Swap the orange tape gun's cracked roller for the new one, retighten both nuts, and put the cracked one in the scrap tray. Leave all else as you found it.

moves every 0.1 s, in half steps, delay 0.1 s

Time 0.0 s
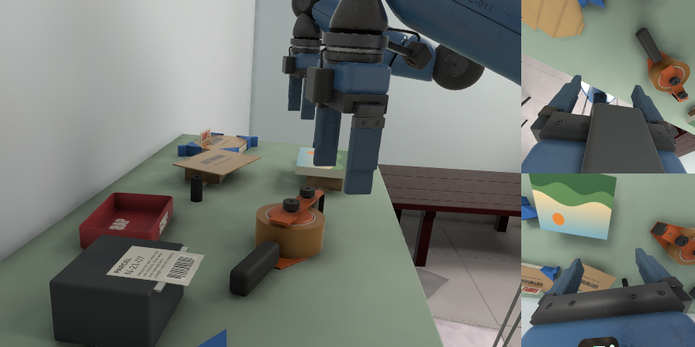C517 R523549504500600500521500402094e591515471 L523545377500600500479500598094e598509360

hold
B502500497
B506499489
B511498478
R497502501 B517497467
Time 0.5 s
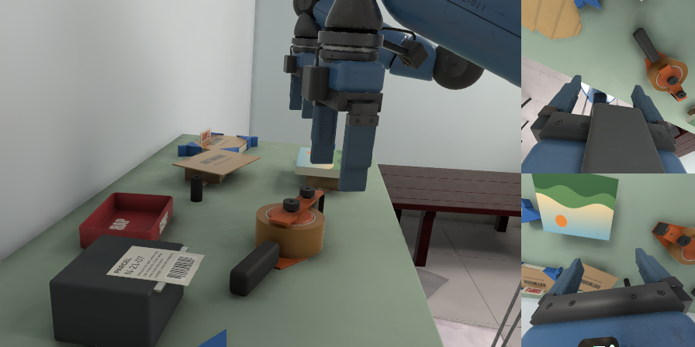C517 R524549508500600500517500402094e591515473 L520545381500600500483500598094e594509362

B523495458
B527494450
B529494444
B531494440
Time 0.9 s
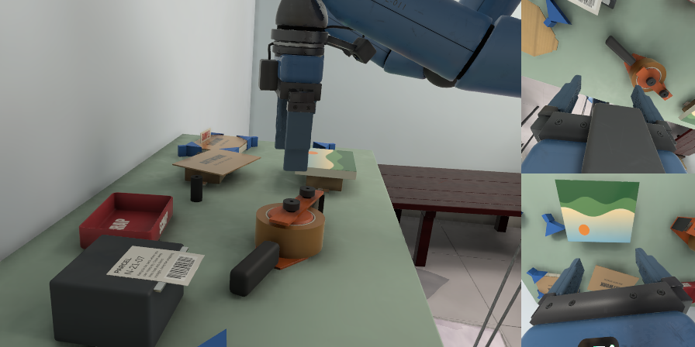C517 R528550527500600500502500400094e590515481 L505545402500600500498500600094e576509372

B532493437
B532492437
B531493439
B530494442
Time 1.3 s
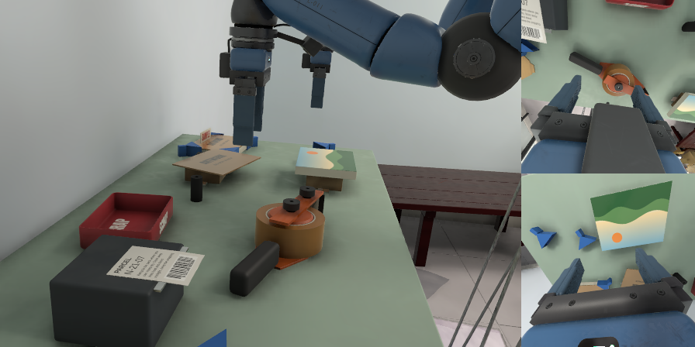C517 R538549546500600500485500401094e590515490 L494545427500600500515500599094e561509384

B527494447
B524495454
B519496463
B514498473
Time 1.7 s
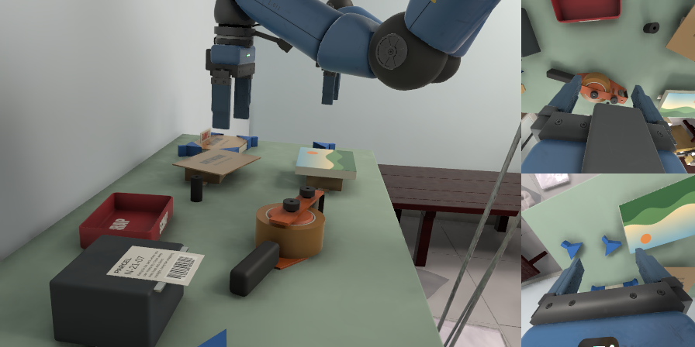C517 R549550563500600500470500405094e592515500 L487545453500600500530500595094e546509400

B508499484
hold
hold
hold
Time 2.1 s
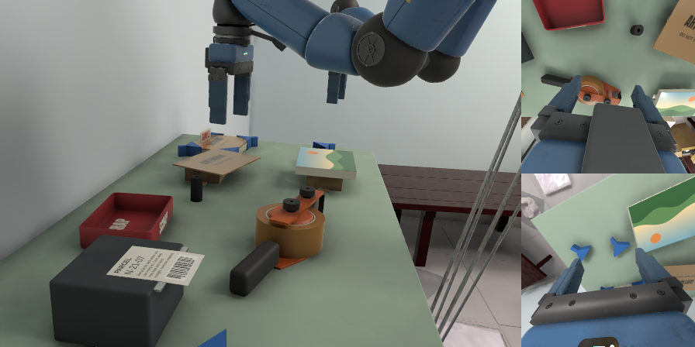C517 R552550567500600500466500406094e593515503 L486545459500600500534500594094e541509405

hold
hold
hold
R495502490501502503460 L502504489500508500486
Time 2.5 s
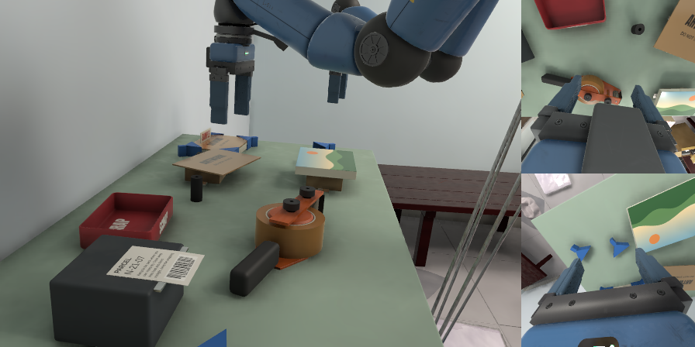C517 R552550567500600500466500406094e593515503 L486545459500600500534500594094e541509405

R492502471501506505460 L505510473501518503500
R487504448505514510460 L508518449504534505500
R479508426508520514500 L511524427505550508500
R473510409508522514460 L514530412505560508500
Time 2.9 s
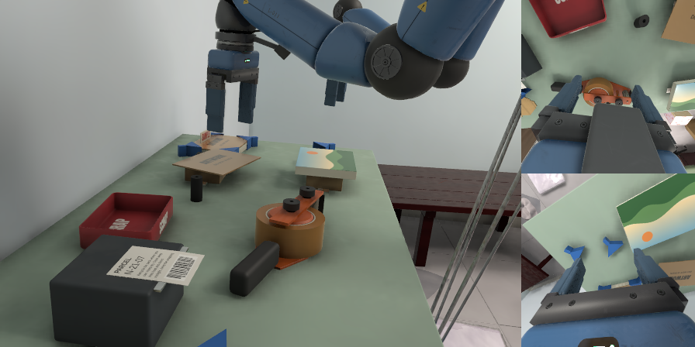C517 R549551556493600504457500410074e598519493 L488549448497600503557500582080e547514397

R473512402506524513473 L515534406508566507500
R474514400502524508500 L516536404508568507500
R475514398501524503500 L516538404508570507500
R475514398500526500500 L518538405509570505500
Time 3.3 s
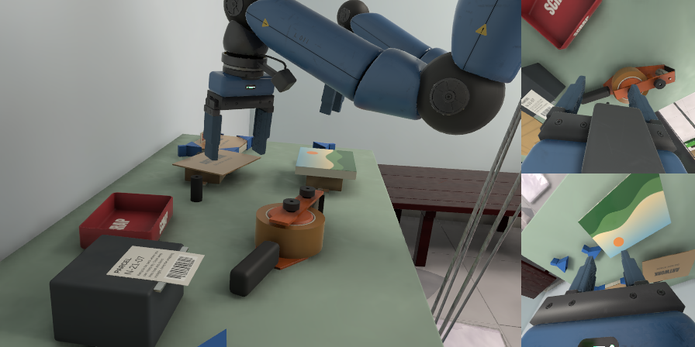C517 R544553537488599509443500418047e605521481 L491556430495599510587500549080e557519385

R475516398500526500500 L519536406508570502500
R474514400497526501500 L519538404509568501500
R473514397496526500500 L519542404509568501500
R475516396497526498500 L517546422509566501500
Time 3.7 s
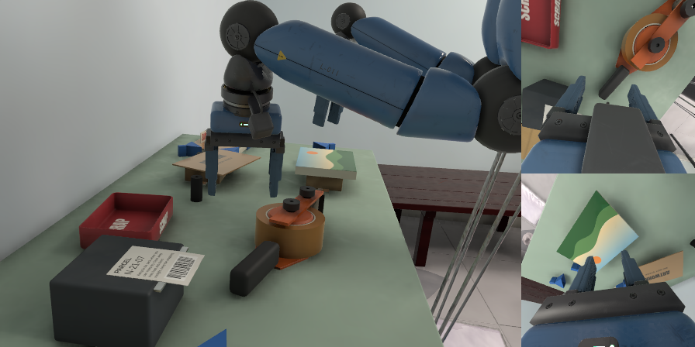C517 R538557514490599511427500431047e612522474 L495565408501598519600499498080e568522375

R475516398495526497500 L513550445508560498500
R475514398493526496500 L509544470505544499500
R473514397493524496500 L505532489503528499500
R475514396492524498500 L501518498500514500500
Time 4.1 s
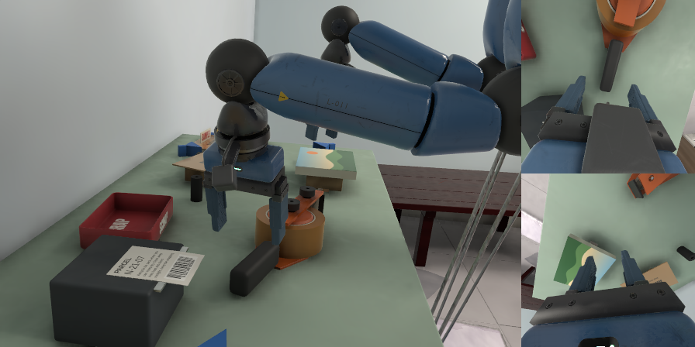C517 R533560491495599510415501447047e613522474 L498575398510597523592500460080e571522373

R475514396490526497500 L500508500
R475514396489526495500
R473514397488524497500
R477518404489522498500
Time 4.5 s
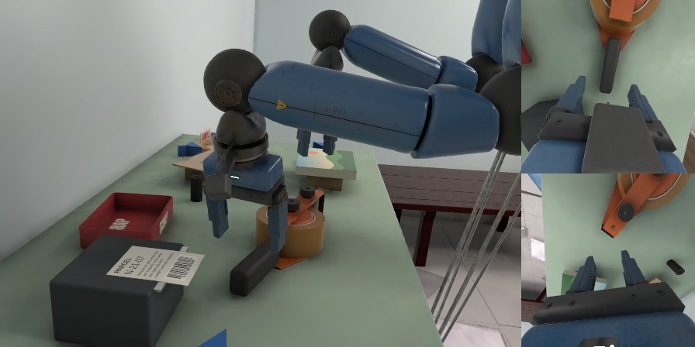C517 R527564465499600503406500466047e605522473 L498576397511597522590500457080e571522373

R478520417494520499500
R485520448496516500500
R492520479497510501500
R497514493
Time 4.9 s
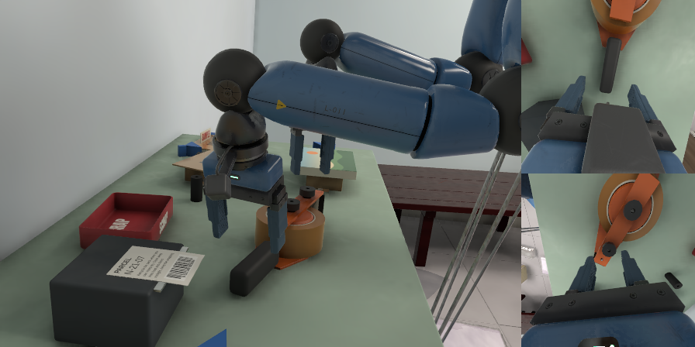C517 R524568453500600501403500477047e601521471 L498577397511597522590500457080e571522373

R500506500498502499500
hold
hold
hold
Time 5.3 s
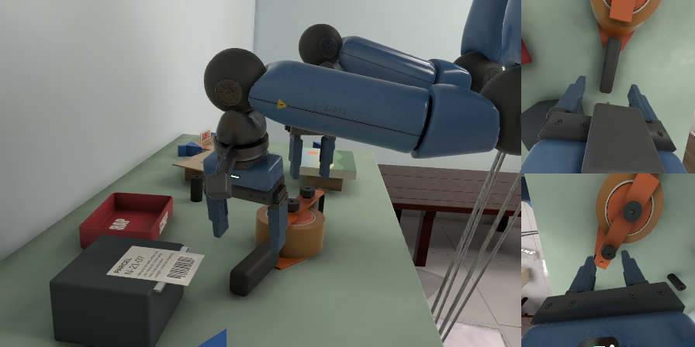C517 R524569453500600500402500479047e601521471 L498576398511597522590500457080e571522373

R500500500500504500500 L500504500500500500470
R500500500499510502500 L500510500
R500498500499528502500 L500526500
R500496500500550500500 L498542499
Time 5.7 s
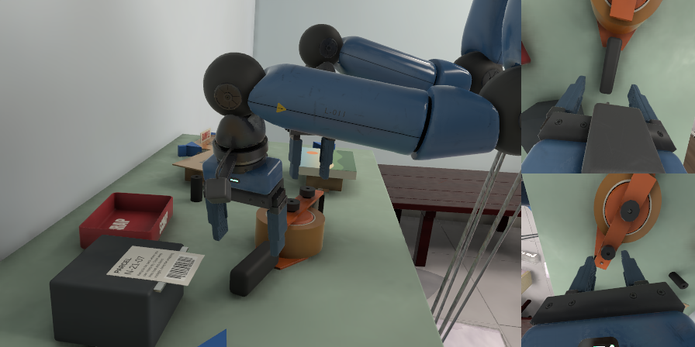C517 R524569452500600499401500485047e601521471 L498578397511597522590500457080e571522373

R500498500501570498500 L498554499
R499498497500582500500 L498556499
R499498497500590500500 L500546500
R501498498500592500500 L500530500
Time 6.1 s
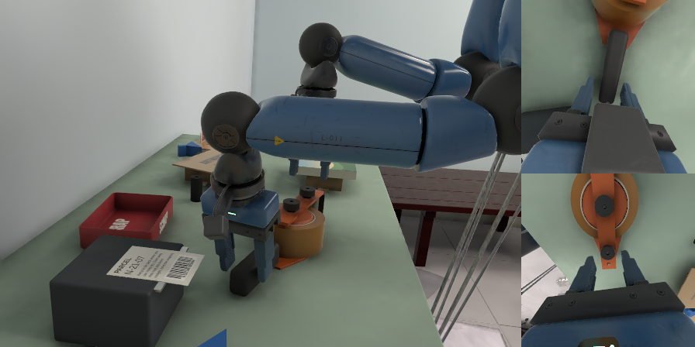C517 R524569452500600500413500548047e601521471 L497591397511597522590500457050e569522373

R500500500500592500500 L502516501
R502502501500588500500 L502508501
R500504500500554500500
R500506500500518500500
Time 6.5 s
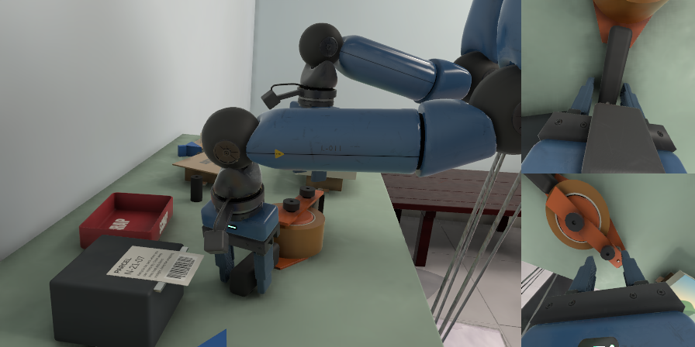C517 R524569452500600500454500589047e601521471 L498594398511597522590500457050e569522373

R500506500
R500504500 L500500500500502500475
R500502500
hold
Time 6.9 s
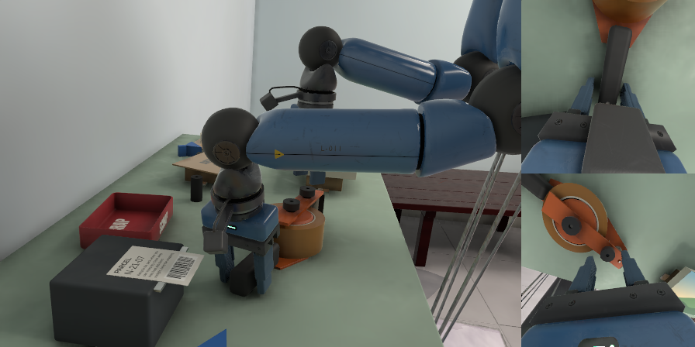C517 R524570452500600500455500589047e601521471 L497594398511597522590500456050e569522373

hold
hold
hold
hold
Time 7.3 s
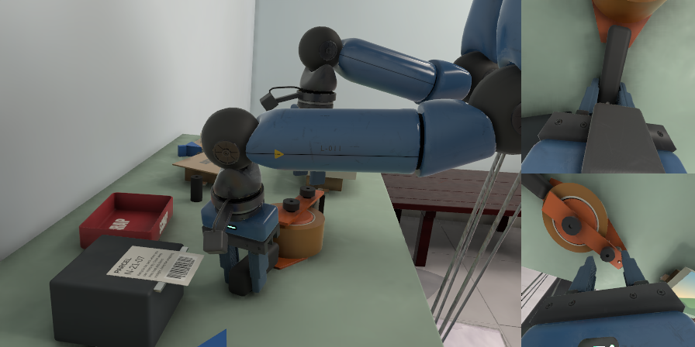C517 R524570452500600500455500589047e601521471 L497594398511597522590500456034e569522373

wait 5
R501500498
hold
R503498499
hold
R500500500
hold
R500502500
R501506498
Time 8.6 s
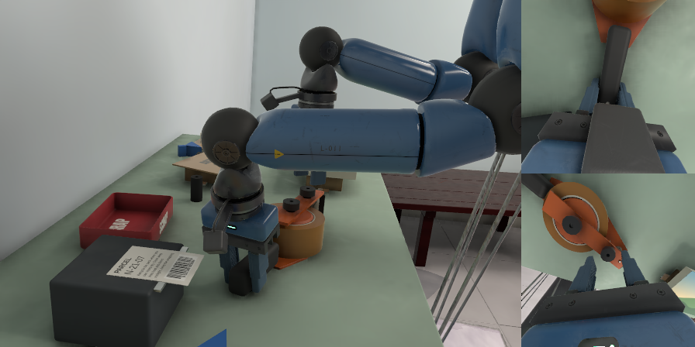C517 R524570452500600500455500589047e601521471 L497594398511597522590500456034e569522373

R501516498
R500524500
R500526500
R500522500
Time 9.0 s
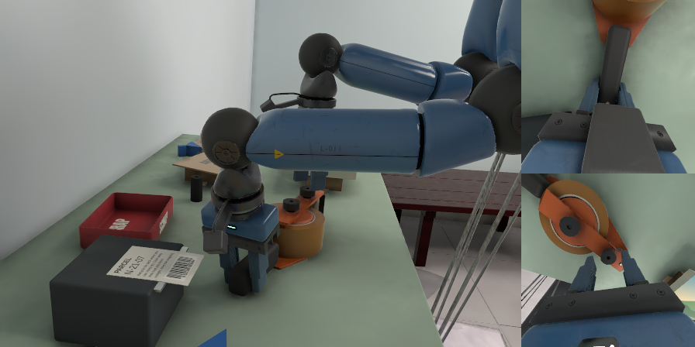C517 R524574452500600500455500589047e601521471 L497594398511597522590500456034e569522373

R502514501
R500506500
R500502500
hold
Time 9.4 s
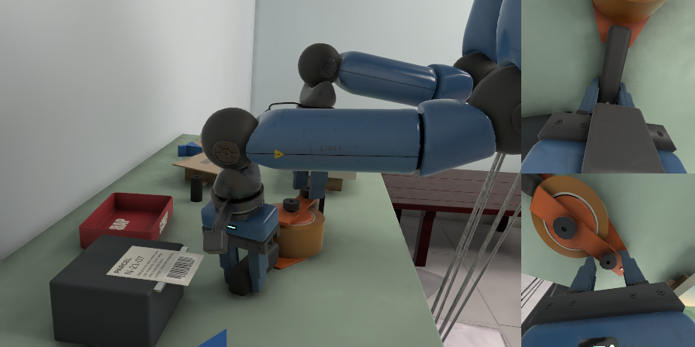C517 R524577452500600500455500589047e602521471 L497594398511597522590500456034e569522373

R500500500500500500469
hold
hold
hold
hold
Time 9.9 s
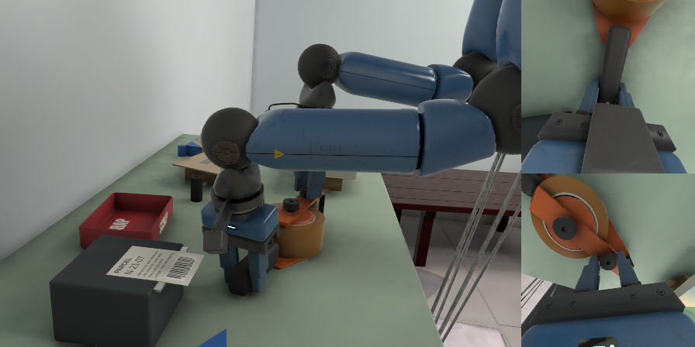C517 R524577452500600500455500589029e602521471 L497594398511597522590500456034e569522373

hold
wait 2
R500500500500470500500
R500500500500438500500
R500500500500412500500
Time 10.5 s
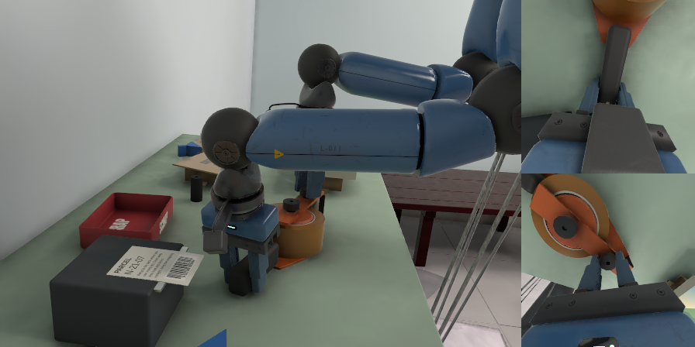C517 R524577452500600500441500581028e602521471 L497594398511597522590500456034e569522373

R500500500500394500500
R500500500500386500500
R500500500500384500500
R500500500502384501500
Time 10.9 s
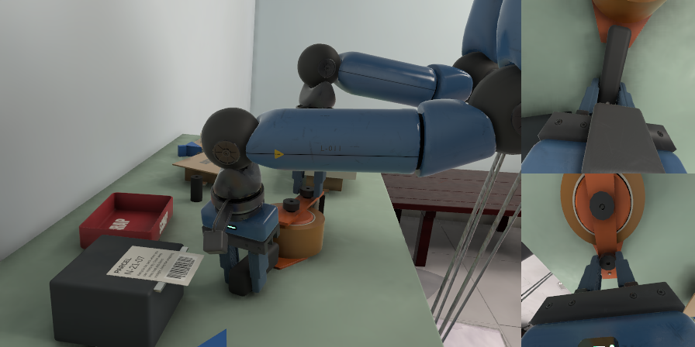C517 R524577452500600500401500514028e601521471 L497594398511597522590500456034e569522373

R500500500502386501500
R500500500500386500500
R502500501500384500500
R503500499500384500500
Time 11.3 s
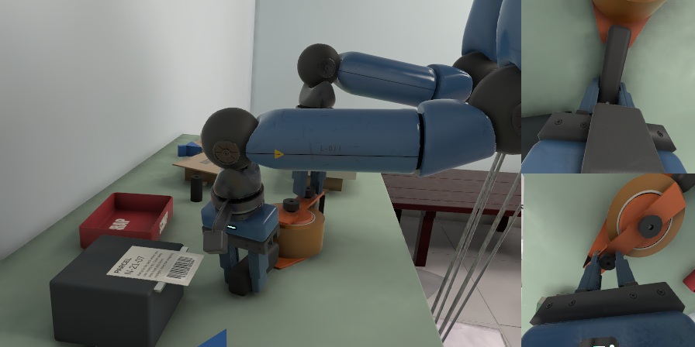C517 R524577452500600500419500441028e601521471 L497594398511597522590500456034e569522373

R500500500500386500500
R500500500500386500500
R500500500500384500500
R500500500500384500500
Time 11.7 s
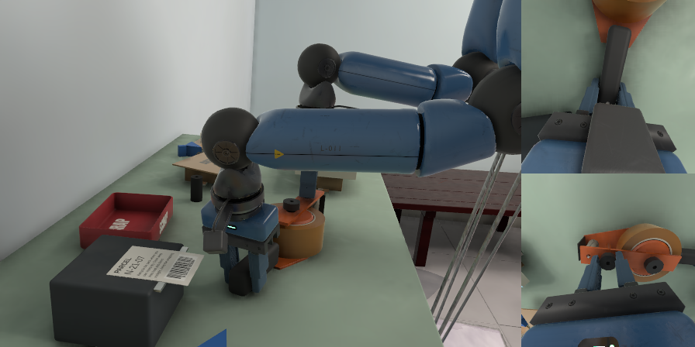C517 R524577452500600500506500400028e601521471 L497594398511597522590500456034e569522373

R500500500500384500500
R502498501500384500500
R502498501500386500500
R500498500500386500500
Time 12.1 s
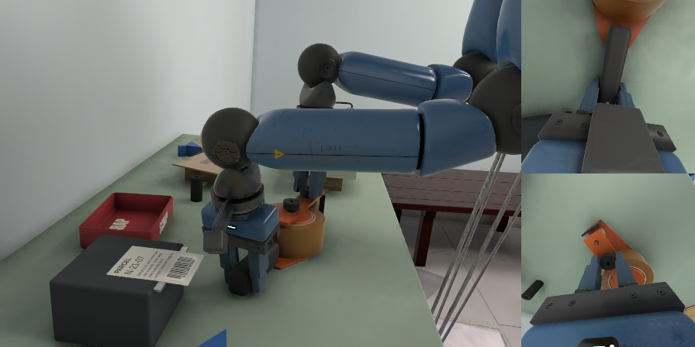C517 R524577452500600500581500442028e602521471 L498594398511597522590500456034e569522373

R500498500500386500500
R500498500500386500500
R500498500500384500500
R500498500500384500500
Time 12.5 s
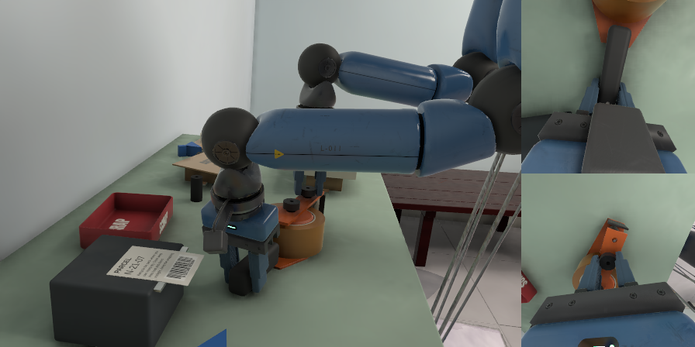C517 R524577452500600500597500526028e602521471 L498594398511597522590500456034e569522373

R500498500500386500500
R500498500500386500500
R500498500500388500500
R500498500500404500500
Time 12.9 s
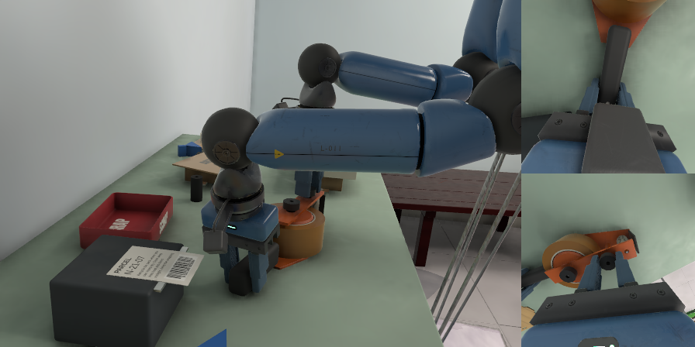C517 R524577452500600500542500591028e602521471 L498594398511597522590500456034e569522373

R500498500500426500510
R500498500500458500500
hold
hold
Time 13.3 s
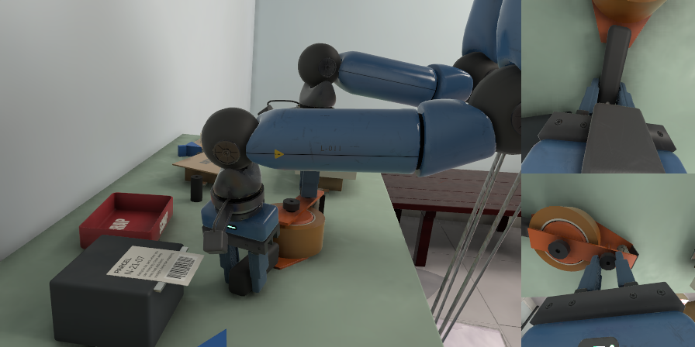C517 R524577452500600500497500600032e602521471 L498594398511597522590500456034e569522373

hold
hold
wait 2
R500500500500530500500
R500500500500562500500
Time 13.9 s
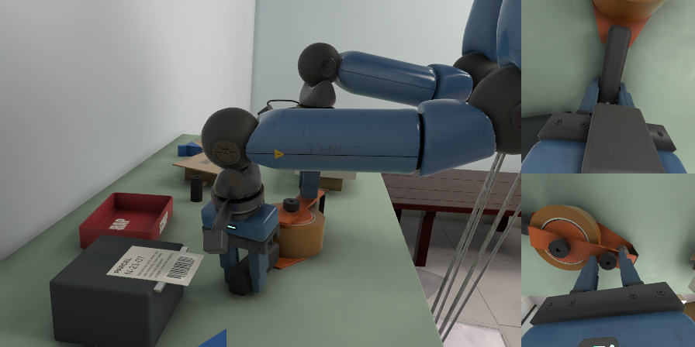C517 R524577452500600500498500600038e602521471 L497594398511597522590500456034e569522373

R500500500500588500500
R500500500500606500500
R500500500500614500500
R501500498500616500500
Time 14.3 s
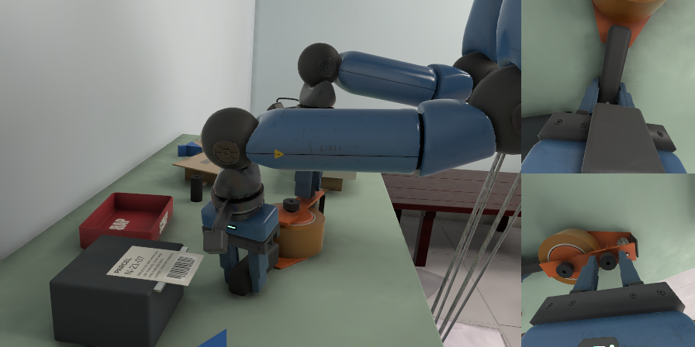C517 R524577452500600500558500582038e602521471 L497594398511597522590500456034e569522373

R503500499500616500500
R502500501500614500500
R500500500500616500500
R500500500500616500500
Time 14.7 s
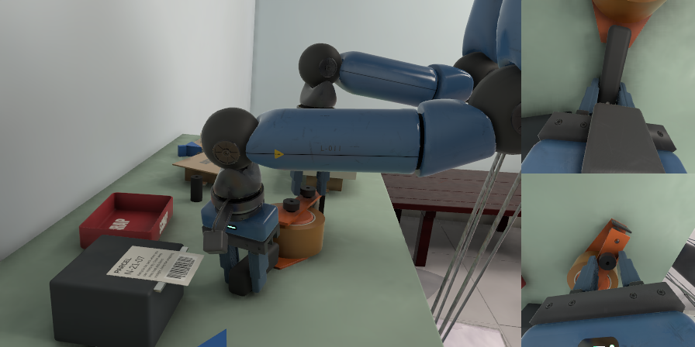C517 R524577452500600500600500496038e602521471 L497594398511597522590500456034e569522373

R500498500500614500500
R500498500500614500500
R500500500500616500500
R500500500500616500500
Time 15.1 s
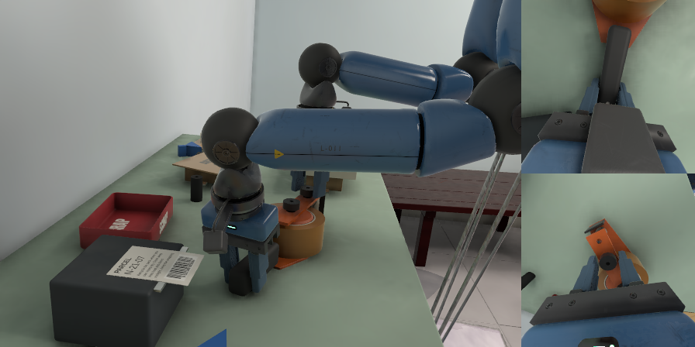C517 R524577452500600500560500420038e602521471 L497594398511597522590500456034e569522373

R500500500500616500500
R500500500500616500500
R500498500499616502500
R500498500499614502500
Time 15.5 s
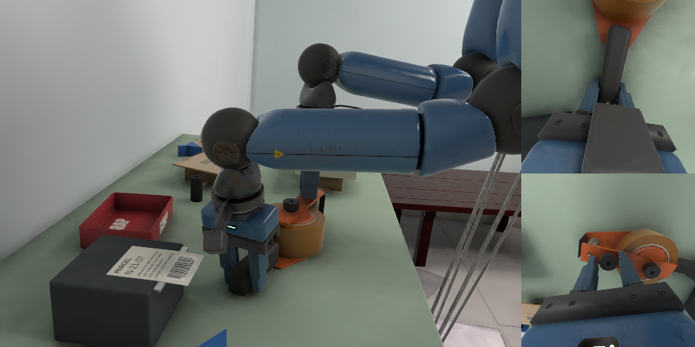C517 R524577452500600501486501401038e602521471 L497594398511597522590500456034e569522373

R500500500500616500500
R500500500500616500500
R500500500500616500500
R500500500499616502500
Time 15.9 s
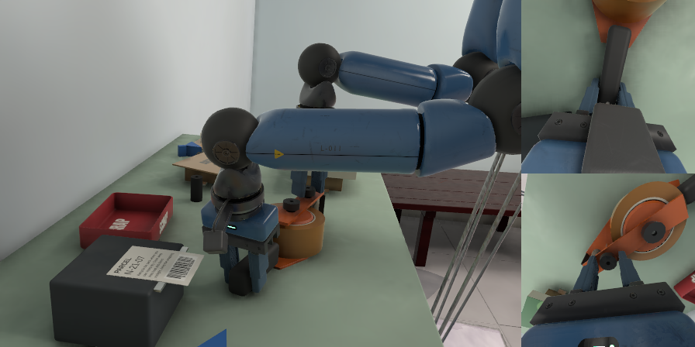C517 R524577452500600501414500448038e602521471 L497594398511597522590500456034e569522373

R500500500499614502500
R501498498500614500500
R501498498500616500500
R500500500500612500500
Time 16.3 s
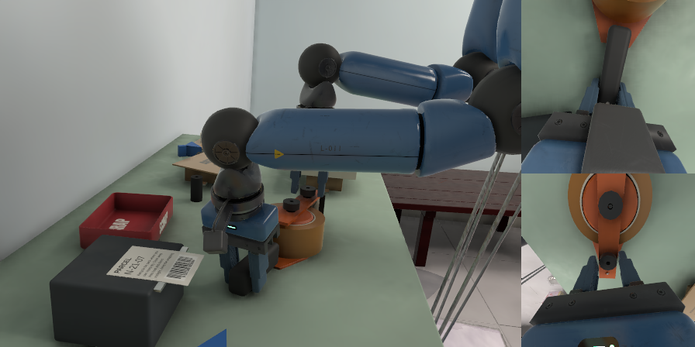C517 R524577452500600501410500544038e602521471 L497594398511597522590500456034e569522373

R500500500499586502500
R500500500499558502483
R502500501500534500500
R502500501500518500500
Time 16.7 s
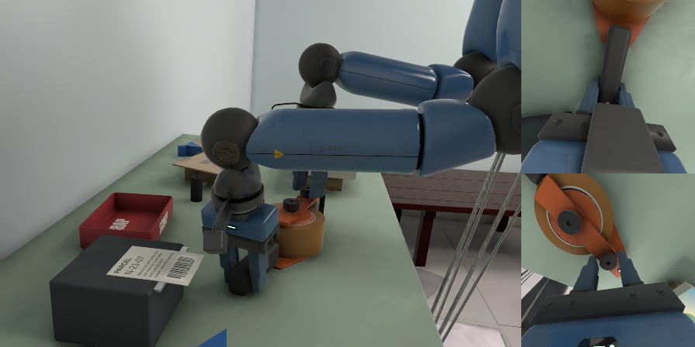C517 R524577452499600500450500586038e602521471 L497594398511597522590500456034e569522373

R500500500500508500500
hold
hold
hold
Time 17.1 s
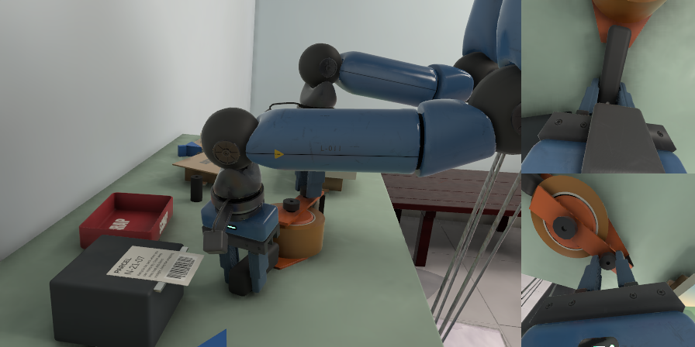C517 R524577452500600500454500589028e602521471 L497594398511597522590500456034e569522373

hold
R500498500500500500490
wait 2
R500498500500472500500
R500498500500438500500
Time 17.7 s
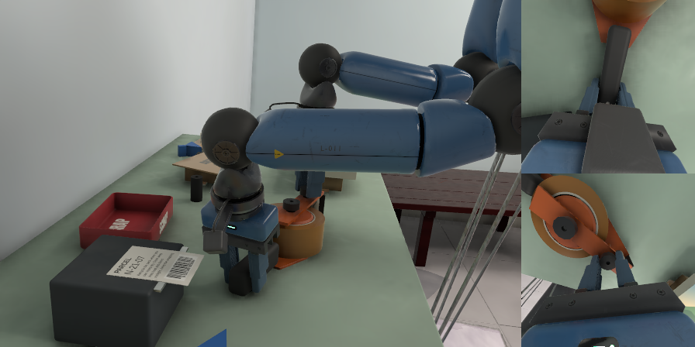C517 R524577452499600500452500588028e602521471 L497594398511597522590500456034e569522373

R500498500500412500500
R500498500501394498500
R501498498501386498500
R501498498500386500500
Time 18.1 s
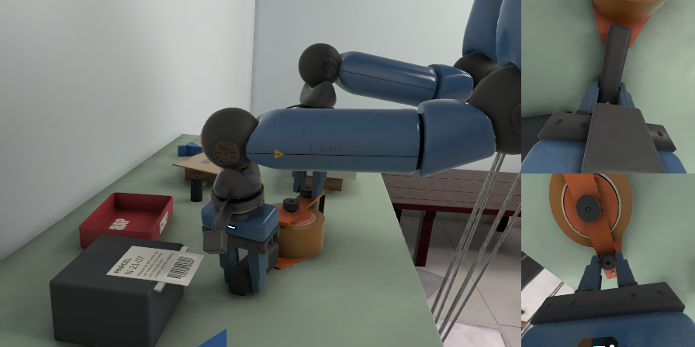C517 R524577452500600500406500535028e602521471 L497594398511597522590500456034e569522373

R500498500500386500500
R500498500500386500500
R500498500500384500500
R500498500500384500500
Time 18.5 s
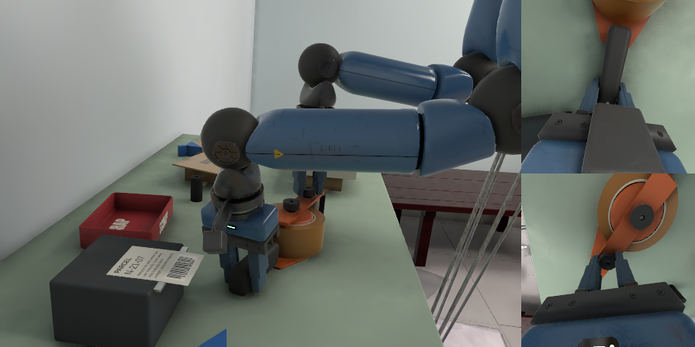C517 R524577452500600500414500450028e602521471 L497594398511597522590500456034e569522373

R500498500502386501500
R500498500502384501500
R502498501502384501500
R502498501502384501500
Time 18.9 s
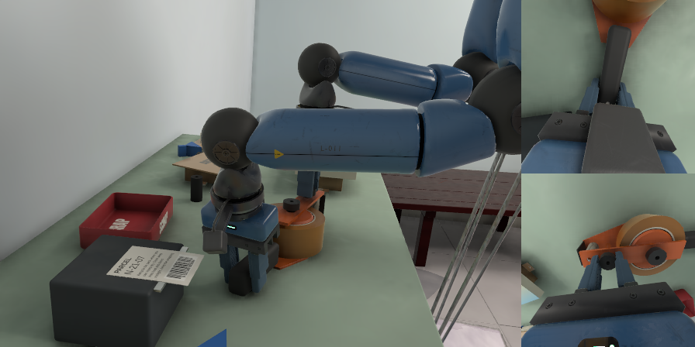C517 R524577452500600500484500401028e602521471 L497594398511597522590500456034e569522373

R502498501502386501500
R502498501502386501500
R502498501502384501500
R500498500502384501500
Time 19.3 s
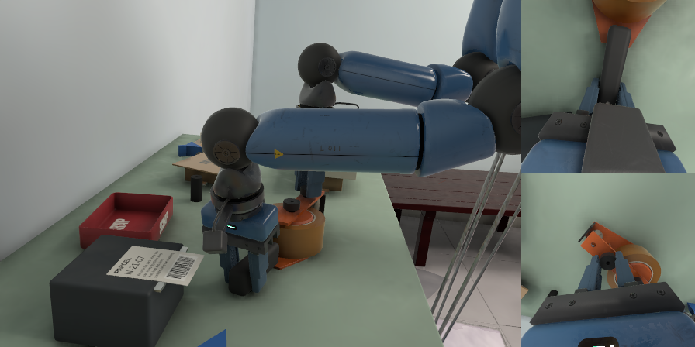C517 R524577452500600500566500425028e602521471 L497594398511597522590500456034e569522373

R500498500502386501500
R500498500502386501500
R499498502502384501500
R499498502502384501500
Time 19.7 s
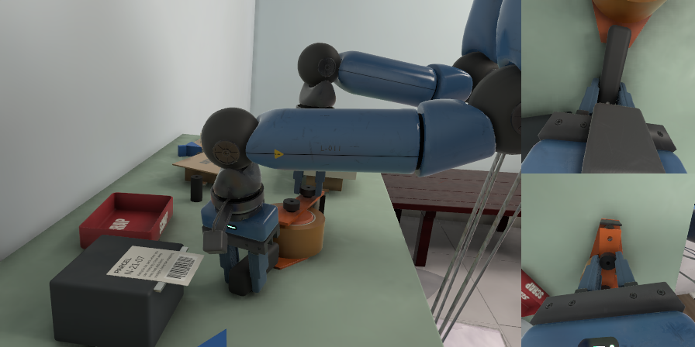C517 R524577452500600500600500504028e601521471 L497594398511597522590500456034e569522373

R502498501502386501500
R502498501500386500500
R500498500500384500500
R500498500499388502500
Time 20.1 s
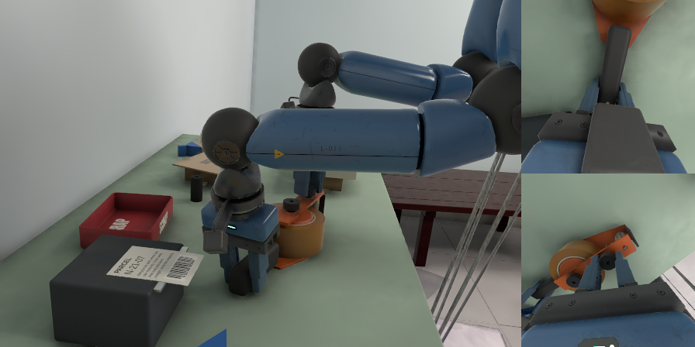C517 R524577452500600500560500580028e601521471 L497594398511597522590500456034e569522373

R500498500500404500500
R500498500500426500510
R500498500500460500500
R500498500500488500500
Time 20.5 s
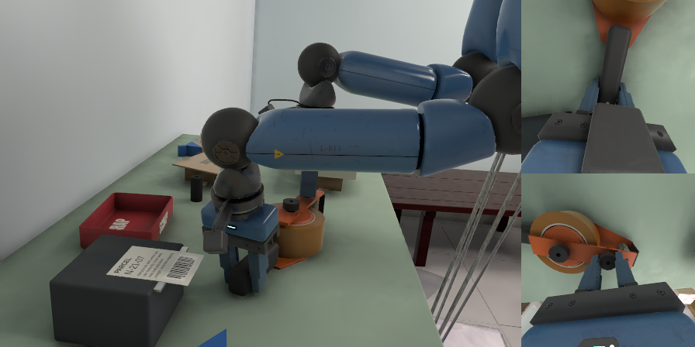C517 R524577452500600500503500600028e602521471 L497594398511597522590500456034e569522373

hold
hold
hold
R501500498500530500500
R501500498500562500500
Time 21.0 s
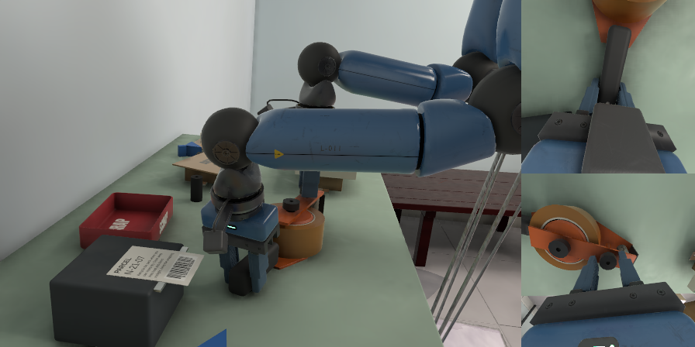C517 R524577452500600500498500600038e601521471 L497594398511597522590500456034e569522373

R500500500500588500500
R500500500499606502500
R500500500499614502500
R502500501500616500500
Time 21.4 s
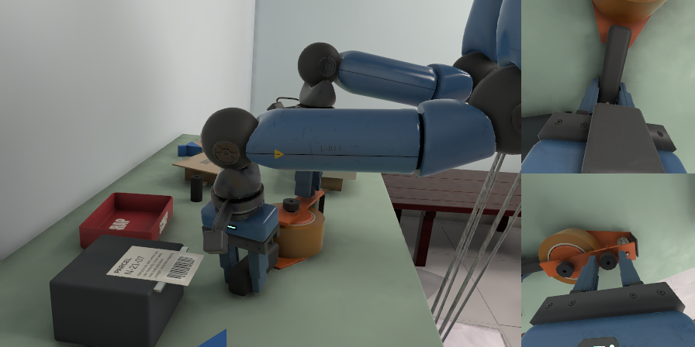C517 R524577452500600500557500582038e602521471 L497594398511597522590500456034e569522373

R502498501500616500500
R500498500500616500500
R500500500500616500500
R500500500500614500500
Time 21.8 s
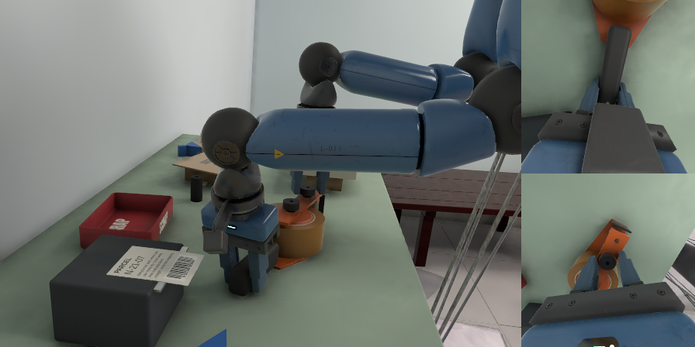C517 R524577452499600500600501496038e602521471 L497594398511597522590500456034e569522373

R500500500498614499500
R500500500498616499500
R500500500500616500500
R500498500500616500500
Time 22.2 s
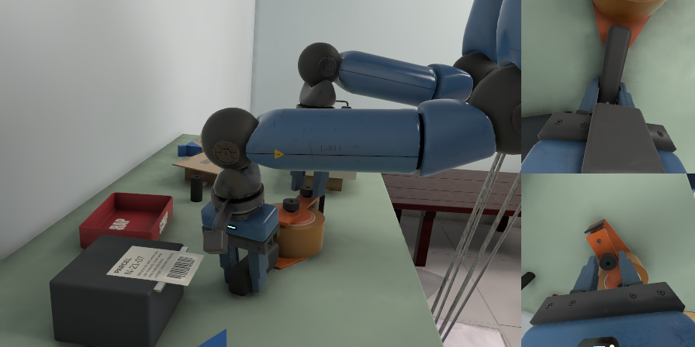C517 R524577452500600500560500420038e602521471 L497594398511597522590500456034e569522373

R501498498500616500500
R500500500500616500500
R500500500500614500500
R500500500500616500500
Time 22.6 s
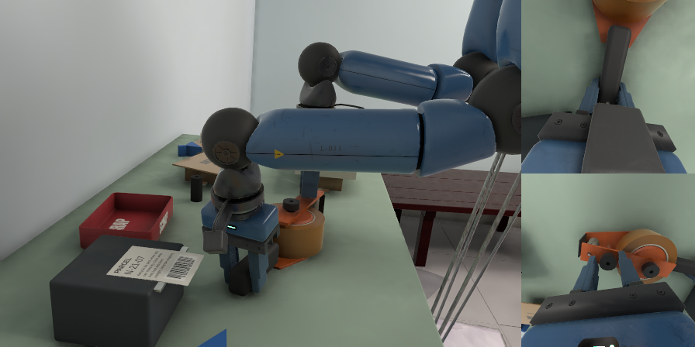C517 R524577452500600500486500401038e602521471 L497594398511597522590500456034e569522373

R500500500499616502500
R500500500499614502500
R500498500500616500500
R500498500500616500500
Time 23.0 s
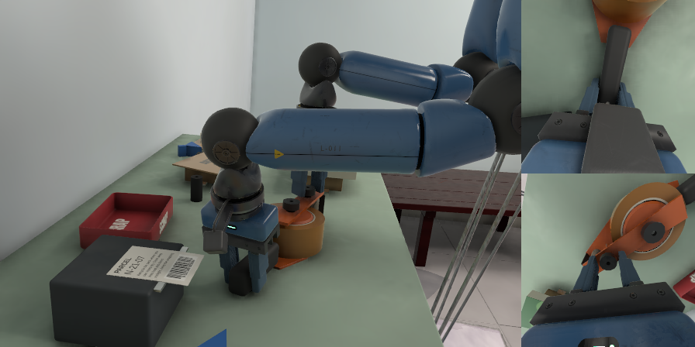C517 R524577452500600500409500458038e602521471 L497594398511597522590500456034e569522373

R501500498500614500500
R503500499500616500500
R500500500500616500500
R500500500499610502500
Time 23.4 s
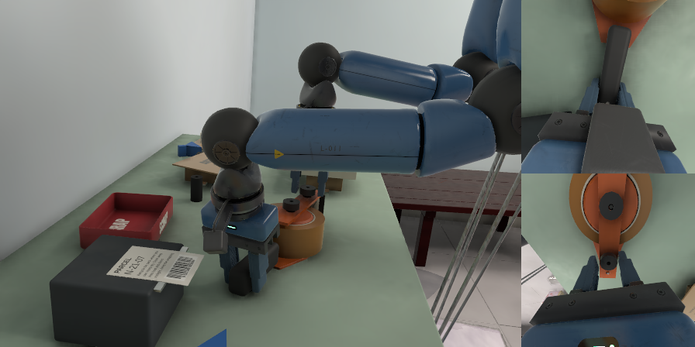C517 R524577452500600500410500544038e602521471 L497594398511597522590500456034e569522373

R500500500499586502500
R500500500500558500483
R500498500500534500500
R500498500500520500500
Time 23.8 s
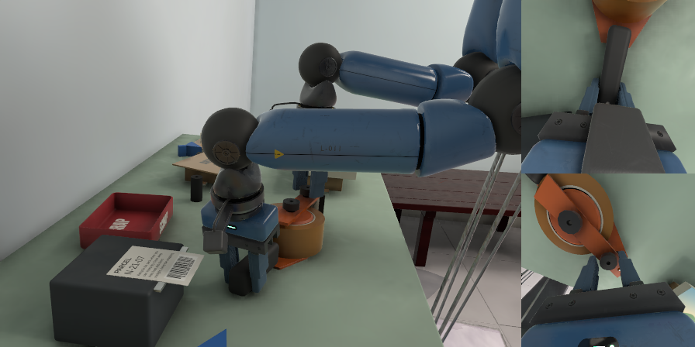C517 R524577452500600500449500586038e602521471 L497594398511597522590500456034e569522373

hold
hold
R500500500500500500500
hold
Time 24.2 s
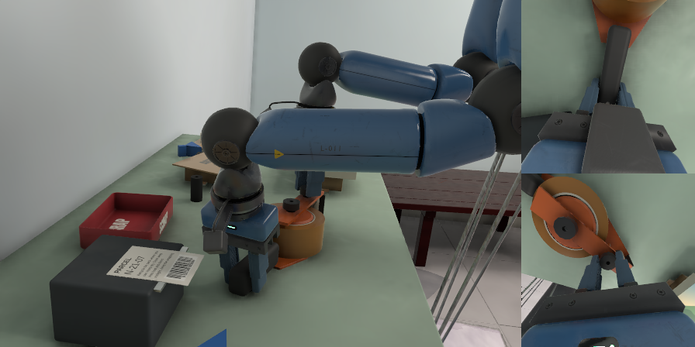C517 R524577452500600500455500589028e602521471 L497594398511597522590500456034e569522373

hold
R500500500500500500490
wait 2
R500500500500470500500
R500500500500438500500
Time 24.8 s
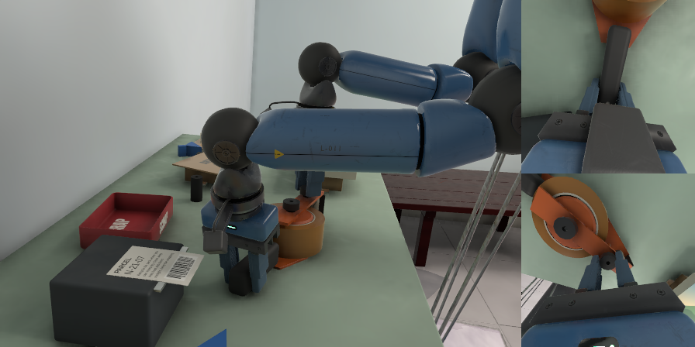C517 R524577452500600500455500589027e602521471 L497594398511597522590500456034e569522373

R500500500500412500500
R500500500500394500500
R500500500500388500500
R500500500500386500500
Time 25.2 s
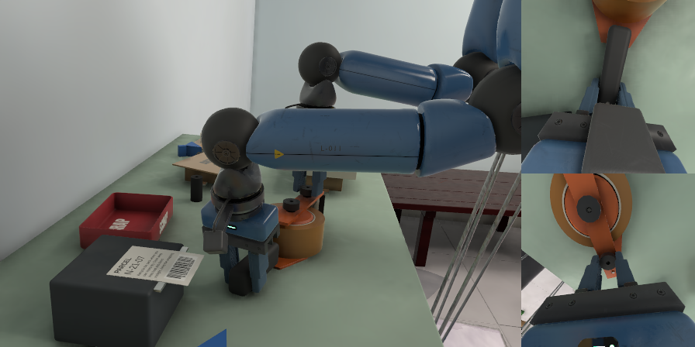C517 R524577452500600500406500535027e602521471 L497594398511597522590500456034e569522373

R500500500500384500500
R503500499500384500500
R503500499502384501500
R500500500502384501500
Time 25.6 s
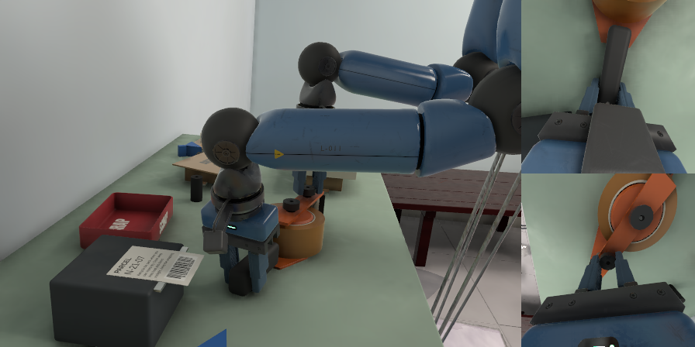C517 R524577452500600500414500449027e602521471 L497594398511597522590500456034e569522373

R500500500500386500500
R500500500500386500500
R500500500502384501500
R500500500502384501500
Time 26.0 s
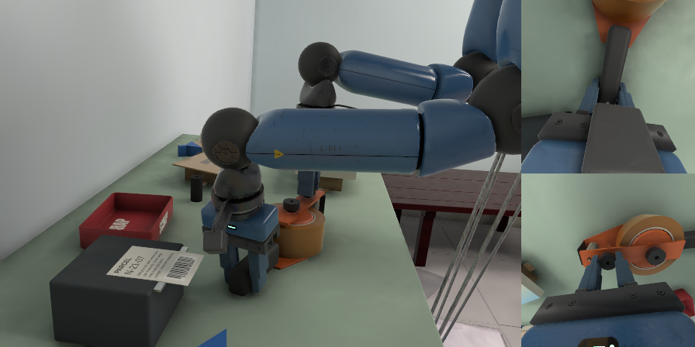C517 R524577452500600500484500401027e602521471 L497594398511597522590500456034e569522373

R500500500500386500500
R500500500500386500500
R500500500502384501500
R500500500502384501500
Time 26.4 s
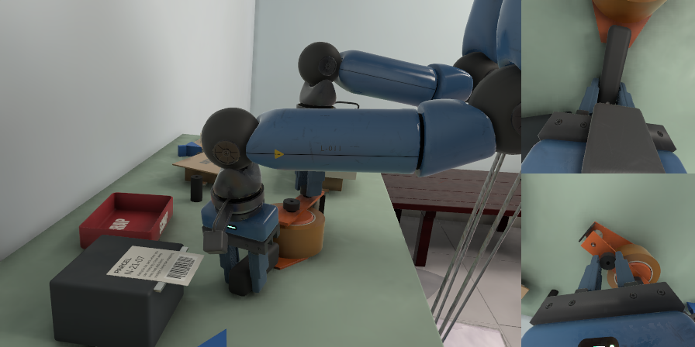C517 R524577452500600500558500418027e602521471 L498594398511597522590500456034e569522373

R500500500502386501500
R500500500502386501500
R500500500502384501500
R500500500502384501500
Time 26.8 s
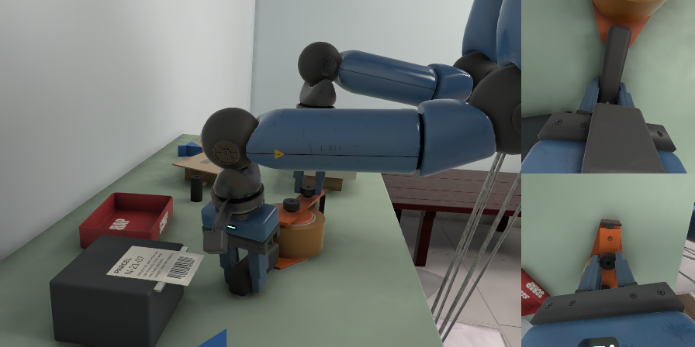C517 R524577452500600500600500504027e602521471 L498594398511597522590500456034e569522373

R500500500502384501500
R500500500500386500500
R500500500500386500500
R500500500500388500500
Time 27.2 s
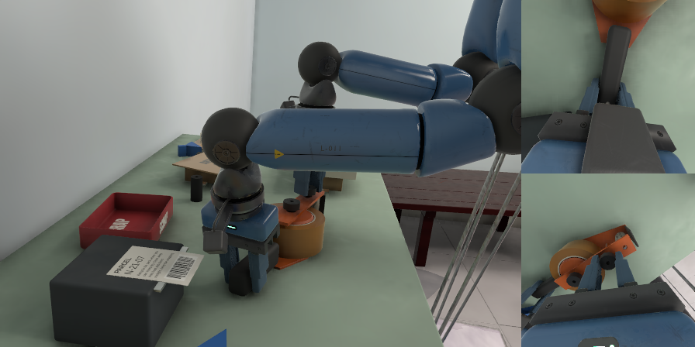C517 R524577452500600500569500573027e601521471 L498594398511597522590500456034e569522373

R500500500500404500500
R500498500500428500500
R500494500500460500500
R500490500500486500500
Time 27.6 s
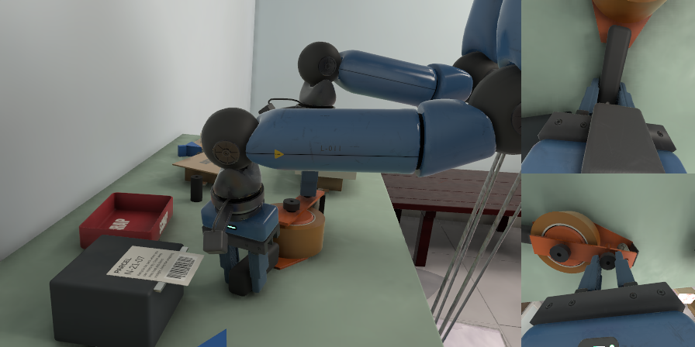C517 R524576452500600500500500600027e601521471 L497594398511597522590500456034e569522373

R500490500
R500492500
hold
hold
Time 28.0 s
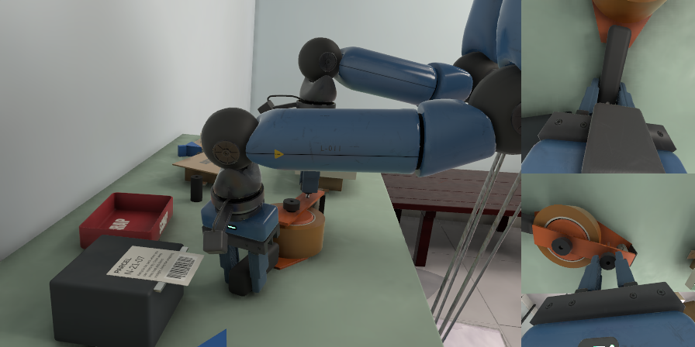C517 R524575452500600500497500600027e601521471 L497594398511597522590500456034e569522373

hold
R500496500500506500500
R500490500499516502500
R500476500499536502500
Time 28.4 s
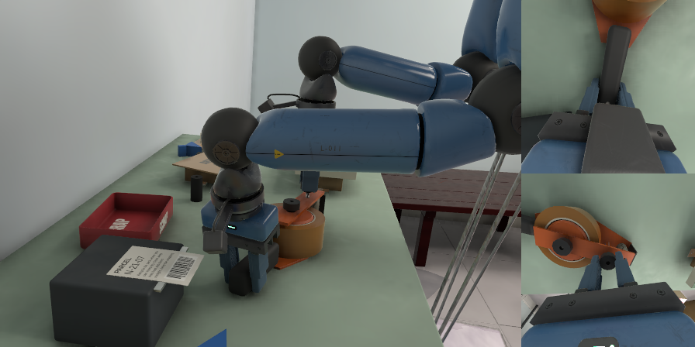C517 R524574452500600500503500600027e602521471 L497594398511597522590500456034e569522373

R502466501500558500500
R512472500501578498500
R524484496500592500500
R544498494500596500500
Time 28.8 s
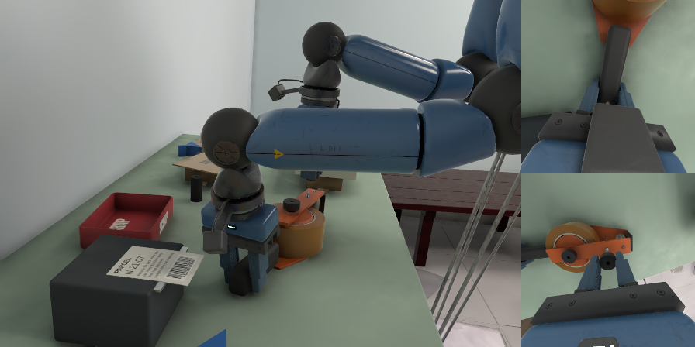C517 R527568451499600500556500583028e603521472 L497594398511597522590500456034e569522373

R561508492500598500500
R558516493500598500500
R548522494498598499500
R535528496498600499500
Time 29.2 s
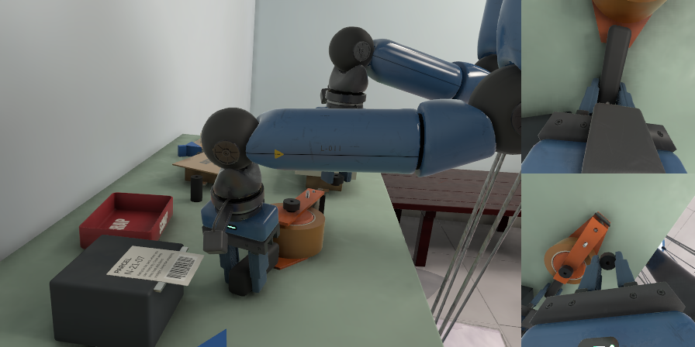C517 R539571450500600500598500522027e614522475 L498594398511597522590500456034e569522373

R528536496500600500500
R520544498500598500500
R513552498500598500500
R505556499500598500500
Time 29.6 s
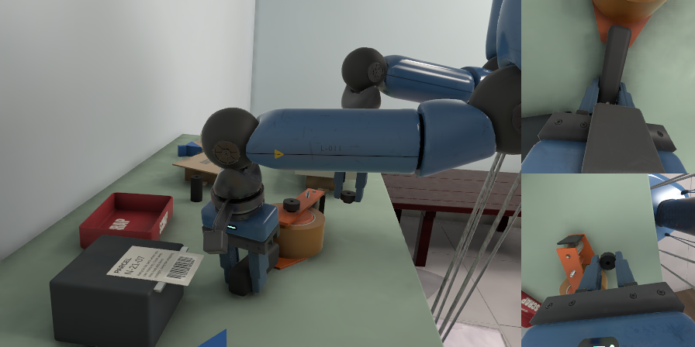C517 R543581449500600501586500448027e618522476 L498594398511597522590500456034e569522373

R503556499499594502500
R502548501499582502500
R502538501500564500500
R500526500500536500500
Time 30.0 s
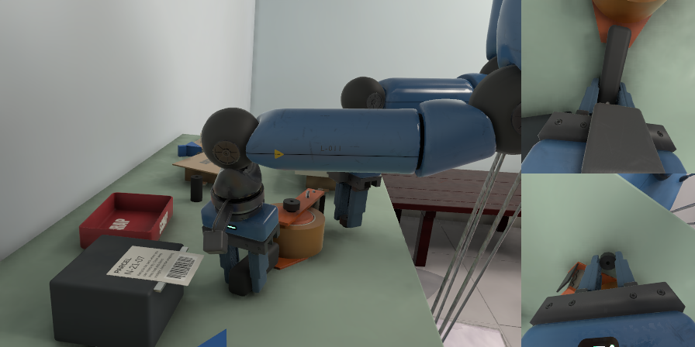C517 R544592450500600501540500408027e618522476 L498594398511597522590500456034e569522373

R498516499499512502500
hold
R502502501500500500516
hold
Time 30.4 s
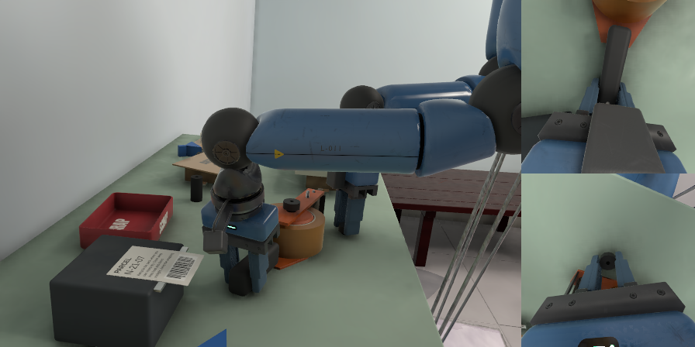C517 R544594449499600500534500406027e618522476 L498594398511597522590500456034e569522373

hold
R500502500
hold
hold
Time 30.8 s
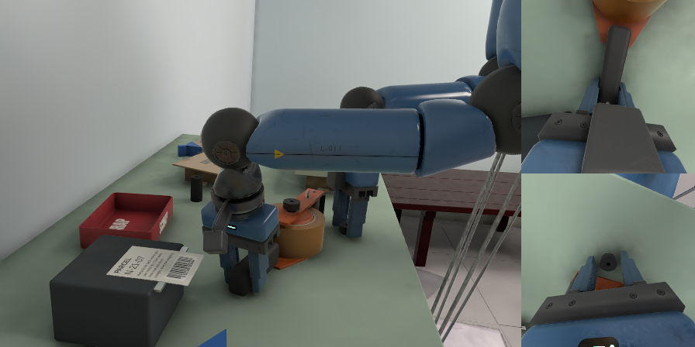C517 R544594450500600500534500406043e618522476 L498594398511597522590500456034e569522373

R500496500500504500500
R500490500500512500500
R500476500500530500500
R500462500500552500500
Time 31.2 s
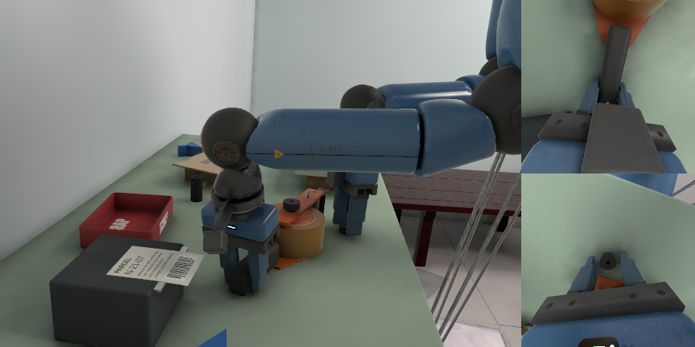C517 R544592449500600500523500403043e618522476 L497594398511597522590500456034e569522373

R500446500500572500500
R500434500500588500500
R501430498500596500500
R501432498498598499503
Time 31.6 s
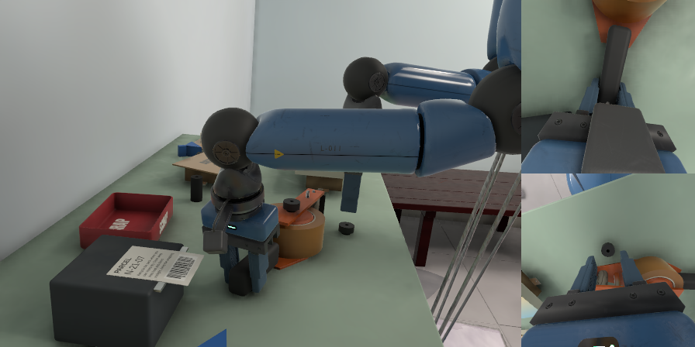C517 R544578449499600500460500408043e619522477 L497594398511597522590500456034e569522373

R491446495498598499500
R478462489500600500500
R460476478500598500500
R443482470500598500500
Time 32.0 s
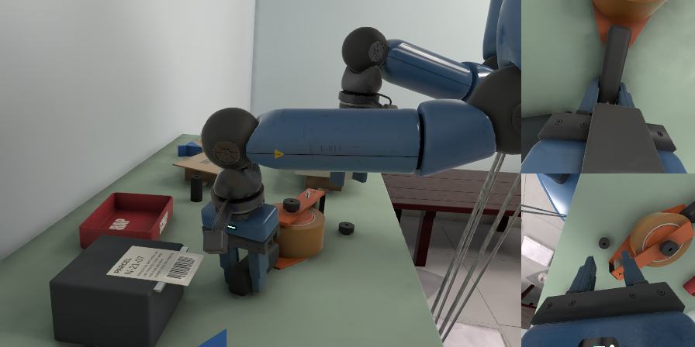C517 R540569447499600500412500452046e616522475 L498594398511597522590500456034e569522373

R435488465500598500500
R434494462500596500500
R431496460500594500500
R430498462499594502500
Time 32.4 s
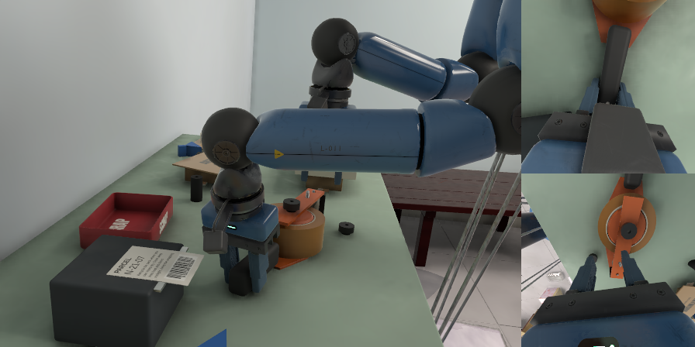C517 R524567438500600501406500533046e597520468 L498594398511597522590500456034e569522373

R447504472499588502500
R468508483499578502500
R486510492499552502500
R497512498500528500500
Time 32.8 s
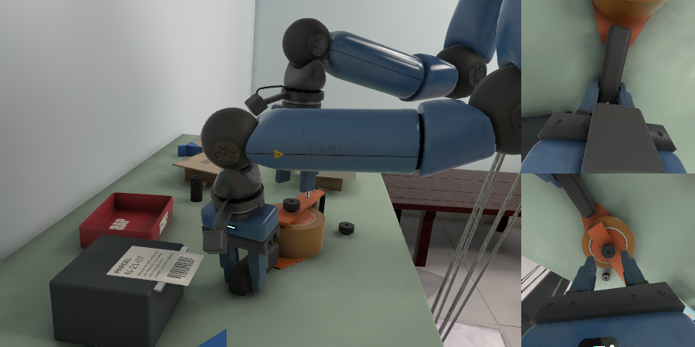C517 R516568434500600500438500578046e589519464 L497594398511597522590500456034e569522373

R500510500
hold
R500502500
hold
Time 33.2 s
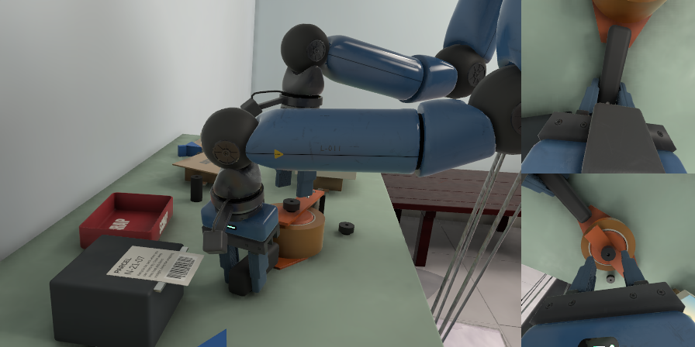C517 R515570434500600501442500581046e589518464 L497594398511597522590500456034e569522373

hold
hold
R500502500
R498506499500502500500
R498516499
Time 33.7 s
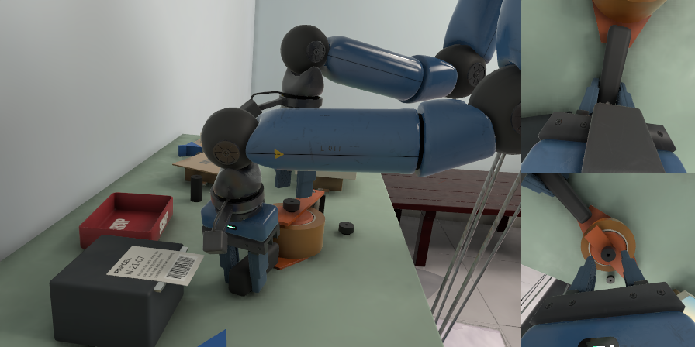C517 R515571434500600501442500582046e589518464 L497594398511597522590500456034e569522373

R500526500
R502526501
R500522500
R500514500
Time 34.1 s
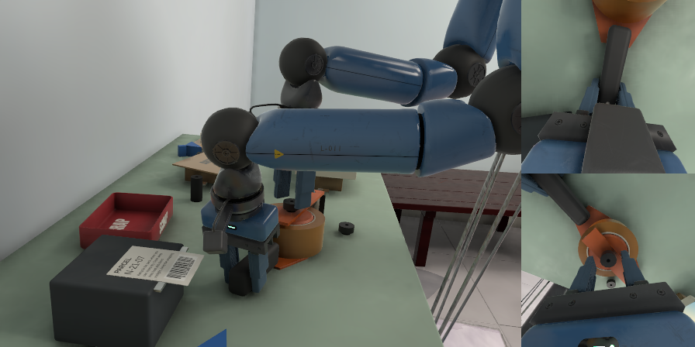C517 R515576434500600501442500582046e589518464 L497594398511597522590500456034e569522373

R500506500
hold
R500500500
R500500500500500500470
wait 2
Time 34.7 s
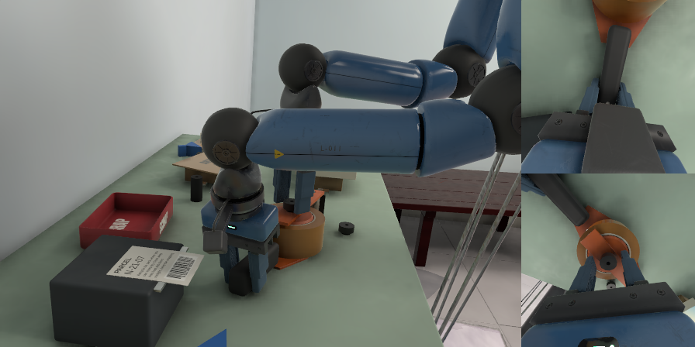C517 R515577434500600501442500582046e589518464 L497594398511597522590500456034e569522373

hold
hold
hold
hold
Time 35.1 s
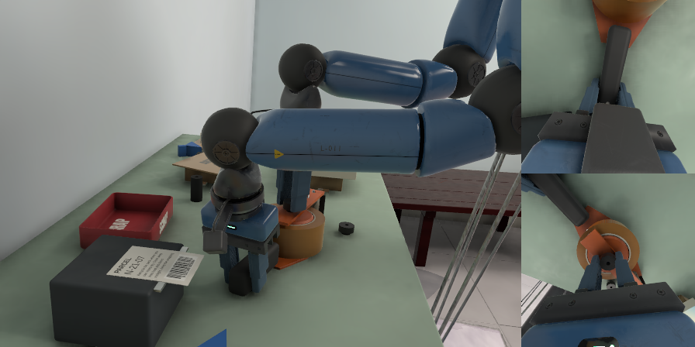C517 R515577434500600501442500582027e589518464 L497594398511597522590500456034e569522373

hold
R500500500500470500500
R500500500500438500500
R500500500500412500500
R500500500500394500500
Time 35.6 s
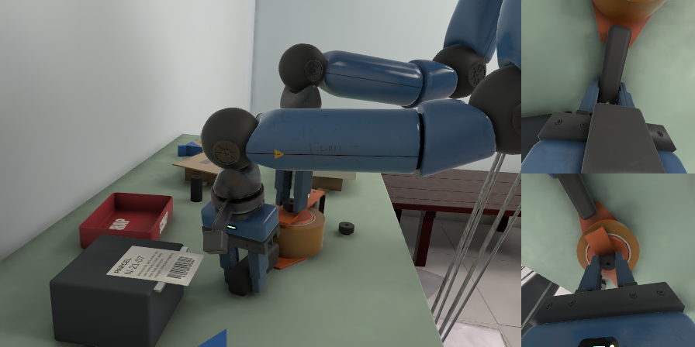C517 R515577434500600500414500551027e589518464 L497594398511597522590500456034e569522373

R500500500500386500500
R500500500500384500500
R500500500500384500500
R499500502500386500500
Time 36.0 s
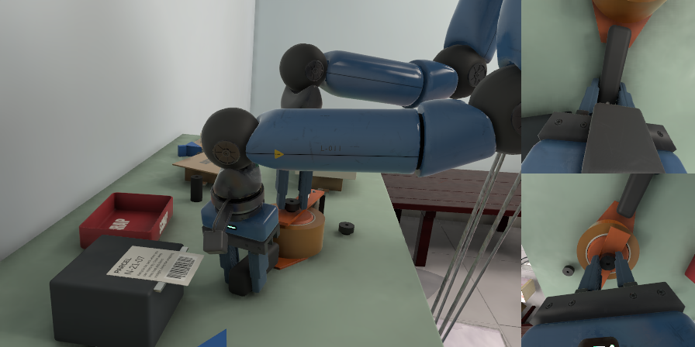C517 R515577434500600500406500466027e589519464 L497594398511597522590500456034e569522373

R499500502500386500500
R500500500500384500500
R500500500501384498500
R500500500501386498500
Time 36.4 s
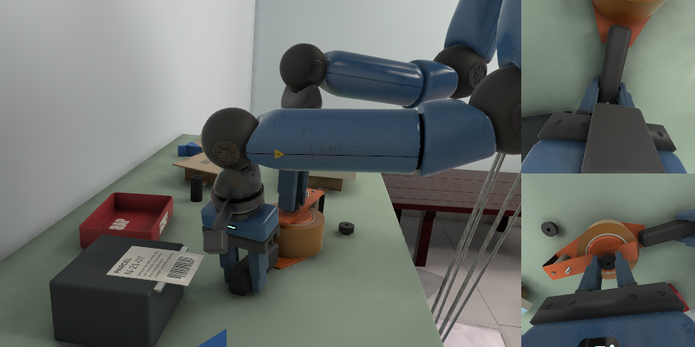C517 R515577434500600500467500406027e589519465 L497594398511597522590500456034e569522373

R500500500500386500500
R498500499502384501500
R498500499502384501500
R498500499502384501500
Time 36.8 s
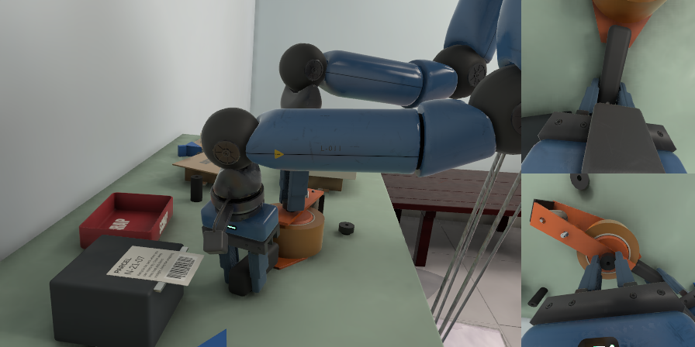C517 R515577434500600500552500414027e589519465 L497594398511597522590500456034e569522373

R498500499502386501500
R499500497502386501500
R499500497502384501500
R499500497502384501500
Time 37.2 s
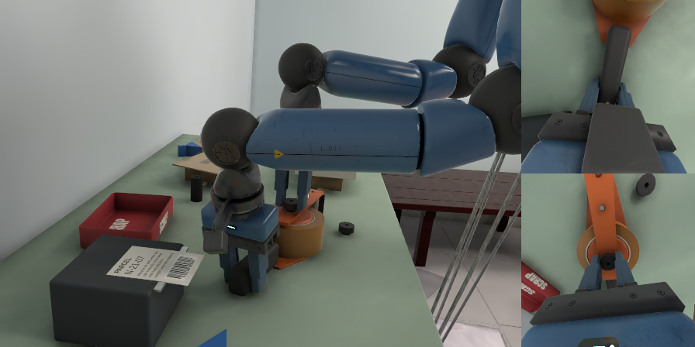C517 R515577434500600500597500475027e589519464 L497594397511597522590500456034e569522373

R501500498500386500500
R501498498499386502500
R501498498499384502500
R501498498500384500500
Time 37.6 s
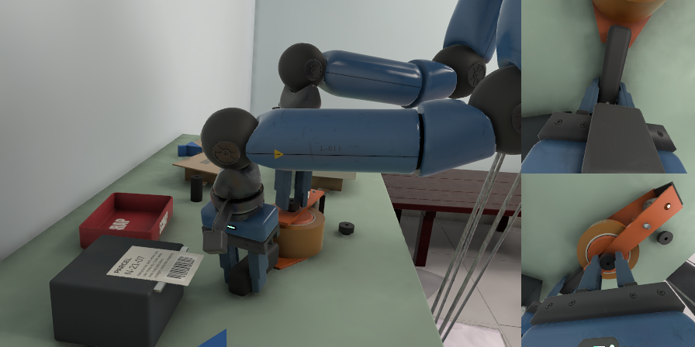C517 R515577434500600500574500568027e589519464 L497594398511597522590500456034e569522373

R501498498500386500500
R501498498500388500500
R500498500500404500500
R500500500500426500511
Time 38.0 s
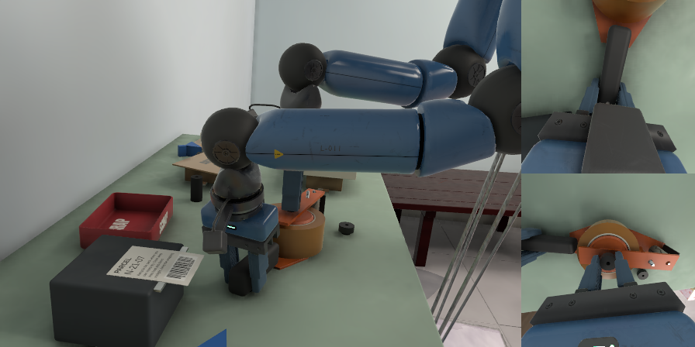C517 R515577434500600500509500600027e589519464 L497594398511597522590500456034e569522373

R500500500500458500500 L500500500500498500500
hold
hold
hold
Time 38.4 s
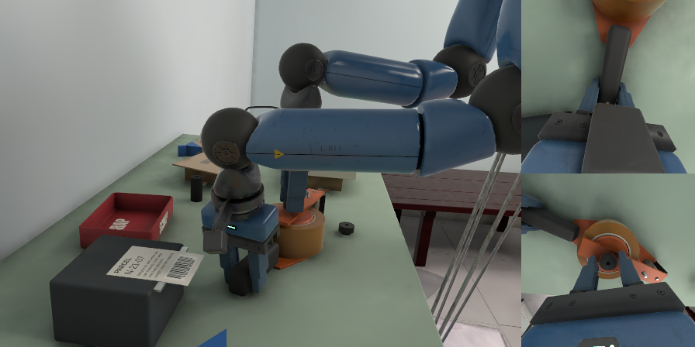C517 R515577434500600500483500598038e589519464 L497594398511597522590500456034e569522373

hold
R500498500500530500500
R500498500500562500500
R500500500500588500500
R500500500500606500500
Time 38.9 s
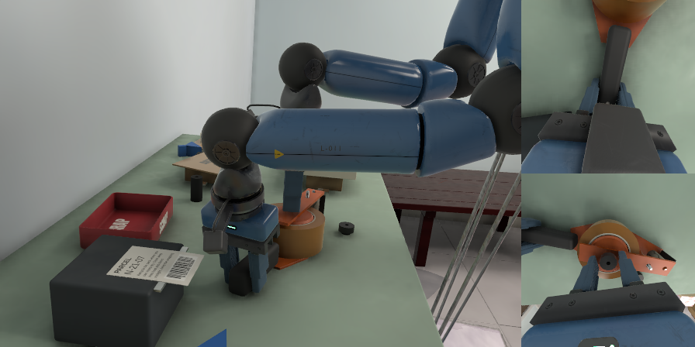C517 R515577434500600500515500599038e589518464 L498594398511597522590500456034e569522373

R500500500500614500500
R500500500499616502500
R500500500499616502500
R500500500500616500500
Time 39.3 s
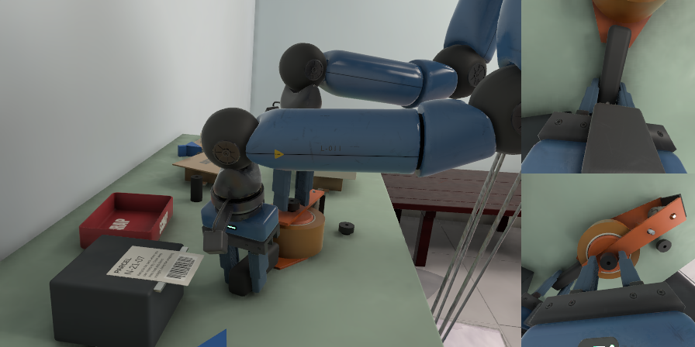C517 R515577434499600500591501542038e589519464 L497594398511597522590500456034e569522373

R500500500500616500500
R500498500500614500500
R500498500498614499500
R500500500498616499500
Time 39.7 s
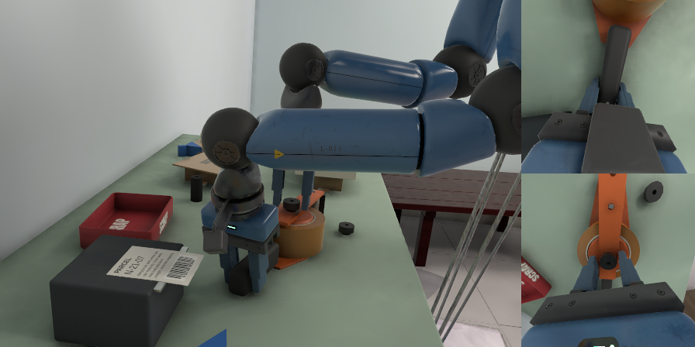C517 R515577434500600500594501467038e589519464 L497594398511597522590500456034e569522373

R500500500500616500500
R500500500500616500500
R500500500500616500500
R500500500500616500500
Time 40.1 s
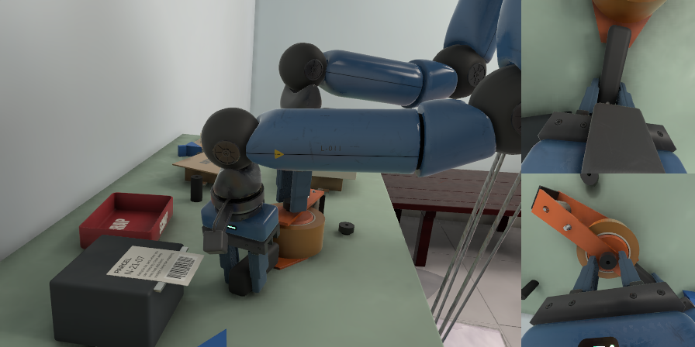C517 R515577434500600500523500403038e589519464 L497594398511597522590500456034e569522373

R500498500500614500500
R500500500500614500500
R500500500500616500500
R500500500499616502500
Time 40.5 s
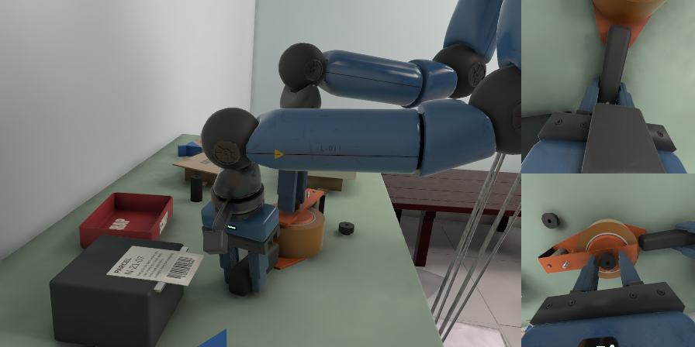C517 R515577434500600500448500414038e589518464 L497594398511597522590500456034e569522373

R500498500499616502500
R502500501500616500500
R500500500498616499500
R500500500500616500500
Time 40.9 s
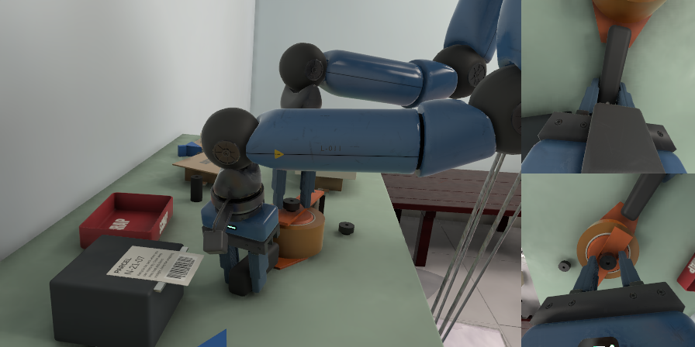C517 R515577434500600500400500498038e589519464 L497594398511597522590500456034e569522373

R500500500500616500500
R500500500500610500500
R500498500500584500500
R500498500500556500483
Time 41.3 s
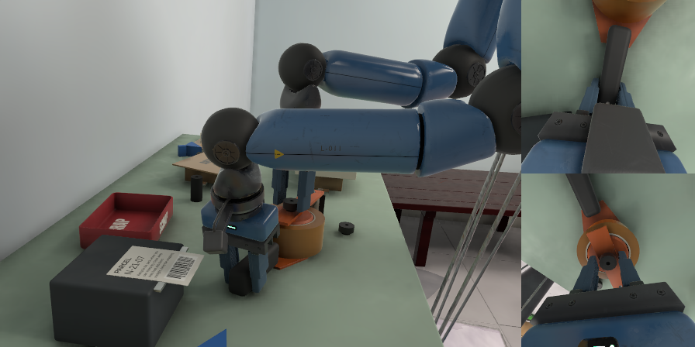C517 R515577434500600500424500565038e589518464 L497594398511597522590500456034e569522373

R500500500500536500500
R500500500500520500500
R500500500500508500500
hold
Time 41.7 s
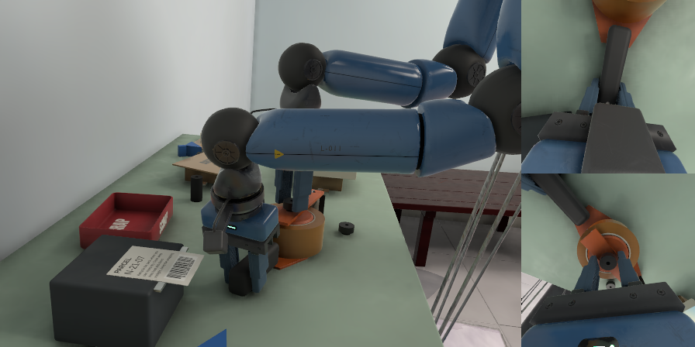C517 R515577434500600500442500581029e589518464 L497594398511597522590500456034e569522373

hold
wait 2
R500500500500470500490
R500500500500438500500
R500500500500412500500
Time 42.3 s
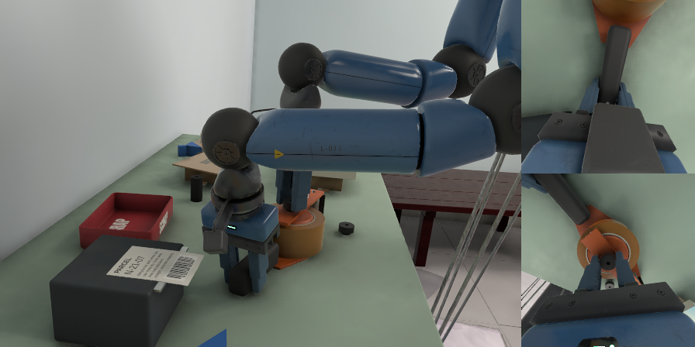C517 R515577434500600500435500576029e589518464 L497594398511597522590500456034e569522373

R500500500500394500500
R500500500500388500500
R500500500500386500500
R500500500500384500500
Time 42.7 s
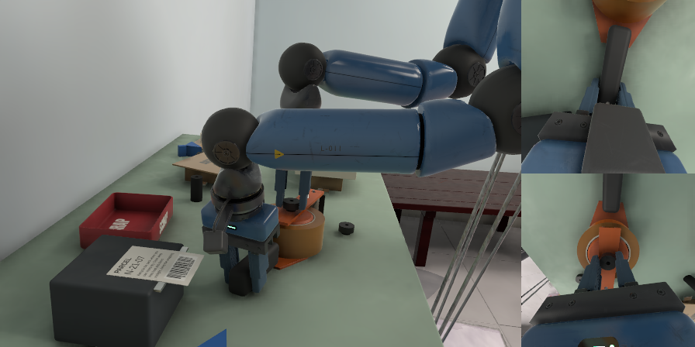C517 R515577434500600500400500499028e589518464 L497594397511597522590500456034e569522373

R500500500500384500500
R500500500500386500500
R500500500500386500500
R500500500500384500500
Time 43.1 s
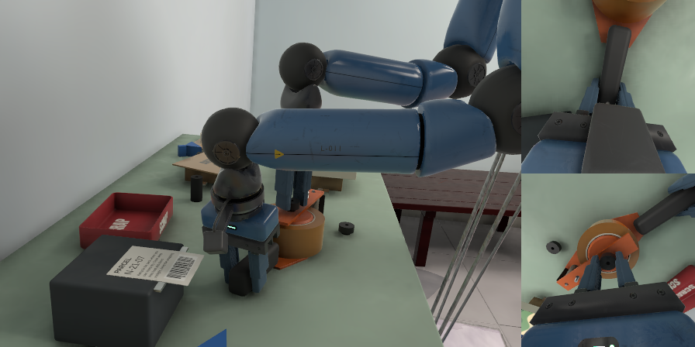C517 R515577434500600500437500422028e589519464 L497594397511597522590500456034e569522373

R500500500500384500500
R500500500500384500500
R500500500500384500500
R500500500500386500500
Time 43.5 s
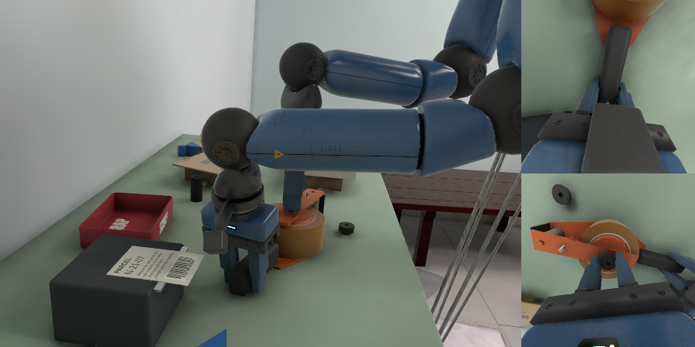C517 R515577434500600500521500402028e589519464 L497594397511597522590500456034e569522373

R498500499500386500500
R498500499500384500500
R500500500500384500500
R500500500500386500500
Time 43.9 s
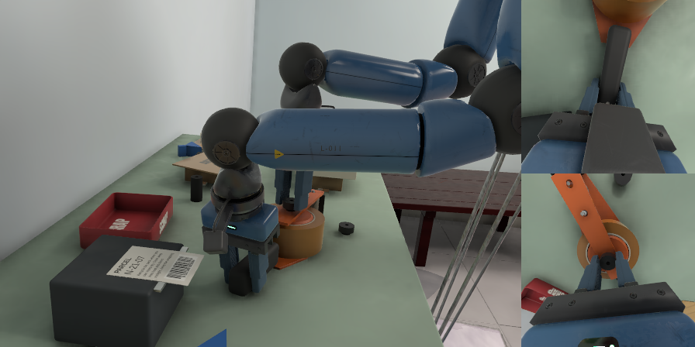C517 R515577434500600500589500454028e589519464 L497594397511597522590500456034e569522373

R500500500500386500500
R501500498500384500500
R501500498500384500500
R501500498500384500500
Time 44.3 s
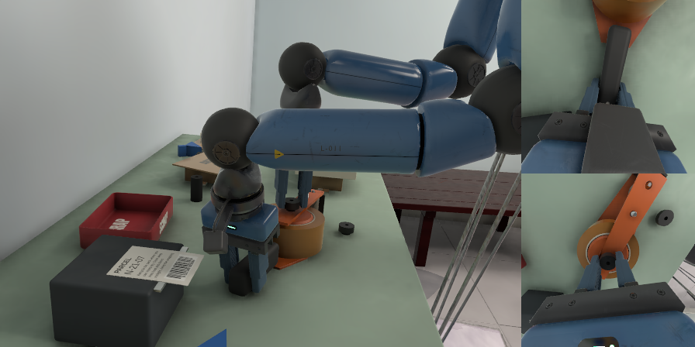C517 R515577434500600500592500540028e589519464 L497594397511597522590500456034e569522373

R501500498500386500500
R500500500500386500500
R500500500500388500500
R500500500500404500500
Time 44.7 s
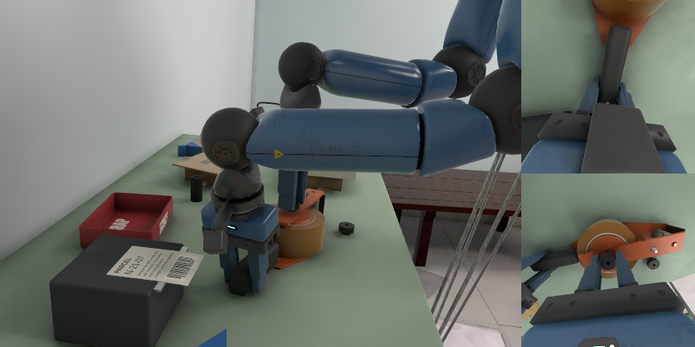C517 R515577434500600500528500596028e589518464 L497594397511597522590500456034e569522373

R500500500500426500510
R500500500500458500500
hold
hold
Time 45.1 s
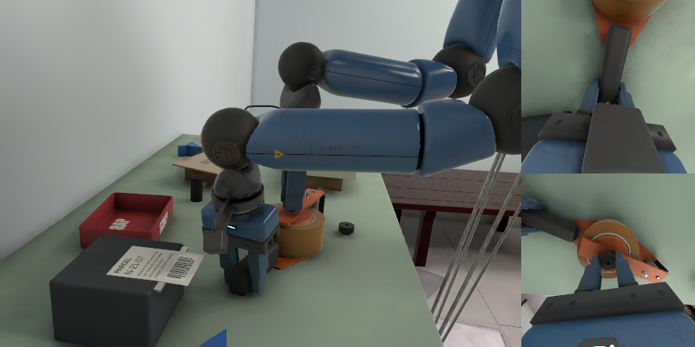C517 R515577434500600500483500599028e589518464 L497594397511597522590500456034e569522373

hold
hold
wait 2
R500498500500530500500
R500498500500562500500
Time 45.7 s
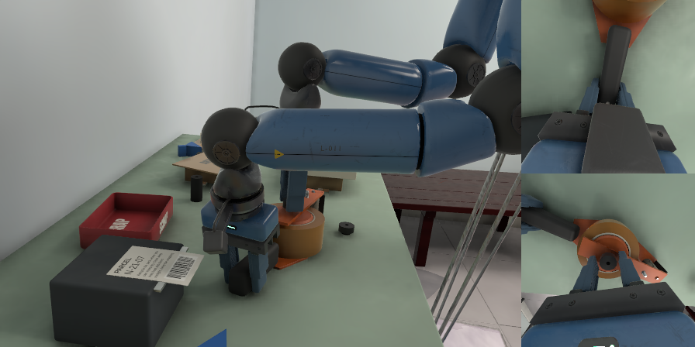C517 R515577434500600500483500598038e589518464 L497594397511597522590500456034e569522373

R500500500500588500500
R500500500500606500500
R500500500500614500500
R500500500500616500500
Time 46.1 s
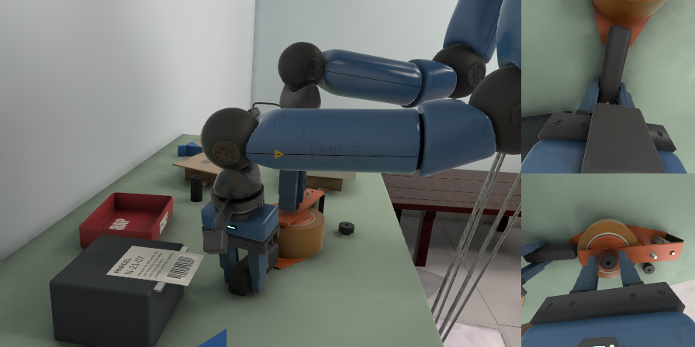C517 R515577434500600500554500584038e589518464 L497594397511597522590500456034e569522373

R502500501500616500500
R502500501500616500500
R500500500500616500500
R500500500500614500500
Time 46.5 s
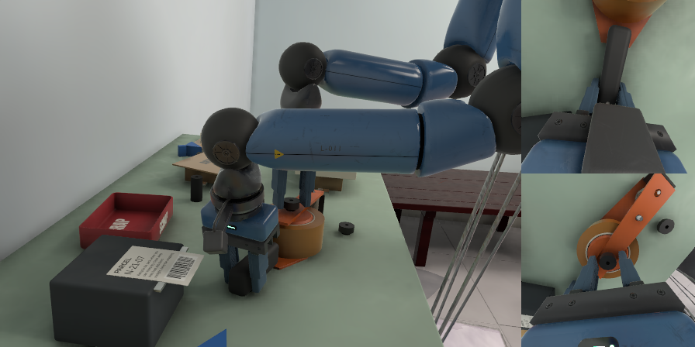C517 R515577434500600500598500521038e589519465 L497594397511597522590500456034e569522373

R500498500500614500500
R500498500500616500500
R500500500500616500500
R500500500500616500500
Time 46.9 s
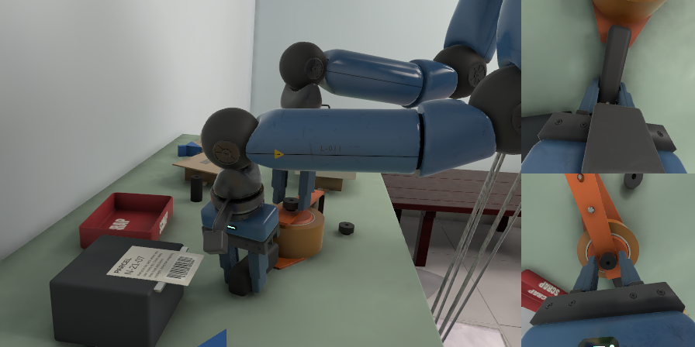C517 R515577434500600500571500429038e589519464 L497594397511597522590500456034e569522373

R500500500500616500500
R500500500498614499500
R500500500498614499500
R500498500500616500500
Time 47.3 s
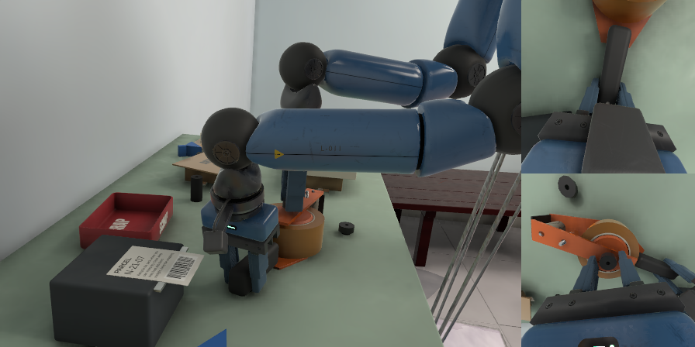C517 R515577434500600500490500400038e589519464 L497594397511597522590500456034e569522373

R500498500500616500500
R500500500500616500500
R500500500500616500500
R500500500500614500500
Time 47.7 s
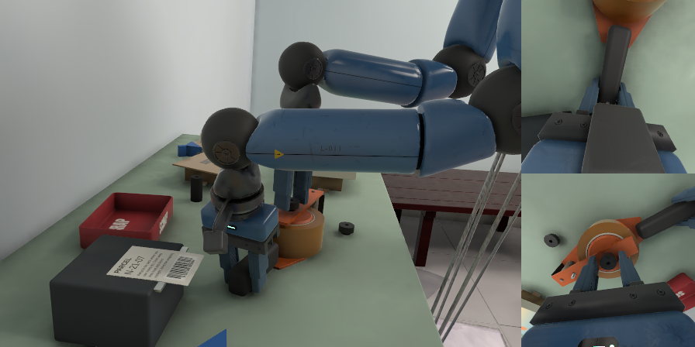C517 R515577434500600500416500445038e589518464 L497594397511597522590500456034e569522373

R500500500500614500500
R500500500500616500500
R500498500499616502500
R500498500500612500500
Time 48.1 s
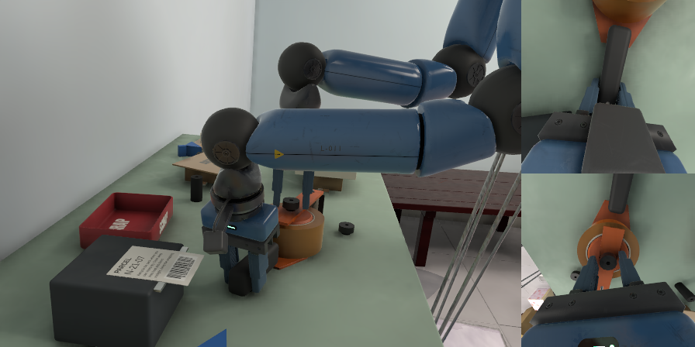C517 R515577434500600500405500530038e589519464 L497594397511597522590500456034e569522373

R502500501500586500500
R500500500500556500483
R501500498500534500500
R500500500500520500500
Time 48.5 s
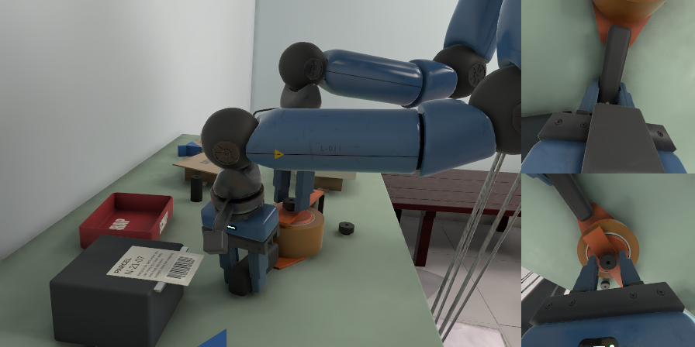C517 R515577434500600500437500578038e589518464 L497594397511597522590500456034e569522373

hold
R500500500500502500500
hold
R500500500500500500492
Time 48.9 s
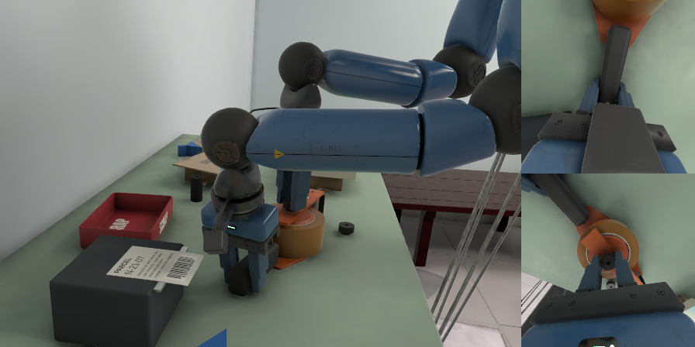C517 R515577434500600500442500582027e589519464 L497594397511597522590500456034e569522373

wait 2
R500500500500470500500
R500500500500438500500
R500500500500412500500
R500500500500394500500
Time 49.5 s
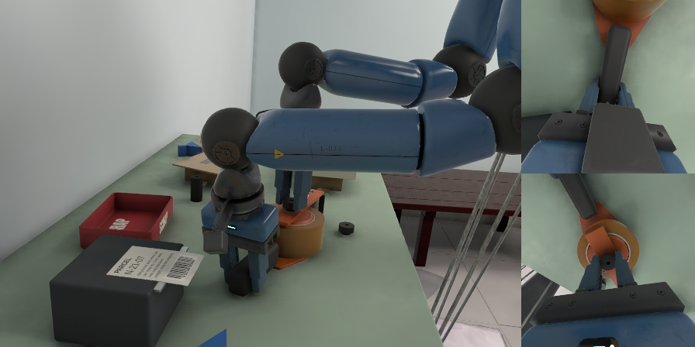C517 R515577434500600500419500559027e589518464 L497594397511597522590500456034e569522373

R500500500500386500500
R500500500500386500500
R500500500500386500500
R500500500500384500500
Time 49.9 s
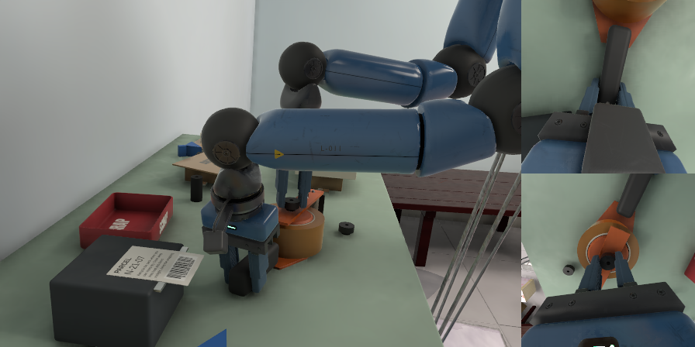C517 R515577434500600500406500467027e589519464 L497594397511597522590500456034e569522373

R500500500500384500500
R500500500500384500500
R500500500500386500500
R500500500500386500500
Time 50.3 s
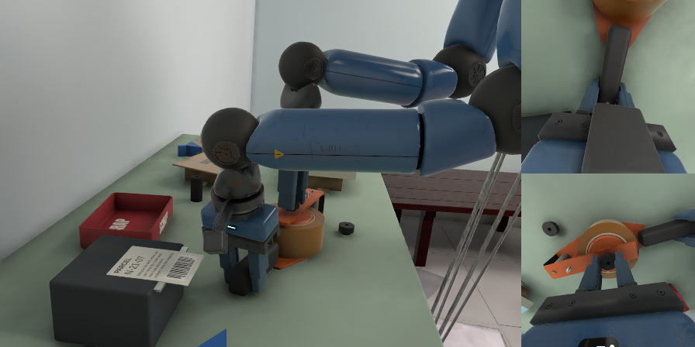C517 R515577434500600500466500406027e589519464 L497594397511597522590500456034e569522373

R500500500500384500500
R500500500500384500500
R500500500500384500500
R500500500500386500500
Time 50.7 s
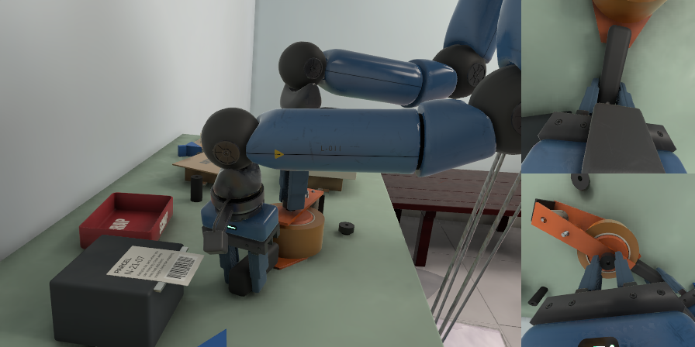C517 R515577434500600500552500415027e589519464 L497594397511597522590500456034e569522373

R500500500500386500500
R500500500500384500500
R500500500500384500500
R501500498500386500500
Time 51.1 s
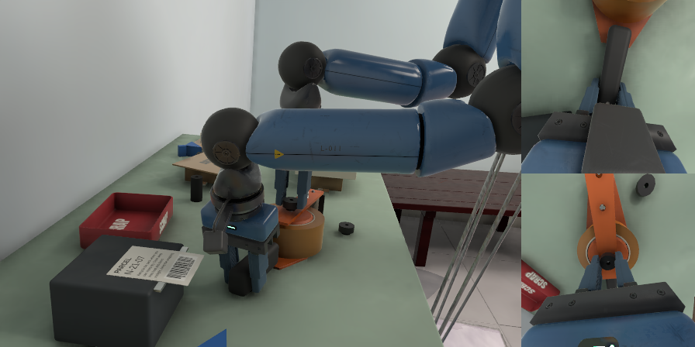C517 R515576434500600500599500486027e589518464 L497594397511597522590500456034e569522373

R501500498500386500500
R501500498500384500500
R501500498500384500500
R500500500500384500500
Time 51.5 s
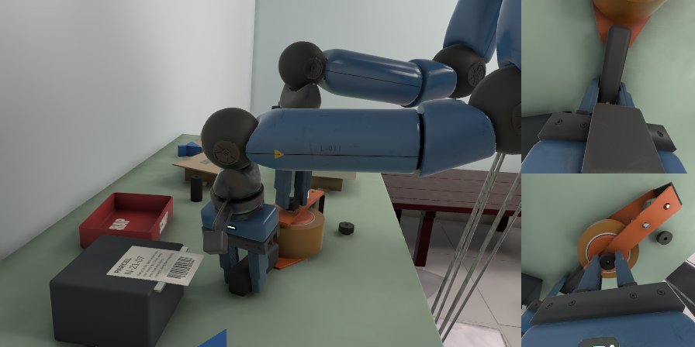C517 R515576434500600500581500559027e589518464 L497594397511597522590500456034e569522373

R500500500500386500500
R500500500500388500500
R500500500500404500500
R500498500500428500500
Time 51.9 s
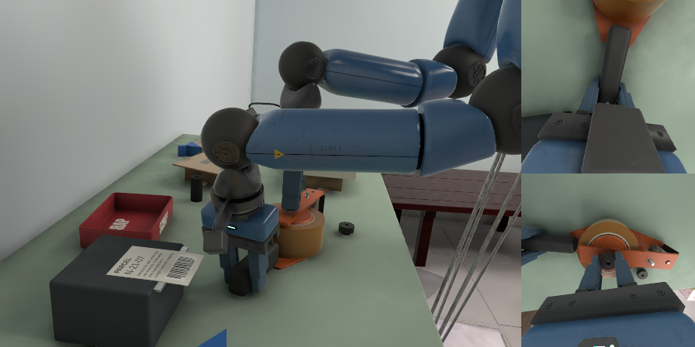C517 R515576434500600500500500600027e589518464 L497594397511597522590500456034e569522373

R500494500500460500500
R500488500500486500500
R502490501
R502494501
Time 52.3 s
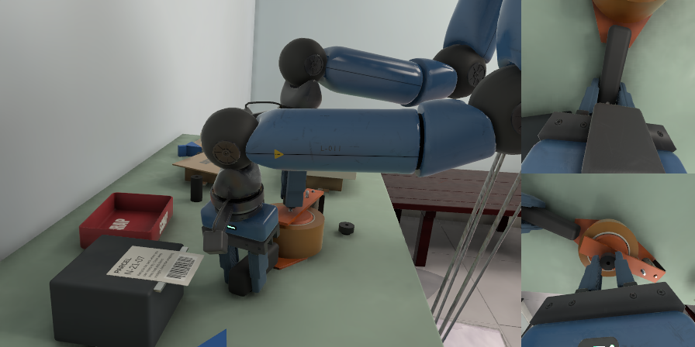C517 R515575434500600500482500598027e589519464 L497594397511597522590500456034e569522373

R500496500
hold
hold
hold
R500496500500506500500
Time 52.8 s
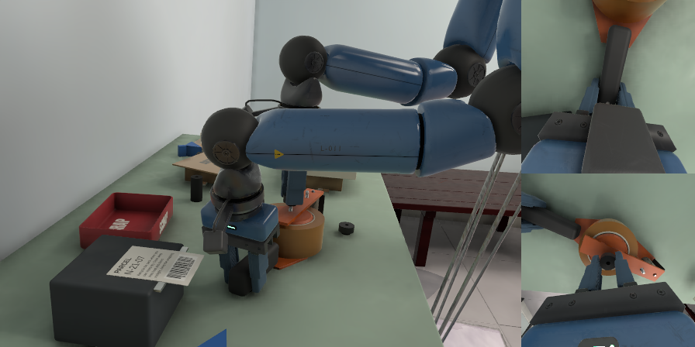C517 R515574434500600500482500598027e589518464 L497594397511597522590500456034e569522373

R500490500500514500500
R500478500500536500500
R499468502500558500500
R495472509500578500500
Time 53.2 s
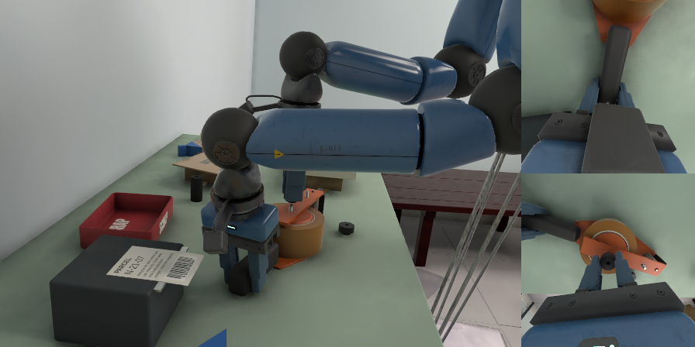C517 R515571434500600500503500600027e589518464 L497594397511597522590500456034e569522373

R488484516500590500500
R473494533500596500500
R464502548500598500500
R461508553500598500500
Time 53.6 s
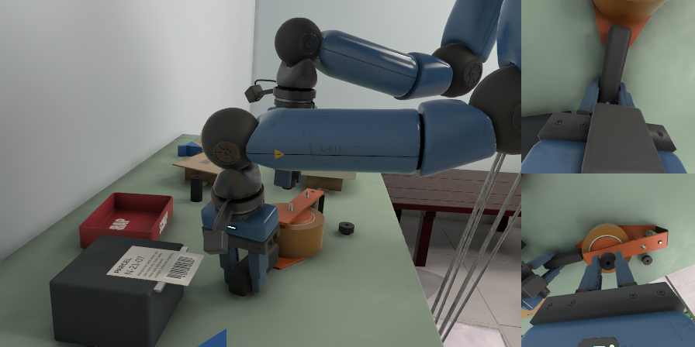C517 R511568439500600500566500575027e585518465 L497594397511597522590500456034e569522373

R460512551500598500500
R466516545502598501500
R470520538502598501500
R477528530500598500500
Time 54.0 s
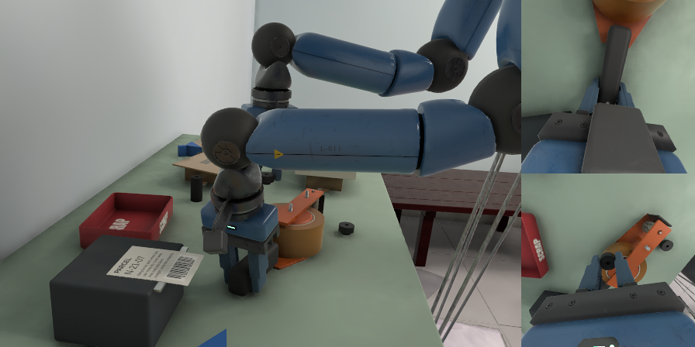C517 R502571450500600500600500509027e580516467 L497594397511597522590500456034e569522373

R482536522499598502500
R488542516501598503500
R493548512500598500500
R497552505500596500500
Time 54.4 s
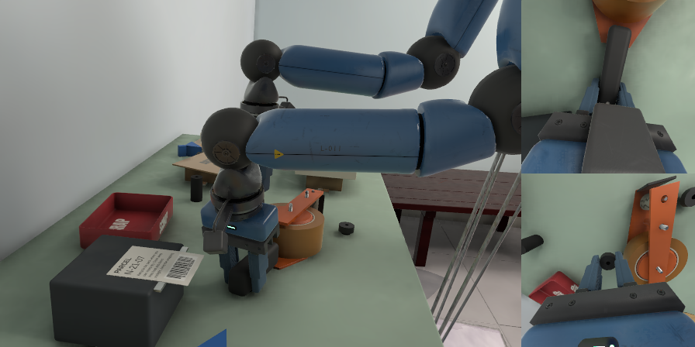C517 R499580454500600500578500438027e577515468 L497594397511597522590500456034e569522373

R499554502500592500500
R500546500500578500500
R500536500499558502500
R500524500499532502500
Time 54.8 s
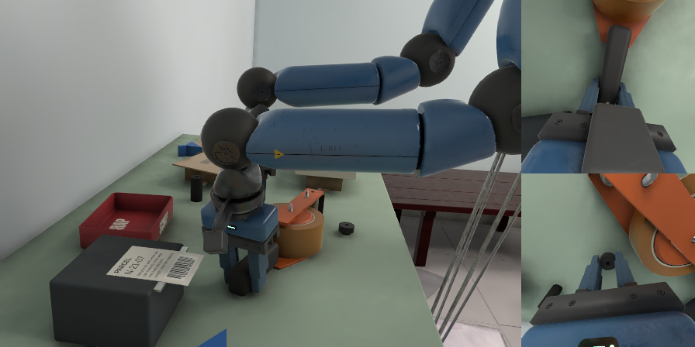C517 R498591455500600500526500403027e575514468 L497594397511597522590500456034e569522373

R500514500500510500516
hold
R501502498
hold
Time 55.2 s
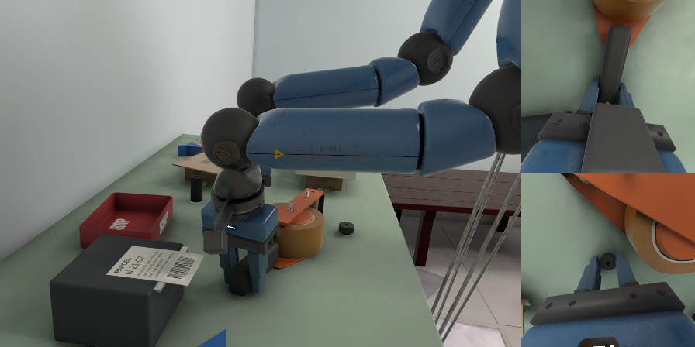C517 R498594455500600500517500401043e574514468 L497594397511597522590500456034e569522373

hold
hold
R502488501500494500500
R502472501500488500500
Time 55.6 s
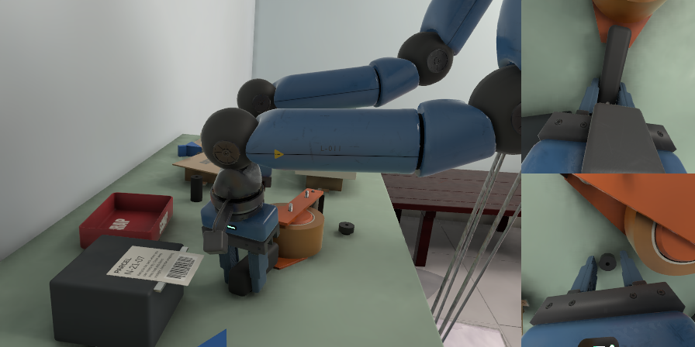C517 R499593455500600500519500402043e575514468 L497594397511597522590500456034e569522373

R500454500500476500500
R500436500500466500500
R500420500500460500500
R504414500500454500508
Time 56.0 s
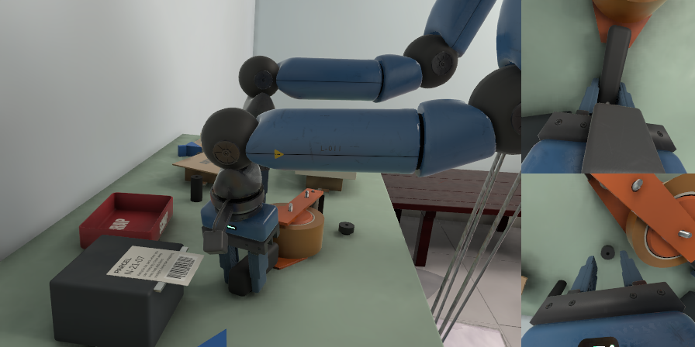C517 R499579455500600500541500409043e577515468 L497594397511597522590500456034e569522373

R527430498500448500500
R555454494501444498500
R586476489501446498500
R604490486500452500500
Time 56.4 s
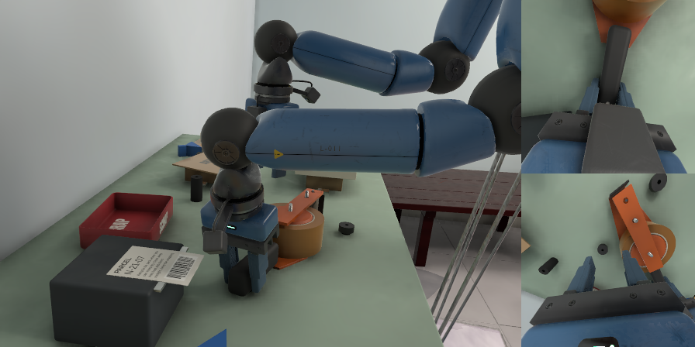C517 R510568454500600500574500433051e588519469 L497594398511597522590500456034e569522373

R589504488500456500500
R558512493501462498500
R527516498501476498500
R507516500498488499500
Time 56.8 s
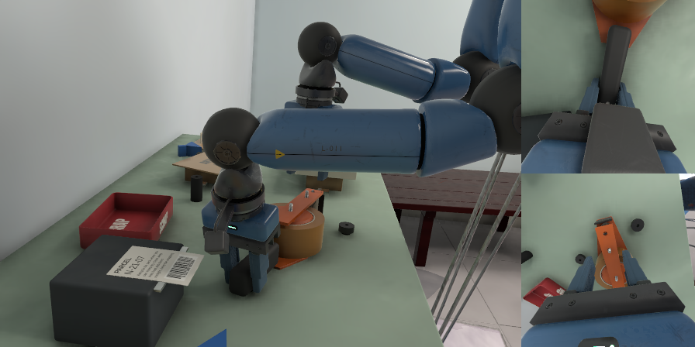C517 R524569452499600500590501455051e601521471 L498594397511597522590500457034e569522373

R501512498
hold
hold
hold
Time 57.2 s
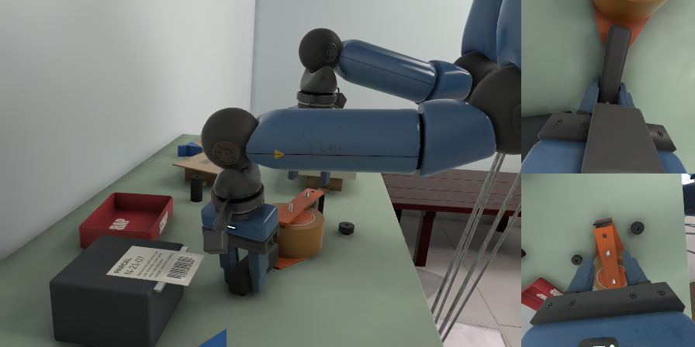C517 R524571452500600500590500457051e601521471 L497594398511597522590500456034e569522373

R498506499
R498514499
R500526500
R500538500
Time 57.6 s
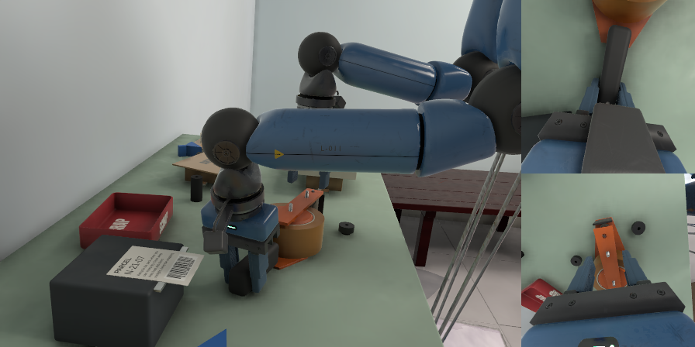C517 R524574452500600500590500457051e601521471 L497594398511597522590500456034e569522373

R500538500
R500530500
R500520500
R500510500
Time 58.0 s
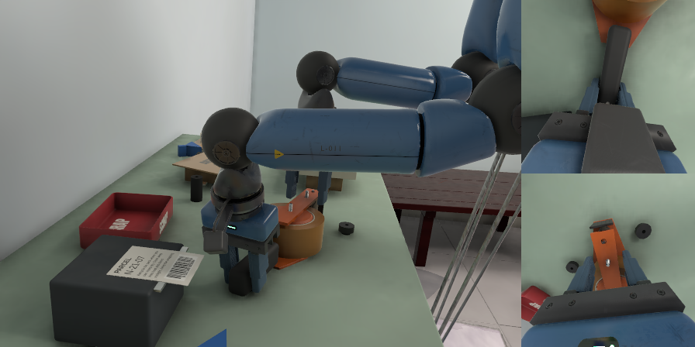C517 R524581452500600500590500457051e601521471 L497594398511597522590500456034e569522373

hold
hold
R500500500502500501475 L500500500500500500516
hold
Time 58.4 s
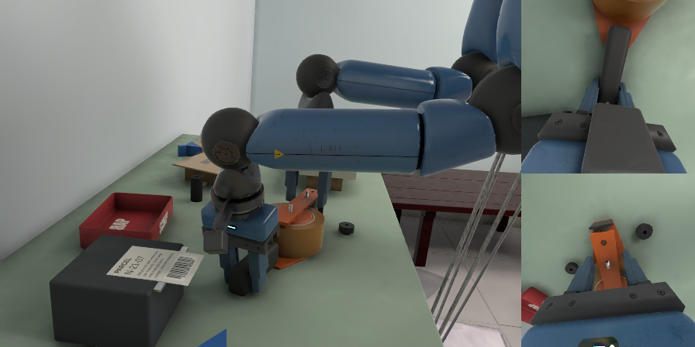C517 R524582452499600500590500457051e601521471 L497594398511597522590500456034e569522373

hold
hold
hold
hold
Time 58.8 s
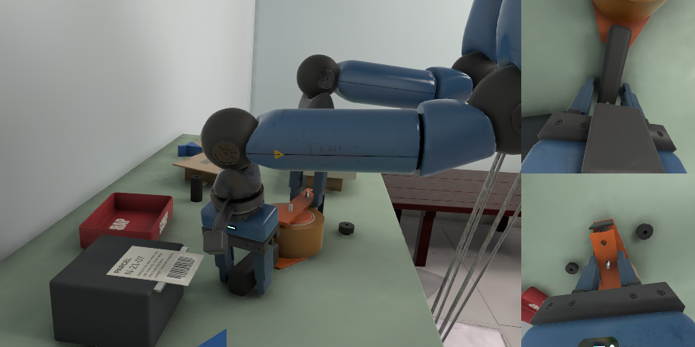C517 R524582452499600500590501457034e601521471 L497594398511597522590500456050e569522373

hold
hold
R500494500498500499490 L501488498
R500484500 L501474498
R500462500500500500500 L500456500
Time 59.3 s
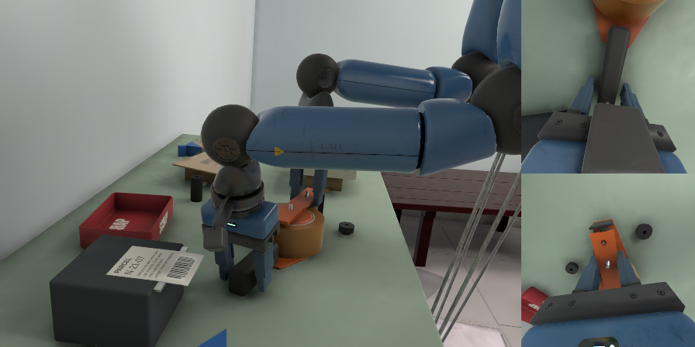C517 R524581452500600500590500457034e601521471 L497592397511597522590500456050e569522373

R502442504 L500438500
R510444525 L500420500
R517456553 L502414504501500498493
R526476581 L514430527505500496500
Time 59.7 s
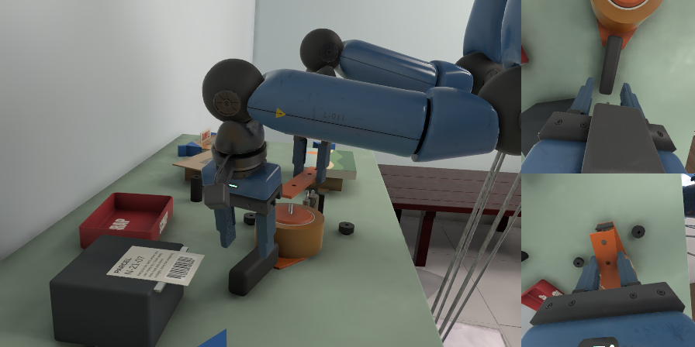C517 R525570456500600500590500457033e602521472 L497577397511597522590500457050e570522373

R532492601 L525452555510500495500
R536498606 L539474582511500493500
R534500605 L547488599511500493500
R532500601 L551494601510500495500
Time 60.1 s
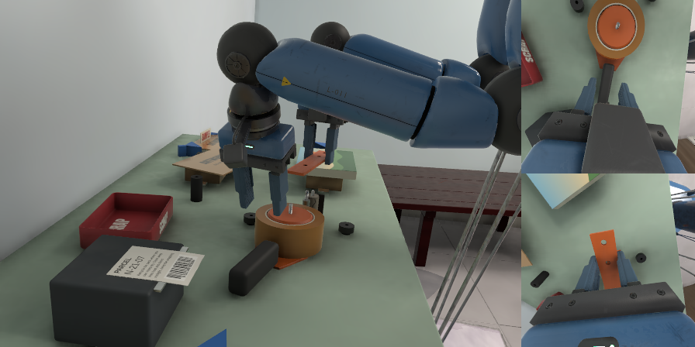C517 R533568480500600499590500457033e612522474 L505567414515594530590499457043e572522373

R532500601 L549496600512500496500
R532502601 L547496599513500494500
R531504599 L547496599513500494500
R525508578 L546496598513500494500
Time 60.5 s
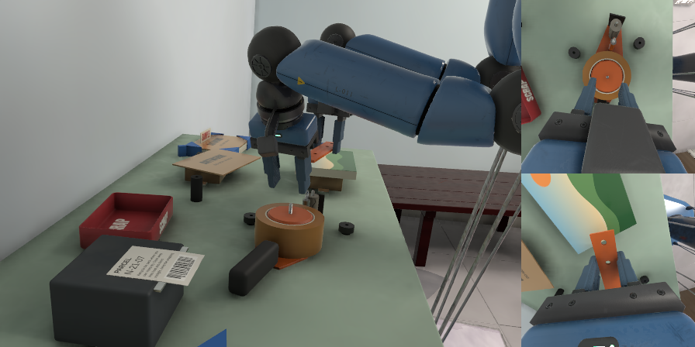C517 R540568502500600499590500457033e613522473 L516567436518591537590500456043e573522373

R517512550 L545498595513500494500
R506510525 L545500595512500496500
R500506507 L542504589510498495500
L529510560509498496500
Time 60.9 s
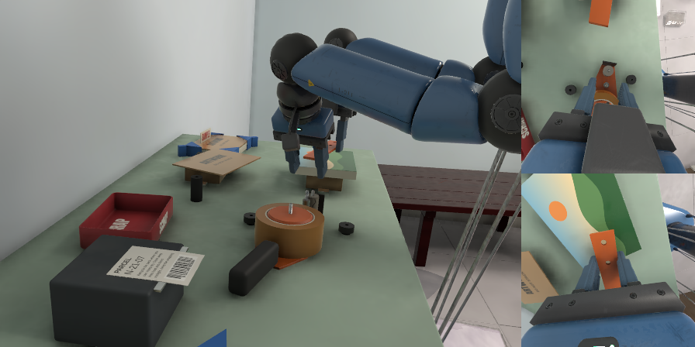C517 R542570510500600500590500457033e613522473 L526567457522587544590499457043e571522376

L514516527507500497500
L504514509504500498500
R500500500 L501508503
L500504500
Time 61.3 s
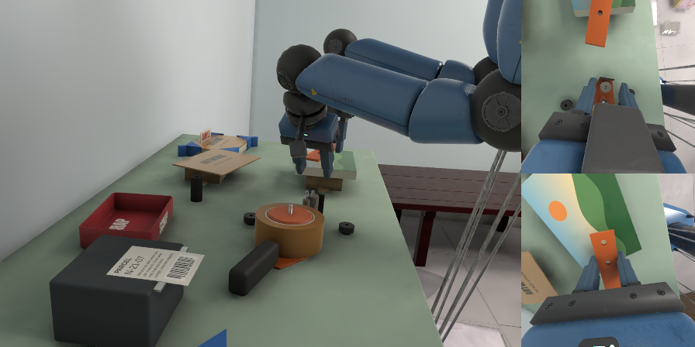C517 R542571509500600500590500457033e613522473 L528569461523585547590499457043e571522377

hold
hold
L500504500
L500510500502502501500
L500526500
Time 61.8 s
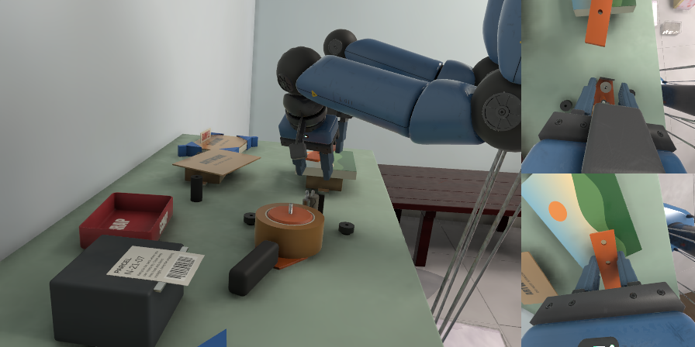C517 R542571510500600500590500457033e613522473 L528570461523585547590500457043e571522377

L501542498500500500500
L501552498
L500554500
L500544500
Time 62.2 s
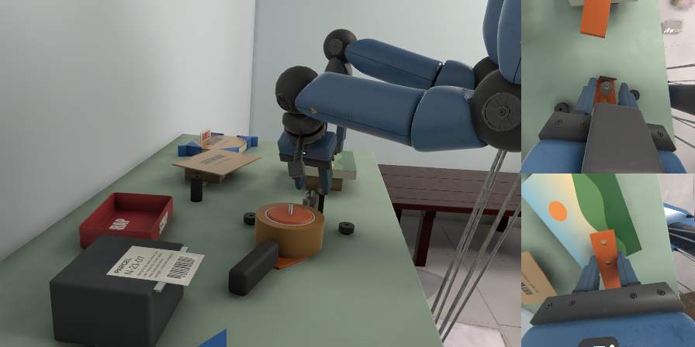C517 R542571509500600500590500457033e613522473 L528580461523585547590500456043e570522377

L500530500
L500516500
L500508500
hold
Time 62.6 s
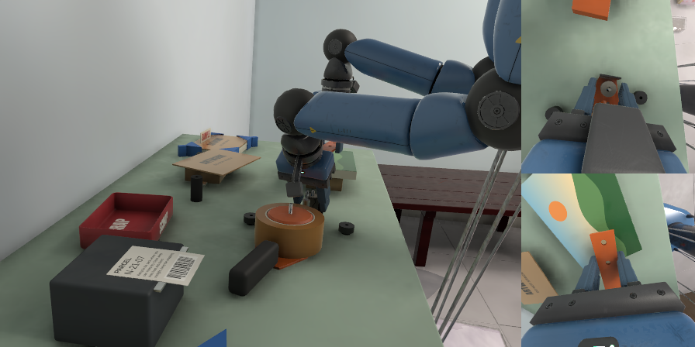C517 R542571510500600500590500457033e613522473 L528586461523585547590500456043e570522378

hold
L502498501500500500475
hold
L501500498
hold
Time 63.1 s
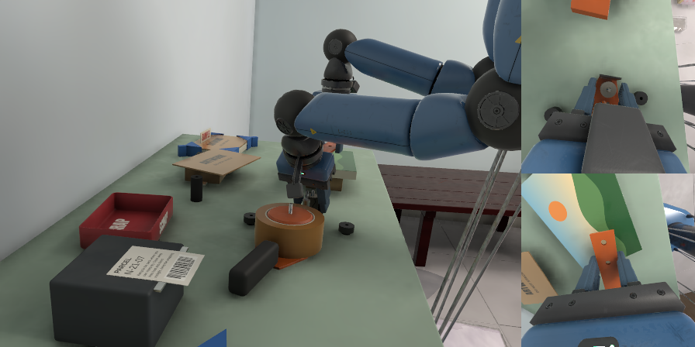C517 R542571509500600500590500457033e613522473 L528586461523585547590500456033e570522377

L500500500
hold
hold
hold
L500488500500500500490
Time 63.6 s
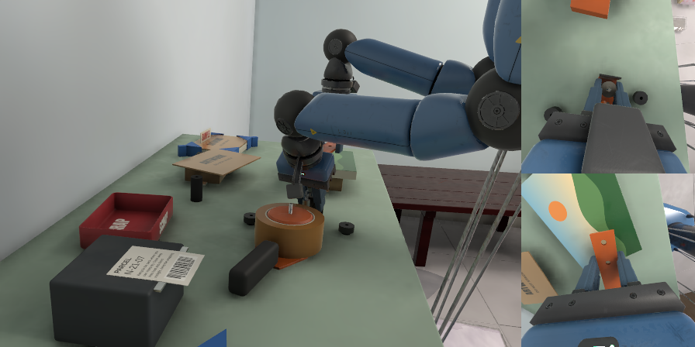C517 R542571509500600500590500457033e613522473 L528586461523585547590500456025e570522378

L500474500
L500454500
L501434498
L501418498
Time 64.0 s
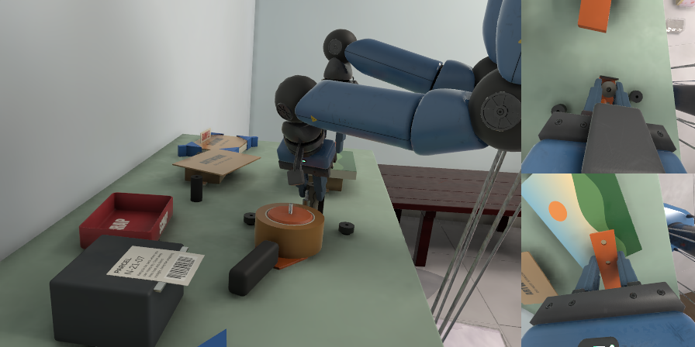C517 R542571510500600500590500457033e613522473 L528576461523585547590500456024e571522377

L494414499500498500500
L465438495500482500500
L434468490500466500500
L407488483500460500500
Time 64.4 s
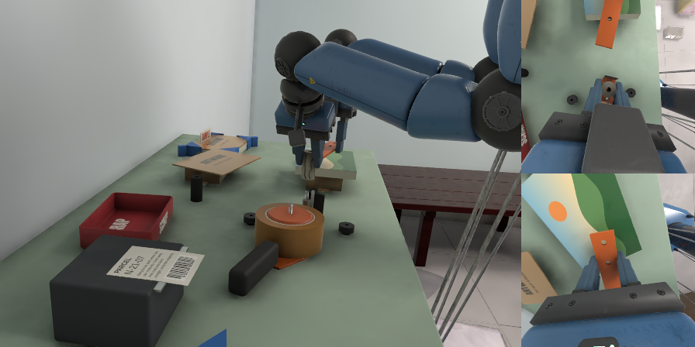C517 R542571510500600500590500457033e613522473 L520563459516585550595500469024e570522377

L390496480500460500500
L387500478500460500500
L390500477500460500500
L390500477499460502500
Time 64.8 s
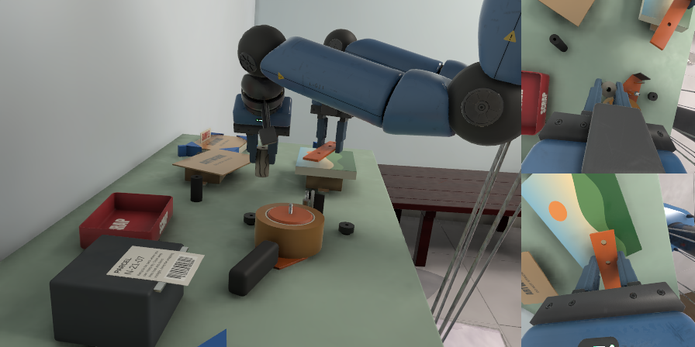C517 R542571509500600500590500457033e613522473 L496563455501585553600499499024e562521381

L390500477499458502500
L390498477499458502500
L388498476499458502500
L388500476500458500500
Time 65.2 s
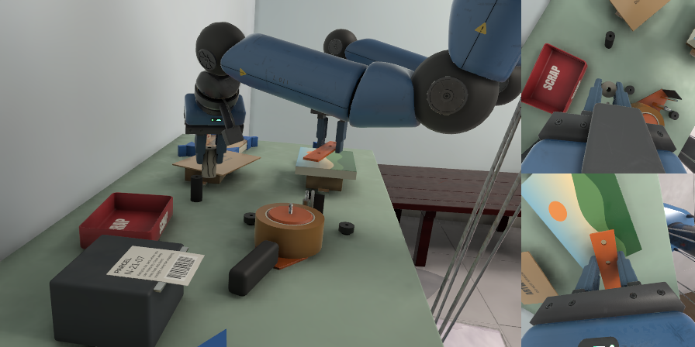C517 R542571509500600500590500457033e613522473 L471562449484585550595500531024e552518384

L389504475500458500500
L400518476499456502500
L416534480499456502500
L447544487499464502500
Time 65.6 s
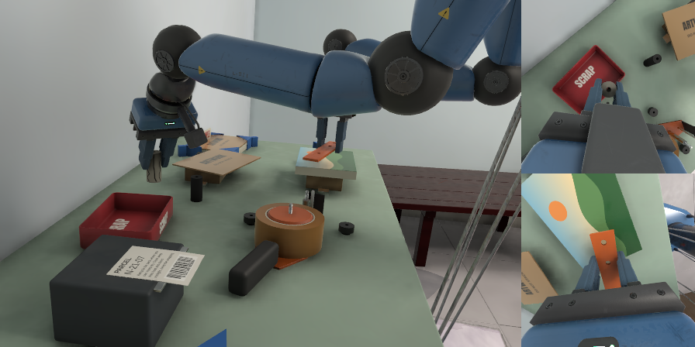C517 R542571509500600500590500457033e613522473 L449567444469585542580499560024e540514387

L476544493499472502500
L494530499499484502500
L502516501
hold
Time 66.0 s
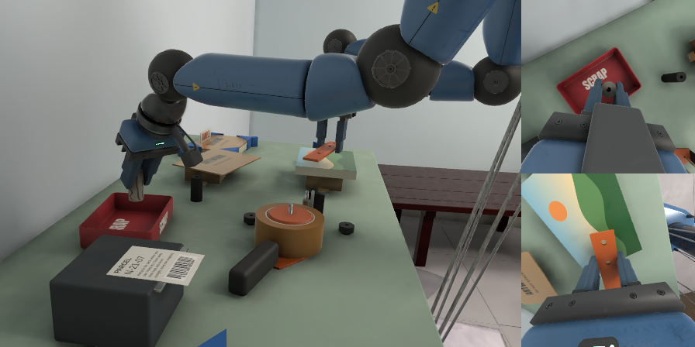C517 R542571510500600500590500457033e613522473 L446573443463585537571500570024e539513389

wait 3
L501500498
hold
L503498499
hold
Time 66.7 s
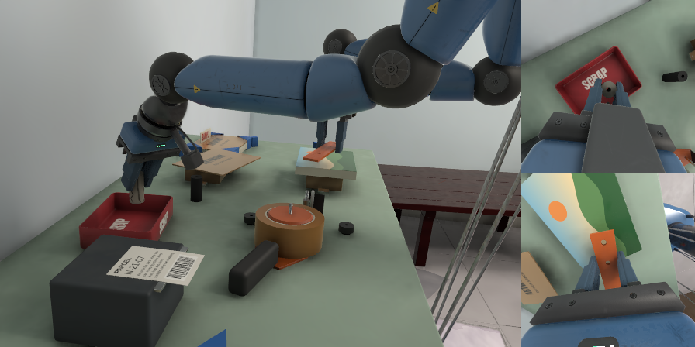C517 R542571510500600500590500457033e613522473 L446574443463585537572500570024e539513389

hold
hold
L495508492
L491518488
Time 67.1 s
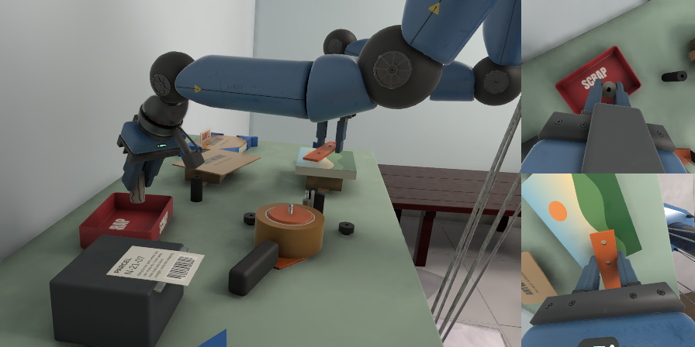C517 R542571510500600500590500457033e613522473 L446574443463585537572500570024e539513388

L494534491
L498548496
L501544498
L500532500
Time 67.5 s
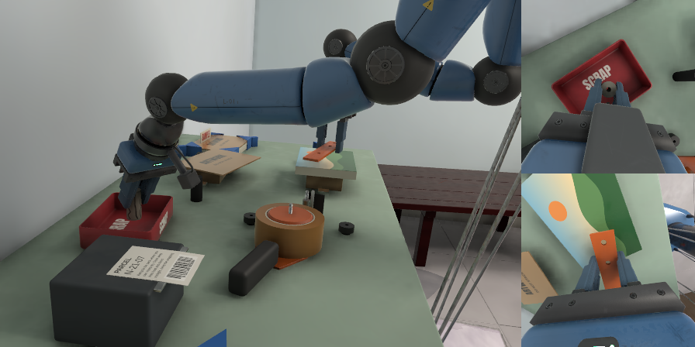C517 R542571509500600500590500457033e613522473 L445583441464585537572500570024e537512389

L500518500
L502508501501500498516
hold
hold
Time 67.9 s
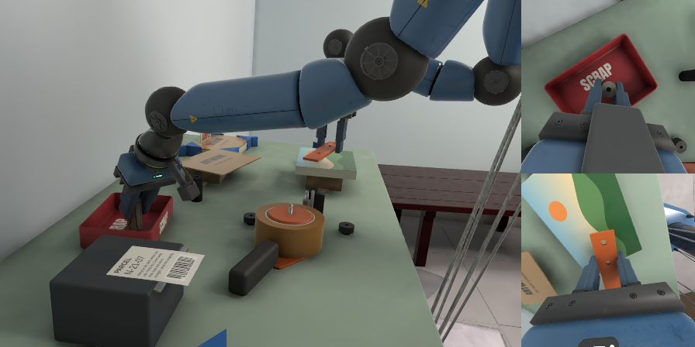C517 R542571510500600500590500457033e613522473 L445586442464585538572499570024e536511389

hold
hold
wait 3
L501490498
L501474498
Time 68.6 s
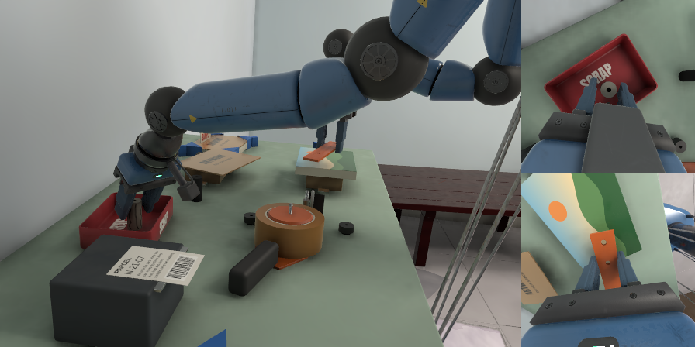C517 R542571510500600500590500457033e613522473 L445586442464585538572499570040e536511389

L500450500
L502434504500500500508
L513438524
L526454549
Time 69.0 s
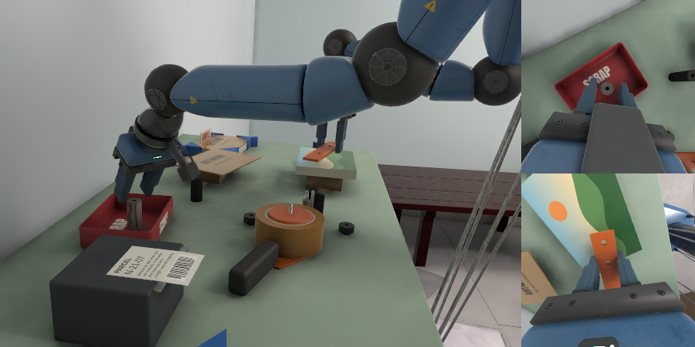C517 R542571509500600500590500457033e613522473 L445576442464585538571499570040e539513388

L539476575
L549490593
L551496597
L551500594
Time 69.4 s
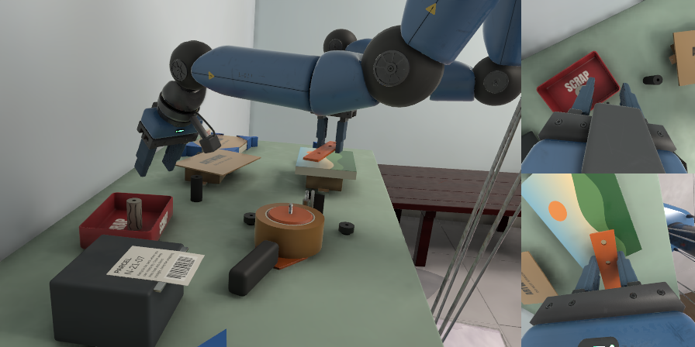C517 R542571509500600500590500457033e613522473 L453570457464585537571500570048e542513393

L552504595
L550508591
L536520568
L522530541
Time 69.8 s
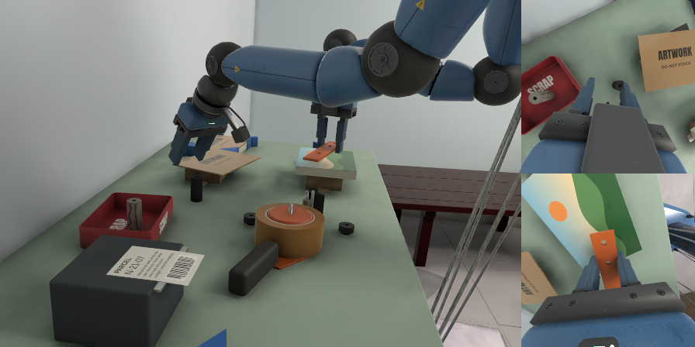C517 R542571509500600500590500457033e613522473 L464571478464585537571500570048e543511402

L510528518
L502520504
L499510497
hold
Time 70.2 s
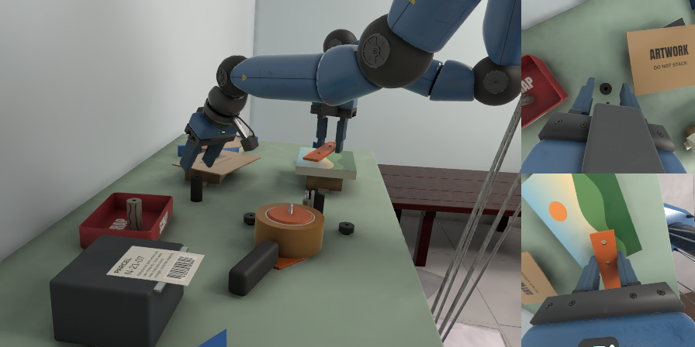C517 R542571510500600500590500457033e613522473 L467577484464585537571500570048e543509406

L501500498
hold
hold
L500506500499500502495
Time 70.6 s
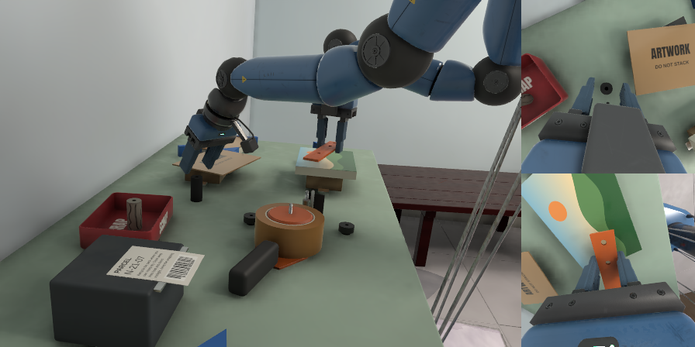C517 R542571510500600500590500457033e613522473 L467577484464585538572499570048e543509406

L500512500
L500526500
L500538500
L500538500
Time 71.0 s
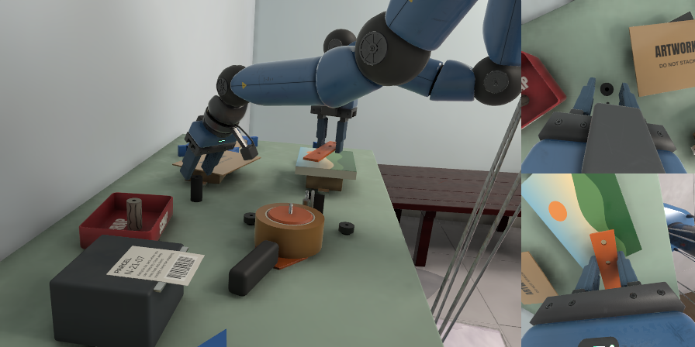C517 R542571509500600500590500457033e613522473 L467583484463585537572500570043e541508407

L500528500
L500518500
L500508500
hold
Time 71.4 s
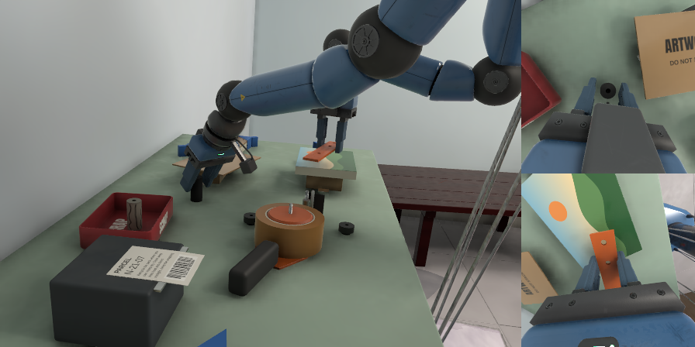C517 R542571510500600500590500457033e613522473 L467588484463585537572500570043e540506409

hold
L501500498500500500475
hold
hold
hold
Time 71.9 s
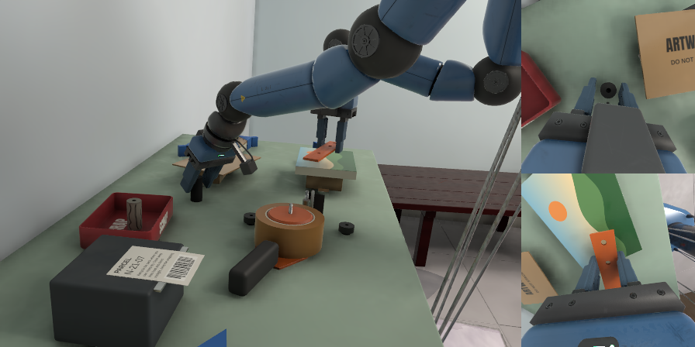C517 R542571510500600500590500457033e613522473 L467588484463585537572500570043e540506409

hold
hold
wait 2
L500496500500500500491
L500490500
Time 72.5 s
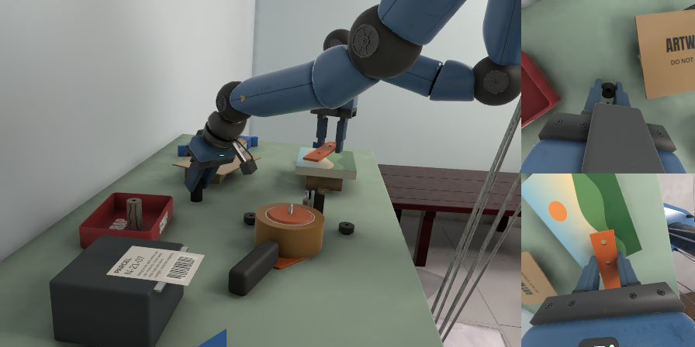C517 R542571510500600500590500457033e613522473 L467588484463585537572500570024e540506409

L502476501
L502458501
L501436498
L504420498500504500500
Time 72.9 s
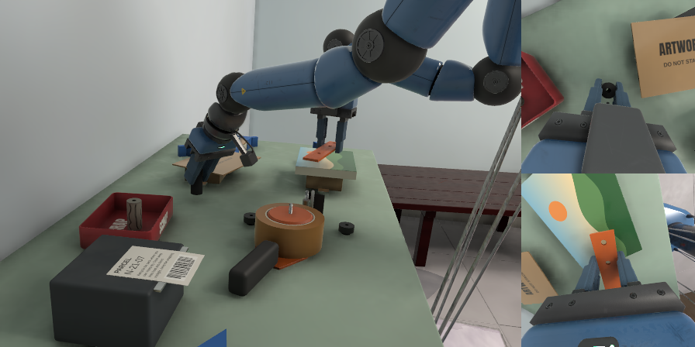C517 R542571510500600500590500457033e613522473 L467582484463585537572500570024e542508407

L520422494500524500500
L542434488500546500500
L574458475501556498500
L601480465501558498500
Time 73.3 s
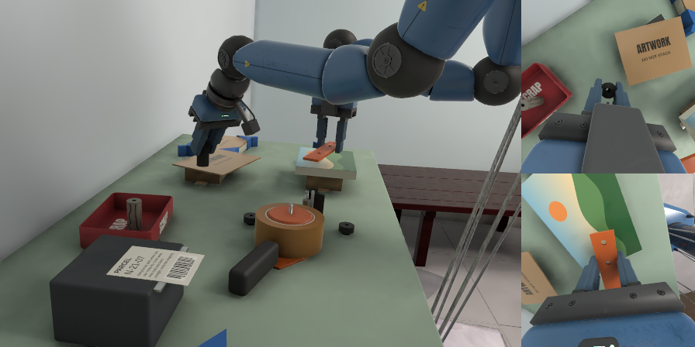C517 R542571510500600500590500457033e613522473 L472566482470585543583501556024e546512401

L610494462500556500500
L609500459500554500500
L608502458501554498500
L607504459501552498500
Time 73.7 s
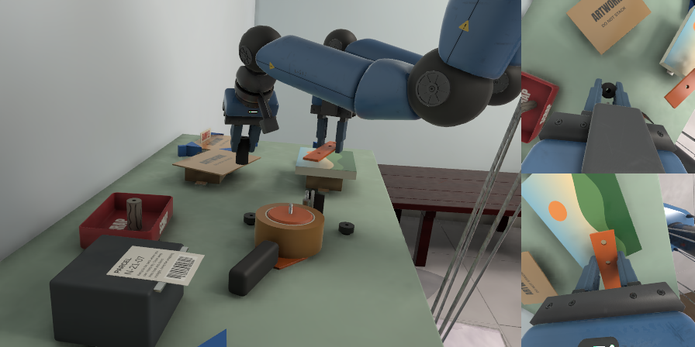C517 R542571509500600500590500457033e613522473 L495563474491585551599501517024e558519389

L608504458500550500500
L606504457498548499500
L592508464499546497500
L570516473501542498500
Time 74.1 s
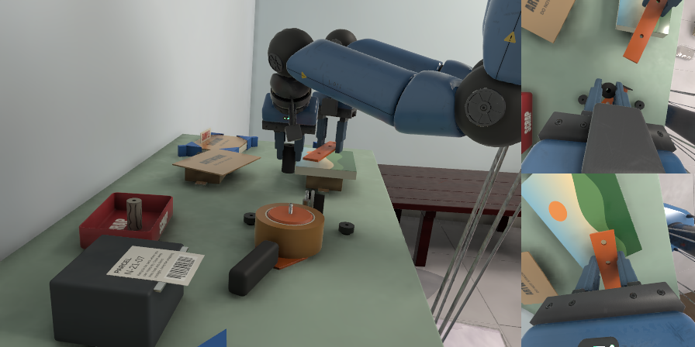C517 R542571509500600500590500457033e613522473 L521563464513585550597501475024e570522377

L541522483500530500500
L516524493498516499500
L503518499
L499512502500502500500
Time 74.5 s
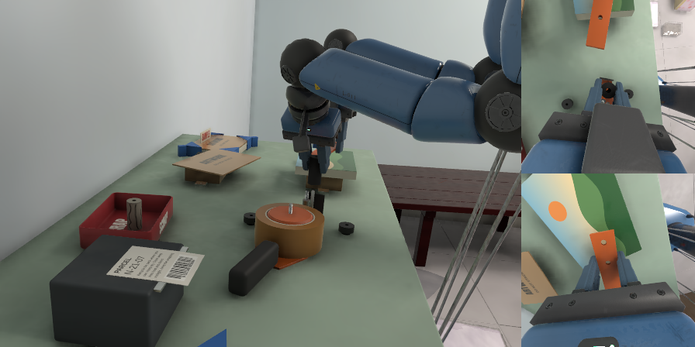C517 R542571509500600500590500457033e613522473 L528568461523585547590500457024e571522376

hold
hold
L501500498
hold
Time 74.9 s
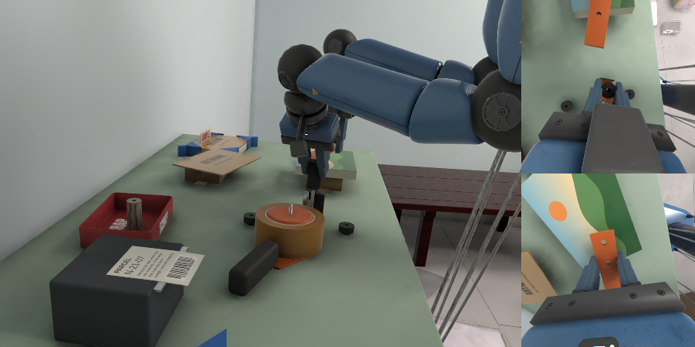C517 R542571509500600500590500457033e613522473 L528569461523585547590500456024e571522377

hold
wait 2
L498500499
L499504497
L501506498
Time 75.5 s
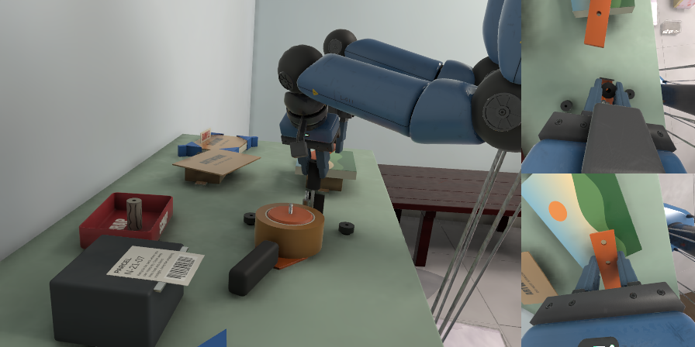C517 R542571509500600500590500457033e613522473 L528569461523585547590500456024e571522376

L500510500
L500510500
L500510500
L501512498
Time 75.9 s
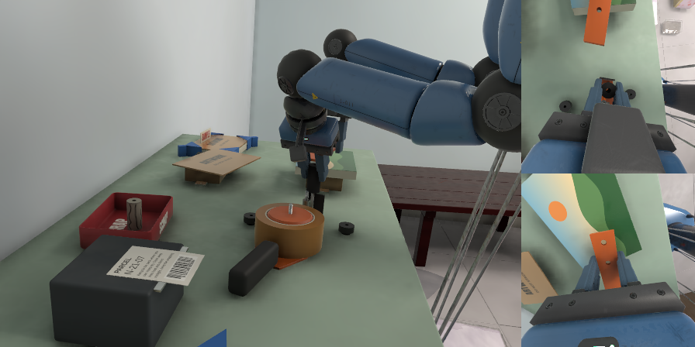C517 R542571510500600500590500457033e613522473 L528571461523585547590500456024e571522376

L500510500
L500510500
L498510499
L498510499
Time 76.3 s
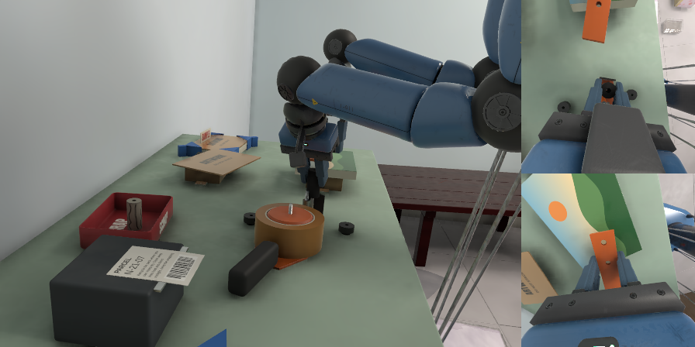C517 R542571509500600500590500457033e613522473 L528574461523585547590500456024e571522377

L500510500
L501510498
L501510498
L500510500
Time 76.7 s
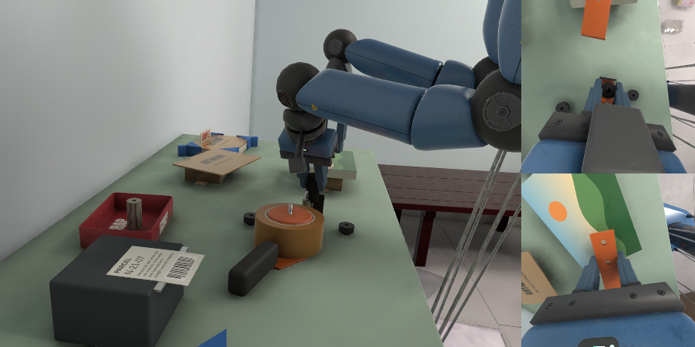C517 R542571510500600500590500457033e613522473 L528576461523585547590500456024e571522376

L500510500
L500510500
L500510500
L500510500
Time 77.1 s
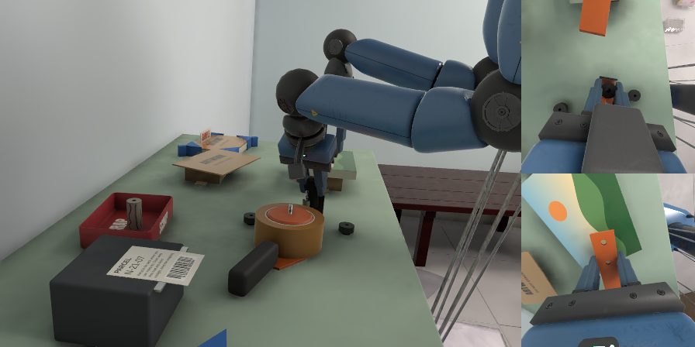C517 R542571509500600500590500457033e613522473 L528579461523585547590500456024e571522377

L501512498
L501512498
L500510500
L500510500
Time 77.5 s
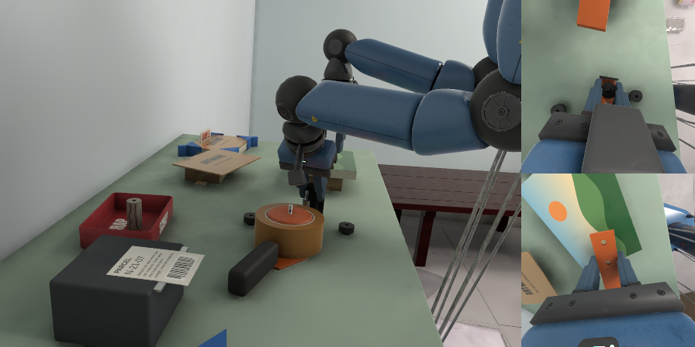C517 R542571509500600500590500457033e613522473 L528581461523585547590500456024e571522377

L500510500
L500510500
L500510500
L501510498
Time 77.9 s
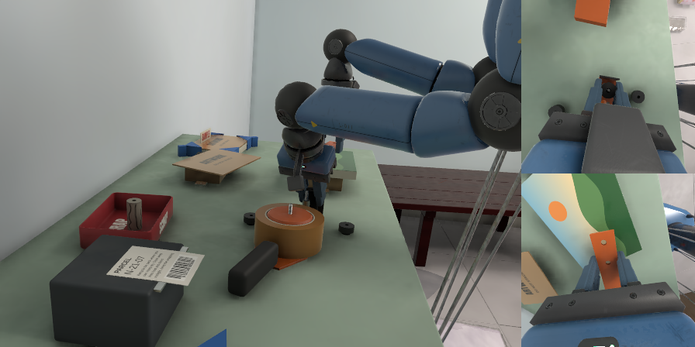C517 R542571509500600500590500457033e613522473 L528584461523585547590500456024e570522377

L501510498
L500508500
L500506500
L500504500
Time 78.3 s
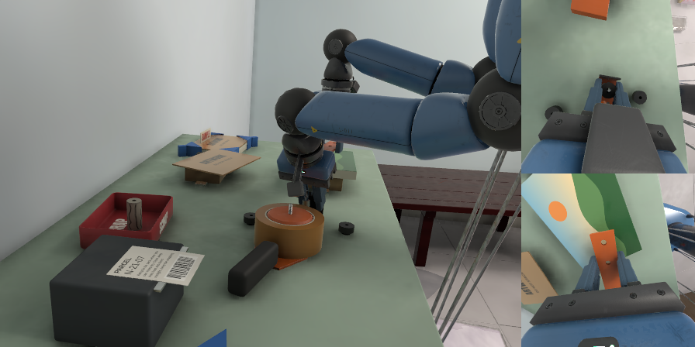C517 R542571509500600500590500457033e613522473 L528586461523585547590500456024e570522377

L500504500500500500516
hold
hold
hold
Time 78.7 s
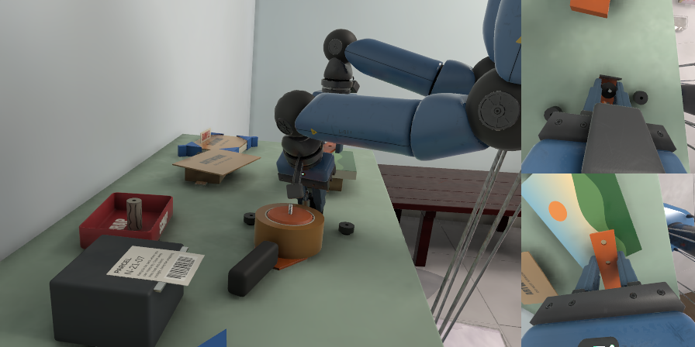C517 R542571509500600500590500457033e613522473 L528587461523585547590500456039e570522377

hold
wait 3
L500496500
L500492500
L501480498
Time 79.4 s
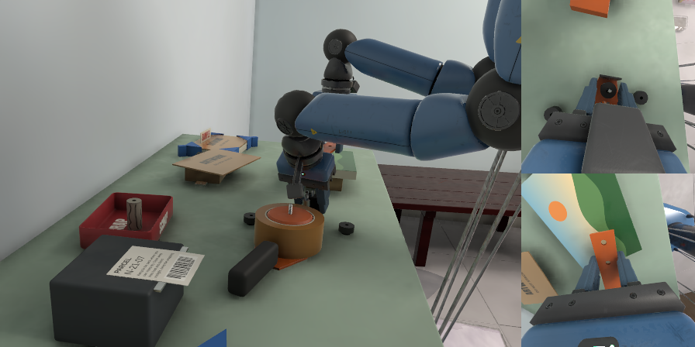C517 R542571509500600500590500457033e613522473 L528586461523585547590500456040e570522377

L501462498
R500498496 L500438500
R497498489 L498424496500500500540
R492500471 L485442470496500502500
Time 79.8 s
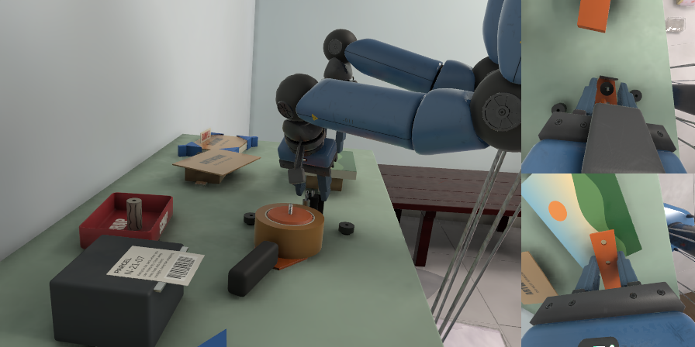C517 R542570509500600500590500457033e613522473 L528576460522585547590500456040e571522376

R485500451 L471468440491500504500
R478498428 L459488417491500504500
R472498411 L451498403491500504500
R469500404 L452502398490500505500
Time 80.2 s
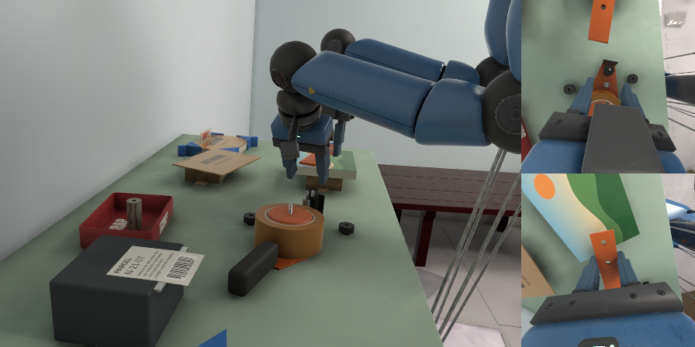C517 R538570496500600500590500457033e614522473 L521569446520589542590500457066e574522373

R469500401 L451502400488502504500
R469500401 L451504400488502504500
R467500400 L450502402489500507500
R468500399497502501500 L451502400487500506500
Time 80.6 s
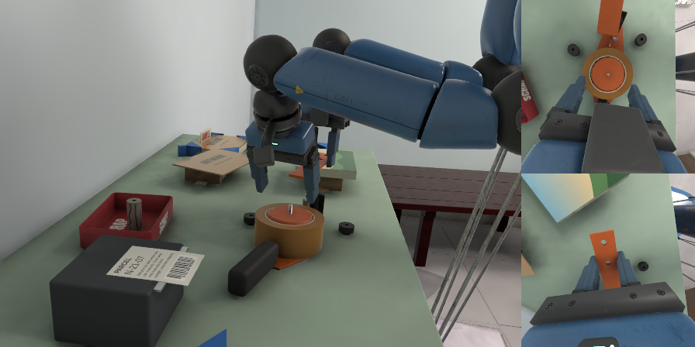C517 R531571474500600501590500457033e609522474 L510569423517592535590500456080e574522373

R467500400 L451504400488500504500
R474506416 L454516406488500504500
R479512438 L460530420487500506500
R487518467 L473536448490500505500
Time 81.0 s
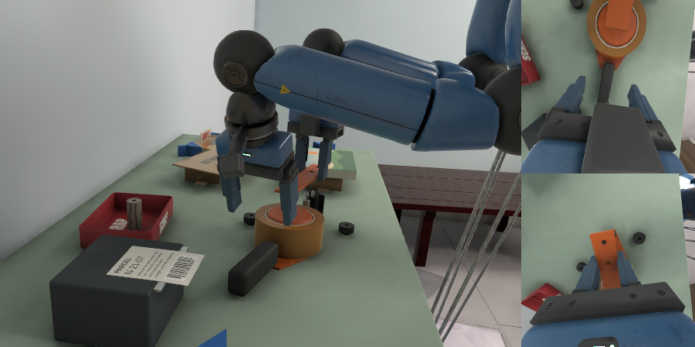C517 R525571456500600500590500457033e603521472 L501571405514595528590500456080e571522373

R497518489500500500500 L487536476492500505500
R500512500 L495524492
R499506502 L501510498
hold
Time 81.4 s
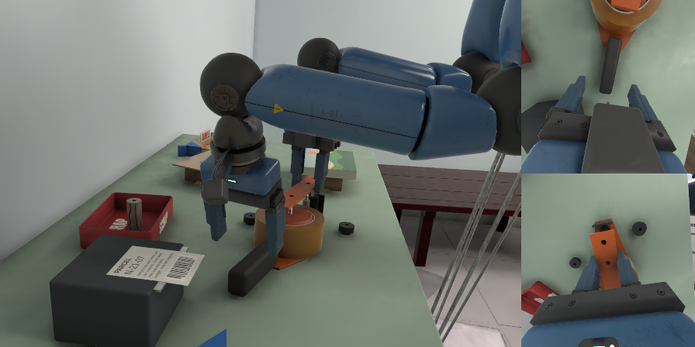C517 R524575452500600500590500456033e601521471 L497578397511597523590500456080e570522373

hold
hold
hold
L499500502
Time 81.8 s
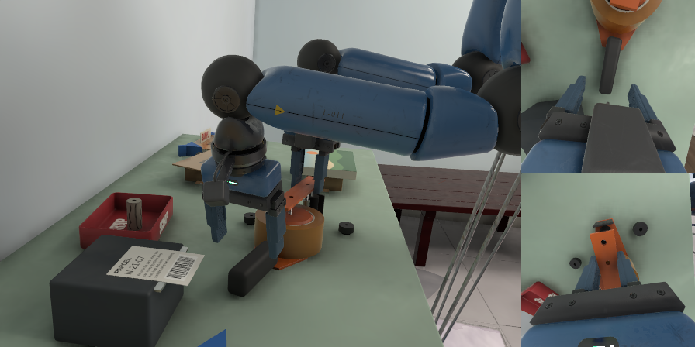C517 R524575452500600500590500456033e601521471 L497578397511597523590500456080e570522373

hold
hold
hold
R502500501
R503500502
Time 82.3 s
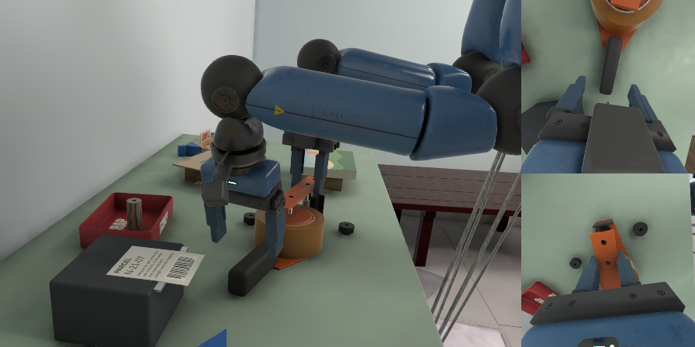C517 R524575452500600500590500456033e601521471 L497578397511597523590500456080e570522373

R503502502
R502506501
R500510500
R500510500
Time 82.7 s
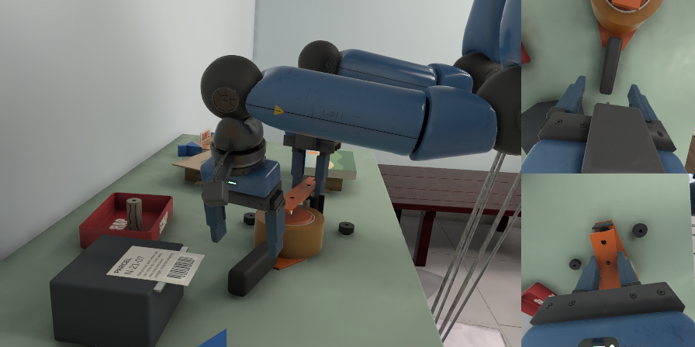C517 R524577452500600500590500456033e602521471 L497578397511597523590500456080e570522373

R500510500
R502512501
R500500500
hold
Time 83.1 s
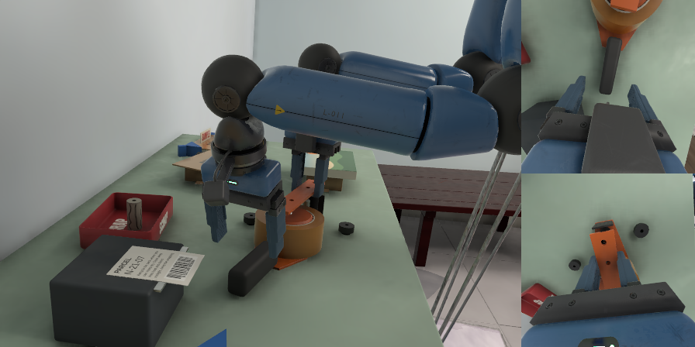C517 R524577452499600500590501456033e602521471 L497578397511597523590500456080e570522373

R500500500
hold
hold
hold
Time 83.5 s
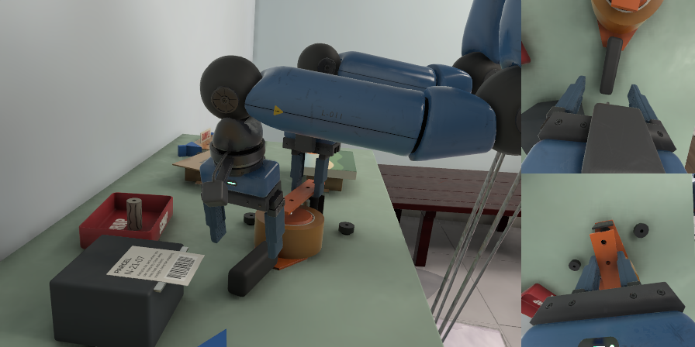C517 R524577452500600500590500456033e602521471 L497578397511597523590500456080e570522373

hold
R500498496500502500500
R500498493500504500500
R499500495
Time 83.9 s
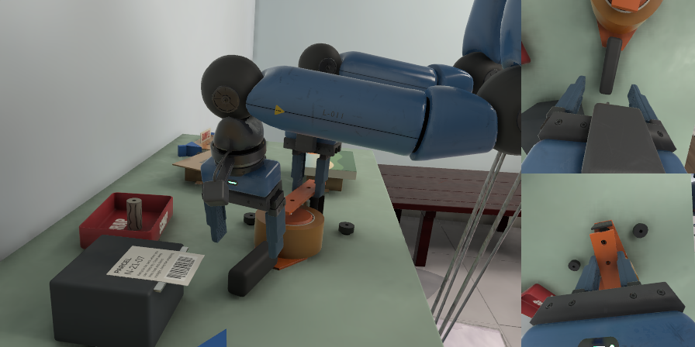C517 R524577452500600500590500456033e602521471 L497578397511597523590500456080e570522373

R501504498
R501508498
R503512499
R500510500
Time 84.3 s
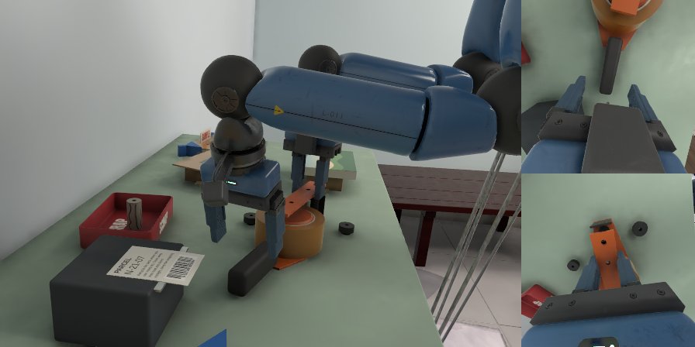C517 R524579451500600500589500455033e602521471 L497578397511597523590500456080e570522373

R500510500
R500508500
R500508500
R500508500
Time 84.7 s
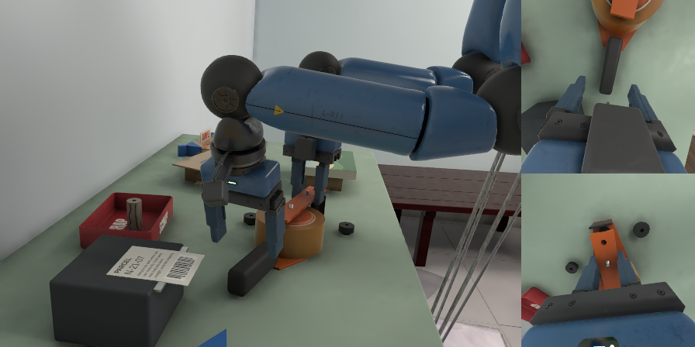C517 R524581451500600500589500455033e602521471 L497578397511597523590500456080e570522373

R500506500500500500514
hold
hold
hold
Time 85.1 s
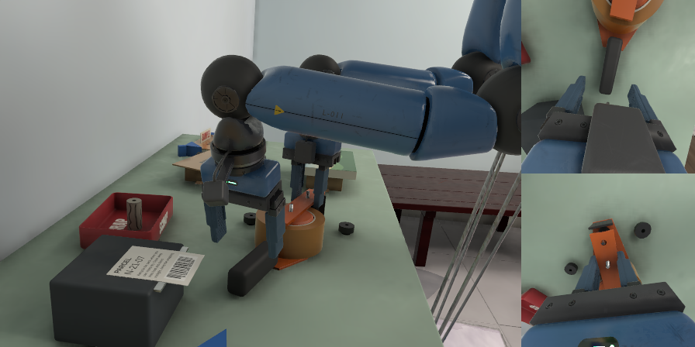C517 R524582451500600500589500455042e602521471 L497578397511597523590500456080e570522373

hold
hold
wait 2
R500490500
R500478500
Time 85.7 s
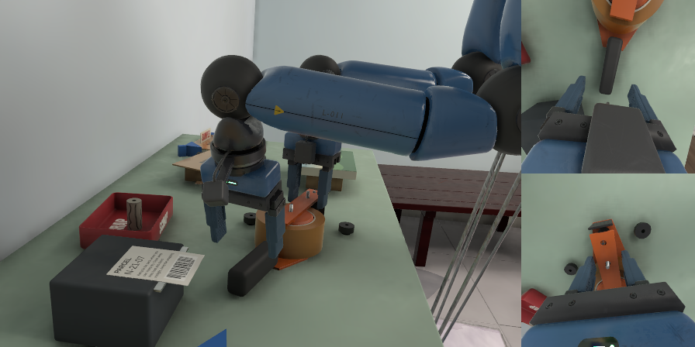C517 R524582451500600500589500455047e601521471 L497578397511597523590500456080e570522373

R500456500
R496440500500496500500
R471454506500474500500
R440482510500452500500
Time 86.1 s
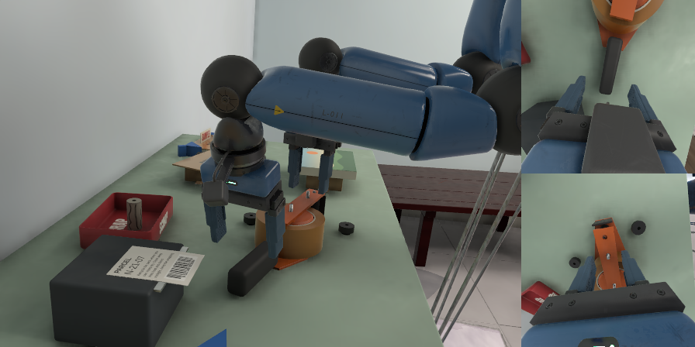C517 R523572451500600500591501459047e599521471 L497578397511597523590500456080e570522373

R415506514501442498500
R401524517500440500500
R417542513500440500500
R448554508500444500500
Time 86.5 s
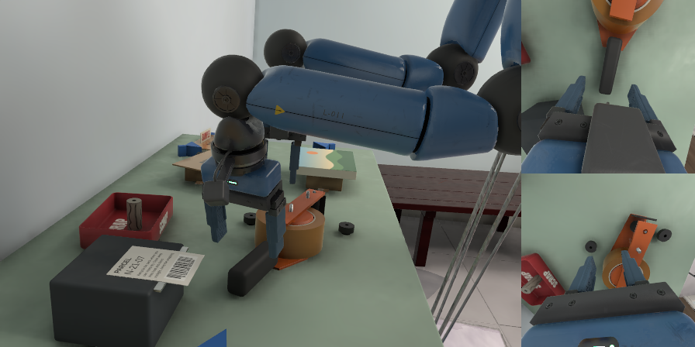C517 R504575454500600500600500502047e581516468 L497578397511597523590500456080e570522373

R476548504499460502500
R495536501499476502500
R502522501
R500508500
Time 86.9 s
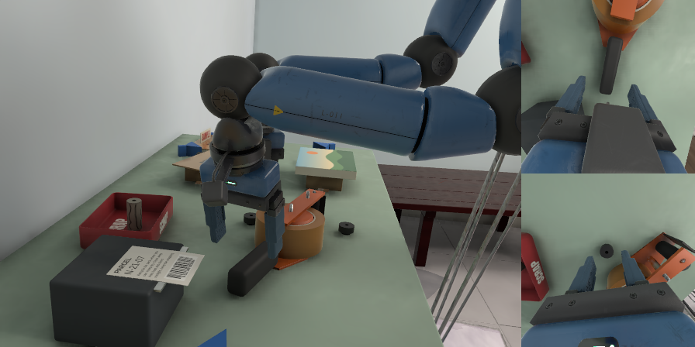C517 R499584455501600500596499528047e577515468 L497578397511597523590500456080e570522373

hold
hold
hold
R497504498 L500502500500500500470
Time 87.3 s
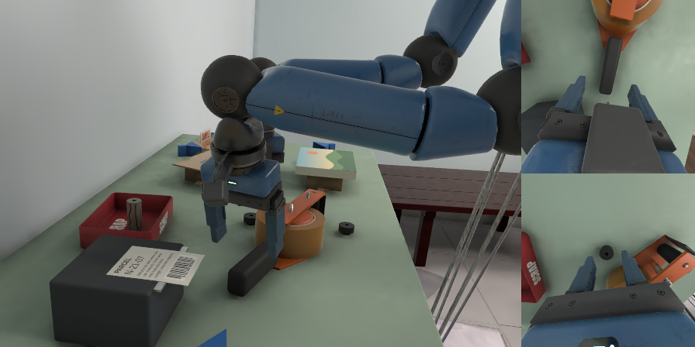C517 R499585455500600500596500528047e577515468 L497578397511597523590500456080e570522373

R495510497 L500508500
R497522498 L497522501500502500500
R498532499 L494538499500504500500
R500534500 L496548500
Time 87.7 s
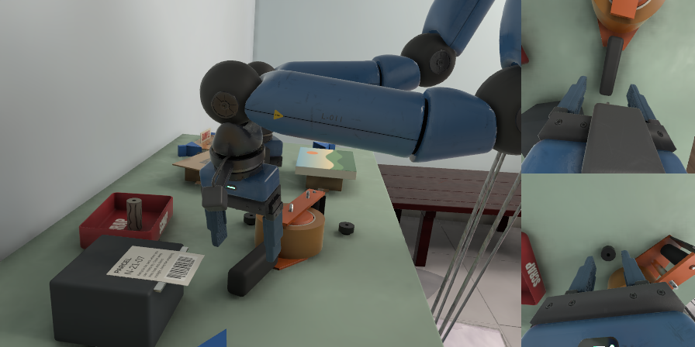C517 R498588455500600500596500528047e575514468 L497582397511597523589500455061e569522373

R500530500 L500550500
R500518500 L500540500
R500506500 L500528500
L500516500
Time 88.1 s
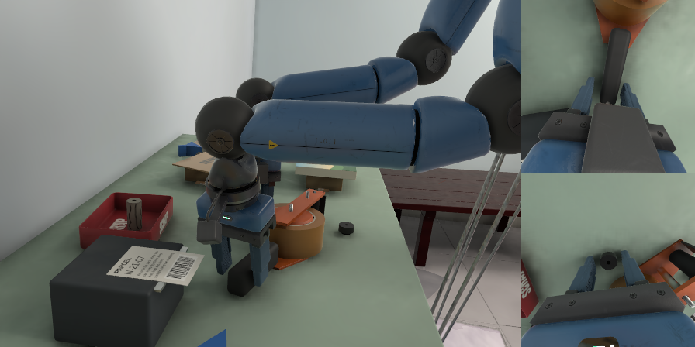C517 R498594455501600500596500528047e574513467 L496591397512597523589500455050e568522373

R500500500 L500506500
hold
hold
R500500500500500500474 L500500500500500500475
hold
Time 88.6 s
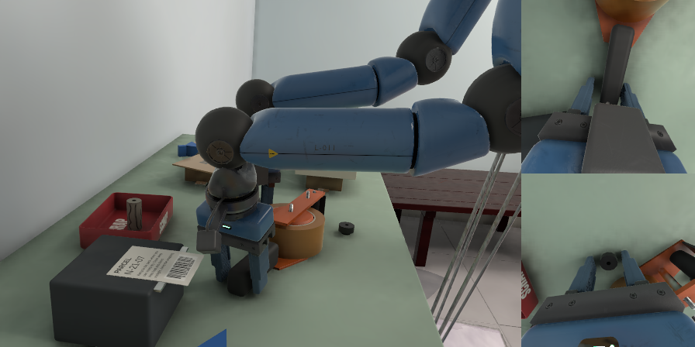C517 R498594455500600500596500528047e574513467 L496594397511597523589500455050e567522373

hold
hold
hold
hold
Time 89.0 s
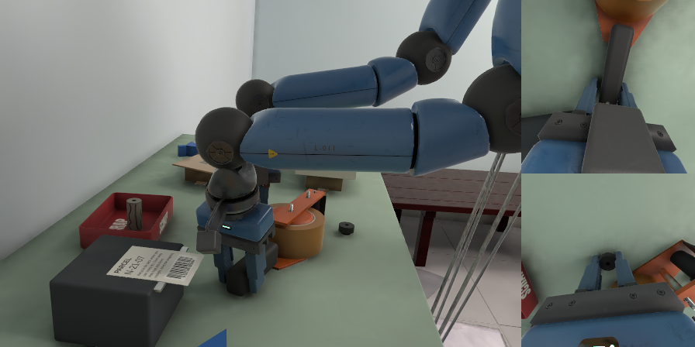C517 R498594455500600500596500528028e574513467 L496594397511597523589500455034e567522373

hold
R500498500500500500490 L502498501500500500500
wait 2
R502500501
hold
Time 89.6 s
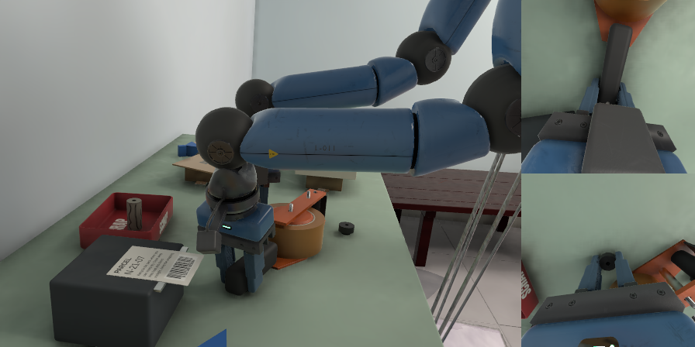C517 R498594455500600500596500528028e574513467 L496594397511597523589500455034e567522373

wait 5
L500498500
hold
hold
R500484500500488500500
R500466500502474501500
R501448498500460500500
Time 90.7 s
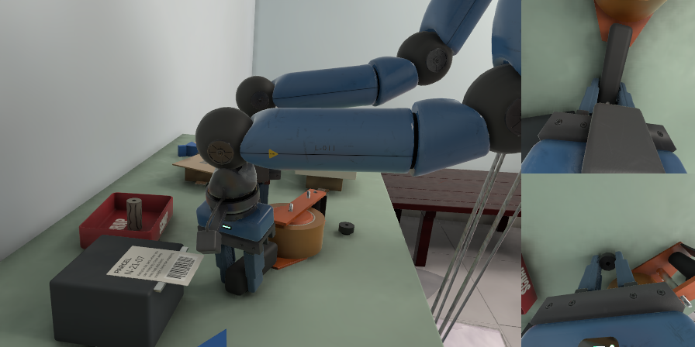C517 R498591455500600500593500537028e575514468 L496594397511597523589500455034e567522373

R503432499500448500500
R502420501500438500500
R504418498500432500500
R517440480501428498500
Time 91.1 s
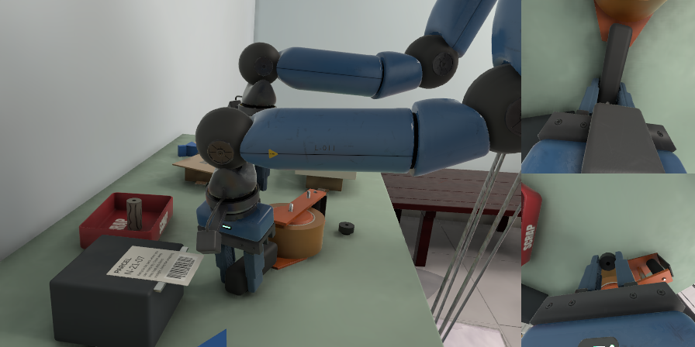C517 R498574455499600500566501575028e578515468 L496594397511597523589500455034e567522373

R533468457501426498500
R553488432501428498500
R564496417500432500500
R558506428500436500500
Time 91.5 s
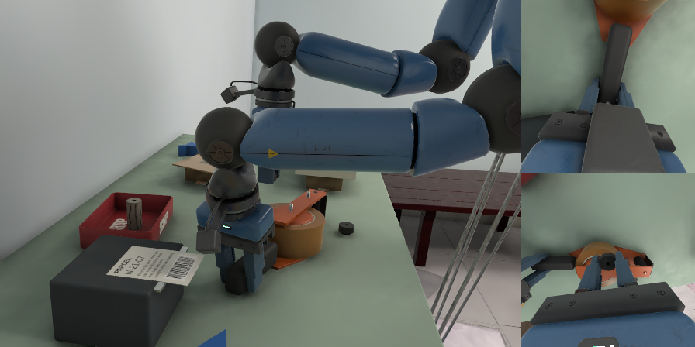C517 R509569441499600501517499599028e585517465 L496594397511597523589500454034e567522373

R544512447498440499500
R522516471498458499500
R508518491498476499500
R501512498
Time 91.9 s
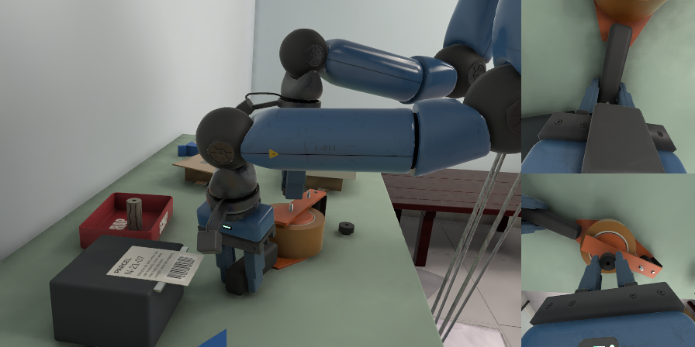C517 R515572433500600500485500599028e589518464 L496594397511597523589500455034e567522373

R500504500500498500500
hold
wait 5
R502502501
R501504503
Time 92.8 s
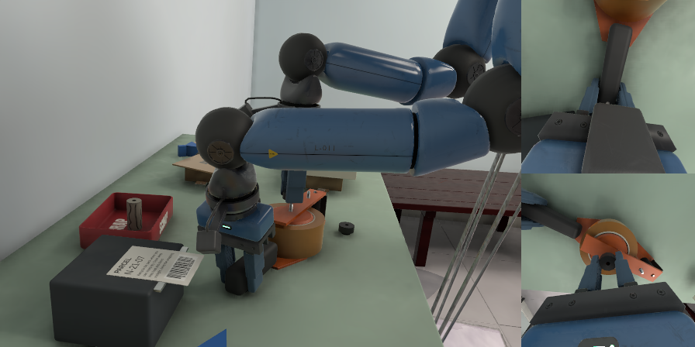C517 R515573433500600500483500598028e589518464 L496594397511597523589500454034e567522373

R501508503
R502510501
R503510499
R500510500
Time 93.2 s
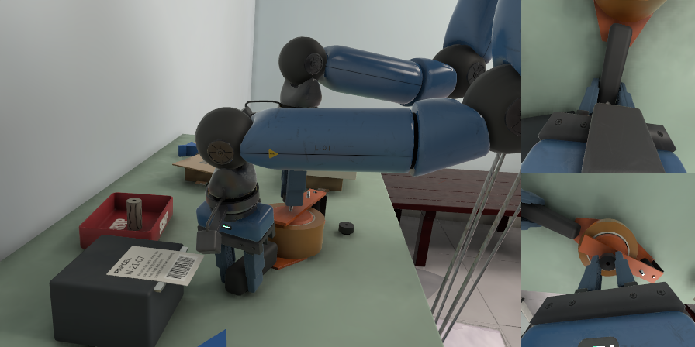C517 R515575434500600500483500598028e589518464 L496594397511597523589500455034e567522373

R500508500
R500506500
R500504500
R500502500
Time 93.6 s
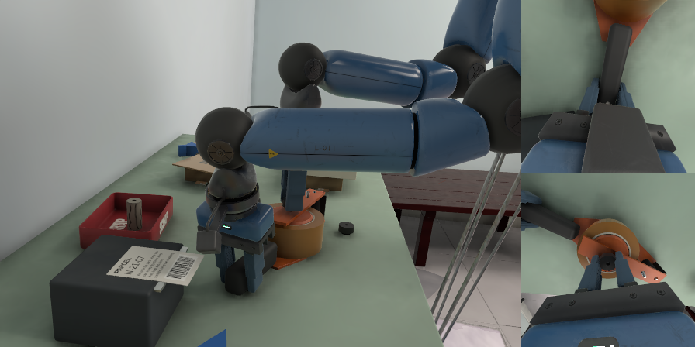C517 R515577434500600500483500598027e589519464 L496594397511597523589500455034e567522373

hold
hold
R500502500500530500500
R500502500500564500500
R500502500500588500500
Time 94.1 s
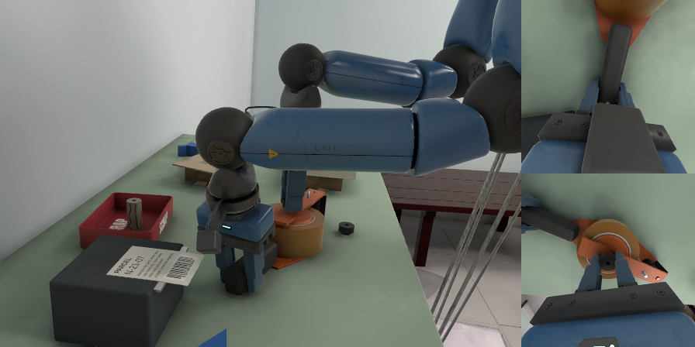C517 R515577434500600500499500600027e589518464 L496594397511597523589500455034e567522373

R500502500500606500500
R500502500500616500500
R500502500500616500500
R500502500500616500500
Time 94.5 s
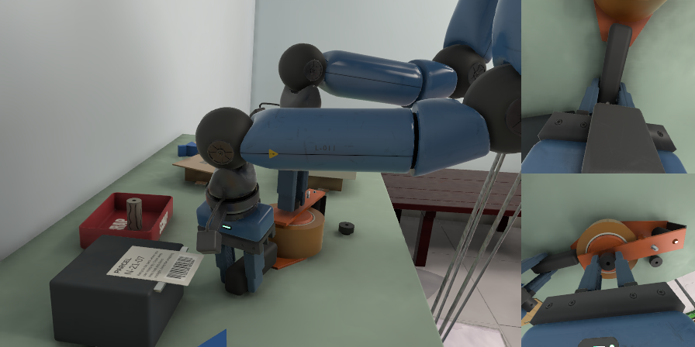C517 R515577434500600500563500578027e589518464 L496594397511597523589500455034e567522373

R502502501500616500500
R502502501500616500500
R502502501500618500500
R502502501500618500500
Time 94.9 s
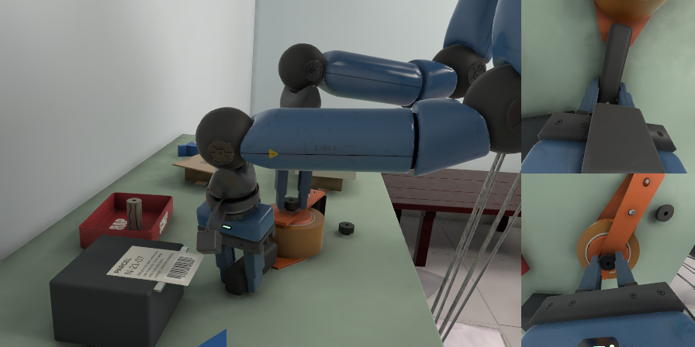C517 R515577434500600500600500501027e589518464 L496594397511597523589500455034e567522373

R502502501500616500500
R502502501500616500500
R502502501500616500500
R502502501500616500500
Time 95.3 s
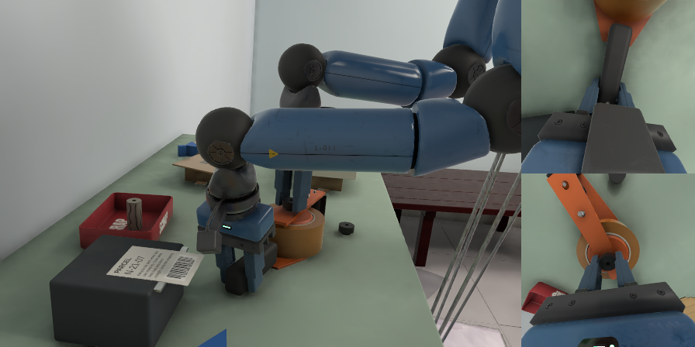C517 R515577434500600500555500416027e589518464 L496594397511597523589500455034e567522373

R502502501500616500500
R502502501500616500500
R502502501500616500500
R502502501500616500500
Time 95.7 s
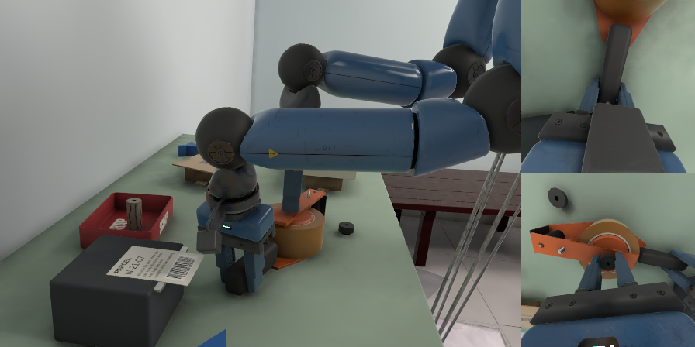C517 R515577434500600500481500402027e589518464 L496594397511597523589500455034e567522373

R503502499500618500500
R503502499500616500500
R503502499500616500500
R500502500500616500500
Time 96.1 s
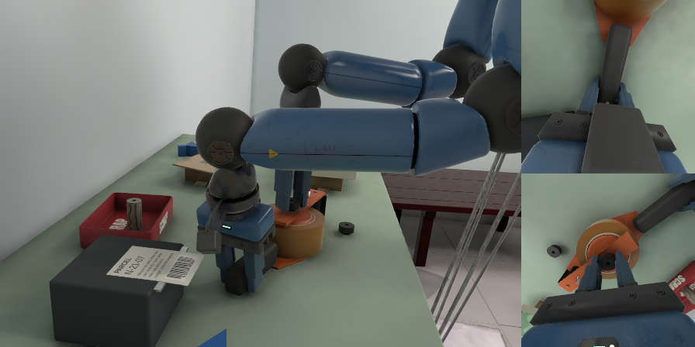C517 R515577434500600500407500462027e589519464 L496594397511597523589500454034e567522373

R500502500500616500500
R500502500500616500500
R500502500500614500500
R500502500500598500500
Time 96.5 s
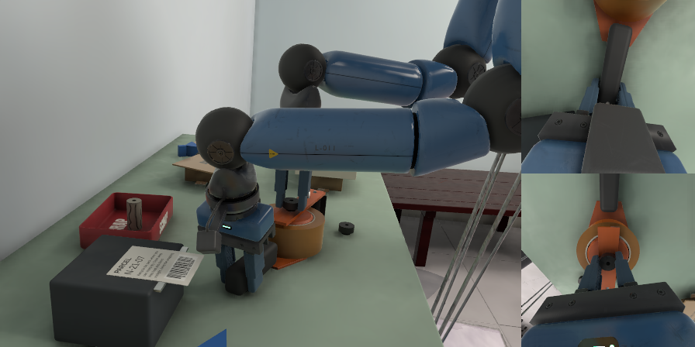C517 R515577434500600500412500548027e589519464 L496594397511597523589500455034e567522373

R500502500500574500511
R500502500500542500500
hold
hold
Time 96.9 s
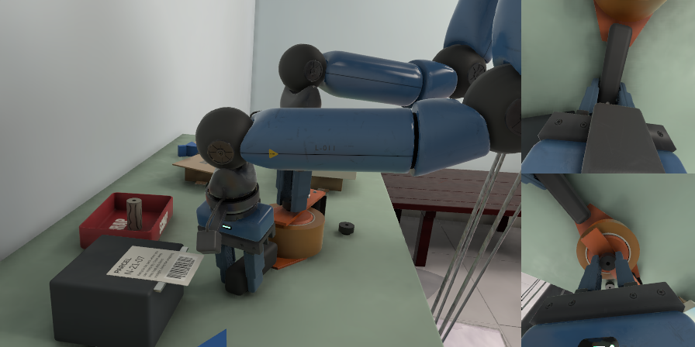C517 R515577434500600500442500581027e589519464 L496594397511597523589500455034e567522373

hold
R500500500
hold
hold
R500498500500472500500
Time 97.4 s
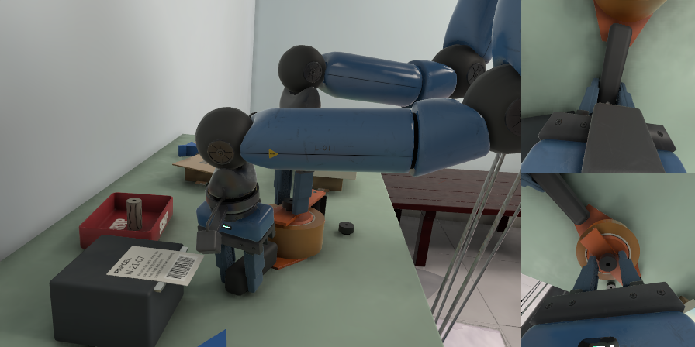C517 R515578434500600500442500582038e589519464 L496594397511597523589500454034e567522373

R500498500500438500500
R500498500500412500500
R502500501500394500500
R502500501500386500500
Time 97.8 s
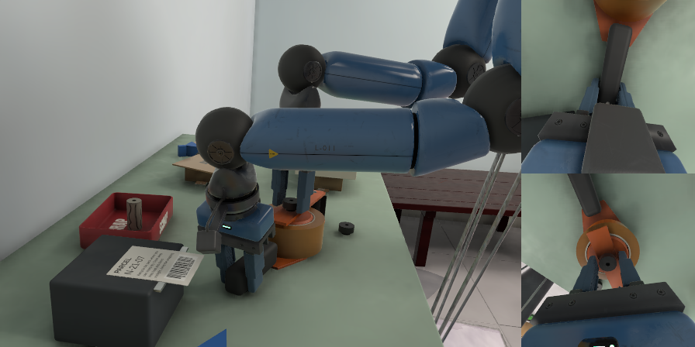C517 R515578434500600500414500551038e589518464 L496594397511597523589500454034e567522373

R501498498500384500500
R501498498500384500500
R500500500500384500500
R500500500500384500500
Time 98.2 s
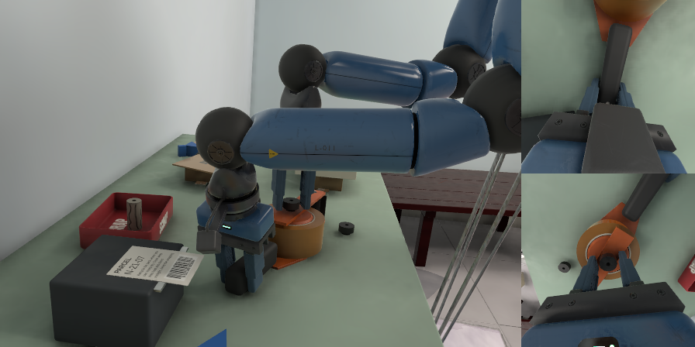C517 R515577434500600500406500466038e589519464 L496594397511597523589500454034e567522373

R500498500500384500500
R500498500500386500500
R502500501500386500500
R502500501500384500500
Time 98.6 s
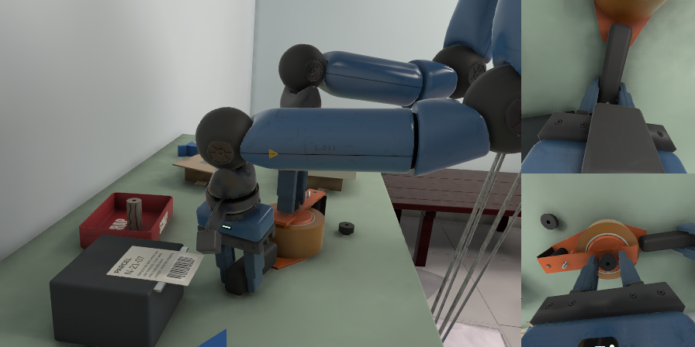C517 R515577434500600500467500406038e589519464 L496594397511597523589500454034e567522373

R500500500500384500500
R500500500500384500500
R500500500502384501500
R500498500502384501500
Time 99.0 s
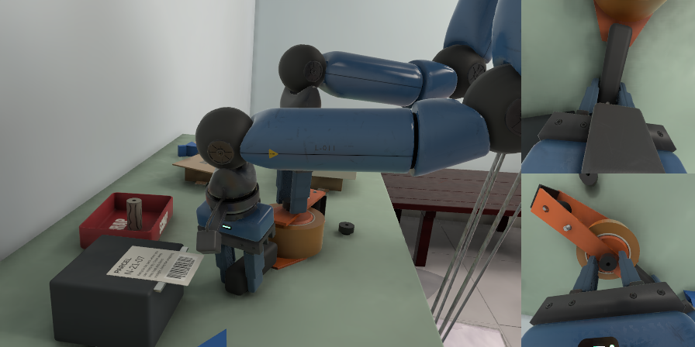C517 R515578434500600500562500422038e589519464 L496594397511597523589500454034e567522373

R502498501500386500500
R502500501500386500500
R500500500500384500500
R500500500500384500500
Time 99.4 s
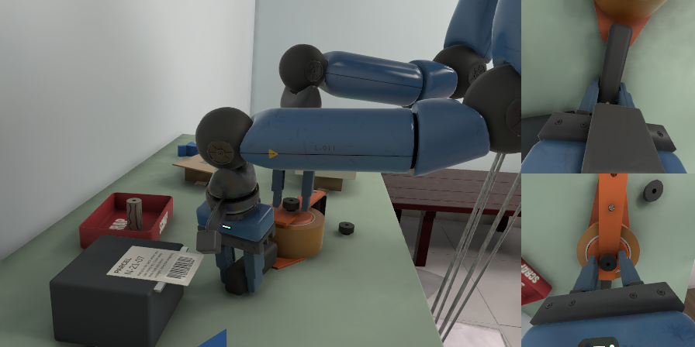C517 R515578434500600500599500487038e589519465 L496594397511597523589500454034e567522373

R500500500502384501500
R500500500502384501500
R501498498500384500500
R502498501500384500500
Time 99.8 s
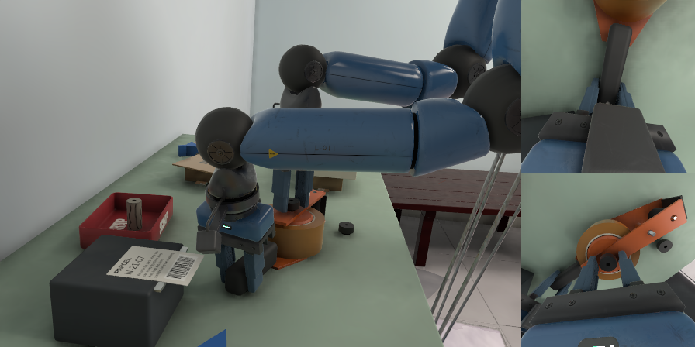C517 R515578434500600500564500577038e589519464 L496594397511597523589500454034e567522373

R502500501500390500500
R500500500500416500500
R500498500500442500478
R500498500500464500500
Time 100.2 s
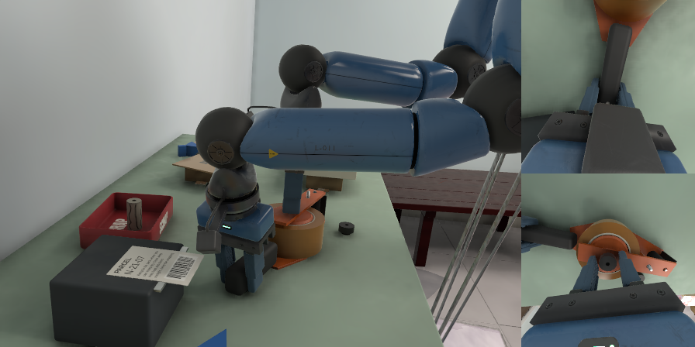C517 R515578434500600500497500600038e589519464 L496594397511597523589500454034e567522373

R500500500500480500500
hold
hold
hold
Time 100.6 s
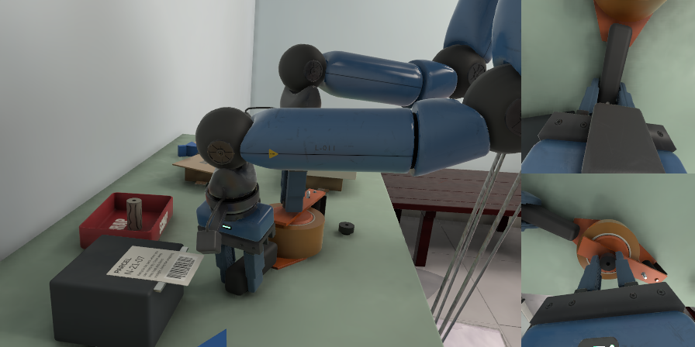C517 R515577434500600500483500599028e589519464 L496594397511597523589500454034e567522373

hold
R500500500500530500500
R500500500500562500500
R500500500500588500500
R500500500500606500500
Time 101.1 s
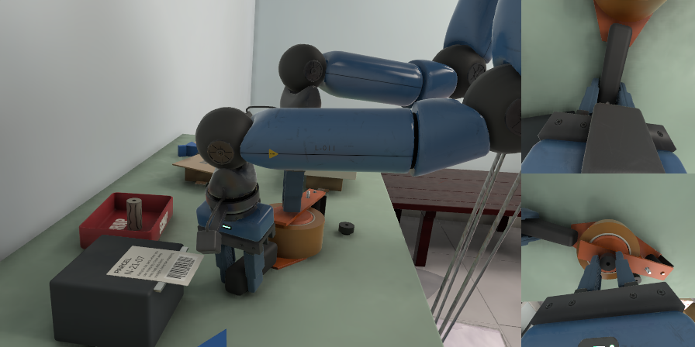C517 R515577434500600500506500600028e589519464 L496594397511597523589500454034e567522373

R500500500500612500500
R500500500500614500500
R500500500500616500500
R502500501500616500500
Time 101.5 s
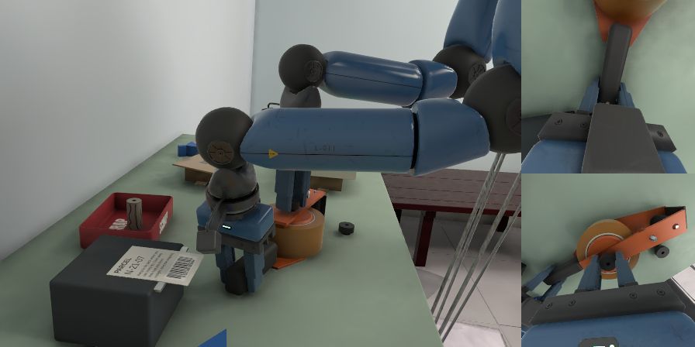C517 R515577434500600500585500553028e589519464 L496594397511597523589500454034e567522373

R502500501500616500500
R502500501500614500500
R502500501500614500500
R502500501500616500500
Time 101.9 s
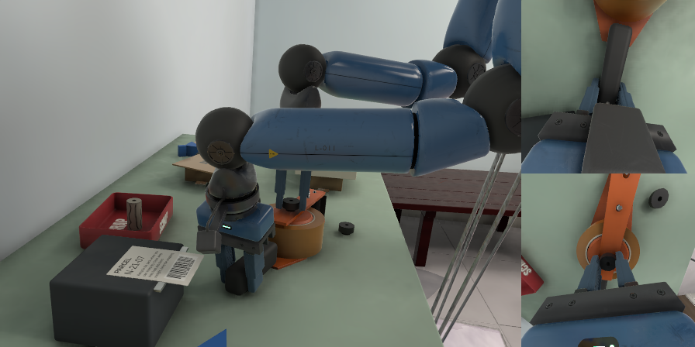C517 R515578434500600500595500468028e589519464 L496594397511597523589500454034e567522373

R502500501500616500500
R500500500500614500500
R500500500500614500500
R500500500499616502500
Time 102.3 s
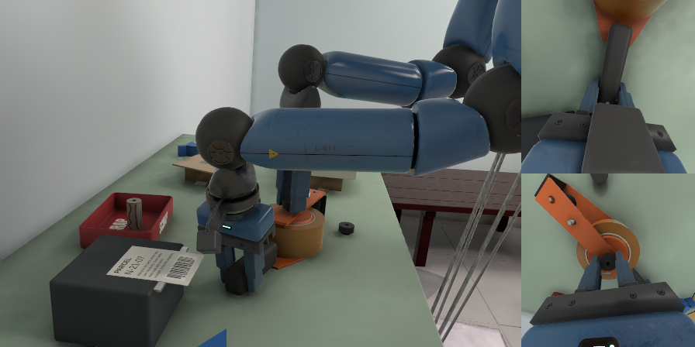C517 R515578434500600500535500406028e589518464 L496594397511597523589500454034e567522373

R502500501499616502500
R502500501500616500500
R500500500500616500500
R500500500499614502500
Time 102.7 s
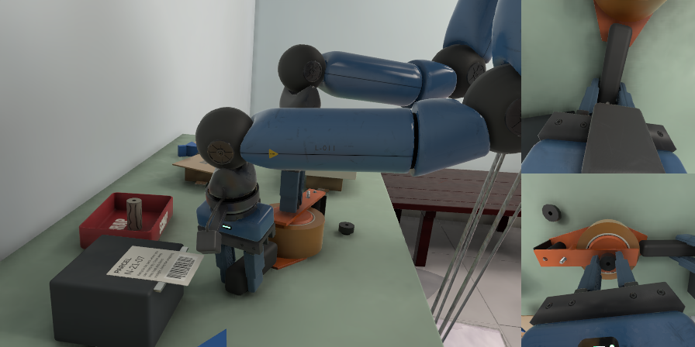C517 R515578434500600500449500414028e589518464 L496594397511597523589500454034e567522373

R500500500500614500500
R500500500500616500500
R500500500502616501500
R500500500500614500500
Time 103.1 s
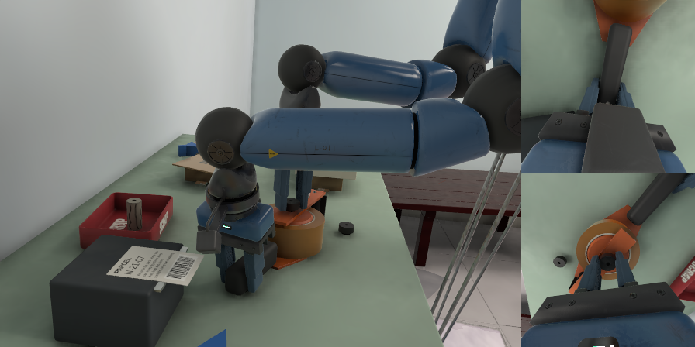C517 R515578434500600500401500485028e589518464 L496594397511597523589500454034e567522373

R500500500500614500500
R500500500502612501500
R500500500502596501500
R500500500500574500510
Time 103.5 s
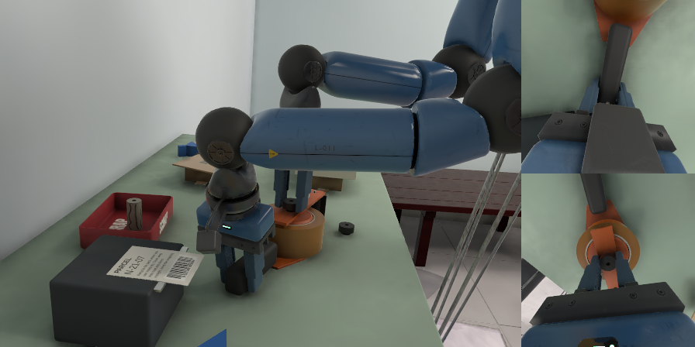C517 R515578434500600500423500564028e589519464 L496594397511597523589500454034e567522373

R500500500500542500500
hold
hold
hold
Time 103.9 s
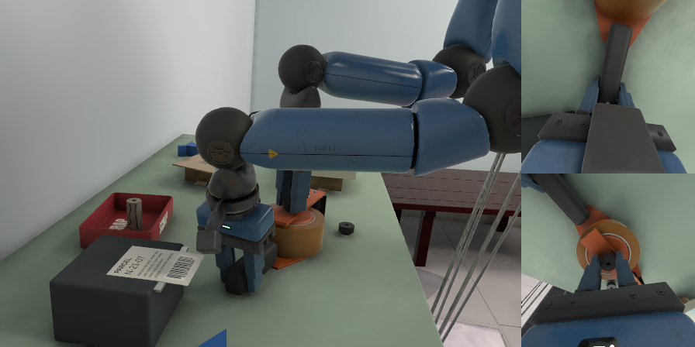C517 R515578434500600500443500582033e589519464 L496594397511597523589500454034e567522373

hold
hold
hold
R502500501502470501500
R502500501502438501500
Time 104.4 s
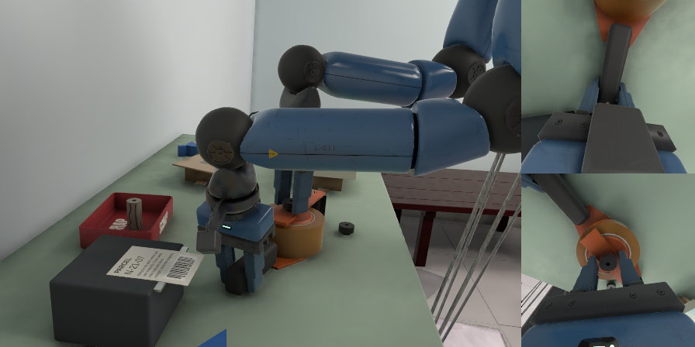C517 R515578434500600500435500576038e589519464 L496594397511597523589500454034e567522373

R501500498500412500500
R500498500500394500500
R500498500500386500500
R502500501500384500500
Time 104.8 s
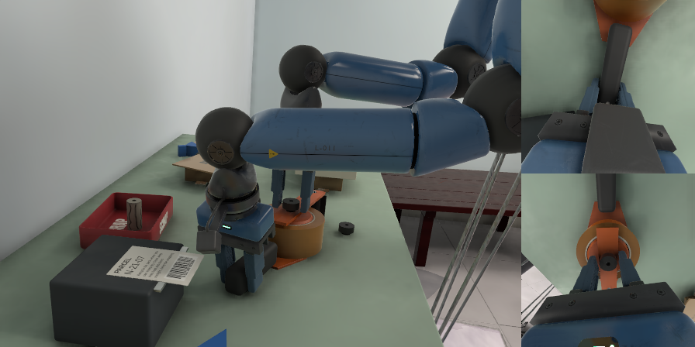C517 R515578434499600500400499510038e589519464 L496594397511597523589500454034e567522373

R500500500500384500500
R500500500501384498500
R500498500501386498500
R500498500500386500500
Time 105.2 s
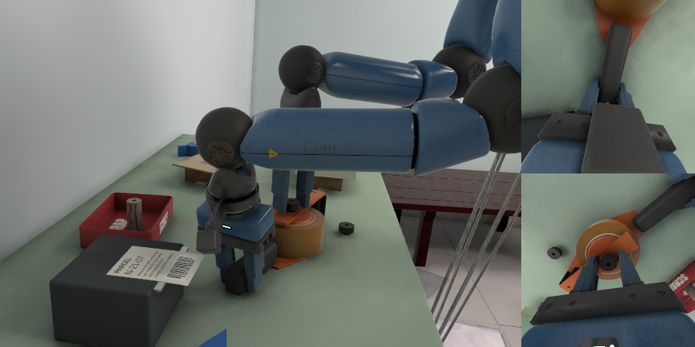C517 R515578434500600500430500429038e589518464 L496594397511597523589500454034e567522373

R500500500500384500500
R502500501500384500500
R502498501500384500500
R500500500500384500500
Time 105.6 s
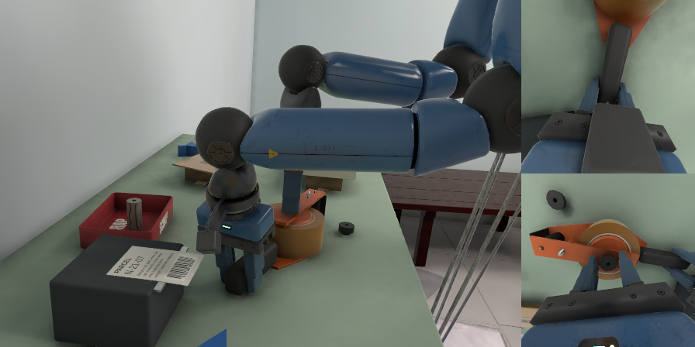C517 R515578434500600500511500401038e589519464 L496594397511597523589500454034e567522373

R501500498500384500500
R500500500500386500500
R500500500502386501500
R500498500502384501500
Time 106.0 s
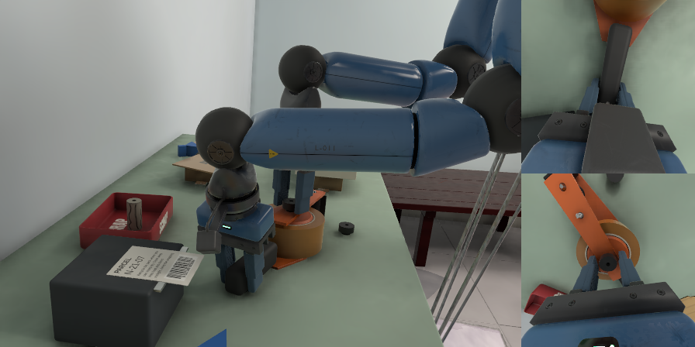C517 R515578434500600500584500446038e589519464 L496594397511597523589500454034e567522373

R502498501500384500500
R502500501500384500500
R500500500500384500500
R500500500500384500500
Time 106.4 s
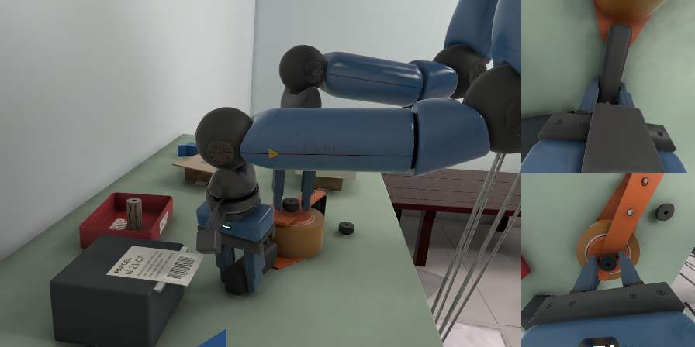C517 R515578434500600500598500521038e589519465 L496594397511597523589500454034e567522373

R500498500502386501500
R501498498502386501500
R501500498500384500500
R502500501500388500500
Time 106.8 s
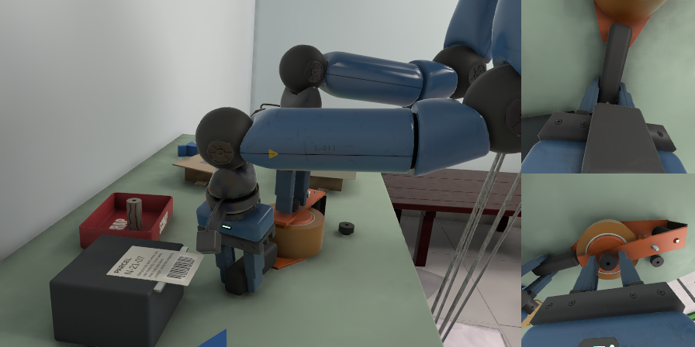C517 R515578434500600500536500593038e589519464 L496594397511597523589500454034e567522373

R502500501500414500500
R500500500500442500478
R500498500500466500500
R500498500500482500500
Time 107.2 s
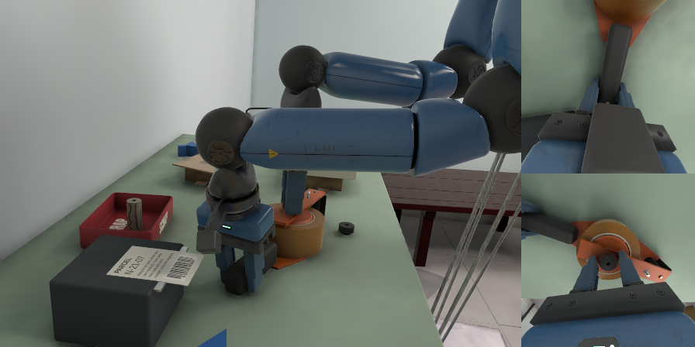C517 R515578434500600500487500599031e589519464 L496594397511597523589500454034e567522373

R500500500500492500500
hold
hold
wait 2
R500500500500522500500
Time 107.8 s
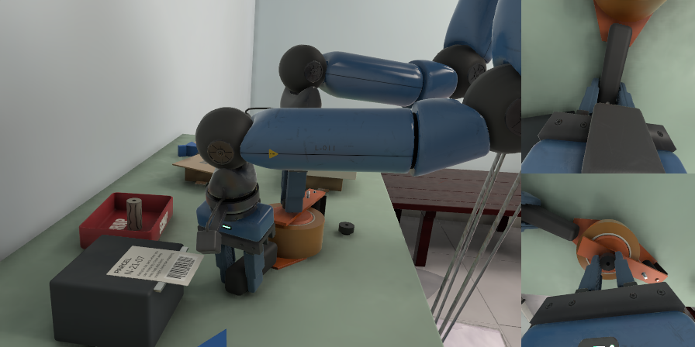C517 R515578434500600500484500599027e589519464 L496594397511597523589500454034e567522373

R500500500500548500500
R500500500500570500500
R500500500500582500500
R500500500500578500500
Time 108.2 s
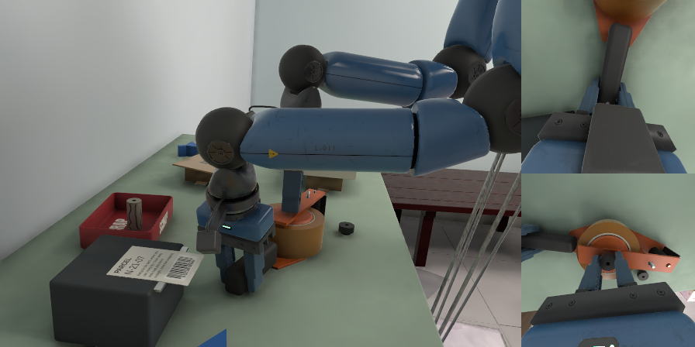C517 R515578434500600500532500595027e589519464 L496594397511597523589500454034e567522373

R500500500500570500500
R500500500500566500500
R500500500500564500500
R502500501500566500500
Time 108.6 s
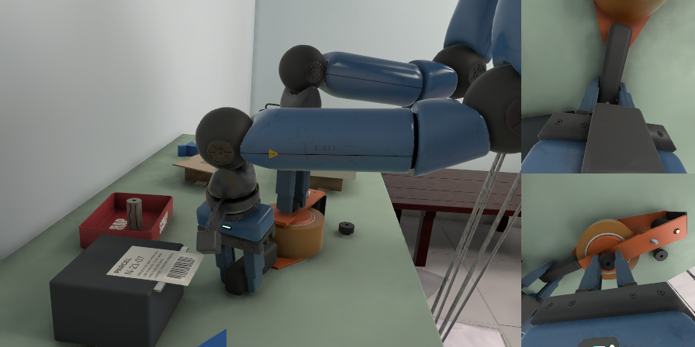C517 R515578434500600500575500566027e589519464 L496594397511597523589500454034e567522373

R502500501500566500500
R502500501500564500500
R502500501500564500500
R502500501500566500500
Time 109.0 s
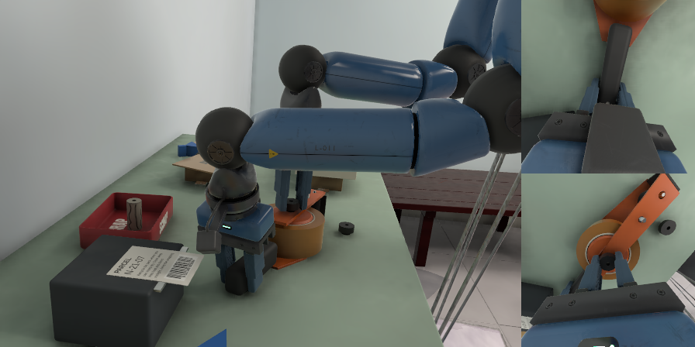C517 R515578434500600500598500522027e589519464 L496594397511597523589500454034e567522373

R502500501500566500500
R502500501500564500500
R502500501500564500500
R502500501500566500500
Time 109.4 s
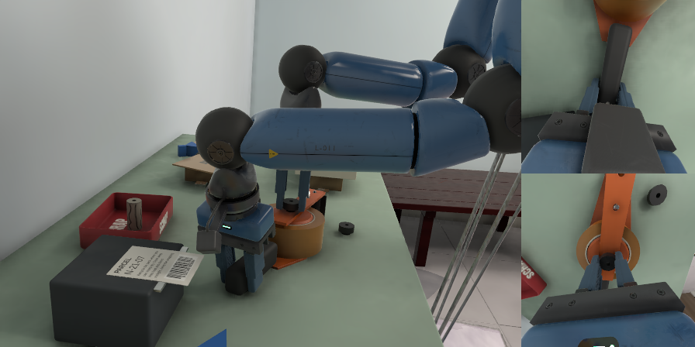C517 R515578434500600500596500472027e589519464 L496594397511597523589500454034e567522373

R502500501500566500500
R502500501500564500500
R502500501500564500500
R502500501500566500500
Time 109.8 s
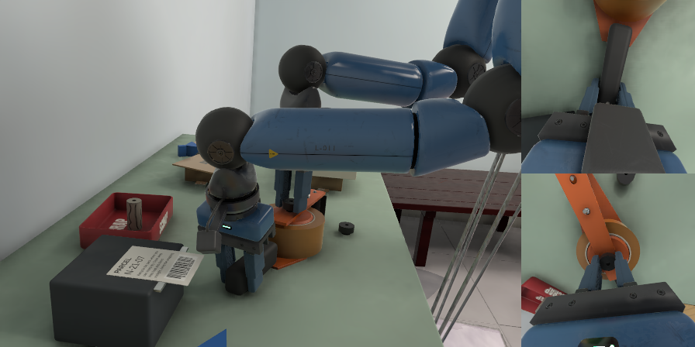C517 R515578434500600500575500434027e589519464 L496594397511597523589500454034e567522373

R502500501500566500500
R502500501500564500500
R502500501500564500500
R502500501499566502500
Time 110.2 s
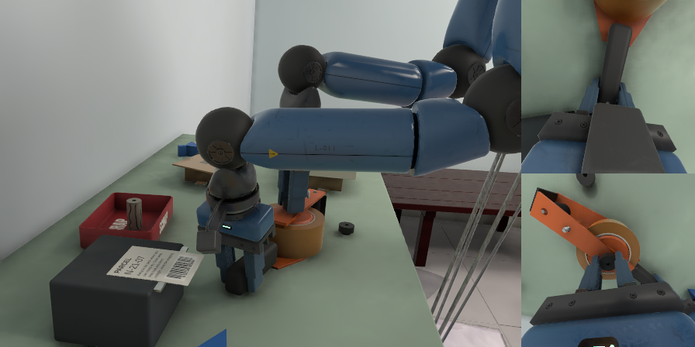C517 R515578434500600501528500404027e589518464 L496594397511597523589500454034e567522373

R502500501499566502500
R502500501500564500500
R502500501499564502500
R503500499499566502500
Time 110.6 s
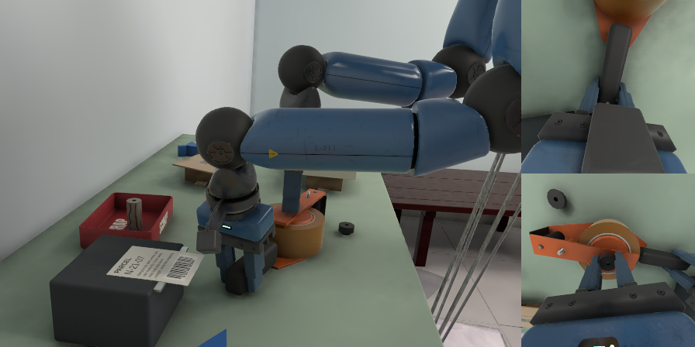C517 R515578434500600501478501402027e589518464 L496594398511597523589500454034e567522373

R501500498499566502500
R500500500499564502500
R500498500499564502500
R500498500499566502500
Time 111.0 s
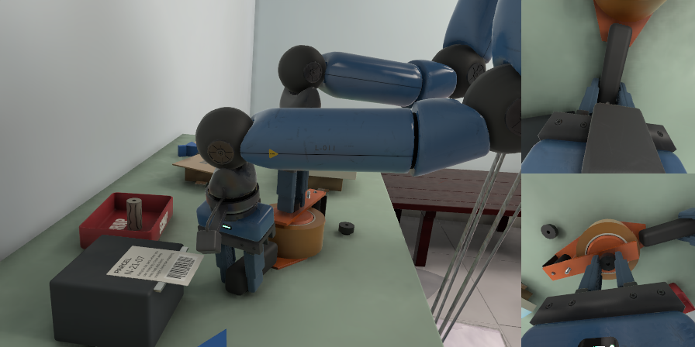C517 R515578434500600501434501425027e589518464 L496594397511597523589500454034e567522373

R500498500499566502500
R500498500499564502500
R500498500499564502500
R500498500499566502500
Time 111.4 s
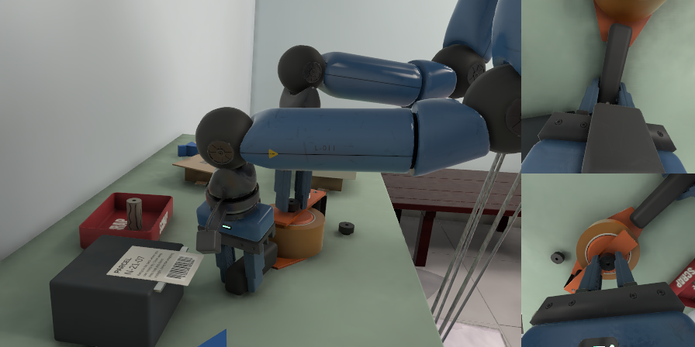C517 R515578434501600500406501467027e589518464 L496594397511597523589500454034e567522373

R500498500499566502500
R500498500499564502500
R500498500501564503500
R500498500501566503500
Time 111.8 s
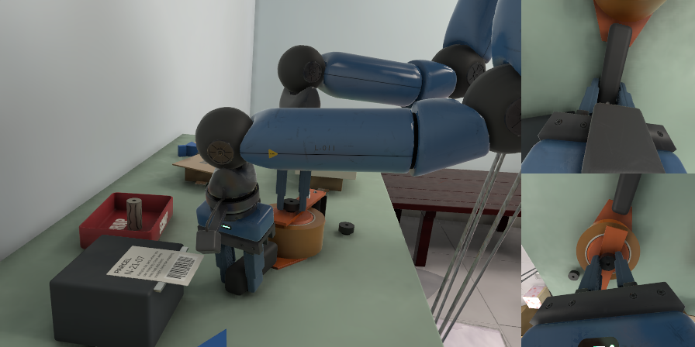C517 R515578434500600500401500515027e589518464 L496594398511597523589500454034e567522373

R500498500501564503500
R500498500502550501500
R500500500500480500500 L500500500500500500500
hold
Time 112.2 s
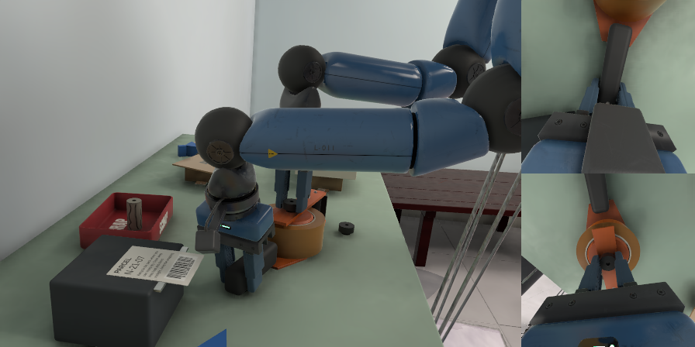C517 R515578434500600500407500536027e589518464 L496594397511597523589500454034e567522373

hold
hold
hold
R503498499500520500500
R503498499500544500500
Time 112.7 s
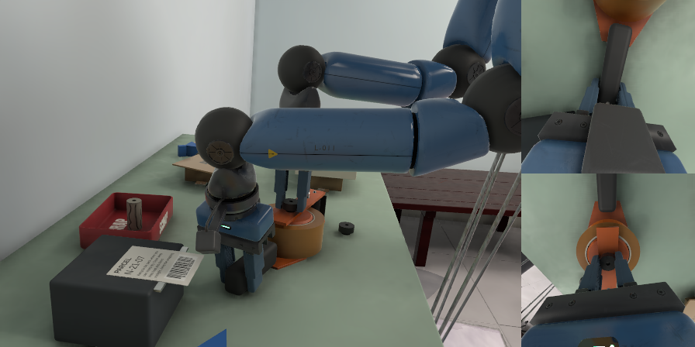C517 R515578434500600500407500536027e589519464 L496594398512597523588500453034e567522373

R500498500500556500500
R500498500500554500500
R499498502500536500500
hold
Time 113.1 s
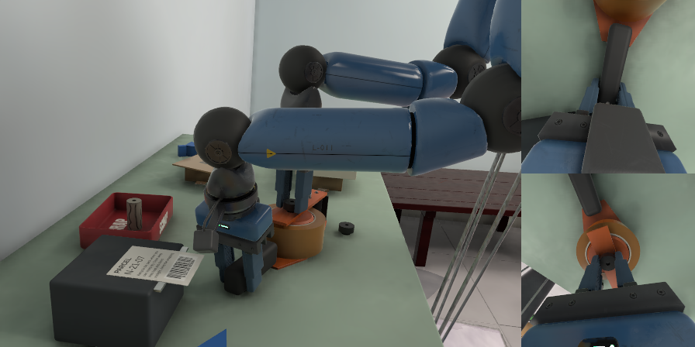C517 R515578434500600500423500563027e589519464 L496594398512597522588500453034e567521374

hold
R499498502500506500519
hold
hold
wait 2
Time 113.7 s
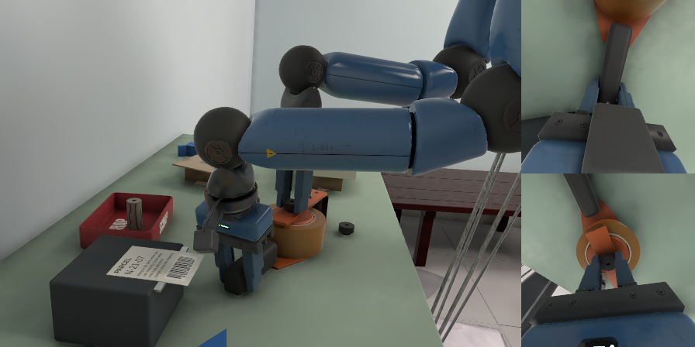C517 R515578434500600500424500565035e589519464 L496594398512597523588500453034e567521373

R500500500
hold
R500496500500494500500
R500488500500482500500
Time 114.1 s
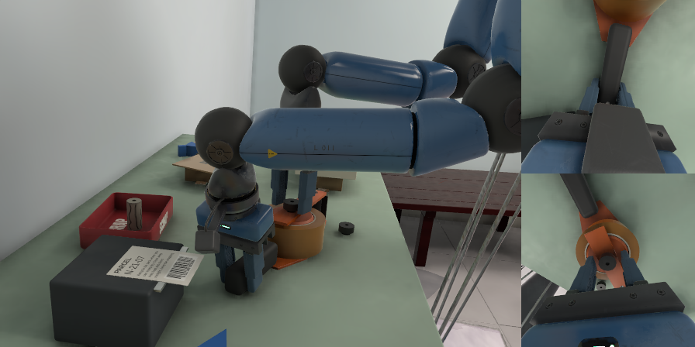C517 R515578434500600500424500565046e589519464 L496594398512597523588500453034e567522373

R500472500500460500500
R503460499500436500500
R511468505500418500500
R521482512500408500500
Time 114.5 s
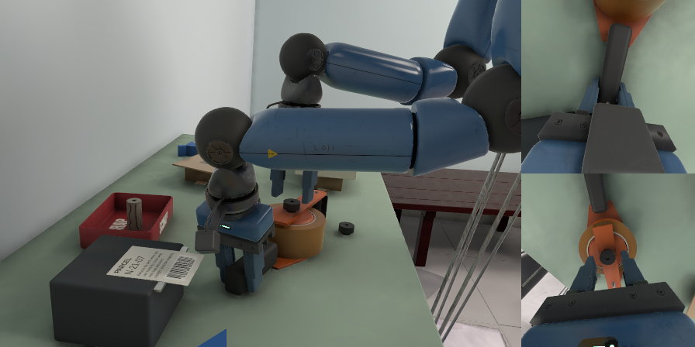C517 R516571434500600500405500532046e590519465 L496594398512597523588500453034e567521373

R539494524500404500500
R559502534500402500500
R565506535500402500500
R562508533501402498500
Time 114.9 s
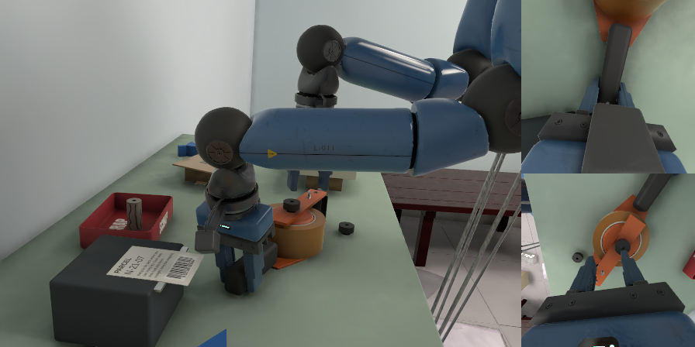C517 R526570440500600500408500460046e602521470 L496594398512597523588500453034e567522373

R556512532501402498500
R554516530500402500500
R547522526500402500500
R539528521500402500500
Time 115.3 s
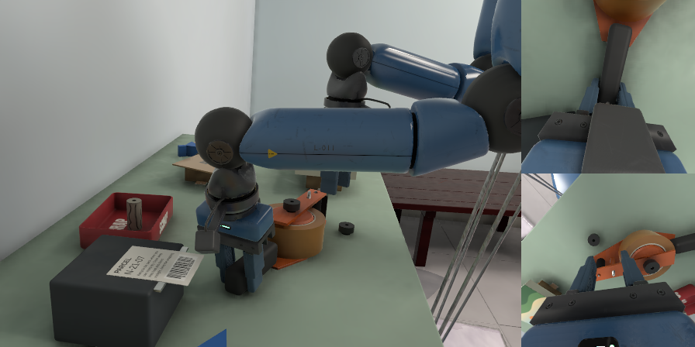C517 R538573447500600500461500408046e614522475 L496594398512597523588500453034e567522373

R528534515500404500500
R518536509500412500500
R509534505500432500500
R503528502500454500500
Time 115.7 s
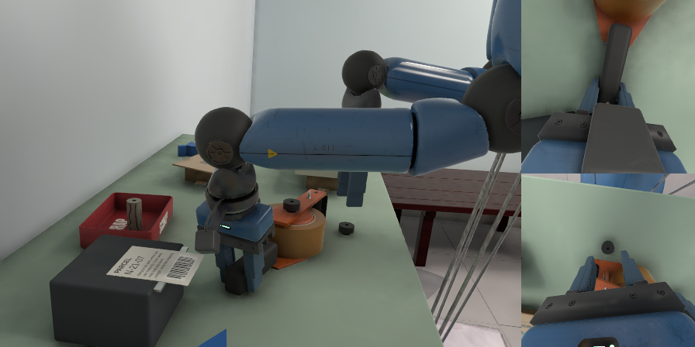C517 R544581450500600500528500404046e619522476 L496594398512597523589500453034e567522373

R502518501500476500500
R500510500
hold
hold
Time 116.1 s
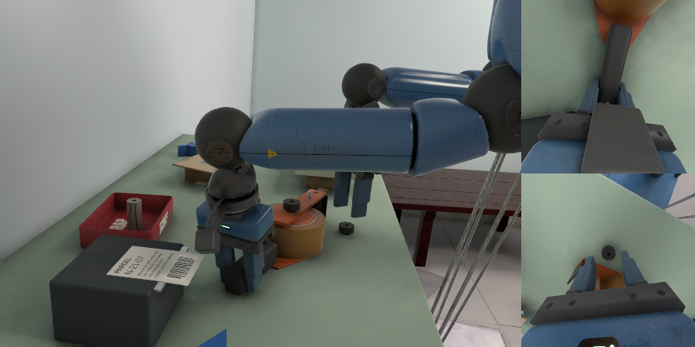C517 R544585450500600500543499410046e619522476 L496594398512597523588500453034e567522373

R500500500
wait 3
R498504499
R498510496502500501500
R499522497
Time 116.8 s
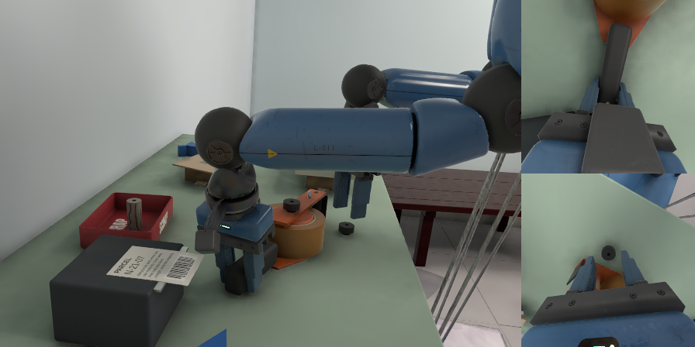C517 R544585450500600500543500410046e619522476 L496594398512597523589500453034e567522373

R500532500
R499532502
R500528500
R500518500
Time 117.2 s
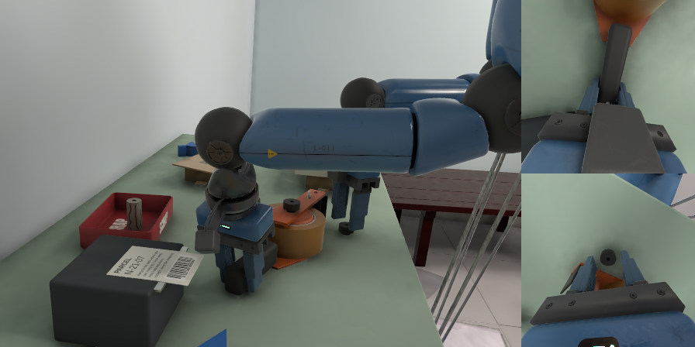C517 R544592450500600500543500410046e618522476 L496594398512597523589500453034e567522373

R500508500
hold
hold
R500500500500500500476
hold
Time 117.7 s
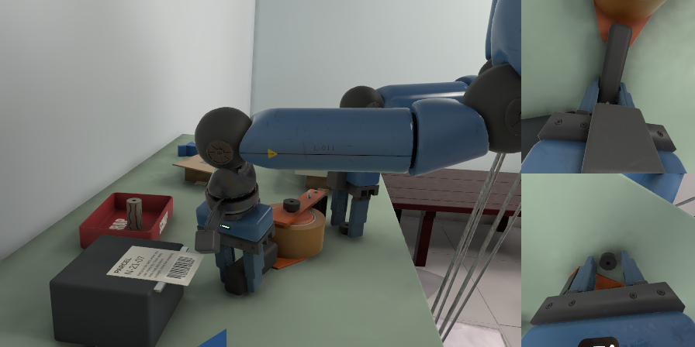C517 R544594449500600500543500410046e618522476 L496594398512597523589500453034e567522373

hold
hold
hold
hold
R500500500500500500492
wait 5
R499500502
hold
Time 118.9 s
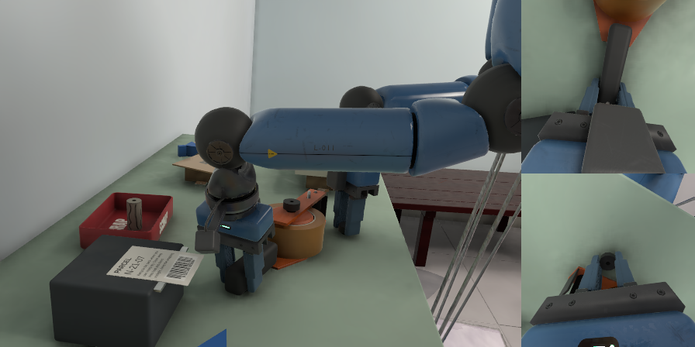C517 R544594450500600500543500410027e618522476 L496594398512597523589500453034e567522373

R500500500
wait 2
R500500500500498500500
R500496500500494500500
R500486500500478500500
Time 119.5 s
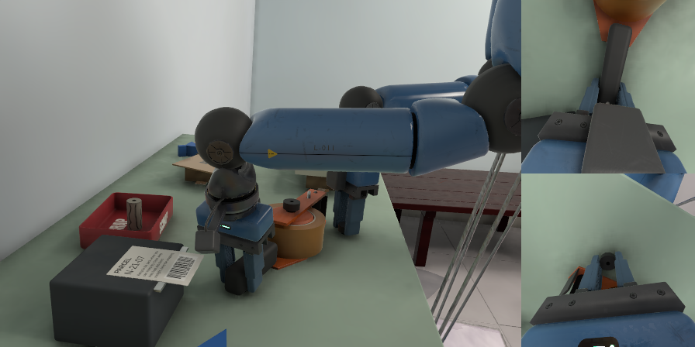C517 R543594450500600500544500410027e618522476 L496594398512597523589500454034e567522373

R500476500500460500500
R500462500500436500500
R500450500501416498500
R500444500501408498500
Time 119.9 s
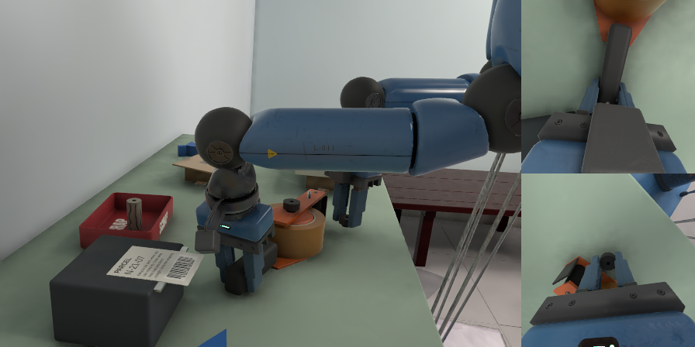C517 R543587450500600500575500434027e619522476 L496594398512597523589500453034e567522373

R500444500500404500500
R500444500500402500500
R500446500501402498500
R490460501501402498500
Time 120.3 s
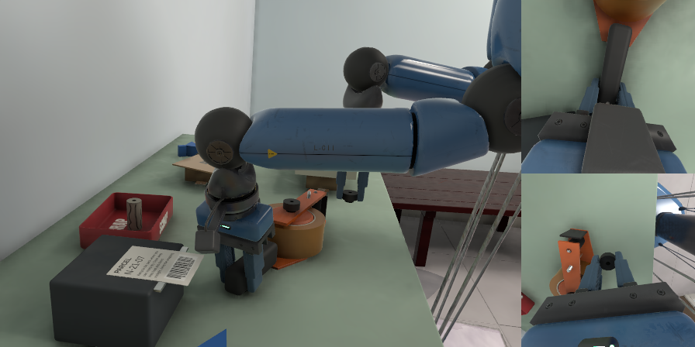C517 R543574450500600500600500502027e618522476 L496594398512597523589500454034e567522373

R476476502500400500500
R455486505500402500500
R439494508501402498500
R433500506500402500500
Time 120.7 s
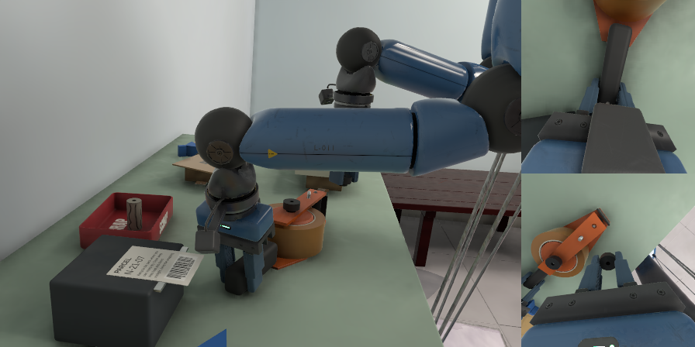C517 R538570450500600500577500563027e613522474 L496594398512597523589500454034e567522373

R438504507500404500500
R459508506500414500500
R479510504499430502500
R493512500499458502500
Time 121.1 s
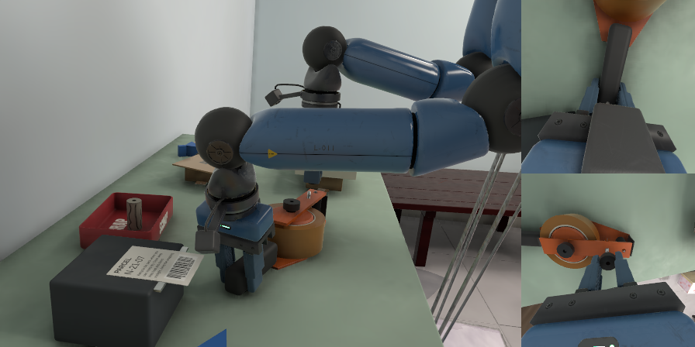C517 R525571452501600501511499599027e601521471 L496594398512597523589500453034e567522373

R498512499500482500500
R500508500500494500500
hold
hold
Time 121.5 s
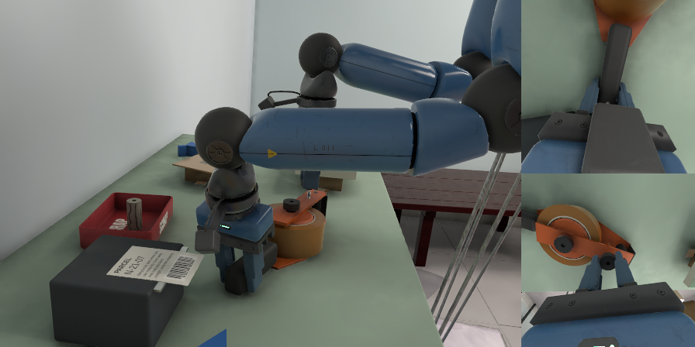C517 R524573452500600500497500600027e601521471 L496594398512597523589500453034e567522373

hold
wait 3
R503502499
R504502498
R504504498
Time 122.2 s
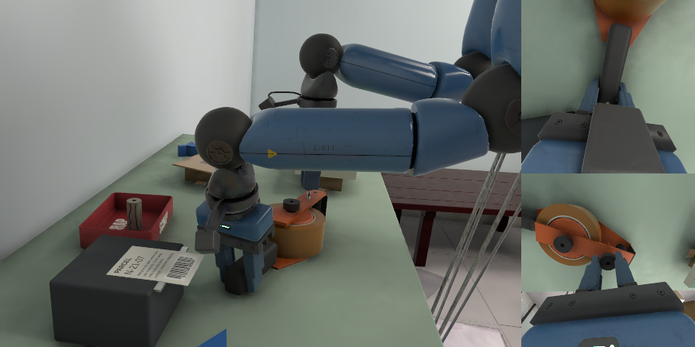C517 R525573451500600500497500600027e602521471 L496594398512597523589500454034e567522373

R503508499
R500510500
R500510500
R500512500
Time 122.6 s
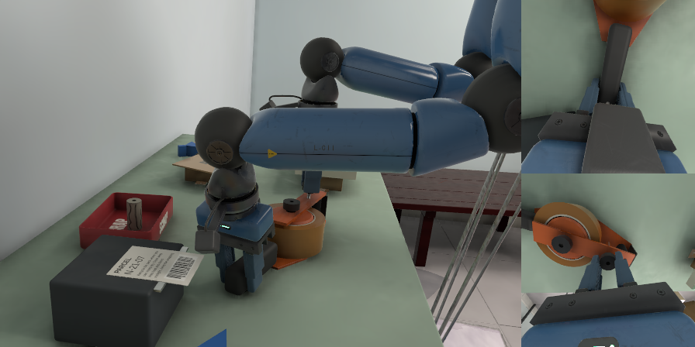C517 R525575451500600500497500600027e602521471 L496594398512597523589500454034e567522373

R500510500
R500506500
R500504500
R500504500
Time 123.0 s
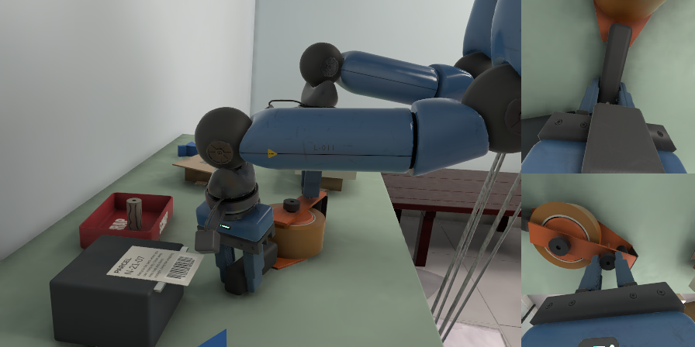C517 R525577451500600500497500600027e602521471 L496594397512597522588500453034e567521373

hold
hold
R500504500500528500500
R500504500500562500500
R500504500500588500500
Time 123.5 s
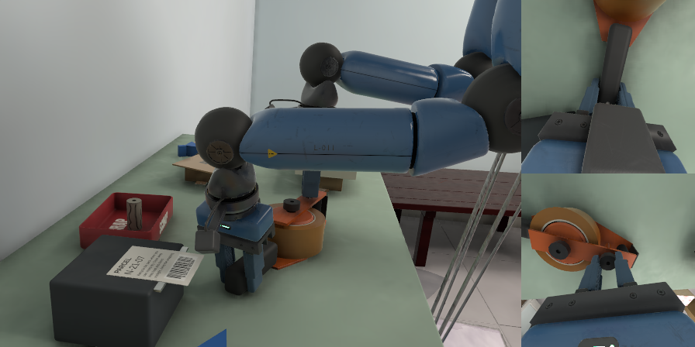C517 R525577451500600500512500599027e602521471 L496594397512597522588500453034e567521373

R500504500500606500500
R500504500500616500500
R500504500500616500500
R500504500500616500500
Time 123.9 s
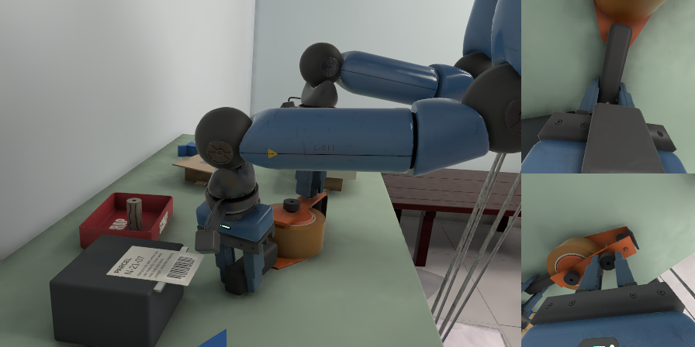C517 R525577451500600500580500560027e602521471 L496594397512597522589500453034e567521373

R502504501500616500500
R502504501500616500500
R502504501500618500500
R502504501500618500500
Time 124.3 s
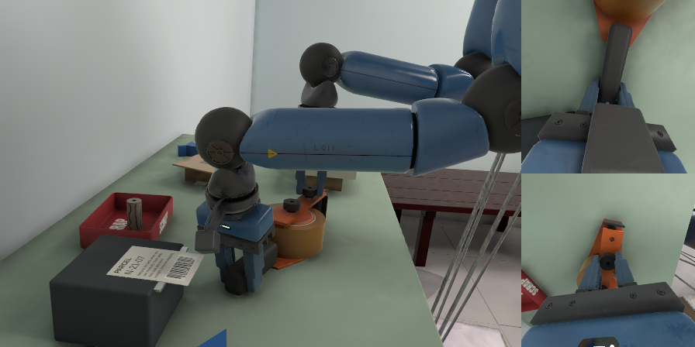C517 R525577451500600500597500477027e602521471 L496594397512597523589500453034e567522373

R502504501500616500500
R502504501500616500500
R502504501500616500500
R502504501500616500500
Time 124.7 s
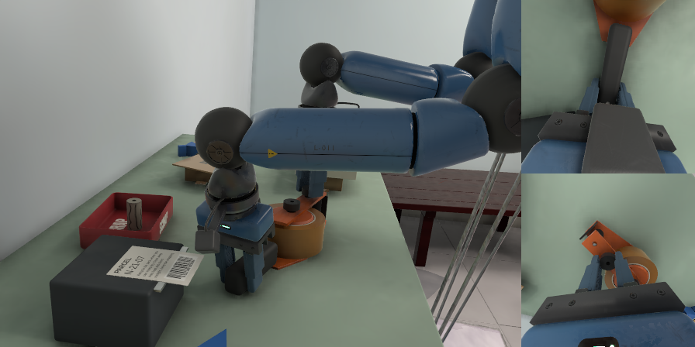C517 R525577451500600500533500406027e602521471 L496594397512597523588500453034e567522373

R502504501500618500500
R502504501500618500500
R502504501500616500500
R502504501500616500500
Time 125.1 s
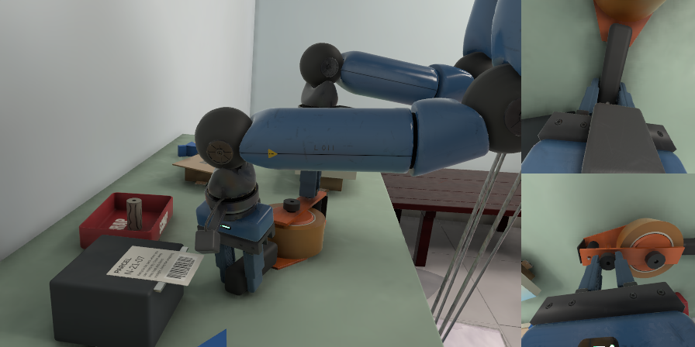C517 R525577451500600500457500410027e602521471 L496594397512597523588500453034e567522373

R502504501500616500500
R502504501500616500500
R500504500500616500500
R500504500500618500500
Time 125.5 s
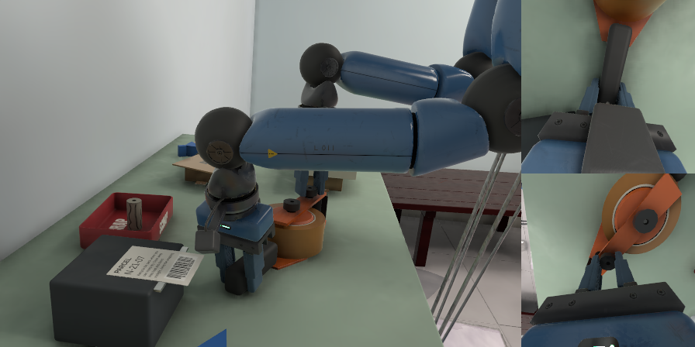C517 R525577451500600500403500475027e602521471 L496594397512597523588500453034e567522373

R500504500500618500500
R500504500500616500500
R500504500500612500500
R500504500500598500500
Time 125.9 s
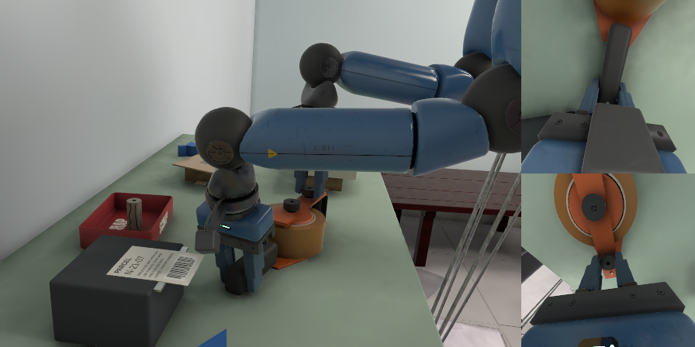C517 R525577451500600500426500567027e602521471 L496594397512597523588500453034e567521374

R500504500500576500512
R500504500500542500500
hold
hold
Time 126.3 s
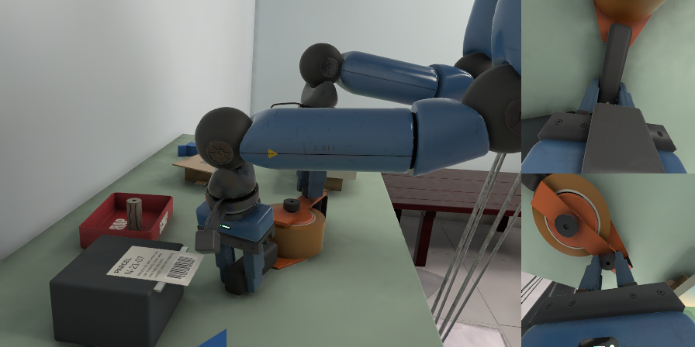C517 R525577451500600500454500589027e602521471 L496594397512597523589500453034e567521373

hold
hold
hold
hold
R500500500500472500500
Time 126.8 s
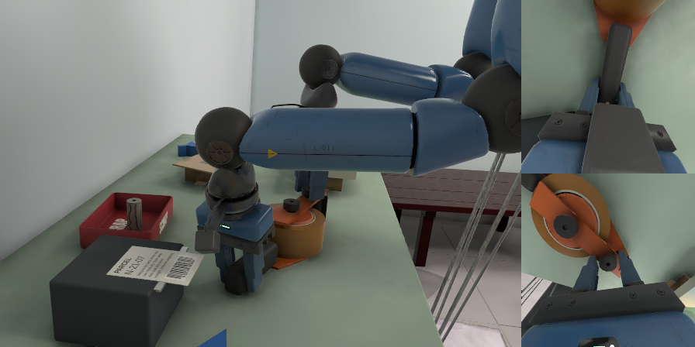C517 R525578451500600500454500589039e602521471 L496594397512597523588500453034e567522373

R500498500500438500500
R500498500500412500500
R500498500500394500500
R502498501500386500500
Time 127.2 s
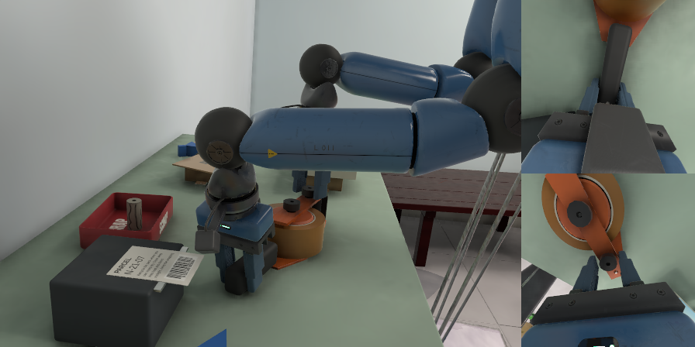C517 R525577451500600500416500554039e602521471 L496594397512597523588500453034e567522373

R502498501500384500500
R500498500500384500500
R500500500500384500500
R500500500500384500500
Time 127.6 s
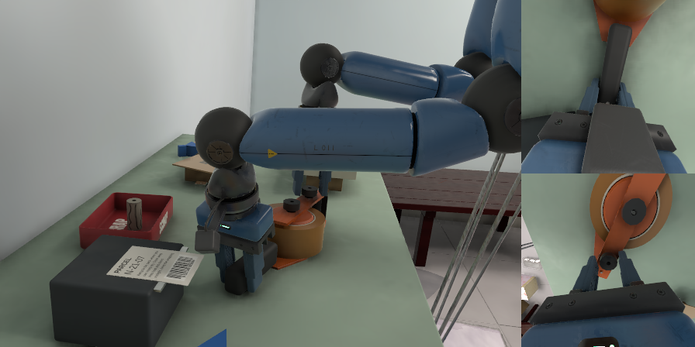C517 R525577451500600500405500468039e602521471 L496594397512597523588500453034e567522373

R500500500501386498500
R500500500501386498500
R500500500500384500500
R500500500498384499500
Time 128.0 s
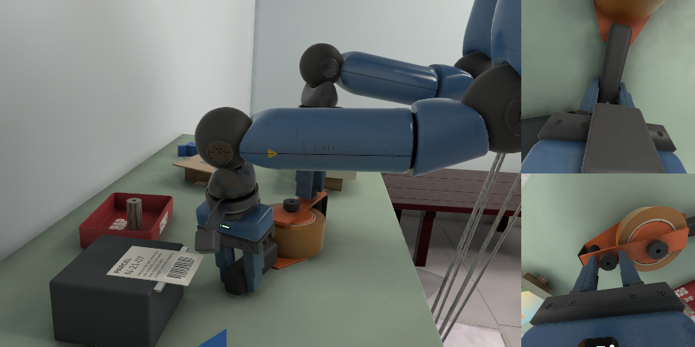C517 R525577451500600501465501406039e602521471 L496594398512597523588500453034e567522373

R500500500500384500500
R500498500500384500500
R500498500500384500500
R500500500500386500500
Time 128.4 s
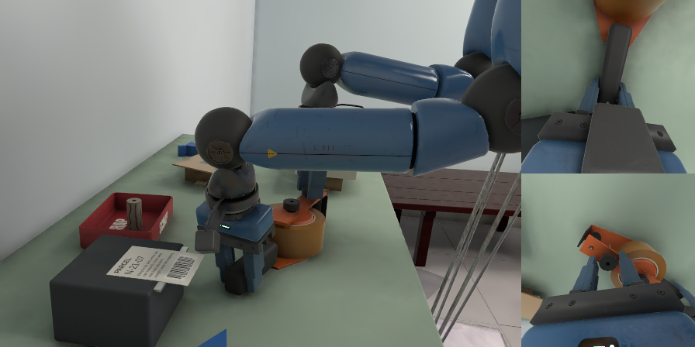C517 R525577451500600500551500414039e602521471 L496594398512597523588500453034e567522373

R500500500500386500500
R500500500500384500500
R500500500500384500500
R502500501500384500500
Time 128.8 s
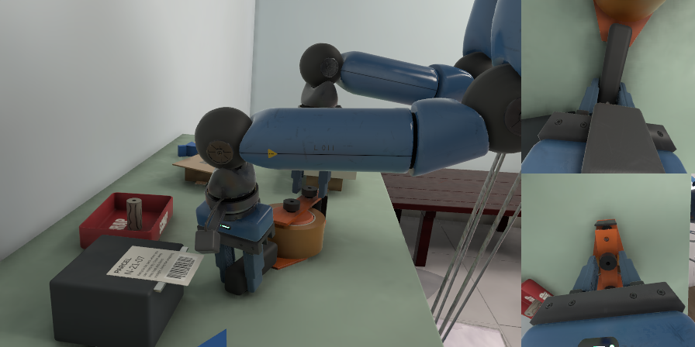C517 R525577451500600500599500485039e602521471 L496594398512597523588500453034e567522373

R500500500500384500500
R500500500500384500500
R500498500500384500500
R500498500500386500500
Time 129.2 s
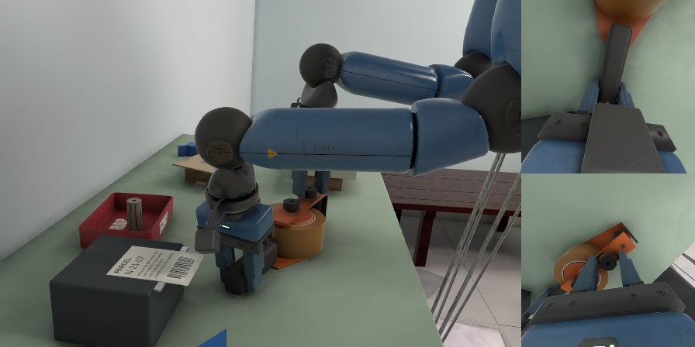C517 R525577451500600500581500559039e602521471 L496594398512597523588500453034e567522373

R500500500500390500500
R500500500500414500500
R500500500500442500478
R500500500500466500500
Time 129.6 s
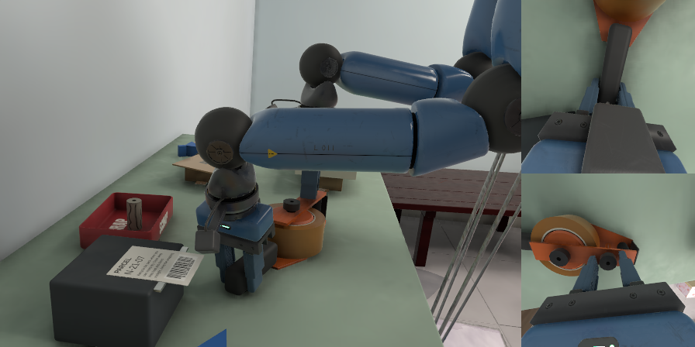C517 R525577451500600500510500599039e602521471 L496594398512597523589500453034e567522373

R500500500500480500500
hold
hold
hold
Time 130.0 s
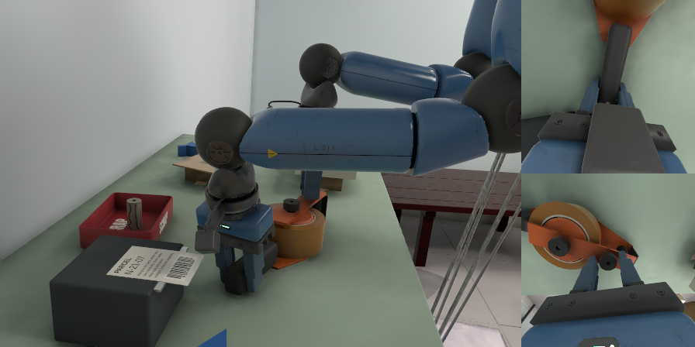C517 R525577451500600500497500600039e602521471 L496594398512597523589500453034e567522373

hold
hold
hold
R500500500500530500500
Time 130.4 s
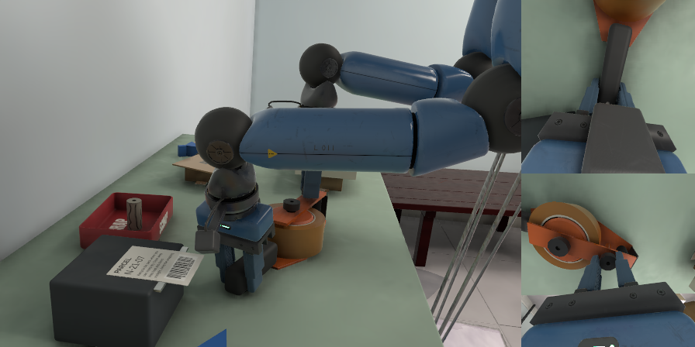C517 R525577451500600500497500600028e602521471 L496594397512597523588500453034e567522373

R500500500500562500500
R500500500500588500500
R500500500500606500500
R500500500500612500500
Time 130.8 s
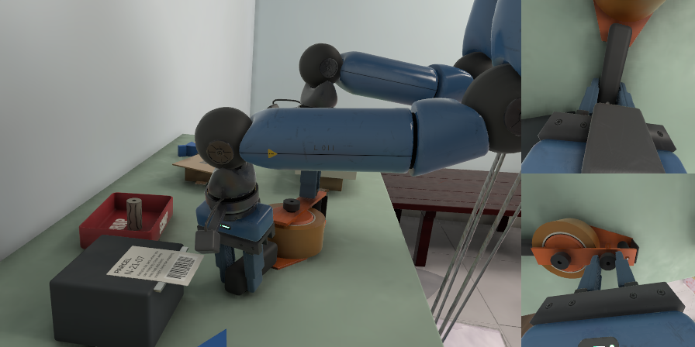C517 R525577451500600500548500588028e602521471 L496594397512597523588500453034e567522373

R500500500502614501500
R502500501502616501500
R502500501500614500500
R502500501502614501500
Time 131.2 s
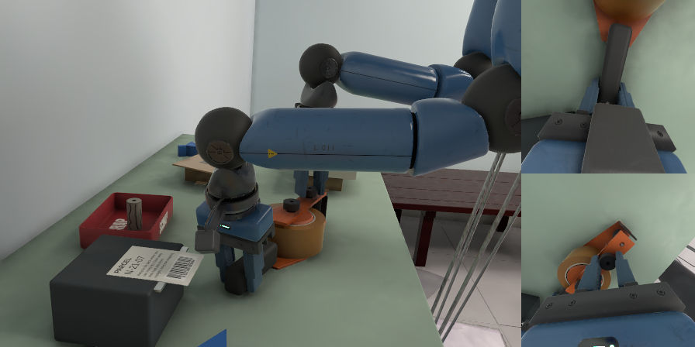C517 R525577451500600500598500519028e602521471 L496594398512597523588500453034e567522373

R500500500502616501500
R500500500500616500500
R500500500500616500500
R502500501502614501500
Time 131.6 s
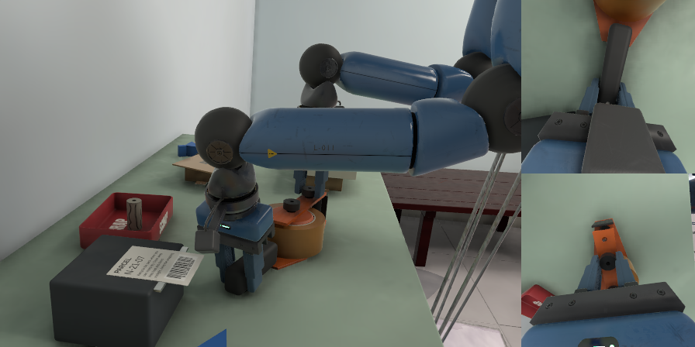C517 R525577451500600500577500436028e602521471 L496594398512597523588500453034e567522373

R502500501500614500500
R502500501501616498500
R500500500501616498500
R500500500501614498500
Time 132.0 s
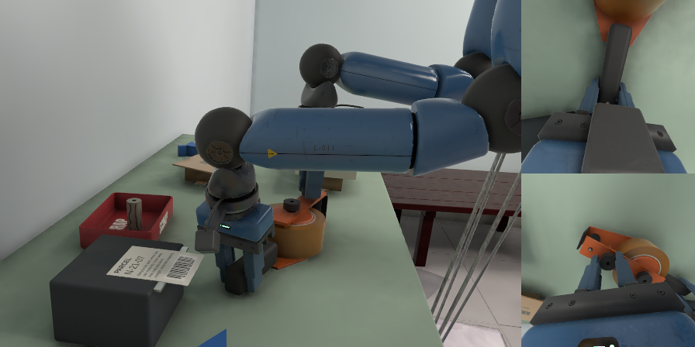C517 R525577451500600500499500400028e602521471 L496594398512597523588500453034e567522373

R500500500501614498500
R500500500501616498500
R500500500500616500500
R501500498500614500500
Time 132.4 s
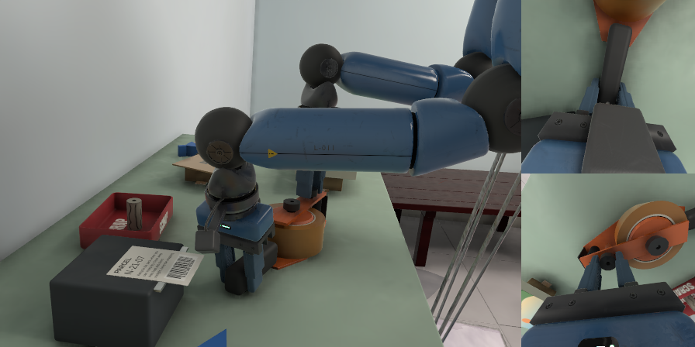C517 R525577451500600500422500437028e602521471 L496594398511597523588500453034e567522373

R501500498501614498500
R500500500500616500500
R500500500500616500500
R500500500500616500500
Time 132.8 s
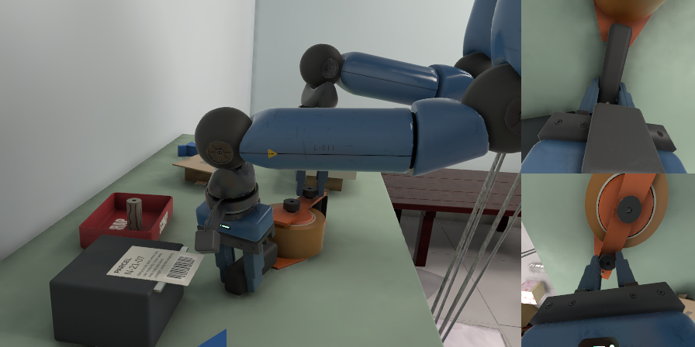C517 R525577451500600500402500520028e602521471 L496594398512597523588500453034e567522373

R500500500500612500500
R500500500500594500500
R500500500500572500510
R500500500500542500500
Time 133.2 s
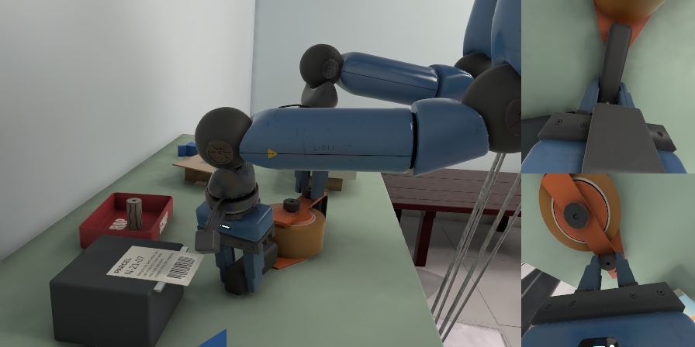C517 R525577451500600500444500583028e602521471 L496594398512597523588500453034e567522373

hold
hold
hold
hold
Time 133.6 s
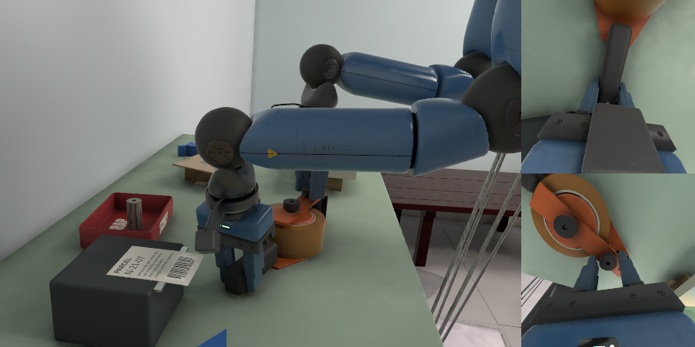C517 R525578451500600500454500589038e602521471 L496594398512597523588500453034e567522373

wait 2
R500498500500470500500
R500498500500438500500
R500500500500412500500
R500500500500394500500
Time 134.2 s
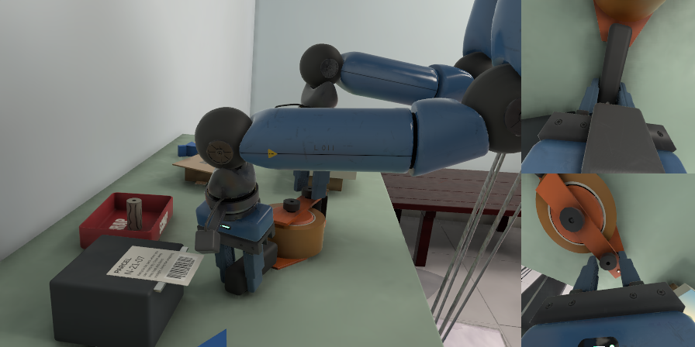C517 R525577451500600500428500570038e602521471 L496594398512597523588500453034e567522373

R502500501500386500500
R502500501500384500500
R500500500501384498500
R500500500501386498500
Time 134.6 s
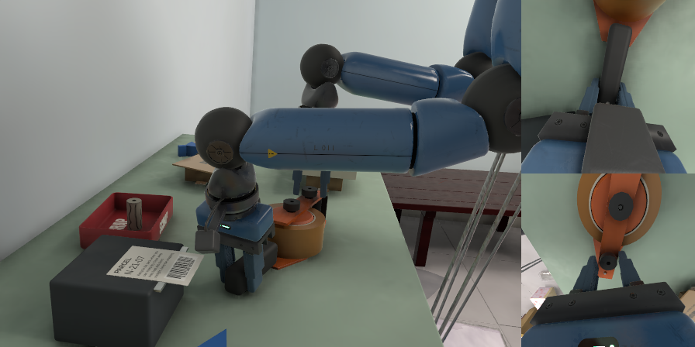C517 R525577451500600500401500490038e602521471 L496594398511597523588500453034e567522373

R500498500500386500500
R500498500498384499500
R500500500498384499500
R500500500500384500500
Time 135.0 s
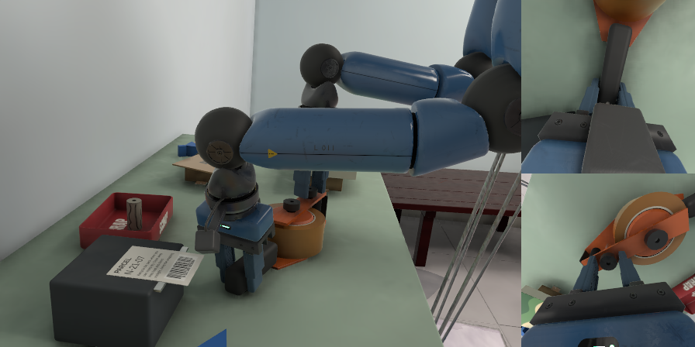C517 R525577451500600500445500416038e602521471 L496594398511597523588500453034e567522373

R500500500500384500500
R500500500500384500500
R500500500500386500500
R500500500500386500500
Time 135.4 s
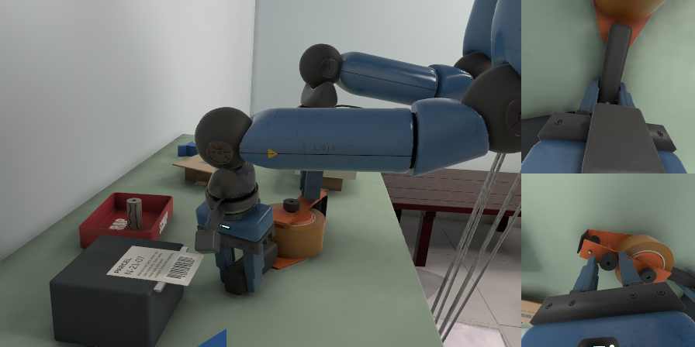C517 R525577451500600500530500405038e602521471 L496594398511597523588500453034e567522373

R500500500500384500500
R500498500500384500500
R500498500500384500500
R500500500500384500500
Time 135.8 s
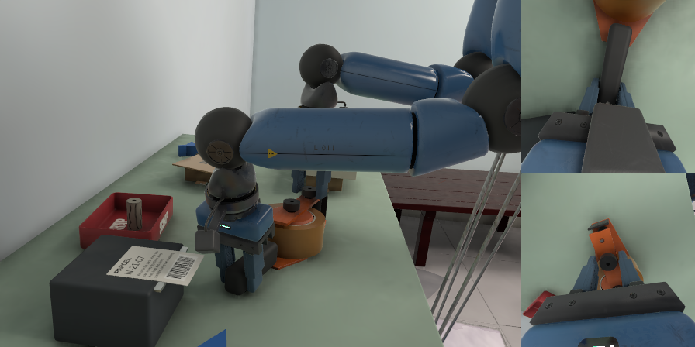C517 R525577451500600500593500463038e602521471 L496594398512597523588500453034e567522373

R500500500500384500500
R500500500500384500500
R500500500500386500500
R500500500500386500500
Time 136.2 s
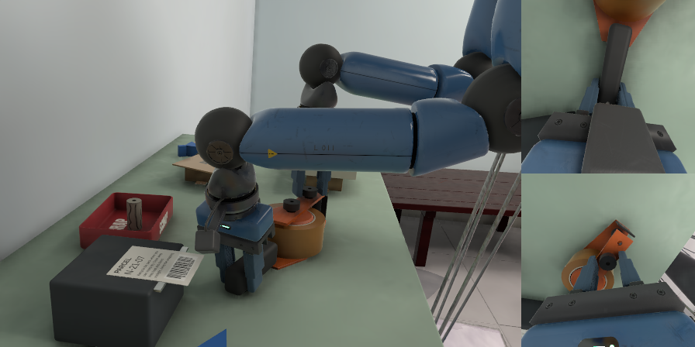C517 R525577451500600500592500540038e602521471 L496594398511597523588500453034e567522373

R500498500500384500500
R500498500500388500500
R500500500500414500500
R500500500500444500478
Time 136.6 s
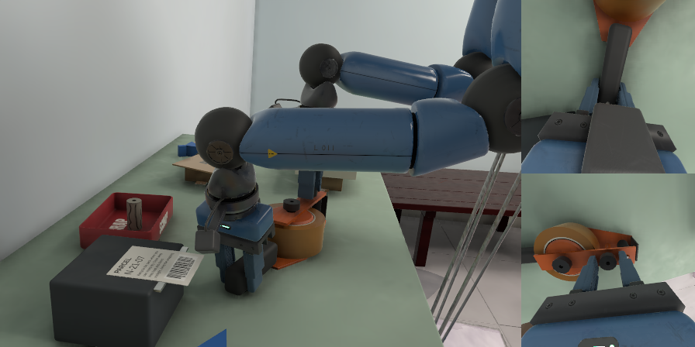C517 R525577451500600500521500598038e602521471 L496594398511597523588500453034e567522373

R500500500500466500500
R500500500500480500500
hold
R500500500500498500500
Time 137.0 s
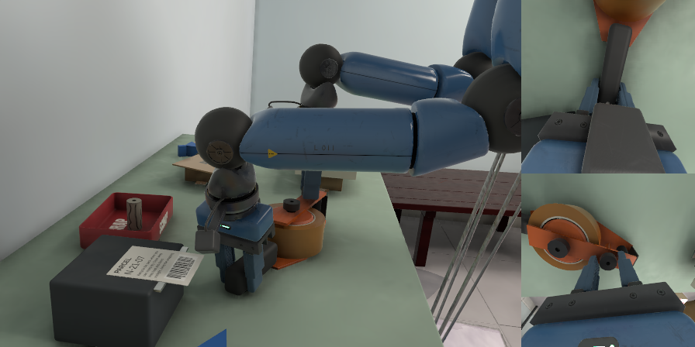C517 R525577451500600500497500600028e602521471 L496594398511597523589500453034e567522373

hold
hold
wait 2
R500500500500528500500
R500500500500560500500
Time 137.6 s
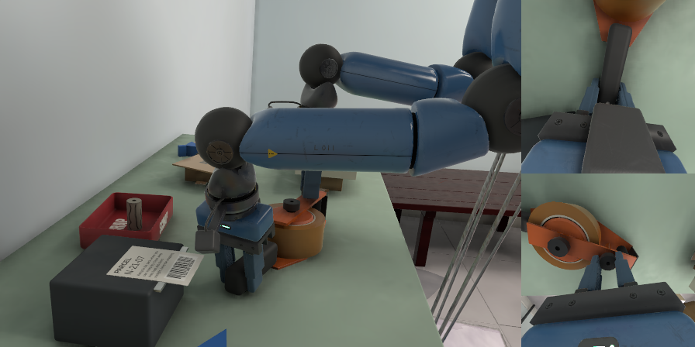C517 R525577451500600500505500600028e602521471 L496594398511597523589500453034e567522373

R500500500500586500500
R500500500500602500500
R500500500500610500500
R502500501500612500500
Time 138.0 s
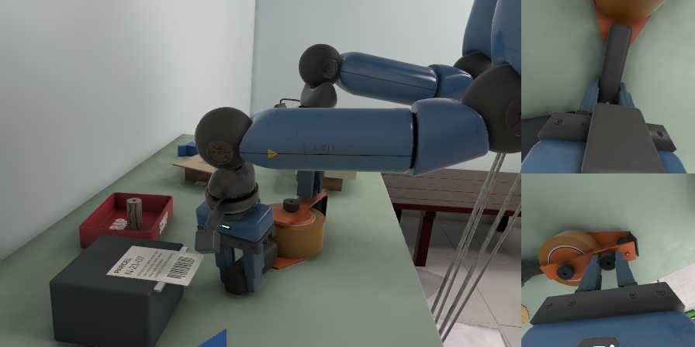C517 R525577451501600500571499570028e602521471 L496594398511597523589500453034e567522373

R502500501500612500500
R502500501502610501500
R500500500502610501500
R500500500502612501500
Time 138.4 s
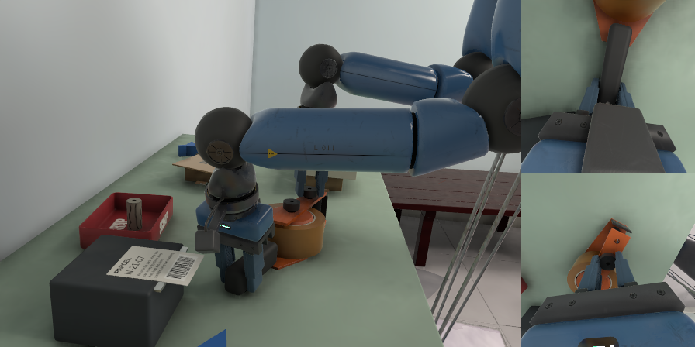C517 R525577451501600500600499492028e602521471 L496594398512597523588500453034e567522373

R500500500502612501500
R502500501502612501500
R502500501502612501500
R502500501502610501500
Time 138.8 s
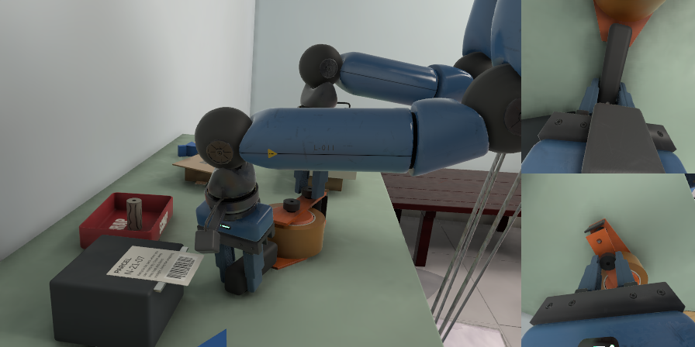C517 R525578451500600500559500419028e602521471 L496594398512597523588500453034e567522373

R500500500502610501500
R500500500502612501500
R500500500503612499500
R500500500501610498500
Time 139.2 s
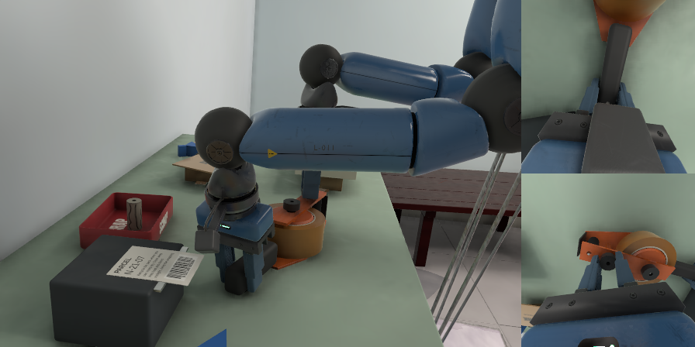C517 R525578451500600500478500403028e602521471 L496594398512597523588500453034e567522374

R502500501501612498500
R503500499501612498500
R503500499501612498500
R500500500501608498500
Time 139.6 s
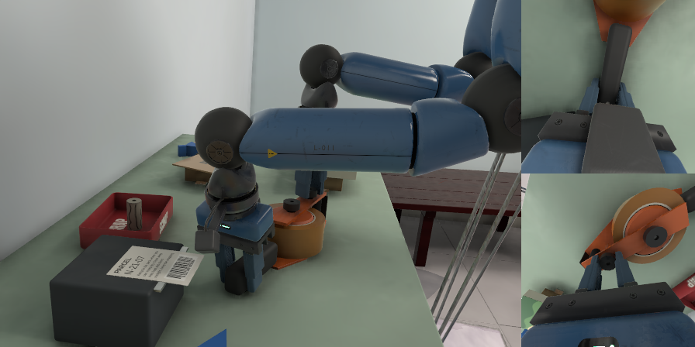C517 R525578451500600500412500453028e602521471 L496594398512597523588500453034e567522373

R500500500501592498500
R500500500501574498500
R501500498501566498500
R501500498501564498500
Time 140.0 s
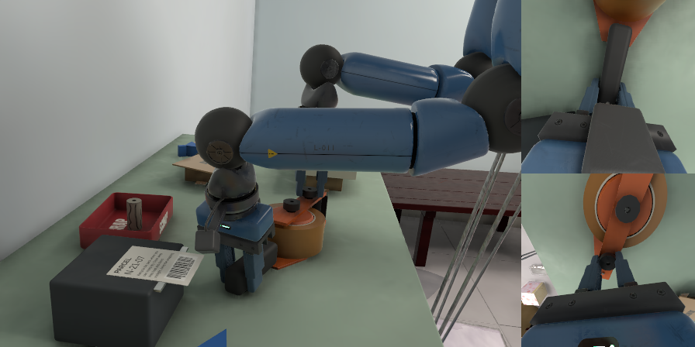C517 R525578451500600500401500513028e602521471 L496594398512597523588500453034e567522373

R500500500500566500500
R500500500500566500500
R500500500500566500500
R500500500500564500500
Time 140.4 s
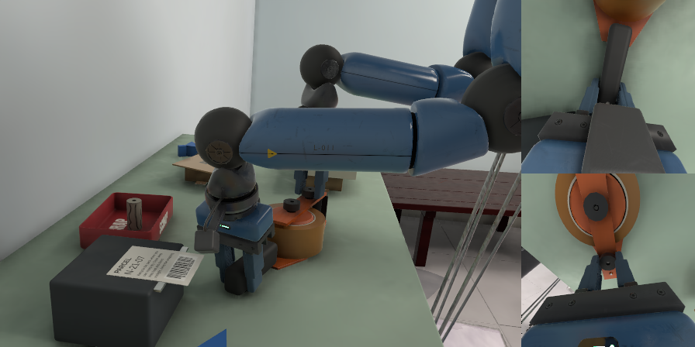C517 R525578451500600500418500557028e602521471 L496594398512597522588500453034e567521373

R500500500500542500500
hold
hold
R500500500500506500518 L503498499500498500516
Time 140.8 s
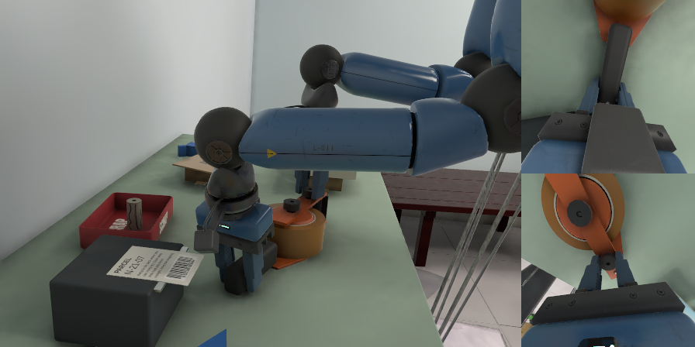C517 R525578451500600500428500570028e602521471 L496594398512597522588500453034e567521373

hold
hold
hold
hold
hold
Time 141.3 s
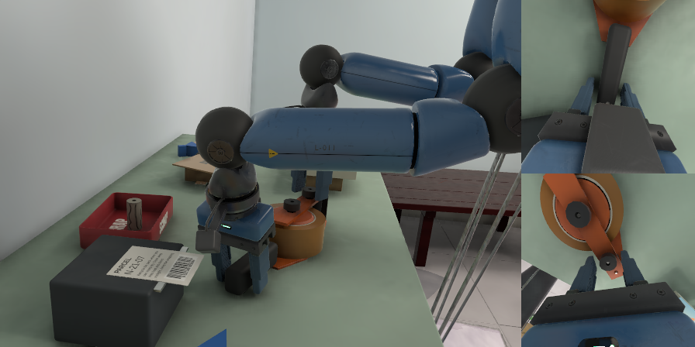C517 R525578451500600500430500571046e602521471 L496593397511597523589500453050e567522373

R500498500
R500496500500496500500
R500490500500488500500 L500494500
R500472500500470500500 L500480500
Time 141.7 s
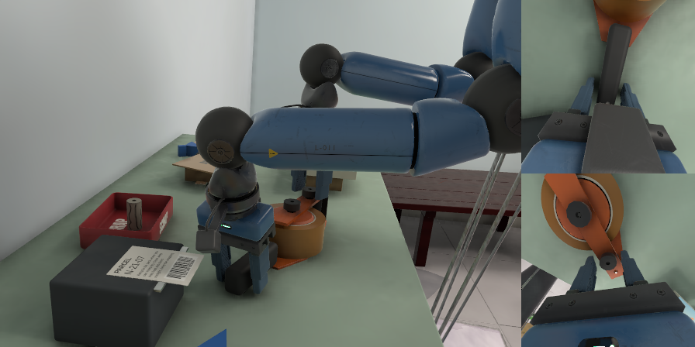C517 R525577451500600501427500568046e602521471 L496593397511597523589500454050e567522373

R503458502500448500514 L500462500
R517458510500426500500 L500442500
R534466521500412500500 L501426498499500502510
R559472534499408497500 L503414488493500503500
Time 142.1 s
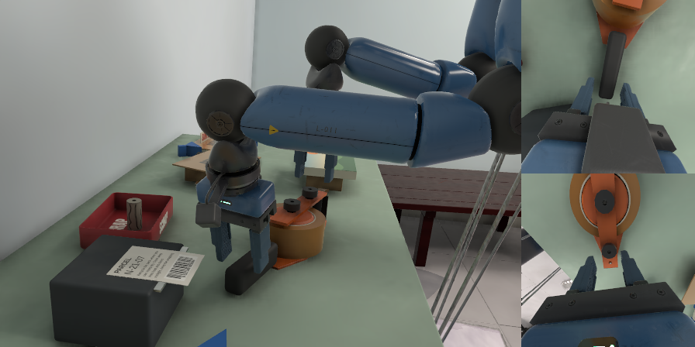C517 R529568454500600500402499522046e606522472 L496581397511597522589501454050e569522373

R575476543501410498500 L504414470488502504500
R562488537500418500500 L509432442487502506500
R538500523500430500500 L512456423487502506500
R518506509501454498500 L509482435490502505500
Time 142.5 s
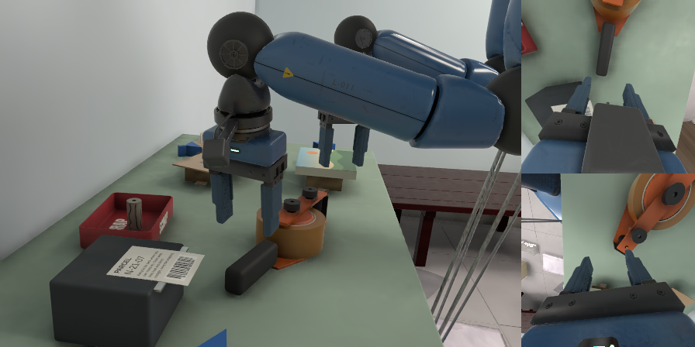C517 R541565461500600500406500466060e617522475 L497566388507599514588501453060e571522373

R504506500501476498500 L503500460493502503500
L500506481495500501500
R499502502500498500500
L502502501
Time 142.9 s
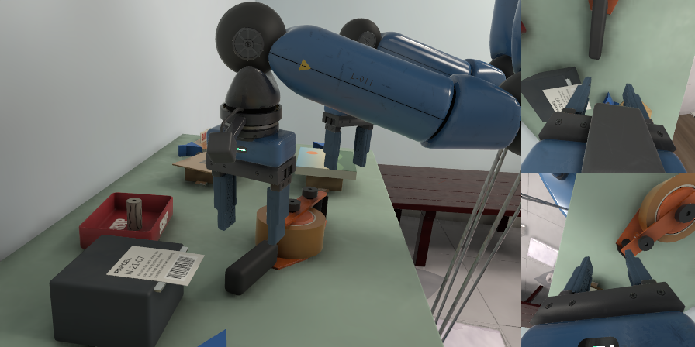C517 R542566461500600500413500451060e619522475 L498566380504599509588501453060e574522372

hold
hold
hold
hold
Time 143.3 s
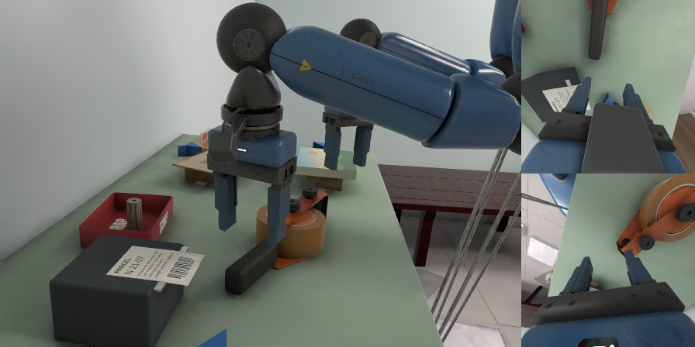C517 R542566462500600500413500451060e619522475 L498566381504599509588500453060e574522372

hold
hold
L500502500
hold
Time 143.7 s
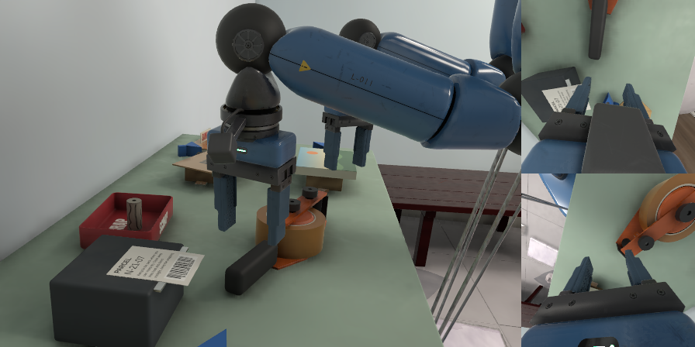C517 R542566462500600500413500451060e619522475 L498566380505599509588500453060e574522372

hold
hold
hold
hold
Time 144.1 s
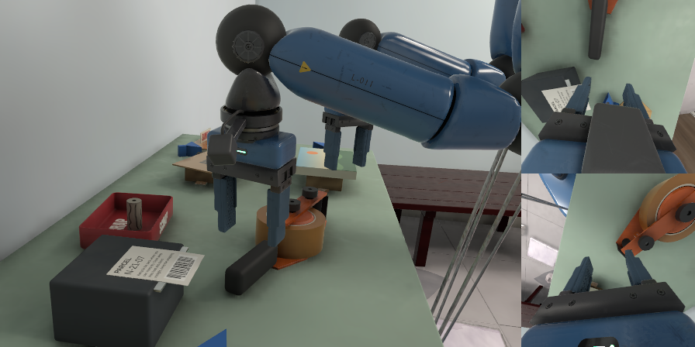C517 R542566462500600500413500451060e619522475 L498566380505599509588500453060e574522372

hold
L500498500
hold
hold
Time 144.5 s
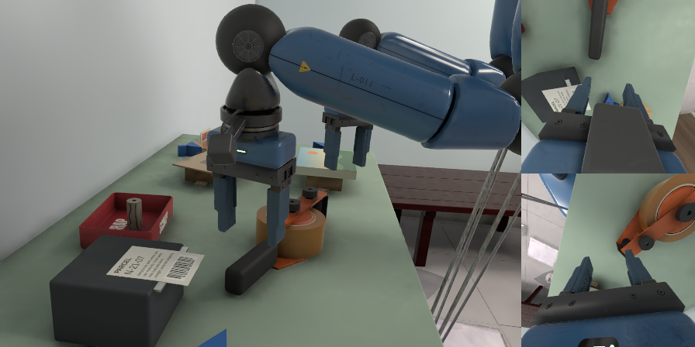C517 R542566462500600500413500451060e619522475 L498566380505599509588500453060e574522372

hold
hold
L500500500
done
